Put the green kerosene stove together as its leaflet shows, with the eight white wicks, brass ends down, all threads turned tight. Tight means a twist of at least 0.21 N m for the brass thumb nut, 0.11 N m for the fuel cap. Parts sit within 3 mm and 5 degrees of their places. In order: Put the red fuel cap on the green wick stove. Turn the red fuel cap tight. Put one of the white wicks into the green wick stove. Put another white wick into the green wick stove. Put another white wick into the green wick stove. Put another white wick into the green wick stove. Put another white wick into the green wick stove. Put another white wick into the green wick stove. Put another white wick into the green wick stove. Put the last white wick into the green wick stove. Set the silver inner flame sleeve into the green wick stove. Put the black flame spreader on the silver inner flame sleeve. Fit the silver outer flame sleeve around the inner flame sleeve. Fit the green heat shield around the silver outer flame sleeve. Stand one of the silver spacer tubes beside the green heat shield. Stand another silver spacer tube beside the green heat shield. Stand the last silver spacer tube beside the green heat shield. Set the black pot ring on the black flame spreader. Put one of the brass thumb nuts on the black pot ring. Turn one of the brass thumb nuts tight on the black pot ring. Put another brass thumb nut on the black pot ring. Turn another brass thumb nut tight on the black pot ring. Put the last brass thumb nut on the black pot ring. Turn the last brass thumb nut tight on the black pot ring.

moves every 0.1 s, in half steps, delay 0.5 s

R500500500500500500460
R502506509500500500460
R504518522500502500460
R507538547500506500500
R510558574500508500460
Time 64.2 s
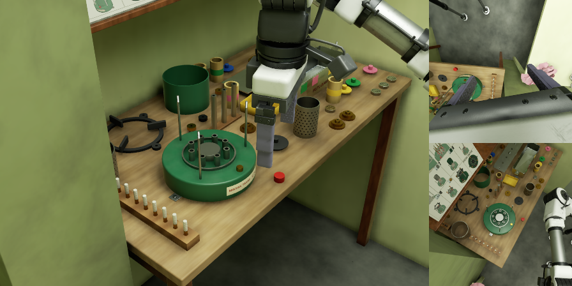C535 R518604398500600500463501407110e548569480

R513572595500510500460
R516580603500510500472
R517582607500510500500
R517582607500512500500
R517584607500512500500
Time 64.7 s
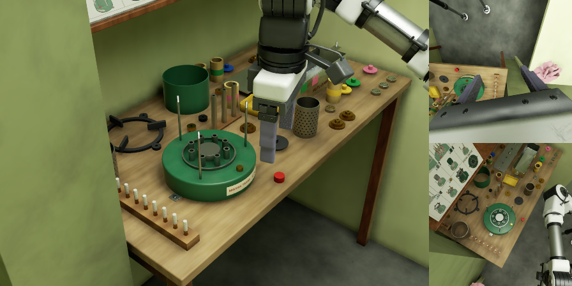C535 R519610405500600501461501408077e550571485

R517584607502510499500
R518582609502510499500e594552557
R518582609500512500500
R518582609501512502500
R517582607501512502500
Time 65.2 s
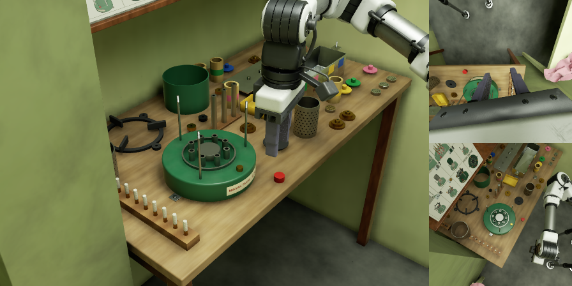C535 R524631432500600500452500412042e566586508

R517582607502510499500
R517582607502510499500
R517584607501510502500
R516586603501512502500
R515582588500510500500
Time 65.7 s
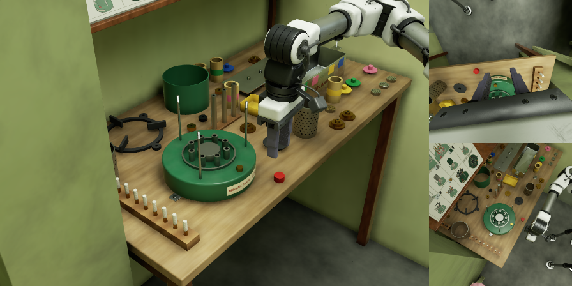C535 R529653461500600500444500417042e592602522

R511578566500506500500
R505564541500504500500
R503544520
R500524507
R501508502503500500500
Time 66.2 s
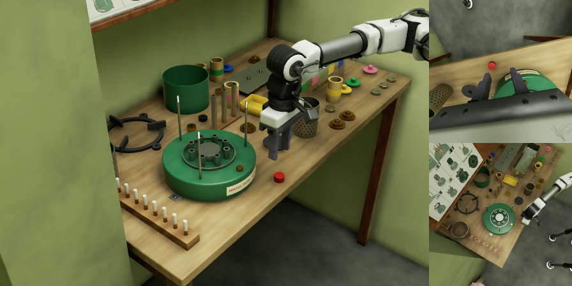C535 R533675488500600500436500423042e614614525

R500500500
hold
hold
hold
hold
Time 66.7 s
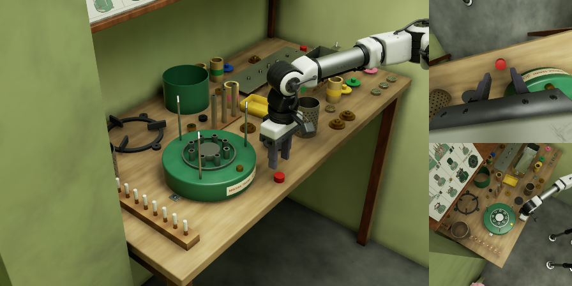C535 R534688496500600499434500425042e620620525

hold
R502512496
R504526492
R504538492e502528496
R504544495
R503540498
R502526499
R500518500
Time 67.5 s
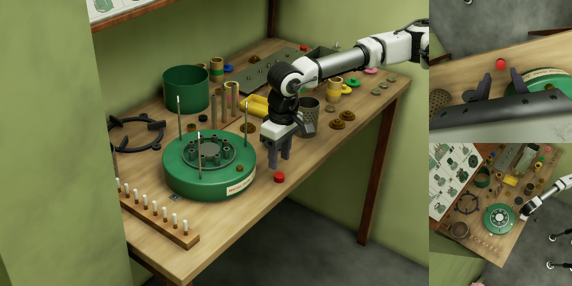C535 R535689496500600500434500425042e620620525

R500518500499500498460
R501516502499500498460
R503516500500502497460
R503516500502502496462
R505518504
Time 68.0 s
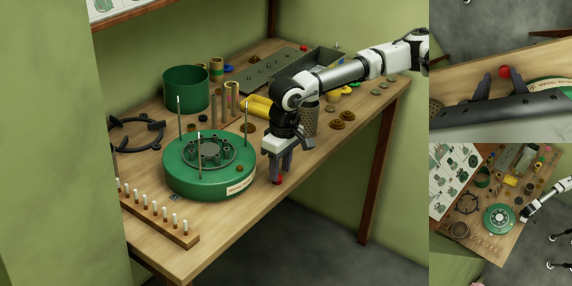C535 R535696494499600500434500425042e620625524

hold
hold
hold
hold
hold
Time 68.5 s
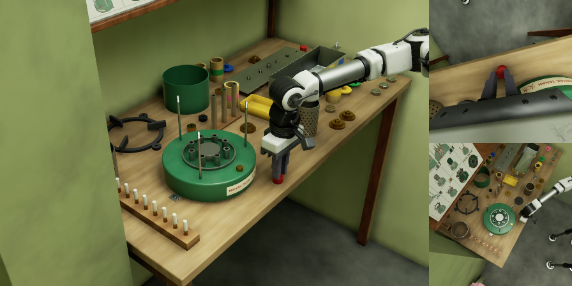C535 R535696494499600500434499425009e620625524

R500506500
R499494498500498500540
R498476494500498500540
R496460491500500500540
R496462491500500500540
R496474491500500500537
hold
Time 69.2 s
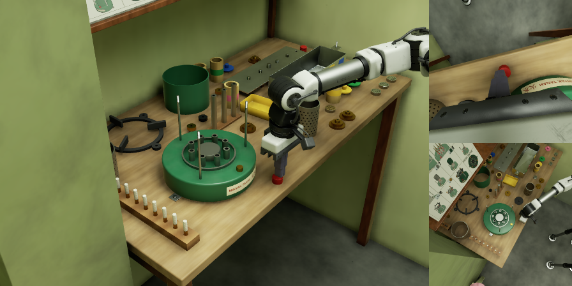C535 R535696494500600500434500425000e620625524

R499496498
hold
hold
hold
hold
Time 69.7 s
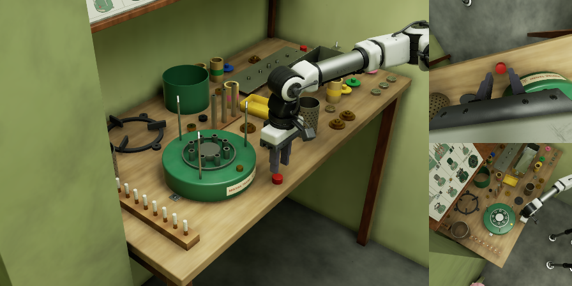C535 R534689492500600500434500425041e619621525

hold
R500512500
R498526501
R498538501e499528496
R498542504e499528496
R500538503
R500526503
R500512500
hold
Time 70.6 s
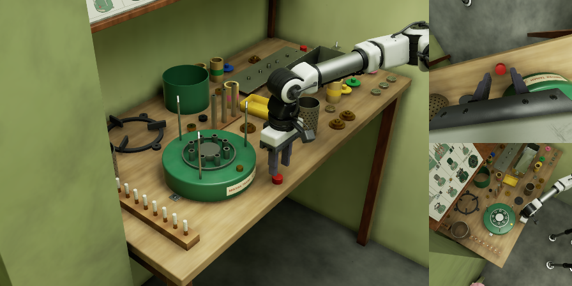C535 R534691492500600500434500425042e618622525

R500500500
R500500500500500500460
R500500500500500500460
R500500500500500500460
hold
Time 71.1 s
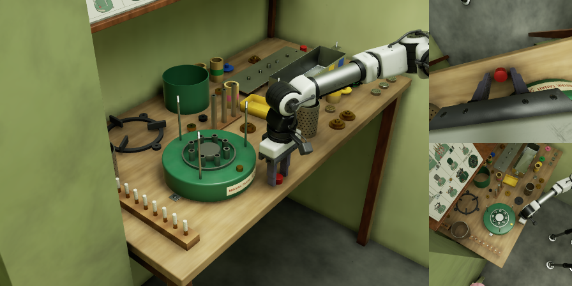C535 R534699493500600500434500425042e618626524

R500500500500500500464
hold
hold
hold
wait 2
R500482500
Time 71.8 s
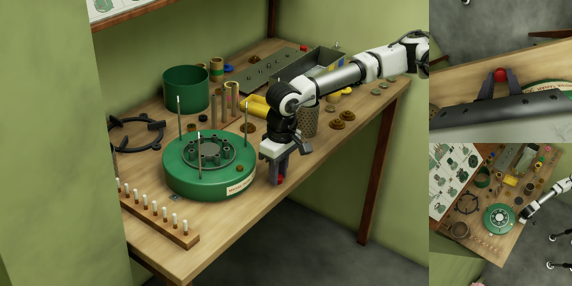C535 R534699493500600500434500425027e618626524

R497462500
R490438497500492500500
R478424491500484500500
R454418484500468500500e447464502
R429422478500456500500
R419430475500452500500
R425442479500454500500
R437466482500462500500
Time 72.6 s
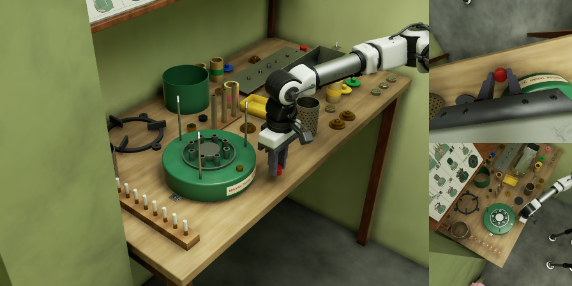C535 R533689492500600500437500422027e617622525

R452492488500472500500
R472514493500484500500
R489524498
R497518500501498502500
hold
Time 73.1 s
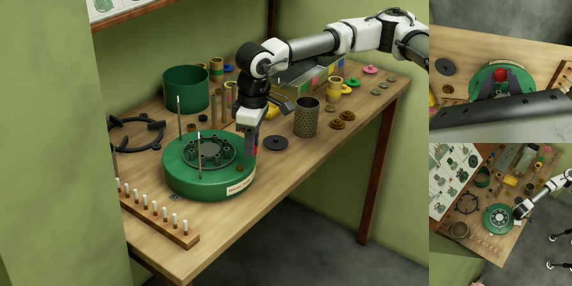C535 R515671487500600500471500404027e599612524

hold
hold
hold
hold
hold
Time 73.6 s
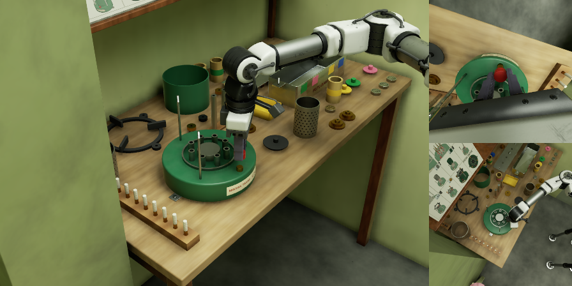C535 R510674486500600500481500402027e592613522

R500502500
R500506500
R501510502
R500512503
R498512501
R500510500
R500510500
R500512500
R500512500
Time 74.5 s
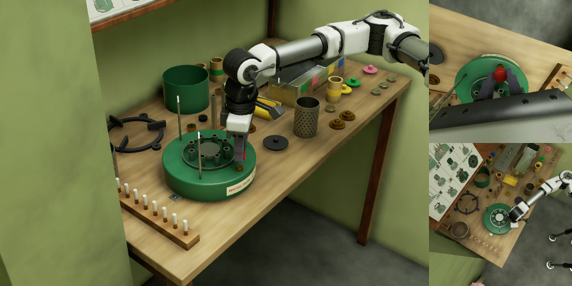C535 R510675486500600500481500402027e592613522

R500512500
R500510500
R500510500
R500512500
R500512500
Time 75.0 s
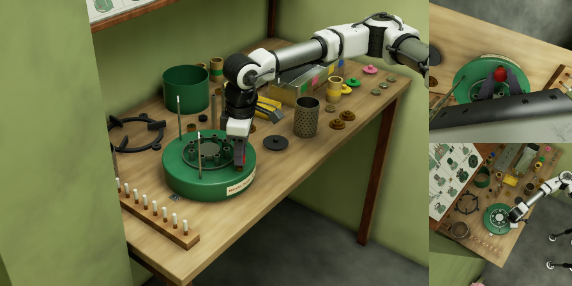C535 R510678486500600500481500402027e592615522

R500510500
R498510501
R500500500
R498500501
hold
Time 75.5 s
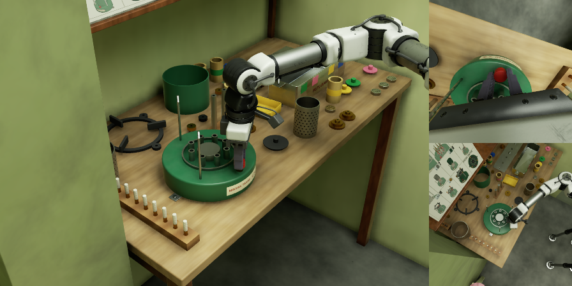C535 R510681486500600500481500402027e592616522

hold
hold
hold
R498500501500522500500
R498500501500548500500
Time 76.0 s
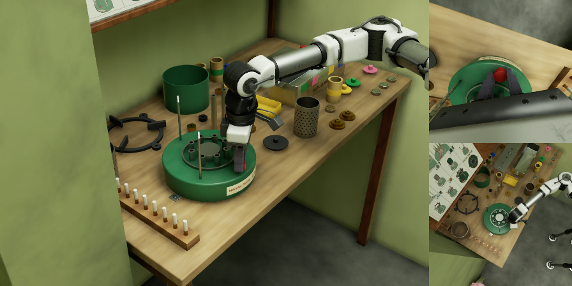C535 R510683486500600500481500402027e592617522

R498500501500578500500
R498500501500598500500
R498500501500610500500e502518499
R500500503500612500500
R500500503500612500500
R500500503501612502500
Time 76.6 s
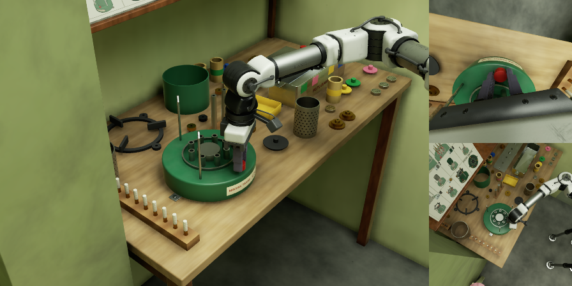C535 R510683486500600500465500406027e592617522

R500500503500612500500e503520498
R500500503500612500500
R500500503501612502500
R500500503500612500500
R500500503500612500500e503520498
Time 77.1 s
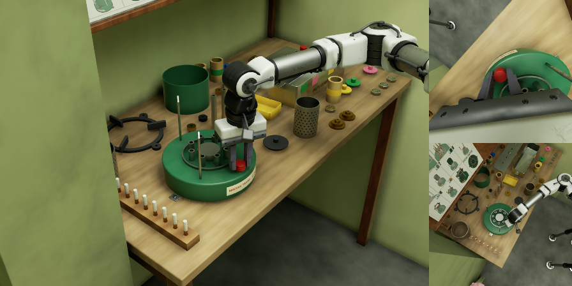C535 R510683486501600500404501473027e592620522

R502500503500612500500
R502500503500612500500e501526494
R502500503500612500500
R501500502500612500500
R501500502500610500500
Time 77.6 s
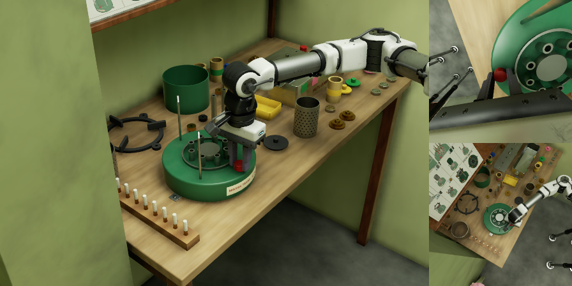C535 R509683486501600500426500567027e592624521

R502500503500610500500e500526493
R502502503500610500500
R501500502500612500500e500500500
R501500502499612498500
R501502502499610498500
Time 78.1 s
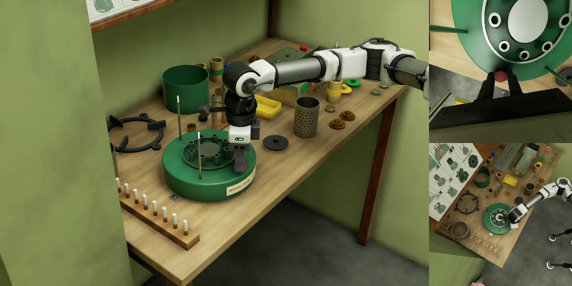C535 R509683486500600500517500599027e593630520

R501502502500610500500e500510497
R501500502500610500500e502490503
R501500502500608500500
R501500502500588500500
R501500502500564500500
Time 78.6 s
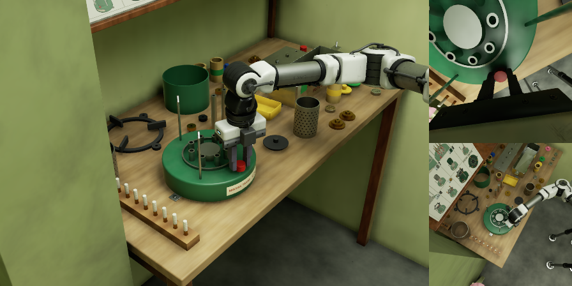C535 R509683486500600500592500538027e593633519

R501500502500536500500
hold
hold
hold
R500500503500498500510
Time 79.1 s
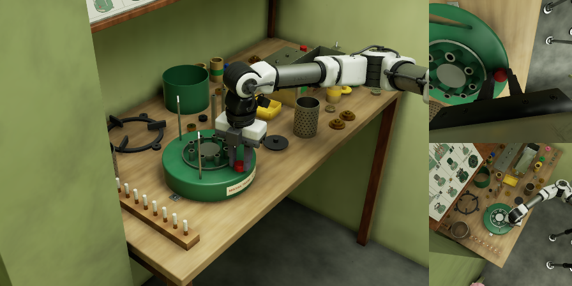C535 R510683486500600500585500448027e593635519

R500500503500492500509
R500500503500476500500
R501500502500454500500
R501500502500422500500
R501500502500396500500
R501500502500384500500
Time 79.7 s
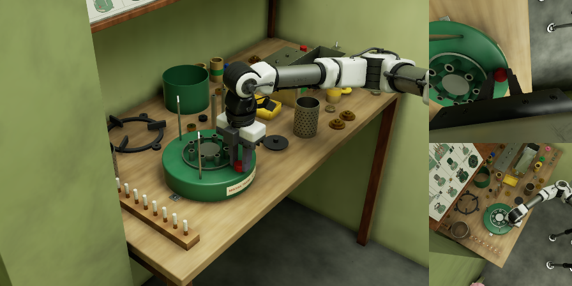C535 R510683486500600500576500435027e593636518

R500500500501382502500
R499500498500382500500
R499500498500382500500
R500500500500384500500
R500500500501384502500e500486503
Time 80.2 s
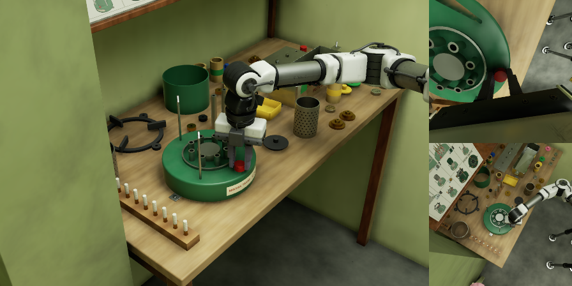C535 R510683486500600499598500482031e593632520

R500500500501384502500
R500500500500384500500
R500500500500384500500
R500500500500384500500
R500500500500384500500e501490502
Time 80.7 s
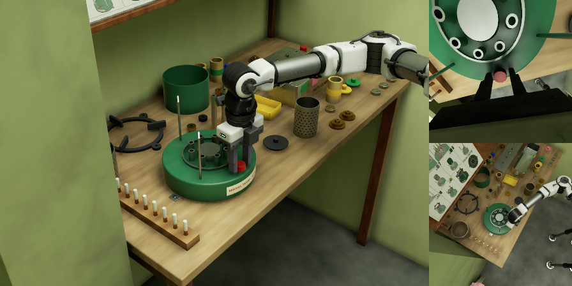C535 R510683486501600500563500577036e593625521

R500500500500384500500
R500500500500384500500
R500500500500388500500
R500500500500406500500
R500500500500432500464
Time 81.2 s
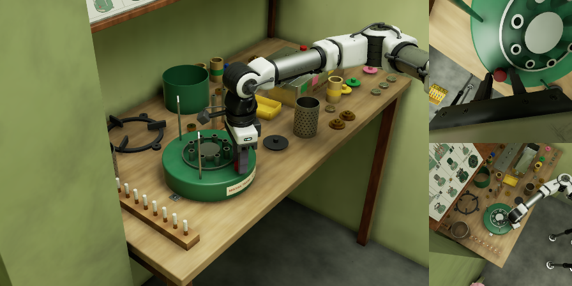C535 R510683486500600500464500593036e592620522

R500500500500464500500
R500500500500488500500
hold
hold
hold
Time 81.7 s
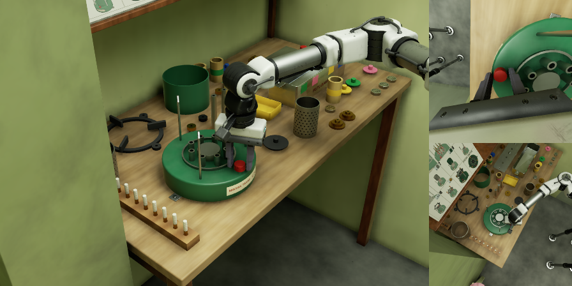C535 R510683486500600500402500521036e592617522

hold
hold
R500500500500520500500
R500500500500546500500e499512498
R500500500500574500500
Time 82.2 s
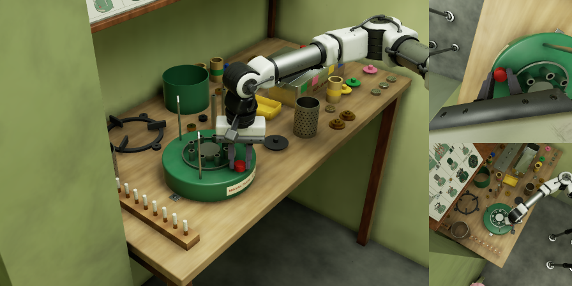C535 R510683486500600500400500504027e592616522

R500500500500594500500
R500500500500602500500
R500500500500604500500
R500500500500606500500e504518499
R500500500500606500500
R498500501500606500500
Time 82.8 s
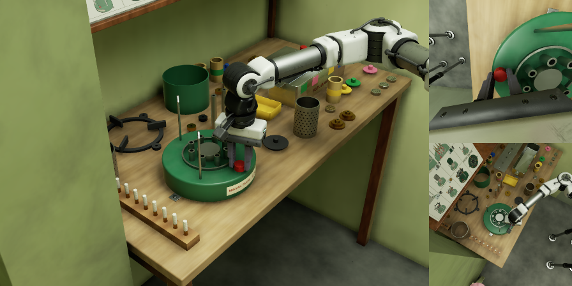C535 R510683486500600500410500543027e592618522

R498500501500606500500
R500500503500606500500e503520498
R500500503500604500500
R500500503500604500500
R500500503500606500500
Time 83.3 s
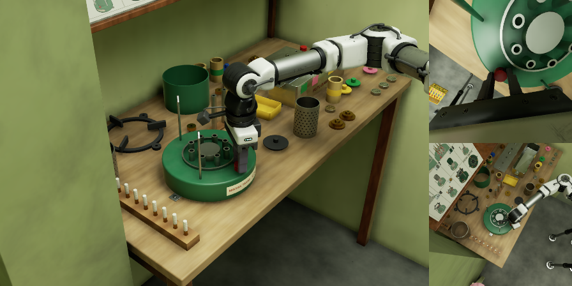C535 R510683486501600500482500598027e593621522

R500500503500606500500e502522496
R500500503500606500500
R500500503500606500500
R501500504500606500500
R501500504500606500500e502528493
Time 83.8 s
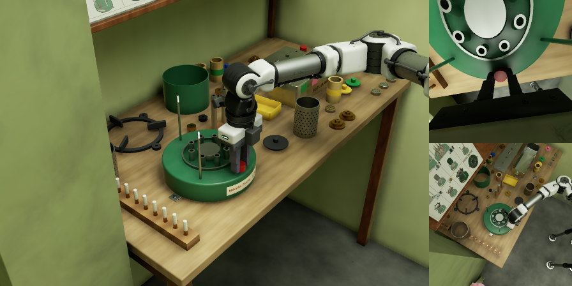C535 R510684486501600500570500571027e593625521

R501500504500602500500
R502500503500584500500
R502500503500562500500
R502500503500534500500
hold
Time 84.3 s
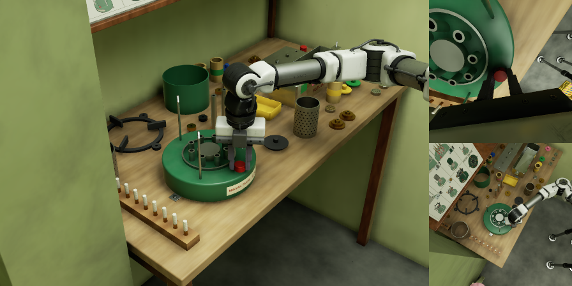C535 R509684486500600499599500483027e593630520

hold
R500500500500500500500
hold
hold
hold
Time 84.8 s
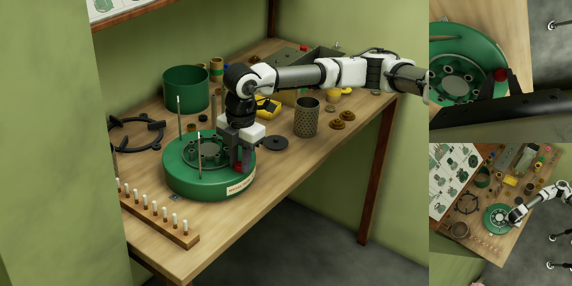C535 R509684486500600499574500433027e593636519

R502500503500498500510
R502500503502492499509
R502500503502476499500
R502500503500454500500
R502500503500422500500
R500500500500398500500
R499500498502386499500
R499500498501384502500
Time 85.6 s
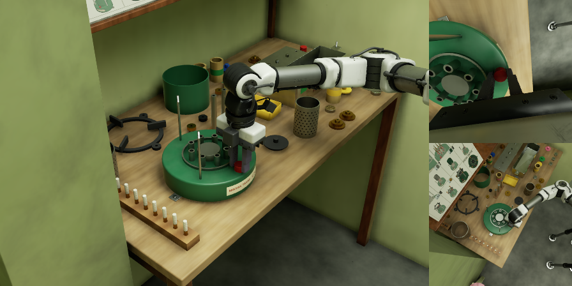C535 R509684486500600500576500435027e593635519

R499500498500382500500
R500500500500382500500e501482504
R499500498500384500500
R499498498500384500500
R500498500501382502500
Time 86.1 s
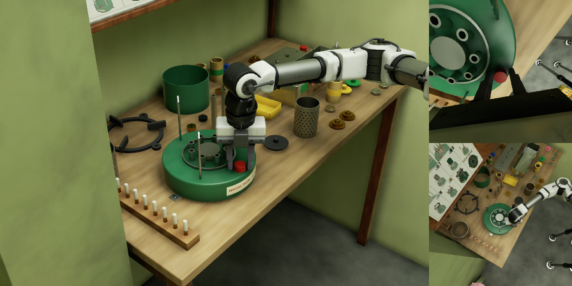C535 R510684486500600500599500511036e593630520

R500500500501382502500e502486503
R500500500500384500500
R500500500500384500500
R500500500500384500500
R500500500500384500500
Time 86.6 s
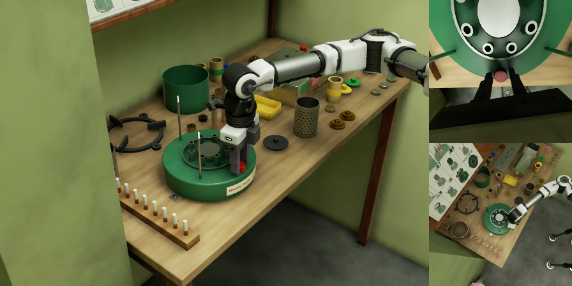C535 R509684486501600500539500592036e592624521

R500500500500384500500e501490502
R500500500500386500500
R500500500500406500500
R500500500500432500464
R500500500500464500500
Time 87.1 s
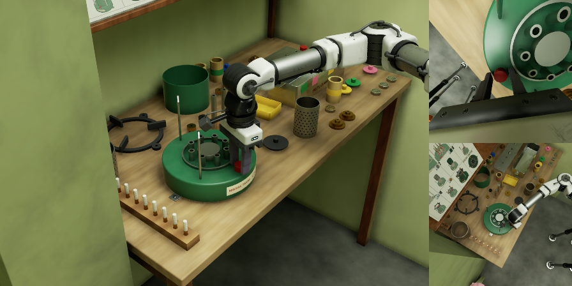C535 R510684486500600500438500579036e592619522

hold
R500500500500498500500
hold
hold
hold
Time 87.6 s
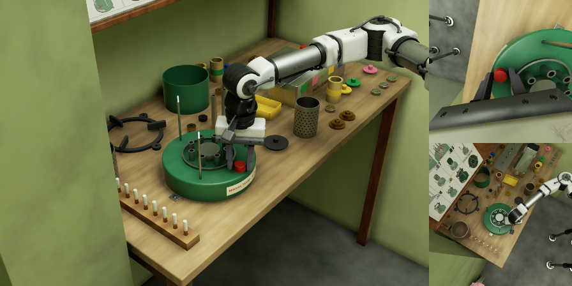C535 R510684486500600500400500508036e592616522

hold
R498500501500524500500
R498500501500550500500
R498500501500578500500e502516499
R500500500500600500500
R500500500500610500500
R500500500500612500500
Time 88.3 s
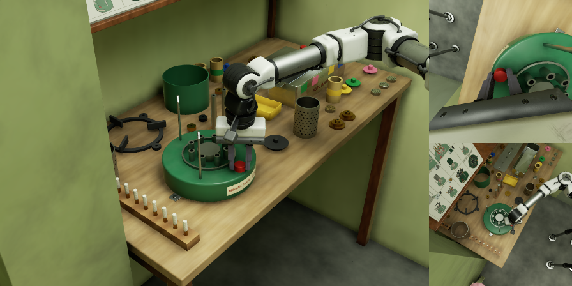C535 R510684486500600500400500506027e592616522

R500500500500612500500
R500500500500614500500e500522497
R500500500500614500500
R500500500498612501500
R500500500500612500500
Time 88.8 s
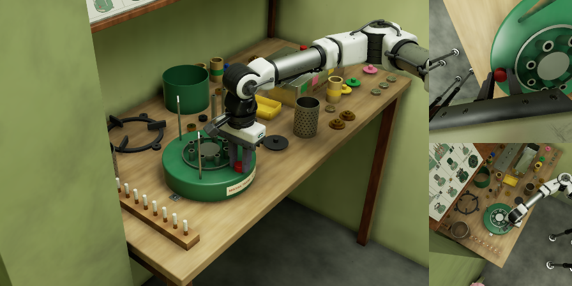C535 R510684486500600500429500571027e592619522

R500500500500612500500
R500500500498612501500
R500500500498610501500e501526494
R500500500498590501500
R500500500498568501500
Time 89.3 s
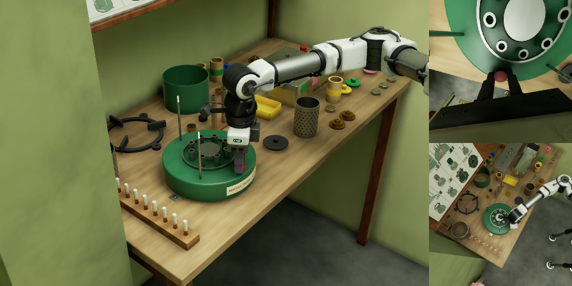C535 R510684486500600500524500597027e593623521

R500500500498550501500
R500500500498538501500
R500500500500532500500
R500500500500532500500
R500500500498532501500
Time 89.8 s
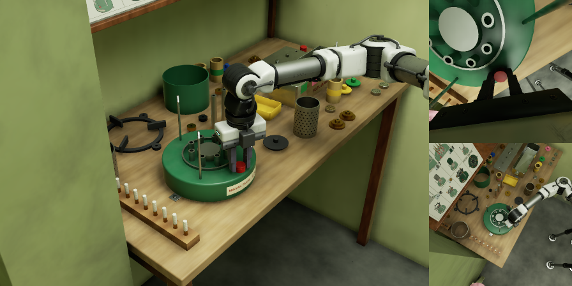C535 R510684486500600500593500536027e593628520

R500500500500532500500
R500500500500534500500
R500500500500534500500
R500500500500532500500
R500500500500532500500
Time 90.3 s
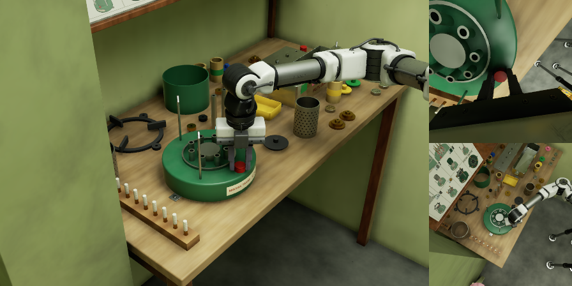C535 R510684486500600500600500500027e593630520

R500500500500532500500
R500500500500532500500
R500500500500532500500e502514496
R500500500500532500500
R500500500500532500500
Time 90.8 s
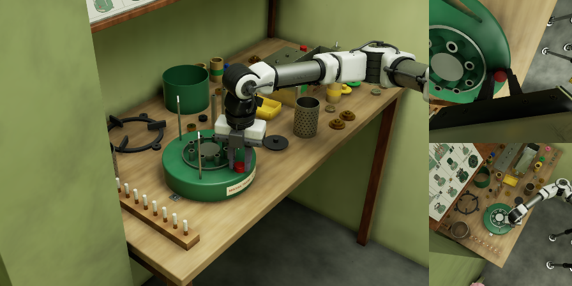C535 R510684486500600500595499470027e593632520

R500500500500532500500
R500500500500520500500
hold
hold
R500500500500500500510
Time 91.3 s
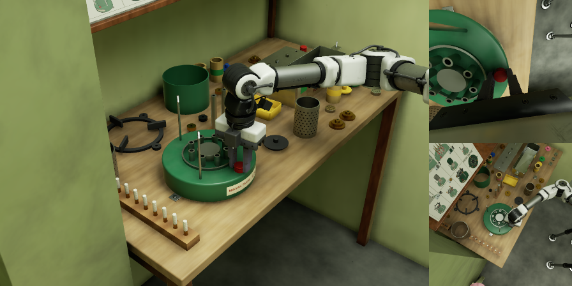C535 R509684486500600500583500444027e593634519

R500500500500496500509
R500500500500478500500
R500500500500454500500
R500500500501422502500
R500500500501396502500
R500500500500384500500
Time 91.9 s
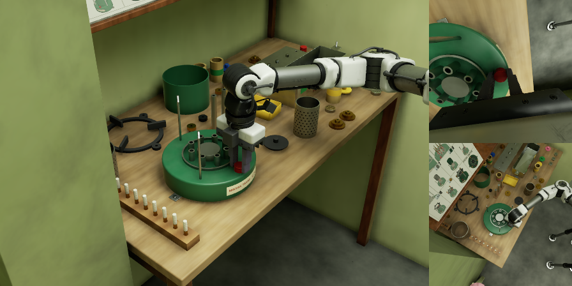C535 R509684486500600500574500433027e593635519

R500500500500382500500e499480506
R500500500500382500500
R500500500500382500500
R498498501500382500500
R499498498500382500500
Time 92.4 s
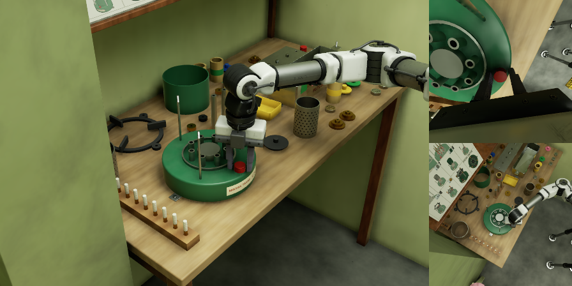C535 R510684486500600500599500490036e593631520

R500500500500382500500e498488501
R500500500500382500500
R500500500500382500500
R500500500500386500500
R500500500500406500500
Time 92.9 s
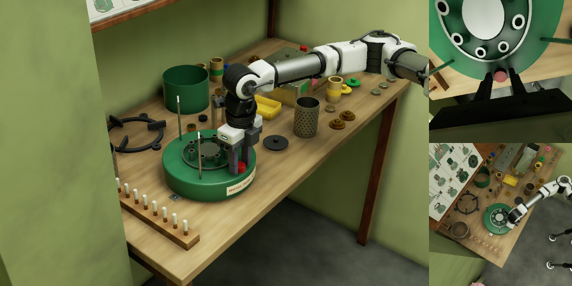C535 R509684486500600500557500582036e593625521

R500500500500432500464
R500500500500462500500
hold
hold
hold
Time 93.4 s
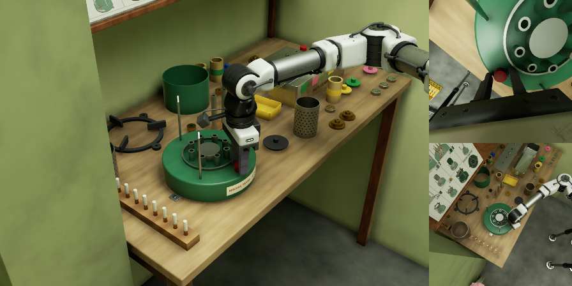C535 R509684486501600500457500590036e592620522

hold
hold
hold
R500500500500512500500
R500500500500522500500
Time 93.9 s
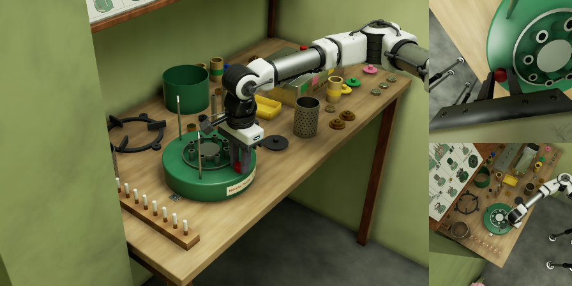C535 R510684486501600500437500578027e592619522

R500500500500528500500
R500500500500530500500
R500500500500530500500
R500500500500530500500e502512499
R500500500500526500500
R500500500500518500500
R500500500500494500500
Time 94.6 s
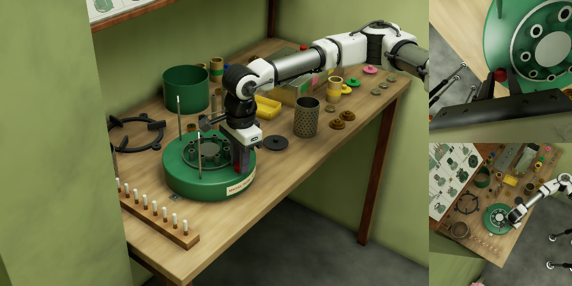C535 R510684486501600500449500586027e592619522

hold
hold
hold
hold
R500500500500508500500
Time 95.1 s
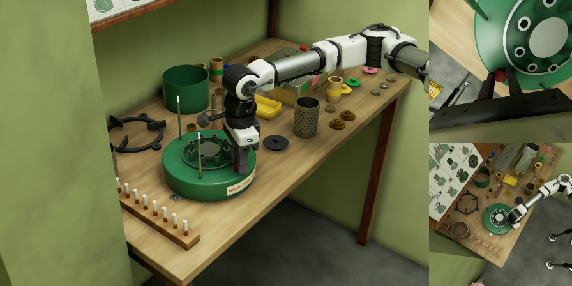C535 R509684486501600500466500594026e592621522

R500500500500516500500
R500500500500514500500
R500500500500508500500
hold
hold
R500500500500506500512
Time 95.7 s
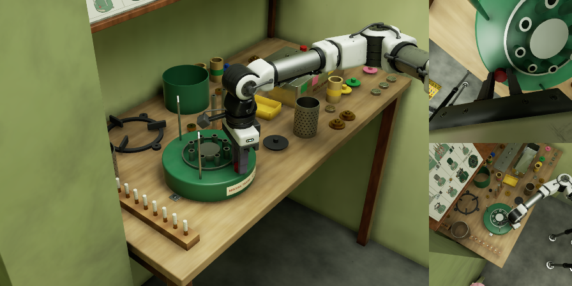C535 R509684486501600500466500594026e592621522

hold
hold
hold
hold
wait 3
R500484500
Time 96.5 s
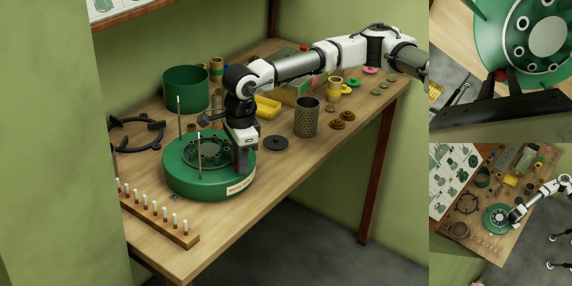C535 R509684486501600500468500595027e592621522

R500466500500500500484
R498450494500502500500
R491446484500508500500
R474452462500518500500
R457466438500530500500
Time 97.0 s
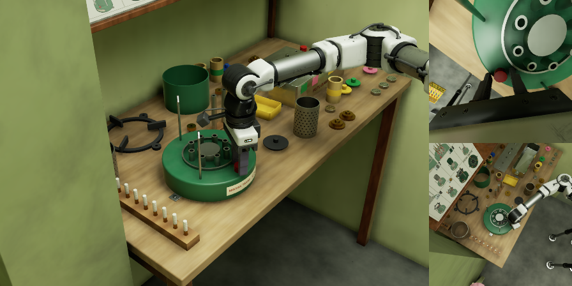C535 R509684486501600500470500595038e592621522

R444480417500540500500
R438492406500544500500e410506459
R434500404500546500500e406508450
R434504404498548501500
R434508407498546501500
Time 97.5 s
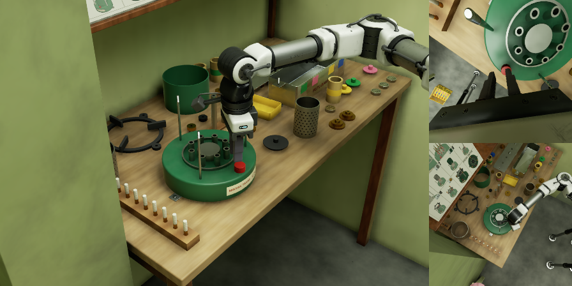C535 R506672481500600500479500598022e588615521

R436514410500544500500
R447526428500536500500
R461538447498526501500
R479540471500516503500
R492532489
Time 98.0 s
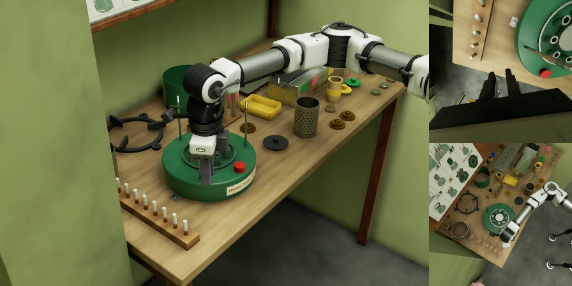C535 R489671456500600500521500598022e565615510

R498516497
R500504500500500500500
R500500500
hold
hold
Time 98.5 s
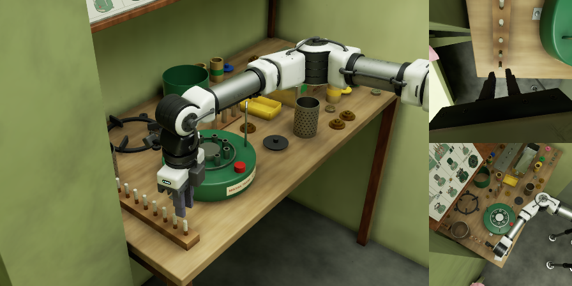C535 R479679442500600500544500590022e550618497

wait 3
R501518502
R500536503
R500542503
R498536501
R500522500
hold
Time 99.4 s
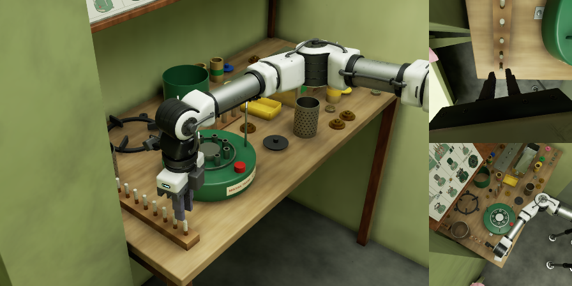C535 R478680442500600500544500590022e550619497

hold
R500498500500500500478
hold
R500500500
hold
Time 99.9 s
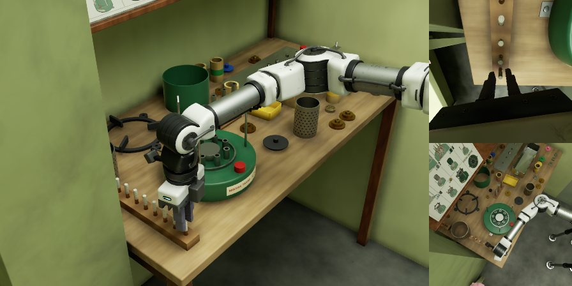C535 R478688442500600500544500590022e551623496

hold
hold
hold
hold
R500486500
R500472500
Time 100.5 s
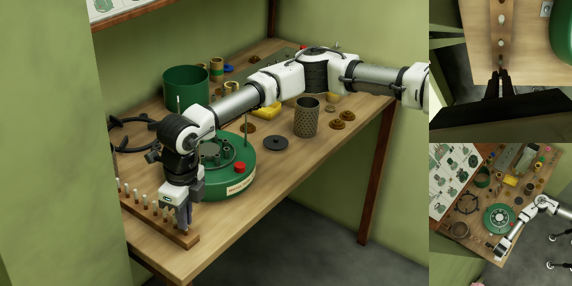C535 R478688442500600500544500590008e551623496

R501460502
R505454506
R515444524500506500500e519482523
R529440546500510500500
R543448575500516500500
R553458592500520500500
R556466603500524500500
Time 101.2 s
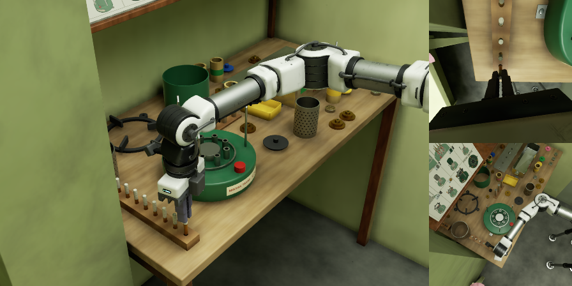C535 R479682442500600500544500590007e551620497

R550470608500524500500
R540472612499524498500
R530474615499524498500
R517476617500524500500
R505478618502524499500e536492516
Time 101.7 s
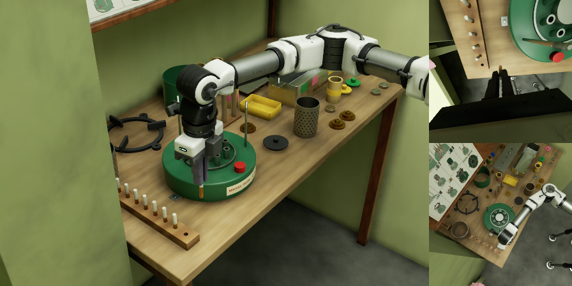C535 R489669459499600500556500583007e562615508

R495482615502522499500
R491490609500522500500
R488508591500518500500
R490522567500512500500
R493528538502508499500
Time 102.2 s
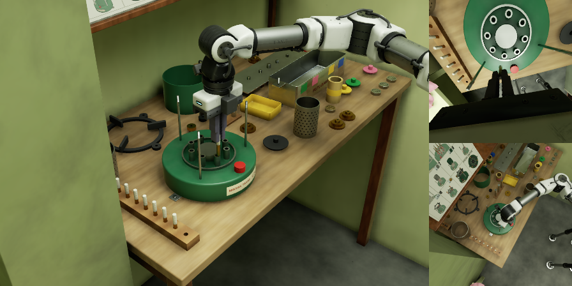C535 R497662489499600500573501569007e581611519

R497524517
R500514503
R500506500
hold
R500500500
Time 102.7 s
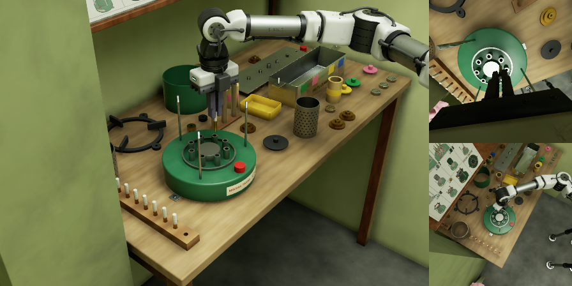C535 R494663513500600499582500557007e584611520

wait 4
R500502500
R498506501
R498510501
R498512501
R500512500
R500512500
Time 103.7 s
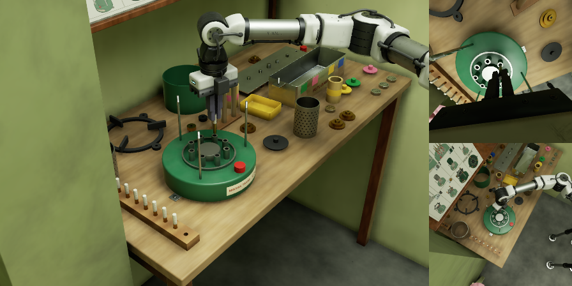C535 R494665514500600500583500556007e584612520

R500512500
R500512500
R501512502
R501512502
R500512500
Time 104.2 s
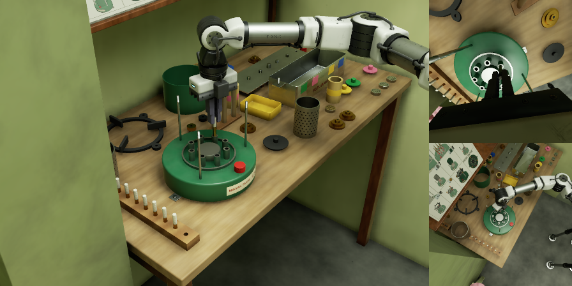C535 R494668514500600500583500556007e584613520

R500512500
R500512500
R500512500
R500510500
R500510500
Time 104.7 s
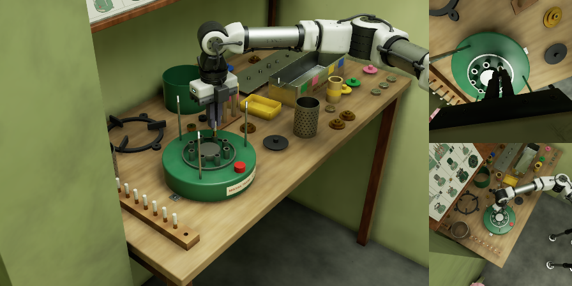C535 R494671514500600500583500556007e584615520

R500508500
hold
R500500500
hold
hold
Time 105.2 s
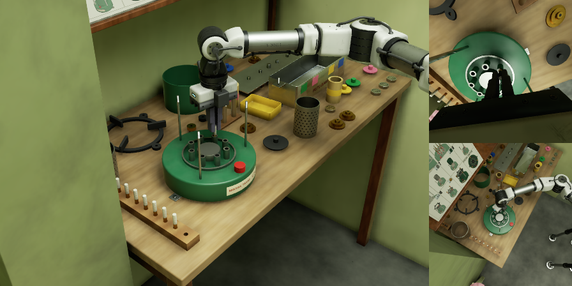C535 R494674514500600500583500556007e584616519

hold
hold
hold
R500500500500500500513
hold
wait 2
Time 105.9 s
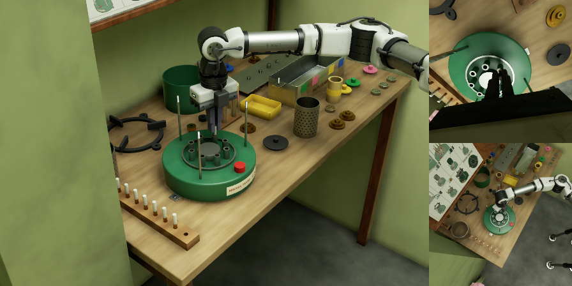C535 R494674514500600500583500556007e584617520

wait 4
R500486500
R499468498
R502456489500498500500
R505454474500494500500
R513464443501488502500
R517480408501480502500
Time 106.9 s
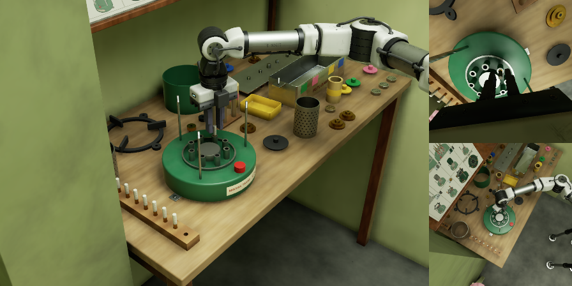C535 R494674514500600500583500556020e584616519

R515496385500474500500
R509508377500472500500
R495516375500472500500
R476518376500474500500e436514470
R452518381497474500500e415516456
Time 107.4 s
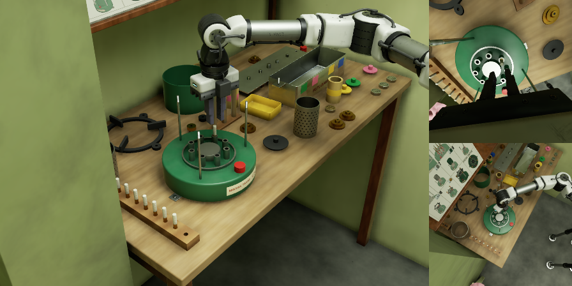C535 R495665508500600500581500559020e585612520

R434520390497474500500
R422522401499476498500
R421526409500478500500
R431536427500484500500
R445544446500488500500
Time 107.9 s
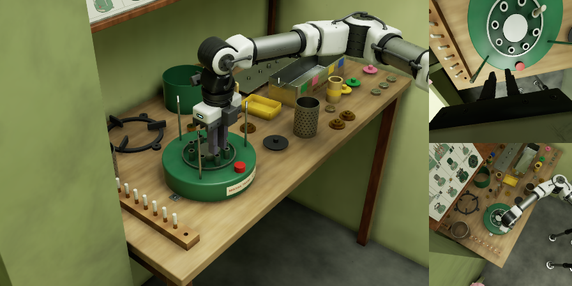C535 R495666476499600501564500577020e576613516

R467542472
R486532491
R497516500500500503500
hold
hold
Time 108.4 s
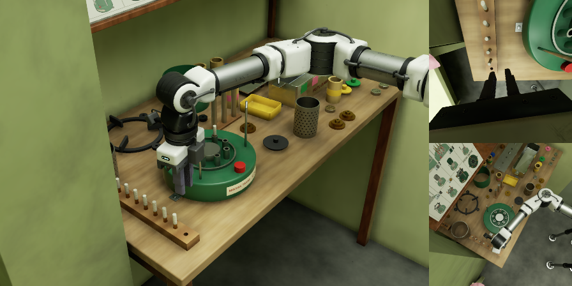C535 R477673451500600500547500588020e553615500

R498500501
hold
hold
hold
hold
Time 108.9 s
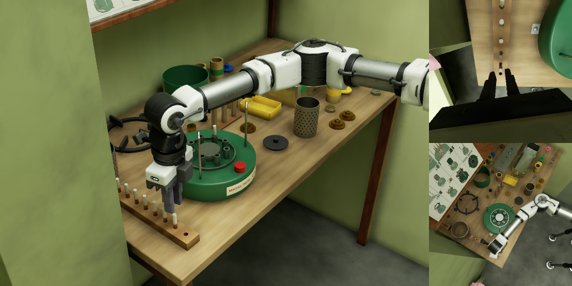C535 R472680447500600500544500590020e549618495

R500518500
R500536500
R500544500
R500536500
R500520500
hold
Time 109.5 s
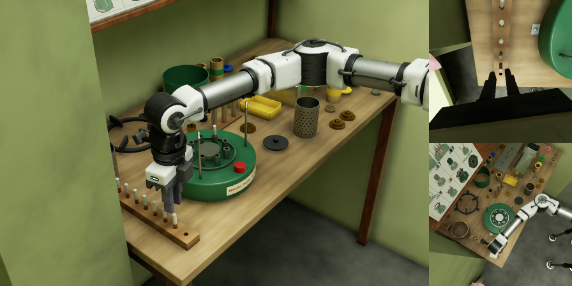C535 R472680447500600500544500590020e549618495

hold
R500500500499500498480
hold
hold
hold
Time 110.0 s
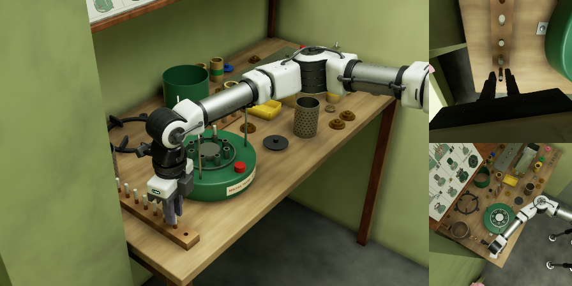C535 R472688447500600500544500590020e549622495

hold
hold
hold
hold
R500486500
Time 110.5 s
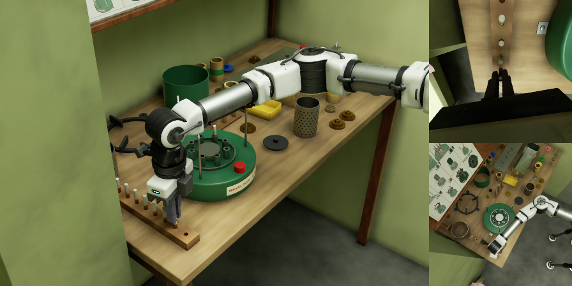C535 R472688447500600500544500590008e549622495

R500472500
R501458502
R503448508
R508436531499498498500
R516434558e525474531
R518440589499498496500e540478540
R517452611
R513462622
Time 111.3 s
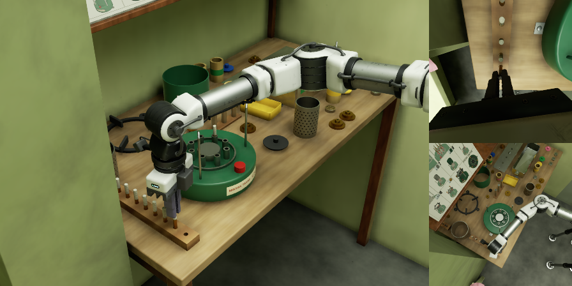C535 R472683447500600500544500590007e549620495

R510468624500500500500
R514472624500500503500
R520474622
R526480620502502503500
R530486615
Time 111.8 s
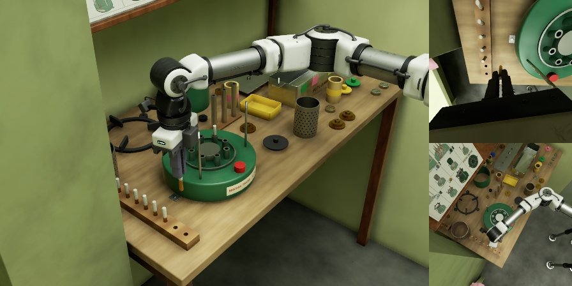C535 R476668465502600499543500590007e557613503

R529504593
R523520568
R512530536
R503526515
R500516503
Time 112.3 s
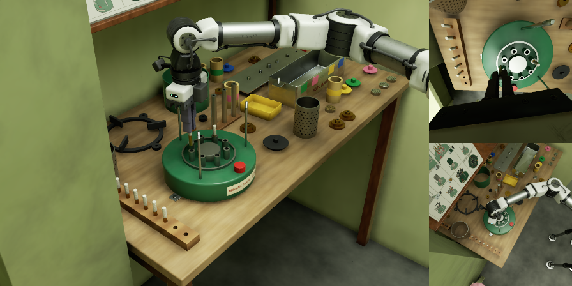C535 R480661497501600499544501590007e569608513

hold
R500500500
hold
hold
hold
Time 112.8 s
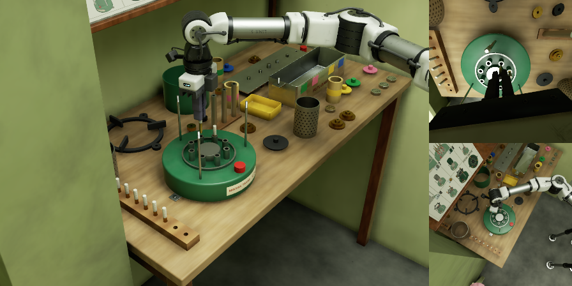C535 R485665513500600500544500590007e575610516

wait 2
R500502500
R500506503
R498510504
R498512501
R499512498501500502500
R500512500
R500512500
R500512500
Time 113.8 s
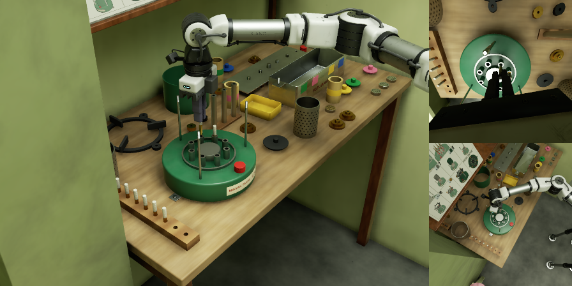C535 R485666513500600500544500590007e575611516

R500512500
R500512500
R500512500
R500512500
R500512500
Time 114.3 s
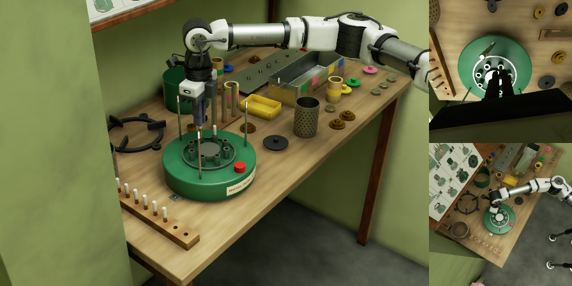C535 R485669513500600500544500590007e576612516

R500512500
R500512500
R500510500
R500508500
R500500500
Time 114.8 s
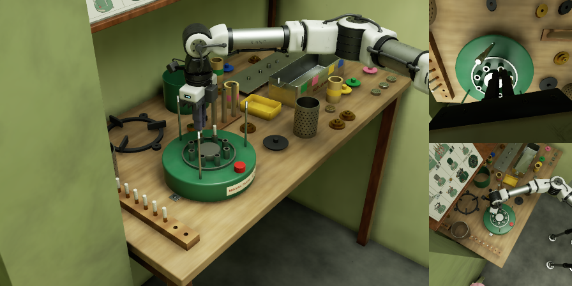C535 R485672513500600500544500590007e576614516

hold
hold
hold
hold
hold
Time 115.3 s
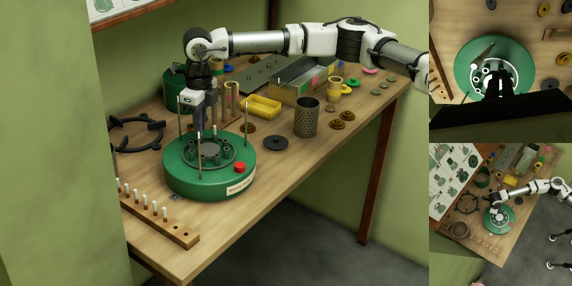C535 R485674513499600500544500590007e576615516

R500500500500500500513
hold
hold
hold
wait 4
R500484500
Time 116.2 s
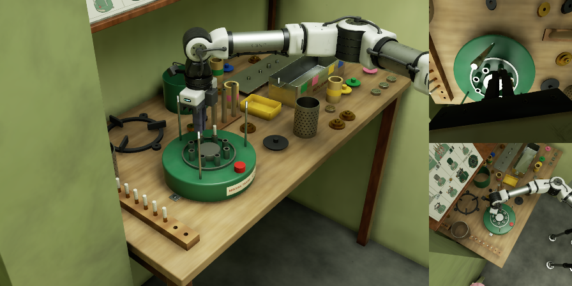C535 R485674513500600500544500590012e576615516

R500468500
R496454491
R492452476
R482464441
R472484409
R465502385
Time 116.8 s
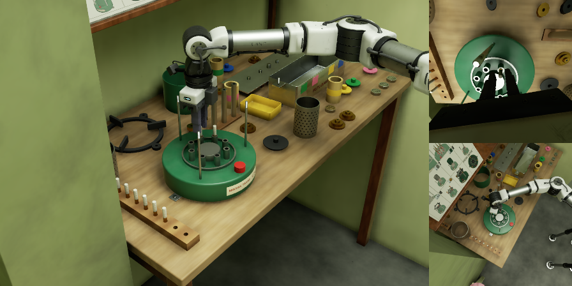C535 R485672513500600500544500590020e576614516

R461514377499500498500
R461520372
R461522372
R462526374e435516446
R464530380e441524444
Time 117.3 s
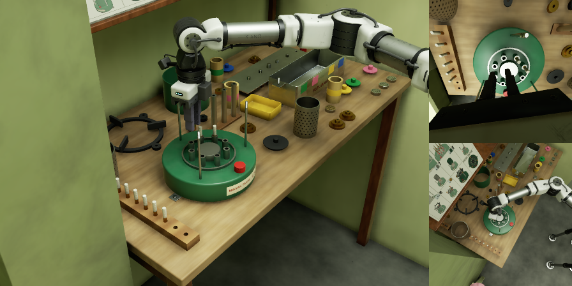C535 R480664499499600500544500590020e571609514

R470538403
R479546431
R487544462
R494532485500500500500
R500516497
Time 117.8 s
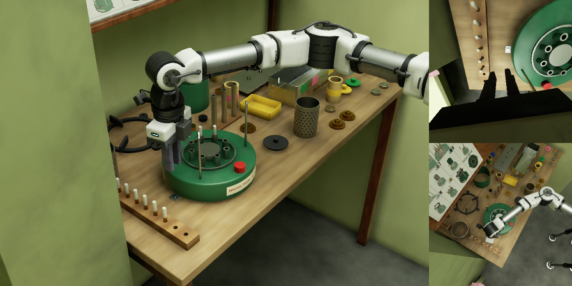C535 R470670466500600500544500590020e555611502

hold
R500500500
hold
hold
hold
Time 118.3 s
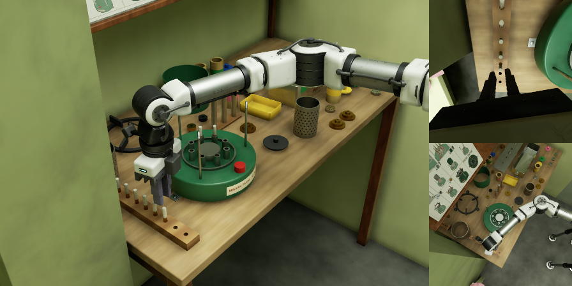C535 R466680453501600500544500590020e547617493

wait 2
R500518500
R500536500500502500500
R500544500
R500536500
R500520500
hold
R500502500
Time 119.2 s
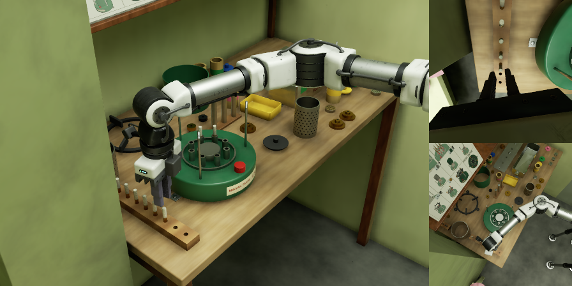C535 R466681453500600500544500590020e547618493

R500502500500500500480
hold
hold
hold
hold
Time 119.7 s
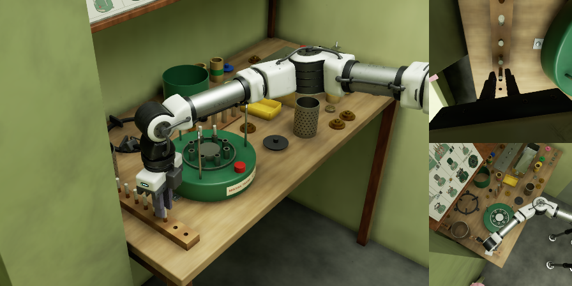C535 R466688453500600500545500590020e547621492

hold
hold
hold
R500484500
R501468502
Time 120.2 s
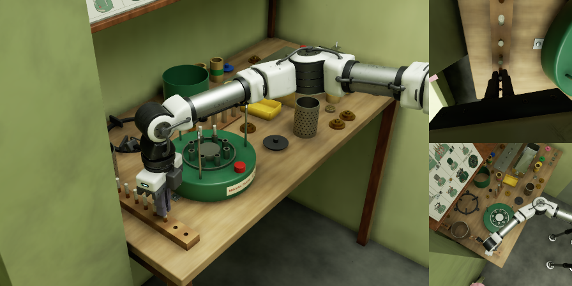C535 R466688453500600500545500589007e547622492

R505454504
R512448506
R530450517
R547458527
R543470525
R530482517
R513492508
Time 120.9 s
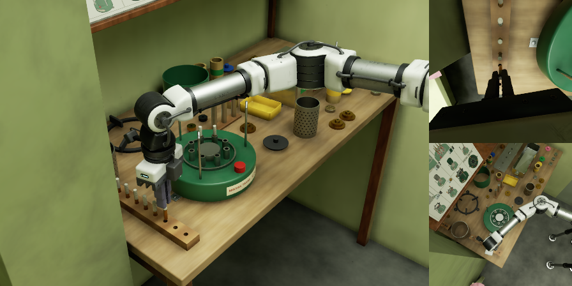C535 R467681453500600500545500590007e547619493

R504498502
hold
hold
B504499500
B515495500
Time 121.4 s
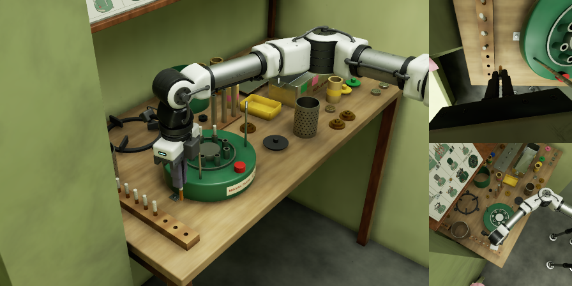C535 R476673458500600500545500589007e555614502

B529489500
B543485499
B551482499
B552482499
B547483500
B537487500
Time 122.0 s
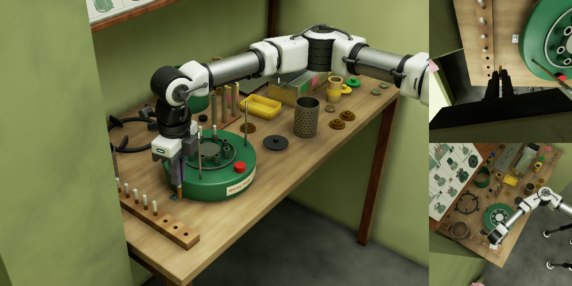C535 R473672460500600500545500589007e553614504

B522492500
R503498498501500502500
hold
hold
R498500501
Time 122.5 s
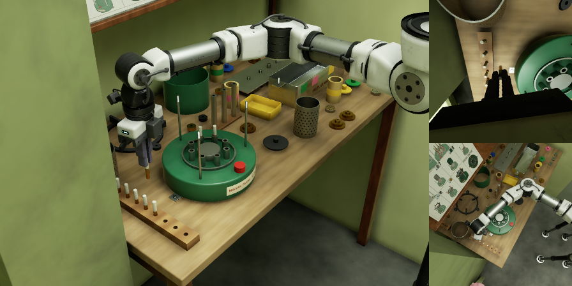C535 R453673479501600500545500589007e534614521

hold
hold
hold
R512494506
R527488517
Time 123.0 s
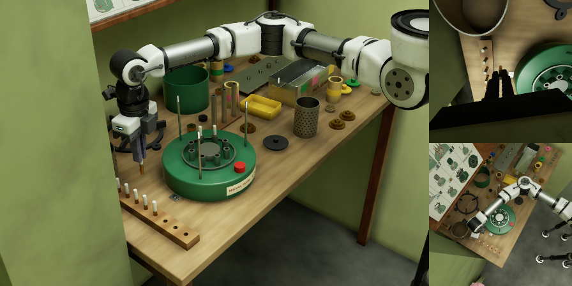C535 R451673481500600500545500589007e530614525

R554476530
R578466542
R595460552
R602460557
R606464559
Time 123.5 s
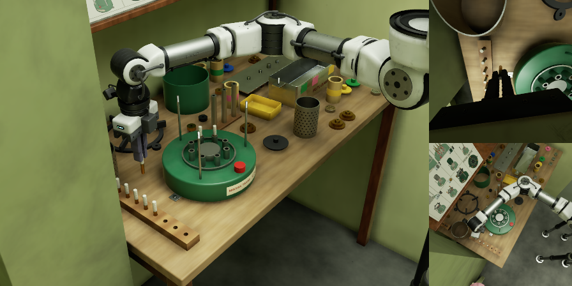C535 R452672482500600500545500589007e530614526

R608470559
R607476558502498499500
R599488554
R576508543e586514516
R553526531
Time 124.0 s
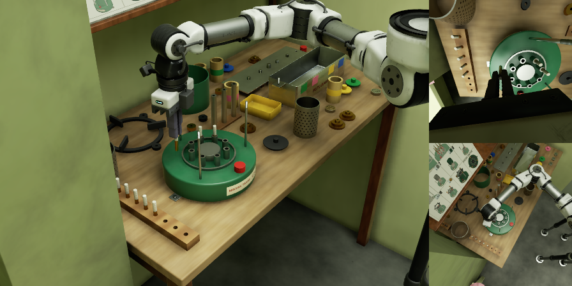C535 R474663494499600500545501589007e550610539

R529532516
R512528506
R501516502
R500506500
hold
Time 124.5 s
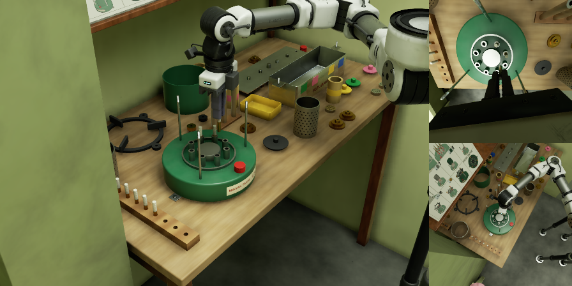C535 R498660507499600500544500590007e578609547

hold
hold
hold
hold
R499502498
R500504497
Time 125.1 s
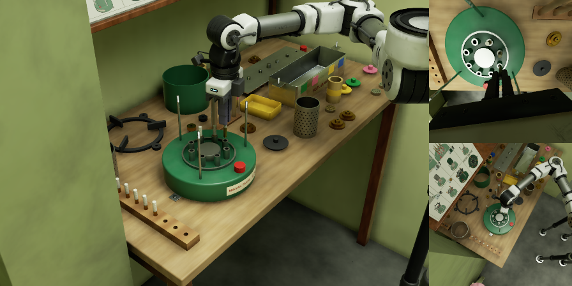C535 R501665509500600500544500590007e582612548

R501508494
R500510497
R499510498
R500510500
R500510500
R500512500
R500512500
R500512500
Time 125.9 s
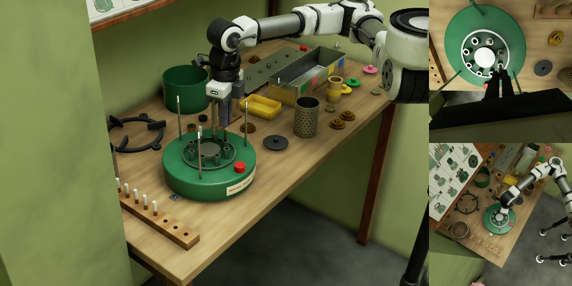C535 R501667508500600500544500590007e582613548

R500510500
R500510500
R500510500
R500512500
R500512500
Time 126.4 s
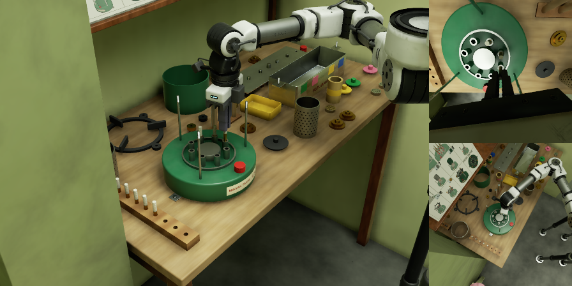C535 R501670508500600500544500590007e582614548

R500510500
R500510500
R500510500
R500508500
R500498500
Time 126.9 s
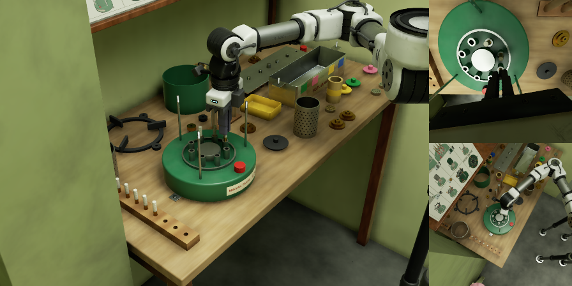C535 R501672508500600500544500590007e582616548

hold
hold
hold
hold
hold
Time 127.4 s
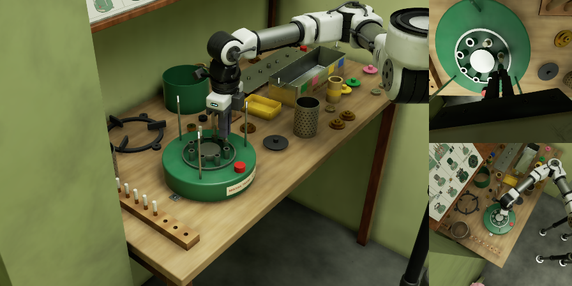C535 R501674508500600500544500590007e582617547

R500498500500500500513
hold
hold
hold
hold
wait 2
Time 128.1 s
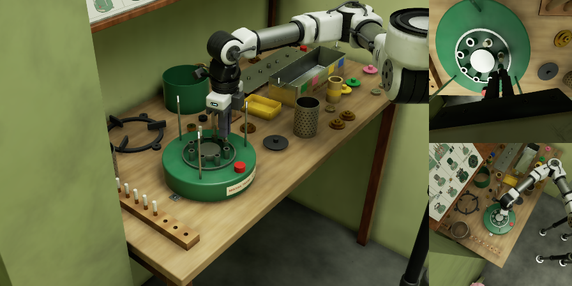C535 R501674508500600500544500590007e582616547

hold
hold
hold
R500502500
R500504500
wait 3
R500484500
R499468498
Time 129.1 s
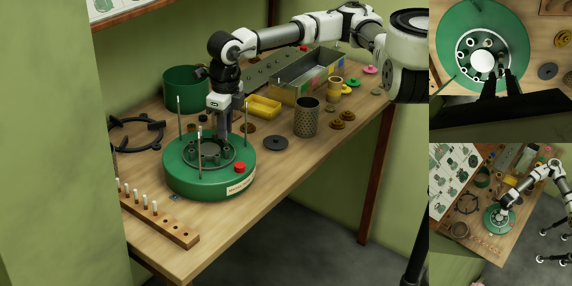C535 R501674508500600500544500590020e582616547

R494454492
R482452479
R455464456
R430484432499502498500
R416504413
R412514401e376510457
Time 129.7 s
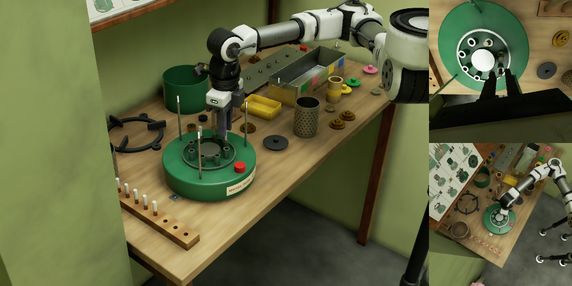C535 R501671508500600500544500590020e582615548

R414520397
R417522395
R420526392
R427530395
R442540414498498501500
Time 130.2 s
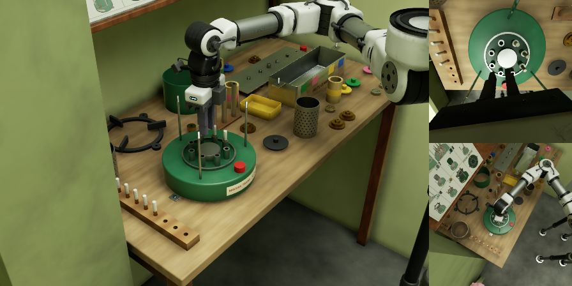C535 R488664494501600500545500589020e563610544

R458548436
R475544466
R489534486
R498518497
hold
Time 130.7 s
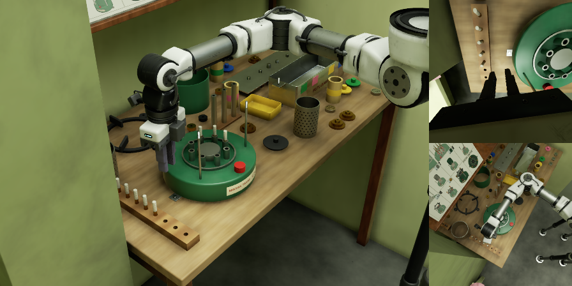C535 R466671467501600500545499589020e533613528

hold
hold
hold
hold
hold
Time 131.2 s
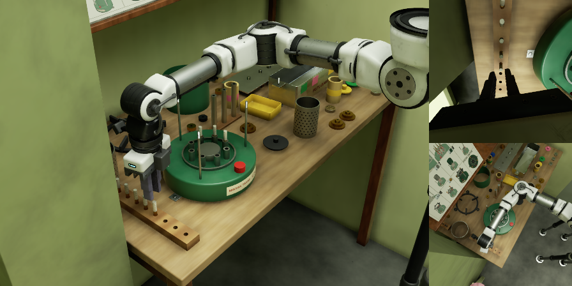C535 R460680458501600500544500590020e525617520

R501518502
R501536502
R501542502
R500536500e502524496
R500522500
hold
R500500500501500502500
R500498500501500502480
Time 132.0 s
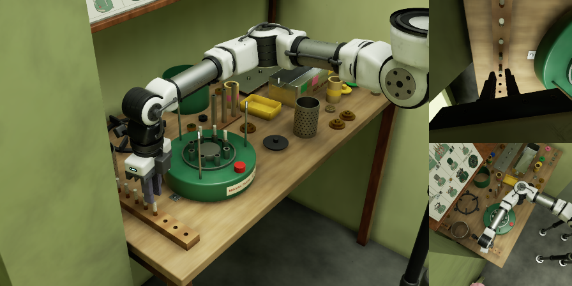C535 R460684458500600500544500590020e526619520

hold
hold
hold
hold
hold
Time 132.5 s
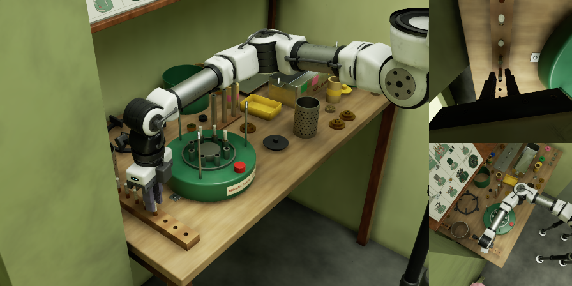C535 R460689458500600500544500590020e526622520

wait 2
R500488500
R500474500
R503460500
R508450501
R528442507500504500500
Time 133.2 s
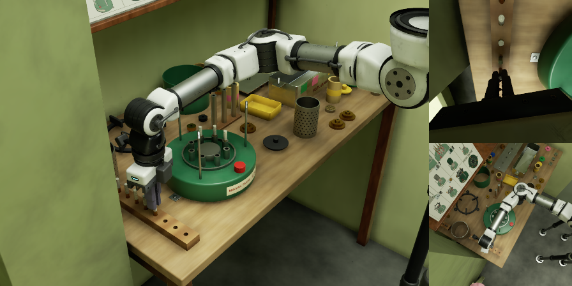C535 R460688458500600500544500590007e526622520

R555440514500508500500
R584446523500512500500
R604456533502514499500
R610464545502514499500
R606466559500514497500e597494560
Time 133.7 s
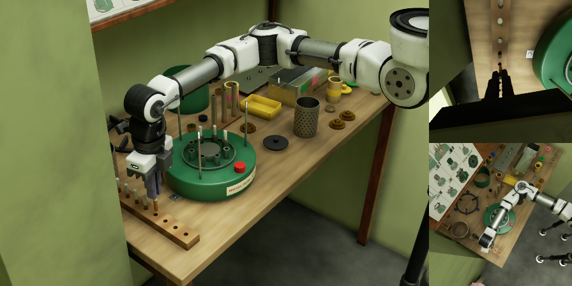C535 R462679458499600500544500590007e526618521

R590468578499516498500
R570470595499516498500
R551474606500514497500
R537482607500512497500
R524500589500508497500
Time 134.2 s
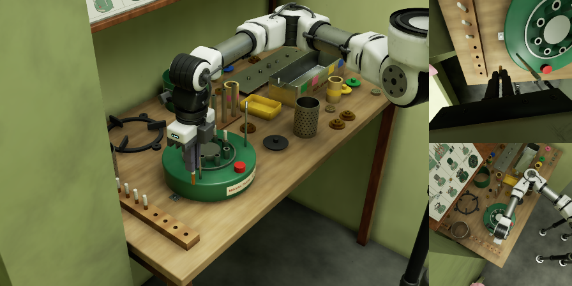C535 R485667467498600501554500584007e541612534

R513518568499506498500
R506528538
R503526518
R501514504
hold
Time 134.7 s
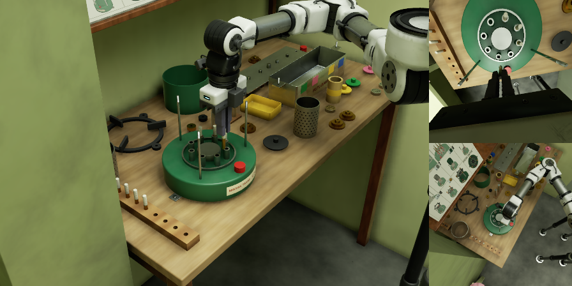C535 R500660492500600500564500577007e570610546

hold
hold
hold
hold
R500504500
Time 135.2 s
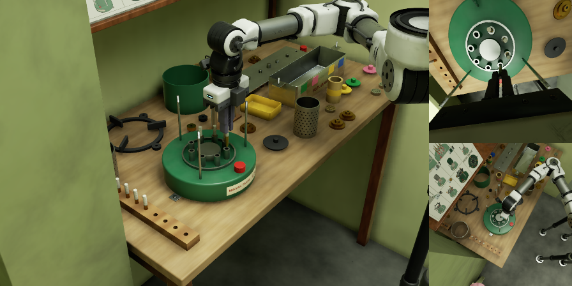C535 R502665499500600500566500575007e578612547

R498508501
R498510501
R500510500e499512498
R500512500
R500512500
R500512500
R500512500
R500512500
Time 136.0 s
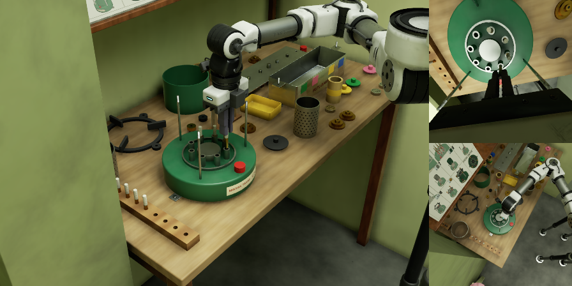C535 R502667499500600500566500575007e578613547

R500512500
R500512500
R500512500
R500512500
R500512500
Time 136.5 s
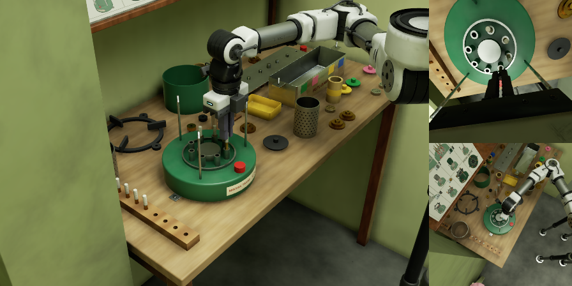C535 R502670499500600500566500575007e578615547

R498512501
R498510501
R500508500
R500498500
hold
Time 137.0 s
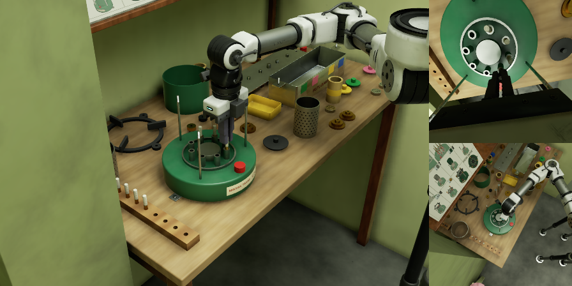C535 R502673499500600500566500575007e578617547

hold
hold
hold
hold
R500498500500500500513
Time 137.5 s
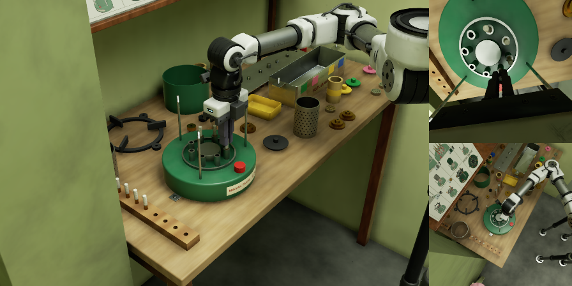C535 R502674499500600500566500575007e578617547

hold
hold
hold
hold
hold
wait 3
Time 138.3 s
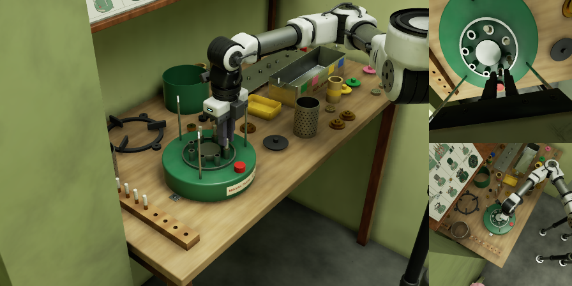C535 R502674499500600500566500575020e578617547

R500484500
R499468498
R492456496
R480452490500498500500
R453464473500494500500
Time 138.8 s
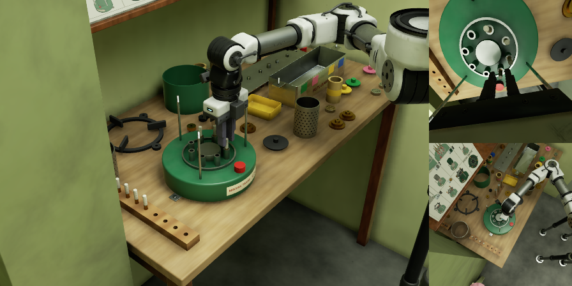C535 R502674499500600500566500575020e578617547

R424484454500490500500
R403504440500486500500
R396516430500484500500
R399520423500484500500e382512445
R401524419501484502500
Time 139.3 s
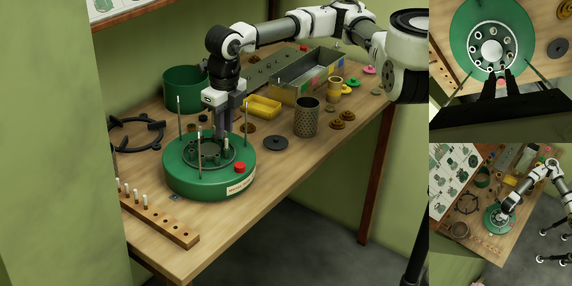C535 R500665498500600500565500576020e575613547

R405528416500484503500
R412532418500484503500
R430542435501488502500
R451550454501492502500
R474544475
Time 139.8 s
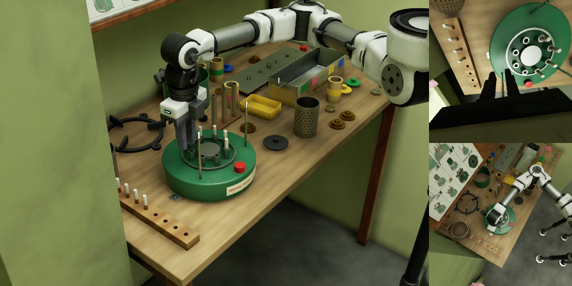C535 R476666482501600500556500583020e547612537

R488532491498498501500
R497518500
hold
R500500500
hold
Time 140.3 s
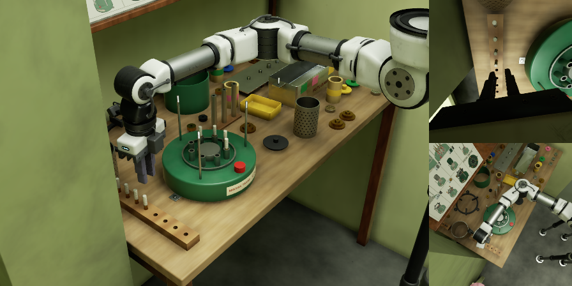C535 R456675464500600501545499589020e526615521

hold
hold
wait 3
R500518500
R500536500
R500544500
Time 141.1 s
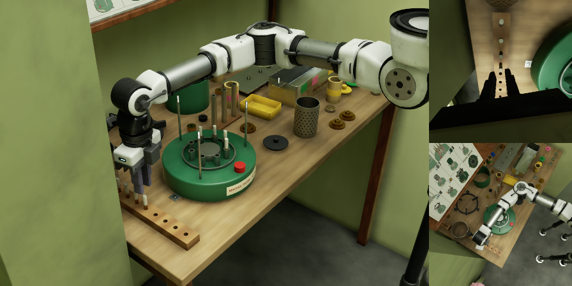C535 R454680463500600500545500590020e525617520

R500538500
R500522500
hold
hold
R500500500500498500480
hold
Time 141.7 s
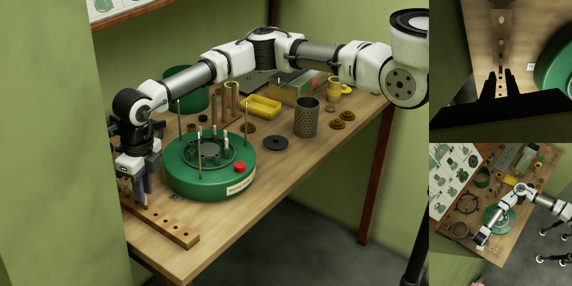C535 R454687463500600500545500590020e525620519

R500500500500500500500
hold
hold
hold
hold
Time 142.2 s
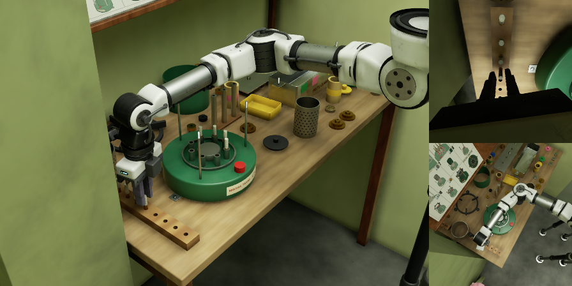C535 R454688463500600500544500590020e525622519

hold
R500484500
R500468500
R502452503500498500500
R508442507500496500500
R526434528500484500500e526474528
R545434551500472500500
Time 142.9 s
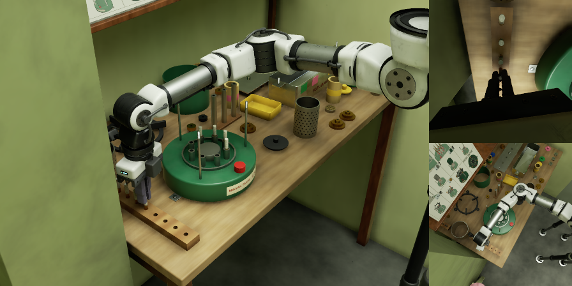C535 R454688463500600500544500590007e525621519

R563442568500460500500
R573452575500454500500
R583460575499452498500
R588464572499450498500
R594468560502450499500
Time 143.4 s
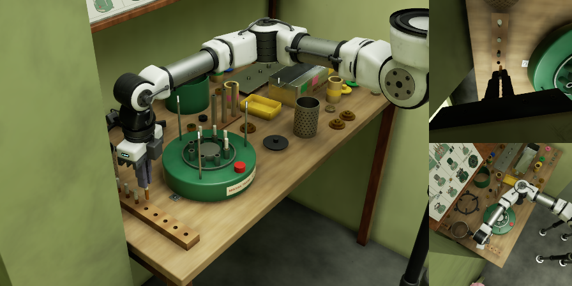C535 R456676465500600500539500592007e527615522

R596476546502452499500
R585496532502460499500
R567514520502470499500
R539528509500482497500e537522510
R515528504
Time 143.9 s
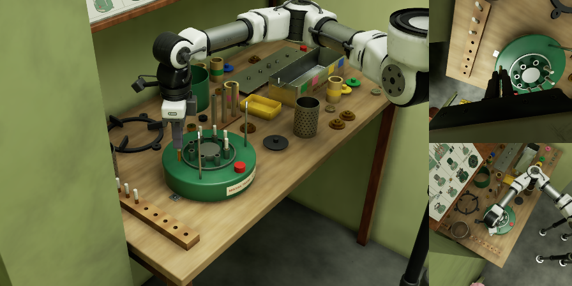C535 R476663484499600499500501600007e549610538

R503518500
hold
hold
R500500500
hold
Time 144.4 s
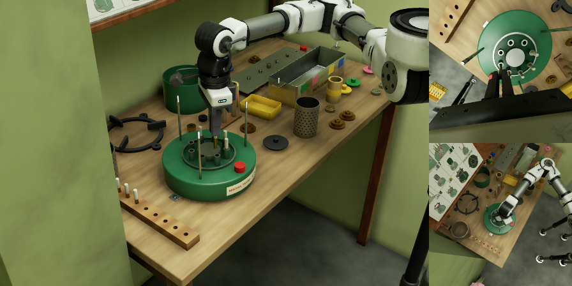C535 R495663492499600500469500595007e568610545

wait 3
R500502500
R500506500
R498510501
R498512501
R500512500
R500512500
R501512502
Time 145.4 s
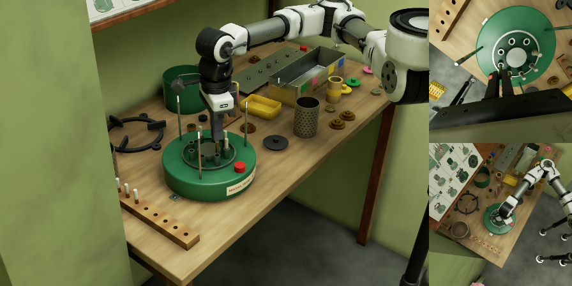C535 R496665492500600500468500595007e568612545

R501512502
R500512500
R500512500
R500512500
R500512500
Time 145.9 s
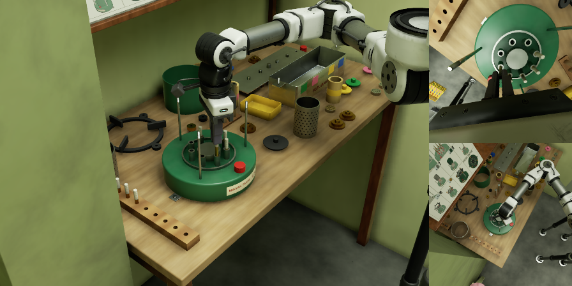C535 R496668492500600500468500595007e568613545

R500512500
R500512500
R500510500
R500510500
R500510500
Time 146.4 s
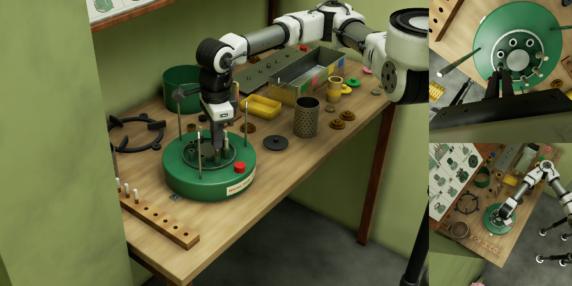C535 R496672492500600500468500595007e569615545

hold
R500498500
hold
hold
hold
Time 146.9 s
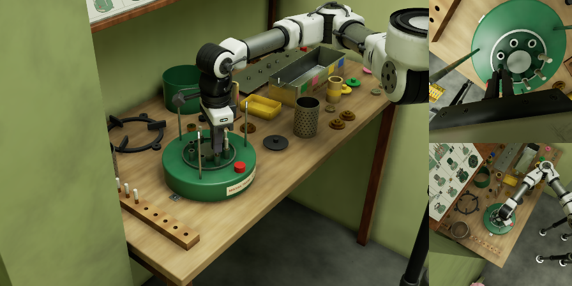C535 R496674492500600500468500595007e569616545

hold
hold
R500498500500500500513
hold
R500498500
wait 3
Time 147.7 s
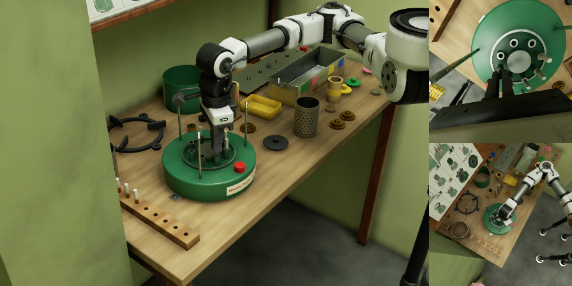C535 R496674492500600500468500595007e569616545

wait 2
R500484500
R499468498
R492454499500504500500
R479452498500508500500
R448464494498522501500
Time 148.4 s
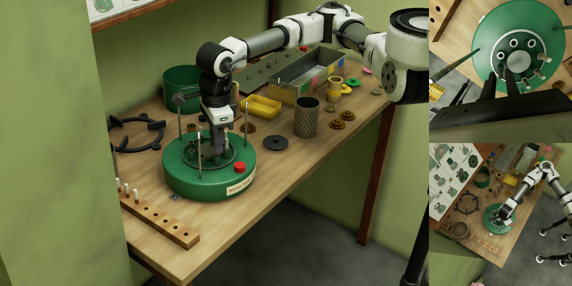C535 R496674492500600500468500595020e569616545

R422484485498534501500
R404504474500542500500
R397516462500546500500
R399522448500548500500
R403524440500548500500e404514441
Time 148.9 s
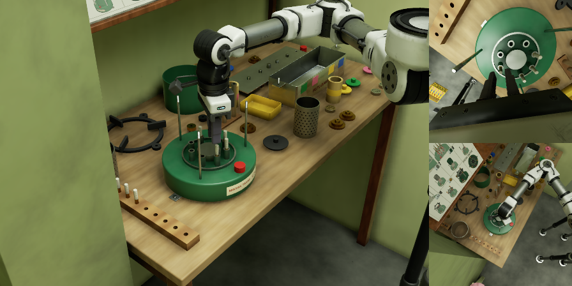C535 R494665492500600500471500596020e566611545

R407526434501546502500e410518435
R413532435501544502500
R430540445501536502500
R450550460500526500500
R472546479500514503500
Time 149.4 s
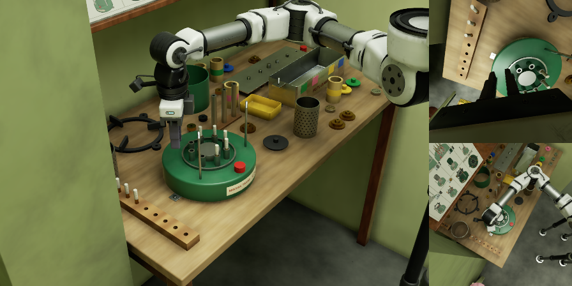C535 R470666484500600500508500600020e544610536

R487534492500506503500
R497518500
hold
hold
hold
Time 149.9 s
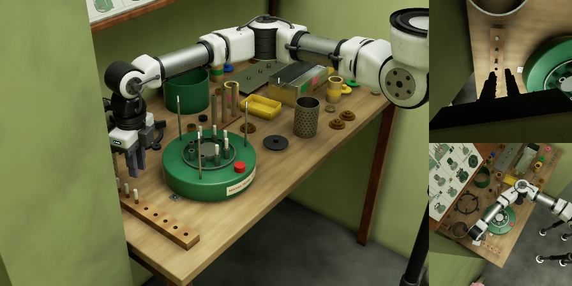C535 R450675469501600500542499591020e524615520

hold
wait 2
R500518500
R500536500
R500544500
R500538500
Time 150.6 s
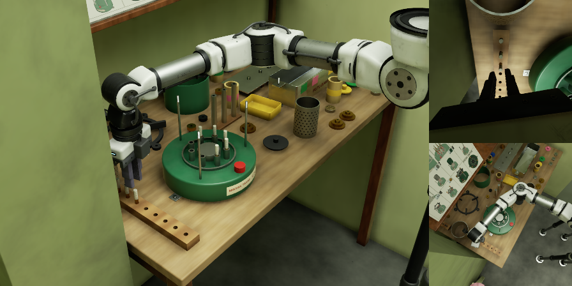C535 R448680468500600500544500590020e524617518

R500522500
hold
hold
R500500500500500500480
hold
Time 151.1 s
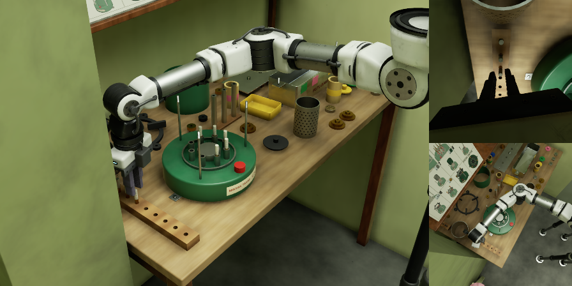C535 R448687468500600500544500590020e524620518

hold
hold
hold
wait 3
R500486500
R500472500
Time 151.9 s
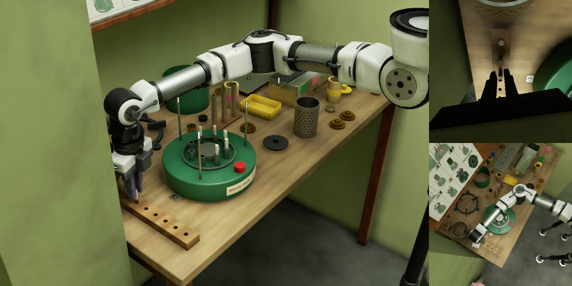C535 R448688468500600500544500590009e524621518

R501456502
R506446505500502500500
R519438523499506498500
R535432544499508498500
R554438567500512500500
R568448582500516500500e575482564
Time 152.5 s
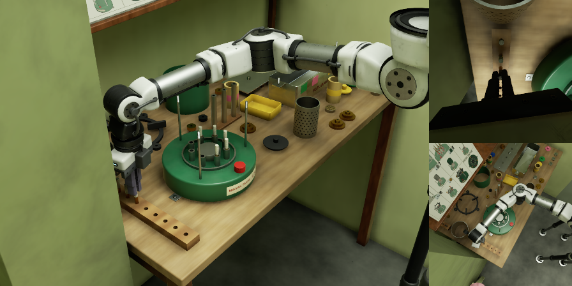C535 R448686468500600500544500590007e524620518

R574458590500518497500e586490563
R575460591500518497500
R572466588502518499500
R567474580500516500500
R552496564499512498500
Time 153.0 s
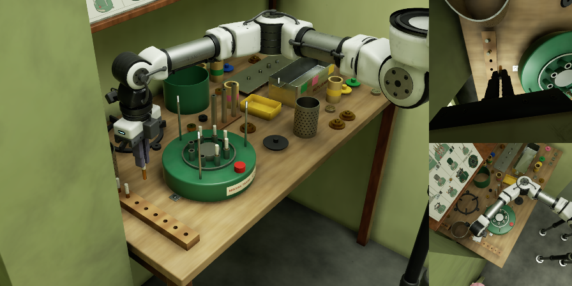C535 R455670477499600500549500587007e531612526

R536518546499508498500
R519528526502506499500
R508526511
R502514503
R500506500
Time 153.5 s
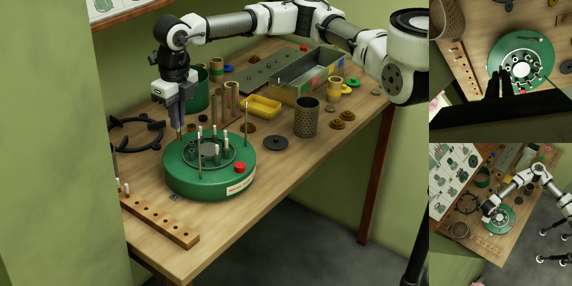C535 R474660500499600500562500578007e554609541

hold
hold
hold
hold
hold
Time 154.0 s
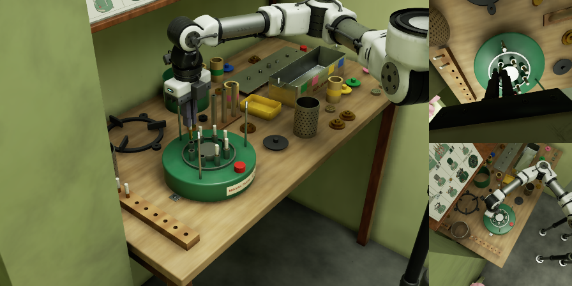C535 R479665506500600501566500575007e561611544

R500502500
R500506503
R500508503
R500510503
R500510500
R500510500
R500510500
R500512500
R500512500
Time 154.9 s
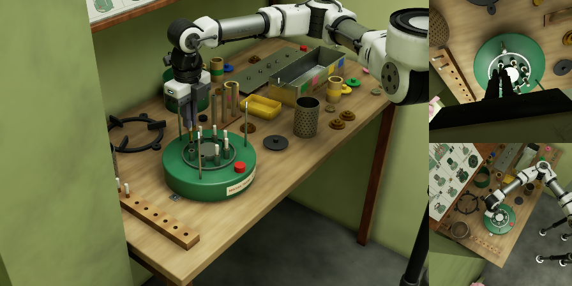C535 R479666506500600500566500575007e561612544

R500510500
R500510500
R500512500
R500512500
R500510500
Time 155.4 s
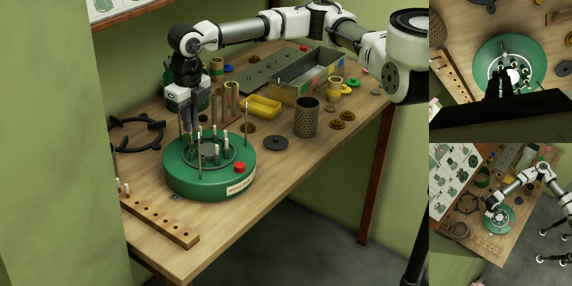C535 R479669506500600501566500575007e561613543

R500510500
R500510500
R500510500
R500510500
R500508500
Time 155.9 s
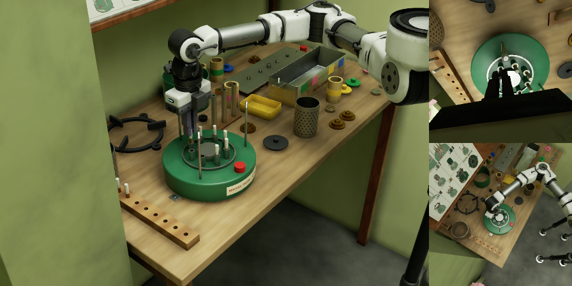C535 R479672506500600500566500575007e562614543

hold
hold
R500500500
hold
hold
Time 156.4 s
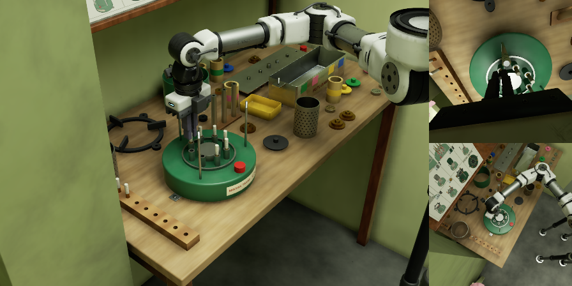C535 R479674506500600501566500575007e562616543

hold
R500500500500500500513
hold
hold
hold
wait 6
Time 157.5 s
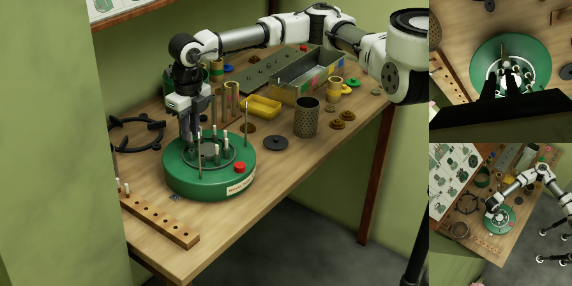C535 R479674506500600500566500575020e562616543

R500494500
R500492500
R500494500
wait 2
R500488500
R499474498
R491458492
R479452481
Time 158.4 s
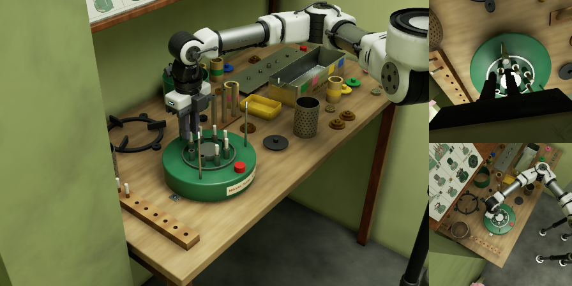C535 R479673506500600500566500575020e562615543

R455470459
R430494435
R411514419
R403524412
R402532411498500501500
R405538416498500501500
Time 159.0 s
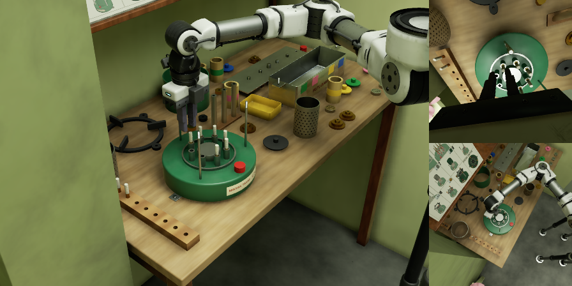C535 R477666505500600500566500575020e559611543

R423548433
R444554452
R471548474e475532469
R488536491
R497520500
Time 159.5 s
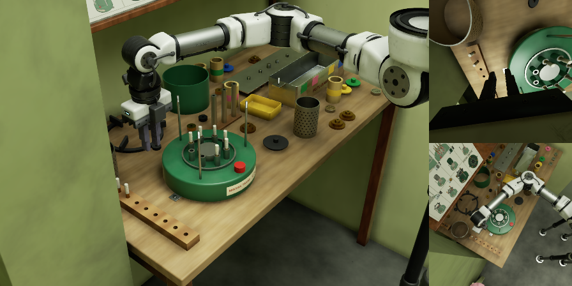C535 R455669485500600500566500575020e533611528

hold
hold
hold
hold
R500502500
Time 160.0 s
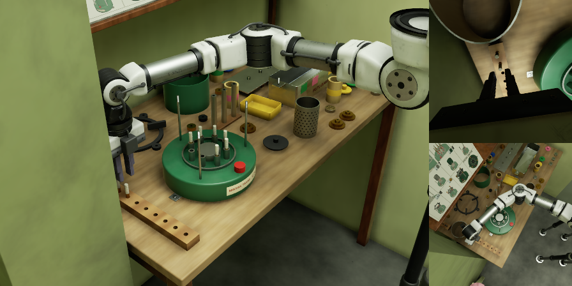C535 R442680473500600500566500575020e522617516

R500504500
hold
hold
hold
hold
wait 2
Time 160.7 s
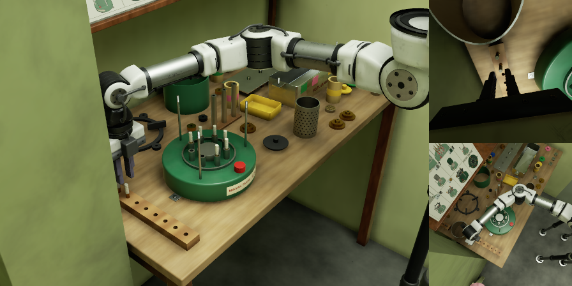C535 R442681473500600500566500575020e522618516

R500516500
R500530503499500498500
R500534503
R500528500
R500516500
R500506500
hold
R500500500500500500480
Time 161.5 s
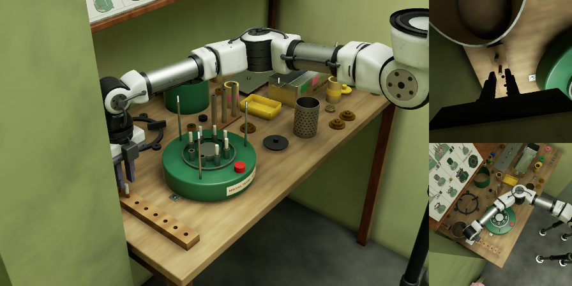C535 R442686474501600500566500575020e522620516

hold
hold
hold
hold
hold
hold
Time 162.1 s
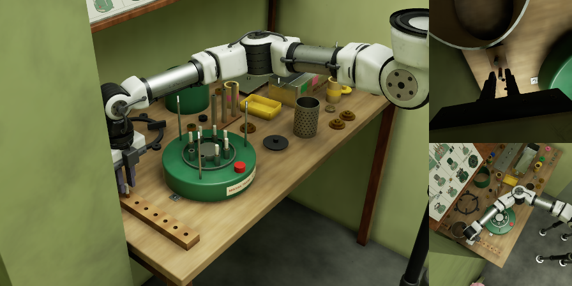C535 R442689474501600500566500575020e522621516

hold
R500486500
R500472500
R502456499
R507448502
R526438511500504500500
R551434522500508500500
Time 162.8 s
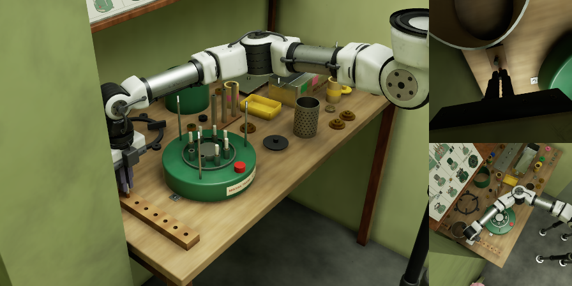C535 R442688474501600500566500575007e522621516

R578438532500514500500
R598448539500516500500
R608456542499518498500
R609460544500518497500
R604466543500518497500
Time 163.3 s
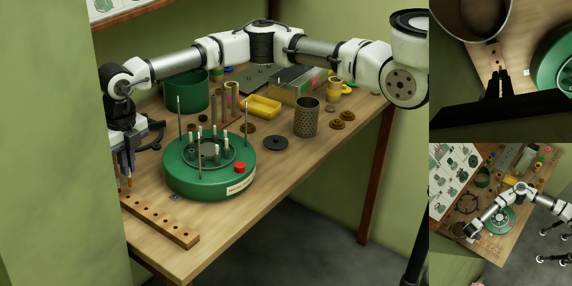C535 R446675475500600500567500574007e523616519

R596476539500516497500e586500543
R577498530499512498500
R555520521499510498500
R528528511
R511526504
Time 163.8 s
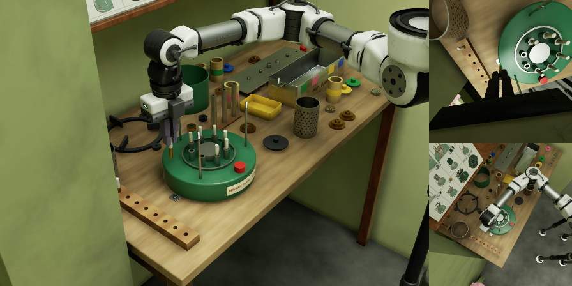C535 R472662485499600500578500563007e544610536

R503516500
hold
hold
hold
hold
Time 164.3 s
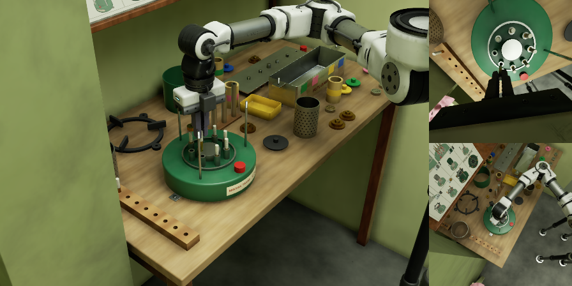C535 R487664491500600499583500556007e560612543

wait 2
R498502501
R500506503
R501510502
R500512500
R498512501
R498512501
R500512500
R500512500
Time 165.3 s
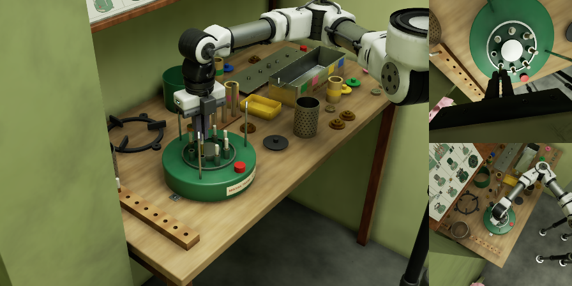C535 R487666492500600499583500556007e561613543

R500512500
R500512500
R500512500
R500512500
R500512500
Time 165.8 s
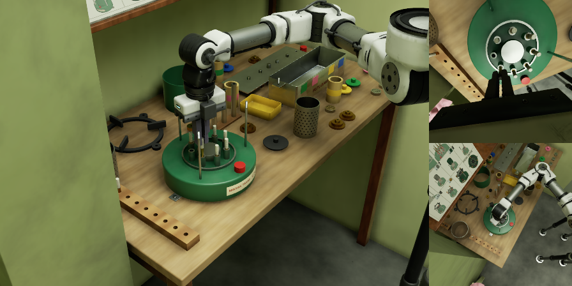C535 R487669492500600499583500556007e561614543

R500512500
R500512500
R500510500
R500508500
R500498500
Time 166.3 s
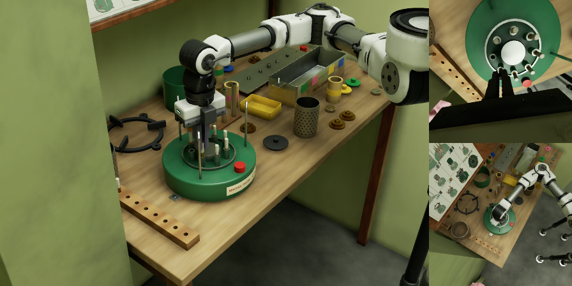C535 R487672492500600499583500556007e561616543

hold
hold
hold
hold
hold
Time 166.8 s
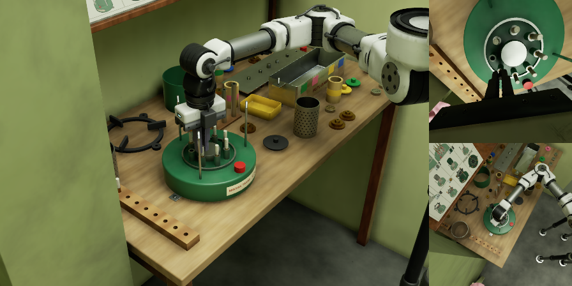C535 R487674492500600499583500556007e561617543

R500498500500500500513
R500496500
hold
hold
hold
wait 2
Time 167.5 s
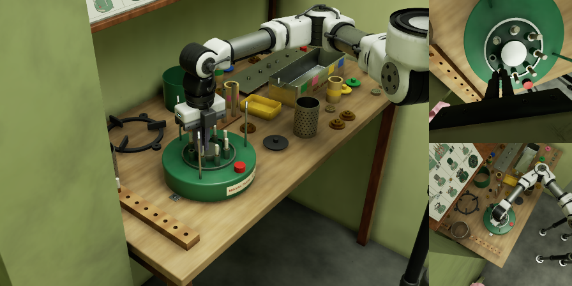C535 R487674492500600499583500556007e561617543

hold
R500484500
R497466500500500500503
R488452497
R471450491
R439470481
R405494468
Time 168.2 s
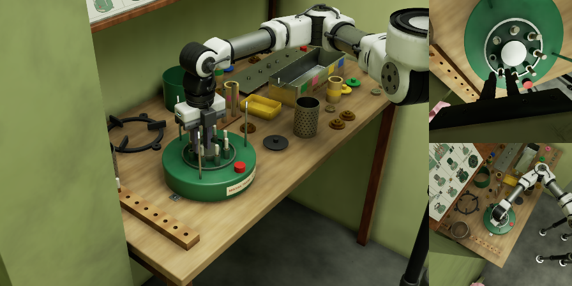C535 R487674492500600499583500556020e561616543

R381514463
R371524463
R368530466
R370534469
R393544477
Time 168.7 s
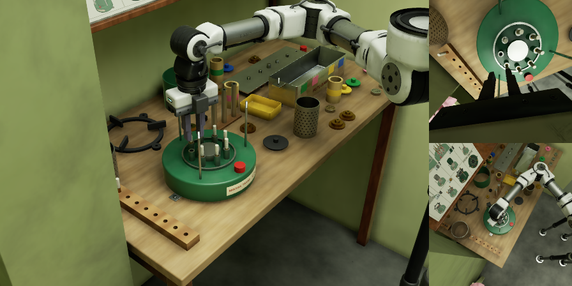C535 R480664490500600499583500556023e554611541

R421552487
R454548494
R480536497
R496520501
hold
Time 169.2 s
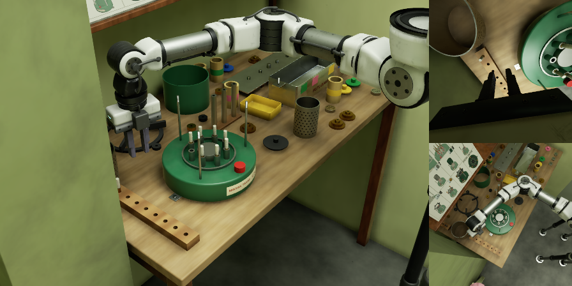C535 R447670481501600500583499556023e527611523

hold
hold
hold
R500500500
hold
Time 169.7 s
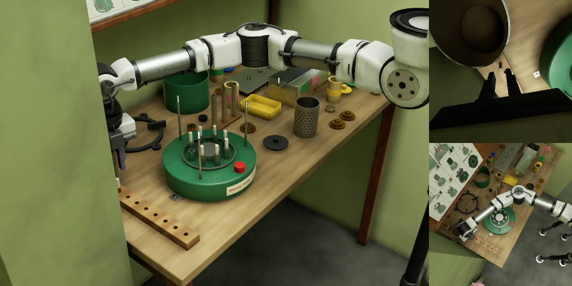C535 R436679479500600500583500556023e519616514

hold
R500518500
R500536500
R500544500
R499536498
R500522500
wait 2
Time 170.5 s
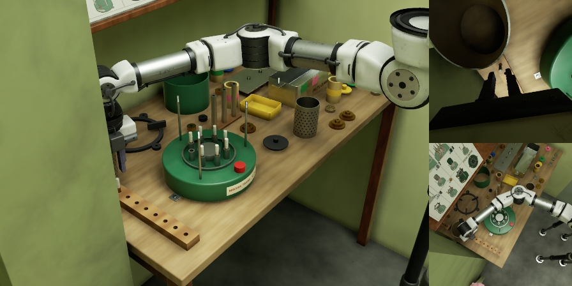C535 R436682479500600500583500556023e519616514

R500498500500500500477
hold
hold
hold
hold
hold
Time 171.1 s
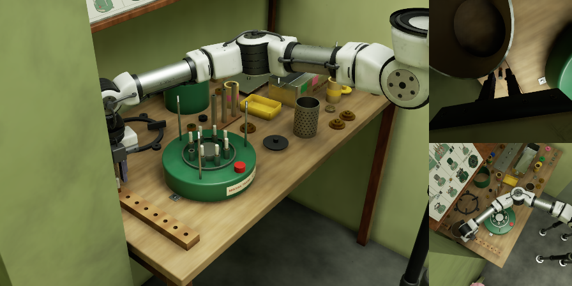C535 R436688479500600500583500556023e519620513

hold
hold
hold
hold
R500488500
R500474500
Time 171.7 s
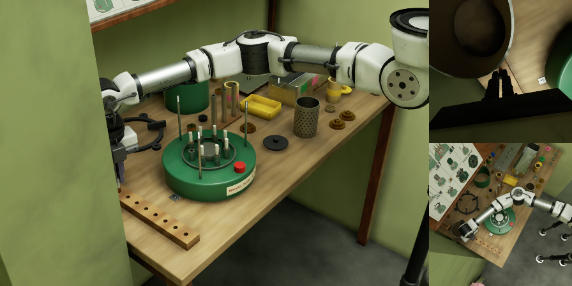C535 R436688479500600500583500556007e519620513

R502458499e500486503
R508448501e503484508
R528438507
R552434516
R579438526
R601446535
R609454544
R608458549
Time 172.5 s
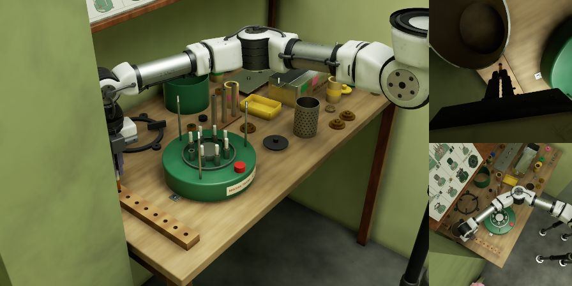C535 R437680479500600500583500556007e520617514

R601466550500500497500
R590474545
R571496535
R551518525
R528528514
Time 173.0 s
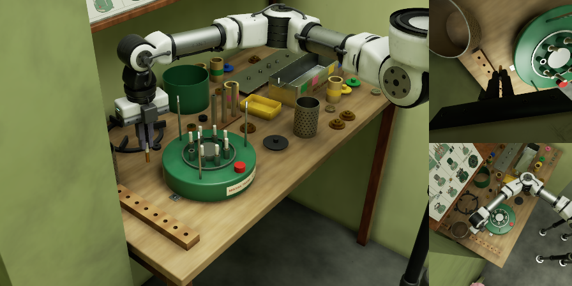C535 R457665486499600500583501556007e536611531

R510526507
R503516500
hold
R500500500
hold
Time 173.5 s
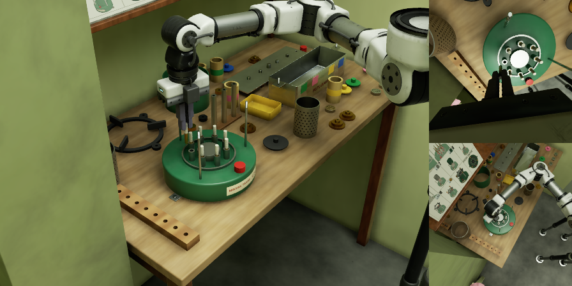C535 R478661496500600500583500556007e556609542

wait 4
R501502502
R500506503
R500508503
R498510501
R500510500
R500512500
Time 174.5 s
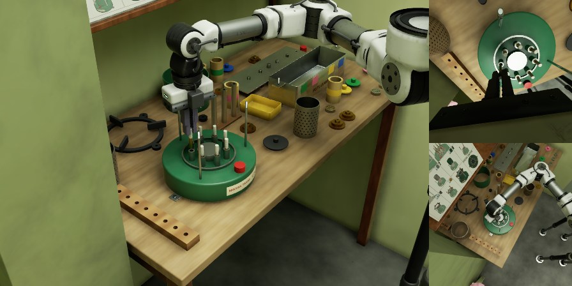C535 R480665497500600500583500556007e558611542

R500512500
R500510500
R500510500
R500512500
R500512500
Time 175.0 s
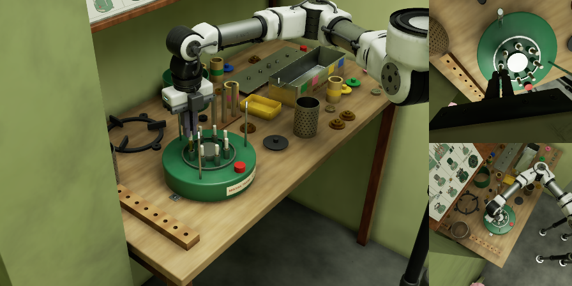C535 R480667498501600500583500556007e558612542

R500510500
R500510500
R500510500
R498510501
R498512501
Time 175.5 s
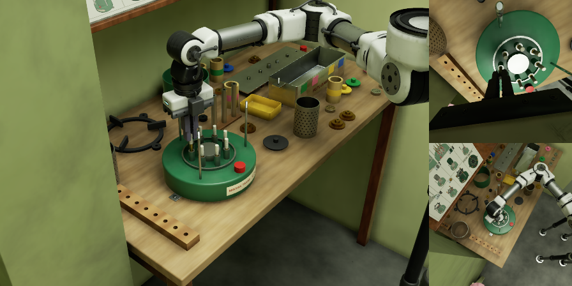C535 R480670497501600500583500556007e558613542

R500512500
R500510500
R500508500
R500500500
R500498500
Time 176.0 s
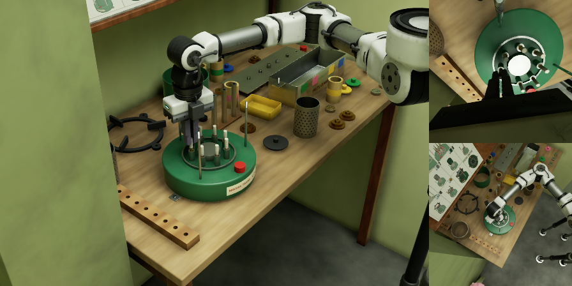C535 R480673497501600500583500556007e558615542

hold
R500498500
hold
hold
R500498500500500500513
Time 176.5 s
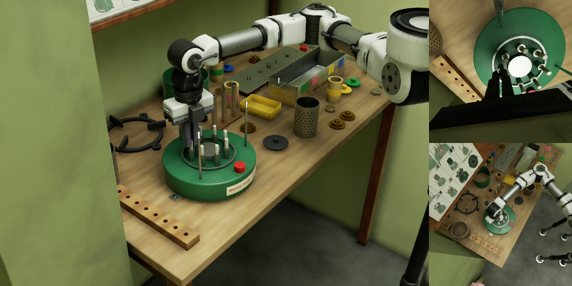C535 R480674497500600500583500556007e558615542

hold
hold
hold
hold
hold
R500486500
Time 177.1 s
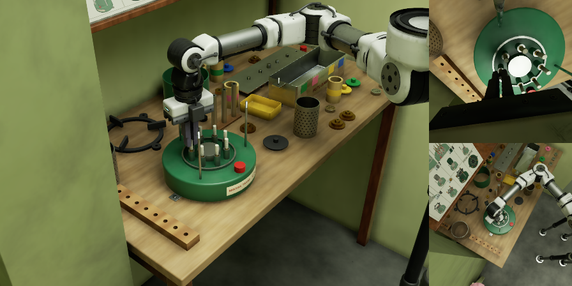C535 R480674497501600500583500556008e558615542

R501470502
R505458506503502500500
R512456516503508500540
R530460537504520502540
R548468559505534504540
R565480574508542504540
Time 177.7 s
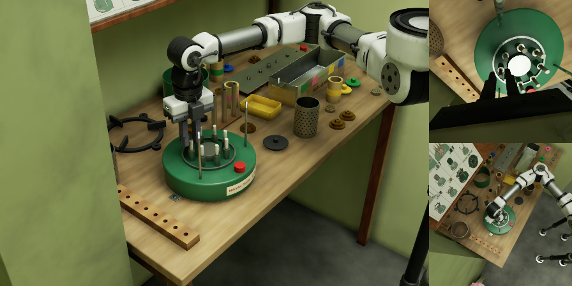C535 R480672498500600500583500556020e558614542

R573492578510548503540
R577500577511550502540e589494514
R579502573513550501528e589498509
R584502570513550501500
R587502565512552499500
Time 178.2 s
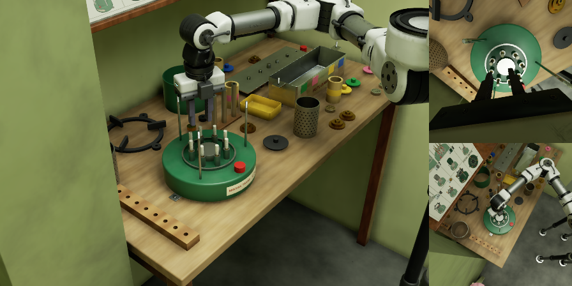C535 R487662507499600504592500540040e566608545

R590502558510552497500
R592502554510550497500
R594502550512550496500e581456485
R597504548511550494500e576450481
R599504544510550493500
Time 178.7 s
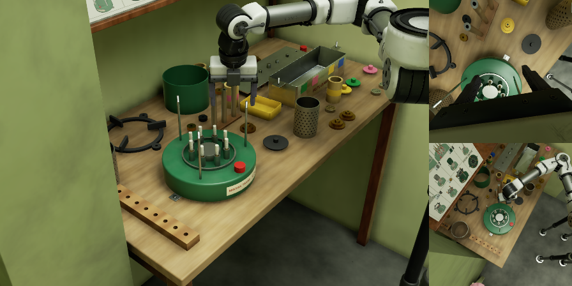C535 R509662526501599515600500495090e591607548

R598506542508550494500
R598508539508548494500
R594514537508546491500
R579524529507540492500
R559532523504530495500
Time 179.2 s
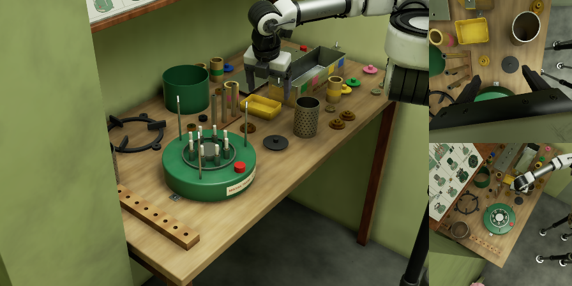C535 R534662540513597521587500451090e613599545

R537532513502518496500
R516528505
R504516502
hold
R500500500500500500500
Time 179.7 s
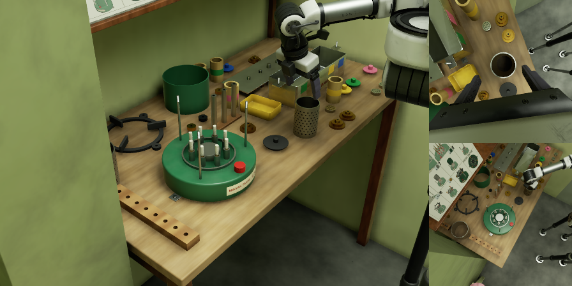C535 R557667549526594520560500420090e630598538

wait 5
R500514500
R500530500
R500546500
R502552499
R502546499
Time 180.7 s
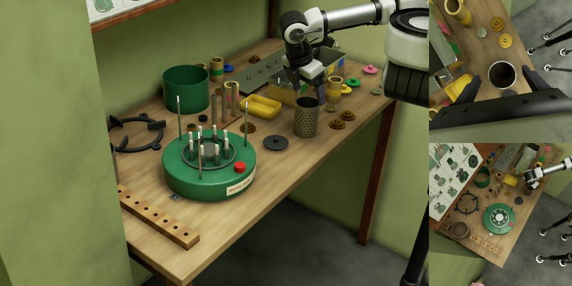C535 R560671550529594519556500417090e633600537

R500532500
R500516500
hold
hold
R500500500500502500460
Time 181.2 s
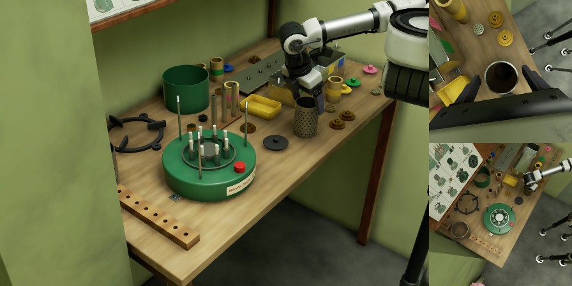C535 R561680550529594519556499417090e632604538

R500500500500502500460
R500500500500500500460
hold
R500500500500500500460
R500500500500500500460
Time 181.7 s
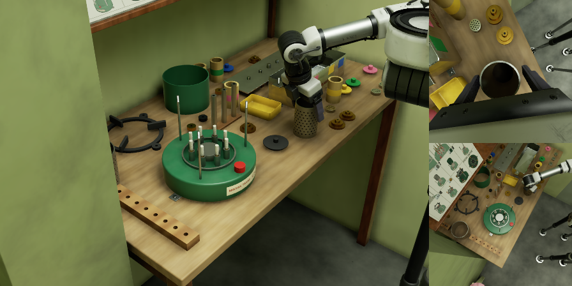C535 R561684550529594519556500417090e631607538

R500500500500500500490
R500500500500500500490
R500500500500500500490
hold
hold
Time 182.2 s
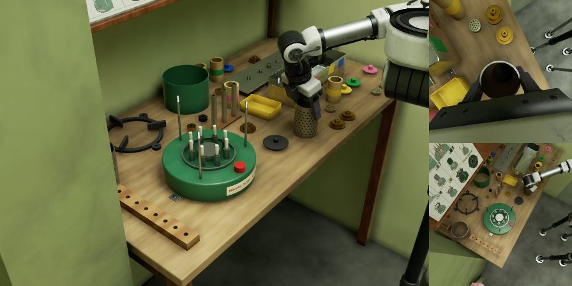C535 R561684550529594519556500417067e631607538

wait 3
R500486500
R498470501
R489454498500496500500
R475446493500490500500
R446442488500478500500
R419444481500468500500
R401450474500460500500
R396458470500458500500e413486527
R398460466500456500500e411490524
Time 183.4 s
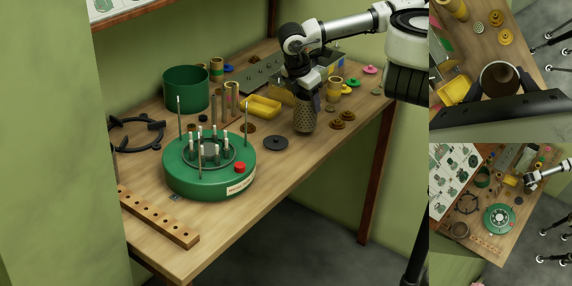C535 R559677550528594520557500418067e631604538

R400462459500454500500e412464515
R404462454501454502500e412442505
R408462449501454502500
R410462442498452501500
R415462436498452501500
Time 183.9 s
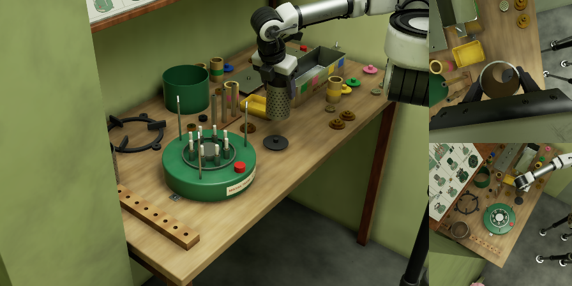C535 R536664544521594528580500440067e614597544

R421464429500452500500
R427468425500452500500
R433472420500452500500
R441480420500456500500
R452496428500462500500
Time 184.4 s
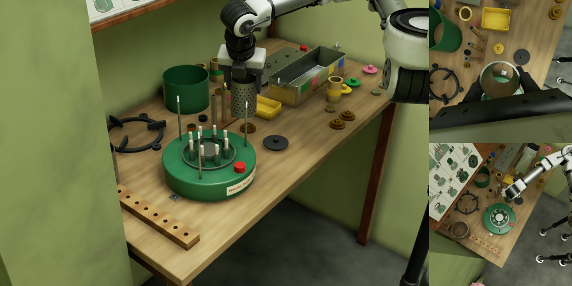C535 R512654531507594534598500479067e592588546

R463512443498470501500
R479524465498482501500
R491524484
R498516497500498500500
hold
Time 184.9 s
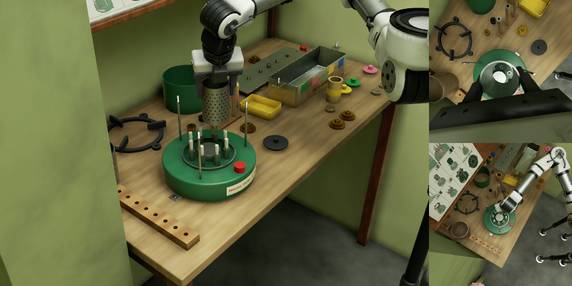C535 R494647510493594534598499521067e572584544

R500500500
hold
hold
hold
hold
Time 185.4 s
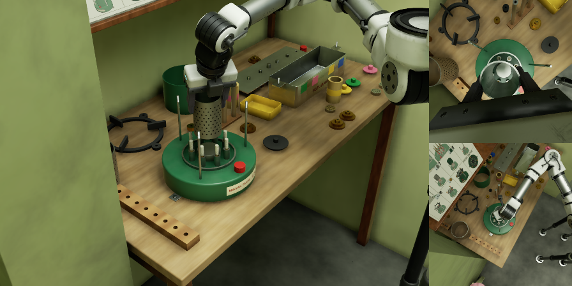C535 R490652504489594533595499532067e565586542

hold
hold
R501510502
R501526502
R501542502
R501550502501500502500
R500542500
R500526500
R500512500
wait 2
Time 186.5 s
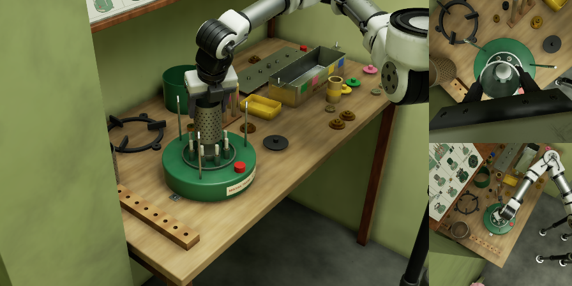C535 R490657504489594533595499532067e565589543

hold
R500502500
R500506500
R500510500
R500510500
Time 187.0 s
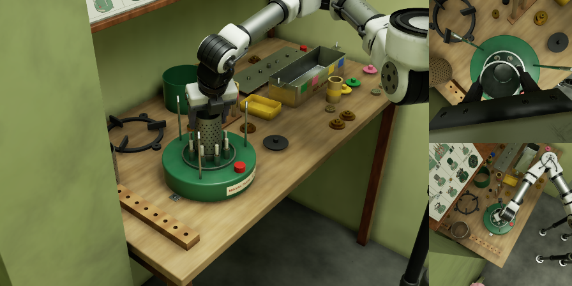C535 R490663504489594533595500532067e564592543

R500510500
R500510500
R500512500
R500512500
R500510500
R500510500
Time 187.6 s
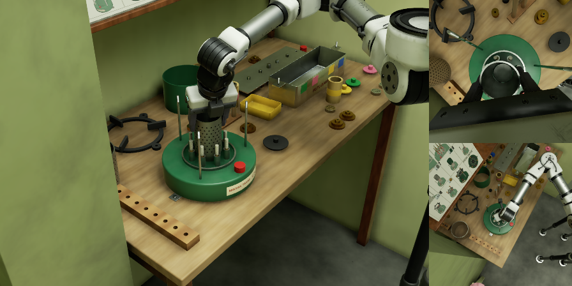C535 R490665504489594533595500532067e564593543

R500510500
R500510500
R500508500
R500500500
R500498500
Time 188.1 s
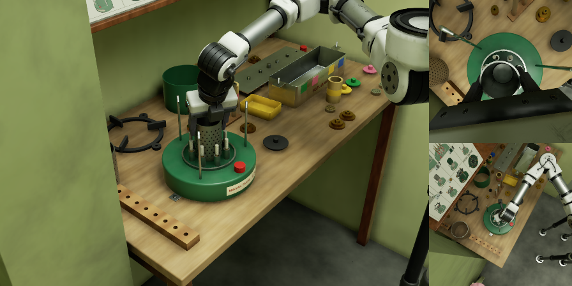C535 R490668504489594533595500532067e563594543

hold
hold
hold
hold
R500498500500500500517
hold
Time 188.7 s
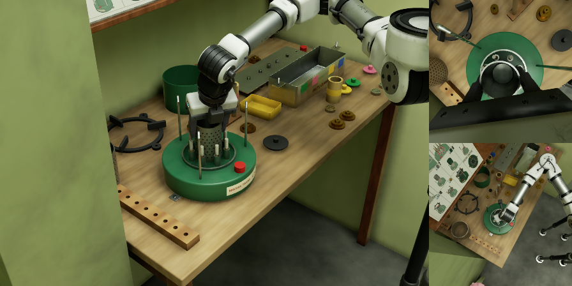C535 R490669504489594533595500532067e563595543

hold
R500498500
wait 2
R500484500
R500464500
R501446502
R501436502499500498460
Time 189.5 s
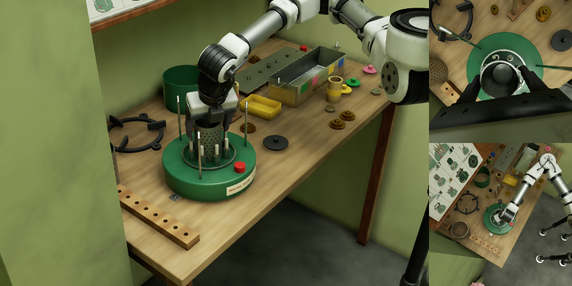C535 R490669504489594533595500532084e563595543

R507436510499504498460
R514444522496508498460
R530468547492518496500
R547492570486528495460
R566518576484534495464
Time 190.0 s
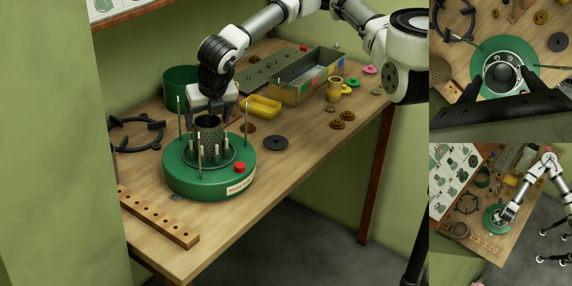C535 R490662504489594533595500532084e564591543

R575536569482538496500
R582552557482540499500
R585560544483540500500
R586566536484540502500
R587568533484540502500
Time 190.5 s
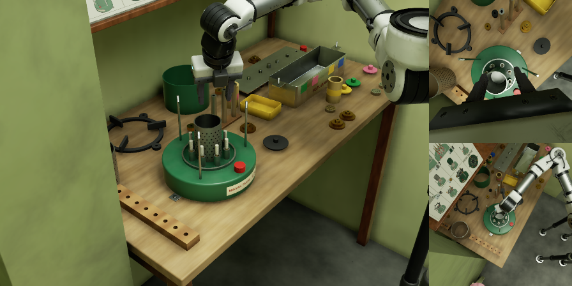C535 R496651514495596528598499520050e575587545

R583572528484538505500
R577574527485536506500
R563574521489528506500
R542568514492520503500
R522552506e524536489
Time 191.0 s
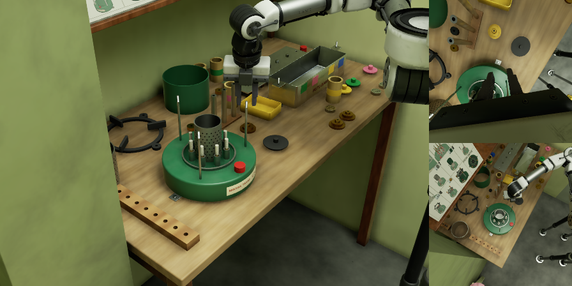C535 R518664528503599513599499485028e602597547

R510534503500504500500
R504518502
hold
R500500500500500500500
hold
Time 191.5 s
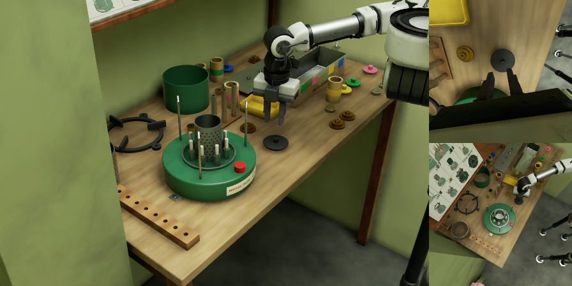C535 R535683533500600500591500458028e624609542

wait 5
R500510500
R500524500
R500536500
R500542500
R500534500
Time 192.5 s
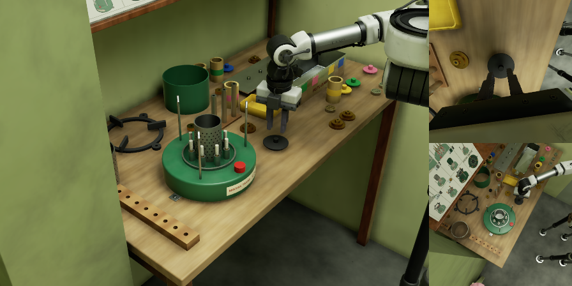C535 R537688534500600500590500456028e625613541

R500524500
hold
R500504500
hold
R500500500500500500472
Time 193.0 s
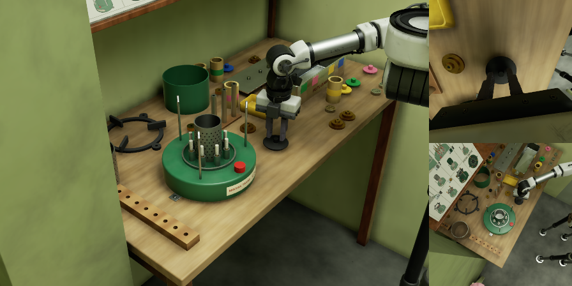C535 R537696533500600500590500456028e624616541

hold
hold
hold
hold
hold
hold
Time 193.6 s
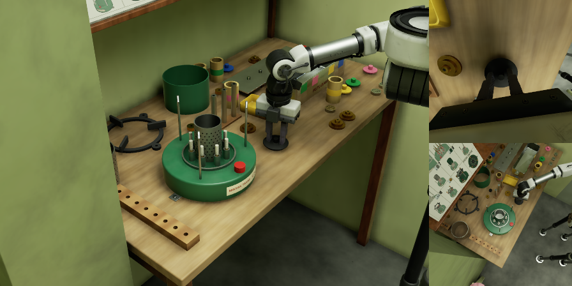C535 R537698534500600500590500456027e624618541

hold
R500486500
R499468498
R493448498
R482432496500496500500
R457418492500490500500
R432410488500484500500
R415412483500480500500
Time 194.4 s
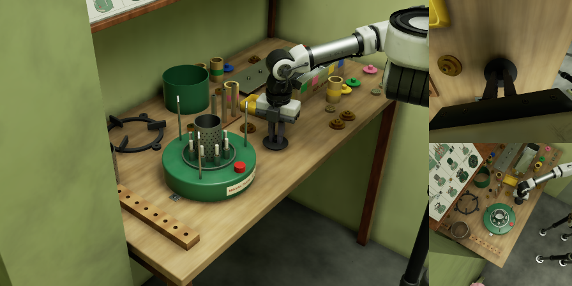C535 R537697534500600500590500456013e624617541

R411416476498478501500
R410418469498476501500
R413420460500474500500e404470511
R418424446500472500500
R423432435500472500500
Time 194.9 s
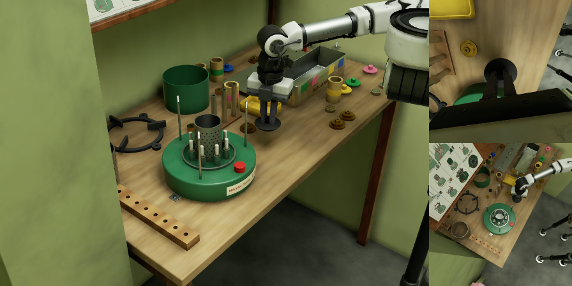C535 R528678532500600500592500462013e617608544

R433446425501472502500
R442462418501474502500
R457488428500478500500
R470510445498484501500
R485524469498492501500
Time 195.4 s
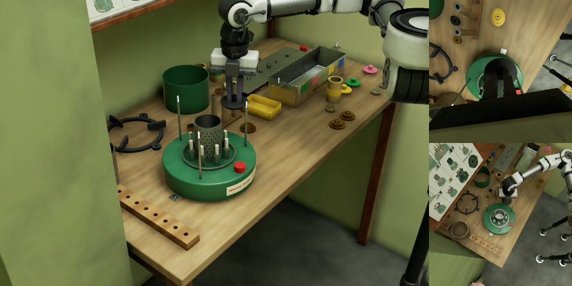C535 R505657523500600500599500484013e592599548

R495524486500496500500
R499516496
hold
R500500500
hold
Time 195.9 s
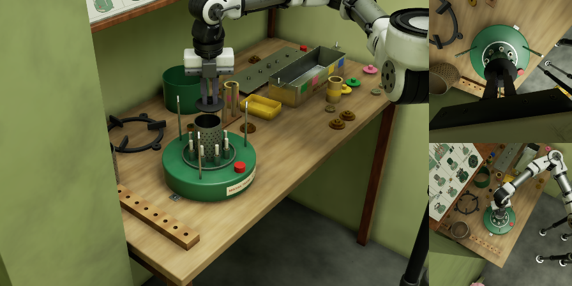C535 R491650505500600500600500505013e572594546

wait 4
R500502500
R498504501
R498508501
R498508501
R500510500
R500510500
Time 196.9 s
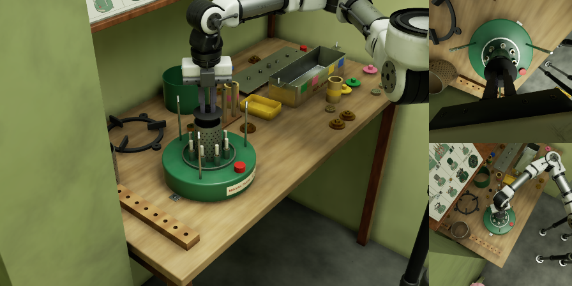C535 R491654503500600500600500507013e570596545

R500510500
R500508500
R500508500
R500510500
R500510500
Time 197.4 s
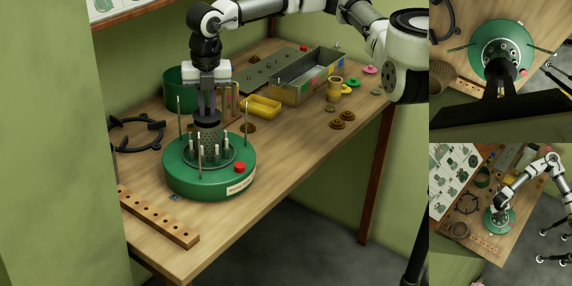C535 R490656503500600500600500507013e570597545

R500508500
R500506500
hold
hold
R500496500
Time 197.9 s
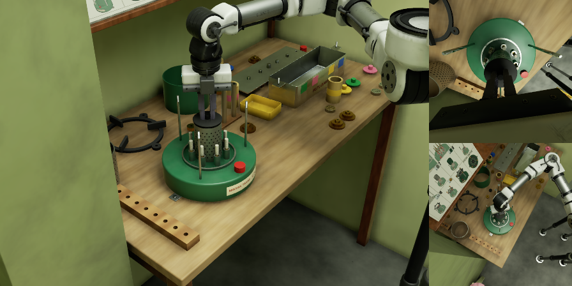C535 R490659503500600500600500507013e570598546

hold
hold
hold
R500500500
hold
R500498500500500500513
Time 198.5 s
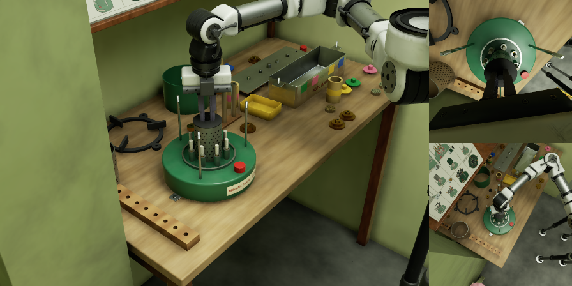C535 R490659503500600500600500507013e570598546

hold
hold
hold
hold
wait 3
R500484500
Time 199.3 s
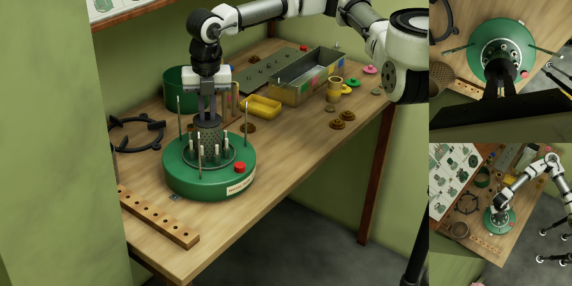C535 R490659503500600500600500507017e570598546

R500468500500500500497
R493458498501494502500
R482456496503486500500
R459468488508468501500
R436484480515450504500
R421502477518438507500
R415512476518434507500
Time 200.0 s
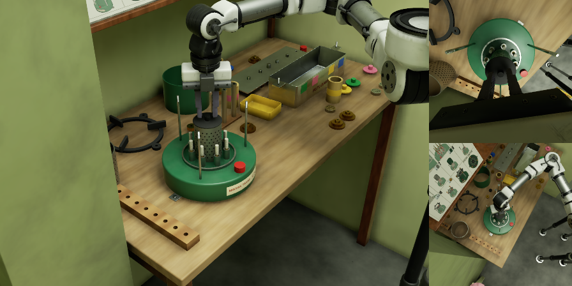C535 R490656503500600500600500507026e570596545

R414516474517434510500
R413518472515434514500
R410520472512434516500
R411520471512434516500
R411520471510436517500
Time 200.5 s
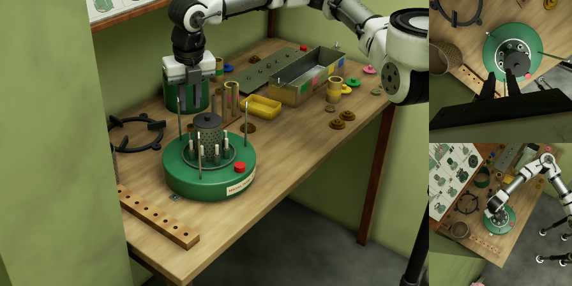C535 R478650500496600509592500540023e558592541

R413520470507436520500
R416520470505436521500
R416522470503436520500
R417526469500438520500
R422530468499440518500
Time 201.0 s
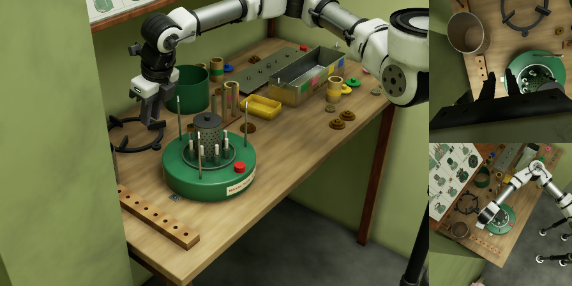C535 R455654493478597514553500585023e543594534

R435536473497450517500
R450542480497462512500
R472540489498478507500
R486532495498490504500
R497518500
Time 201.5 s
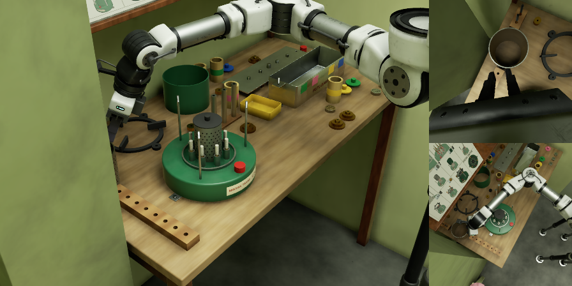C535 R432660484459591499497500600023e535603530

hold
hold
R500500500
hold
hold
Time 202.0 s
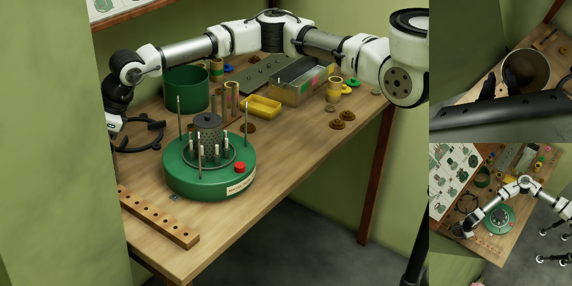C535 R421669480454587484468500595023e531613526

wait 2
R500510500
R500522500
R499534498501500502500
R499540498
R500534497
R502524499
hold
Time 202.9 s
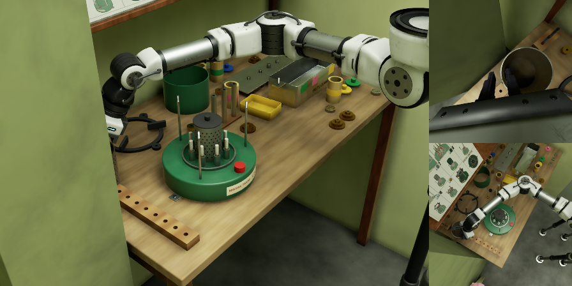C535 R421672480453587484468501595023e531614526

hold
hold
R500500500500500500477
hold
hold
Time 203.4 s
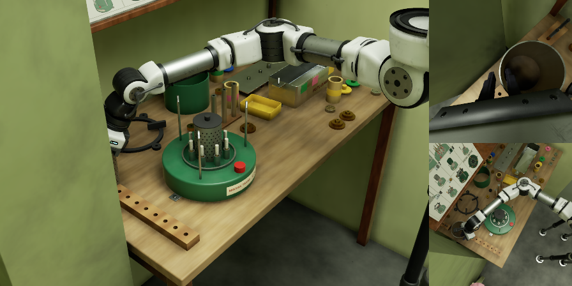C535 R421680479453587484468500595023e531618526

hold
hold
hold
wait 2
R500486500
R501468502500498500500
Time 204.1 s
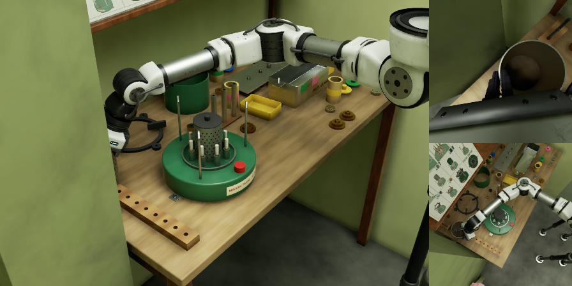C535 R421680479453587484468500595004e531618526

R508448501500494500500
R521438505501488502500
R542428509501474502500
R562422517501462502500
R576426519500456503500
R583432518501452502500
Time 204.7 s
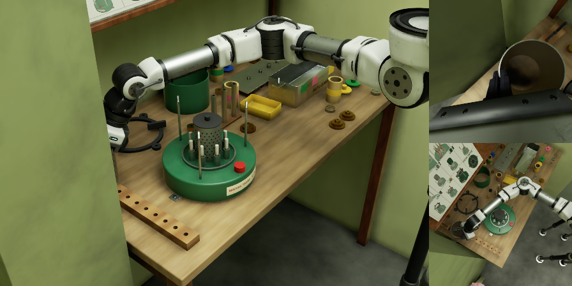C535 R422675479453587483467500594003e531617526

R585438517500450500500
R586442519500448500500
R585444522498448501500
R588446525498448501500
R591450525500450500500
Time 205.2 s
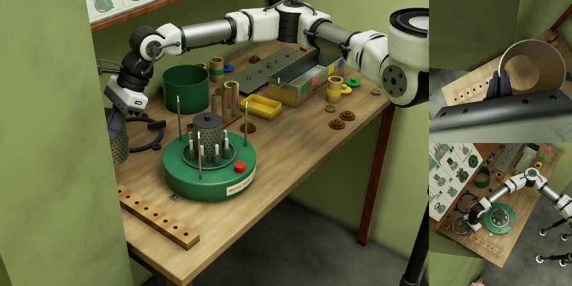C535 R436657483458586471442499581003e542610534

R592454527500450500500
R594456530500448500500
R595460532500448500500
R596464536502450499500
R597468538503452498500
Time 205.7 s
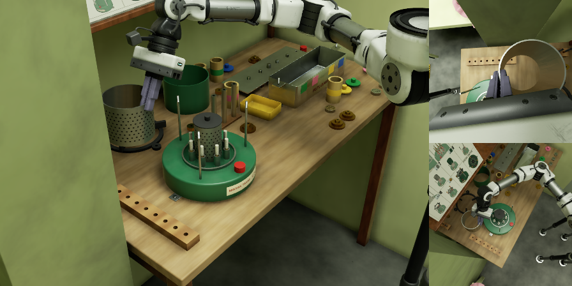C535 R458642488474585455412498547003e557609542

R597474540503452498500e542484509
R594484540502452499500e554458510
R579500536502460499500e558442507
R561514529502470499500e550446503
R539522519502482499500e530472500
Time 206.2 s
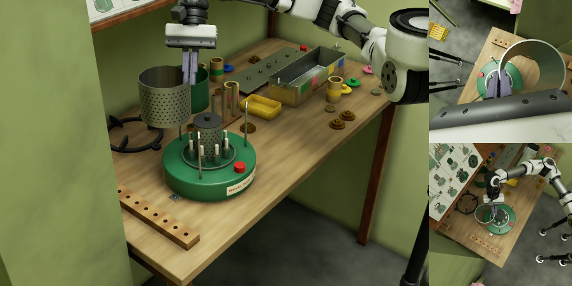C535 R483631496497586449400498504003e568608546

R517524510502492499500
R505516504
hold
hold
R500498500498500501500
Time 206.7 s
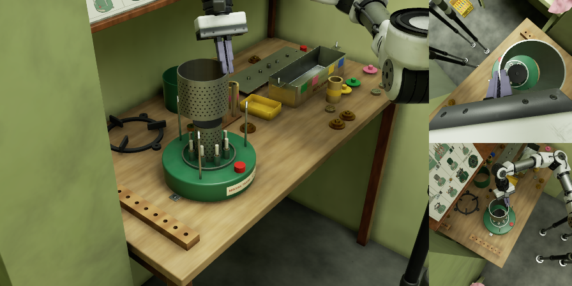C535 R503631505515586452405500470003e581598547

hold
hold
hold
hold
R499516498
R497534500
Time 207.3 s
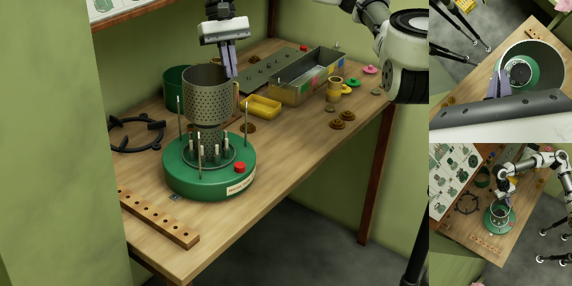C535 R505633506516587453405500468003e583598548

R497554500499500498500
R497566500
R497572500
R500570500
R501556502
R501536502
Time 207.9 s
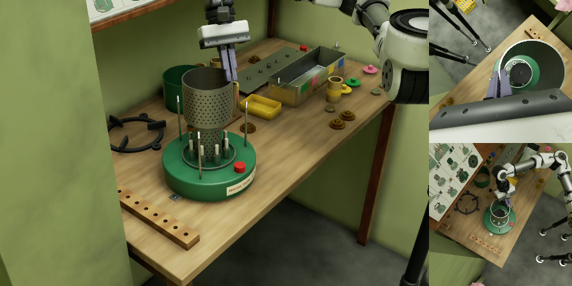C535 R505637506516586452405500468003e583600548

R500516500
hold
hold
hold
hold
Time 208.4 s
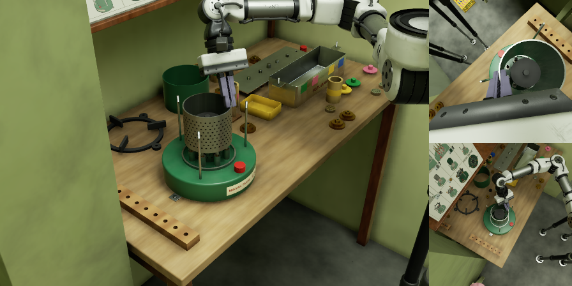C535 R504654506517586452405501468003e584610548

R500502500
R498506501
R498508501
R500510500
R500510500
R500510500
R500510500
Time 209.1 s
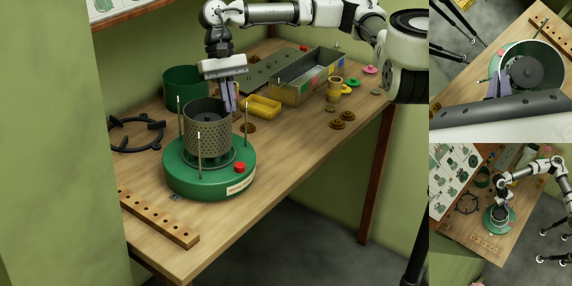C535 R504657506517586452405501468003e584611548

R500512500
R500512500
R500510500
R500510500
R500510500e500496500
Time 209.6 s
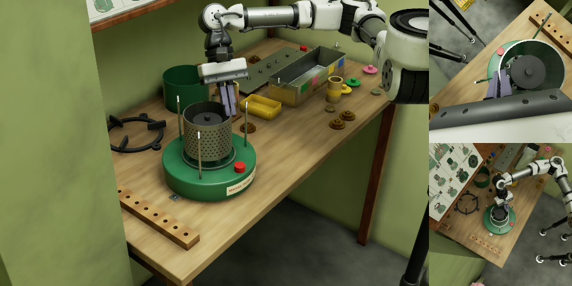C535 R504659506517586452405501468003e584612548

R500510500e500496500
R500510500
R500512500
R498510501
R498506501
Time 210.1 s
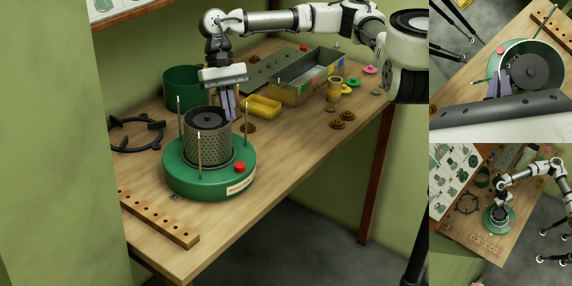C535 R504662506517586452405501468003e584614548

R500496500
hold
hold
hold
hold
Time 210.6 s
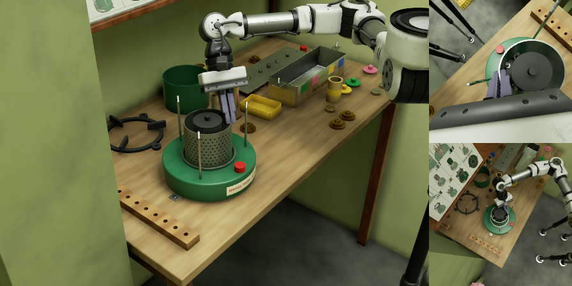C535 R504665506517586452405501468003e584614548

hold
R498498501500500500511
hold
hold
hold
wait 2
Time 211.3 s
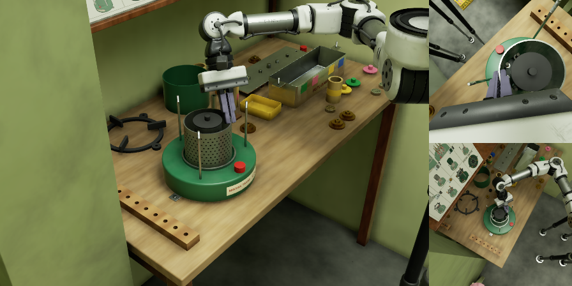C535 R504664506517586452405501468003e584614548

hold
hold
R502484499
R500466500
R500456500
R498456504500504500508
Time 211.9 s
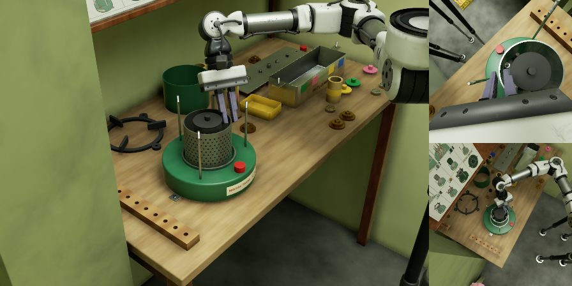C535 R504664506517586452405501468014e584614548

R489460516500514500500
R480468530497528500500
R469486545497544500500
R460502557497556502500
R457514564497560502500
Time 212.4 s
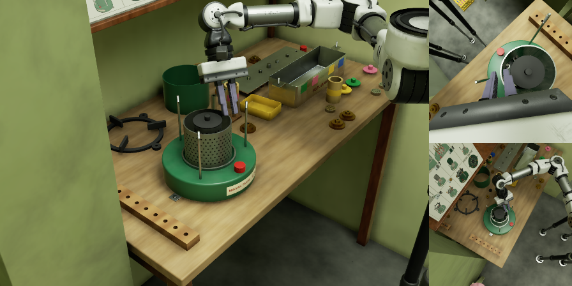C535 R504657506517586452405501468014e584611548

R458520568497560502500
R458522568497560502500
R459522570498562501500
R461522568500562503500
R462524570500562503500
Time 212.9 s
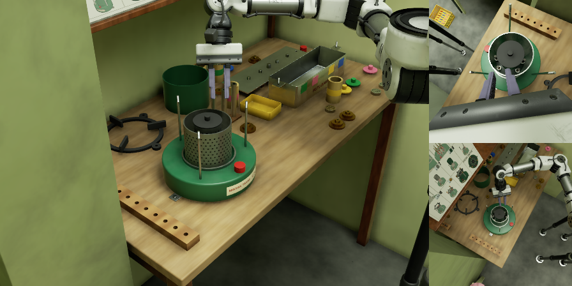C535 R497653517498585448400500503022e587609548

R463524572500560503500
R465522573500560503500
R465522573501560502500
R465520573501560502500
R465520573500562500500
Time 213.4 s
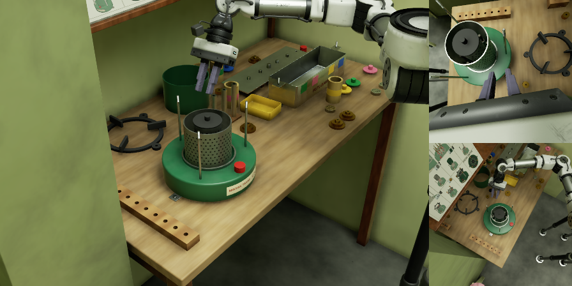C535 R486658535469584456417499556022e593612548

R466518575500562497500
R464518576501560494500
R465516573501558494500
R470514564499552496500
R476510552499542496500
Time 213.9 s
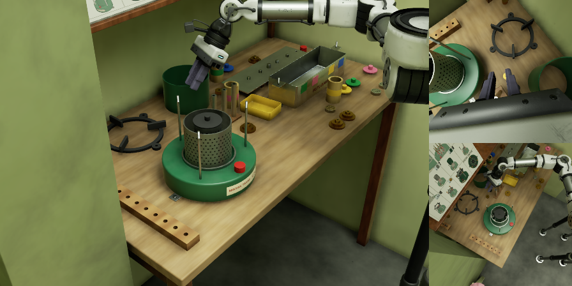C535 R477664554450584478458499591022e595612548

R482508536499530496500
R488508521500518497500
R496504511
R500500503500502500500
hold
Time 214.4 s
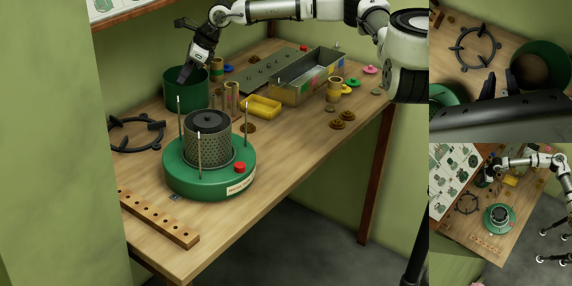C535 R469669573449586504508500600022e586606548

hold
hold
hold
hold
hold
hold
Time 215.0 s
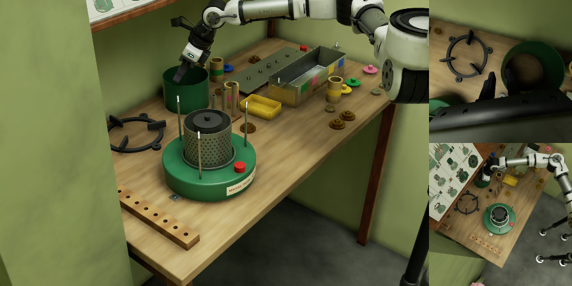C535 R467670577451587509519500598022e582604548

R500512500
R500522500
R500534500
R500540500
R500534500
R500522500
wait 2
R500500500
R500500500500500500478
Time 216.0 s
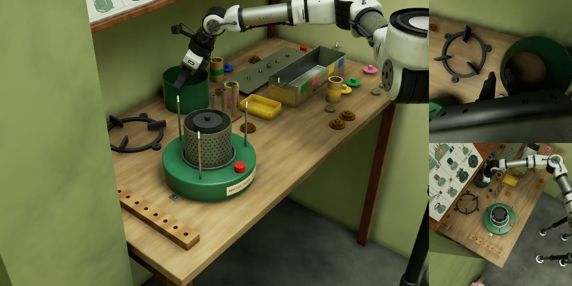C535 R467676577451587509519500598022e581608548

hold
hold
hold
hold
hold
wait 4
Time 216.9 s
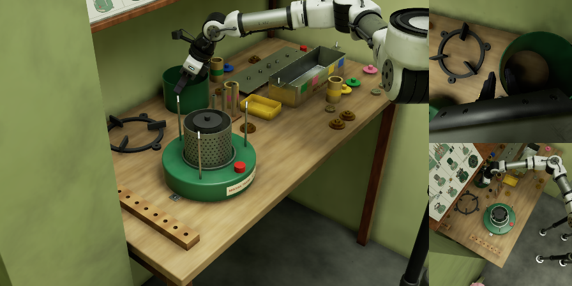C535 R467679576451587509519500598022e581609548

R500488500
R502474499
R504462492503498500500
R510456483507492502500
R520446463510482507500e546460501
R532436442513472511500e566460501
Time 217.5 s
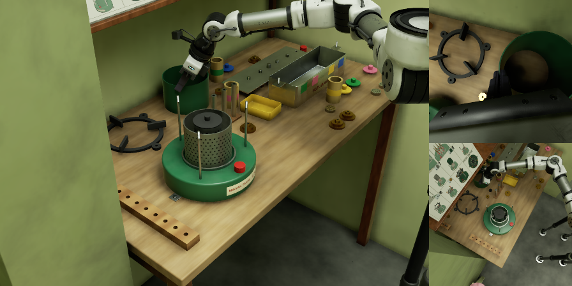C535 R467679576451587509519500598002e581609548

R538430427514466512500
R541428420515462514500
R542434419512460513500
R542432419509460513500
R541432420507460510500
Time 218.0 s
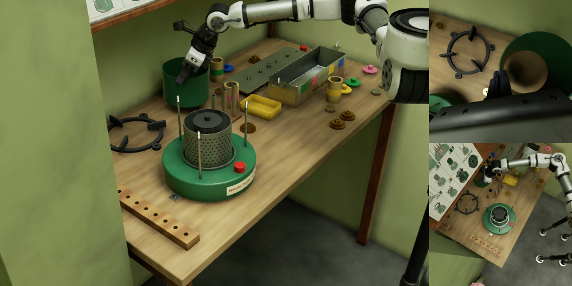C535 R469670572448585509513497599002e586603548

R541432420506458508500
R541434420502456506500
R541436420501456504500
R539442422500454500500
R542448422499452496500
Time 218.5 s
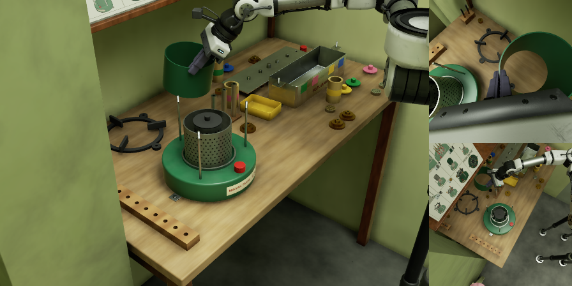C535 R479652552437578499481486597002e606597546

R542454422500452493500
R542460422500452490500
R540468423502450486500
R539478424504448485500
R537490426505448484500
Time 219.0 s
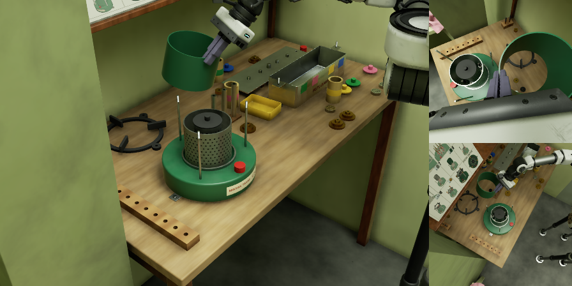C535 R490635531439576476446483583002e616598544

R537502428507452482500
R530516440505460484500
R522528456505468486500
R512532476502480493500
R504528489502490499500
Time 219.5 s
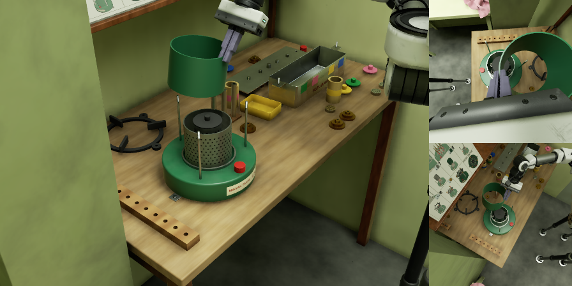C535 R501626511463581455415490551002e611596545

R502516496
hold
hold
hold
hold
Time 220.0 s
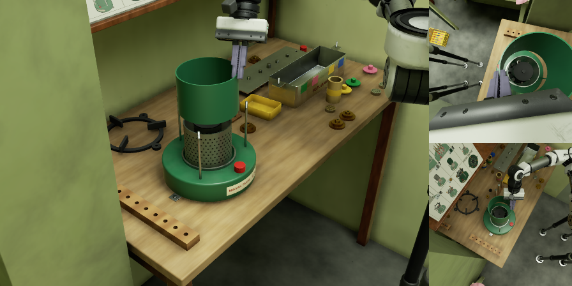C535 R508631498490586451402500520002e601595547

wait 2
R498516501
R500536503500500503500
R500556503501500504500
R500570503
R500578500e506532501
R500576500
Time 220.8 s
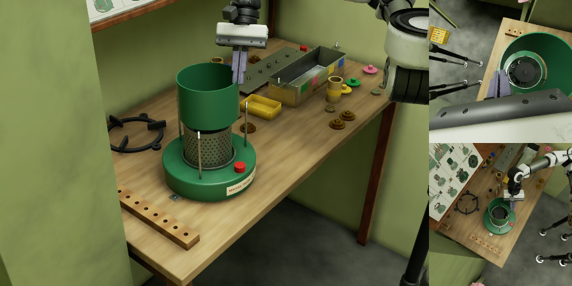C535 R508633497491587451402500519002e600596547

R501558502
R501538502
R500518500
hold
hold
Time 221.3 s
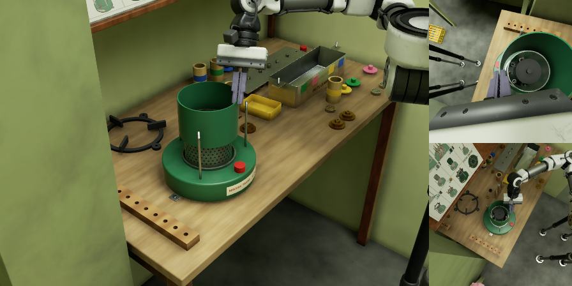C535 R508648498489586451402499519002e602604547

hold
hold
hold
R500504500
R500508500
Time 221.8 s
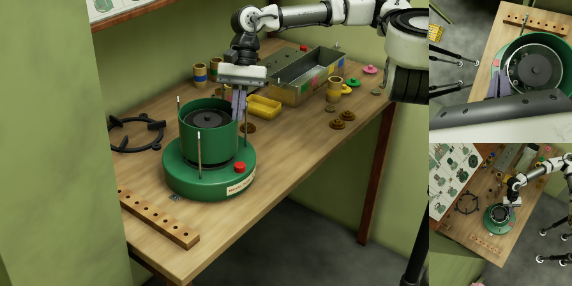C535 R508658498489587451402499519002e602608547

R500510500
R498508501
R498508501
R497510502
R496510501
R497510500
R500510500
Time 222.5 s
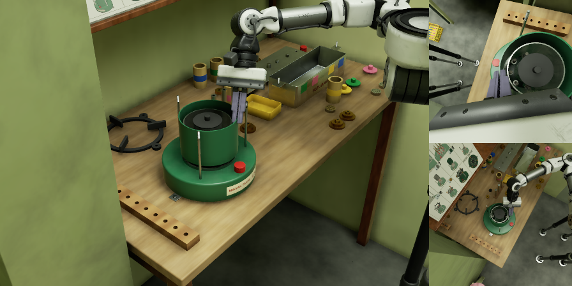C535 R508659498489587451402499519002e602609547

R500510500
R500496500
hold
hold
hold
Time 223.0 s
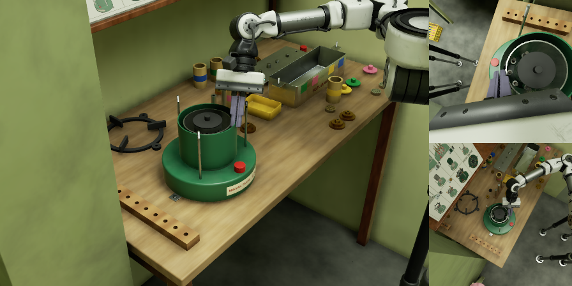C535 R507662498489586451402498519002e602610547

hold
hold
hold
R501500502
R501504502
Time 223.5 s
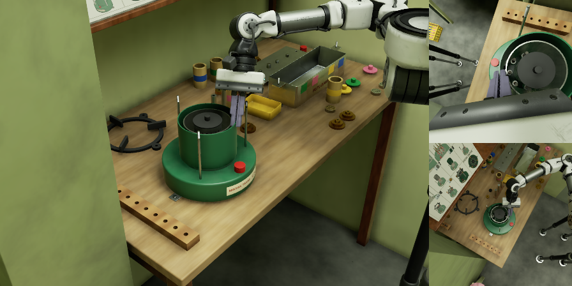C535 R507662498489587451402499519002e602610548

R498508501
R498510501
R500514500
R500498500
hold
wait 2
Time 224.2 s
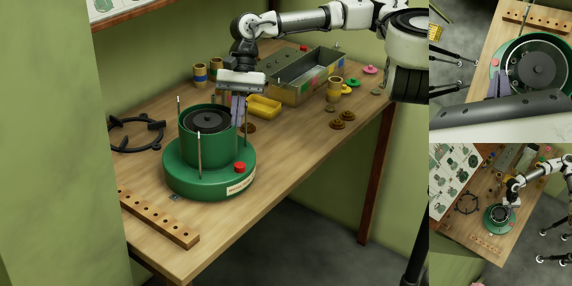C535 R507662498489586451402499519002e602610547

R500498500
hold
R499496498
R500494497498502501500
R502496496
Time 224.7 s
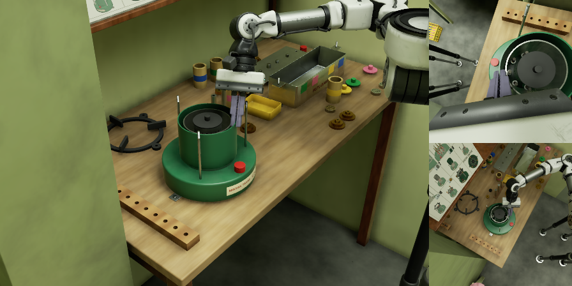C535 R507662498489587451402499519002e602610547

R502502499
R500506500
R500508500
R500508500
R500508500
R500506500
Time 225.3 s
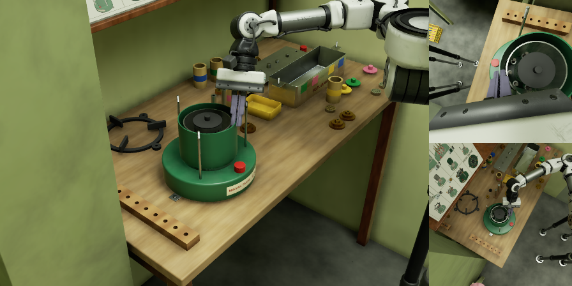C535 R507661497489586451402499520002e602610547

hold
R501502502
hold
hold
R500500500
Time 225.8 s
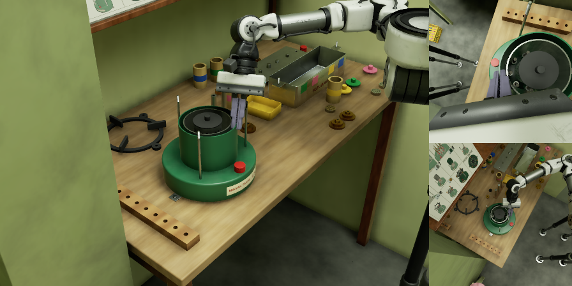C535 R508663497489586451402499520002e602611547

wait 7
R500500500500500500510
R500500500500500500506
hold
hold
hold
hold
hold
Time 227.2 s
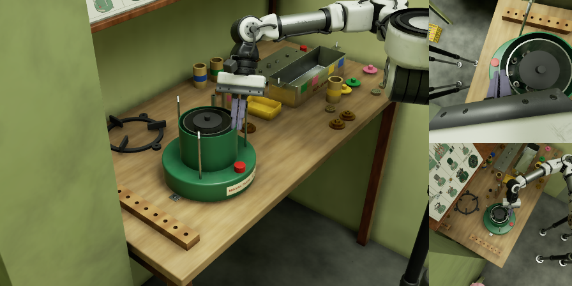C535 R508664497489586451402499520002e602611547

hold
hold
R500494500
R500490500
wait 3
R499488498
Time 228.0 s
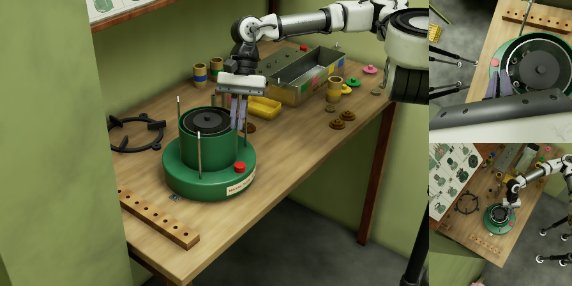C535 R508664497489586451402498520006e602611547

R500476500
R500460500
R499448506502502499524
R493444525506506498500
R485450551512512496500
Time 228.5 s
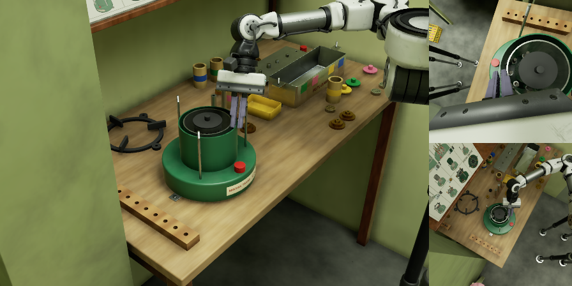C535 R508662497489586451402498520006e602611547

R478468578521520495500
R472488597526526491500
R471504606527530490500
R471514606528530487500
R472524607527530485500
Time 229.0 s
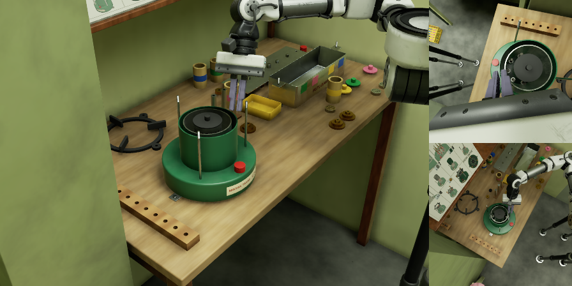C535 R507650501488588454403499523012e602604547

R472532607527530485500
R474542603524528485500
R477552594521526485500
R483560572518520487500
R488560548513514491500
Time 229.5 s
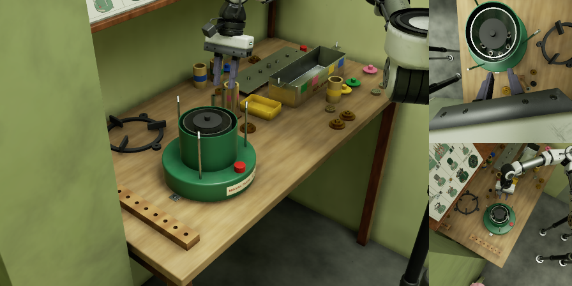C535 R500649527489597478411500545030e598592547

R495550526
R498534511504502499500
R500518503
hold
hold
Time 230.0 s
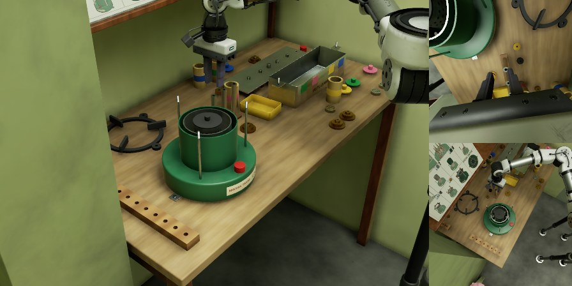C535 R494662550499600497423501564030e585590546

hold
hold
hold
R500504500
hold
hold
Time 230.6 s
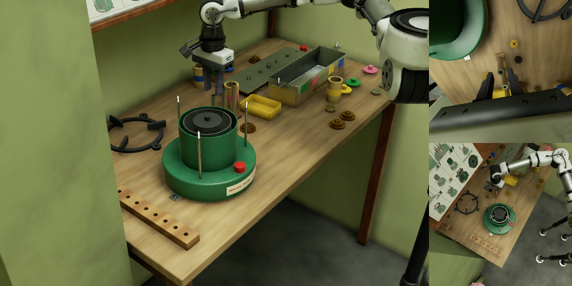C535 R494668552500600500424500565030e582593547

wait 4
R501510502
R501522502500502500500
R501534502
R500540500
R500534500
R500522500
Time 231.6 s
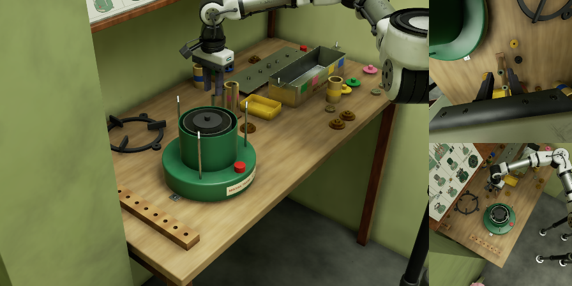C535 R494668552500600500424500565030e582593547

R501510502
hold
hold
R499500498500500500470
hold
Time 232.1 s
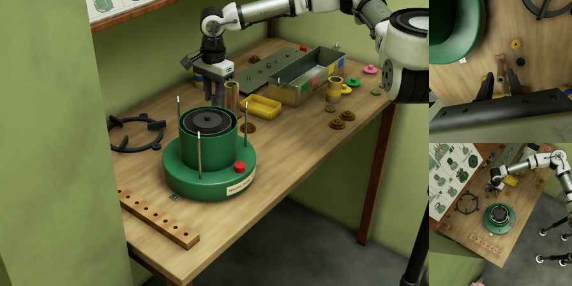C535 R494677553500600500425500566030e582597547

R500500500
hold
hold
hold
hold
hold
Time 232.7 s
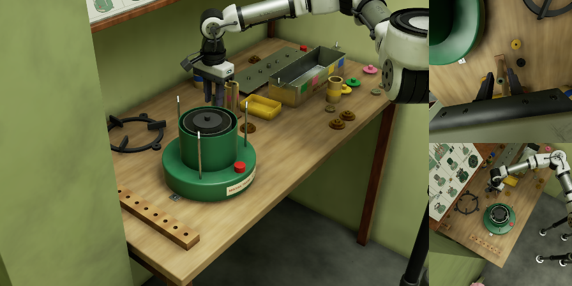C535 R494678553500600500425500566030e582597547

R500486500
R500470500
R499456498
R499448496
R498434484500494500500
R498418467500490500500
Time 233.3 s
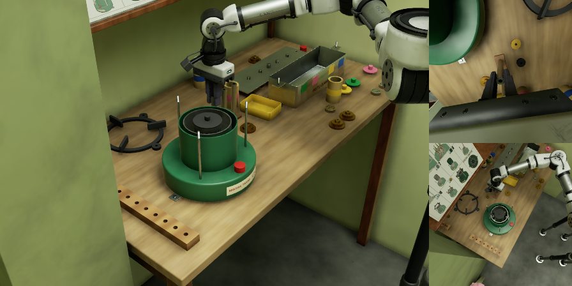C535 R494677553500600500425500566015e582598547

R494408445502482499500
R493404426502476499500
R490408413500472500500
R490414408499472498500
R492420404499470498500e476480491
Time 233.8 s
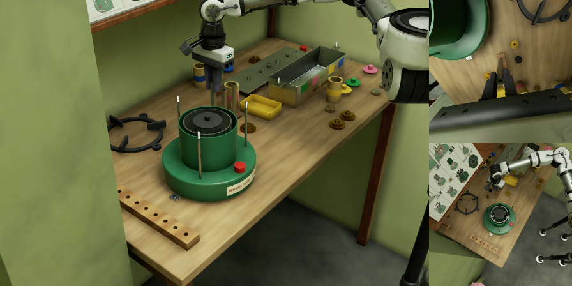C535 R493663551500600500423500564015e583591547

R489424401500470500500e471492494
R490430398500470500500e464486489
R489434394499468498500
R491440390499468498500
R490446388499468498500
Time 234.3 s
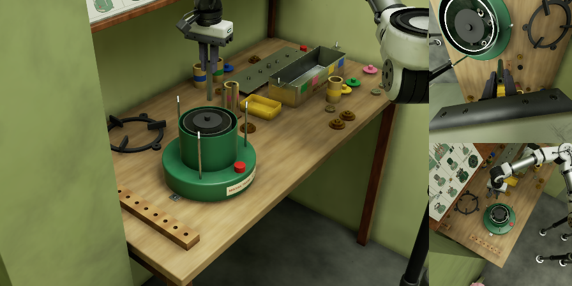C535 R491639530500600501411500545015e581578543

R488454389498468501500
R489464394498470501500
R492482412499474498500e439512485
R495502432499480498500e445530493
R495518459497488500500
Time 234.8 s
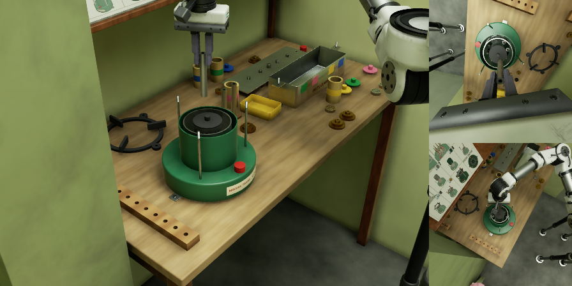C535 R488622502500600501402500518015e571573539

R497522482
R499514496
R500506500
hold
hold
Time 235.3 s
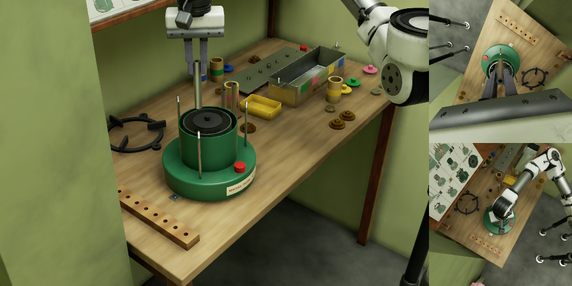C535 R486617479500600500400500495015e557572534

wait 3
R500502500
R501506502
R500508503
R500510503
R500510503
R498512501
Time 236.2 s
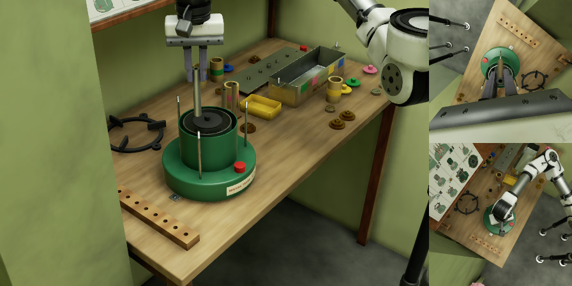C535 R486619478500600500400500494015e555574535

R500510500
R500510500
R500510500
R500512500
R500512500
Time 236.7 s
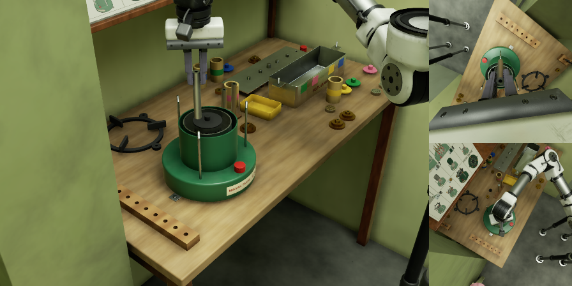C535 R486622478500600500400500494015e555575535

R500510500
R500510500
R500512500
R500512500
R500510500
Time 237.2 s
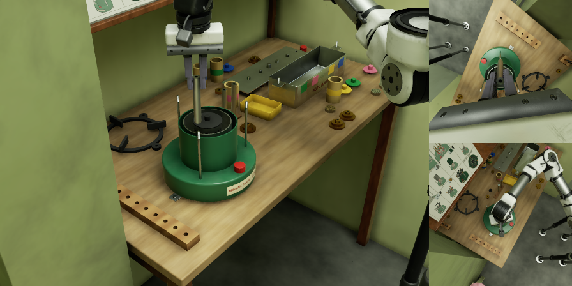C535 R486625478500600500400500494015e555577536

R500510500
R500510500
R500512500
R500512500
R500510500
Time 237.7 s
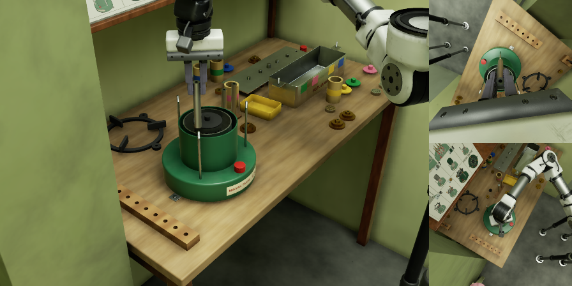C535 R486628478500600500400500494015e555578536

R500510500
R500508500
hold
hold
hold
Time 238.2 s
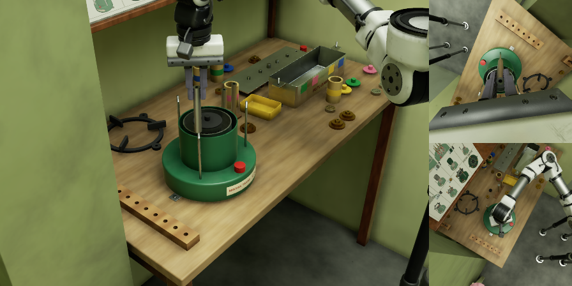C535 R486631478500600500400500494015e555579536

R500518500
R500540500
R498566501
R498584501
R498592501
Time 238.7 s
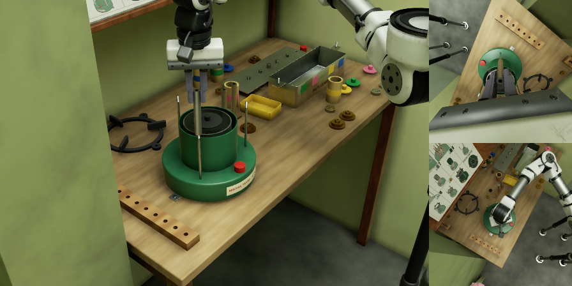C535 R486632478500600500400500494015e555580537

R498590501501500502500
R498578501
R498562501
R498542501
R498526501
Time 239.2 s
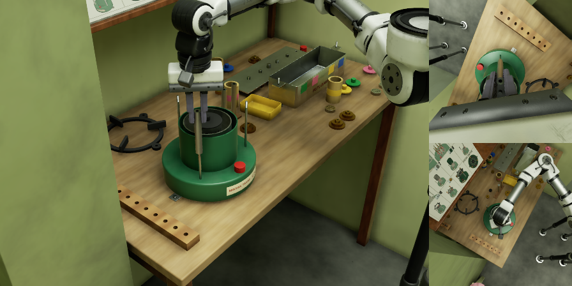C535 R486647478501600499400501494015e554586538

R498512501
hold
hold
R500500500
hold
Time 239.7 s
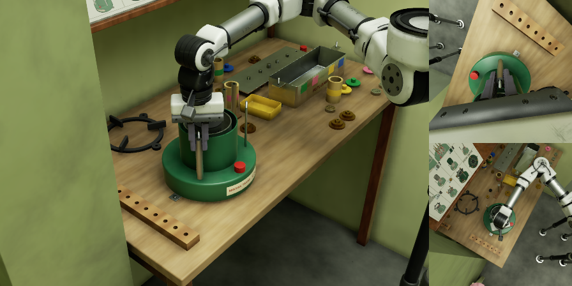C535 R486664478500600500400500494015e552594539

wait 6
R500500500500500500510
hold
hold
hold
hold
hold
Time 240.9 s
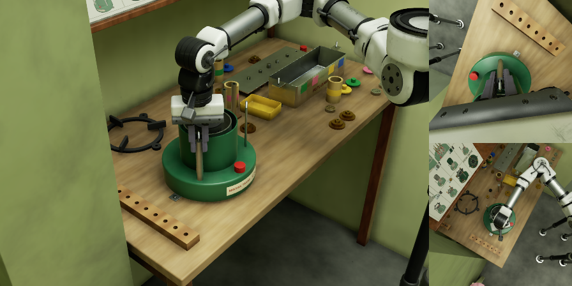C535 R486664478500600500400500494015e552595539

hold
hold
R500494500
R500492500
R500494500
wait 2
R500488500
R498472501
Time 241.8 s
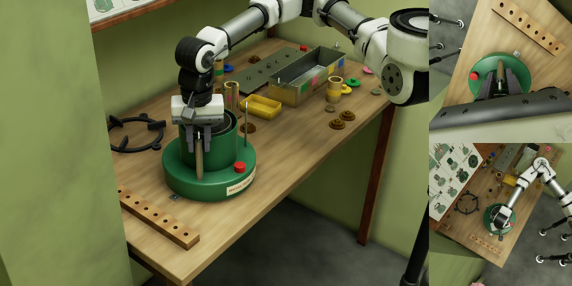C535 R486664478500600500400500494025e552595539

R498448501
R500430500
R501430502
R503444510500504500505
R505460534500516500500
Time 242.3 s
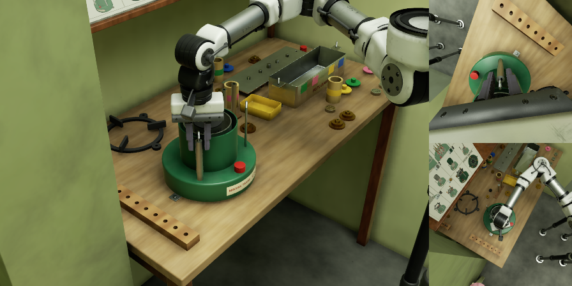C535 R486662478500600500400500494025e552594539

R510474560499528498500
R516492585499538498500
R519508603500546500500
R519520610500548500500
R521524609500548500500
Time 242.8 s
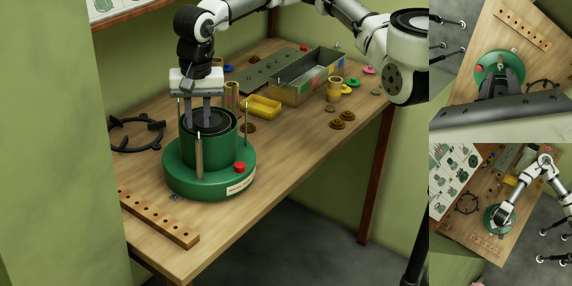C535 R486647479500600500400500495025e554586538

R521524609502550499500
R519524610502550499500
R518526609500550500500
R520526607500548500500
R520526607501548502500
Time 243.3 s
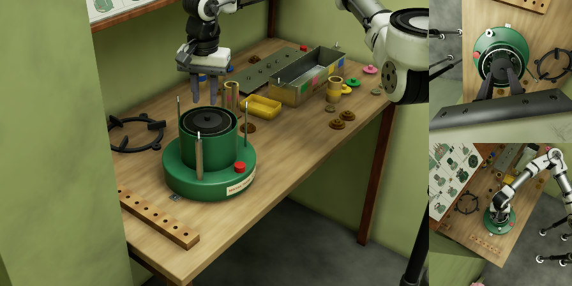C535 R490646502500600499404500529030e570586543

R520526607501548502500
R520532607500548500500
R518536601500546500500
R515544584502538499500
R511546562502528499500
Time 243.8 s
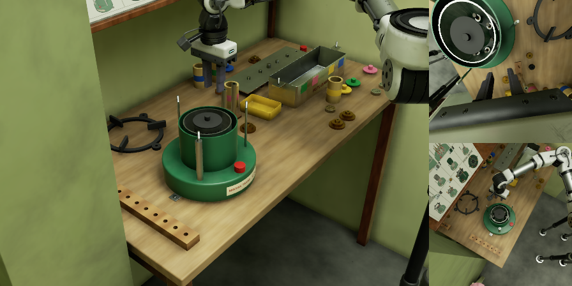C535 R495652530500600499427501568030e584589546

R505540534500516500500
R503532515
R501516504503502500500
hold
hold
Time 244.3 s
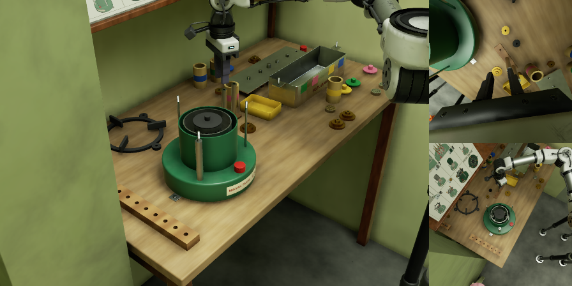C535 R500661557500600499461501592030e589593547

R500500500
hold
hold
R500502500
R500504500
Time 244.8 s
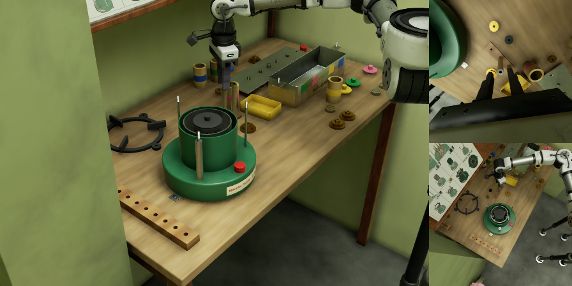C535 R501668561500600500468500595030e589597548

R500504500
hold
hold
hold
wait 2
R500520500
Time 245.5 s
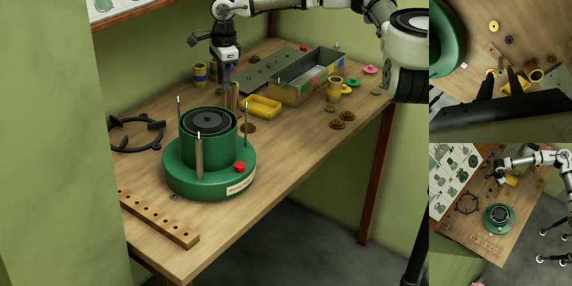C535 R501669561500600500468500595030e589597548

R501538502
R501544502
R502536499
R502522499
R500508500
hold
R500500500498500501470
hold
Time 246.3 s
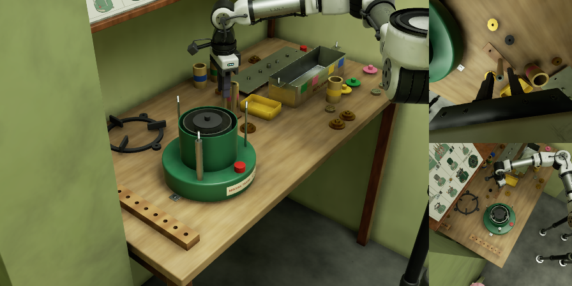C535 R501676562500600500468500595030e589600548

hold
hold
hold
hold
hold
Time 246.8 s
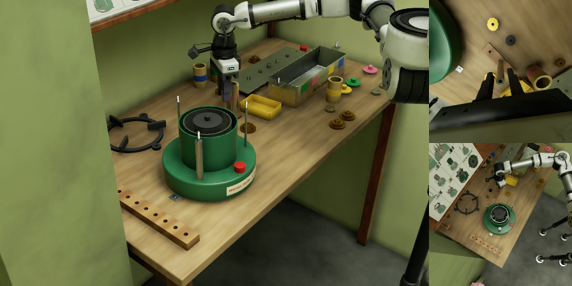C535 R501678561500600499468500595030e589602548

hold
R500484500
R500468500
R502454499
R501444494500498500500
R506424478500496500500
R511404457500494500500
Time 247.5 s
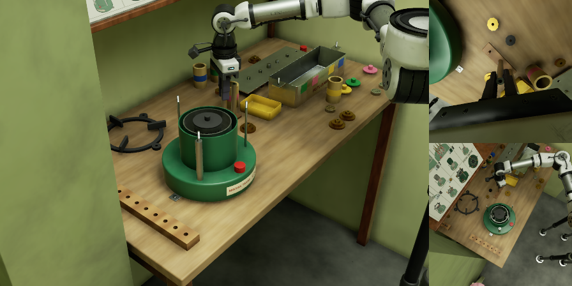C535 R501678561500600499468500595015e589602548

R517398433500490500500
R523400416499486498500e526450488
R526402407499486498500
R524404405499486498500
R525406402499486498500
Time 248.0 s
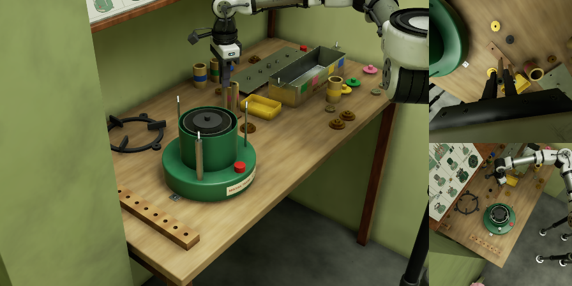C535 R502665560499600500467500594015e591595547

R525408402499486498500
R526414407499486498500
R523426413499486498500
R519452429500488500500e496492498
R514480445500492500500e490520510
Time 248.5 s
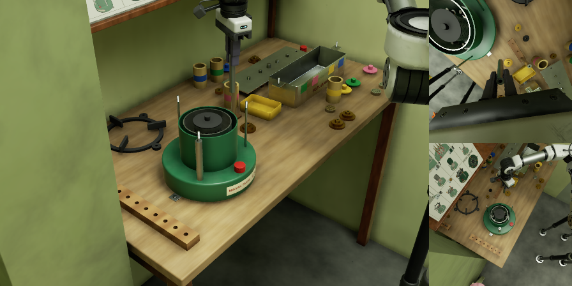C535 R507638538499600500457500590015e598580544

R506506468e489526513
R502518486497498500500e495516506
R501514494e500508503
hold
R500500500
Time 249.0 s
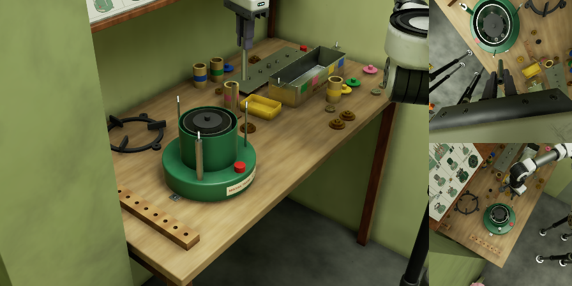C535 R513618515500600501446499584015e599570540

hold
hold
hold
hold
hold
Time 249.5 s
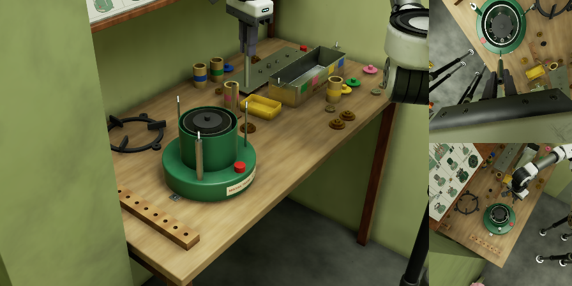C535 R514620511500600499444500583015e598574542

R500502500
R497506500
R497510500
R500512500
R500512500
R500510500
R500510500
R500512500
R500512500
R500510500
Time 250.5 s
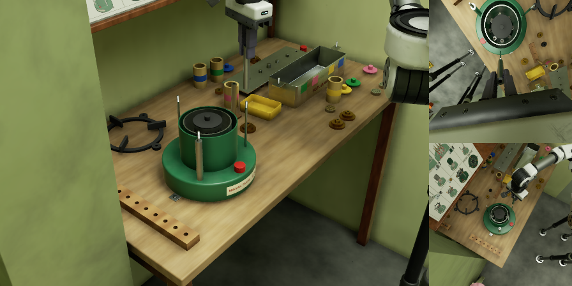C535 R514622511500600499444500583015e598575542

R500510500
R500512500
R500512500
R500512500
R500510500
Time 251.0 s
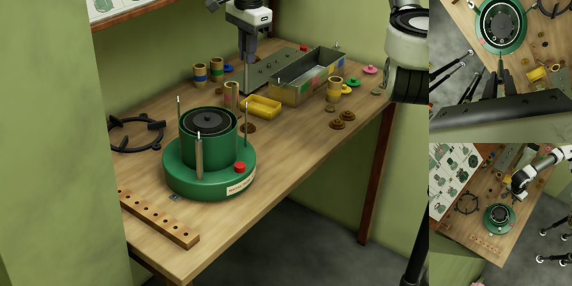C535 R514625511500600499444500583015e598576543

R500510500
R500510500
R500512500
R500512500
R500510500
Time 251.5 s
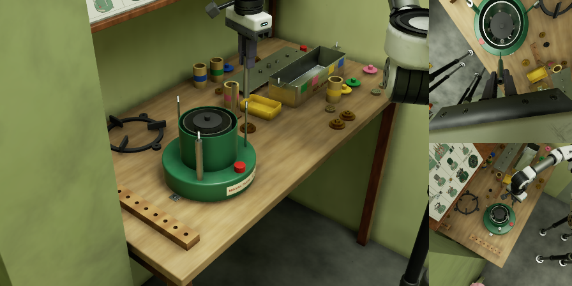C535 R514628511500600499444501583015e598578543

R500506500
R500504500
hold
hold
hold
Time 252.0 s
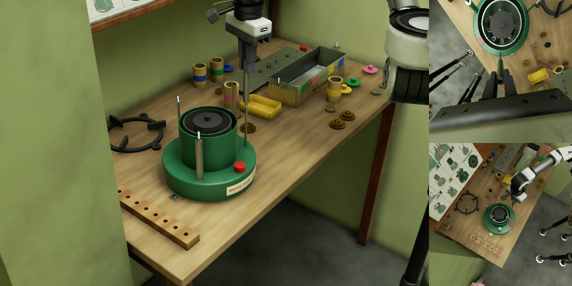C535 R514631511500600499444501583015e598579543

R500518500
R500540500
R498566501
R498582501
R498592501
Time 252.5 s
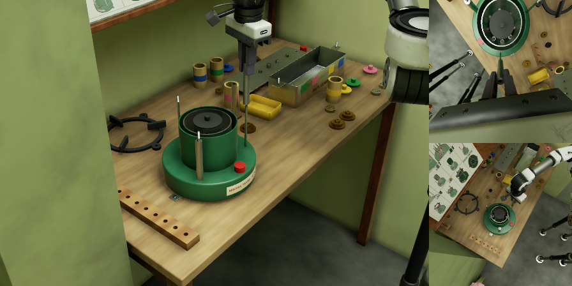C535 R514632511500600499444500583015e598580544

R500590503
R500578503
R497562502
R497544502
R497528502
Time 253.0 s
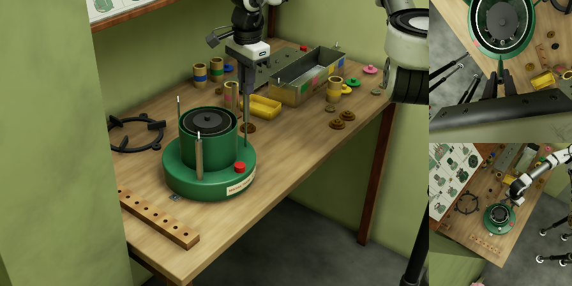C535 R514647511500600499444501583014e597585545

R497514502
hold
R497504502
hold
R498500501500500500500
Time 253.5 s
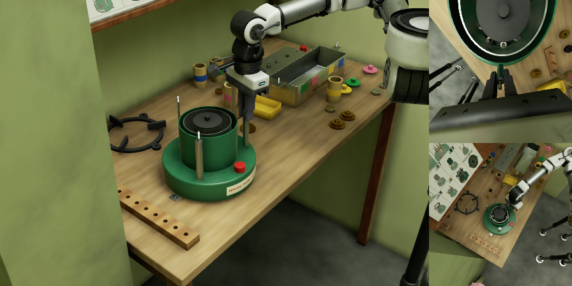C535 R514664511500600499444501583014e597594547

hold
hold
hold
R500500500
hold
hold
hold
R500500500500500500511
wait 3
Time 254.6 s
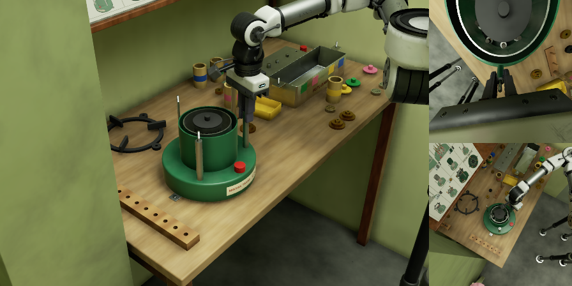C535 R514665511500600499444501583014e597594547

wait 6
R500496500
R500492500502500499500
hold
hold
hold
R498490501
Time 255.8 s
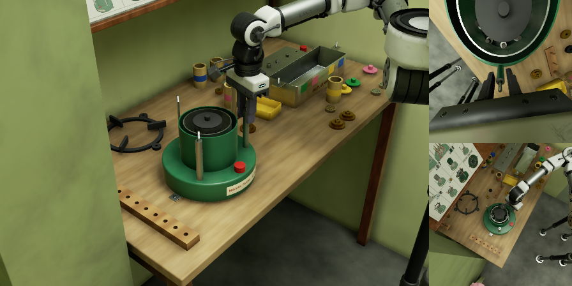C535 R514665511500600499444501583025e597594547

R497476502
R498450501
R500430500
R500428503
R499440508500498500505
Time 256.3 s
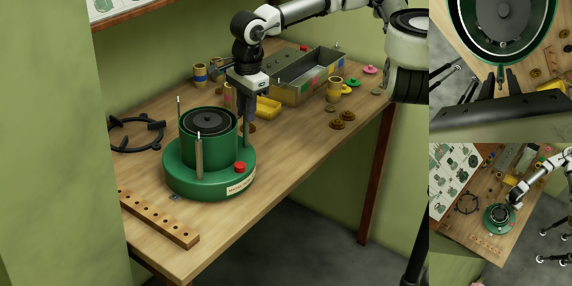C535 R514663511500600500444500583025e596593547

R497458527500494500500
R495474551500488500500
R492496580500480500500
R490518602500474500500
R489532613500472500500
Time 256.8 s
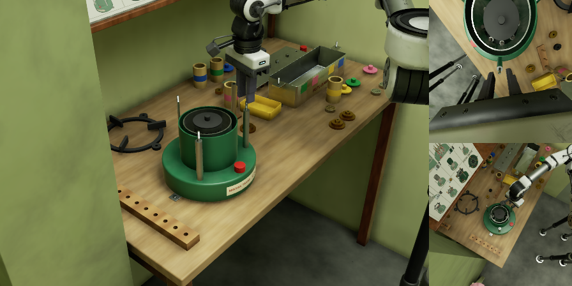C535 R514649511500600500444500583025e597587546

R487536614500472500500
R487538614500470500500
R489540613502470499500
R490544612503472500500
R490546604501474502500
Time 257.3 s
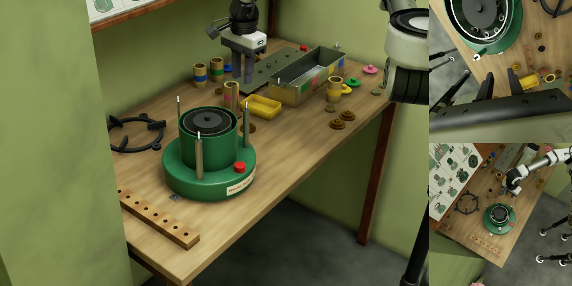C535 R512647530500600499431500572030e601588546

R492552580501480502500
R493554555503486500500
R495546531
R497532512
R498516501
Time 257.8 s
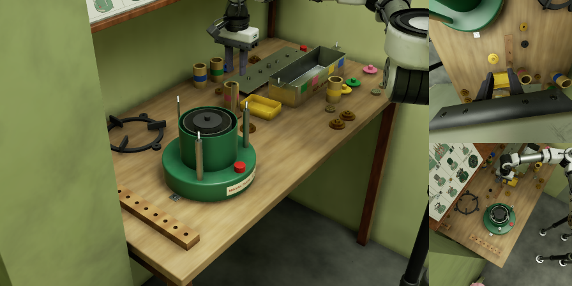C535 R509657560500600499415501552030e599597547

R500506500500498500500
R500500500
hold
hold
hold
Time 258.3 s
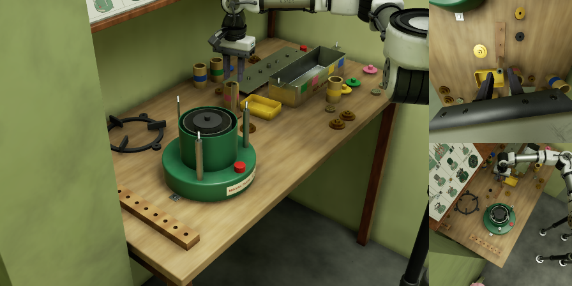C535 R508668570500600500411500545030e595603548

R500502500
hold
hold
hold
hold
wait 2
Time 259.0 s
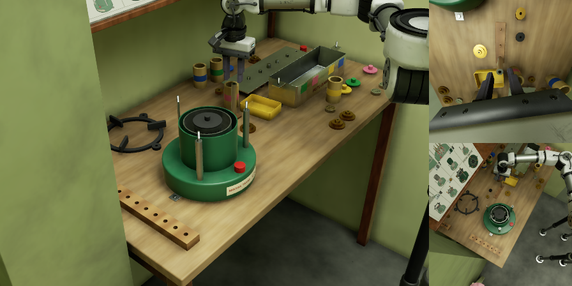C535 R508668570500600499410500544030e595604548

R500510500
R500522500
R502534499501500502500
R502540499
R502534499
R500522500
R500510500
hold
R500500500
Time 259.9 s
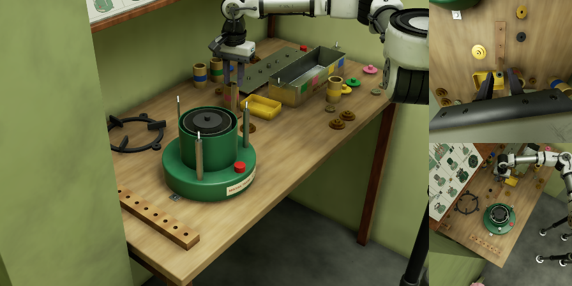C535 R508673570500600500410500544030e595606548

R500500500500500500470
hold
hold
hold
hold
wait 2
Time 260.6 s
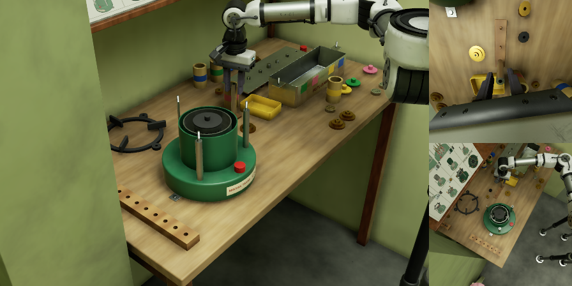C535 R508678570500600500410500544030e596608548

hold
R500486500
R500472500
R500460500
R499452498
R493438490500494500500
R485428476500486500500
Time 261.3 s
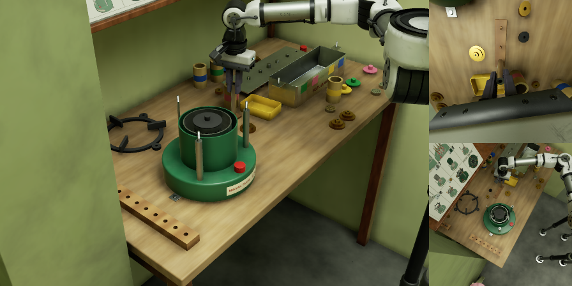C535 R508678570500600500410500544015e596608548

R471420457502476499500
R459420441500466500500
R451422434500460500500
R449426431500458500500e452472496
R449430428500458500500
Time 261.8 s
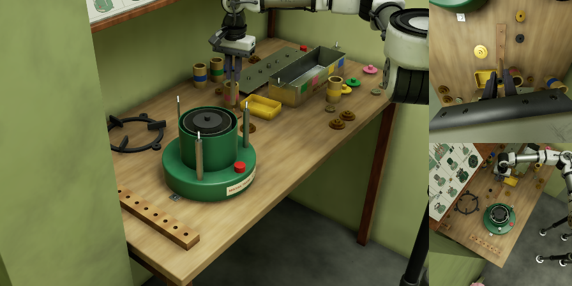C535 R507665569499600500409499541015e596603548

R449432428499458498500
R449430428500458500500
R448430429500458500500
R448432429500458500500
R449434428500458500500
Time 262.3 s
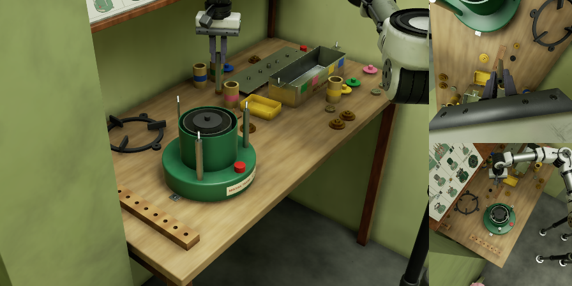C535 R496644553499600501400499510015e587593547

R451440430500460500500
R454450434500462500500
R461470447500470500500
R470492460500476500500
R482512476500486500500
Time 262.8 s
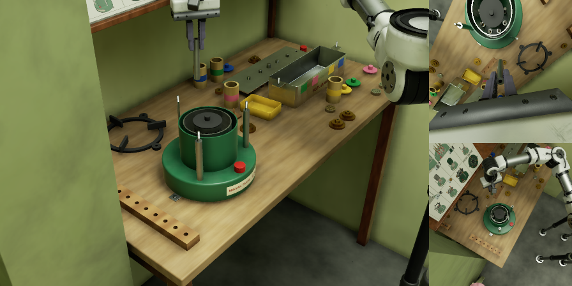C535 R482626534500600500404500472015e572585544

R493520490498494501500
R499514498
hold
hold
hold
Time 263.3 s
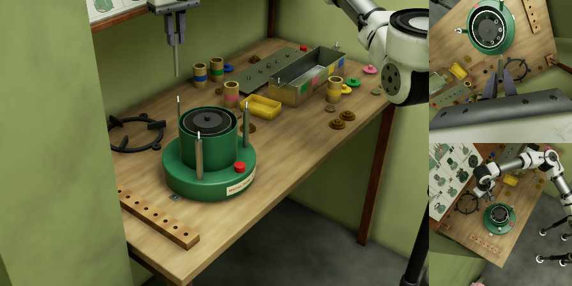C535 R472618520500600501416500445015e558580538

hold
R500500500
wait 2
R500502500
R500506500
R501510502
R501510502
R500510503
R500512503
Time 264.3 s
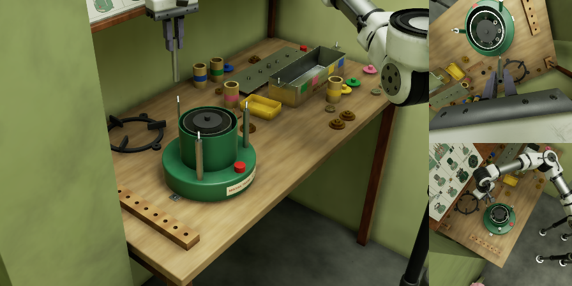C535 R471620519499600500417499445015e558582538

R500512500
R500512500
R500512500
R500512500
R500512500
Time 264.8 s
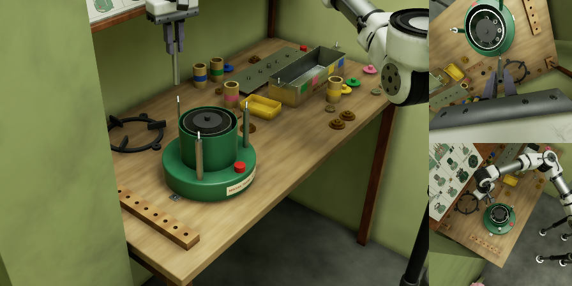C535 R471623519499600500417499445015e558583539

R500512500
R500510500
R500510500
R500512500
R500512500
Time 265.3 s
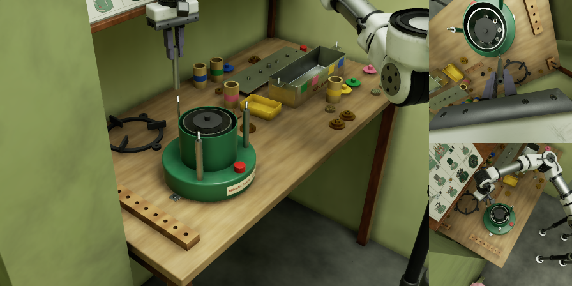C535 R471626519499600500417499445015e558584539

R500512500
R500512500
R500512500
R500510500
R500508500
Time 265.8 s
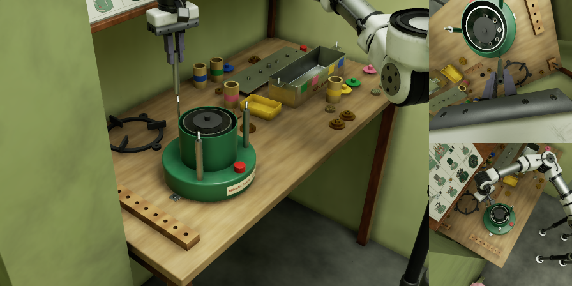C535 R471629519499600500417499445015e558586540

hold
hold
hold
R500518500
R500540500
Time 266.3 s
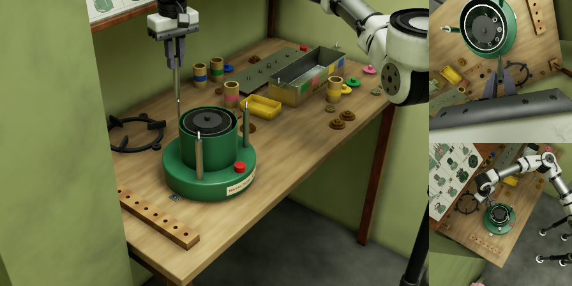C535 R471632519500600500417500445015e559587540

R498566501
R498584501
R500592500
R500590500
R498576501
R497562500
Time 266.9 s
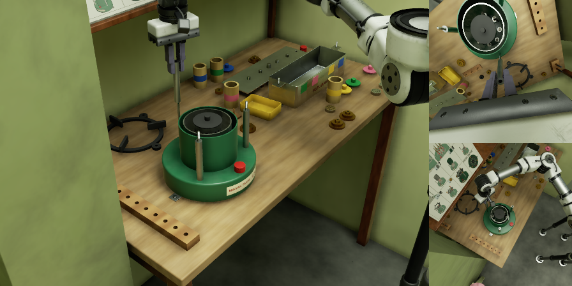C535 R471637519500600500417499445015e559589541

R500542500
R500528500
R498514501
hold
hold
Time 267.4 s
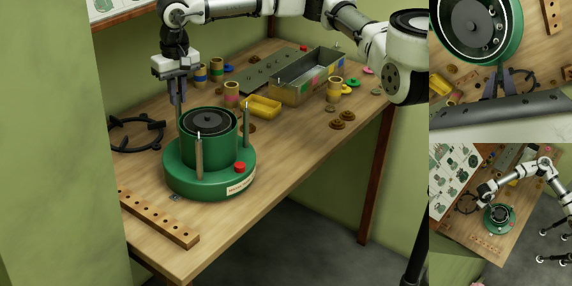C535 R471659519500600499417500444014e559600543

R500502500
hold
hold
hold
R500500500
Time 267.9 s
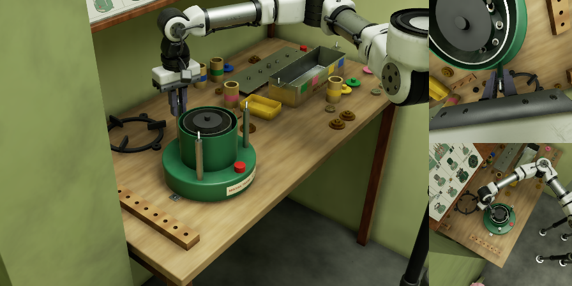C535 R471665519500600500417500444014e559603543

hold
hold
hold
R500500500500500500511
hold
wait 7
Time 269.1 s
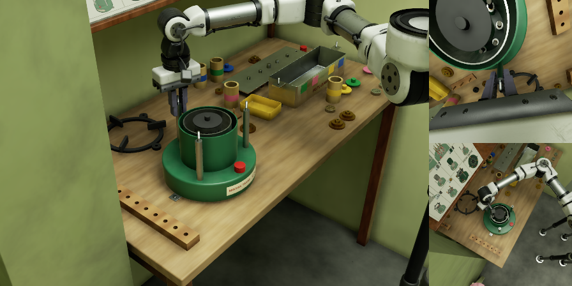C535 R472665519499600500417499444023e559603543

hold
R500496500
R500494500
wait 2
R500498500
R498490501
R498474501
R500450500
R502430499
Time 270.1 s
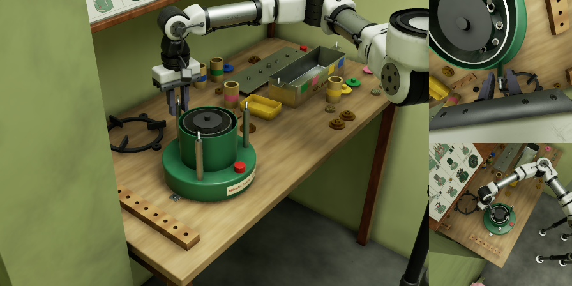C535 R472664519499600500417499444025e559603543

R500430500
R495448504501502502540
R486476515505506504540
R477504527508510507540
R466540538510514510540
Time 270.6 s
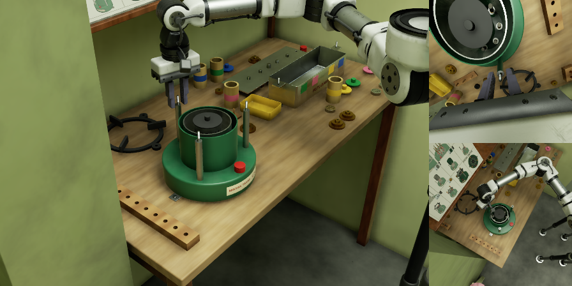C535 R471656519499600500417499444025e559600543

R459574545514516512540
R458598544513520511533
R461610538512520509500
R465612543506518505500
R468604554498516501500
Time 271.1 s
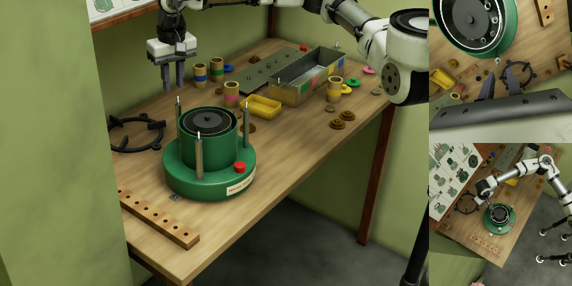C535 R468649523496600504414498449032e559594542

R469580570491512494500
R471556581484506489500
R475540578484502489500
R479532563486500491500
R488526538491500494500
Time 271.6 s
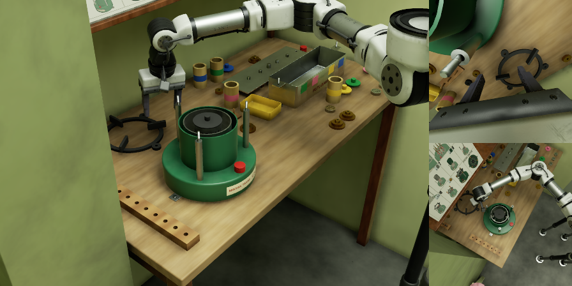C535 R458675535491599513407496463073e553605540

R495524516
R499516506
hold
R500500500500500500500
hold
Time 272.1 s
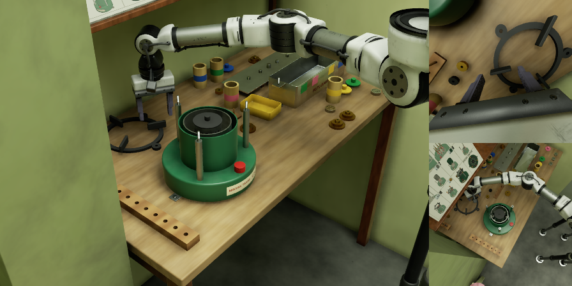C535 R451688553500600501405500468073e540615533

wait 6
R498502501
hold
hold
hold
R500520500
R503538500498498501500
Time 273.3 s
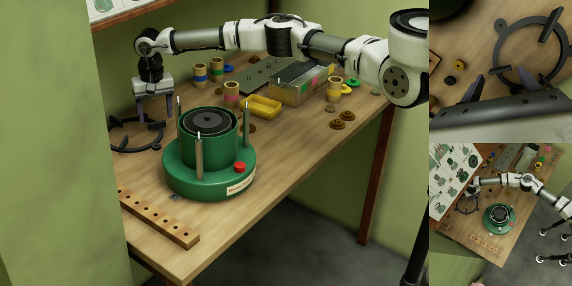C535 R451690554500600501405501468073e537617531

R503544500498496501500
R501536502
R500522500
hold
hold
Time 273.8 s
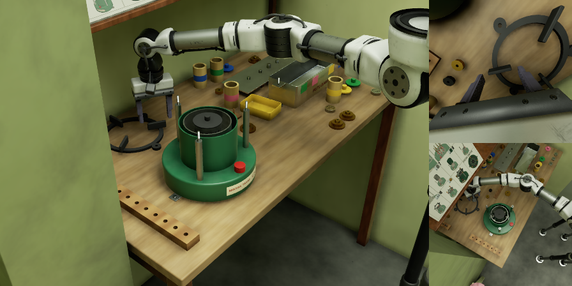C535 R451692554500600501405500468073e537618530

R500500500500500500460
R500500500500500500460
R500500500500500500460
hold
R500500500500500500460
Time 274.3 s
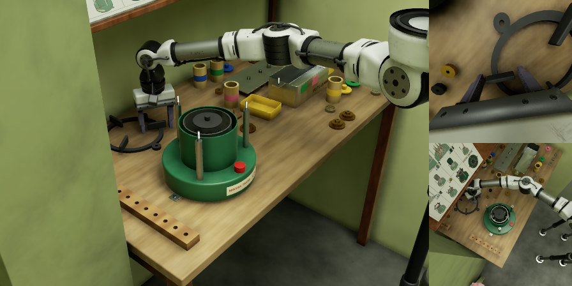C535 R451699554500600500406500466073e536622529

R500500500500500500460
R500500500500500500490
R500500500500500500490
R500500500500500500490
hold
hold
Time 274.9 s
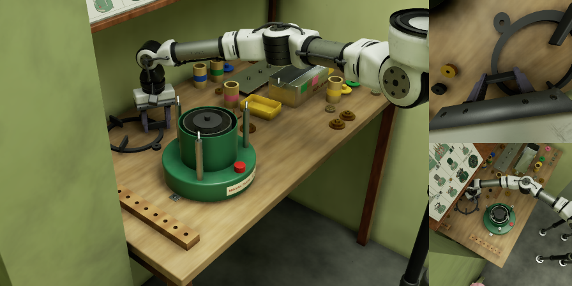C535 R451699554500600500406500466055e536622529

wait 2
R500484500
R499468498
R497448492501498504500
R497436480504496509500
R500430456510494517500
R499430428513492525500e574472547
R502428412511486529500e570472541
R503420406509482526500
R508408412504476519500
R510398423501472512500
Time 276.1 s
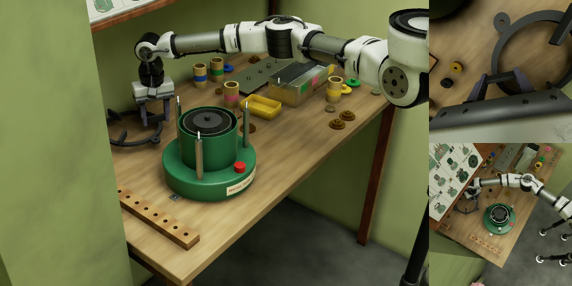C535 R451691553499600502406500465055e539617532

R521392437496468505500
R534392448494464499500
R552400466494458492500
R567412476495454486500
R582428487498452484500
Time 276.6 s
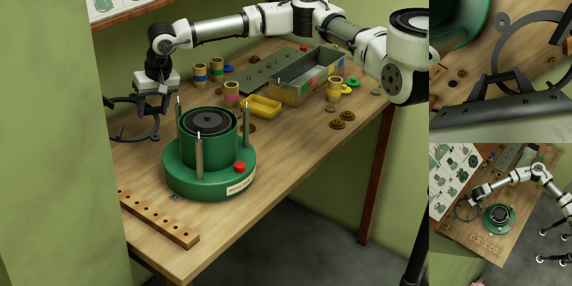C535 R452672531478597511414486452055e554607541

R592444497500450483500
R601460505501448482500
R600476508503450483500
R587498510502460486500
R567514510502470489500
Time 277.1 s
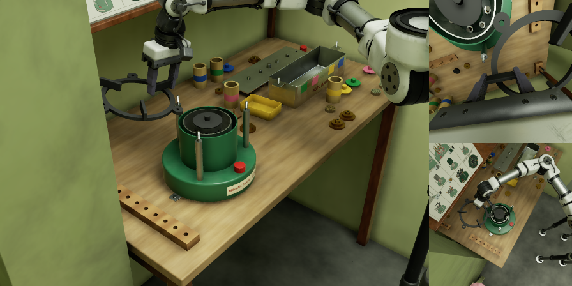C535 R463647519481598501435488425055e561595543

R542522506500480493500
R520522503
R506512501497498500500
R502502499
R500496497496500501500
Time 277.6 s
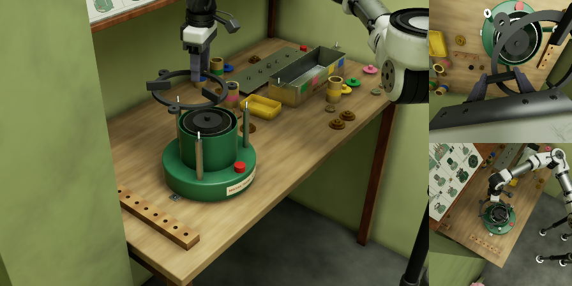C535 R488639520497600500473499404055e576590546

hold
R500496500496500501500
hold
hold
R499496498496500501500
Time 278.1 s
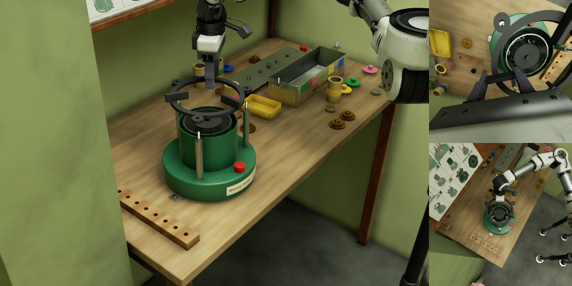C535 R493644521500600501482501402055e580592546

hold
hold
hold
R502498499
R500500497
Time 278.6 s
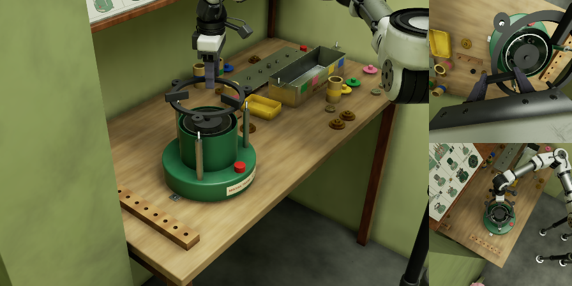C535 R494644521500600500482500402055e580592547

R502504496
R502506496
R502508496
R500508497
R500508497
R500508497
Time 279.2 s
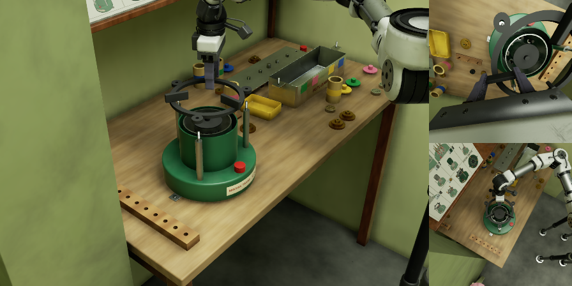C535 R493644521500600500481500402055e580593547

R502506499
R500506500
R500508500
R499508498
R500508497
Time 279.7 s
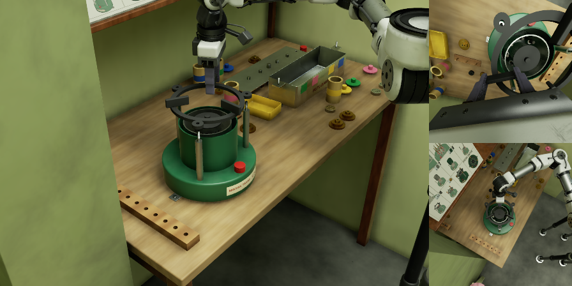C535 R494647520500600500482500402055e580594547

R502506499
R500508500
R500508500
R500508500
R502506499
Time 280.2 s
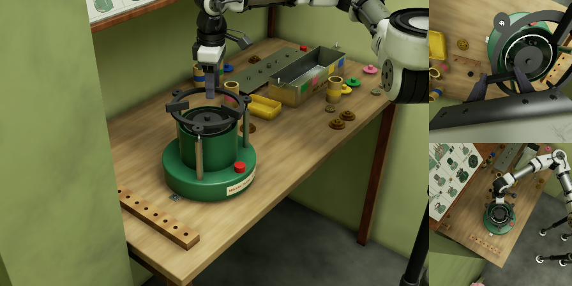C535 R493651520500600500482500402055e580596547

R502506499
R500508497
R499508498
R499508498
R500506500
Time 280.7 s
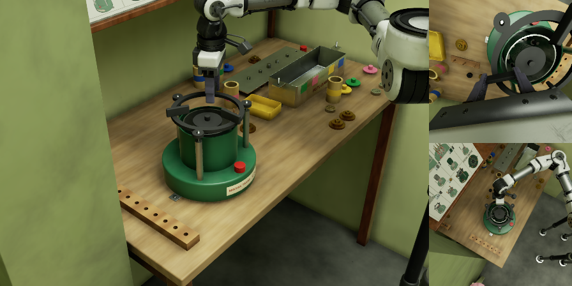C535 R494654521500600500482500402055e580597547

R502506499
R500504500
hold
R500494500
hold
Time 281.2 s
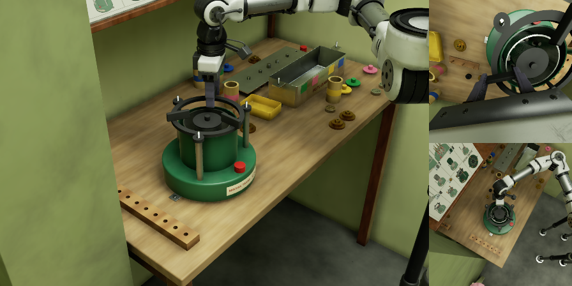C535 R494657520500600500482500402055e580599547

hold
hold
hold
hold
R500496497500500500515
hold
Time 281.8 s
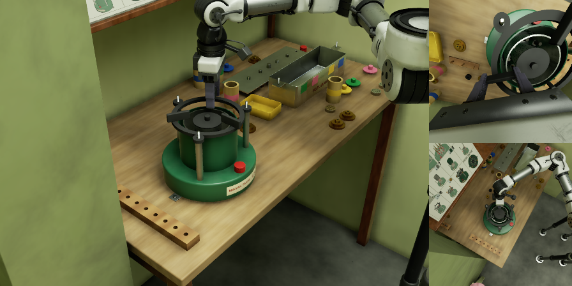C535 R494657521500600500482500402055e580599547

hold
hold
hold
hold
hold
hold
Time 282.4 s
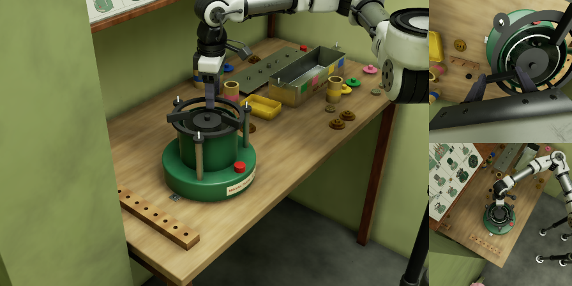C535 R494656520500600500482500402069e580599547

hold
hold
R500502500
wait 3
R500484500
R501466502
R500450503500502500500
R498448507500506500472
R488460521498518504500
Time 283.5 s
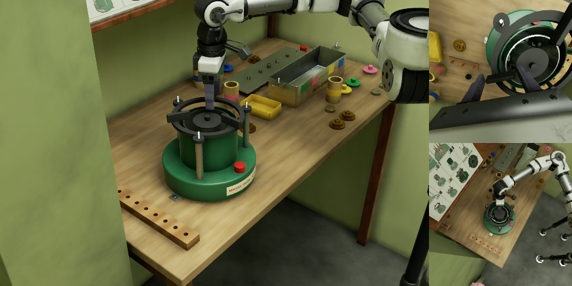C535 R494657520500600500482500402070e580599547

R478482538496534508500
R472514556497550510500
R467542567498558511500
R467564567500560510500
R471576561502560509500
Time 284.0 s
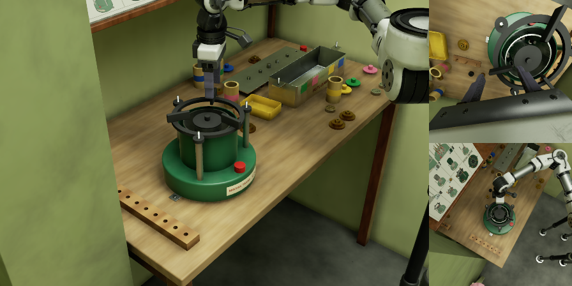C535 R493648521500600500480500402070e580594547

R474588556501556504500
R476594555502554499500
R473596555498550491500
R471592551494546489500
R475584543494536489500
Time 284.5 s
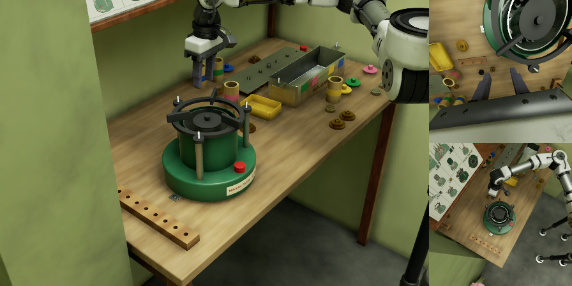C535 R486653535492600500440495420042e581598547

R481574531496524491500
R489556518496514495500
R495536506
R498518501
hold
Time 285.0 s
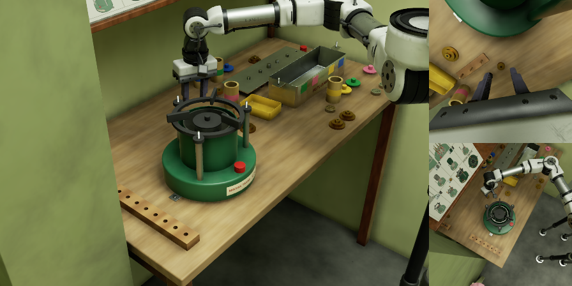C535 R479677550496600502410497456042e572609546

hold
hold
hold
hold
hold
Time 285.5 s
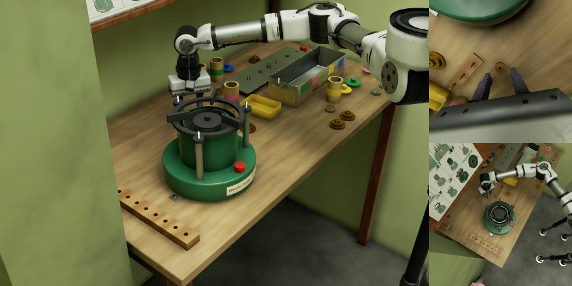C535 R477690554500600499405500468042e565615544

R500512500
R502524499
R502538499
R501544502
R500538500
R500526500
R502512499
hold
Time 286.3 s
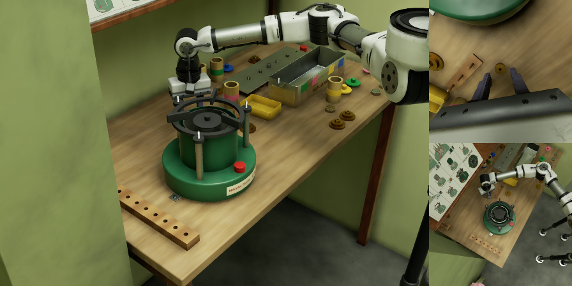C535 R477692554500600500405500468042e565616544

R501500502
R498500501502500499460
R500500500502500499460
R500500500500500500460
hold
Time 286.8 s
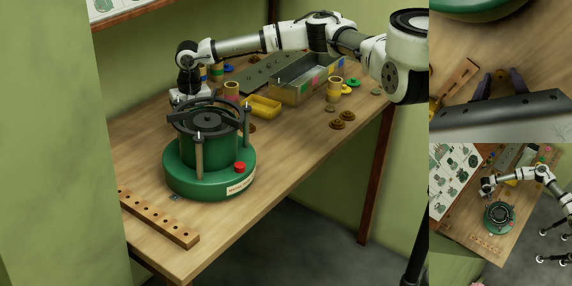C535 R477700554500600500405500468042e564620544

R500500500500500500472
hold
hold
hold
hold
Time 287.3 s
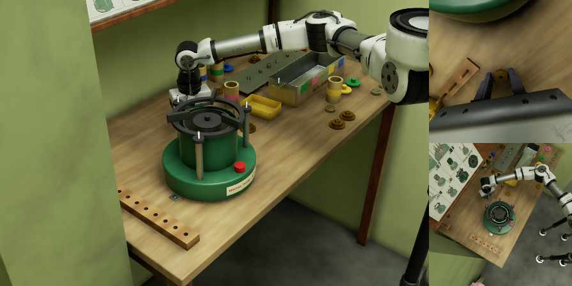C535 R477700554500600500405501468028e564620544

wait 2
R500484500
R502466499e508488504
R506442498501498502500e518478507
R512424493500492503500
R524404485499482506500
R537394476500474507500
R545390467500468507500
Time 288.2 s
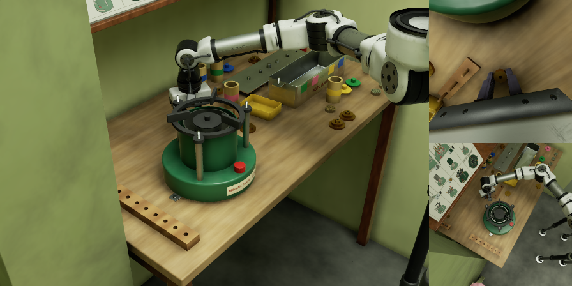C535 R477698554500600500405501468027e564620544

R550394460499464506500
R550398453498462504500
R549404449500460503500
R549410442500458500500
R551418435500456497500
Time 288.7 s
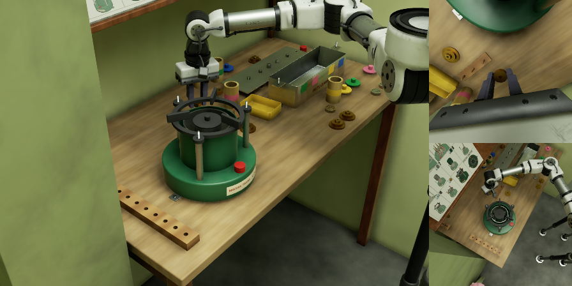C535 R483675550495600501411496454027e574610547

R555428427501454494500
R556438421502452493500
R557450418502452493500
R555464420502454493500
R547488433502460493500
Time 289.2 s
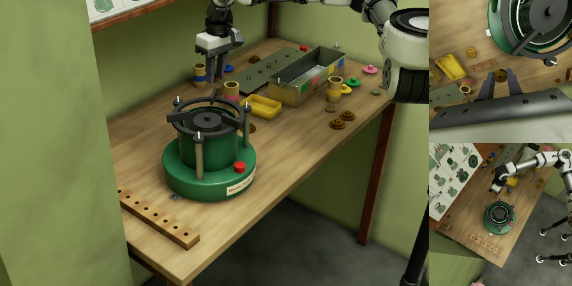C535 R496650537492600499433494426027e589597548

R536510448502468496500
R522524469500482497500
R509524486500492497500
R501516494
R499506498
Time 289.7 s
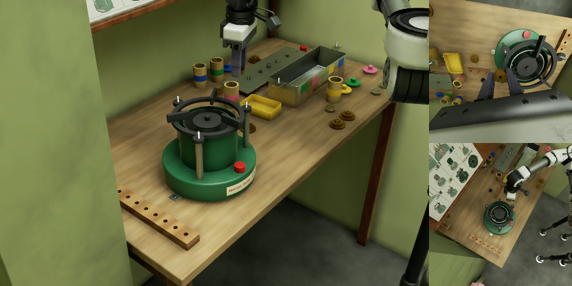C535 R510636517498600500469499405027e596589546

hold
hold
hold
hold
hold
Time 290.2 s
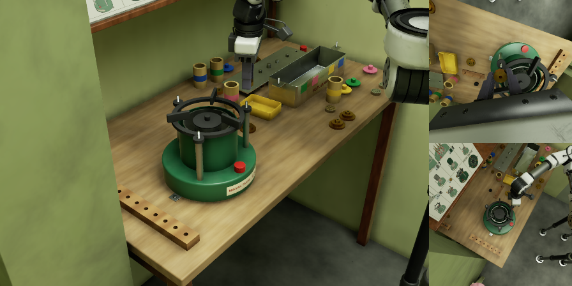C535 R514641511500600500480501402027e597591547

R500502500
R500506500
R500510500
R499510498
R499512498
R498512501
R498512501
R500510500
R502510499
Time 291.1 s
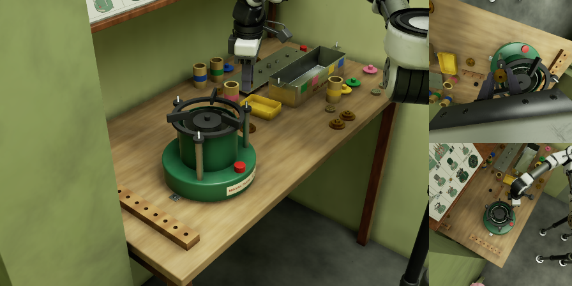C535 R514642511500600500480500402027e597591547

R500512500
R500512500
R500512500
R500512500
R500512500
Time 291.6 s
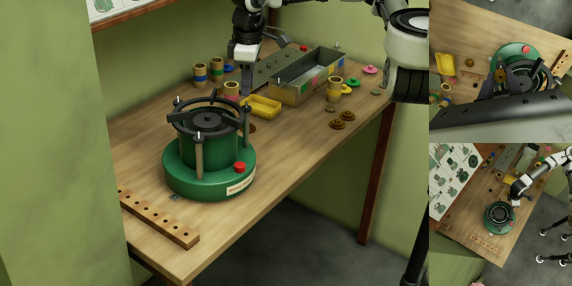C535 R514645511500600500480500402027e597593547

R500510500
R500510500
R500512500
R500512500
R500512500
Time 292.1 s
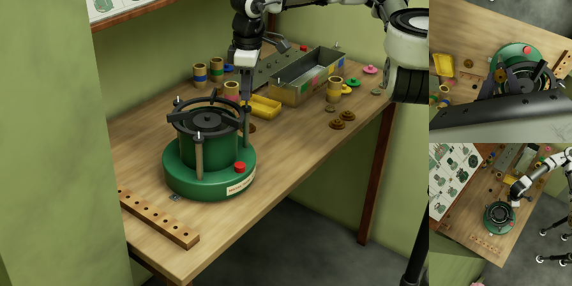C535 R514648511500600500480500402027e597594547

R500510500
R500510500
R500512500
R500512500
R498510501
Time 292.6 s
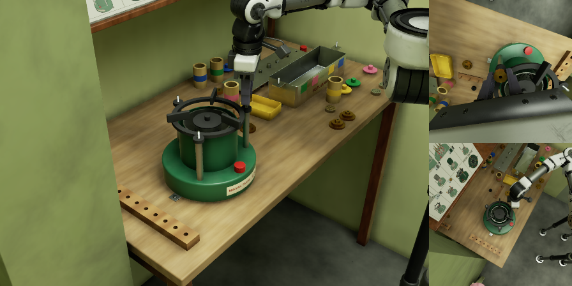C535 R514652511500600500480500402027e597596547

R501506502
R500500500
R500498500
hold
hold
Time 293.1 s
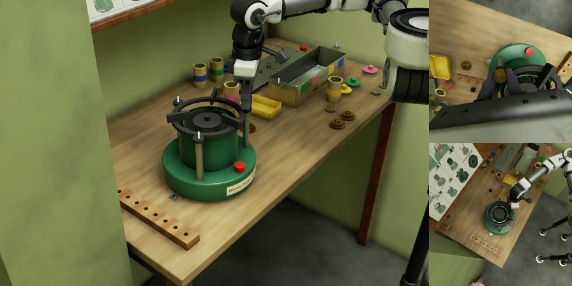C535 R514654511500600500480500402027e597597548

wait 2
R501494502500522500500
R501494502500548500500
R500494500500576500500
R500494500501598502500
R500494500501608502500
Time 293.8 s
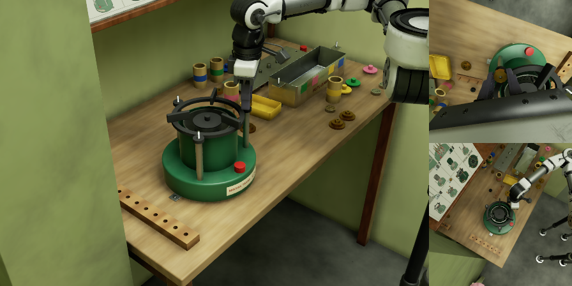C535 R514654511500600500480500402027e597597548

R501494502500610500500
R501494502498610501500
R500494500501610502500
R500494500501610502500
R500494500501610502500
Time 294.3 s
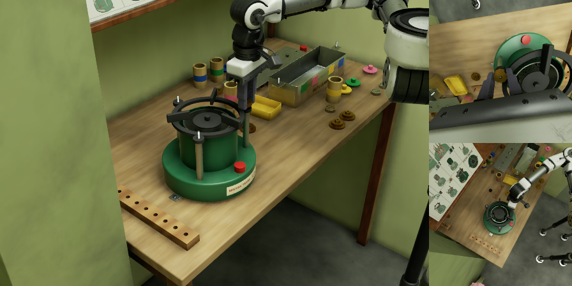C535 R514654511500600501435501424027e597595547

R500494500501610502500
R500494500501610502500
R500494500501610502500
R500494500501610502500e504478495
R500494500501610502500
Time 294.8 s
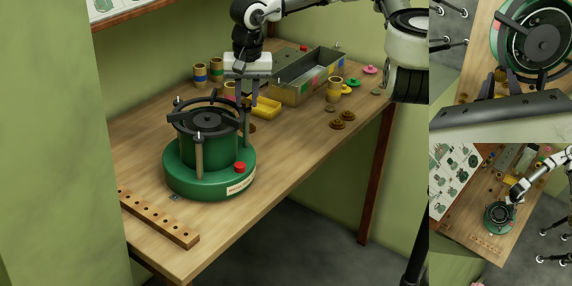C535 R514654511501600501401501514027e597589546

R500494500501610502500
R500494500501610502500e500476493
R500494500501610502500e503502500
R500494500501610502500
R500494500501610502500e499486496
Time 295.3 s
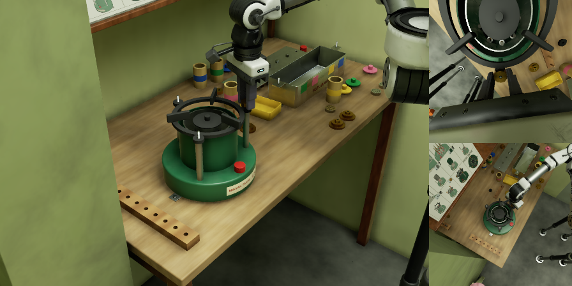C535 R514654511501600500458500591027e596582545

R500494500501610502500e501504502
R500494500500610500500e500510503
R500494500500610500500
R500494500501610502500e500494497
R500494500501610502500e501508502
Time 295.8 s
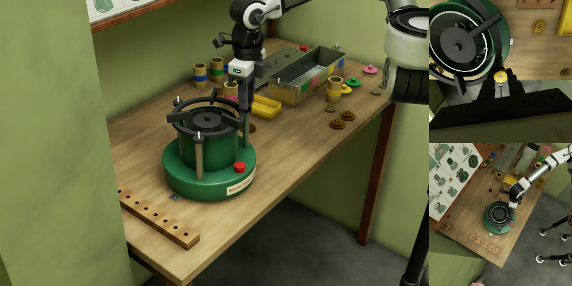C535 R514654511501600500554500584027e597579544

R500494500498606501500
R499494498500588503500
R499494498501564502500
R499494498500534500500
R500494500500512500500
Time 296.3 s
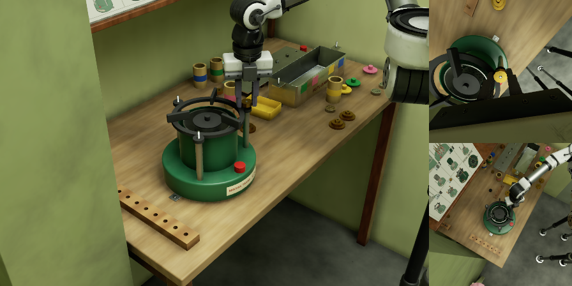C535 R514655511501600500600499500027e597579544

hold
hold
R500500500
hold
hold
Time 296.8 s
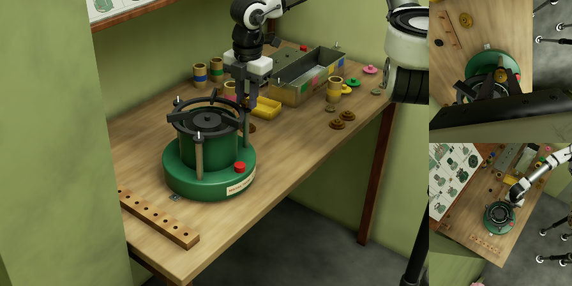C535 R514655511500600500578500437027e597577543

hold
R500498500500498500510
R499496498500494500509
R499496498500476500500
R499496498500454500500
R500496500500424500500
R501500502500398500500
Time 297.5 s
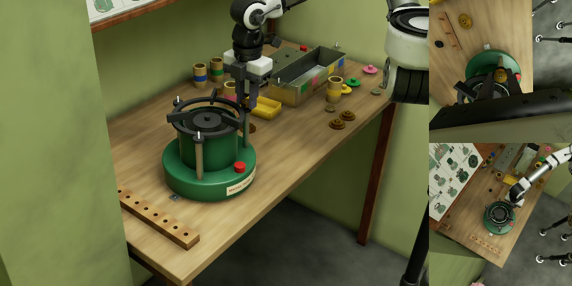C535 R514655511500600500577500436027e597576543

R501502502500386500500
R500502500500384500500
R500500500502384499500
R500500500502384499500e499532508
R500502500500384500500
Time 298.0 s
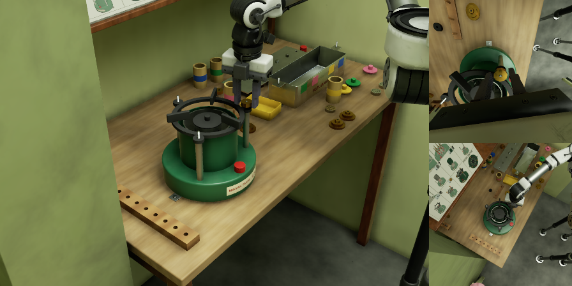C535 R514654511500600500594500465036e597579543

R500502500500384500500
R501502502500384500500
R500500500500384500500
R500500500500384500500
R500500500500384500500
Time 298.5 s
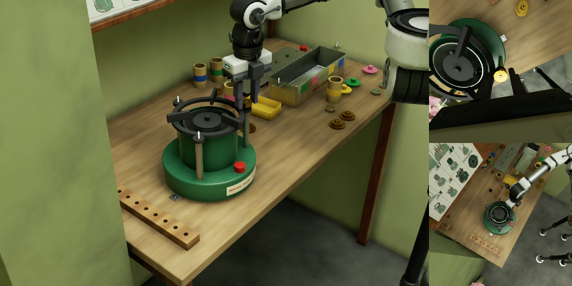C535 R514654511501600500577499563036e597586546

R500500500502384499500
R500500500502384499500
R500500500500384500500
R500500500500384500500
R500500500500384500500
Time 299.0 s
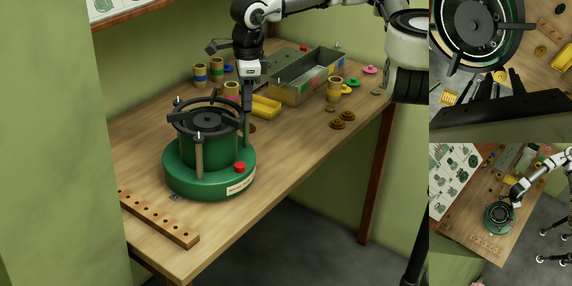C535 R514654511500600500483500598036e597593547

R500500500500384500500
R500500500500384500500
R500500500500384500500
R500500500502384499500
R500500500502384499500e497520502
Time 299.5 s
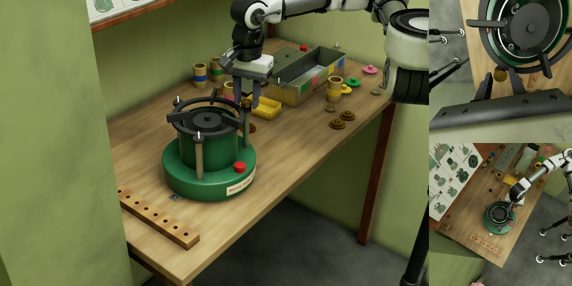C535 R514654511500600500406500533036e597598548

R500500500500384500500
R500500500500388500500
R501500502500406500500
R500500500500432500465
R500500500500464500500
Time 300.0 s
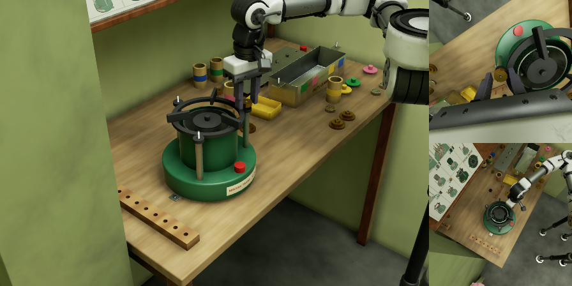C535 R514654511500600500425500434036e597602548

hold
hold
hold
hold
R500500503502522499500
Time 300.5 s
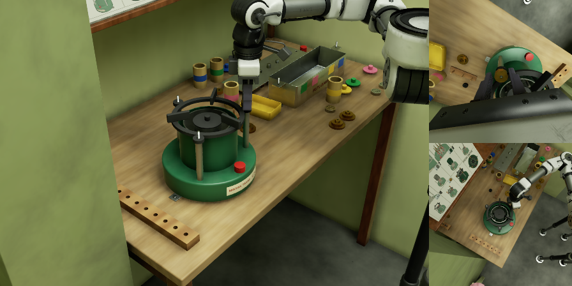C535 R514654511500600499504499400036e596606548

R500500503502548499500
R500500503500576500500
R500500503501598502500
R500500503500608500500
R500500503500612500500e500492500
R500500503500612500500
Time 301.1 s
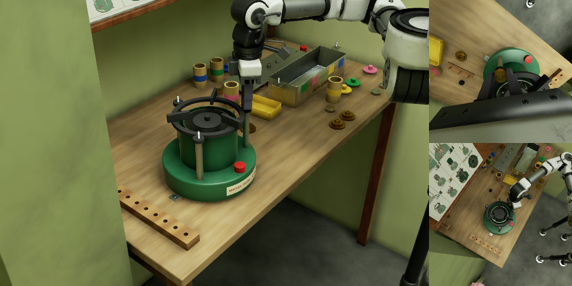C535 R514654511500600499504499400027e596606548

R500500503500612500500
R500500503500610500500
R500500503500610500500
R500500503500612500500
R500500503500612500500
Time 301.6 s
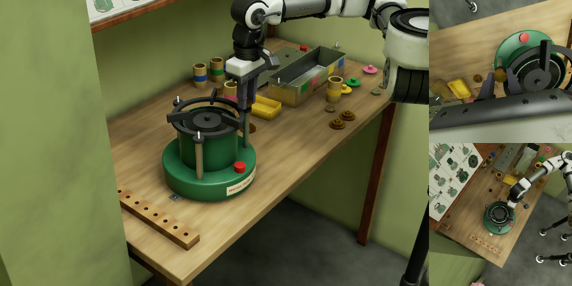C535 R514654511500600500429500430027e596603548

R500500503500612500500e502488499
R500500503500612500500
R500500503500612500500
R500500503500610500500
R501500502500610500500
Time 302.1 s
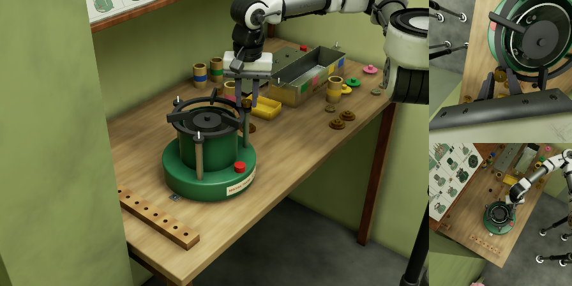C535 R514654511500600500402500521027e597599548

R501500502498612501500
R501500502498612501500
R501500502500610500500e503484498
R500500500500610500500
R500500500498610501500
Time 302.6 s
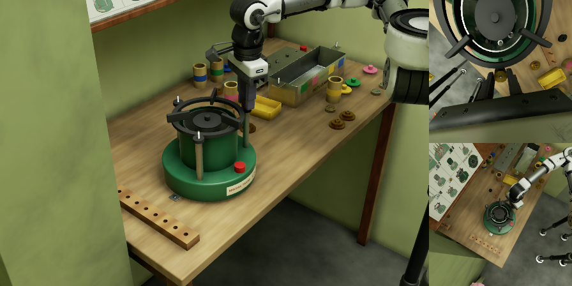C535 R514655511501600500464500593027e596594547

R500500500498610501500
R500500500500610500500
R500500500498610501500
R500500500498608501500e502478493
R500500500500608500500
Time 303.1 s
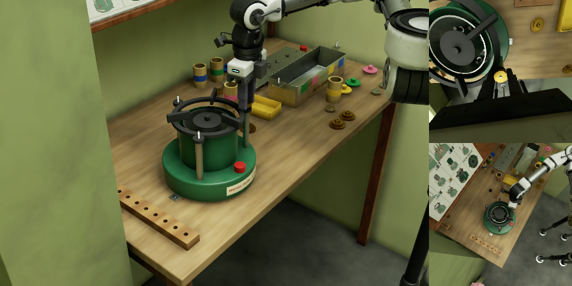C535 R514655511500600500559500581027e597589546

R499500498500604500500
R499498498500586500500
R497498500500564500500e498488497
R497498500500536500500
hold
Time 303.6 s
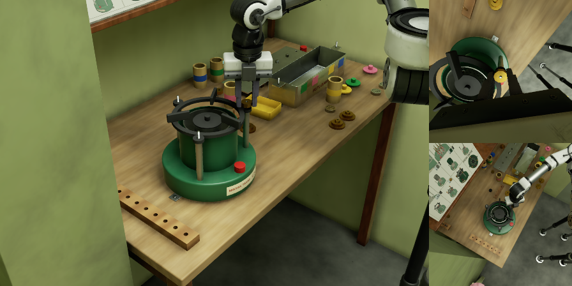C535 R514655511500600500600500494027e597582544

hold
hold
R500500500500500500500
hold
hold
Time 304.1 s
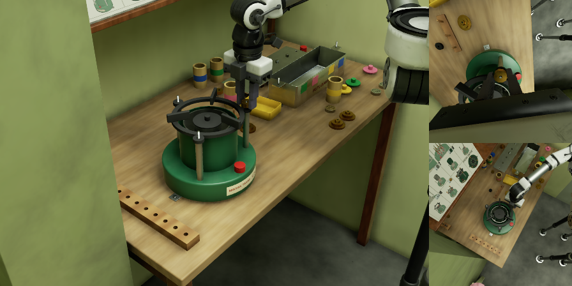C535 R514655511500600500574500433027e597577543

hold
R499500498500498500510
R497498500500492500508
R497498500500474500500
R497498500500454500500
R500500500500424500500
R501502502500398500500
R501502502500386500500
R500500500500384500500
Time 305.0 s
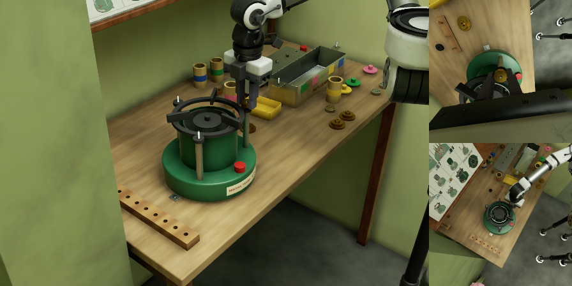C535 R514655511500600500575500433027e597577543

R500500500500384500500
R500500500500384500500
R501500502503384500500e500532507
R500500500501384502500
R500502500500384500500
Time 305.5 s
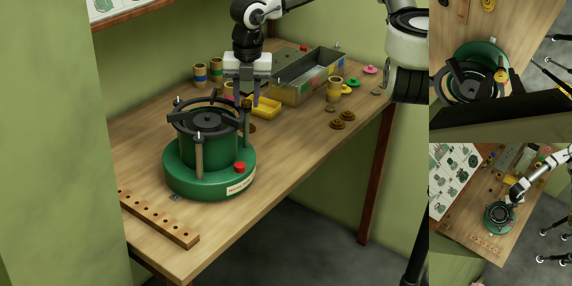C535 R514655511500600500600500500035e597583545

R501502502502384499500
R501500502502384499500
R500500500500384500500
R500500500500384500500
R500500500500384500500
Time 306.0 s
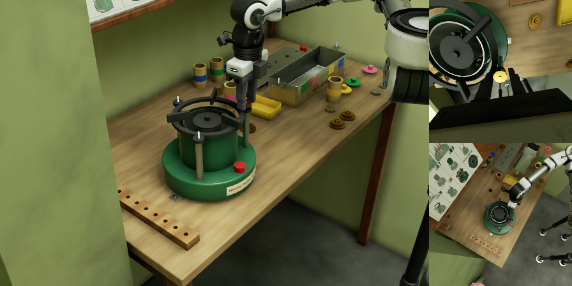C535 R514654511500600500549500587035e597590546

R500500500500384500500
R500500500502384499500
R500500500502384499500
R500500500500384500500e497524502
R500500500500384500500
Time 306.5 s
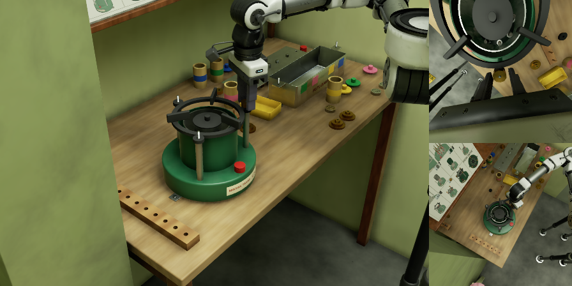C535 R514655511500600500448500586035e597595547

R500500500500384500500
R500500500502382499500
R500500500502384499500
R500500500500384500500
R500500500500388500500
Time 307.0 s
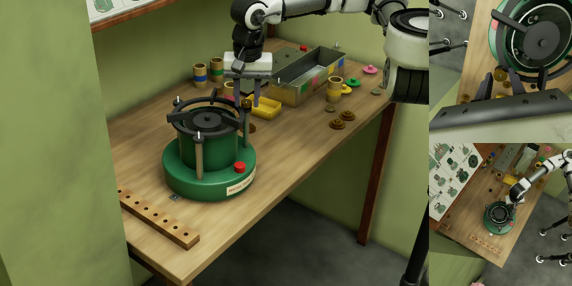C535 R514655511500600500400500497035e597600548

R500500500500408500500
R500500500500432500465
R500500500500462500500
hold
hold
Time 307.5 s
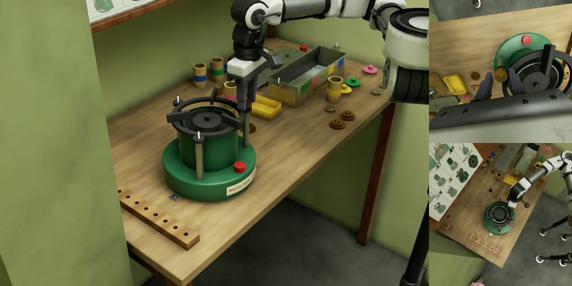C535 R514655511500600500454500411035e597604548

hold
hold
hold
hold
R500500503502522499500
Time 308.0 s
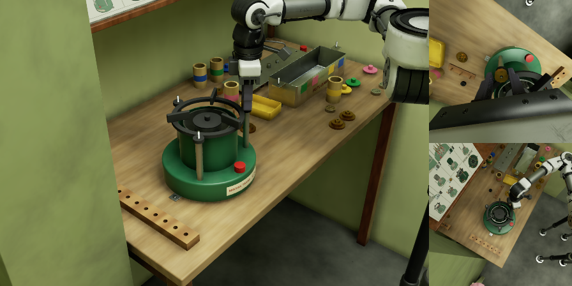C535 R514655511500600499505499400028e596605548

R500500503502548499500
R500500503500576500500e500496500
R500500503500598500500
R500500503500608500500
R500500503500610500500
R500500503500610500500
R500500503500610500500
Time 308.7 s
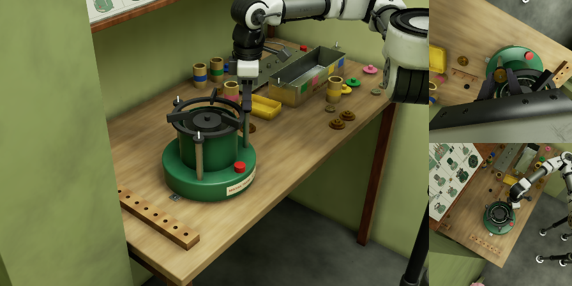C535 R514655511500600499489499401027e596605548

R501500504500610500500e499492498
R501500504500610500500
R501500504500610500500
R500500503500612500500
R500500503500612500500
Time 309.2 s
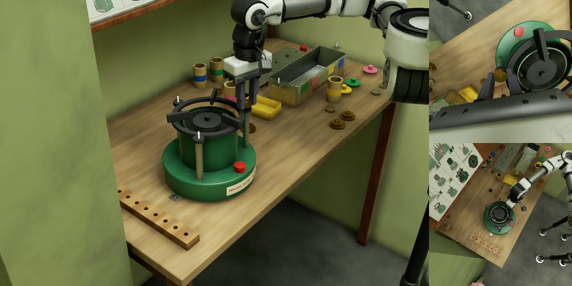C535 R514655511500600500414500449027e596602548

R501500504500610500500
R501500504498610501500
R501500504500610500500
R501500502500610500500e504488499
R501500502500610500500
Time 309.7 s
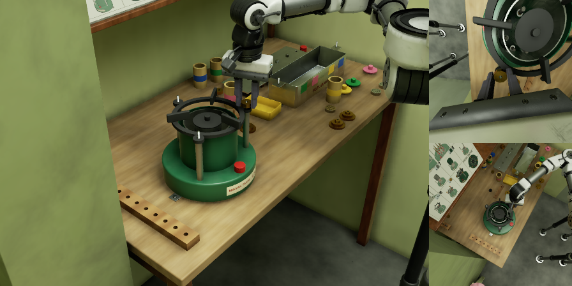C535 R514655511500600500410500543027e596598548

R501500502500610500500
R501500502500610500500
R501500502500610500500
R501500502500610500500
R501500502498610501500
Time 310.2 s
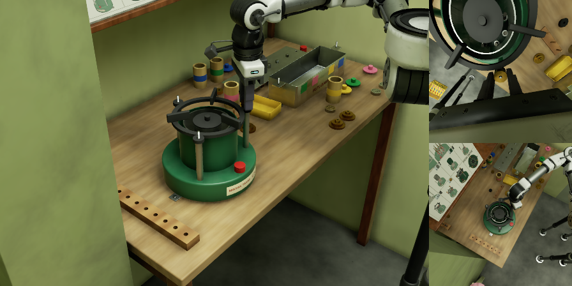C535 R514655511500600500485500599027e597594547

R501500502498608501500
R500500500498608501500e502480496
R500498500500608500500
R500498500498608501500
R500498500498604501500
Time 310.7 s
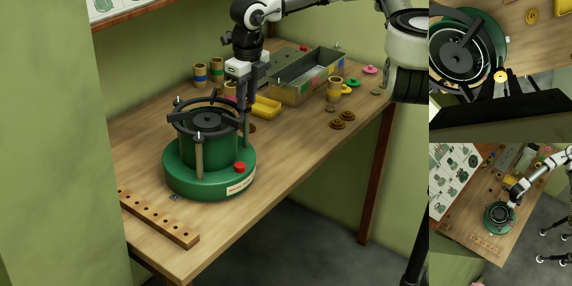C535 R514655511500600500574500567027e597588546

R500498500500586500500e501482494
R498498501500562500500
R498498501500534500500
hold
hold
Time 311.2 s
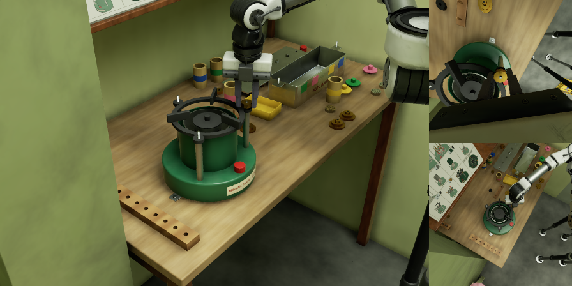C535 R514655511500600500597500475027e597581544

hold
R498498501500498500510
R498498501500494500508
R498498501500476500500
R500500500500454500500
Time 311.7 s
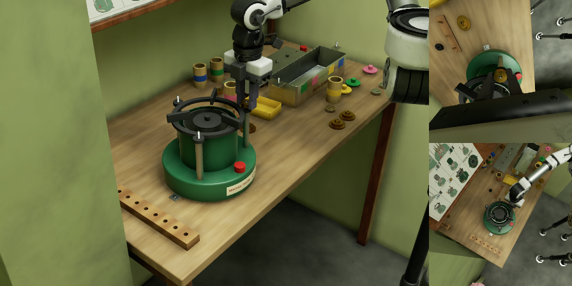C535 R514655511500600499574500433027e597578543

R500502500500422500500
R500500500500398500500
R500500500502386499500
R500500500501384502500
R500500500500384500500
R501500502500384500500
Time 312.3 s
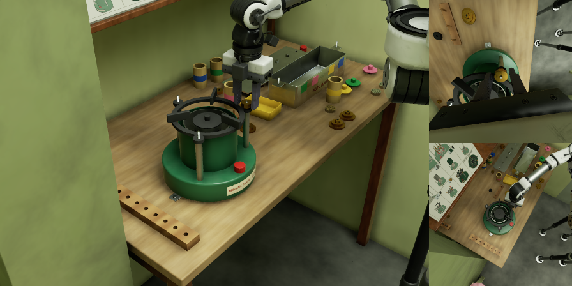C535 R514655511500600499588500452037e597579544

R501502502502384499500e498530507
R500502500501384502500
R500500500500384500500
R501500502502384499500
R500500500502384499500
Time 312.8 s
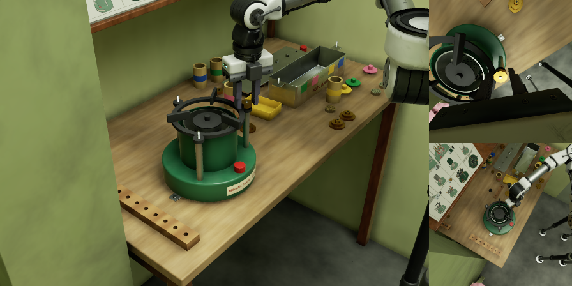C535 R514655511500600499586500551035e597586545

R499500498500384500500
R500500500500384500500
R500500500500384500500
R500500500500384500500
R500500500500384500500
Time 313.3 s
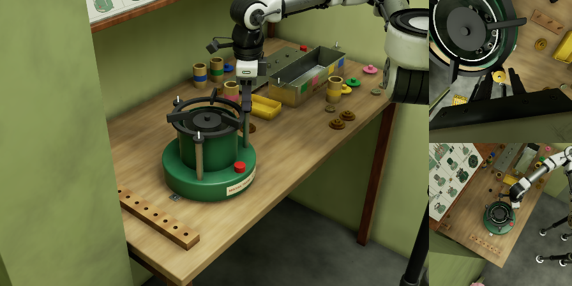C535 R514655511501600500498500600035e597592547

R500500500500384500500
R500500500500384500500
R500500500502384499500e497522502
R500500500502384499500
R500502500500384500500
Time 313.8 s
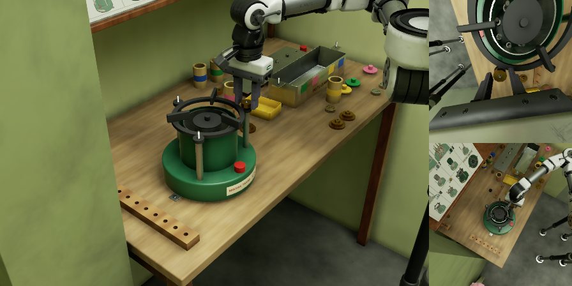C535 R514655511500600500412500547035e597597547

R501500502500384500500
R500500500500384500500
R500500500500386500500
R500500500500406500500
R500500500502432499465
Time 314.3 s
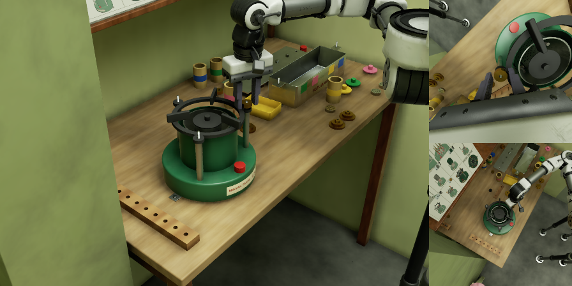C535 R514655511500600500415500447035e596602548

R500500500502464499500
R500500500500488500500
hold
hold
hold
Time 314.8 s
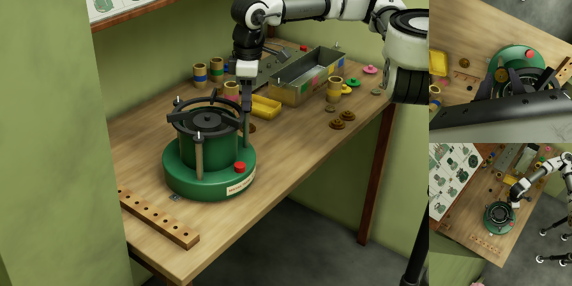C535 R514655511500600499494499400035e597605548

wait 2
R500500503501522502500
R500500503501548502500
R500500503500576500500
R501500504500598500500
R501500504500608500500e503492500
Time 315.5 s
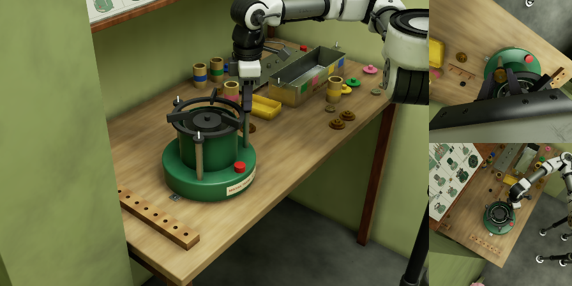C535 R514655511500600500505500400027e596606548

R501500504500610500500
R501500504500612500500
R501500504500612500500
R501500504500610500500
R501500504500610500500
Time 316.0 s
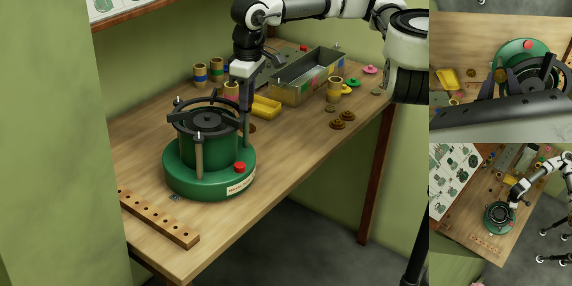C535 R514655511500600500449500414027e596604548

R501500504500612500500e502490499
R501500504500612500500
R501500504501610502500
R501500504501610502500
R501500504500610500500
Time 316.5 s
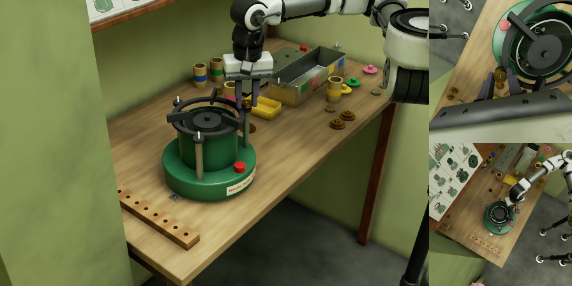C535 R514655511500600500400500495027e596600548

R501500504500610500500
R501500504500612500500
R502500503500612500500e503486498
R502498503500610500500
R501498502500610500500
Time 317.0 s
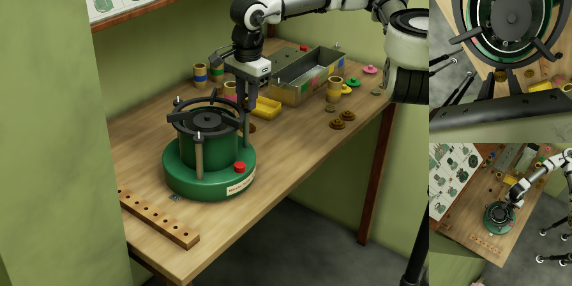C535 R514655511500600500440500580027e597597547

R501498502500610500500
R501498502500610500500
R501498502500610500500
R501498502500610500500e505482496
R501498502498610501500
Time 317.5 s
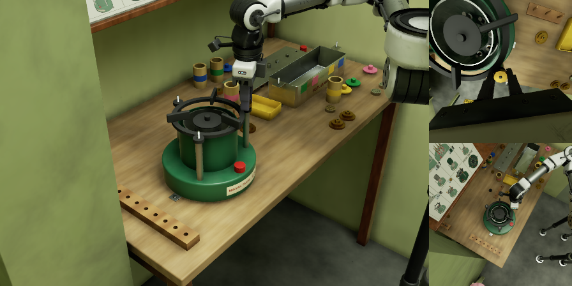C535 R514655511501600500534500594027e597592547

R501498502500610503500
R500498500501608502500
R500498500500604500500
R498498501500586500500
R498498501500562500500
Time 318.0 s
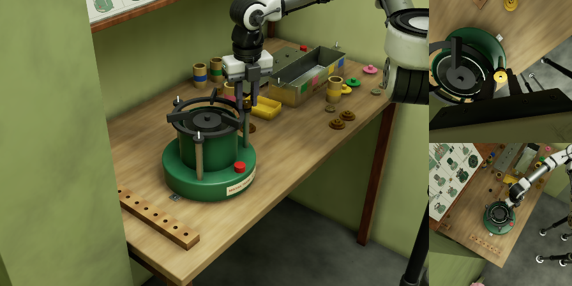C535 R514655511501600500597499523027e597586546

R498498501500534500500
hold
hold
hold
R498498501500498500510
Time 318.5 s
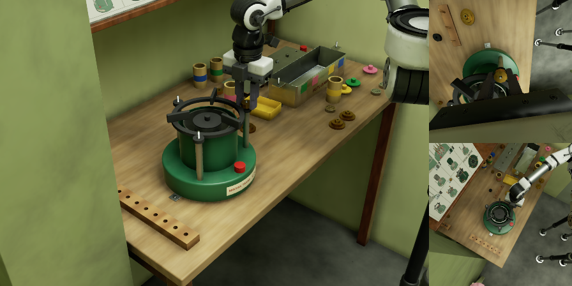C535 R514655511500600500580500440027e597579544

R498498501500494500508
R498498501500476500500
R498498501500452500500e500522507
R500500500500422500500
R500502500500396500500
R500500500500384500500
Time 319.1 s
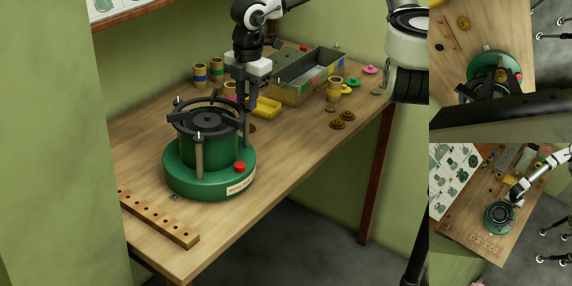C535 R514655511500600500574500433027e597578543

R500500500500382500500
R500500500500382500500
R501502502503382500500
R500500500501382502500
R502500499500384500500
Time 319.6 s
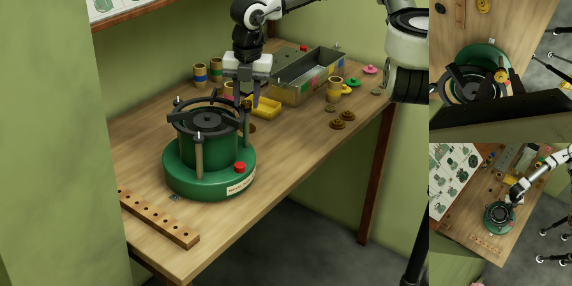C535 R514655511500600499600500490035e597583545

R501500502502384499500e499528506
R500502500502382499500
R500502500500382500500
R500500500500382500500
R500498500500382500500
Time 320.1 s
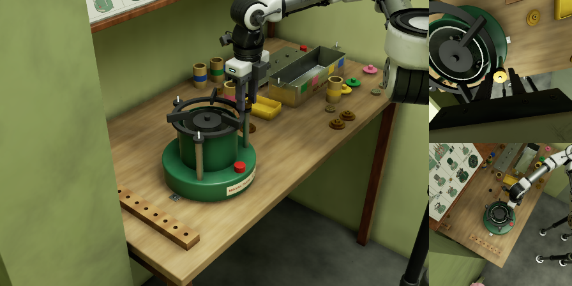C535 R514655511500600500556500583035e597589546

R500500500500382500500
R501500502502382499500
R500500500502382499500
R499500498500382500500
R500500500500382500500
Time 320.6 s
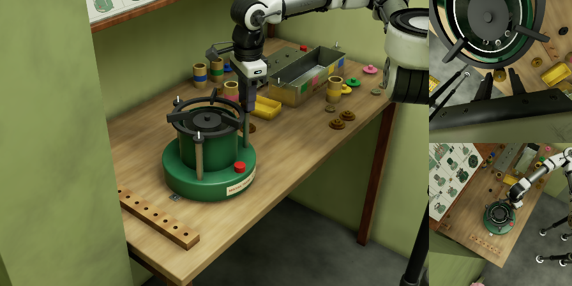C535 R514655511500600500454500589035e597595547

R501500502500382500500
R500500500500386500500e498522501
R500500500500408500500
R500502500502432499465
R500500500500462500500
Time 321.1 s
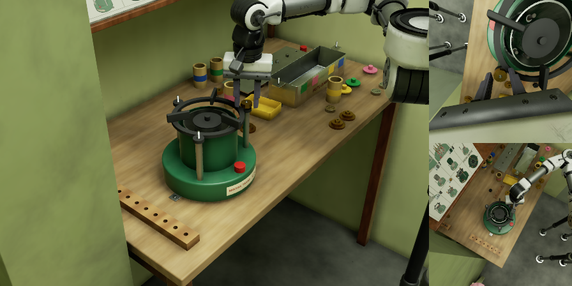C535 R514655511500600500400500502035e597599548

hold
R500500500
hold
hold
hold
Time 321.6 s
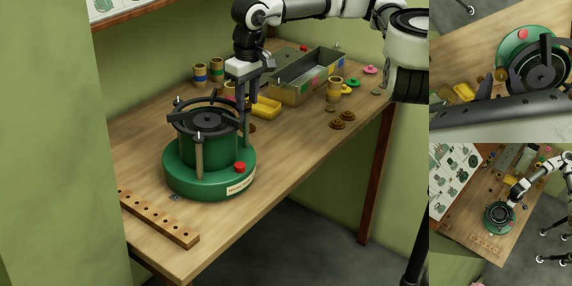C535 R514655511500600500431500428035e597603548

hold
R502500503502522499500
R502500503502548499500
R502500503502576499500
R502500503500596500500
R502500503500606500500
R501500502500608500500
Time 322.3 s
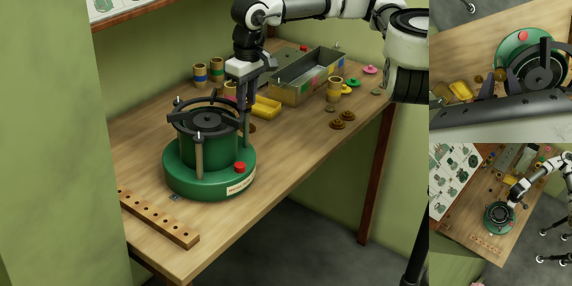C535 R514655511499600499433499426027e597604548

R501500502499608498500e500490500
R501500502499608498500
R501500502500606500500
R501500502500606500500
R500500503500608500500
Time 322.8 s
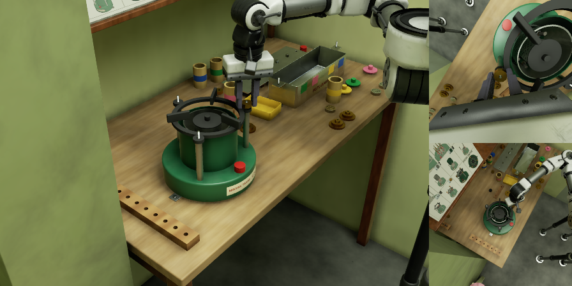C535 R514655511499600500401499485027e597601548

R500500503500608500500
R500500503500608500500
R500500503498608501500e502488499
R500500503498608501500
R500500503498604501500
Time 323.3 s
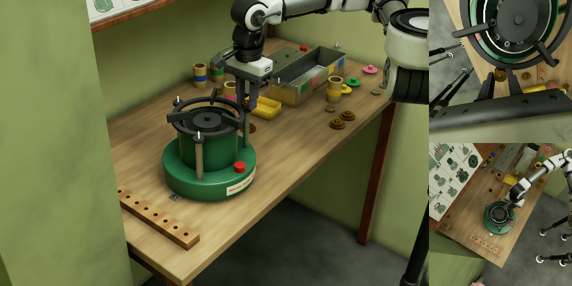C535 R514655511500600500431500573027e597597547

R500500503500586500500
R500500503500564500500
R500500503500548500500
R500500503500538500500
R500500503500534500500
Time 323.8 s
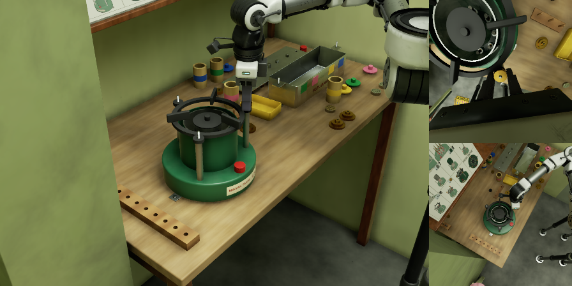C535 R514655511500600500521500598027e597593547

R500500503500534500500
R500500503498534501500
R500500503498534501500e504500499
R500500503500534500500
R500500503500534500500
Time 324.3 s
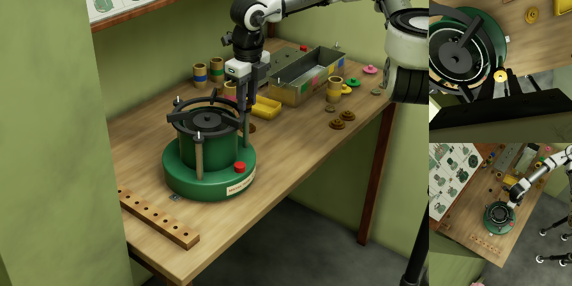C535 R514655511501600500570500571027e597589546

R500500503500534500500
R500500503500536500500
R500500503500536500500
R500500503501532502500
R501500504501526502500
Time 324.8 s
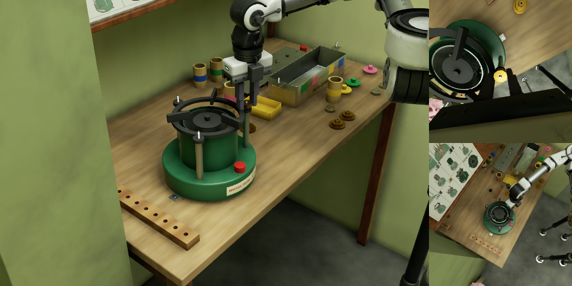C535 R514655511501600500588500547027e597588546

R501500504500518500500
R500500503500514500500
R500500500500498500500
hold
hold
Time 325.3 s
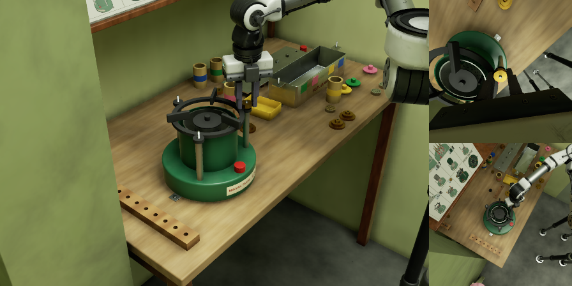C535 R514655511501600500598500520027e597585545

hold
hold
R500498500500504500500
R500496500500510500500
R500496500500510500500
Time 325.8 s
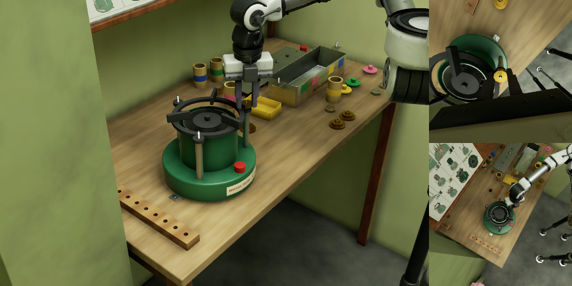C535 R514655511500600500599500514027e597585545

hold
hold
R500500500500500500500
hold
hold
hold
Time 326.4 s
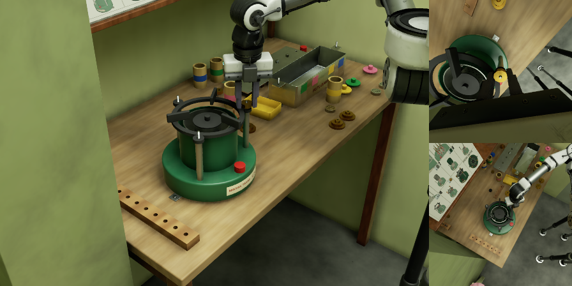C535 R514655511500600500599500510027e597585545

R500500500500500500510
R500500500500500500508
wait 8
R500494500500502500500
R500492500
R500494500
hold
hold
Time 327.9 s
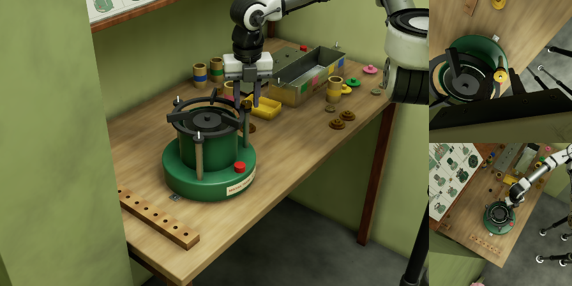C535 R514655511500600500599500510035e597585545

R502482499
R501464502500500500507
R503454510
R503458525
R507478557
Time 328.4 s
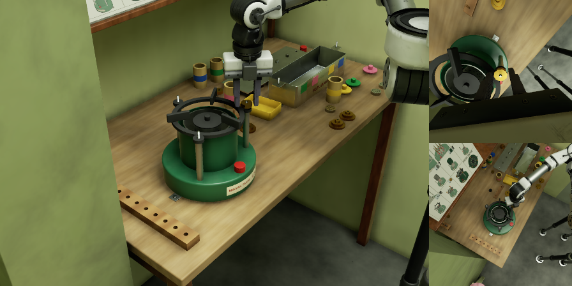C535 R514654511500600500600500509035e597584545

R511502589
R514516599
R512518591
R510514567
R505508544
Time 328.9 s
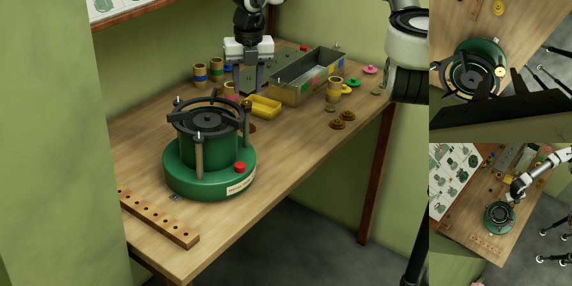C535 R515645514500600500600500509042e599580544

R503504520
hold
hold
hold
hold
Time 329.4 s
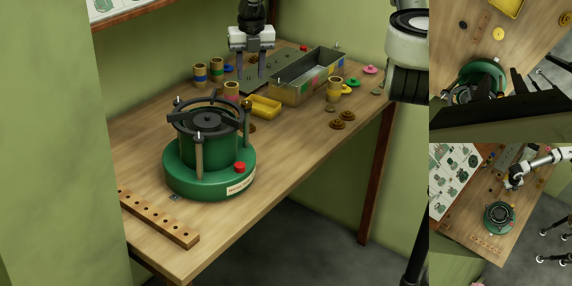C535 R518648536500600499600500509042e607584544

hold
R499502498
hold
R500502500
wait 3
B508504500
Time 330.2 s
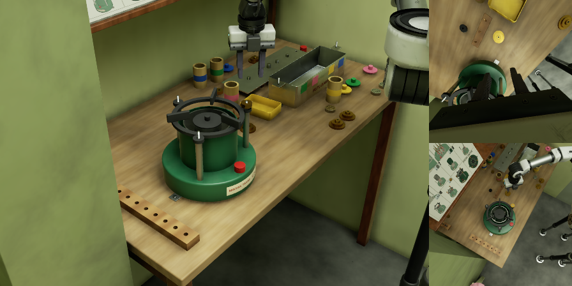C535 R518649537500600500600500509042e608585544

B521511500
B535519500
B545524500
B549525500
B545523500
B536519500
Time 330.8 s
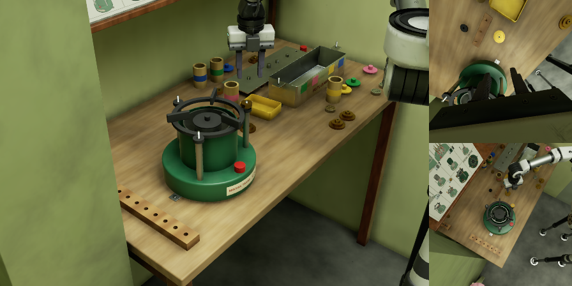C535 R516649537500600500600500509042e607585544

B523512500
hold
hold
hold
hold
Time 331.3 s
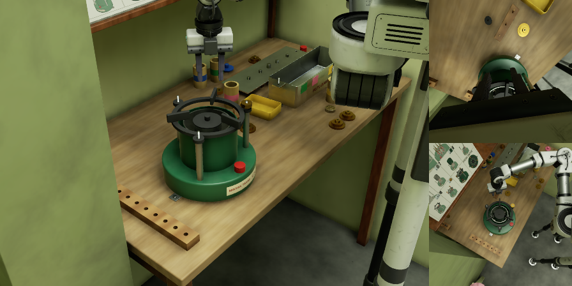C535 R490649535501600500600499509042e582585541

hold
hold
hold
R505502514501502502500
R512508533502506503500
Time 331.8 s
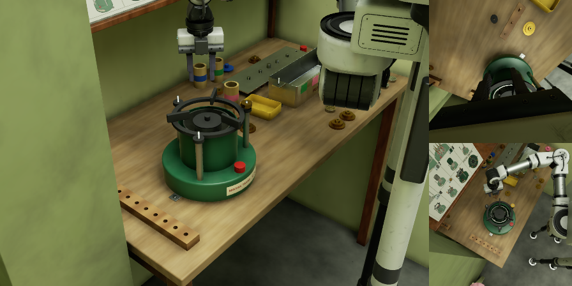C535 R486649534500600500600500509042e576585540

R525520561502512506500
R536528585504516509500
R543536602506520511500
R545538611507522512500
R546540613507522512500
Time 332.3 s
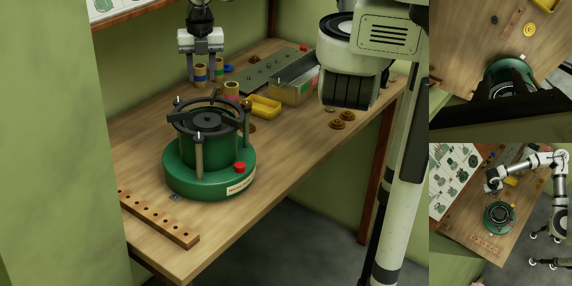C535 R487649536500600500600500508042e576585540

R546540613507522510500
R544542614507522510500
R543544615510522510500
R539548613509524508500
R533552609508526507500
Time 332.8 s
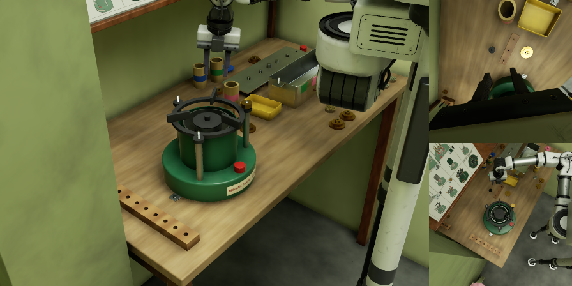C535 R497658560491599505599509492042e589591538

R519560603502530503500
R500562592497534500500
R473554567490538493500
R451544541482540486500
R441536518479534485500
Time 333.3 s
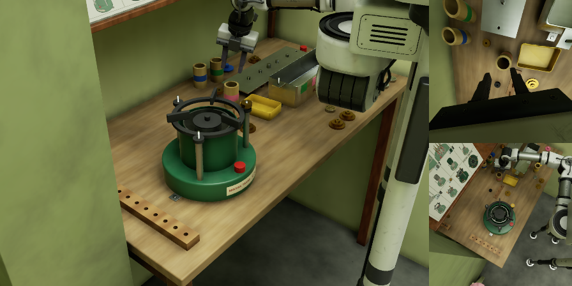C535 R508670590485598514594518473042e595600537

R444532504479526488500
R462526498487516492500
R480524497495508496500
R494514499
hold
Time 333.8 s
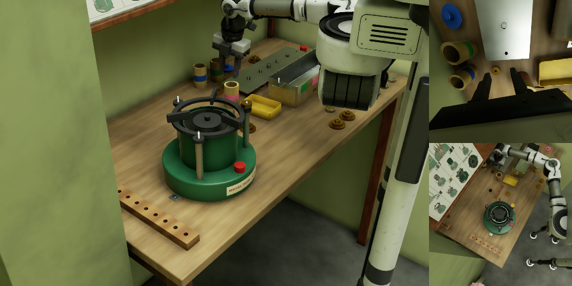C535 R504684609495600508582509443042e576609543

R499500498500500500500
R499500498
hold
hold
hold
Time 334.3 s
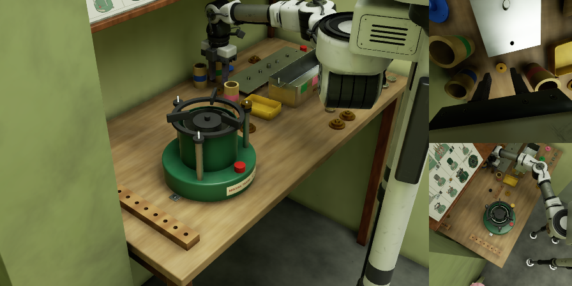C535 R497689609500600500575500434042e559614545

hold
R500512500
R500526500
R502540499
R502546499
R503540500
R500526500
R500512500500500500500
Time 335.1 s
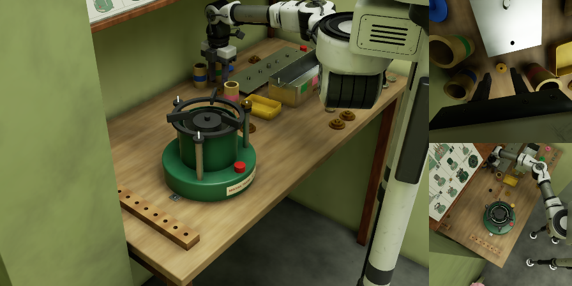C535 R497691609500600500575500434042e559614545

hold
hold
R500500500500500500460
R500500500500500500460
R500500500500500500460
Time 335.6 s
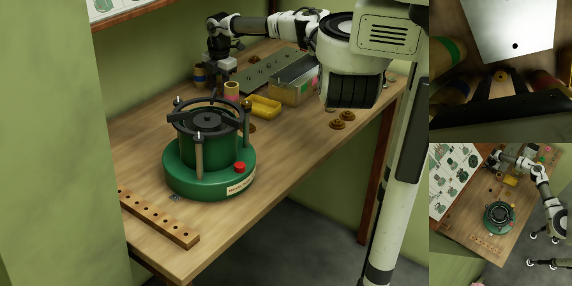C535 R497700608500600500575500434042e557619544

hold
hold
R500500500500500500468
hold
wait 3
R500486500
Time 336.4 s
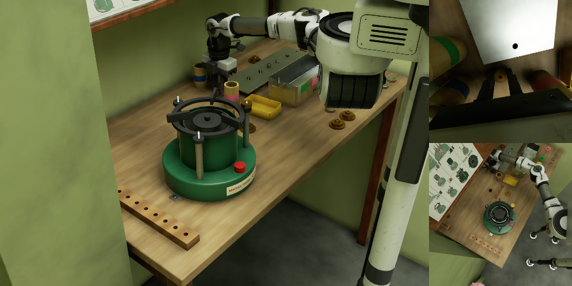C535 R497700608500600500575500434027e557619544

R500470500
R503458500503494500500
R506454498506484501500
R513450498513464501500
R519446496520446503500e571470495
R520448490523434508500
R521454485524428509500
R519458481521424512500
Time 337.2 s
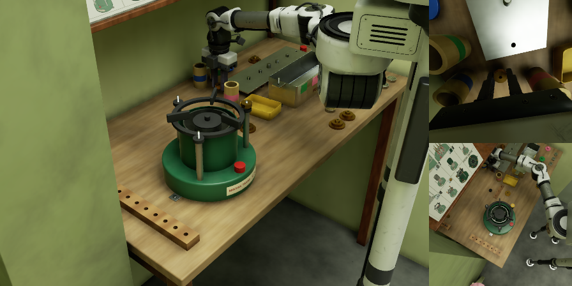C535 R498694608500600502577501437026e559616545

R517462475518422511500
R513464471514422512500
R512464466511422512500
R510466460508424511500
R507468455506424508500
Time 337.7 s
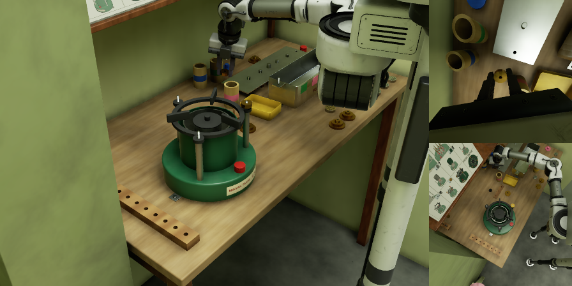C535 R502681606489598518598513487026e578609543

R503468450504424505500
R501470444504422502500
R499470441503424500500
R498470440503424498500
R497472438505426496500
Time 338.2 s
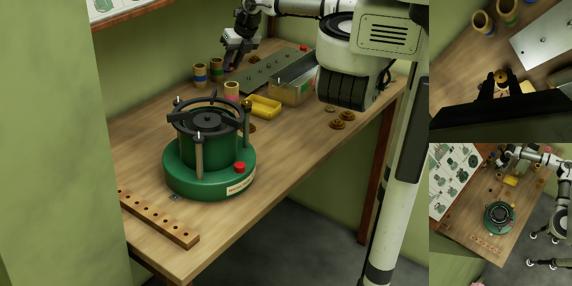C535 R506671597467594513581521555026e596609536

R493472436506426495500
R491472434508426494500
R490472436508426494500
R485472436508426494500
R483474436509426496500
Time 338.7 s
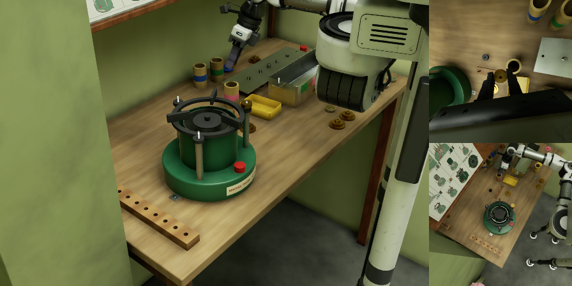C535 R505663582465593491526518595026e600609535

R481474437512426496500
R479474441510428497500
R474474442510426497500
R473474443510426500500
R471472444510426500500
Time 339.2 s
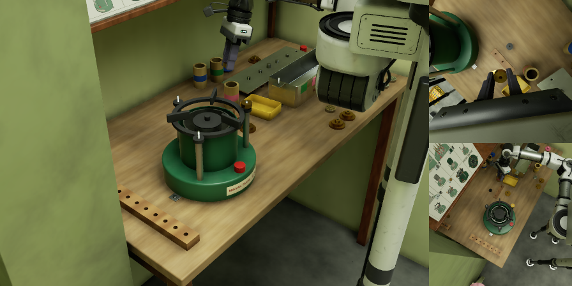C535 R502656565480596480461512592026e596605537

R468472444510426500500
R465474446510424503500
R464474447510424503500
R462474448510424503500
R460474450508424504500e452472506
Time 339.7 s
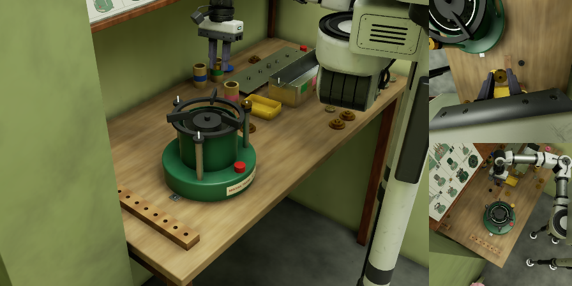C535 R496649549495598481412505548026e588600540

R457476452506424505500e454462502
R456478450506424505500e451468501
R454480452508424507500e448490504
R457486455506426508500e451502504
R460496460505434506500
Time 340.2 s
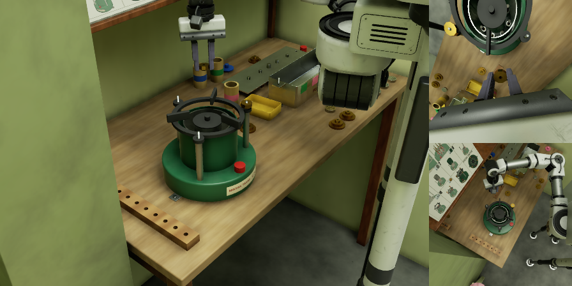C535 R487642535503599490402501480026e576596543

R466506468504448505500
R477516479502466503500
R490518490501482502500
R496512495
R499504498500498500500
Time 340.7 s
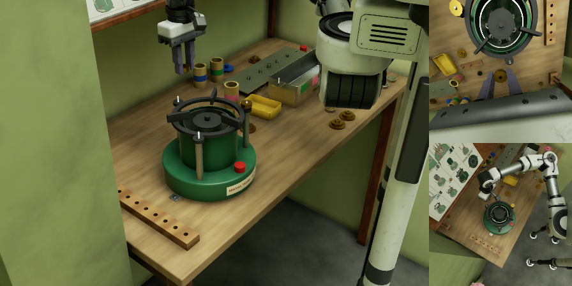C535 R475637523502600498437500422026e563591543

hold
hold
hold
R501500502
hold
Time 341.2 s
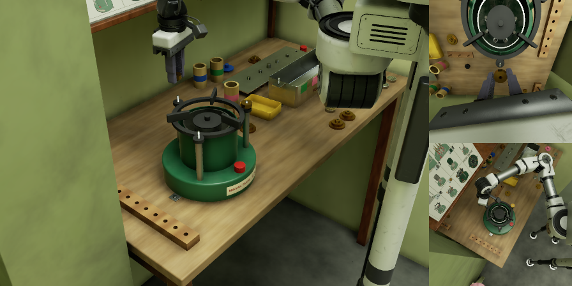C535 R471640519500600500456500410026e557593544

R501500502
hold
hold
hold
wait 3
R502502499
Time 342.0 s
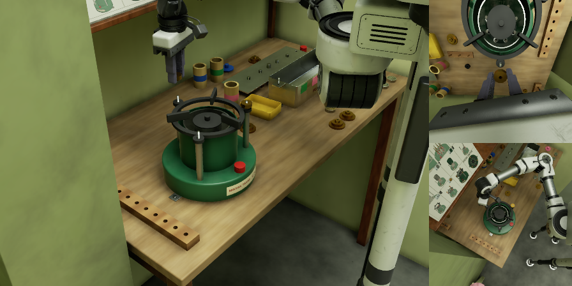C535 R471640519500600500456500410026e557593544

R503506500
R503508500
R500510500
R500510500
R500512500
R500512500
R500512500
R500510500
R500510500
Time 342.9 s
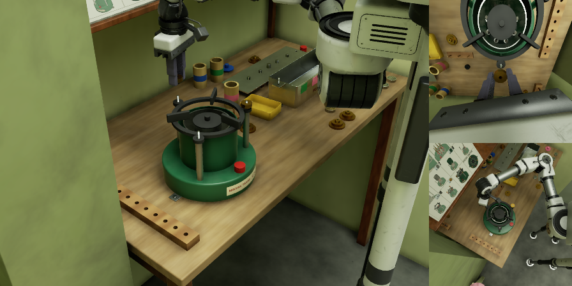C535 R472642519500600500456500410026e558594544

R500510500
R500510500
R500512500
R500512500
R500512500
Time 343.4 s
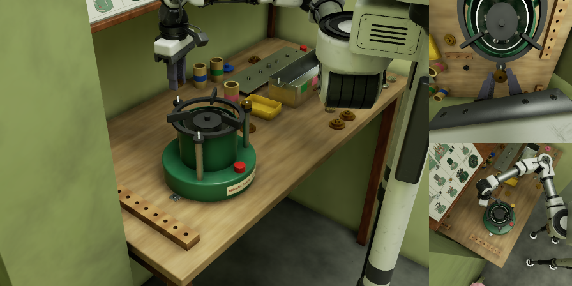C535 R472645519500600500456500410026e558596544

R500510500
R500510500
R500510500
R500512500
R500512500
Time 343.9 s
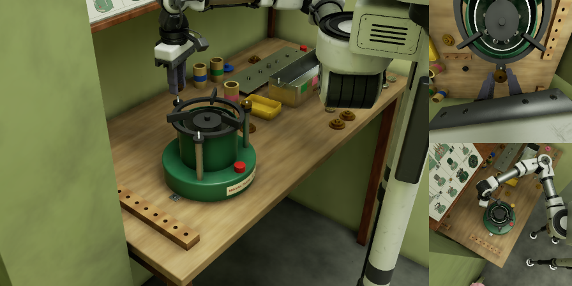C535 R472648519500600500456500410026e558597545

R500510500
R501512502
R501512502
R500512500
R500510500
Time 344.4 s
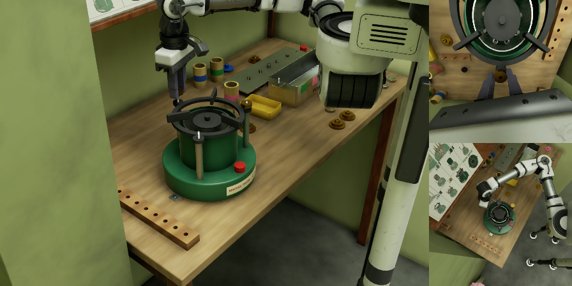C535 R472651519500600500456500410026e558599545

R500510500
R501508502
R500500500
R501498502
hold
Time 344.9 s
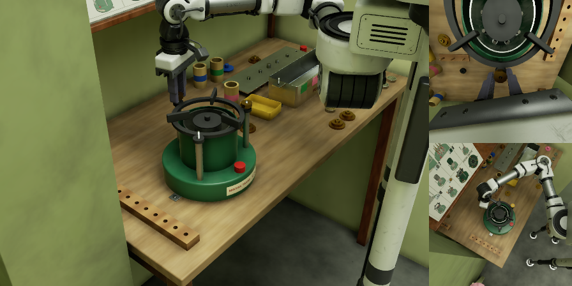C535 R472654519500600500456500410026e558600545

hold
hold
hold
R503496500500504500500
R503494500500522500500
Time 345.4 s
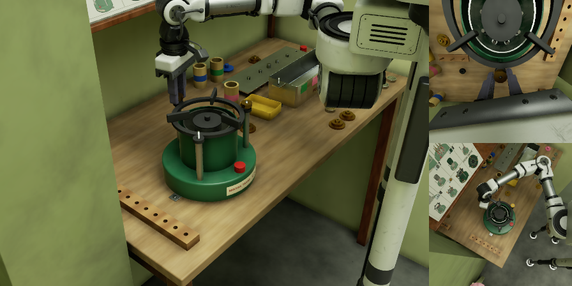C535 R472655519500600500456500410026e558601545

R504494502500544500500
R503494500500574500500
R503494500500596500500
R503494500500606500500
R503494500500608500500
R503494500498608501500
R503494500498608501500
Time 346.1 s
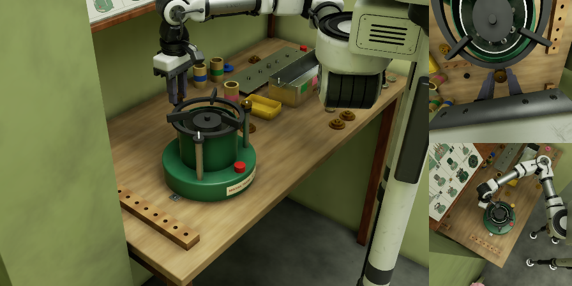C535 R472655519500600500438500422026e558600545

R503494500500610500500
R503494500500610500500e502488499
R503494500498608501500
R503494500499608498500
R503494500499608498500
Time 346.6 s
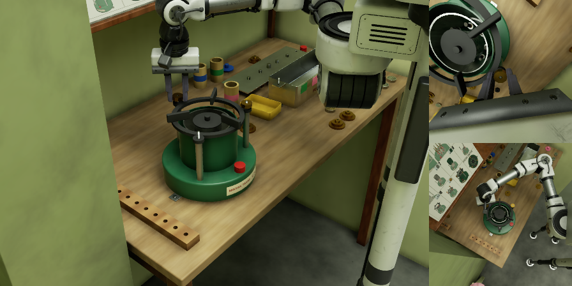C535 R472655519500600500400500505026e559596544

R503494500499610498500
R503494500500610500500
R503494500500608500500
R503494500498608501500
R503494500498608501500
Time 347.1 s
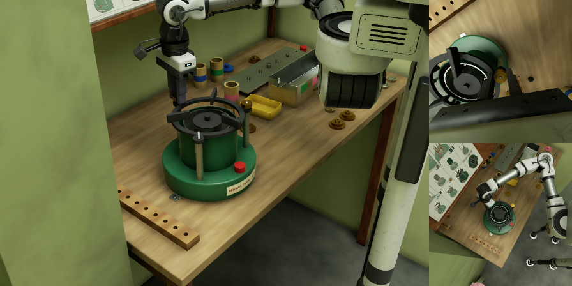C535 R472655519500600500449500586026e559593544

R503494500497608500500
R503494500499610498500e498478494
R502494499499610498500
R502494499500608500500
R502494499500608500500
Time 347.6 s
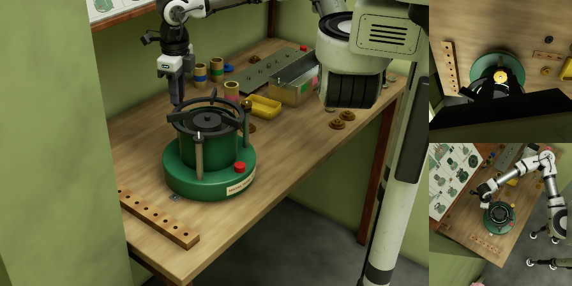C535 R472655519499600500542500591026e559587543

R502494499500608500500
R502494499498608501500e501502502
R502494499498606501500e504514505
R502494499498588501500
R502494499500564500500
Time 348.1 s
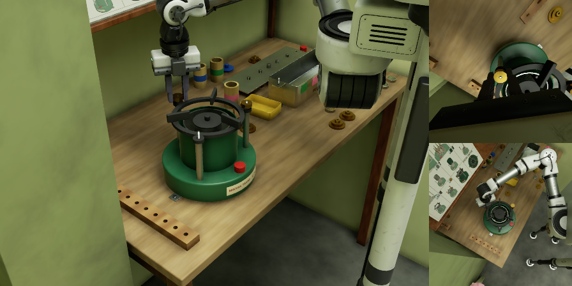C535 R472655519500600500599500516026e559581541

R502494499499536498500
hold
R502494499500502500500
hold
R500498500
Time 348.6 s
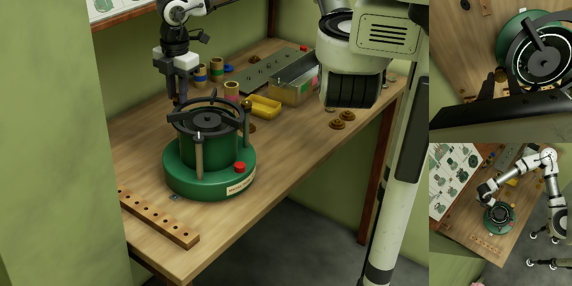C535 R472655519499600500575501434026e558580541

hold
hold
hold
R502496499500498500510
R502494499500494500509
R502494499500478500500
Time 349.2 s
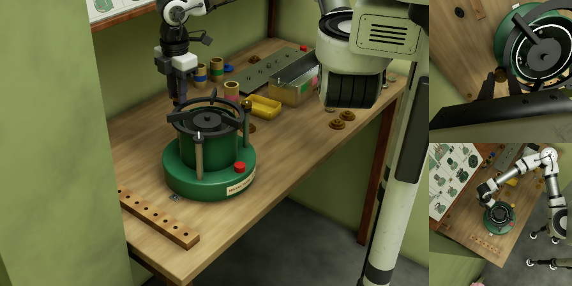C535 R472655519500600500568500427026e558578540

R502494499500454500500
R501498502500424500500
R498502501500400500500
R500502500500386500500
R500500500502384499500
R501500502503384500500
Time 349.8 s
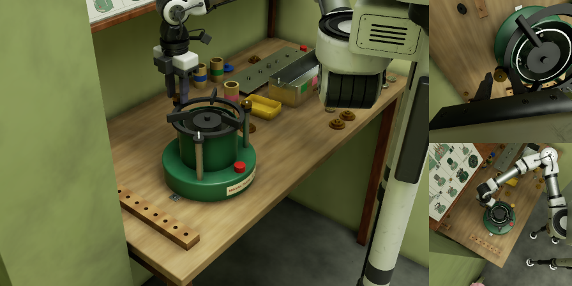C535 R472654519500600500576500435036e558579540

R500500500501384502500
R500500500500384500500e502528506
R500500500502384499500
R500502500502384499500
R500500500500384500500
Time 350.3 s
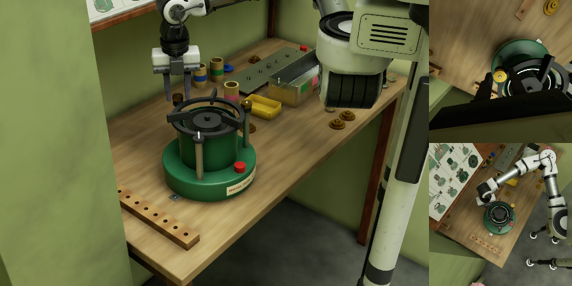C535 R472654519500600500597500523035e559584542

R501500502500384500500
R501500502500384500500
R500500500500384500500
R499500498500384500500
R500500500500384500500
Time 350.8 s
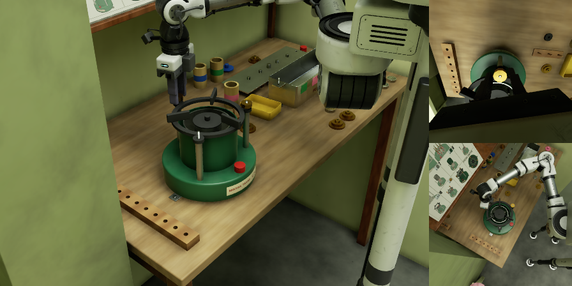C535 R472654519500600500527500596035e559590543

R500500500500382500500
R500500500500384500500
R500500500501384502500
R500500500501384502500
R500500500502384499500
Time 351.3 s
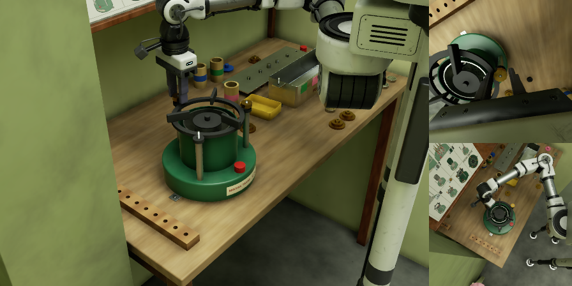C535 R472654519500600500430500571035e559595544

R500500500502384499500
R500500500500384500500
R500500500500384500500
R500500500502388499500
R500502500502406499500
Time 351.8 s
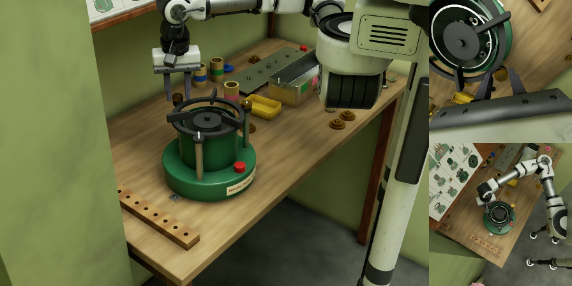C535 R472654519500600500404500473035e559599545

R500500500500432500465
R500500500500464500500
R500500500500488500500
hold
hold
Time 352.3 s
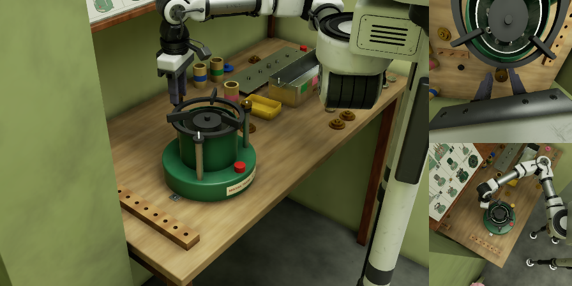C535 R472654519500600500473500404035e558601545

hold
R500500503500522500500
R500500503500548500500e498502501
R500500503500576500500
R500500503500598500500
R500500503500608500500
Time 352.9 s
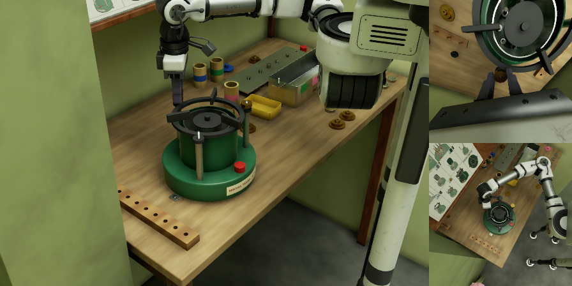C535 R472654519500600500497500400026e558602545

R500500503500610500500
R501500504500612500500
R501500504500612500500e503494500
R501500504500612500500
R501500504500610500500
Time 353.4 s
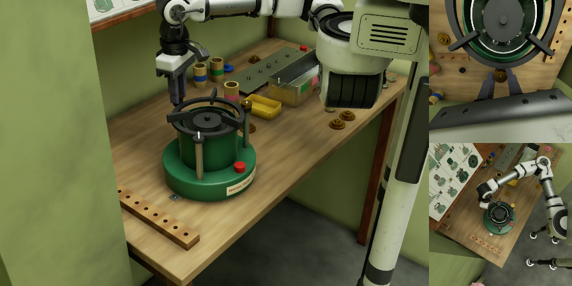C535 R472654519500600500450500414026e558602545

R502500503500610500500
R504500505500612500500
R504500505500612500500
R504500505502612499500
R505500504502610499500
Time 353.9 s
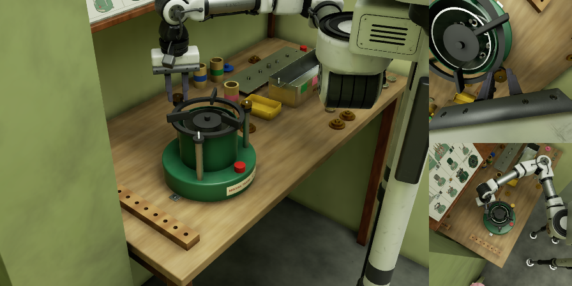C535 R472654519500600500400500495026e558599545

R504500502499610498500e502488499
R504500502499612498500
R504500502499612498500
R504500502499610498500
R506500501499610498500
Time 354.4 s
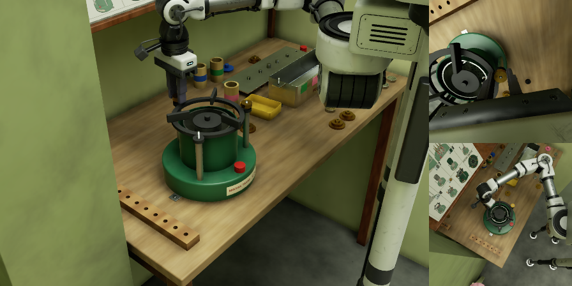C535 R471654519500600500441500581026e559595544

R504500499499612498500e500486497
R504500499497612500500
R504500499497610500500
R503500500497610500500
R502500499500610500500
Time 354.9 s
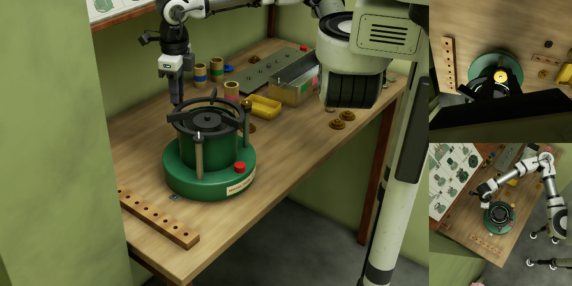C535 R471655519499600500535500594026e559591544

R502500499500610500500
R502498499498610501500
R502498499498606501500
R500498497500588500500e499484496
R499498498500564500500
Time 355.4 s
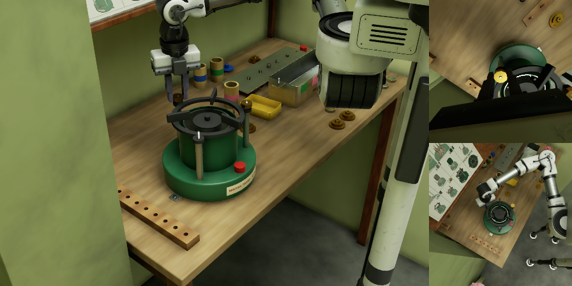C535 R472655519500600500598500522026e559586543

R499498498500534500500
hold
hold
R499498498500498500510
R499498498500494500509
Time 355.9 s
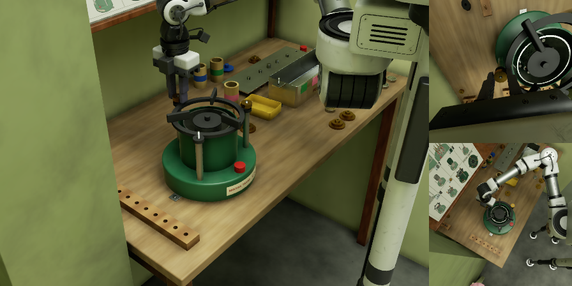C535 R472655519500600500575500434026e558579541

R499498498500476500500
R499498498500452500500
R500498500500422500500
R501500502500398500500
R501502502500386500500
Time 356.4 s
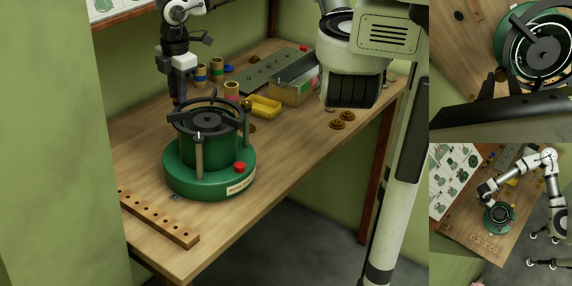C535 R472655519500600500565500424026e558579540

R500502500500384500500
R500500500502384499500
R500500500500384500500
R501500502500384500500
R501502502501384502500
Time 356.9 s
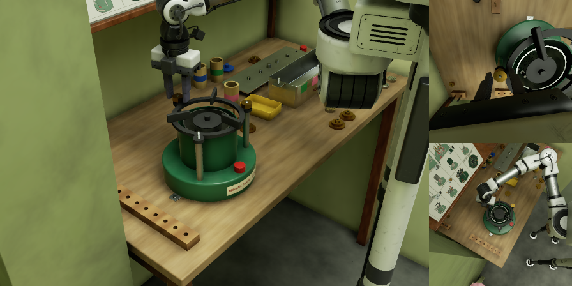C535 R472654519500600500594500467035e559582541

R501500502501384502500
R500500500502384499500e499526506
R500500500502384499500
R500502500500384500500
R500500500500384500500
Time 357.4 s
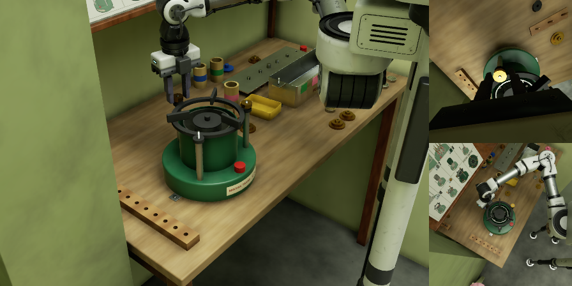C535 R472654519500600499575500566035e559588543

R500500500500384500500
R500500500500384500500
R500500500500384500500
R500500500502384499500
R500500500501384502500
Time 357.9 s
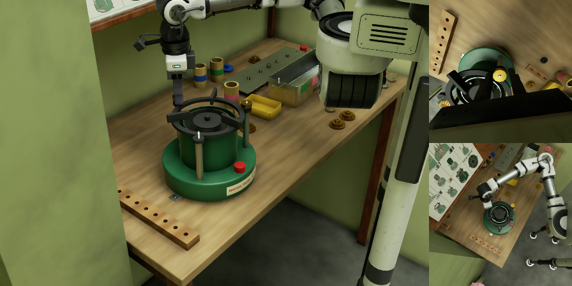C535 R472655519500600500479500598035e559594544

R500500500500382500500
R501500502500384500500
R500500500502384499500
R500500500502384499500
R500500500500384500500
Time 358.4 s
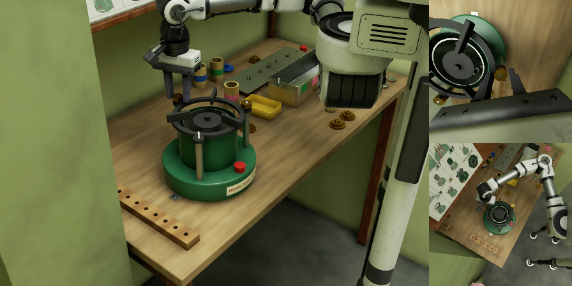C535 R472655519500600500405500530035e559598545

R500500500500388500500
R500500500500406500500
R500500500500432500465
R500500500500464500500
hold
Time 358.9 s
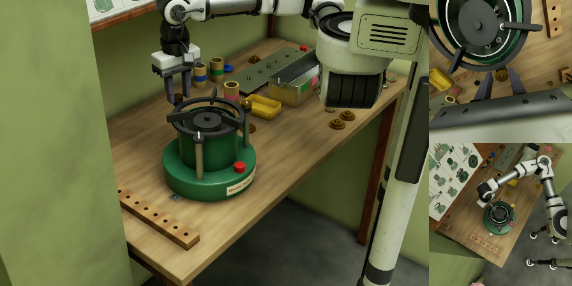C535 R472655519500600500427501431035e559600545

hold
hold
hold
hold
hold
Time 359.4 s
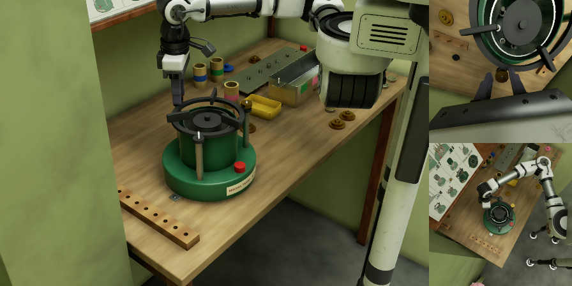C535 R472655519500600500491500400035e559602545

hold
hold
R501500504500522500500e500504500
R501500504500546500500
R501500504500576500500
R501500504500598500500
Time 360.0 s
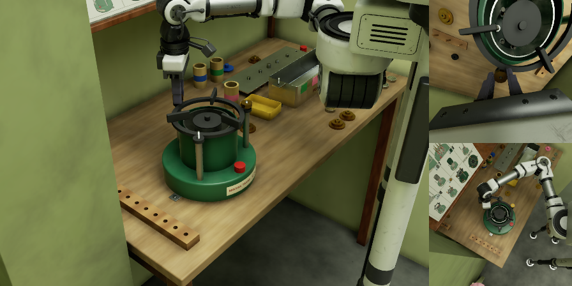C535 R472655519500600500492500400027e559602545

R501500504500608500500
R501500504500610500500
R502500506500610500500e502492499
R502500506500610500500
R503500508500610500500
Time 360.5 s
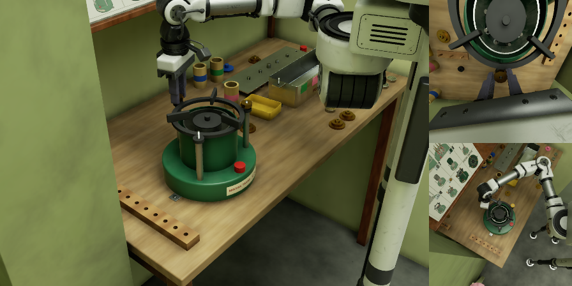C535 R472655519500600500454500411027e559602545

R503500508500610500500
R503500508500610500500
R505500506500612500500e504492499
R505500506502612499500
R506500505500610497500
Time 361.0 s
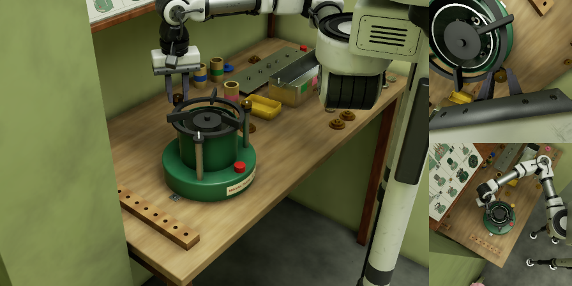C535 R472655518500600500401500488027e558599545

R506500505500610497500
R506500505499610498500
R508500504499610498500
R508500504499610498500
R507500502498610497500e503484498
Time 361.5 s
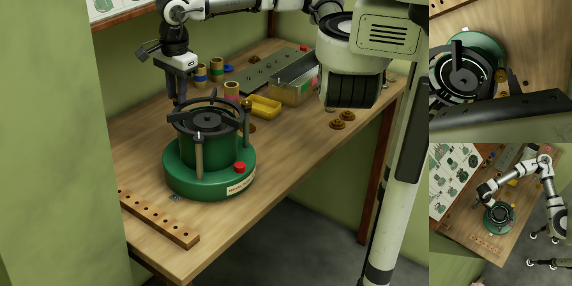C535 R471655519499600500435500576027e559597544

R507500502498610497500
R508500501499610498500
R507500500499610498500
R507500500497610500500e503486498
R504500499497610500500
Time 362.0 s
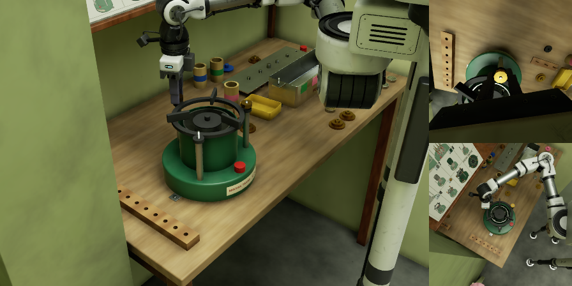C535 R471655519499600500527500596027e559592544

R504500499497610500500
R504500499497610500500
R503500498498610501500
R503498498500606500500
R502498499500586500500e499484496
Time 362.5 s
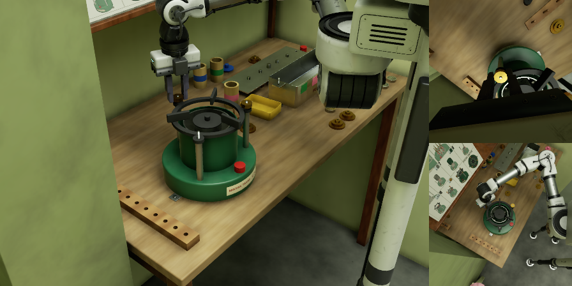C535 R472655519500600500595500531027e559587543

R502498499500564500500
R500498500500536500500
hold
hold
hold
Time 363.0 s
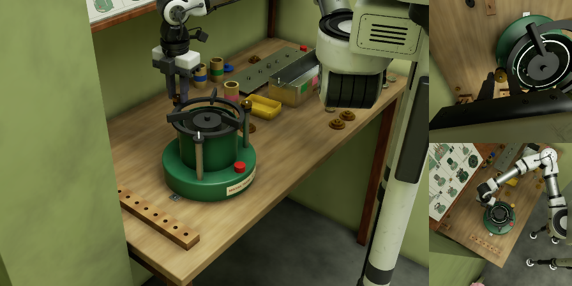C535 R472655519500600500580500440027e559580541

hold
R499498498
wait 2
R497498500500498500510
R497498500500494500508
R497498500500476500500
R499498498500454500500
R500500500500424500500
R501502502500398500500
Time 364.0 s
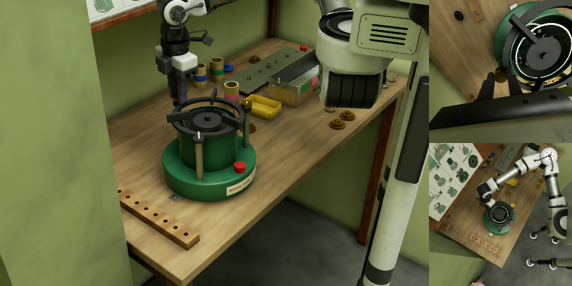C535 R472655519500600501565500424027e558579541

R501502502500386500500
R502502499500384500500
R500500500502384499500
R500500500502384499500
R501500502500384500500e500528507
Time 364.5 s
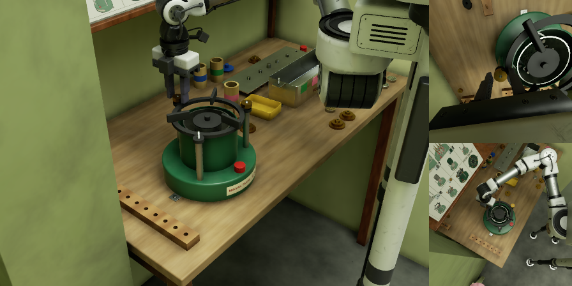C535 R472655519500600500586500449035e558581541

R500502500500384500500
R500500500500384500500
R500500500500384500500
R501500502500384500500
R500500500501384502500
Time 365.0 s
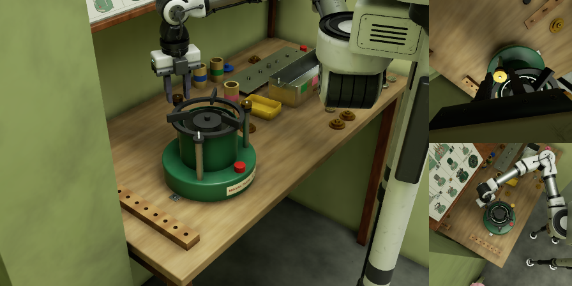C535 R472655519500600500587500549035e559587543

R500500500501384502500
R500500500502384499500
R500500500502384499500
R500502500500384500500
R500502500500384500500
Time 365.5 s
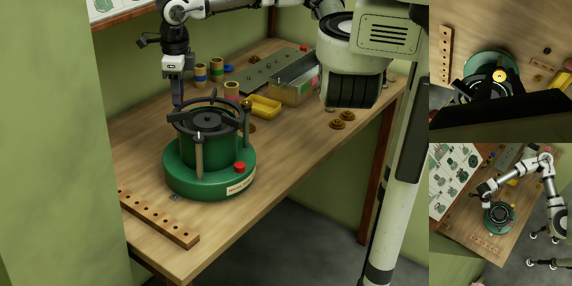C535 R472655519500600500500500600035e559593544

R500500500500384500500
R500498500500384500500e498516501
R500500500500384500500
R501500502502384499500
R500500500502384499500
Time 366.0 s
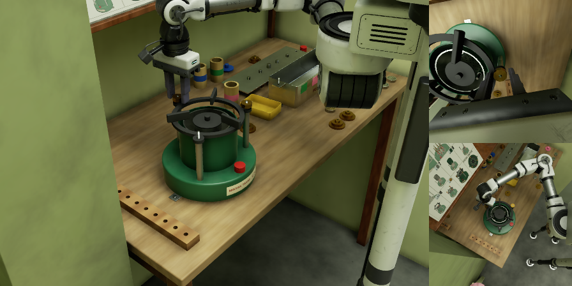C535 R472655519500600500413500549035e559597544

R500500500500384500500
R500500500500388500500
R500500500500406500500
R500500500500432500465
R500500500500464500500
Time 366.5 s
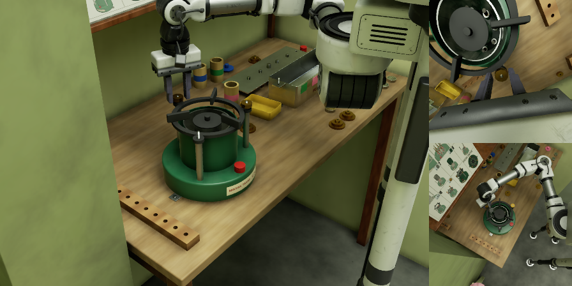C535 R472655519500600500414500448035e559600545

hold
R500500500500498500500
hold
hold
hold
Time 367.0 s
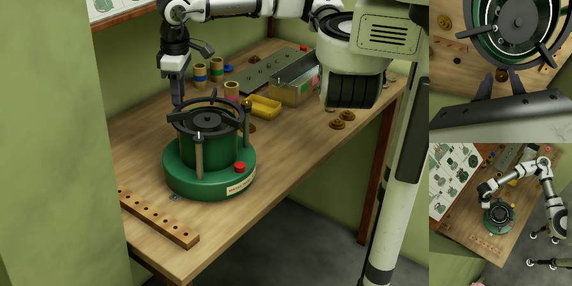C535 R472655519500600500486500401035e559603545

hold
R501500504501524502500
R501500504500548500500
R501500504500576500500e500498500
R501500504500598500500
R501500504500608500500
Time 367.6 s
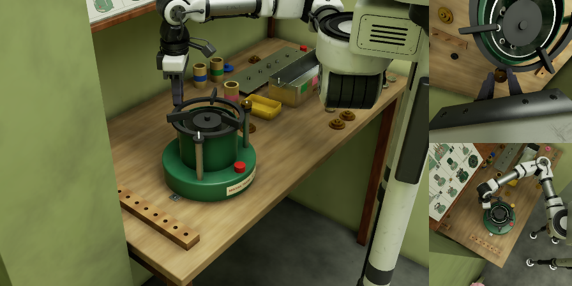C535 R472655519500600499493499400027e558603545

R501500504500610500500
R502500506500612500500
R502500506500612500500
R502500506500610500500e502492499
R502500506500610500500
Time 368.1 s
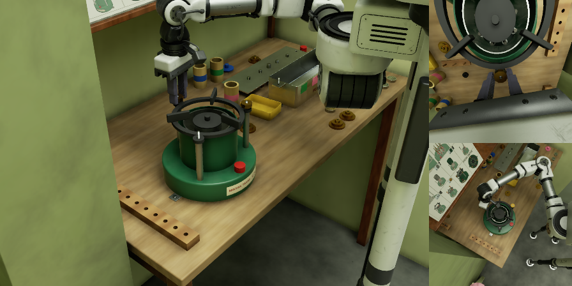C535 R472655519500600500438500421027e559602545

R502500506500612500500
R505500506500612500500
R505500506500610500500
R505500506499610498500
R505500506499612498500e502490499
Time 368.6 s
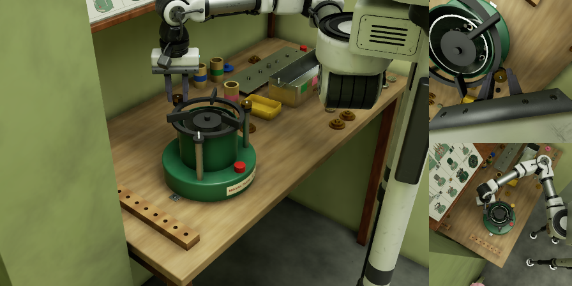C535 R472655518500600500400500507027e558599545

R505500504499612498500e502490499
R505500504500610497500
R505500504499610498500
R505500504499610498500
R505500504499612498500
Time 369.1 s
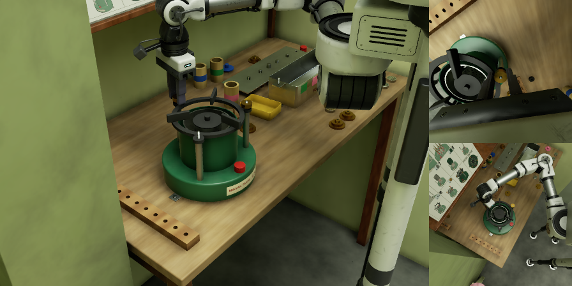C535 R471655519499600500451500587027e559595544

R504498502499612498500
R506498501497610500500e503486498
R504498502497610500500
R503498500497610500500
R503498500500610500500
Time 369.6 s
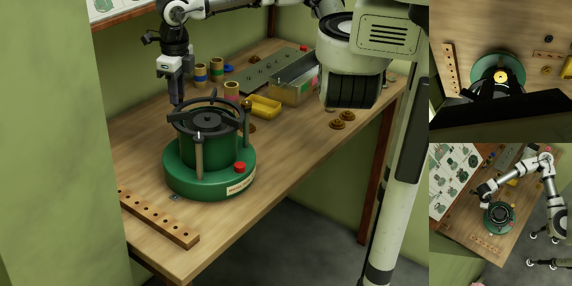C535 R471655519499600500545500589027e559592544

R503498500500610500500
R503498500500610500500e501480494
R502498499498606501500
R500498500498588501500
R500498500500564500500
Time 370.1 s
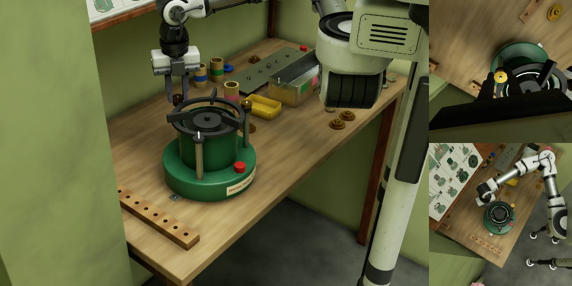C535 R472655519500600500599500512027e559587543

R500498500500534500500
hold
hold
R500498500500498500510
R500498500500494500508
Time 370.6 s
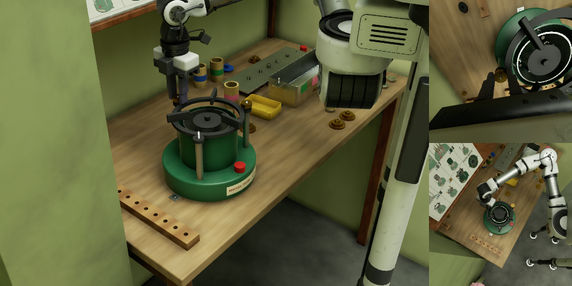C535 R472655519500600500572500431027e559581541

R500498500500476500500
R500500500500454500500
R500502500500424500500
R501500502500398500500
R501500502502384499500
R500502500502382499500
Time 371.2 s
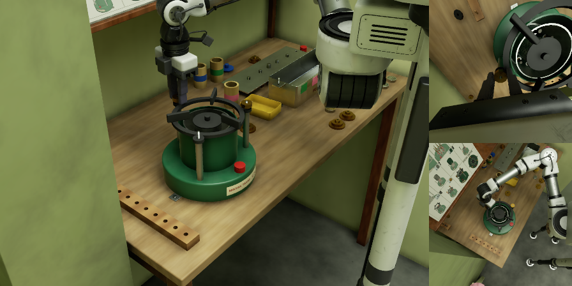C535 R472655519500600500566500425032e558580541

R499500498500382500500e500530507
R500500500500382500500
R501500502500382500500
R500502500500382500500
R500502500501382502500
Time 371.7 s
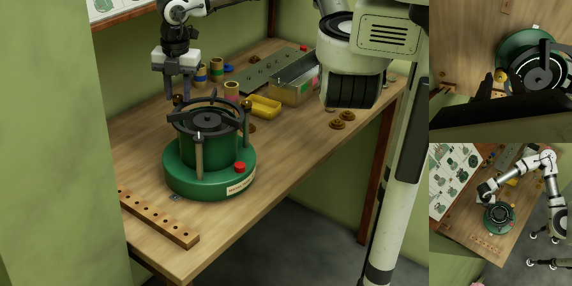C535 R472655519500600500599500489035e559584542

R500500500501382502500
R501500502502384499500
R500500500502384499500
R500500500500382500500
R500500500500382500500
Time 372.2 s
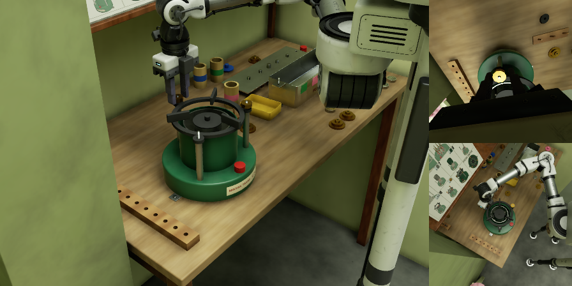C535 R472655519500600499557500582035e559591544

R500500500500382500500
R500500500500382500500
R500500500500382500500
R500500500500382500500
R500500500500382500500
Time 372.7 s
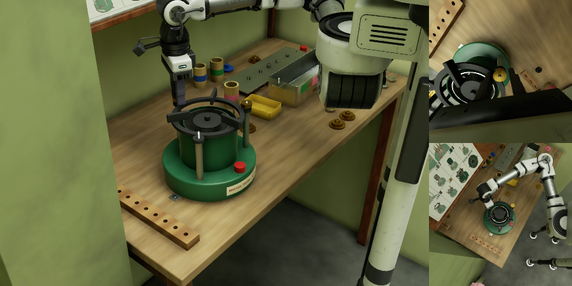C535 R472655519500600500456500590035e559595544

R500500500502386499500
R500500500503406500500
R500500500500432500465e501514502
R500500500500464500500
R500502500500486500500
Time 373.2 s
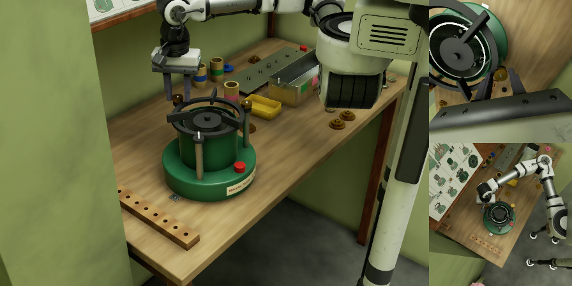C535 R472655519500600500400500504035e559599545

hold
hold
hold
hold
hold
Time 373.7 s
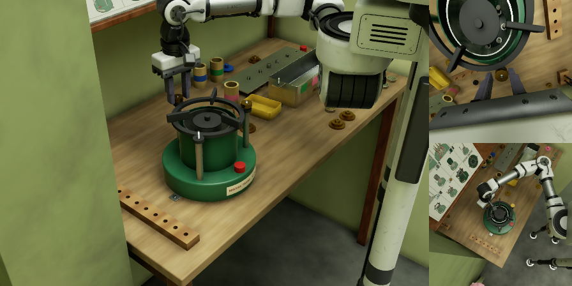C535 R472655519500600500423500436033e559601545

R504500502499524498500
R504500502499550498500
R504500502500580500500
R504500502500600500500
R504500502500610500500
R504500502500614500500
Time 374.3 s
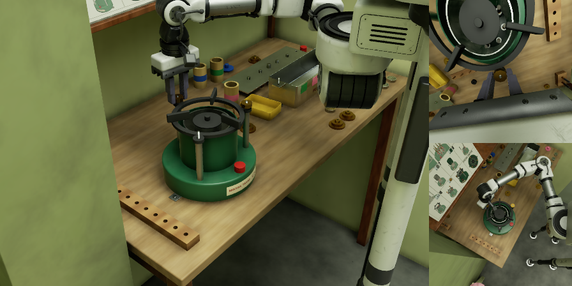C535 R471655519499600500424500435027e558602545

R504500502500614500500
R504500502498614501500e503494500
R502500503498614501500
R502500503500614500500
R502500503499614498500
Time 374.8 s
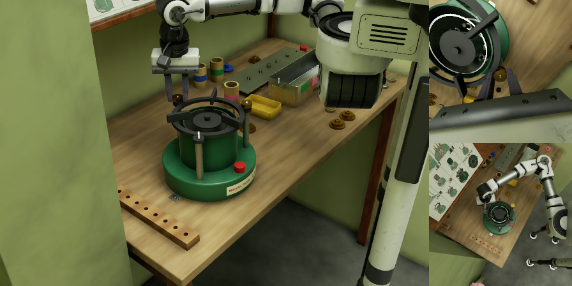C535 R472655519500600500400500509027e558599545

R502500503499614498500
R502500503499614498500
R502500503500612500500
R502500503500612500500e502488499
R502500503498610501500
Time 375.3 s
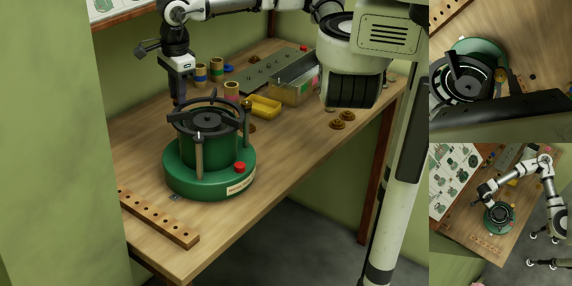C535 R472655519500600500455500589027e559596544

R501500504498592501500
R501500504500570500500
R501500504500552500500
R501500504500542500500
R502500503500536500500
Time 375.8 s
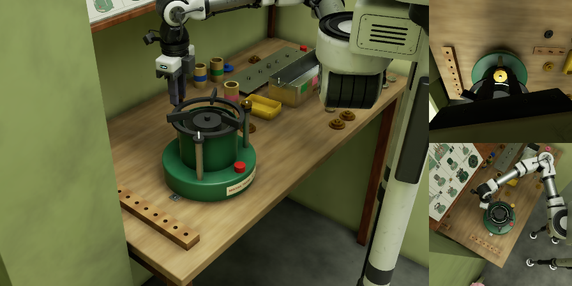C535 R472655519500600500551500586027e559592544

R502500503500536500500
R502500503500536500500
R502500503500536500500
R502500503500534500500
R502500503500536500500
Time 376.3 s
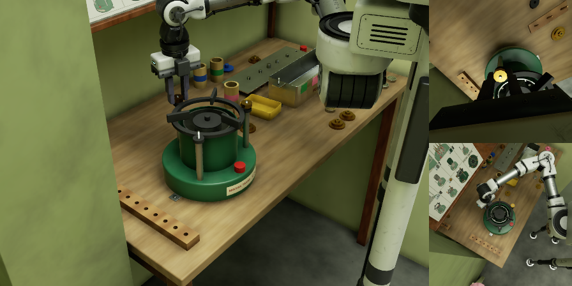C535 R472655519500600500587500549027e559589543

R502500503498536501500
R502500503498534501500
R502500503500528500500
R502500503500520500500
R502500503500514500500
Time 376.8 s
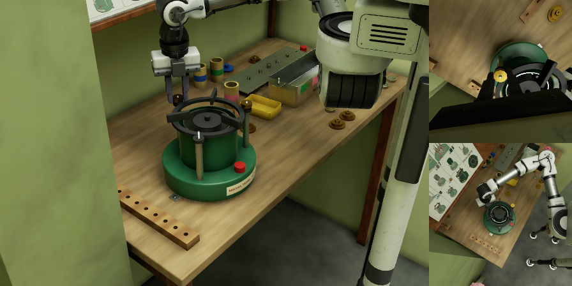C535 R472655519500600500598500521027e558587543

R502500503500514500500
R502500503500514500500
R502500503500516500500
R500500500500498500500
hold
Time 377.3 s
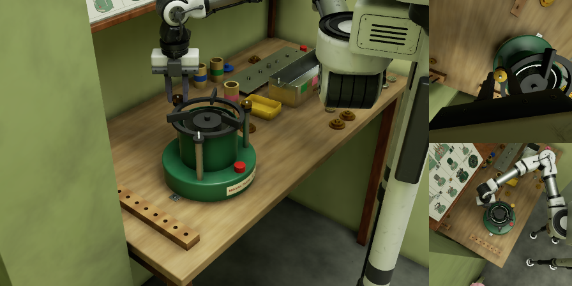C535 R472655519500600500600500499027e559586542

hold
hold
hold
R500498500500506500500
R500496500500512500500
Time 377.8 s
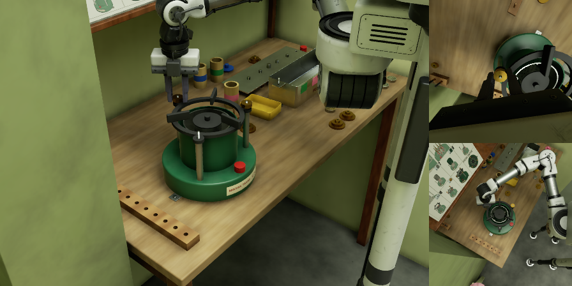C535 R472655519500600499600500495027e559585542

R500494500500512500500
hold
hold
R500500500500500500500
hold
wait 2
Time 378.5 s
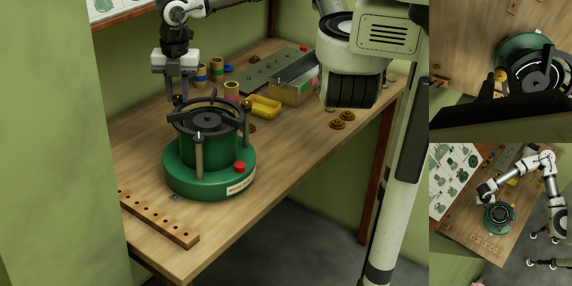C535 R472655519500600499600500491027e559585542

R500500500500500500510
R500500500500500500508
hold
hold
hold
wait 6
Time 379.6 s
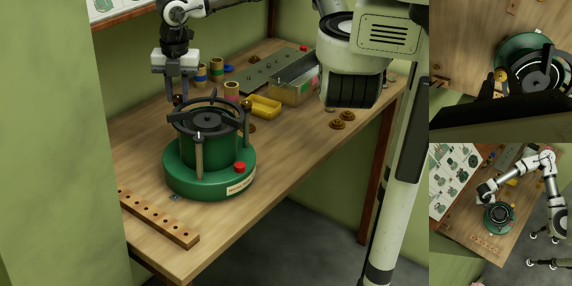C535 R472655519500600499600500491027e558585542

hold
R502494499500502500500
R502492499
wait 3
R500484500
R500468500
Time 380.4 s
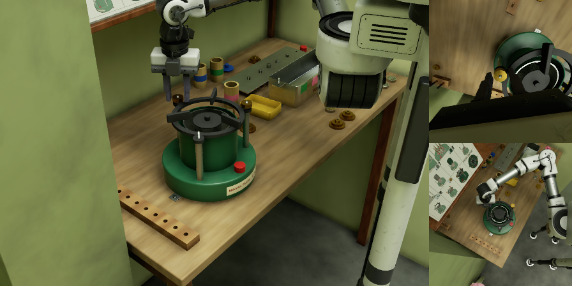C535 R472655519500600499599500490035e559585542

R499460498500496500500
R500462493502488499507
R495470484505470496500
R493482473505450494500
R488496464507432492500
R486510463508420491500
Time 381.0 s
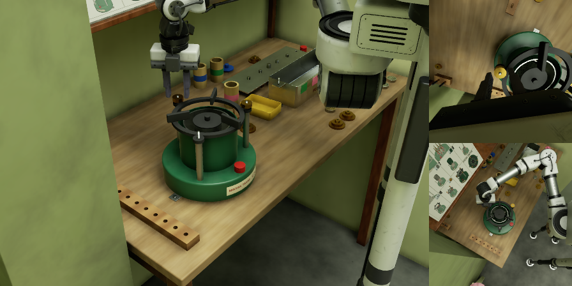C535 R472651519500600499599500490035e559583542

R479520465510416493500
R475526469508416494500
R471532474507416492500
R467536479507416492500
R461540487504418492500e452532498
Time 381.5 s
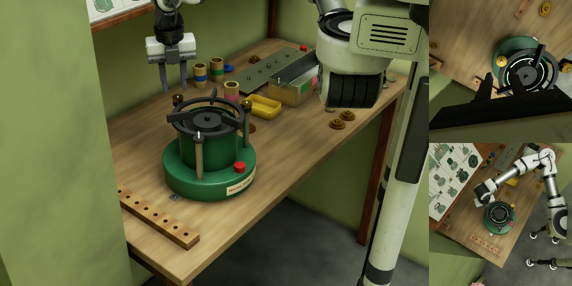C535 R470645514503600504597496524035e554580541

R457540492504420492500
R453544497506420491500
R450544502506422491500
R446546508506424491500
R444548512507424490500
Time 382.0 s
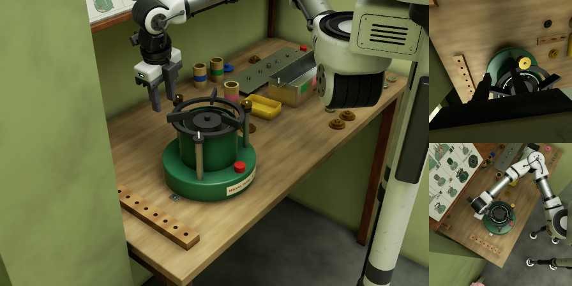C535 R464652506503599513552487584042e541583540

R442548516507424490500
R440546517507426490500
R437542522507428492500
R435540523507428492500
R433538527506428491500
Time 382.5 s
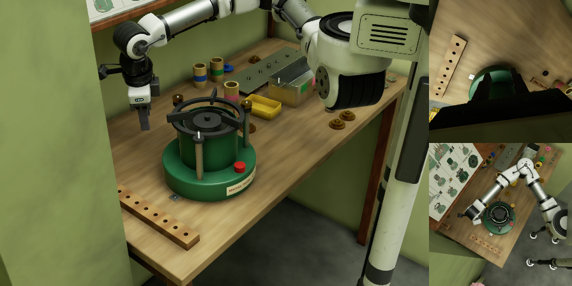C535 R451663506501598519483481597042e528591538

R429534528506428491500
R425528530506428491500
R425522533506430491500
R423516534506430491500
R422514535504430489500
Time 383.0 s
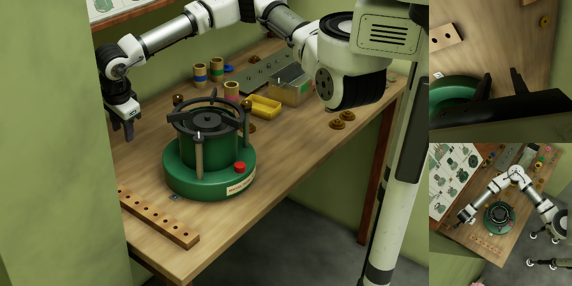C535 R435676511495597524425481563042e517597535

R421512538504432489500
R424514539506436491500
R432516533507444492500
R445518526507454492500
R463518517505470496500
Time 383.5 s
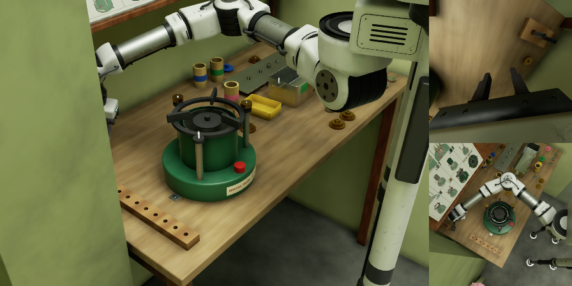C535 R415683519489597523401488503042e506602528

R480518510502484499500
hold
R498502501
hold
hold
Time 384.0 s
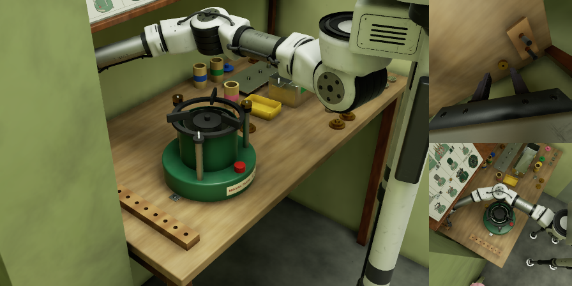C535 R397687528487597522413499451042e493609517

hold
hold
R498504501
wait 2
R499500498
hold
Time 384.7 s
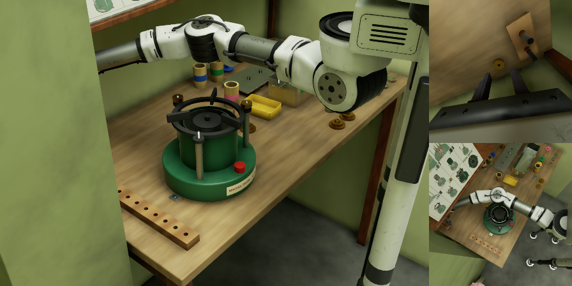C535 R395689529486597522417500445042e491612515

hold
hold
hold
hold
R503510500
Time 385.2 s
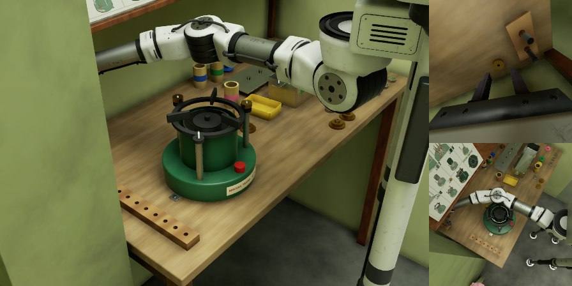C535 R394690529486597522417500445042e491612515

R506522501500498500500
R506536501
R503542500
R500536500
R500524500
R500510500
hold
R500500500
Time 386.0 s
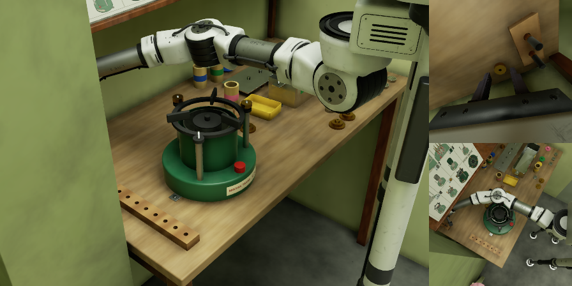C535 R395695529486597521417500444042e491614515

R500500500500500500460
R500500500500500500460
R500500500500500500460
R500500500500500500465
hold
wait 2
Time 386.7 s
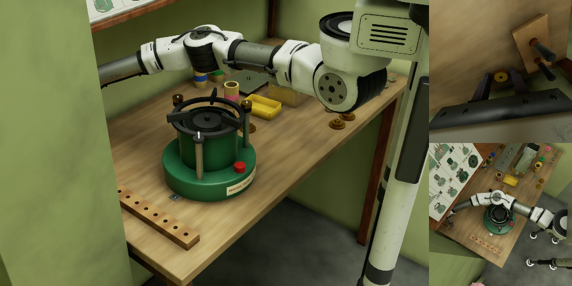C535 R395700529486597521417500444042e490617514

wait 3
R500486500
R502470499
R508456497501504502500
R516454491501512502500
R539454479502526503500
R562456467504538505500
R578460457504548505500
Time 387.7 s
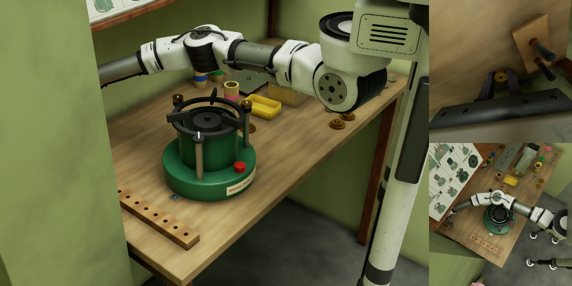C535 R395699529486597521417500444026e490617514

R584466453504556505500e541460532
R588470450502558503500e533468525
R586468452502558503500
R583464451501558502500
R580460451503560500500
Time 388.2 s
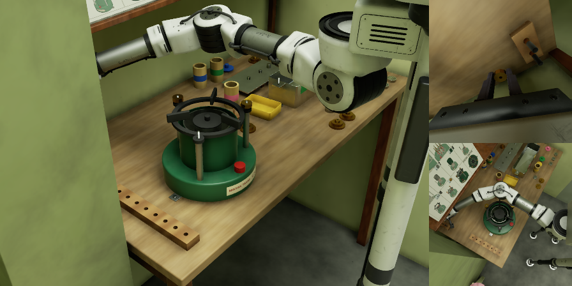C535 R403687525487596526409498459026e497607522

R578454450500560500500
R575452450499560498500
R572446452496562498500
R569446452496562498500
R567444453497562500500
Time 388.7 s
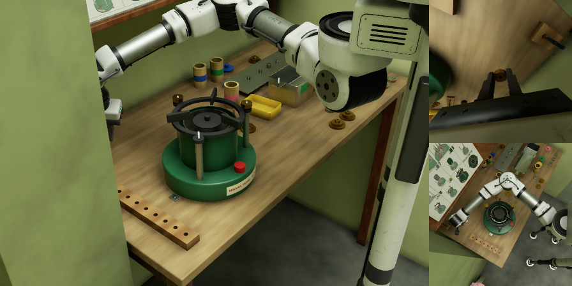C535 R425678512497595532401494509026e506597528

R566442454497562500500
R564442455494564499500
R565444457494564499500
R565444460494564499500
R567444463496564501500
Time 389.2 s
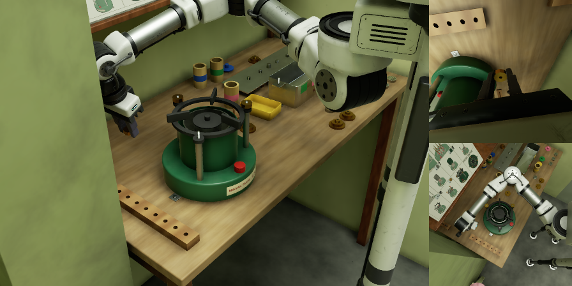C535 R445665500514595529420494559026e511589530

R568448467494566502500
R569452469494566502500
R569458472496566501500e570492521
R567466473496564501500e571512525
R557482480496554501500e565510521
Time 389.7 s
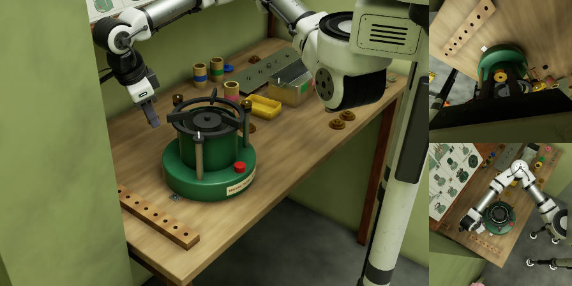C535 R462650488526596514465496593026e520580532

R544496485496542501500
R527510490498528501500
R515518494500514500500
R506514498
hold
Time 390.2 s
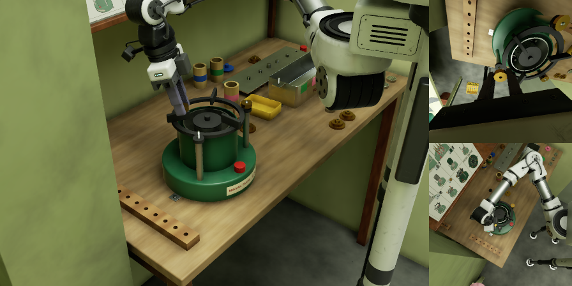C535 R480639481526597496523498597026e537576537

R498500501498502501500
hold
R500498500500500500500
hold
hold
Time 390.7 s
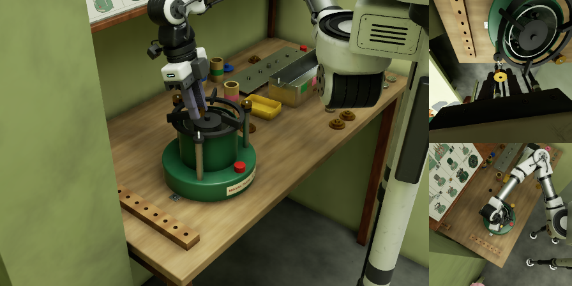C535 R487641478524597489544500590026e545576538

hold
hold
R499502498
R497506500
R497510500
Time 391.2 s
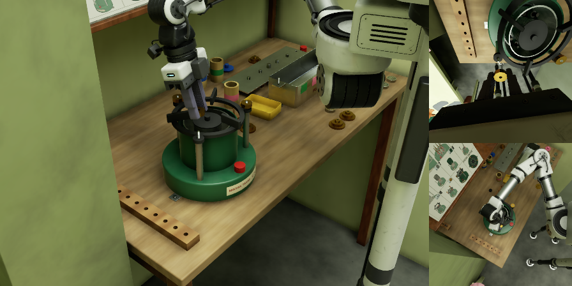C535 R487641478523597489544500590026e546576539

R497512500
R499512498
R499510498
R499510498
R500512500
R500512500
R500512500
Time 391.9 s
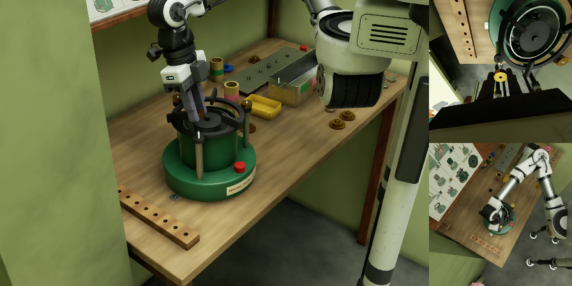C535 R486642478523597489544500590026e545576539

R500512500
R500510500
R500510500
R500512500
R500512500
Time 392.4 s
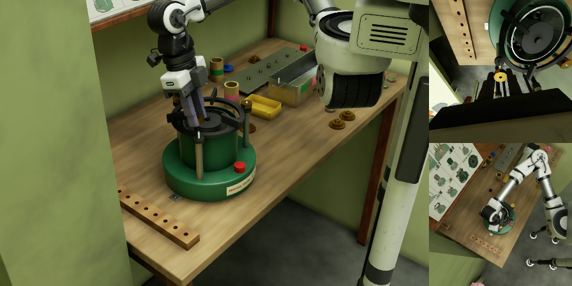C535 R486645478523597489544500590026e544578539

R500512500
R500510500
R500510500
R500510500
R500500500
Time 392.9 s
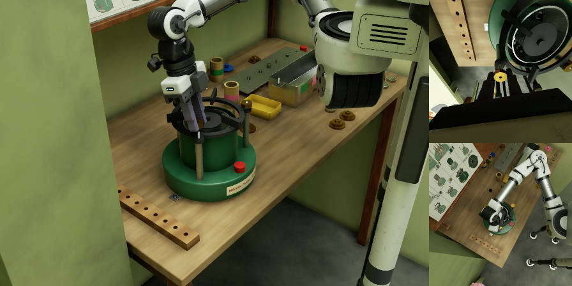C535 R486649478523597489544500590026e543579539

R500492500
hold
hold
hold
hold
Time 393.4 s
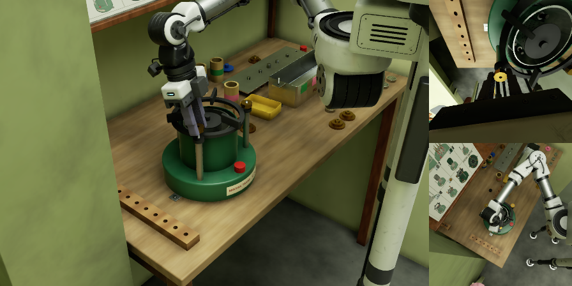C535 R486651478523597489544500590026e543580540

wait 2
R500502500
R500504500
R500506500
R500506500
R498506501
R498504501
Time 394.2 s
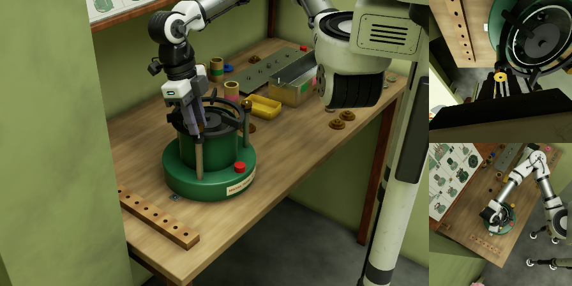C535 R486650478523597489544500590026e543580540

R500504500
R499506498
R500506500
R498504501
R498504501
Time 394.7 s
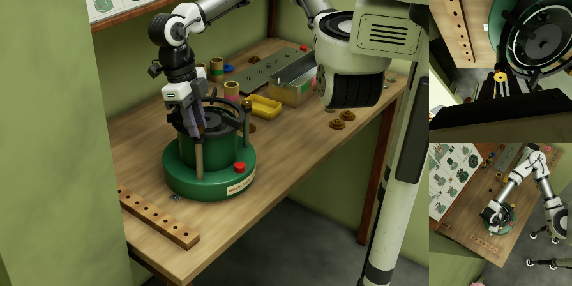C535 R486652478524596488544500590026e543580540

R500506500
R500506500
R500506500
R497504500
hold
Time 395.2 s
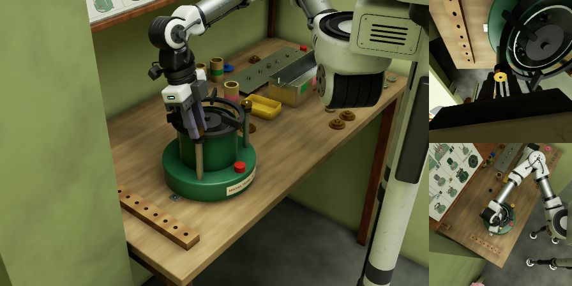C535 R486653478523597488544500590026e543581540

R497506500
hold
R500506500
hold
hold
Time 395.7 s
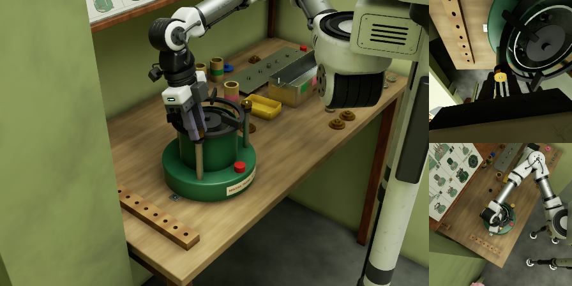C535 R486654478524597489544500590025e542581540

hold
R500504500
hold
R500506500
hold
R502506499
R500506497
R499506498
R497504500
hold
R498506501
hold
R498506504
R500506503
R501506502
R502506503
hold
R503504500
R504506499
hold
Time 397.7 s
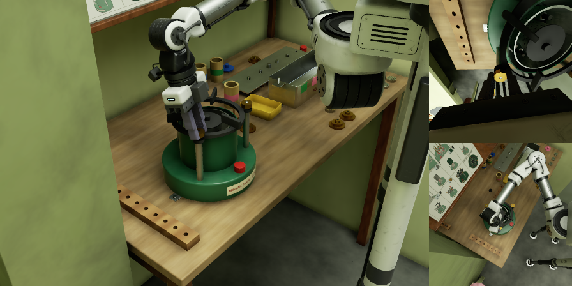C535 R486654478523597489544500590025e542581540

R504506499
R503506498
R504506495
R502506496
R501506494
R499506496
R498506494
R496504495
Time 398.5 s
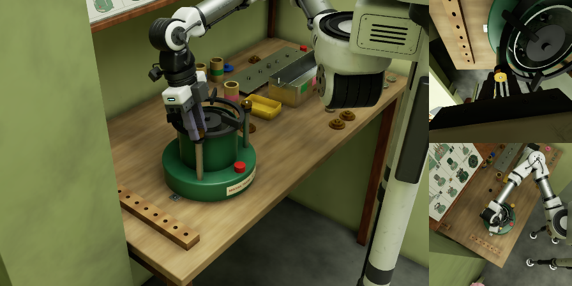C535 R486654478523597489544500590025e542581540

R495506496
hold
R493506498
R494506499
R497504502
R500506503
R502506503
R504506502500498500500
hold
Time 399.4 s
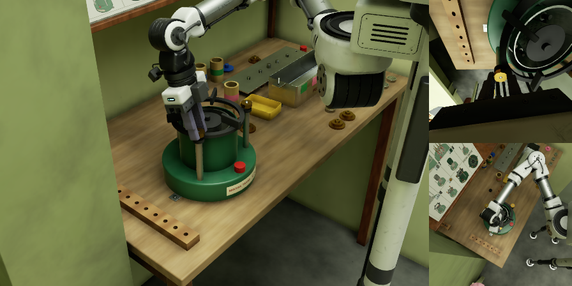C535 R486654478524597489544500590025e542581540

R506504501
hold
R504506502500502500500
R505506504
R508506504500500500500
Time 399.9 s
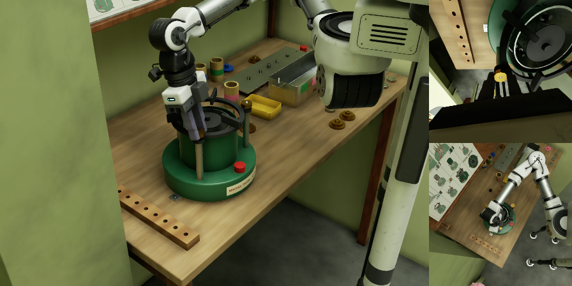C535 R486654478523597489543500590025e542581540

R509506506
hold
R508506504
R504506502
R503506500500500497500
R500504500
R499502498500502497500
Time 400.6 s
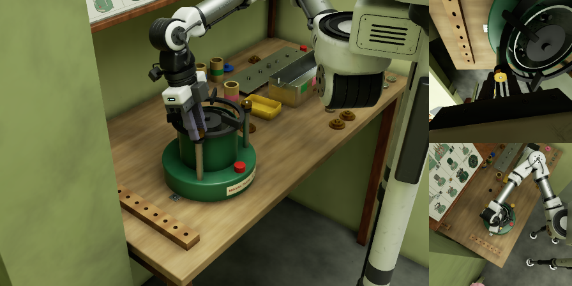C535 R486654478523597489544500590025e543581540

R499500498
hold
R499502498
hold
R499506498
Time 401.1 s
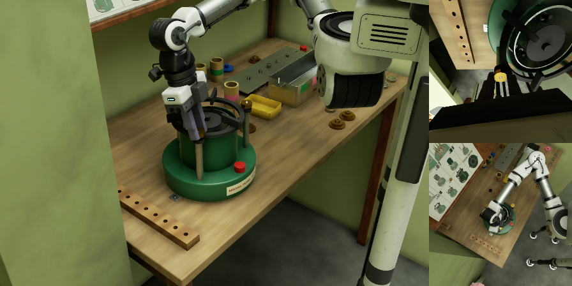C535 R486654478523597489544500590025e542581540

R499506498500498500500
hold
R502506499
R503506498
R504504495
R504506495
R508506494
R510506493
R510506490
R507506490
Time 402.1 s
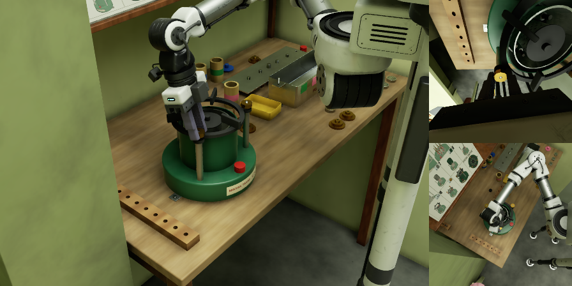C535 R486654478523597489544500590025e542581540

R505504494
R502506496499498498500
R500506500
R497506502499498498500
R496506505
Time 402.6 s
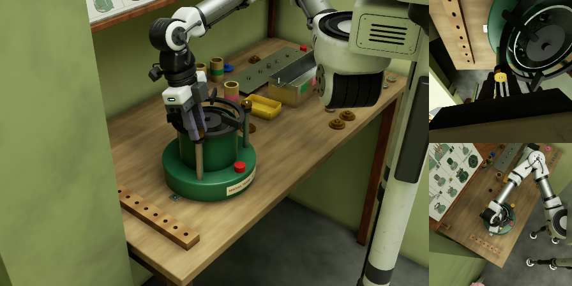C535 R486654478523597489544500590025e542581540

hold
hold
R498506504
R500506503
hold
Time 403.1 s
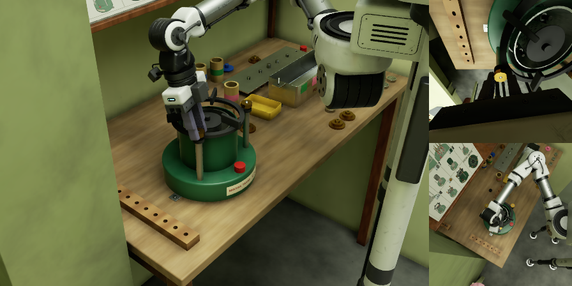C535 R486654478524597489543500590025e542581540

R497506502
R497504500
hold
R496506498
R492506496
hold
R492506493
R495504494
R499504496
R500506497
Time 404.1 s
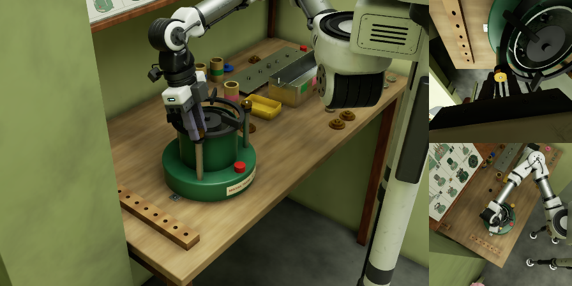C535 R486654478524596489543500590025e542581540

R502504499
R503502500500498500500
R504498502
hold
R504502502
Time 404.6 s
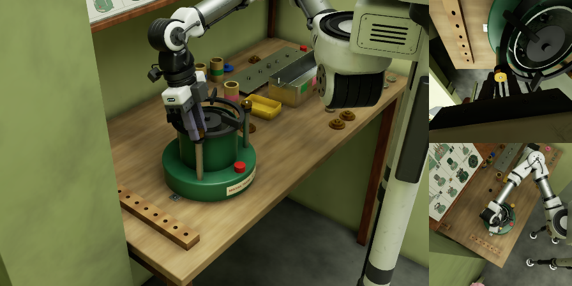C535 R486654478524596489543499590025e542581540

R504504502
R504508502
hold
R499508506
R496506511
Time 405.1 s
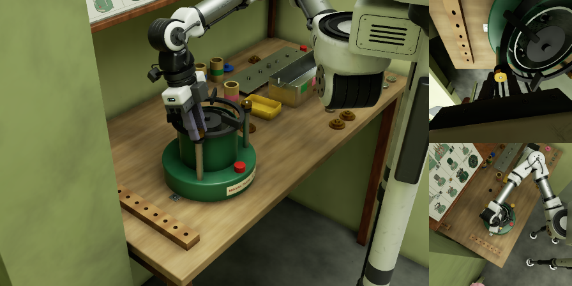C535 R486654478524596489542500591025e542581540

R497506512
R496506515
R497504512500502500500
R499502508
R500500503
R502500499503502500500
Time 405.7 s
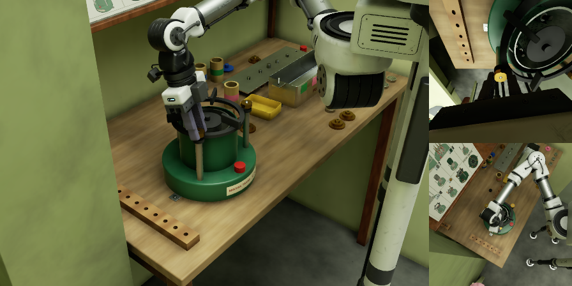C535 R486654478524596489542500591025e542581540

R501502494
R502504493500502500500
hold
R502506496
R500506497
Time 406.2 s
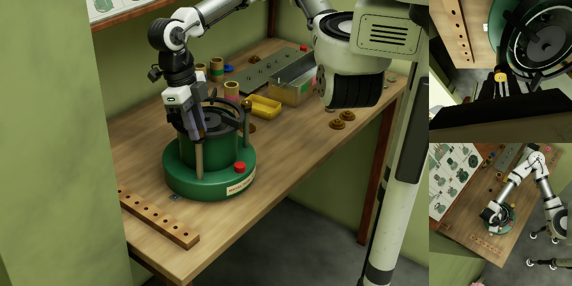C535 R486654478524596488543500590025e542581540

R502506499
R500506500500498500500
R500506503
R501506502
hold
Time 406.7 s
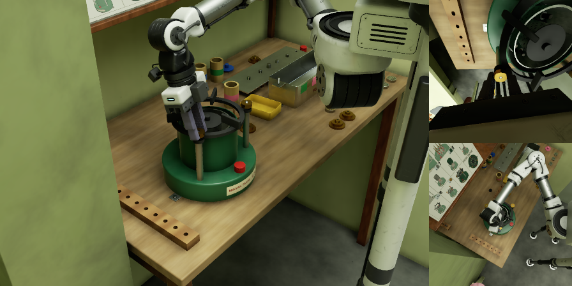C535 R486654478524596488544500590025e542581540

R504504502
R504506505
R506506505
R508506507
R510506507
hold
R508506504
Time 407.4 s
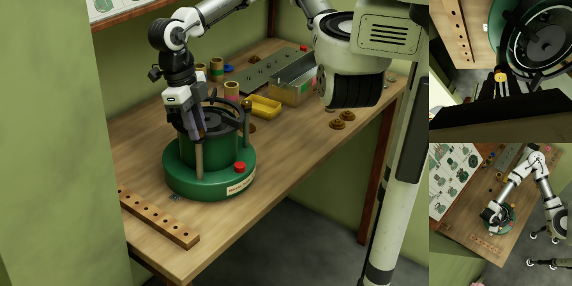C535 R486654478524596488544500590025e542581540

R506506501502500499500
R502506499502502499500
R498506497
R496506495
R495506496
hold
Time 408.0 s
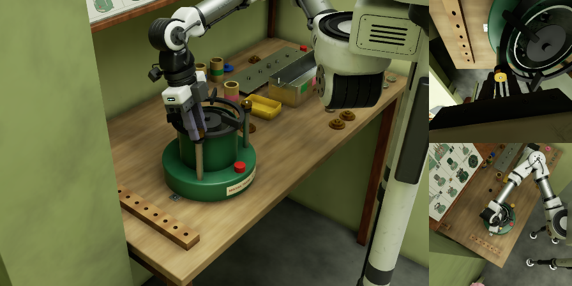C535 R486654478524596488544500590025e543581540

R496506498
R495504496
R494502495
R495500496500498500500
R498498497
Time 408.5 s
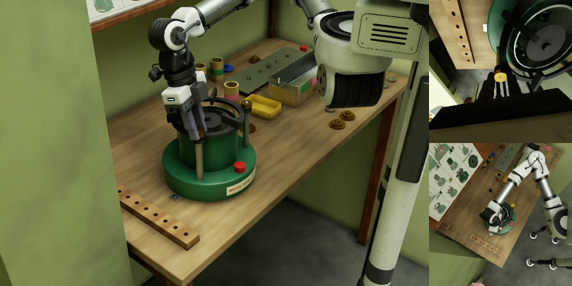C535 R486654478524596488544500590025e542581540

R500500500
R501502502
R501504502500498500500
R500506500
hold
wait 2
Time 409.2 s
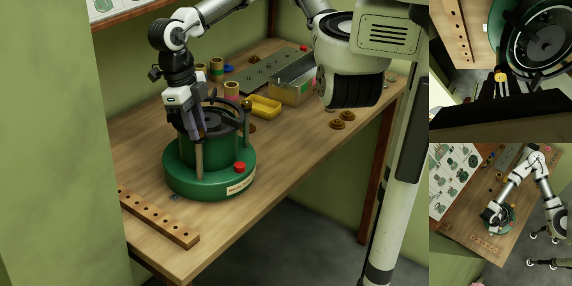C535 R486654478524596488544500590025e542581540

R503506500500502500500
hold
R501506502
hold
R504506505
hold
R505504506
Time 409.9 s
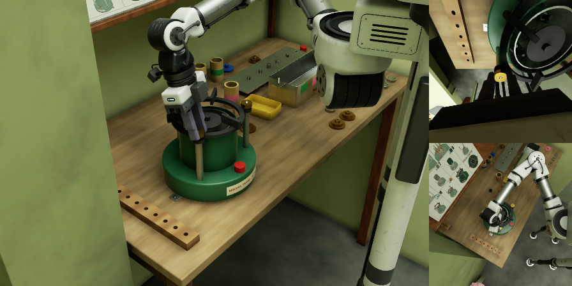C535 R486654478524596488543500590025e542581540

R506506508
R507506510
R508506511
R506506508
R504506505
R500506500502502499500
R498506497
R496506495502502499500
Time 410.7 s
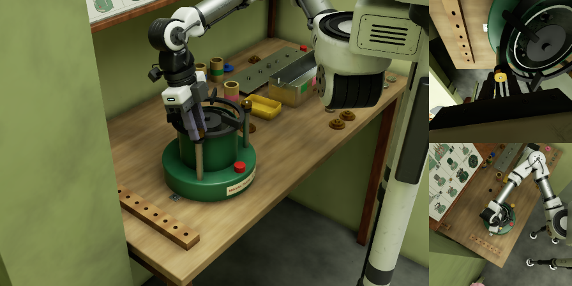C535 R486654478524596488544500590025e543581540

R496506495
hold
R499506496
R500506497500500500500
R502504499500498500500
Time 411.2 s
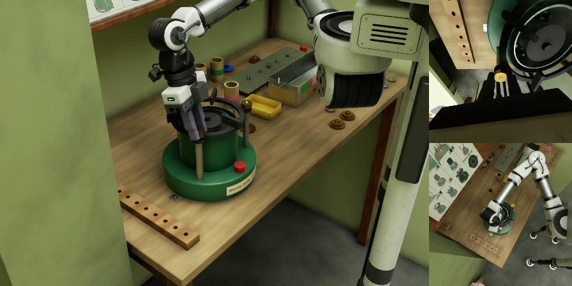C535 R486654478524596488545500589025e542581540

R503504500
R504506502500498500500
R504506502
hold
hold
R500500500500500500500
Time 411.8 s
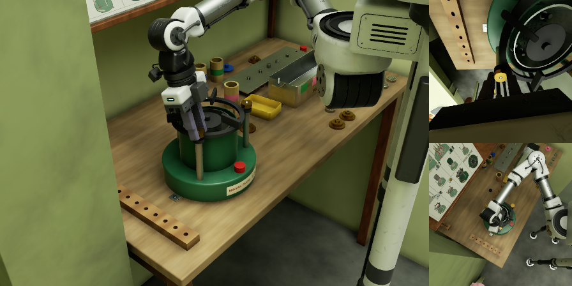C535 R486654478524596488545500589025e542580540

hold
hold
hold
R501500502500500500510
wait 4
R501500502503500508500
R502504503508500514500
R502506503512500523500
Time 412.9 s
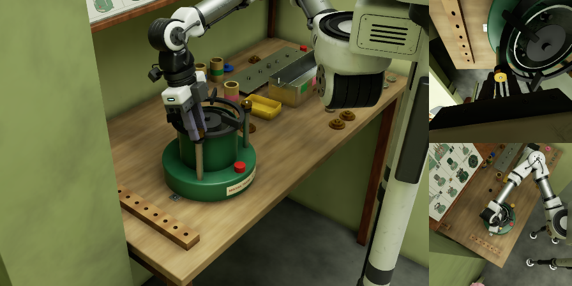C535 R486654478524596488544500590026e542581540

R500504500515500531500
R498502501513500528500e528492501
R498500501509500518500e518510504
hold
hold
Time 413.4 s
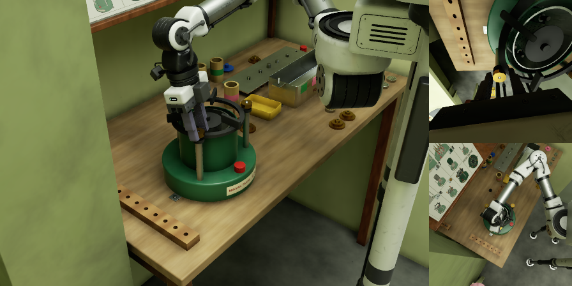C535 R487654479519598491544500590035e544579540

hold
hold
hold
R500502500
hold
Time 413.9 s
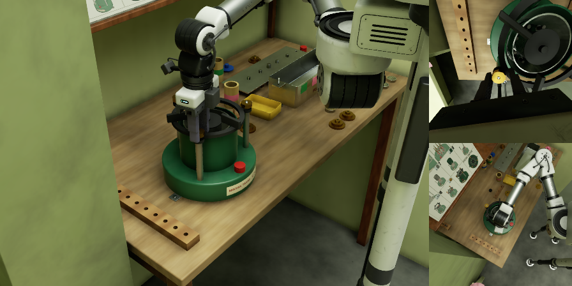C535 R487655479500600500544500590035e550578540

R502502499501500502500
hold
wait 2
R498500501500498500500
R498500501500494500500
R500500500500476500500
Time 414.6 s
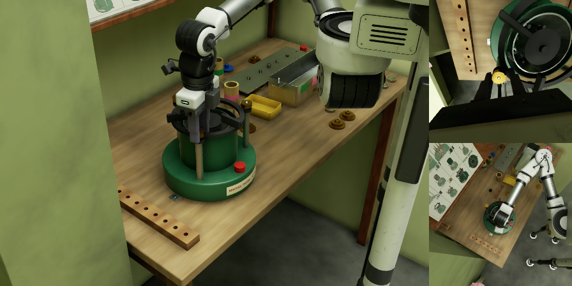C535 R487655479500600500544500590035e550578540

R500500500500454500500
R500500500499422498500
R500500500500396497500
R499498498502382499500
R499498498500380500500
R497498500500380500500
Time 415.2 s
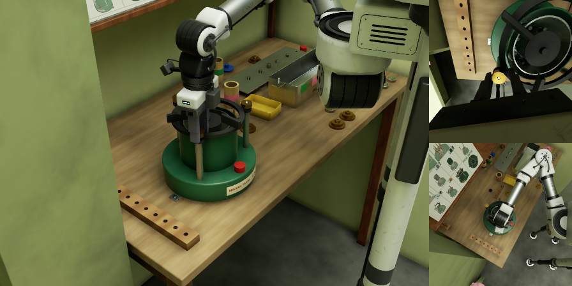C535 R487655479500600501537500593035e550579540

R498500501502380499500
R499500498502380499500
R499498498500380500500
R497498500500380500500
R498498501500380500500
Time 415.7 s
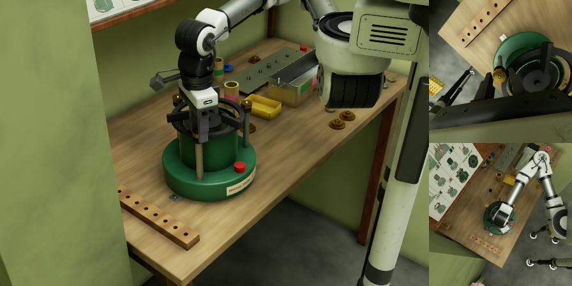C535 R486655478500600500450500586035e550586542

R500500500502380499500
R500500500502380499500
R500500500500380500500
R500500500500380500500
R500500500502380499500
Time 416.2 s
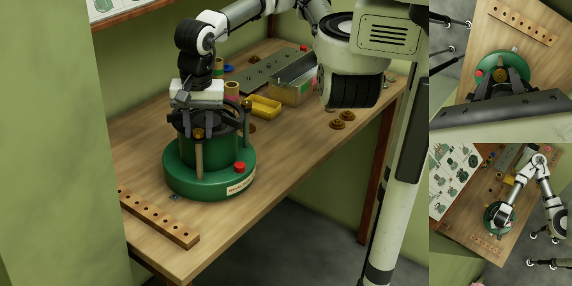C535 R486655478500600500400500495035e549593543

R500500500502384499500
R500502500500404500500
R500502500500430500465
R500500500500462500500
hold
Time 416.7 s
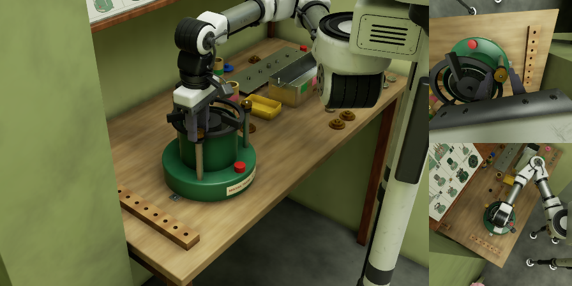C535 R486655478500600500459500409035e548599544

hold
hold
hold
hold
hold
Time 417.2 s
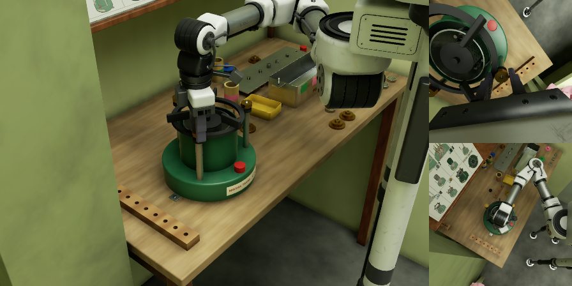C535 R486655478500600500532500405035e547603544

R500500503503524500500
R498500504503550500500e498496501
R498500504500580500500
R498500504500602500500
R500500503500614500500
R500500503500616500500
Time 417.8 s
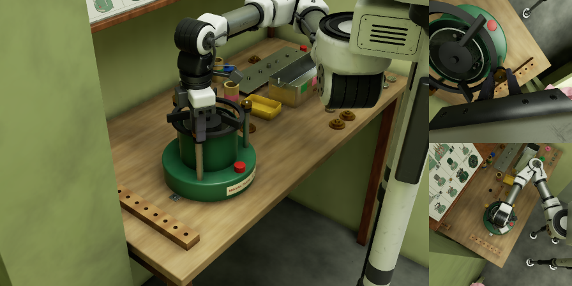C535 R486655478500600499531499405025e547603544

R500500503500616500500
R500500503500616500500
R500500503500616500500
R500500503500616500500
R498500501500616500500
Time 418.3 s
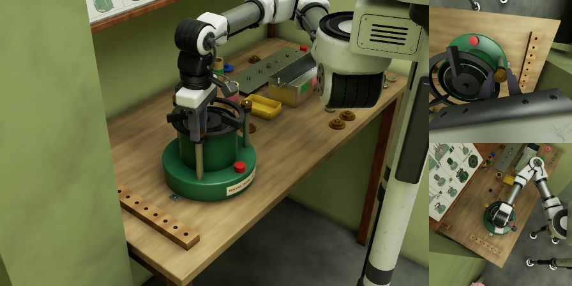C535 R486655478500600500453500412025e548600544

R498500501500618500500e500482497
R498500501498618501500
R498500501498616501500
R498500501498616501500
R498498501498616501500
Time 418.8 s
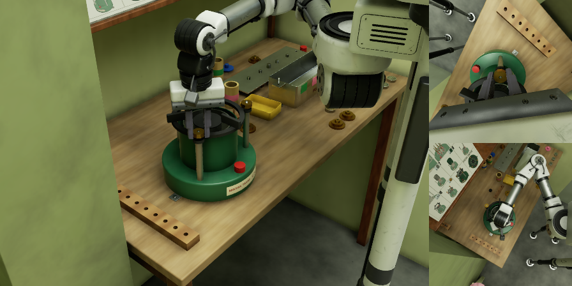C535 R486655478500600500400500496025e548593543

R497498502498616501500
R497498502498616501500
R497498502498616501500
R497498502498616501500
R497498502500616503500e502494499
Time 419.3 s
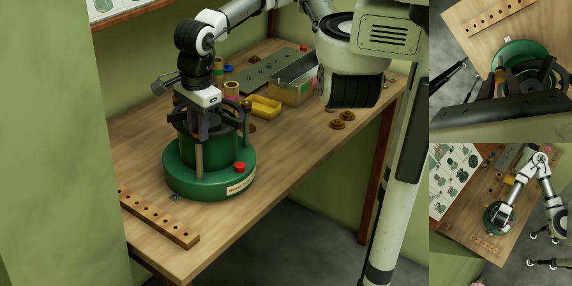C535 R486655478501600500446500584025e549587542

R497498502500616503500e501512504
R497498502498616501500
R497498502500616503500e502486496
R497498502501618502500e502506503
R497498502500614503500
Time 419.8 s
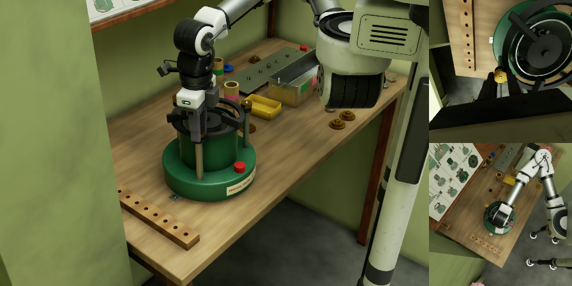C535 R486655478501600500544500590025e549578540

R497498502500592503500
R497498502501568502500e501484494
R497498502501538502500
hold
R497498502501504502500
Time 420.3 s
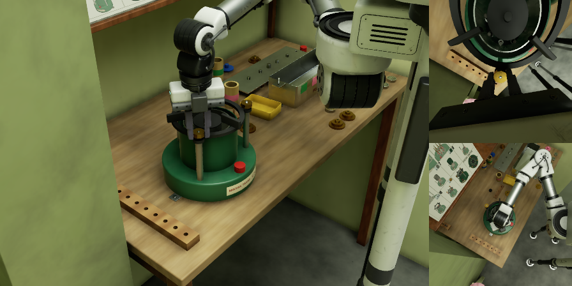C535 R486655478501600499600499508025e549579540

hold
hold
R500500500500500500500
hold
hold
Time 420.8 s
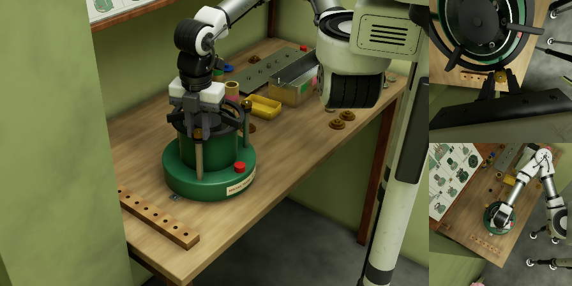C535 R486655478500600499595500468025e550577539

hold
R498500501500498500510
R498500501501494502500
R497500502501478502500
R498500501500456500500
R500500500500424500500
R500500500500398500500
R500500500500386500500
R500500500502384499500e496534511
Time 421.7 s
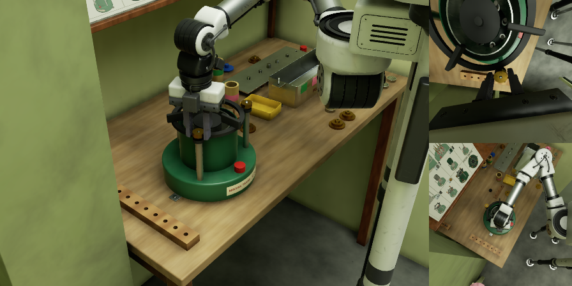C535 R486655478500600500596500471035e550577539

R500500500503384500500
R500502500500384500500
R500502500500384500500
R500500500500384500500
R502500499502384499500
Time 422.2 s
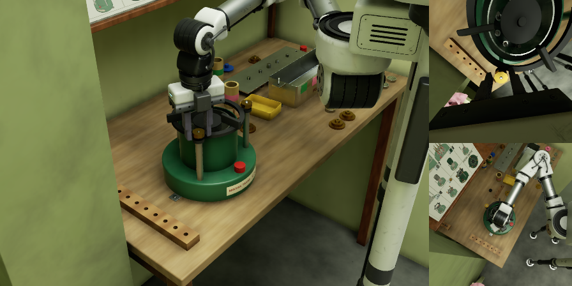C535 R486655478500600499587500549035e550583541

R500500500502384499500e494528505
R500500500500384500500
R500500500500384500500
R500500500500384500500
R500500500500384500500
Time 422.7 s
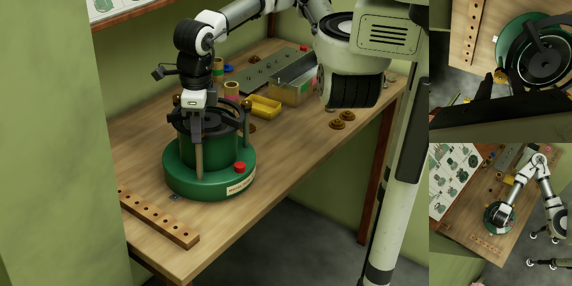C535 R486655478500600500500500600035e548591543

R500502500500384500500
R500502500500384500500
R500500500503384500500
R500498500501384502500e496524501
R500500500500384500500
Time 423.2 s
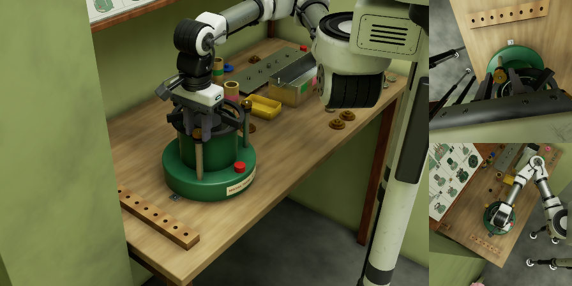C535 R486655478500600500413500549035e547597544

R501502502502384499500
R500500500502384499500
R500500500502384499500
R500500500500384500500
R500500500500388500500
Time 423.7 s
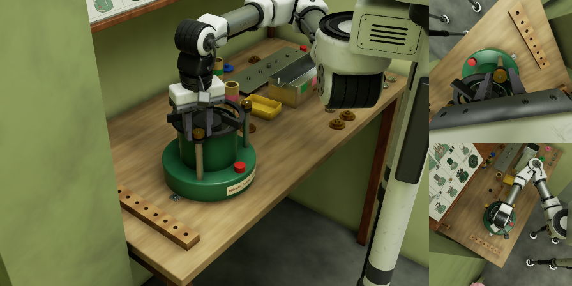C535 R486655478499600500414500448035e547603544

R500500500502408499500e497518500
R500500500502432499465
R500500500500462500500
hold
hold
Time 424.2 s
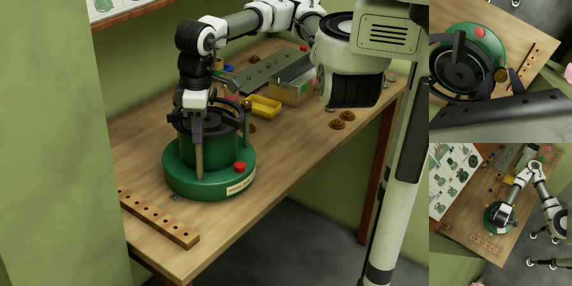C535 R486655478499600500503500400035e547608544

hold
hold
hold
hold
R498500501500522500500
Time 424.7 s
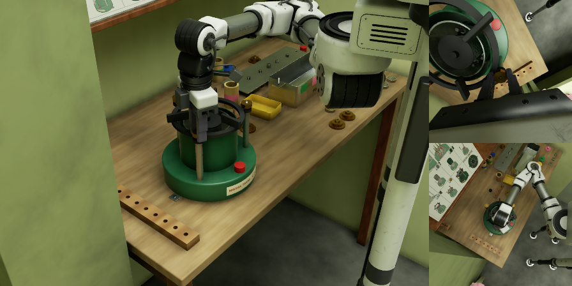C535 R486655478500600500544500410026e546610544

R498500501500548500500
R500500503500576500500
R500500503500598500500
R498500501500608500500
R498500501500610500500
R498500501500610500500e500486500
R498500501500610500500
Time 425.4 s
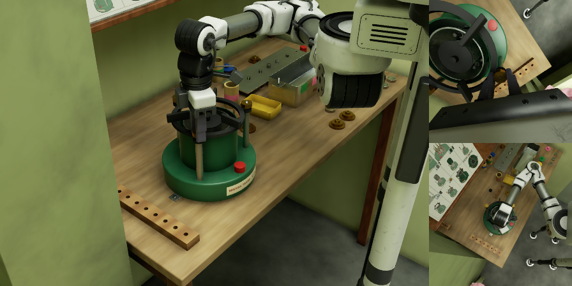C535 R486655478500600500529500404025e546610544

R498500501500610500500
R498500501498610501500
R498500501498610501500
R498500501500610500500e500486500
R498500501500610500500
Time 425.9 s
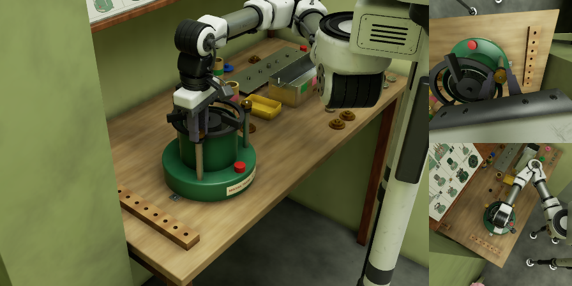C535 R486655478500600500441500420025e547605544

R498500501500610503500
R498500501500610503500
R498500501500610500500
R498498501500610500500
R498498501501610502500
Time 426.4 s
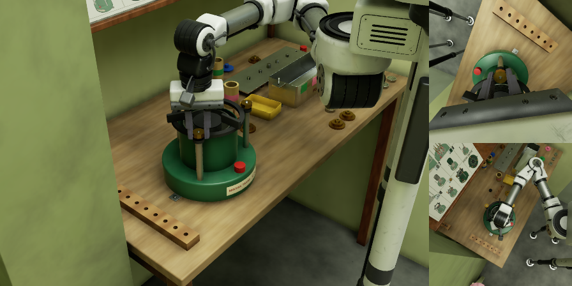C535 R486655478501600500400501505025e547601544

R498498501500610500500e503480498
R498498501498610501500
R497498500500610503500
R497498500501610502500
R497498500498610501500
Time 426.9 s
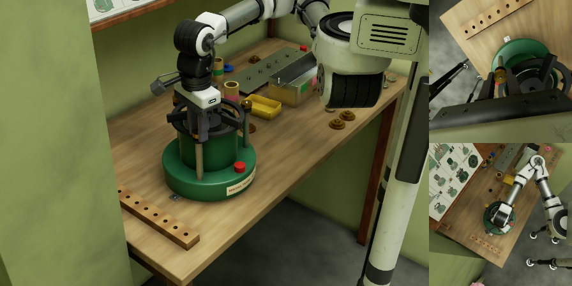C535 R486655478501600500448500586025e548595544

R497498500500610503500e508478497
R498498501501610502500
R497498500498610501500
R497498500498608501500
R497498500501604502500
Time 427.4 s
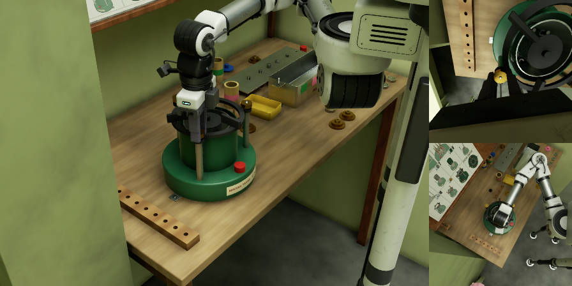C535 R486655478501600500543500590025e548589543

R497498500501588502500
R497498500501564502500e499486496
R497498500501534502500
hold
R497498500501502502500
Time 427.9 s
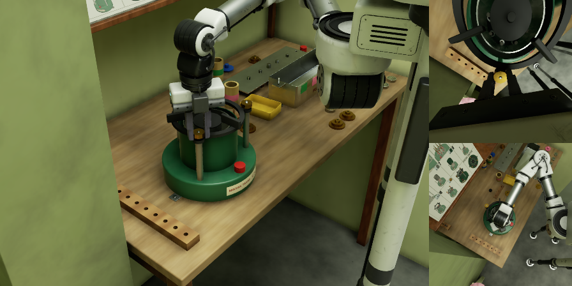C535 R486655478501600499599500514025e549582541

hold
R497498500501500502510
hold
R497498500501494502500
R497498500501476502500
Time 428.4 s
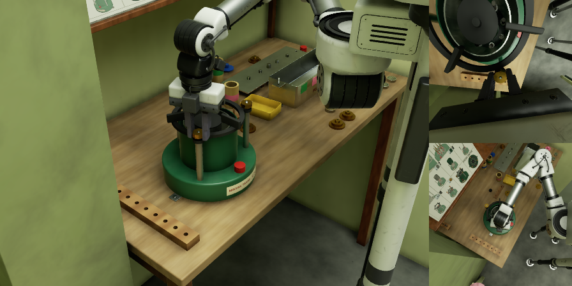C535 R486655478500600500594499466025e549578540

R500500500500454500500
R500500500500424500500
R500500500500398500500
R500500500500386500500
R500502500500384500500
R501500502501384502500
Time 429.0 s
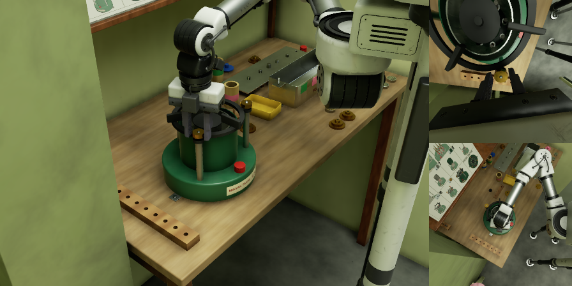C535 R486655478500600500596500472035e549578540

R500500500501384502500e498534507
R500500500502384499500
R500502500502384499500
R500502500500384500500
R501500502500384500500
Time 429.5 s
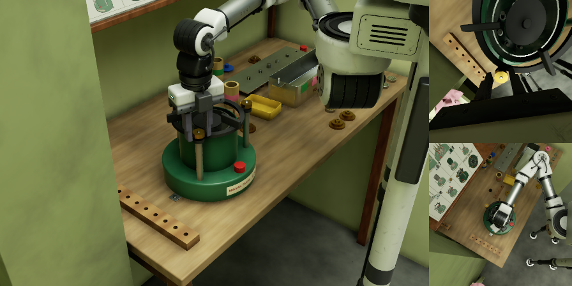C535 R486655478500600499583500556035e549585542

R500500500500384500500
R500500500502384499500
R500500500502384499500
R500500500500384500500
R500500500500384500500
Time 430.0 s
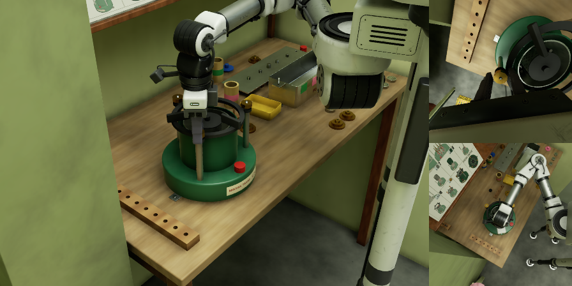C535 R486655478500600500491500600035e548593543

R500500500500384500500e496528501
R500500500500384500500
R500500500500384500500
R501500502503384500500
R500500500500382500500
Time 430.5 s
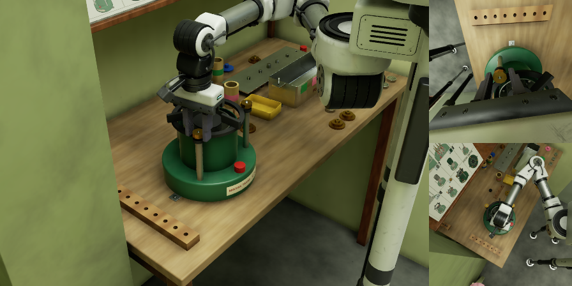C535 R486655478501600500409500541035e547598544

R500500500500382500500
R500500500502384499500
R500500500502384499500
R500500500500388500500
R500500500500408500500
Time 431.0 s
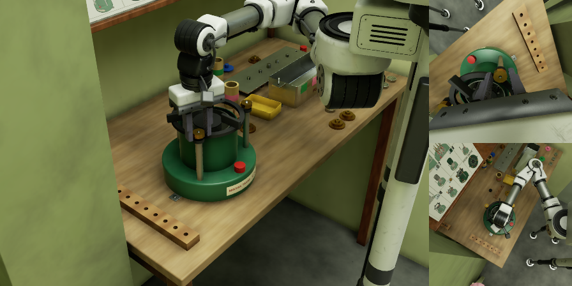C535 R486655478500600500419500441035e547604544

R500500500500432500465
R500500500500464500500
R500500500501488502500
hold
hold
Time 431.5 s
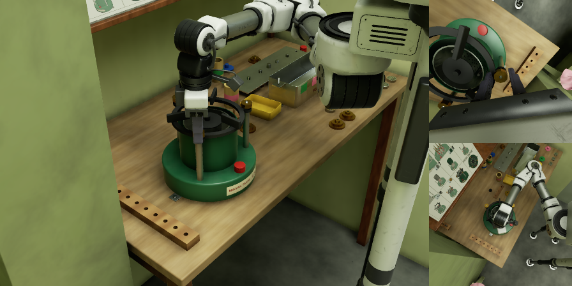C535 R486655478500600500511500401035e547608544

hold
hold
hold
R498500501500522500500e496504498
R498500501500548500500
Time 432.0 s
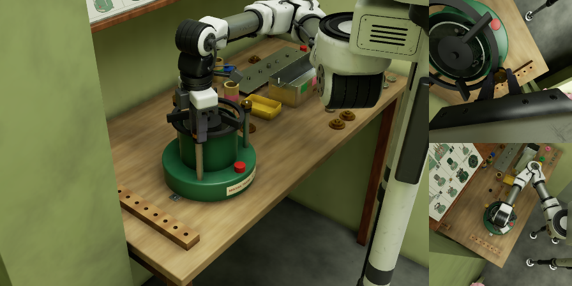C535 R486655478499600500542500409025e547609544

R498500501500576500500
R498500501500596500500
R498500501500606500500
R498500501500608500500
R498500501500610500500
R498500501498610501500e503490500
R498500501498610501500
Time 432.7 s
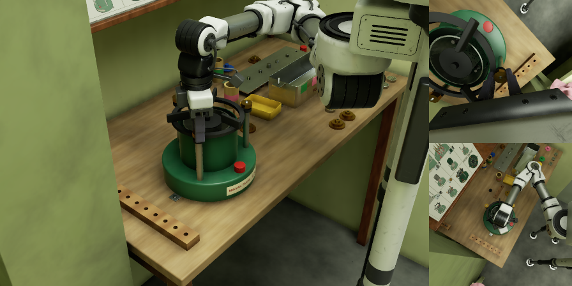C535 R486655478499600500512500401025e546609544

R498500501498610501500
R498500501498610501500
R498500501498608501500
R498500501498608501500
R498500501498610501500
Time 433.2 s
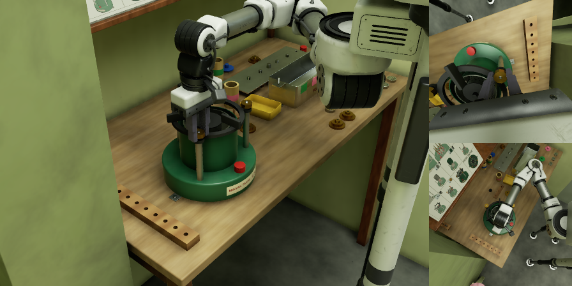C535 R486655478500600501425500434025e546604544

R498500501500610503500e504486499
R498500501500610503500
R498500501500610503500
R498500501500608503500
R498500501500608500500
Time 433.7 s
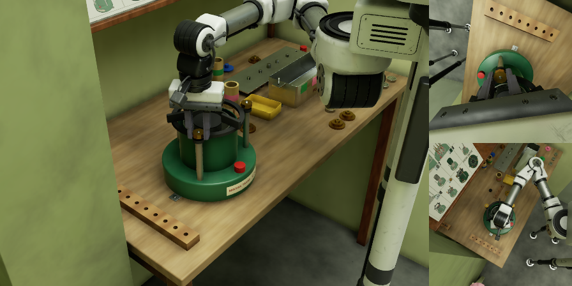C535 R486655478501600501403501525025e547599544

R498500501500608500500
R498500501500610503500
R498500501501610502500e502480496
R498500501500608500500
R497500500498608501500
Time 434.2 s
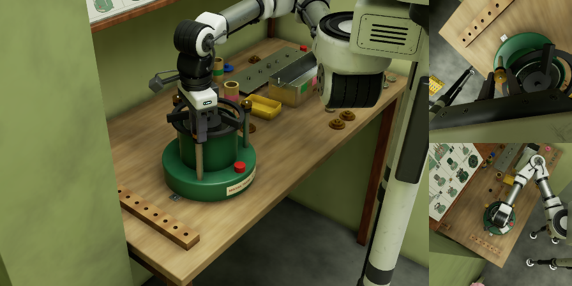C535 R486655478501600500467500594025e548594544

R497500500498610501500
R497500500498610501500
R497500500498608501500
R497498500498604501500e504474492
R497498500500588503500
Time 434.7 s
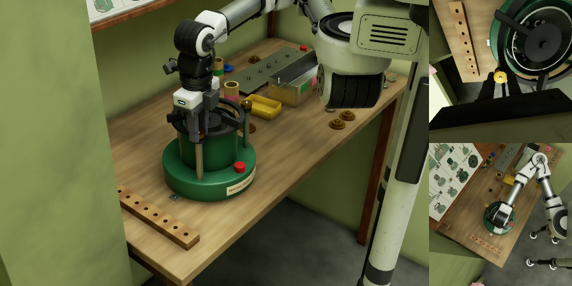C535 R486655478501600500560500580025e549588543

R497498500500564503500
R497498500500534503500
hold
hold
R497498500500500503510
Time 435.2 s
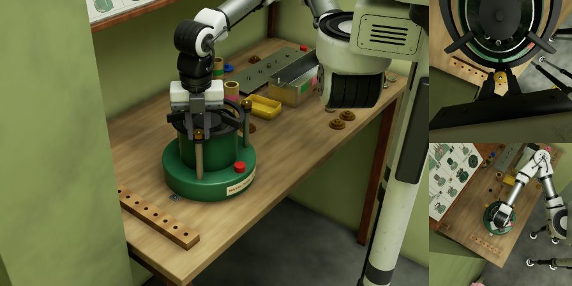C535 R486655478501600500600499496025e549580541

R497498500501496502500
R497498500501478502500
R497498500500454503500
R500500500500422500500e500530510
R501502502500396500500
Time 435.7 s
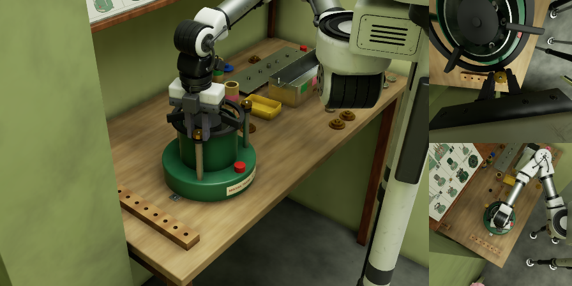C535 R486655478501600500594499467025e549578540

R500502500500384500500
R500500500500382500500
R500500500502382499500
R500500500503382500500
R500502500500382500500
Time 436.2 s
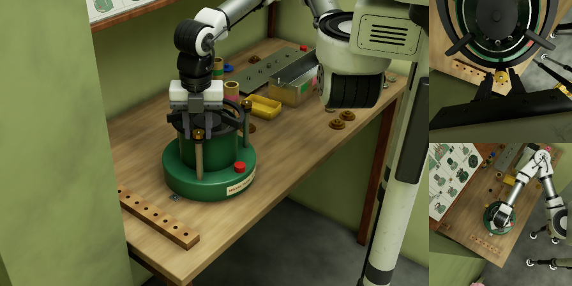C535 R486655478500600500600500508035e549581541

R501500502500382500500e499534506
R501500502500384500500
R500500500500384500500
R500500500502382499500
R500500500502382499500
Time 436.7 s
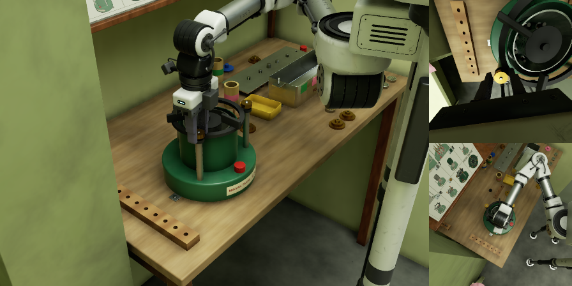C535 R486655478500600500540500592035e548589543

R500502500500382500500
R500502500500382500500
R500500500500382500500
R500500500500382500500
R500500500500382500500e498524501
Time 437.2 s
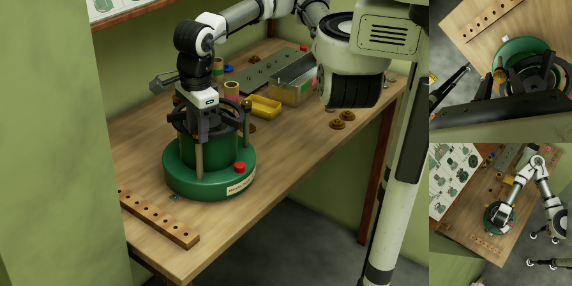C535 R486655478501600500439500579035e548596544

R500500500500382500500
R500500500502382499500
R500500500502386499500
R500500500500406500500
R500500500500432500465
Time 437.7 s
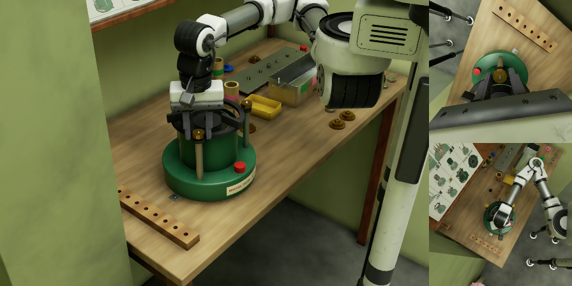C535 R486656478500600500401500484035e547601544

R500500500500464500500
hold
R500500500500498500500
hold
hold
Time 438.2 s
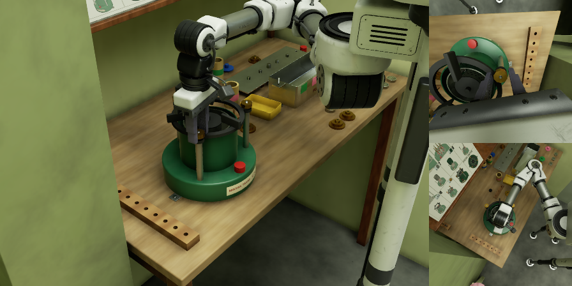C535 R486656478500600500456500410035e547606544

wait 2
R501500502500522500500
R501500502500548500500e500498500
R501500502500576500500
R501500502500596500500
R500500500500606500500
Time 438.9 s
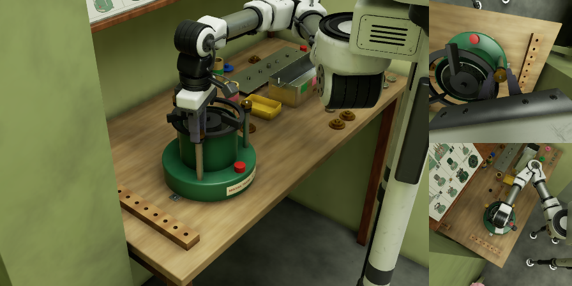C535 R486656478500600500466500406025e547606544

R500500500500608500500
R500500500500608500500
R500500500500608500500e503486500
R500500500498608501500
R499500498498608501500
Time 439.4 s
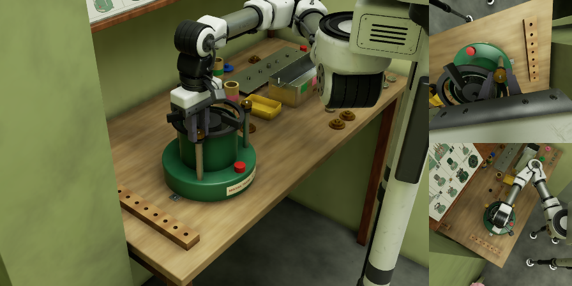C535 R486656478500600500425500434025e547605544

R497500500498608501500
R497500500498608501500e502484499
R497500500498608501500
R497500500498608501500
R497500500498608501500
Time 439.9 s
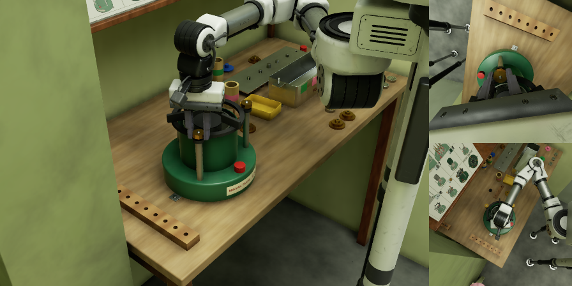C535 R486656478501600500403500525025e547600544

R496500501498608501500
R496500501500608503500e503482498
R496498501500608503500
R496498501500608503500
R496498501500610503500
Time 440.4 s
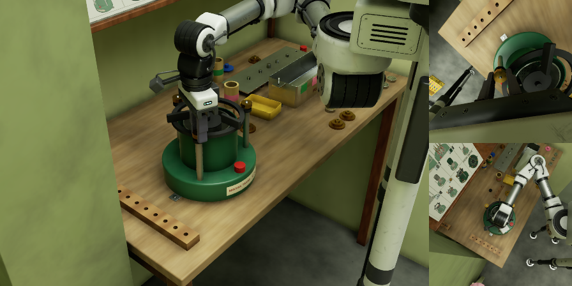C535 R486656478501600500467500595025e548594544

R497498502500610503500
R497498502500608503500
R497498502500608503500e505478494
R497498502500604503500
R497498502500586503500
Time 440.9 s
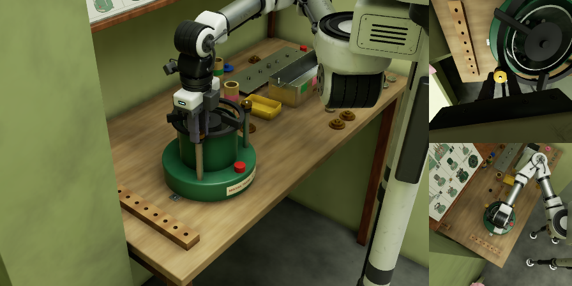C535 R486656478501600500560500580025e548588543

R497498502501564502500
R498498504501534502500
R500498503501512502500
hold
hold
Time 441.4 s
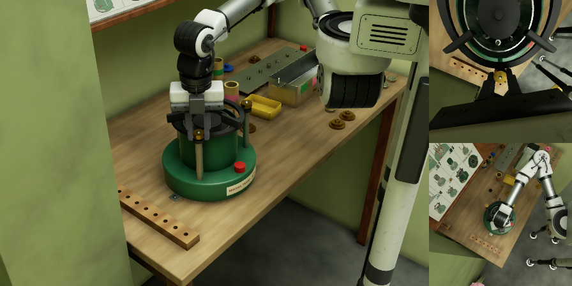C535 R486656478501600499600499494025e549581541

R500498503501498502510
R500498503501492502500
R500498503501474502500
R500498503501452502500
R498500501501422502500
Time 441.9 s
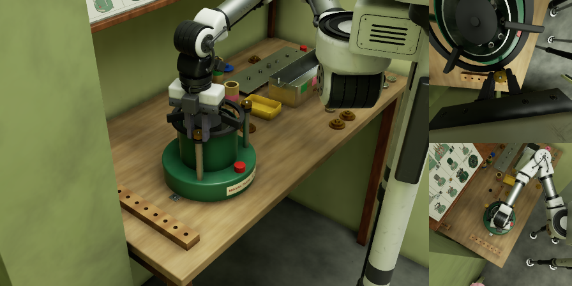C535 R486656478500600499594499465025e549579540

R500500500500398500500e497534510
R500500500500384500500
R500500500500382500500
R500502500503382500500
R500500500503382500500
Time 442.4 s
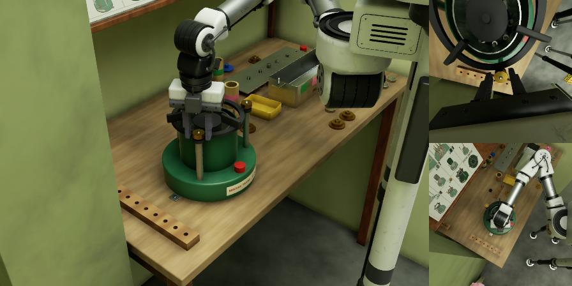C535 R486655478500600500599500489035e549580540

R500500500500382500500
R500500500500384500500e496532505
R500502500500384500500
R500502500502382499500
R500500500502382499500
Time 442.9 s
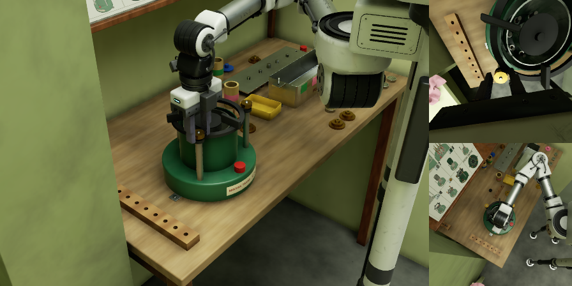C535 R486656478500600500559500581035e549588542

R500500500500382500500
R500500500500382500500
R501500502500382500500e498526501
R500500500500382500500
R500500500500382500500
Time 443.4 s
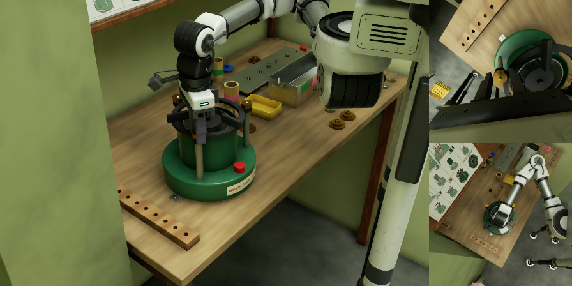C535 R486656478501600500458500591035e548595544

R500500500502382499500
R500500500503382500500
R500500500500382500500
R500500500500386500500
R500500500500406500500e497520500
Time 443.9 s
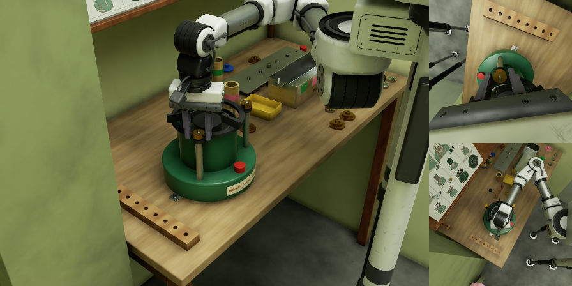C535 R486656478500600500400500506035e547601544

R500500500502432499465
R500500500500464500500
R500500500500488500500
hold
hold
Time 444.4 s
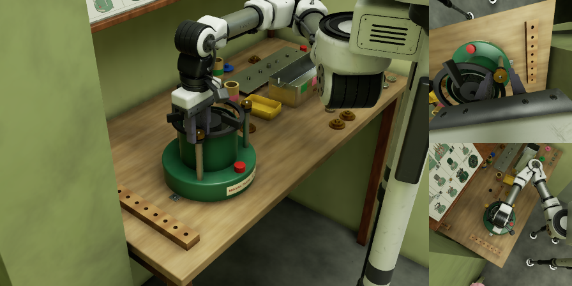C535 R486656478500600500445500417035e547605544

hold
hold
hold
hold
hold
R501498502
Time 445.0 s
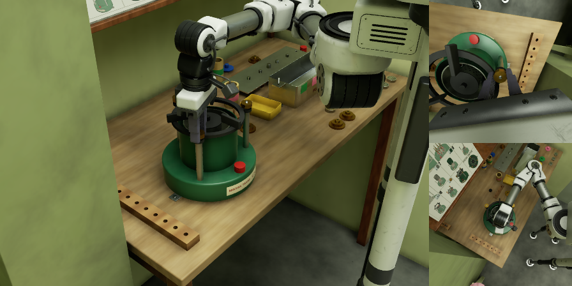C535 R486656478500600500465500406025e547607544

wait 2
R501498502500520500500
R501498502500544500500
R501498502500572500500
R501498502500592500500
R501498502500602500500
R500498500500604500500
R500498500500604500500e500486500
R500498500498602501500
R500498500498602501500
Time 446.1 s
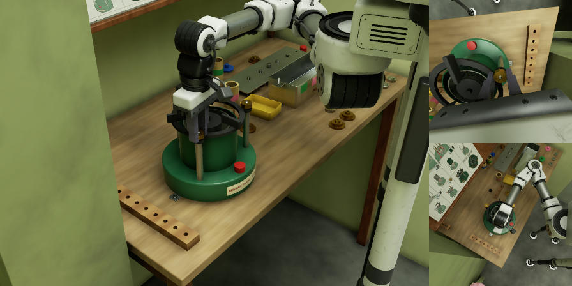C535 R486656478500600500440500420025e547605544

R500498500498602501500
R500498500498604501500
R497496500498604501500
R497496500498602501500e504486499
R497496500498602501500
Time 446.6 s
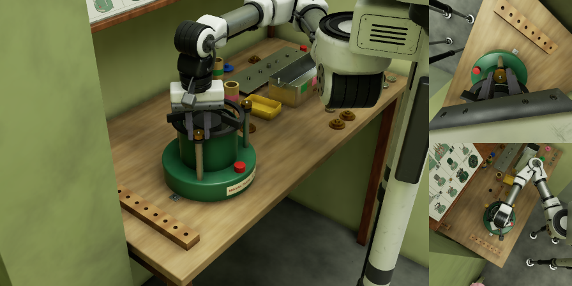C535 R486656478500600501400500500025e547601544

R497496500498602501500
R497496500500602503500
R497496500500604503500
R497496500500604503500e506482498
R496496501500602503500
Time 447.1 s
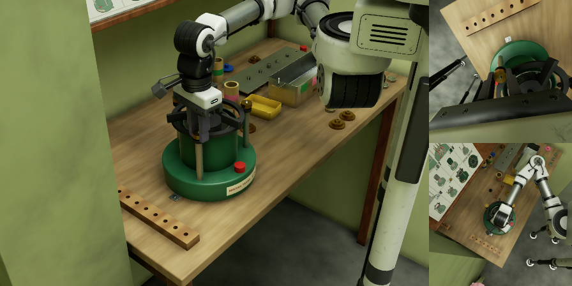C535 R486656478501600500441500581025e548596544

R497496502501598502500
R497496502500570500500
R497496502500538500500
R498496501501522502500
R498496501501518502500
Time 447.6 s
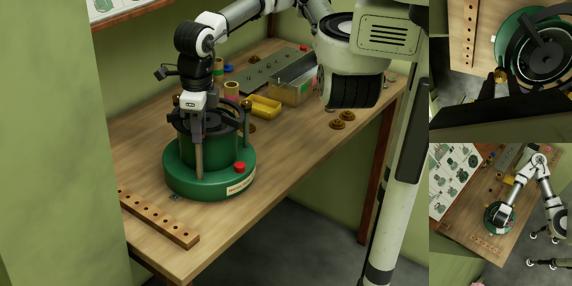C535 R486656478501600500529500596025e548591543

R498496501500516500500
R497496502500516500500
R497496502500524500500
R498496501500530500500
R498496501500532500500
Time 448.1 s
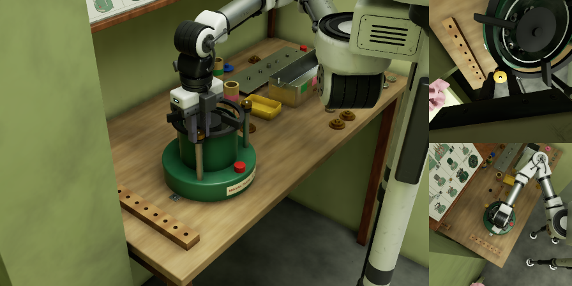C535 R486656478501600500575500566025e549587542

R498496501500532500500
R498496501500532500500e503494500
R498496501500534500500
R498496501500534500500
R498496501500532500500
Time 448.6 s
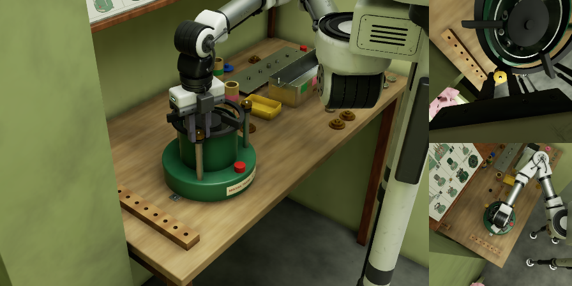C535 R486656478501600500587500550025e549585542

R498496501500524500500
R498496501500516500500
R498496501500512500500
R498496501501512502500
R498496501501512502500
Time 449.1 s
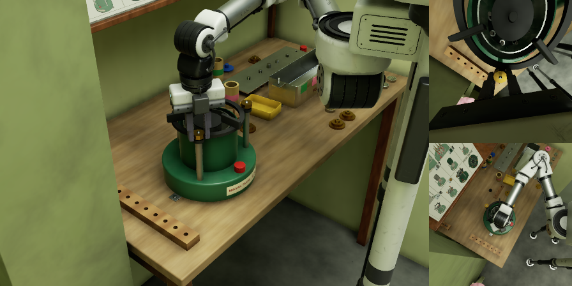C535 R486656478501600500597500523025e549583541

R498496501500512500500
R500500500500500500500
hold
hold
hold
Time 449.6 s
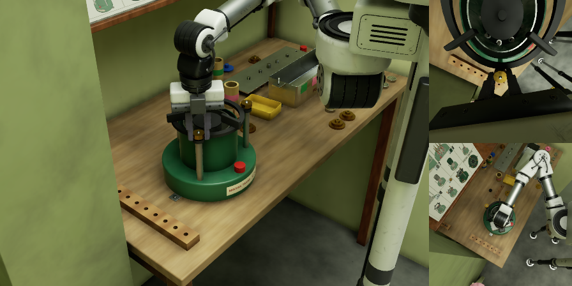C535 R486656478500600500600500508025e549581541

hold
R500498500500504500500
R500496500500510500500
R500496500500510500500
hold
hold
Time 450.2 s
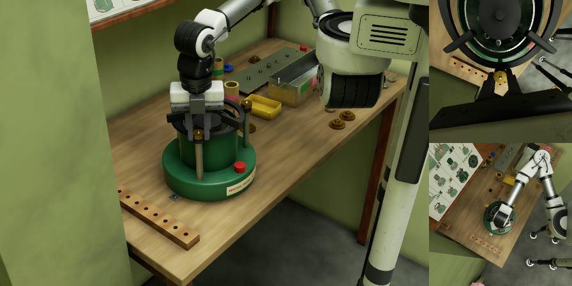C535 R486656478500600500600500505025e549581541

R500496500500508500500
R500496500500512500500
R500496500500510500500
hold
hold
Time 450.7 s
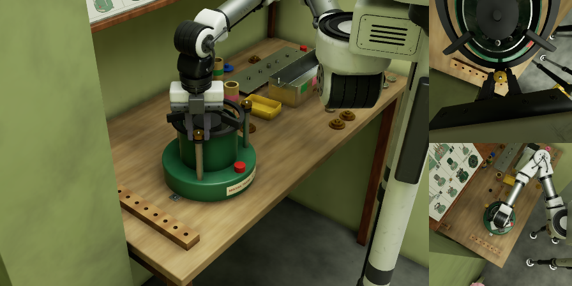C535 R486656478500600500600500501025e549581541

R500500500500500500500
hold
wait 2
R500500500500500500510
hold
hold
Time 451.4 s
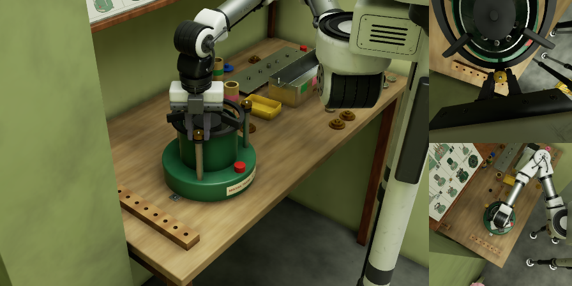C535 R486656478501600500600499496025e549580540

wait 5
R500494500500502500500
hold
R500496500
hold
hold
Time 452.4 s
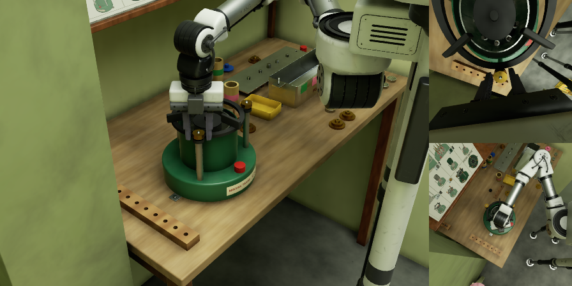C535 R486656478501600500600499496035e549580540

R500484500
R502464499
R510442497
R522426493
R547418486
R568418477e560476490
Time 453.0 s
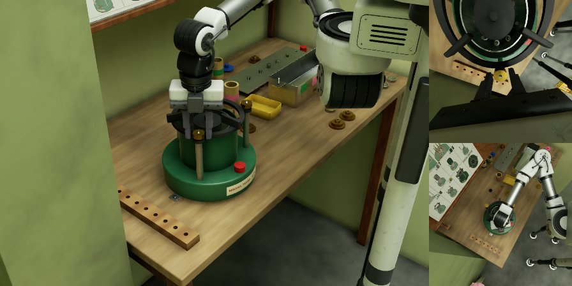C535 R486655478501600500600499495035e549580540

R573428478e560486493
R563442481
R545460487
R528476491
R512488496
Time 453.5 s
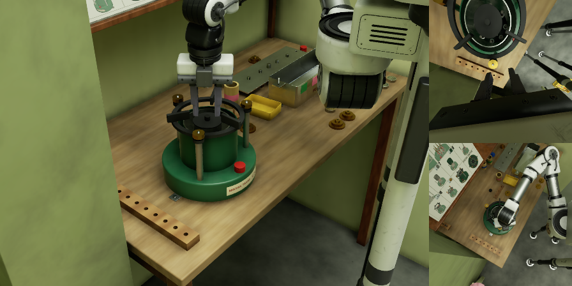C535 R493637476500600500600500495035e556573538

hold
R500500500
hold
hold
hold
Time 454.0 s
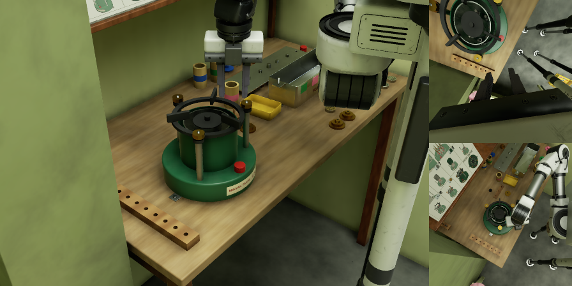C535 R505625472500600500600500495035e568570537

R500502500
R500504500
hold
hold
hold
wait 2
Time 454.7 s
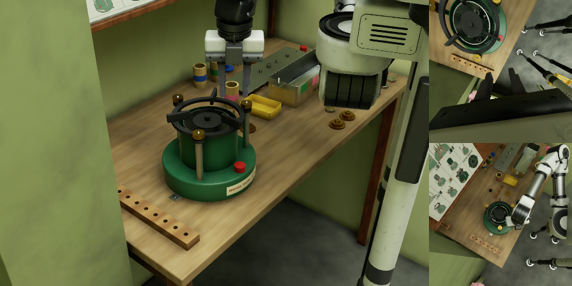C535 R505625472501600500600499495035e568570537

hold
hold
hold
hold
hold
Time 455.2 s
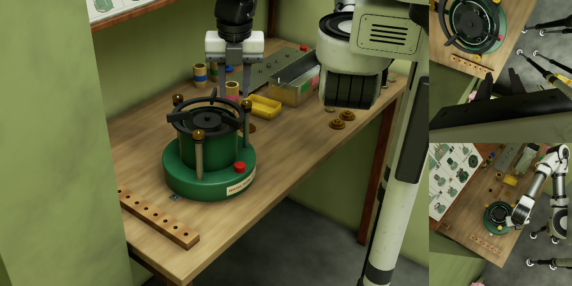C535 R505625472501600500600499495035e568570537

hold
hold
hold
hold
hold
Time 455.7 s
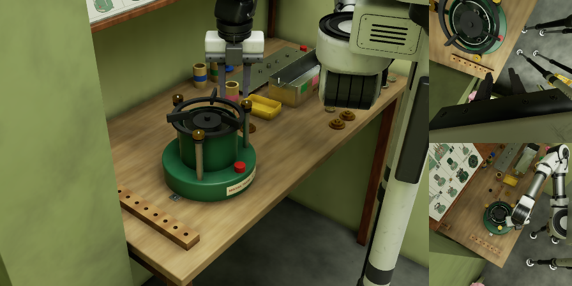C535 R505625472501600500600499495035e568570537

done
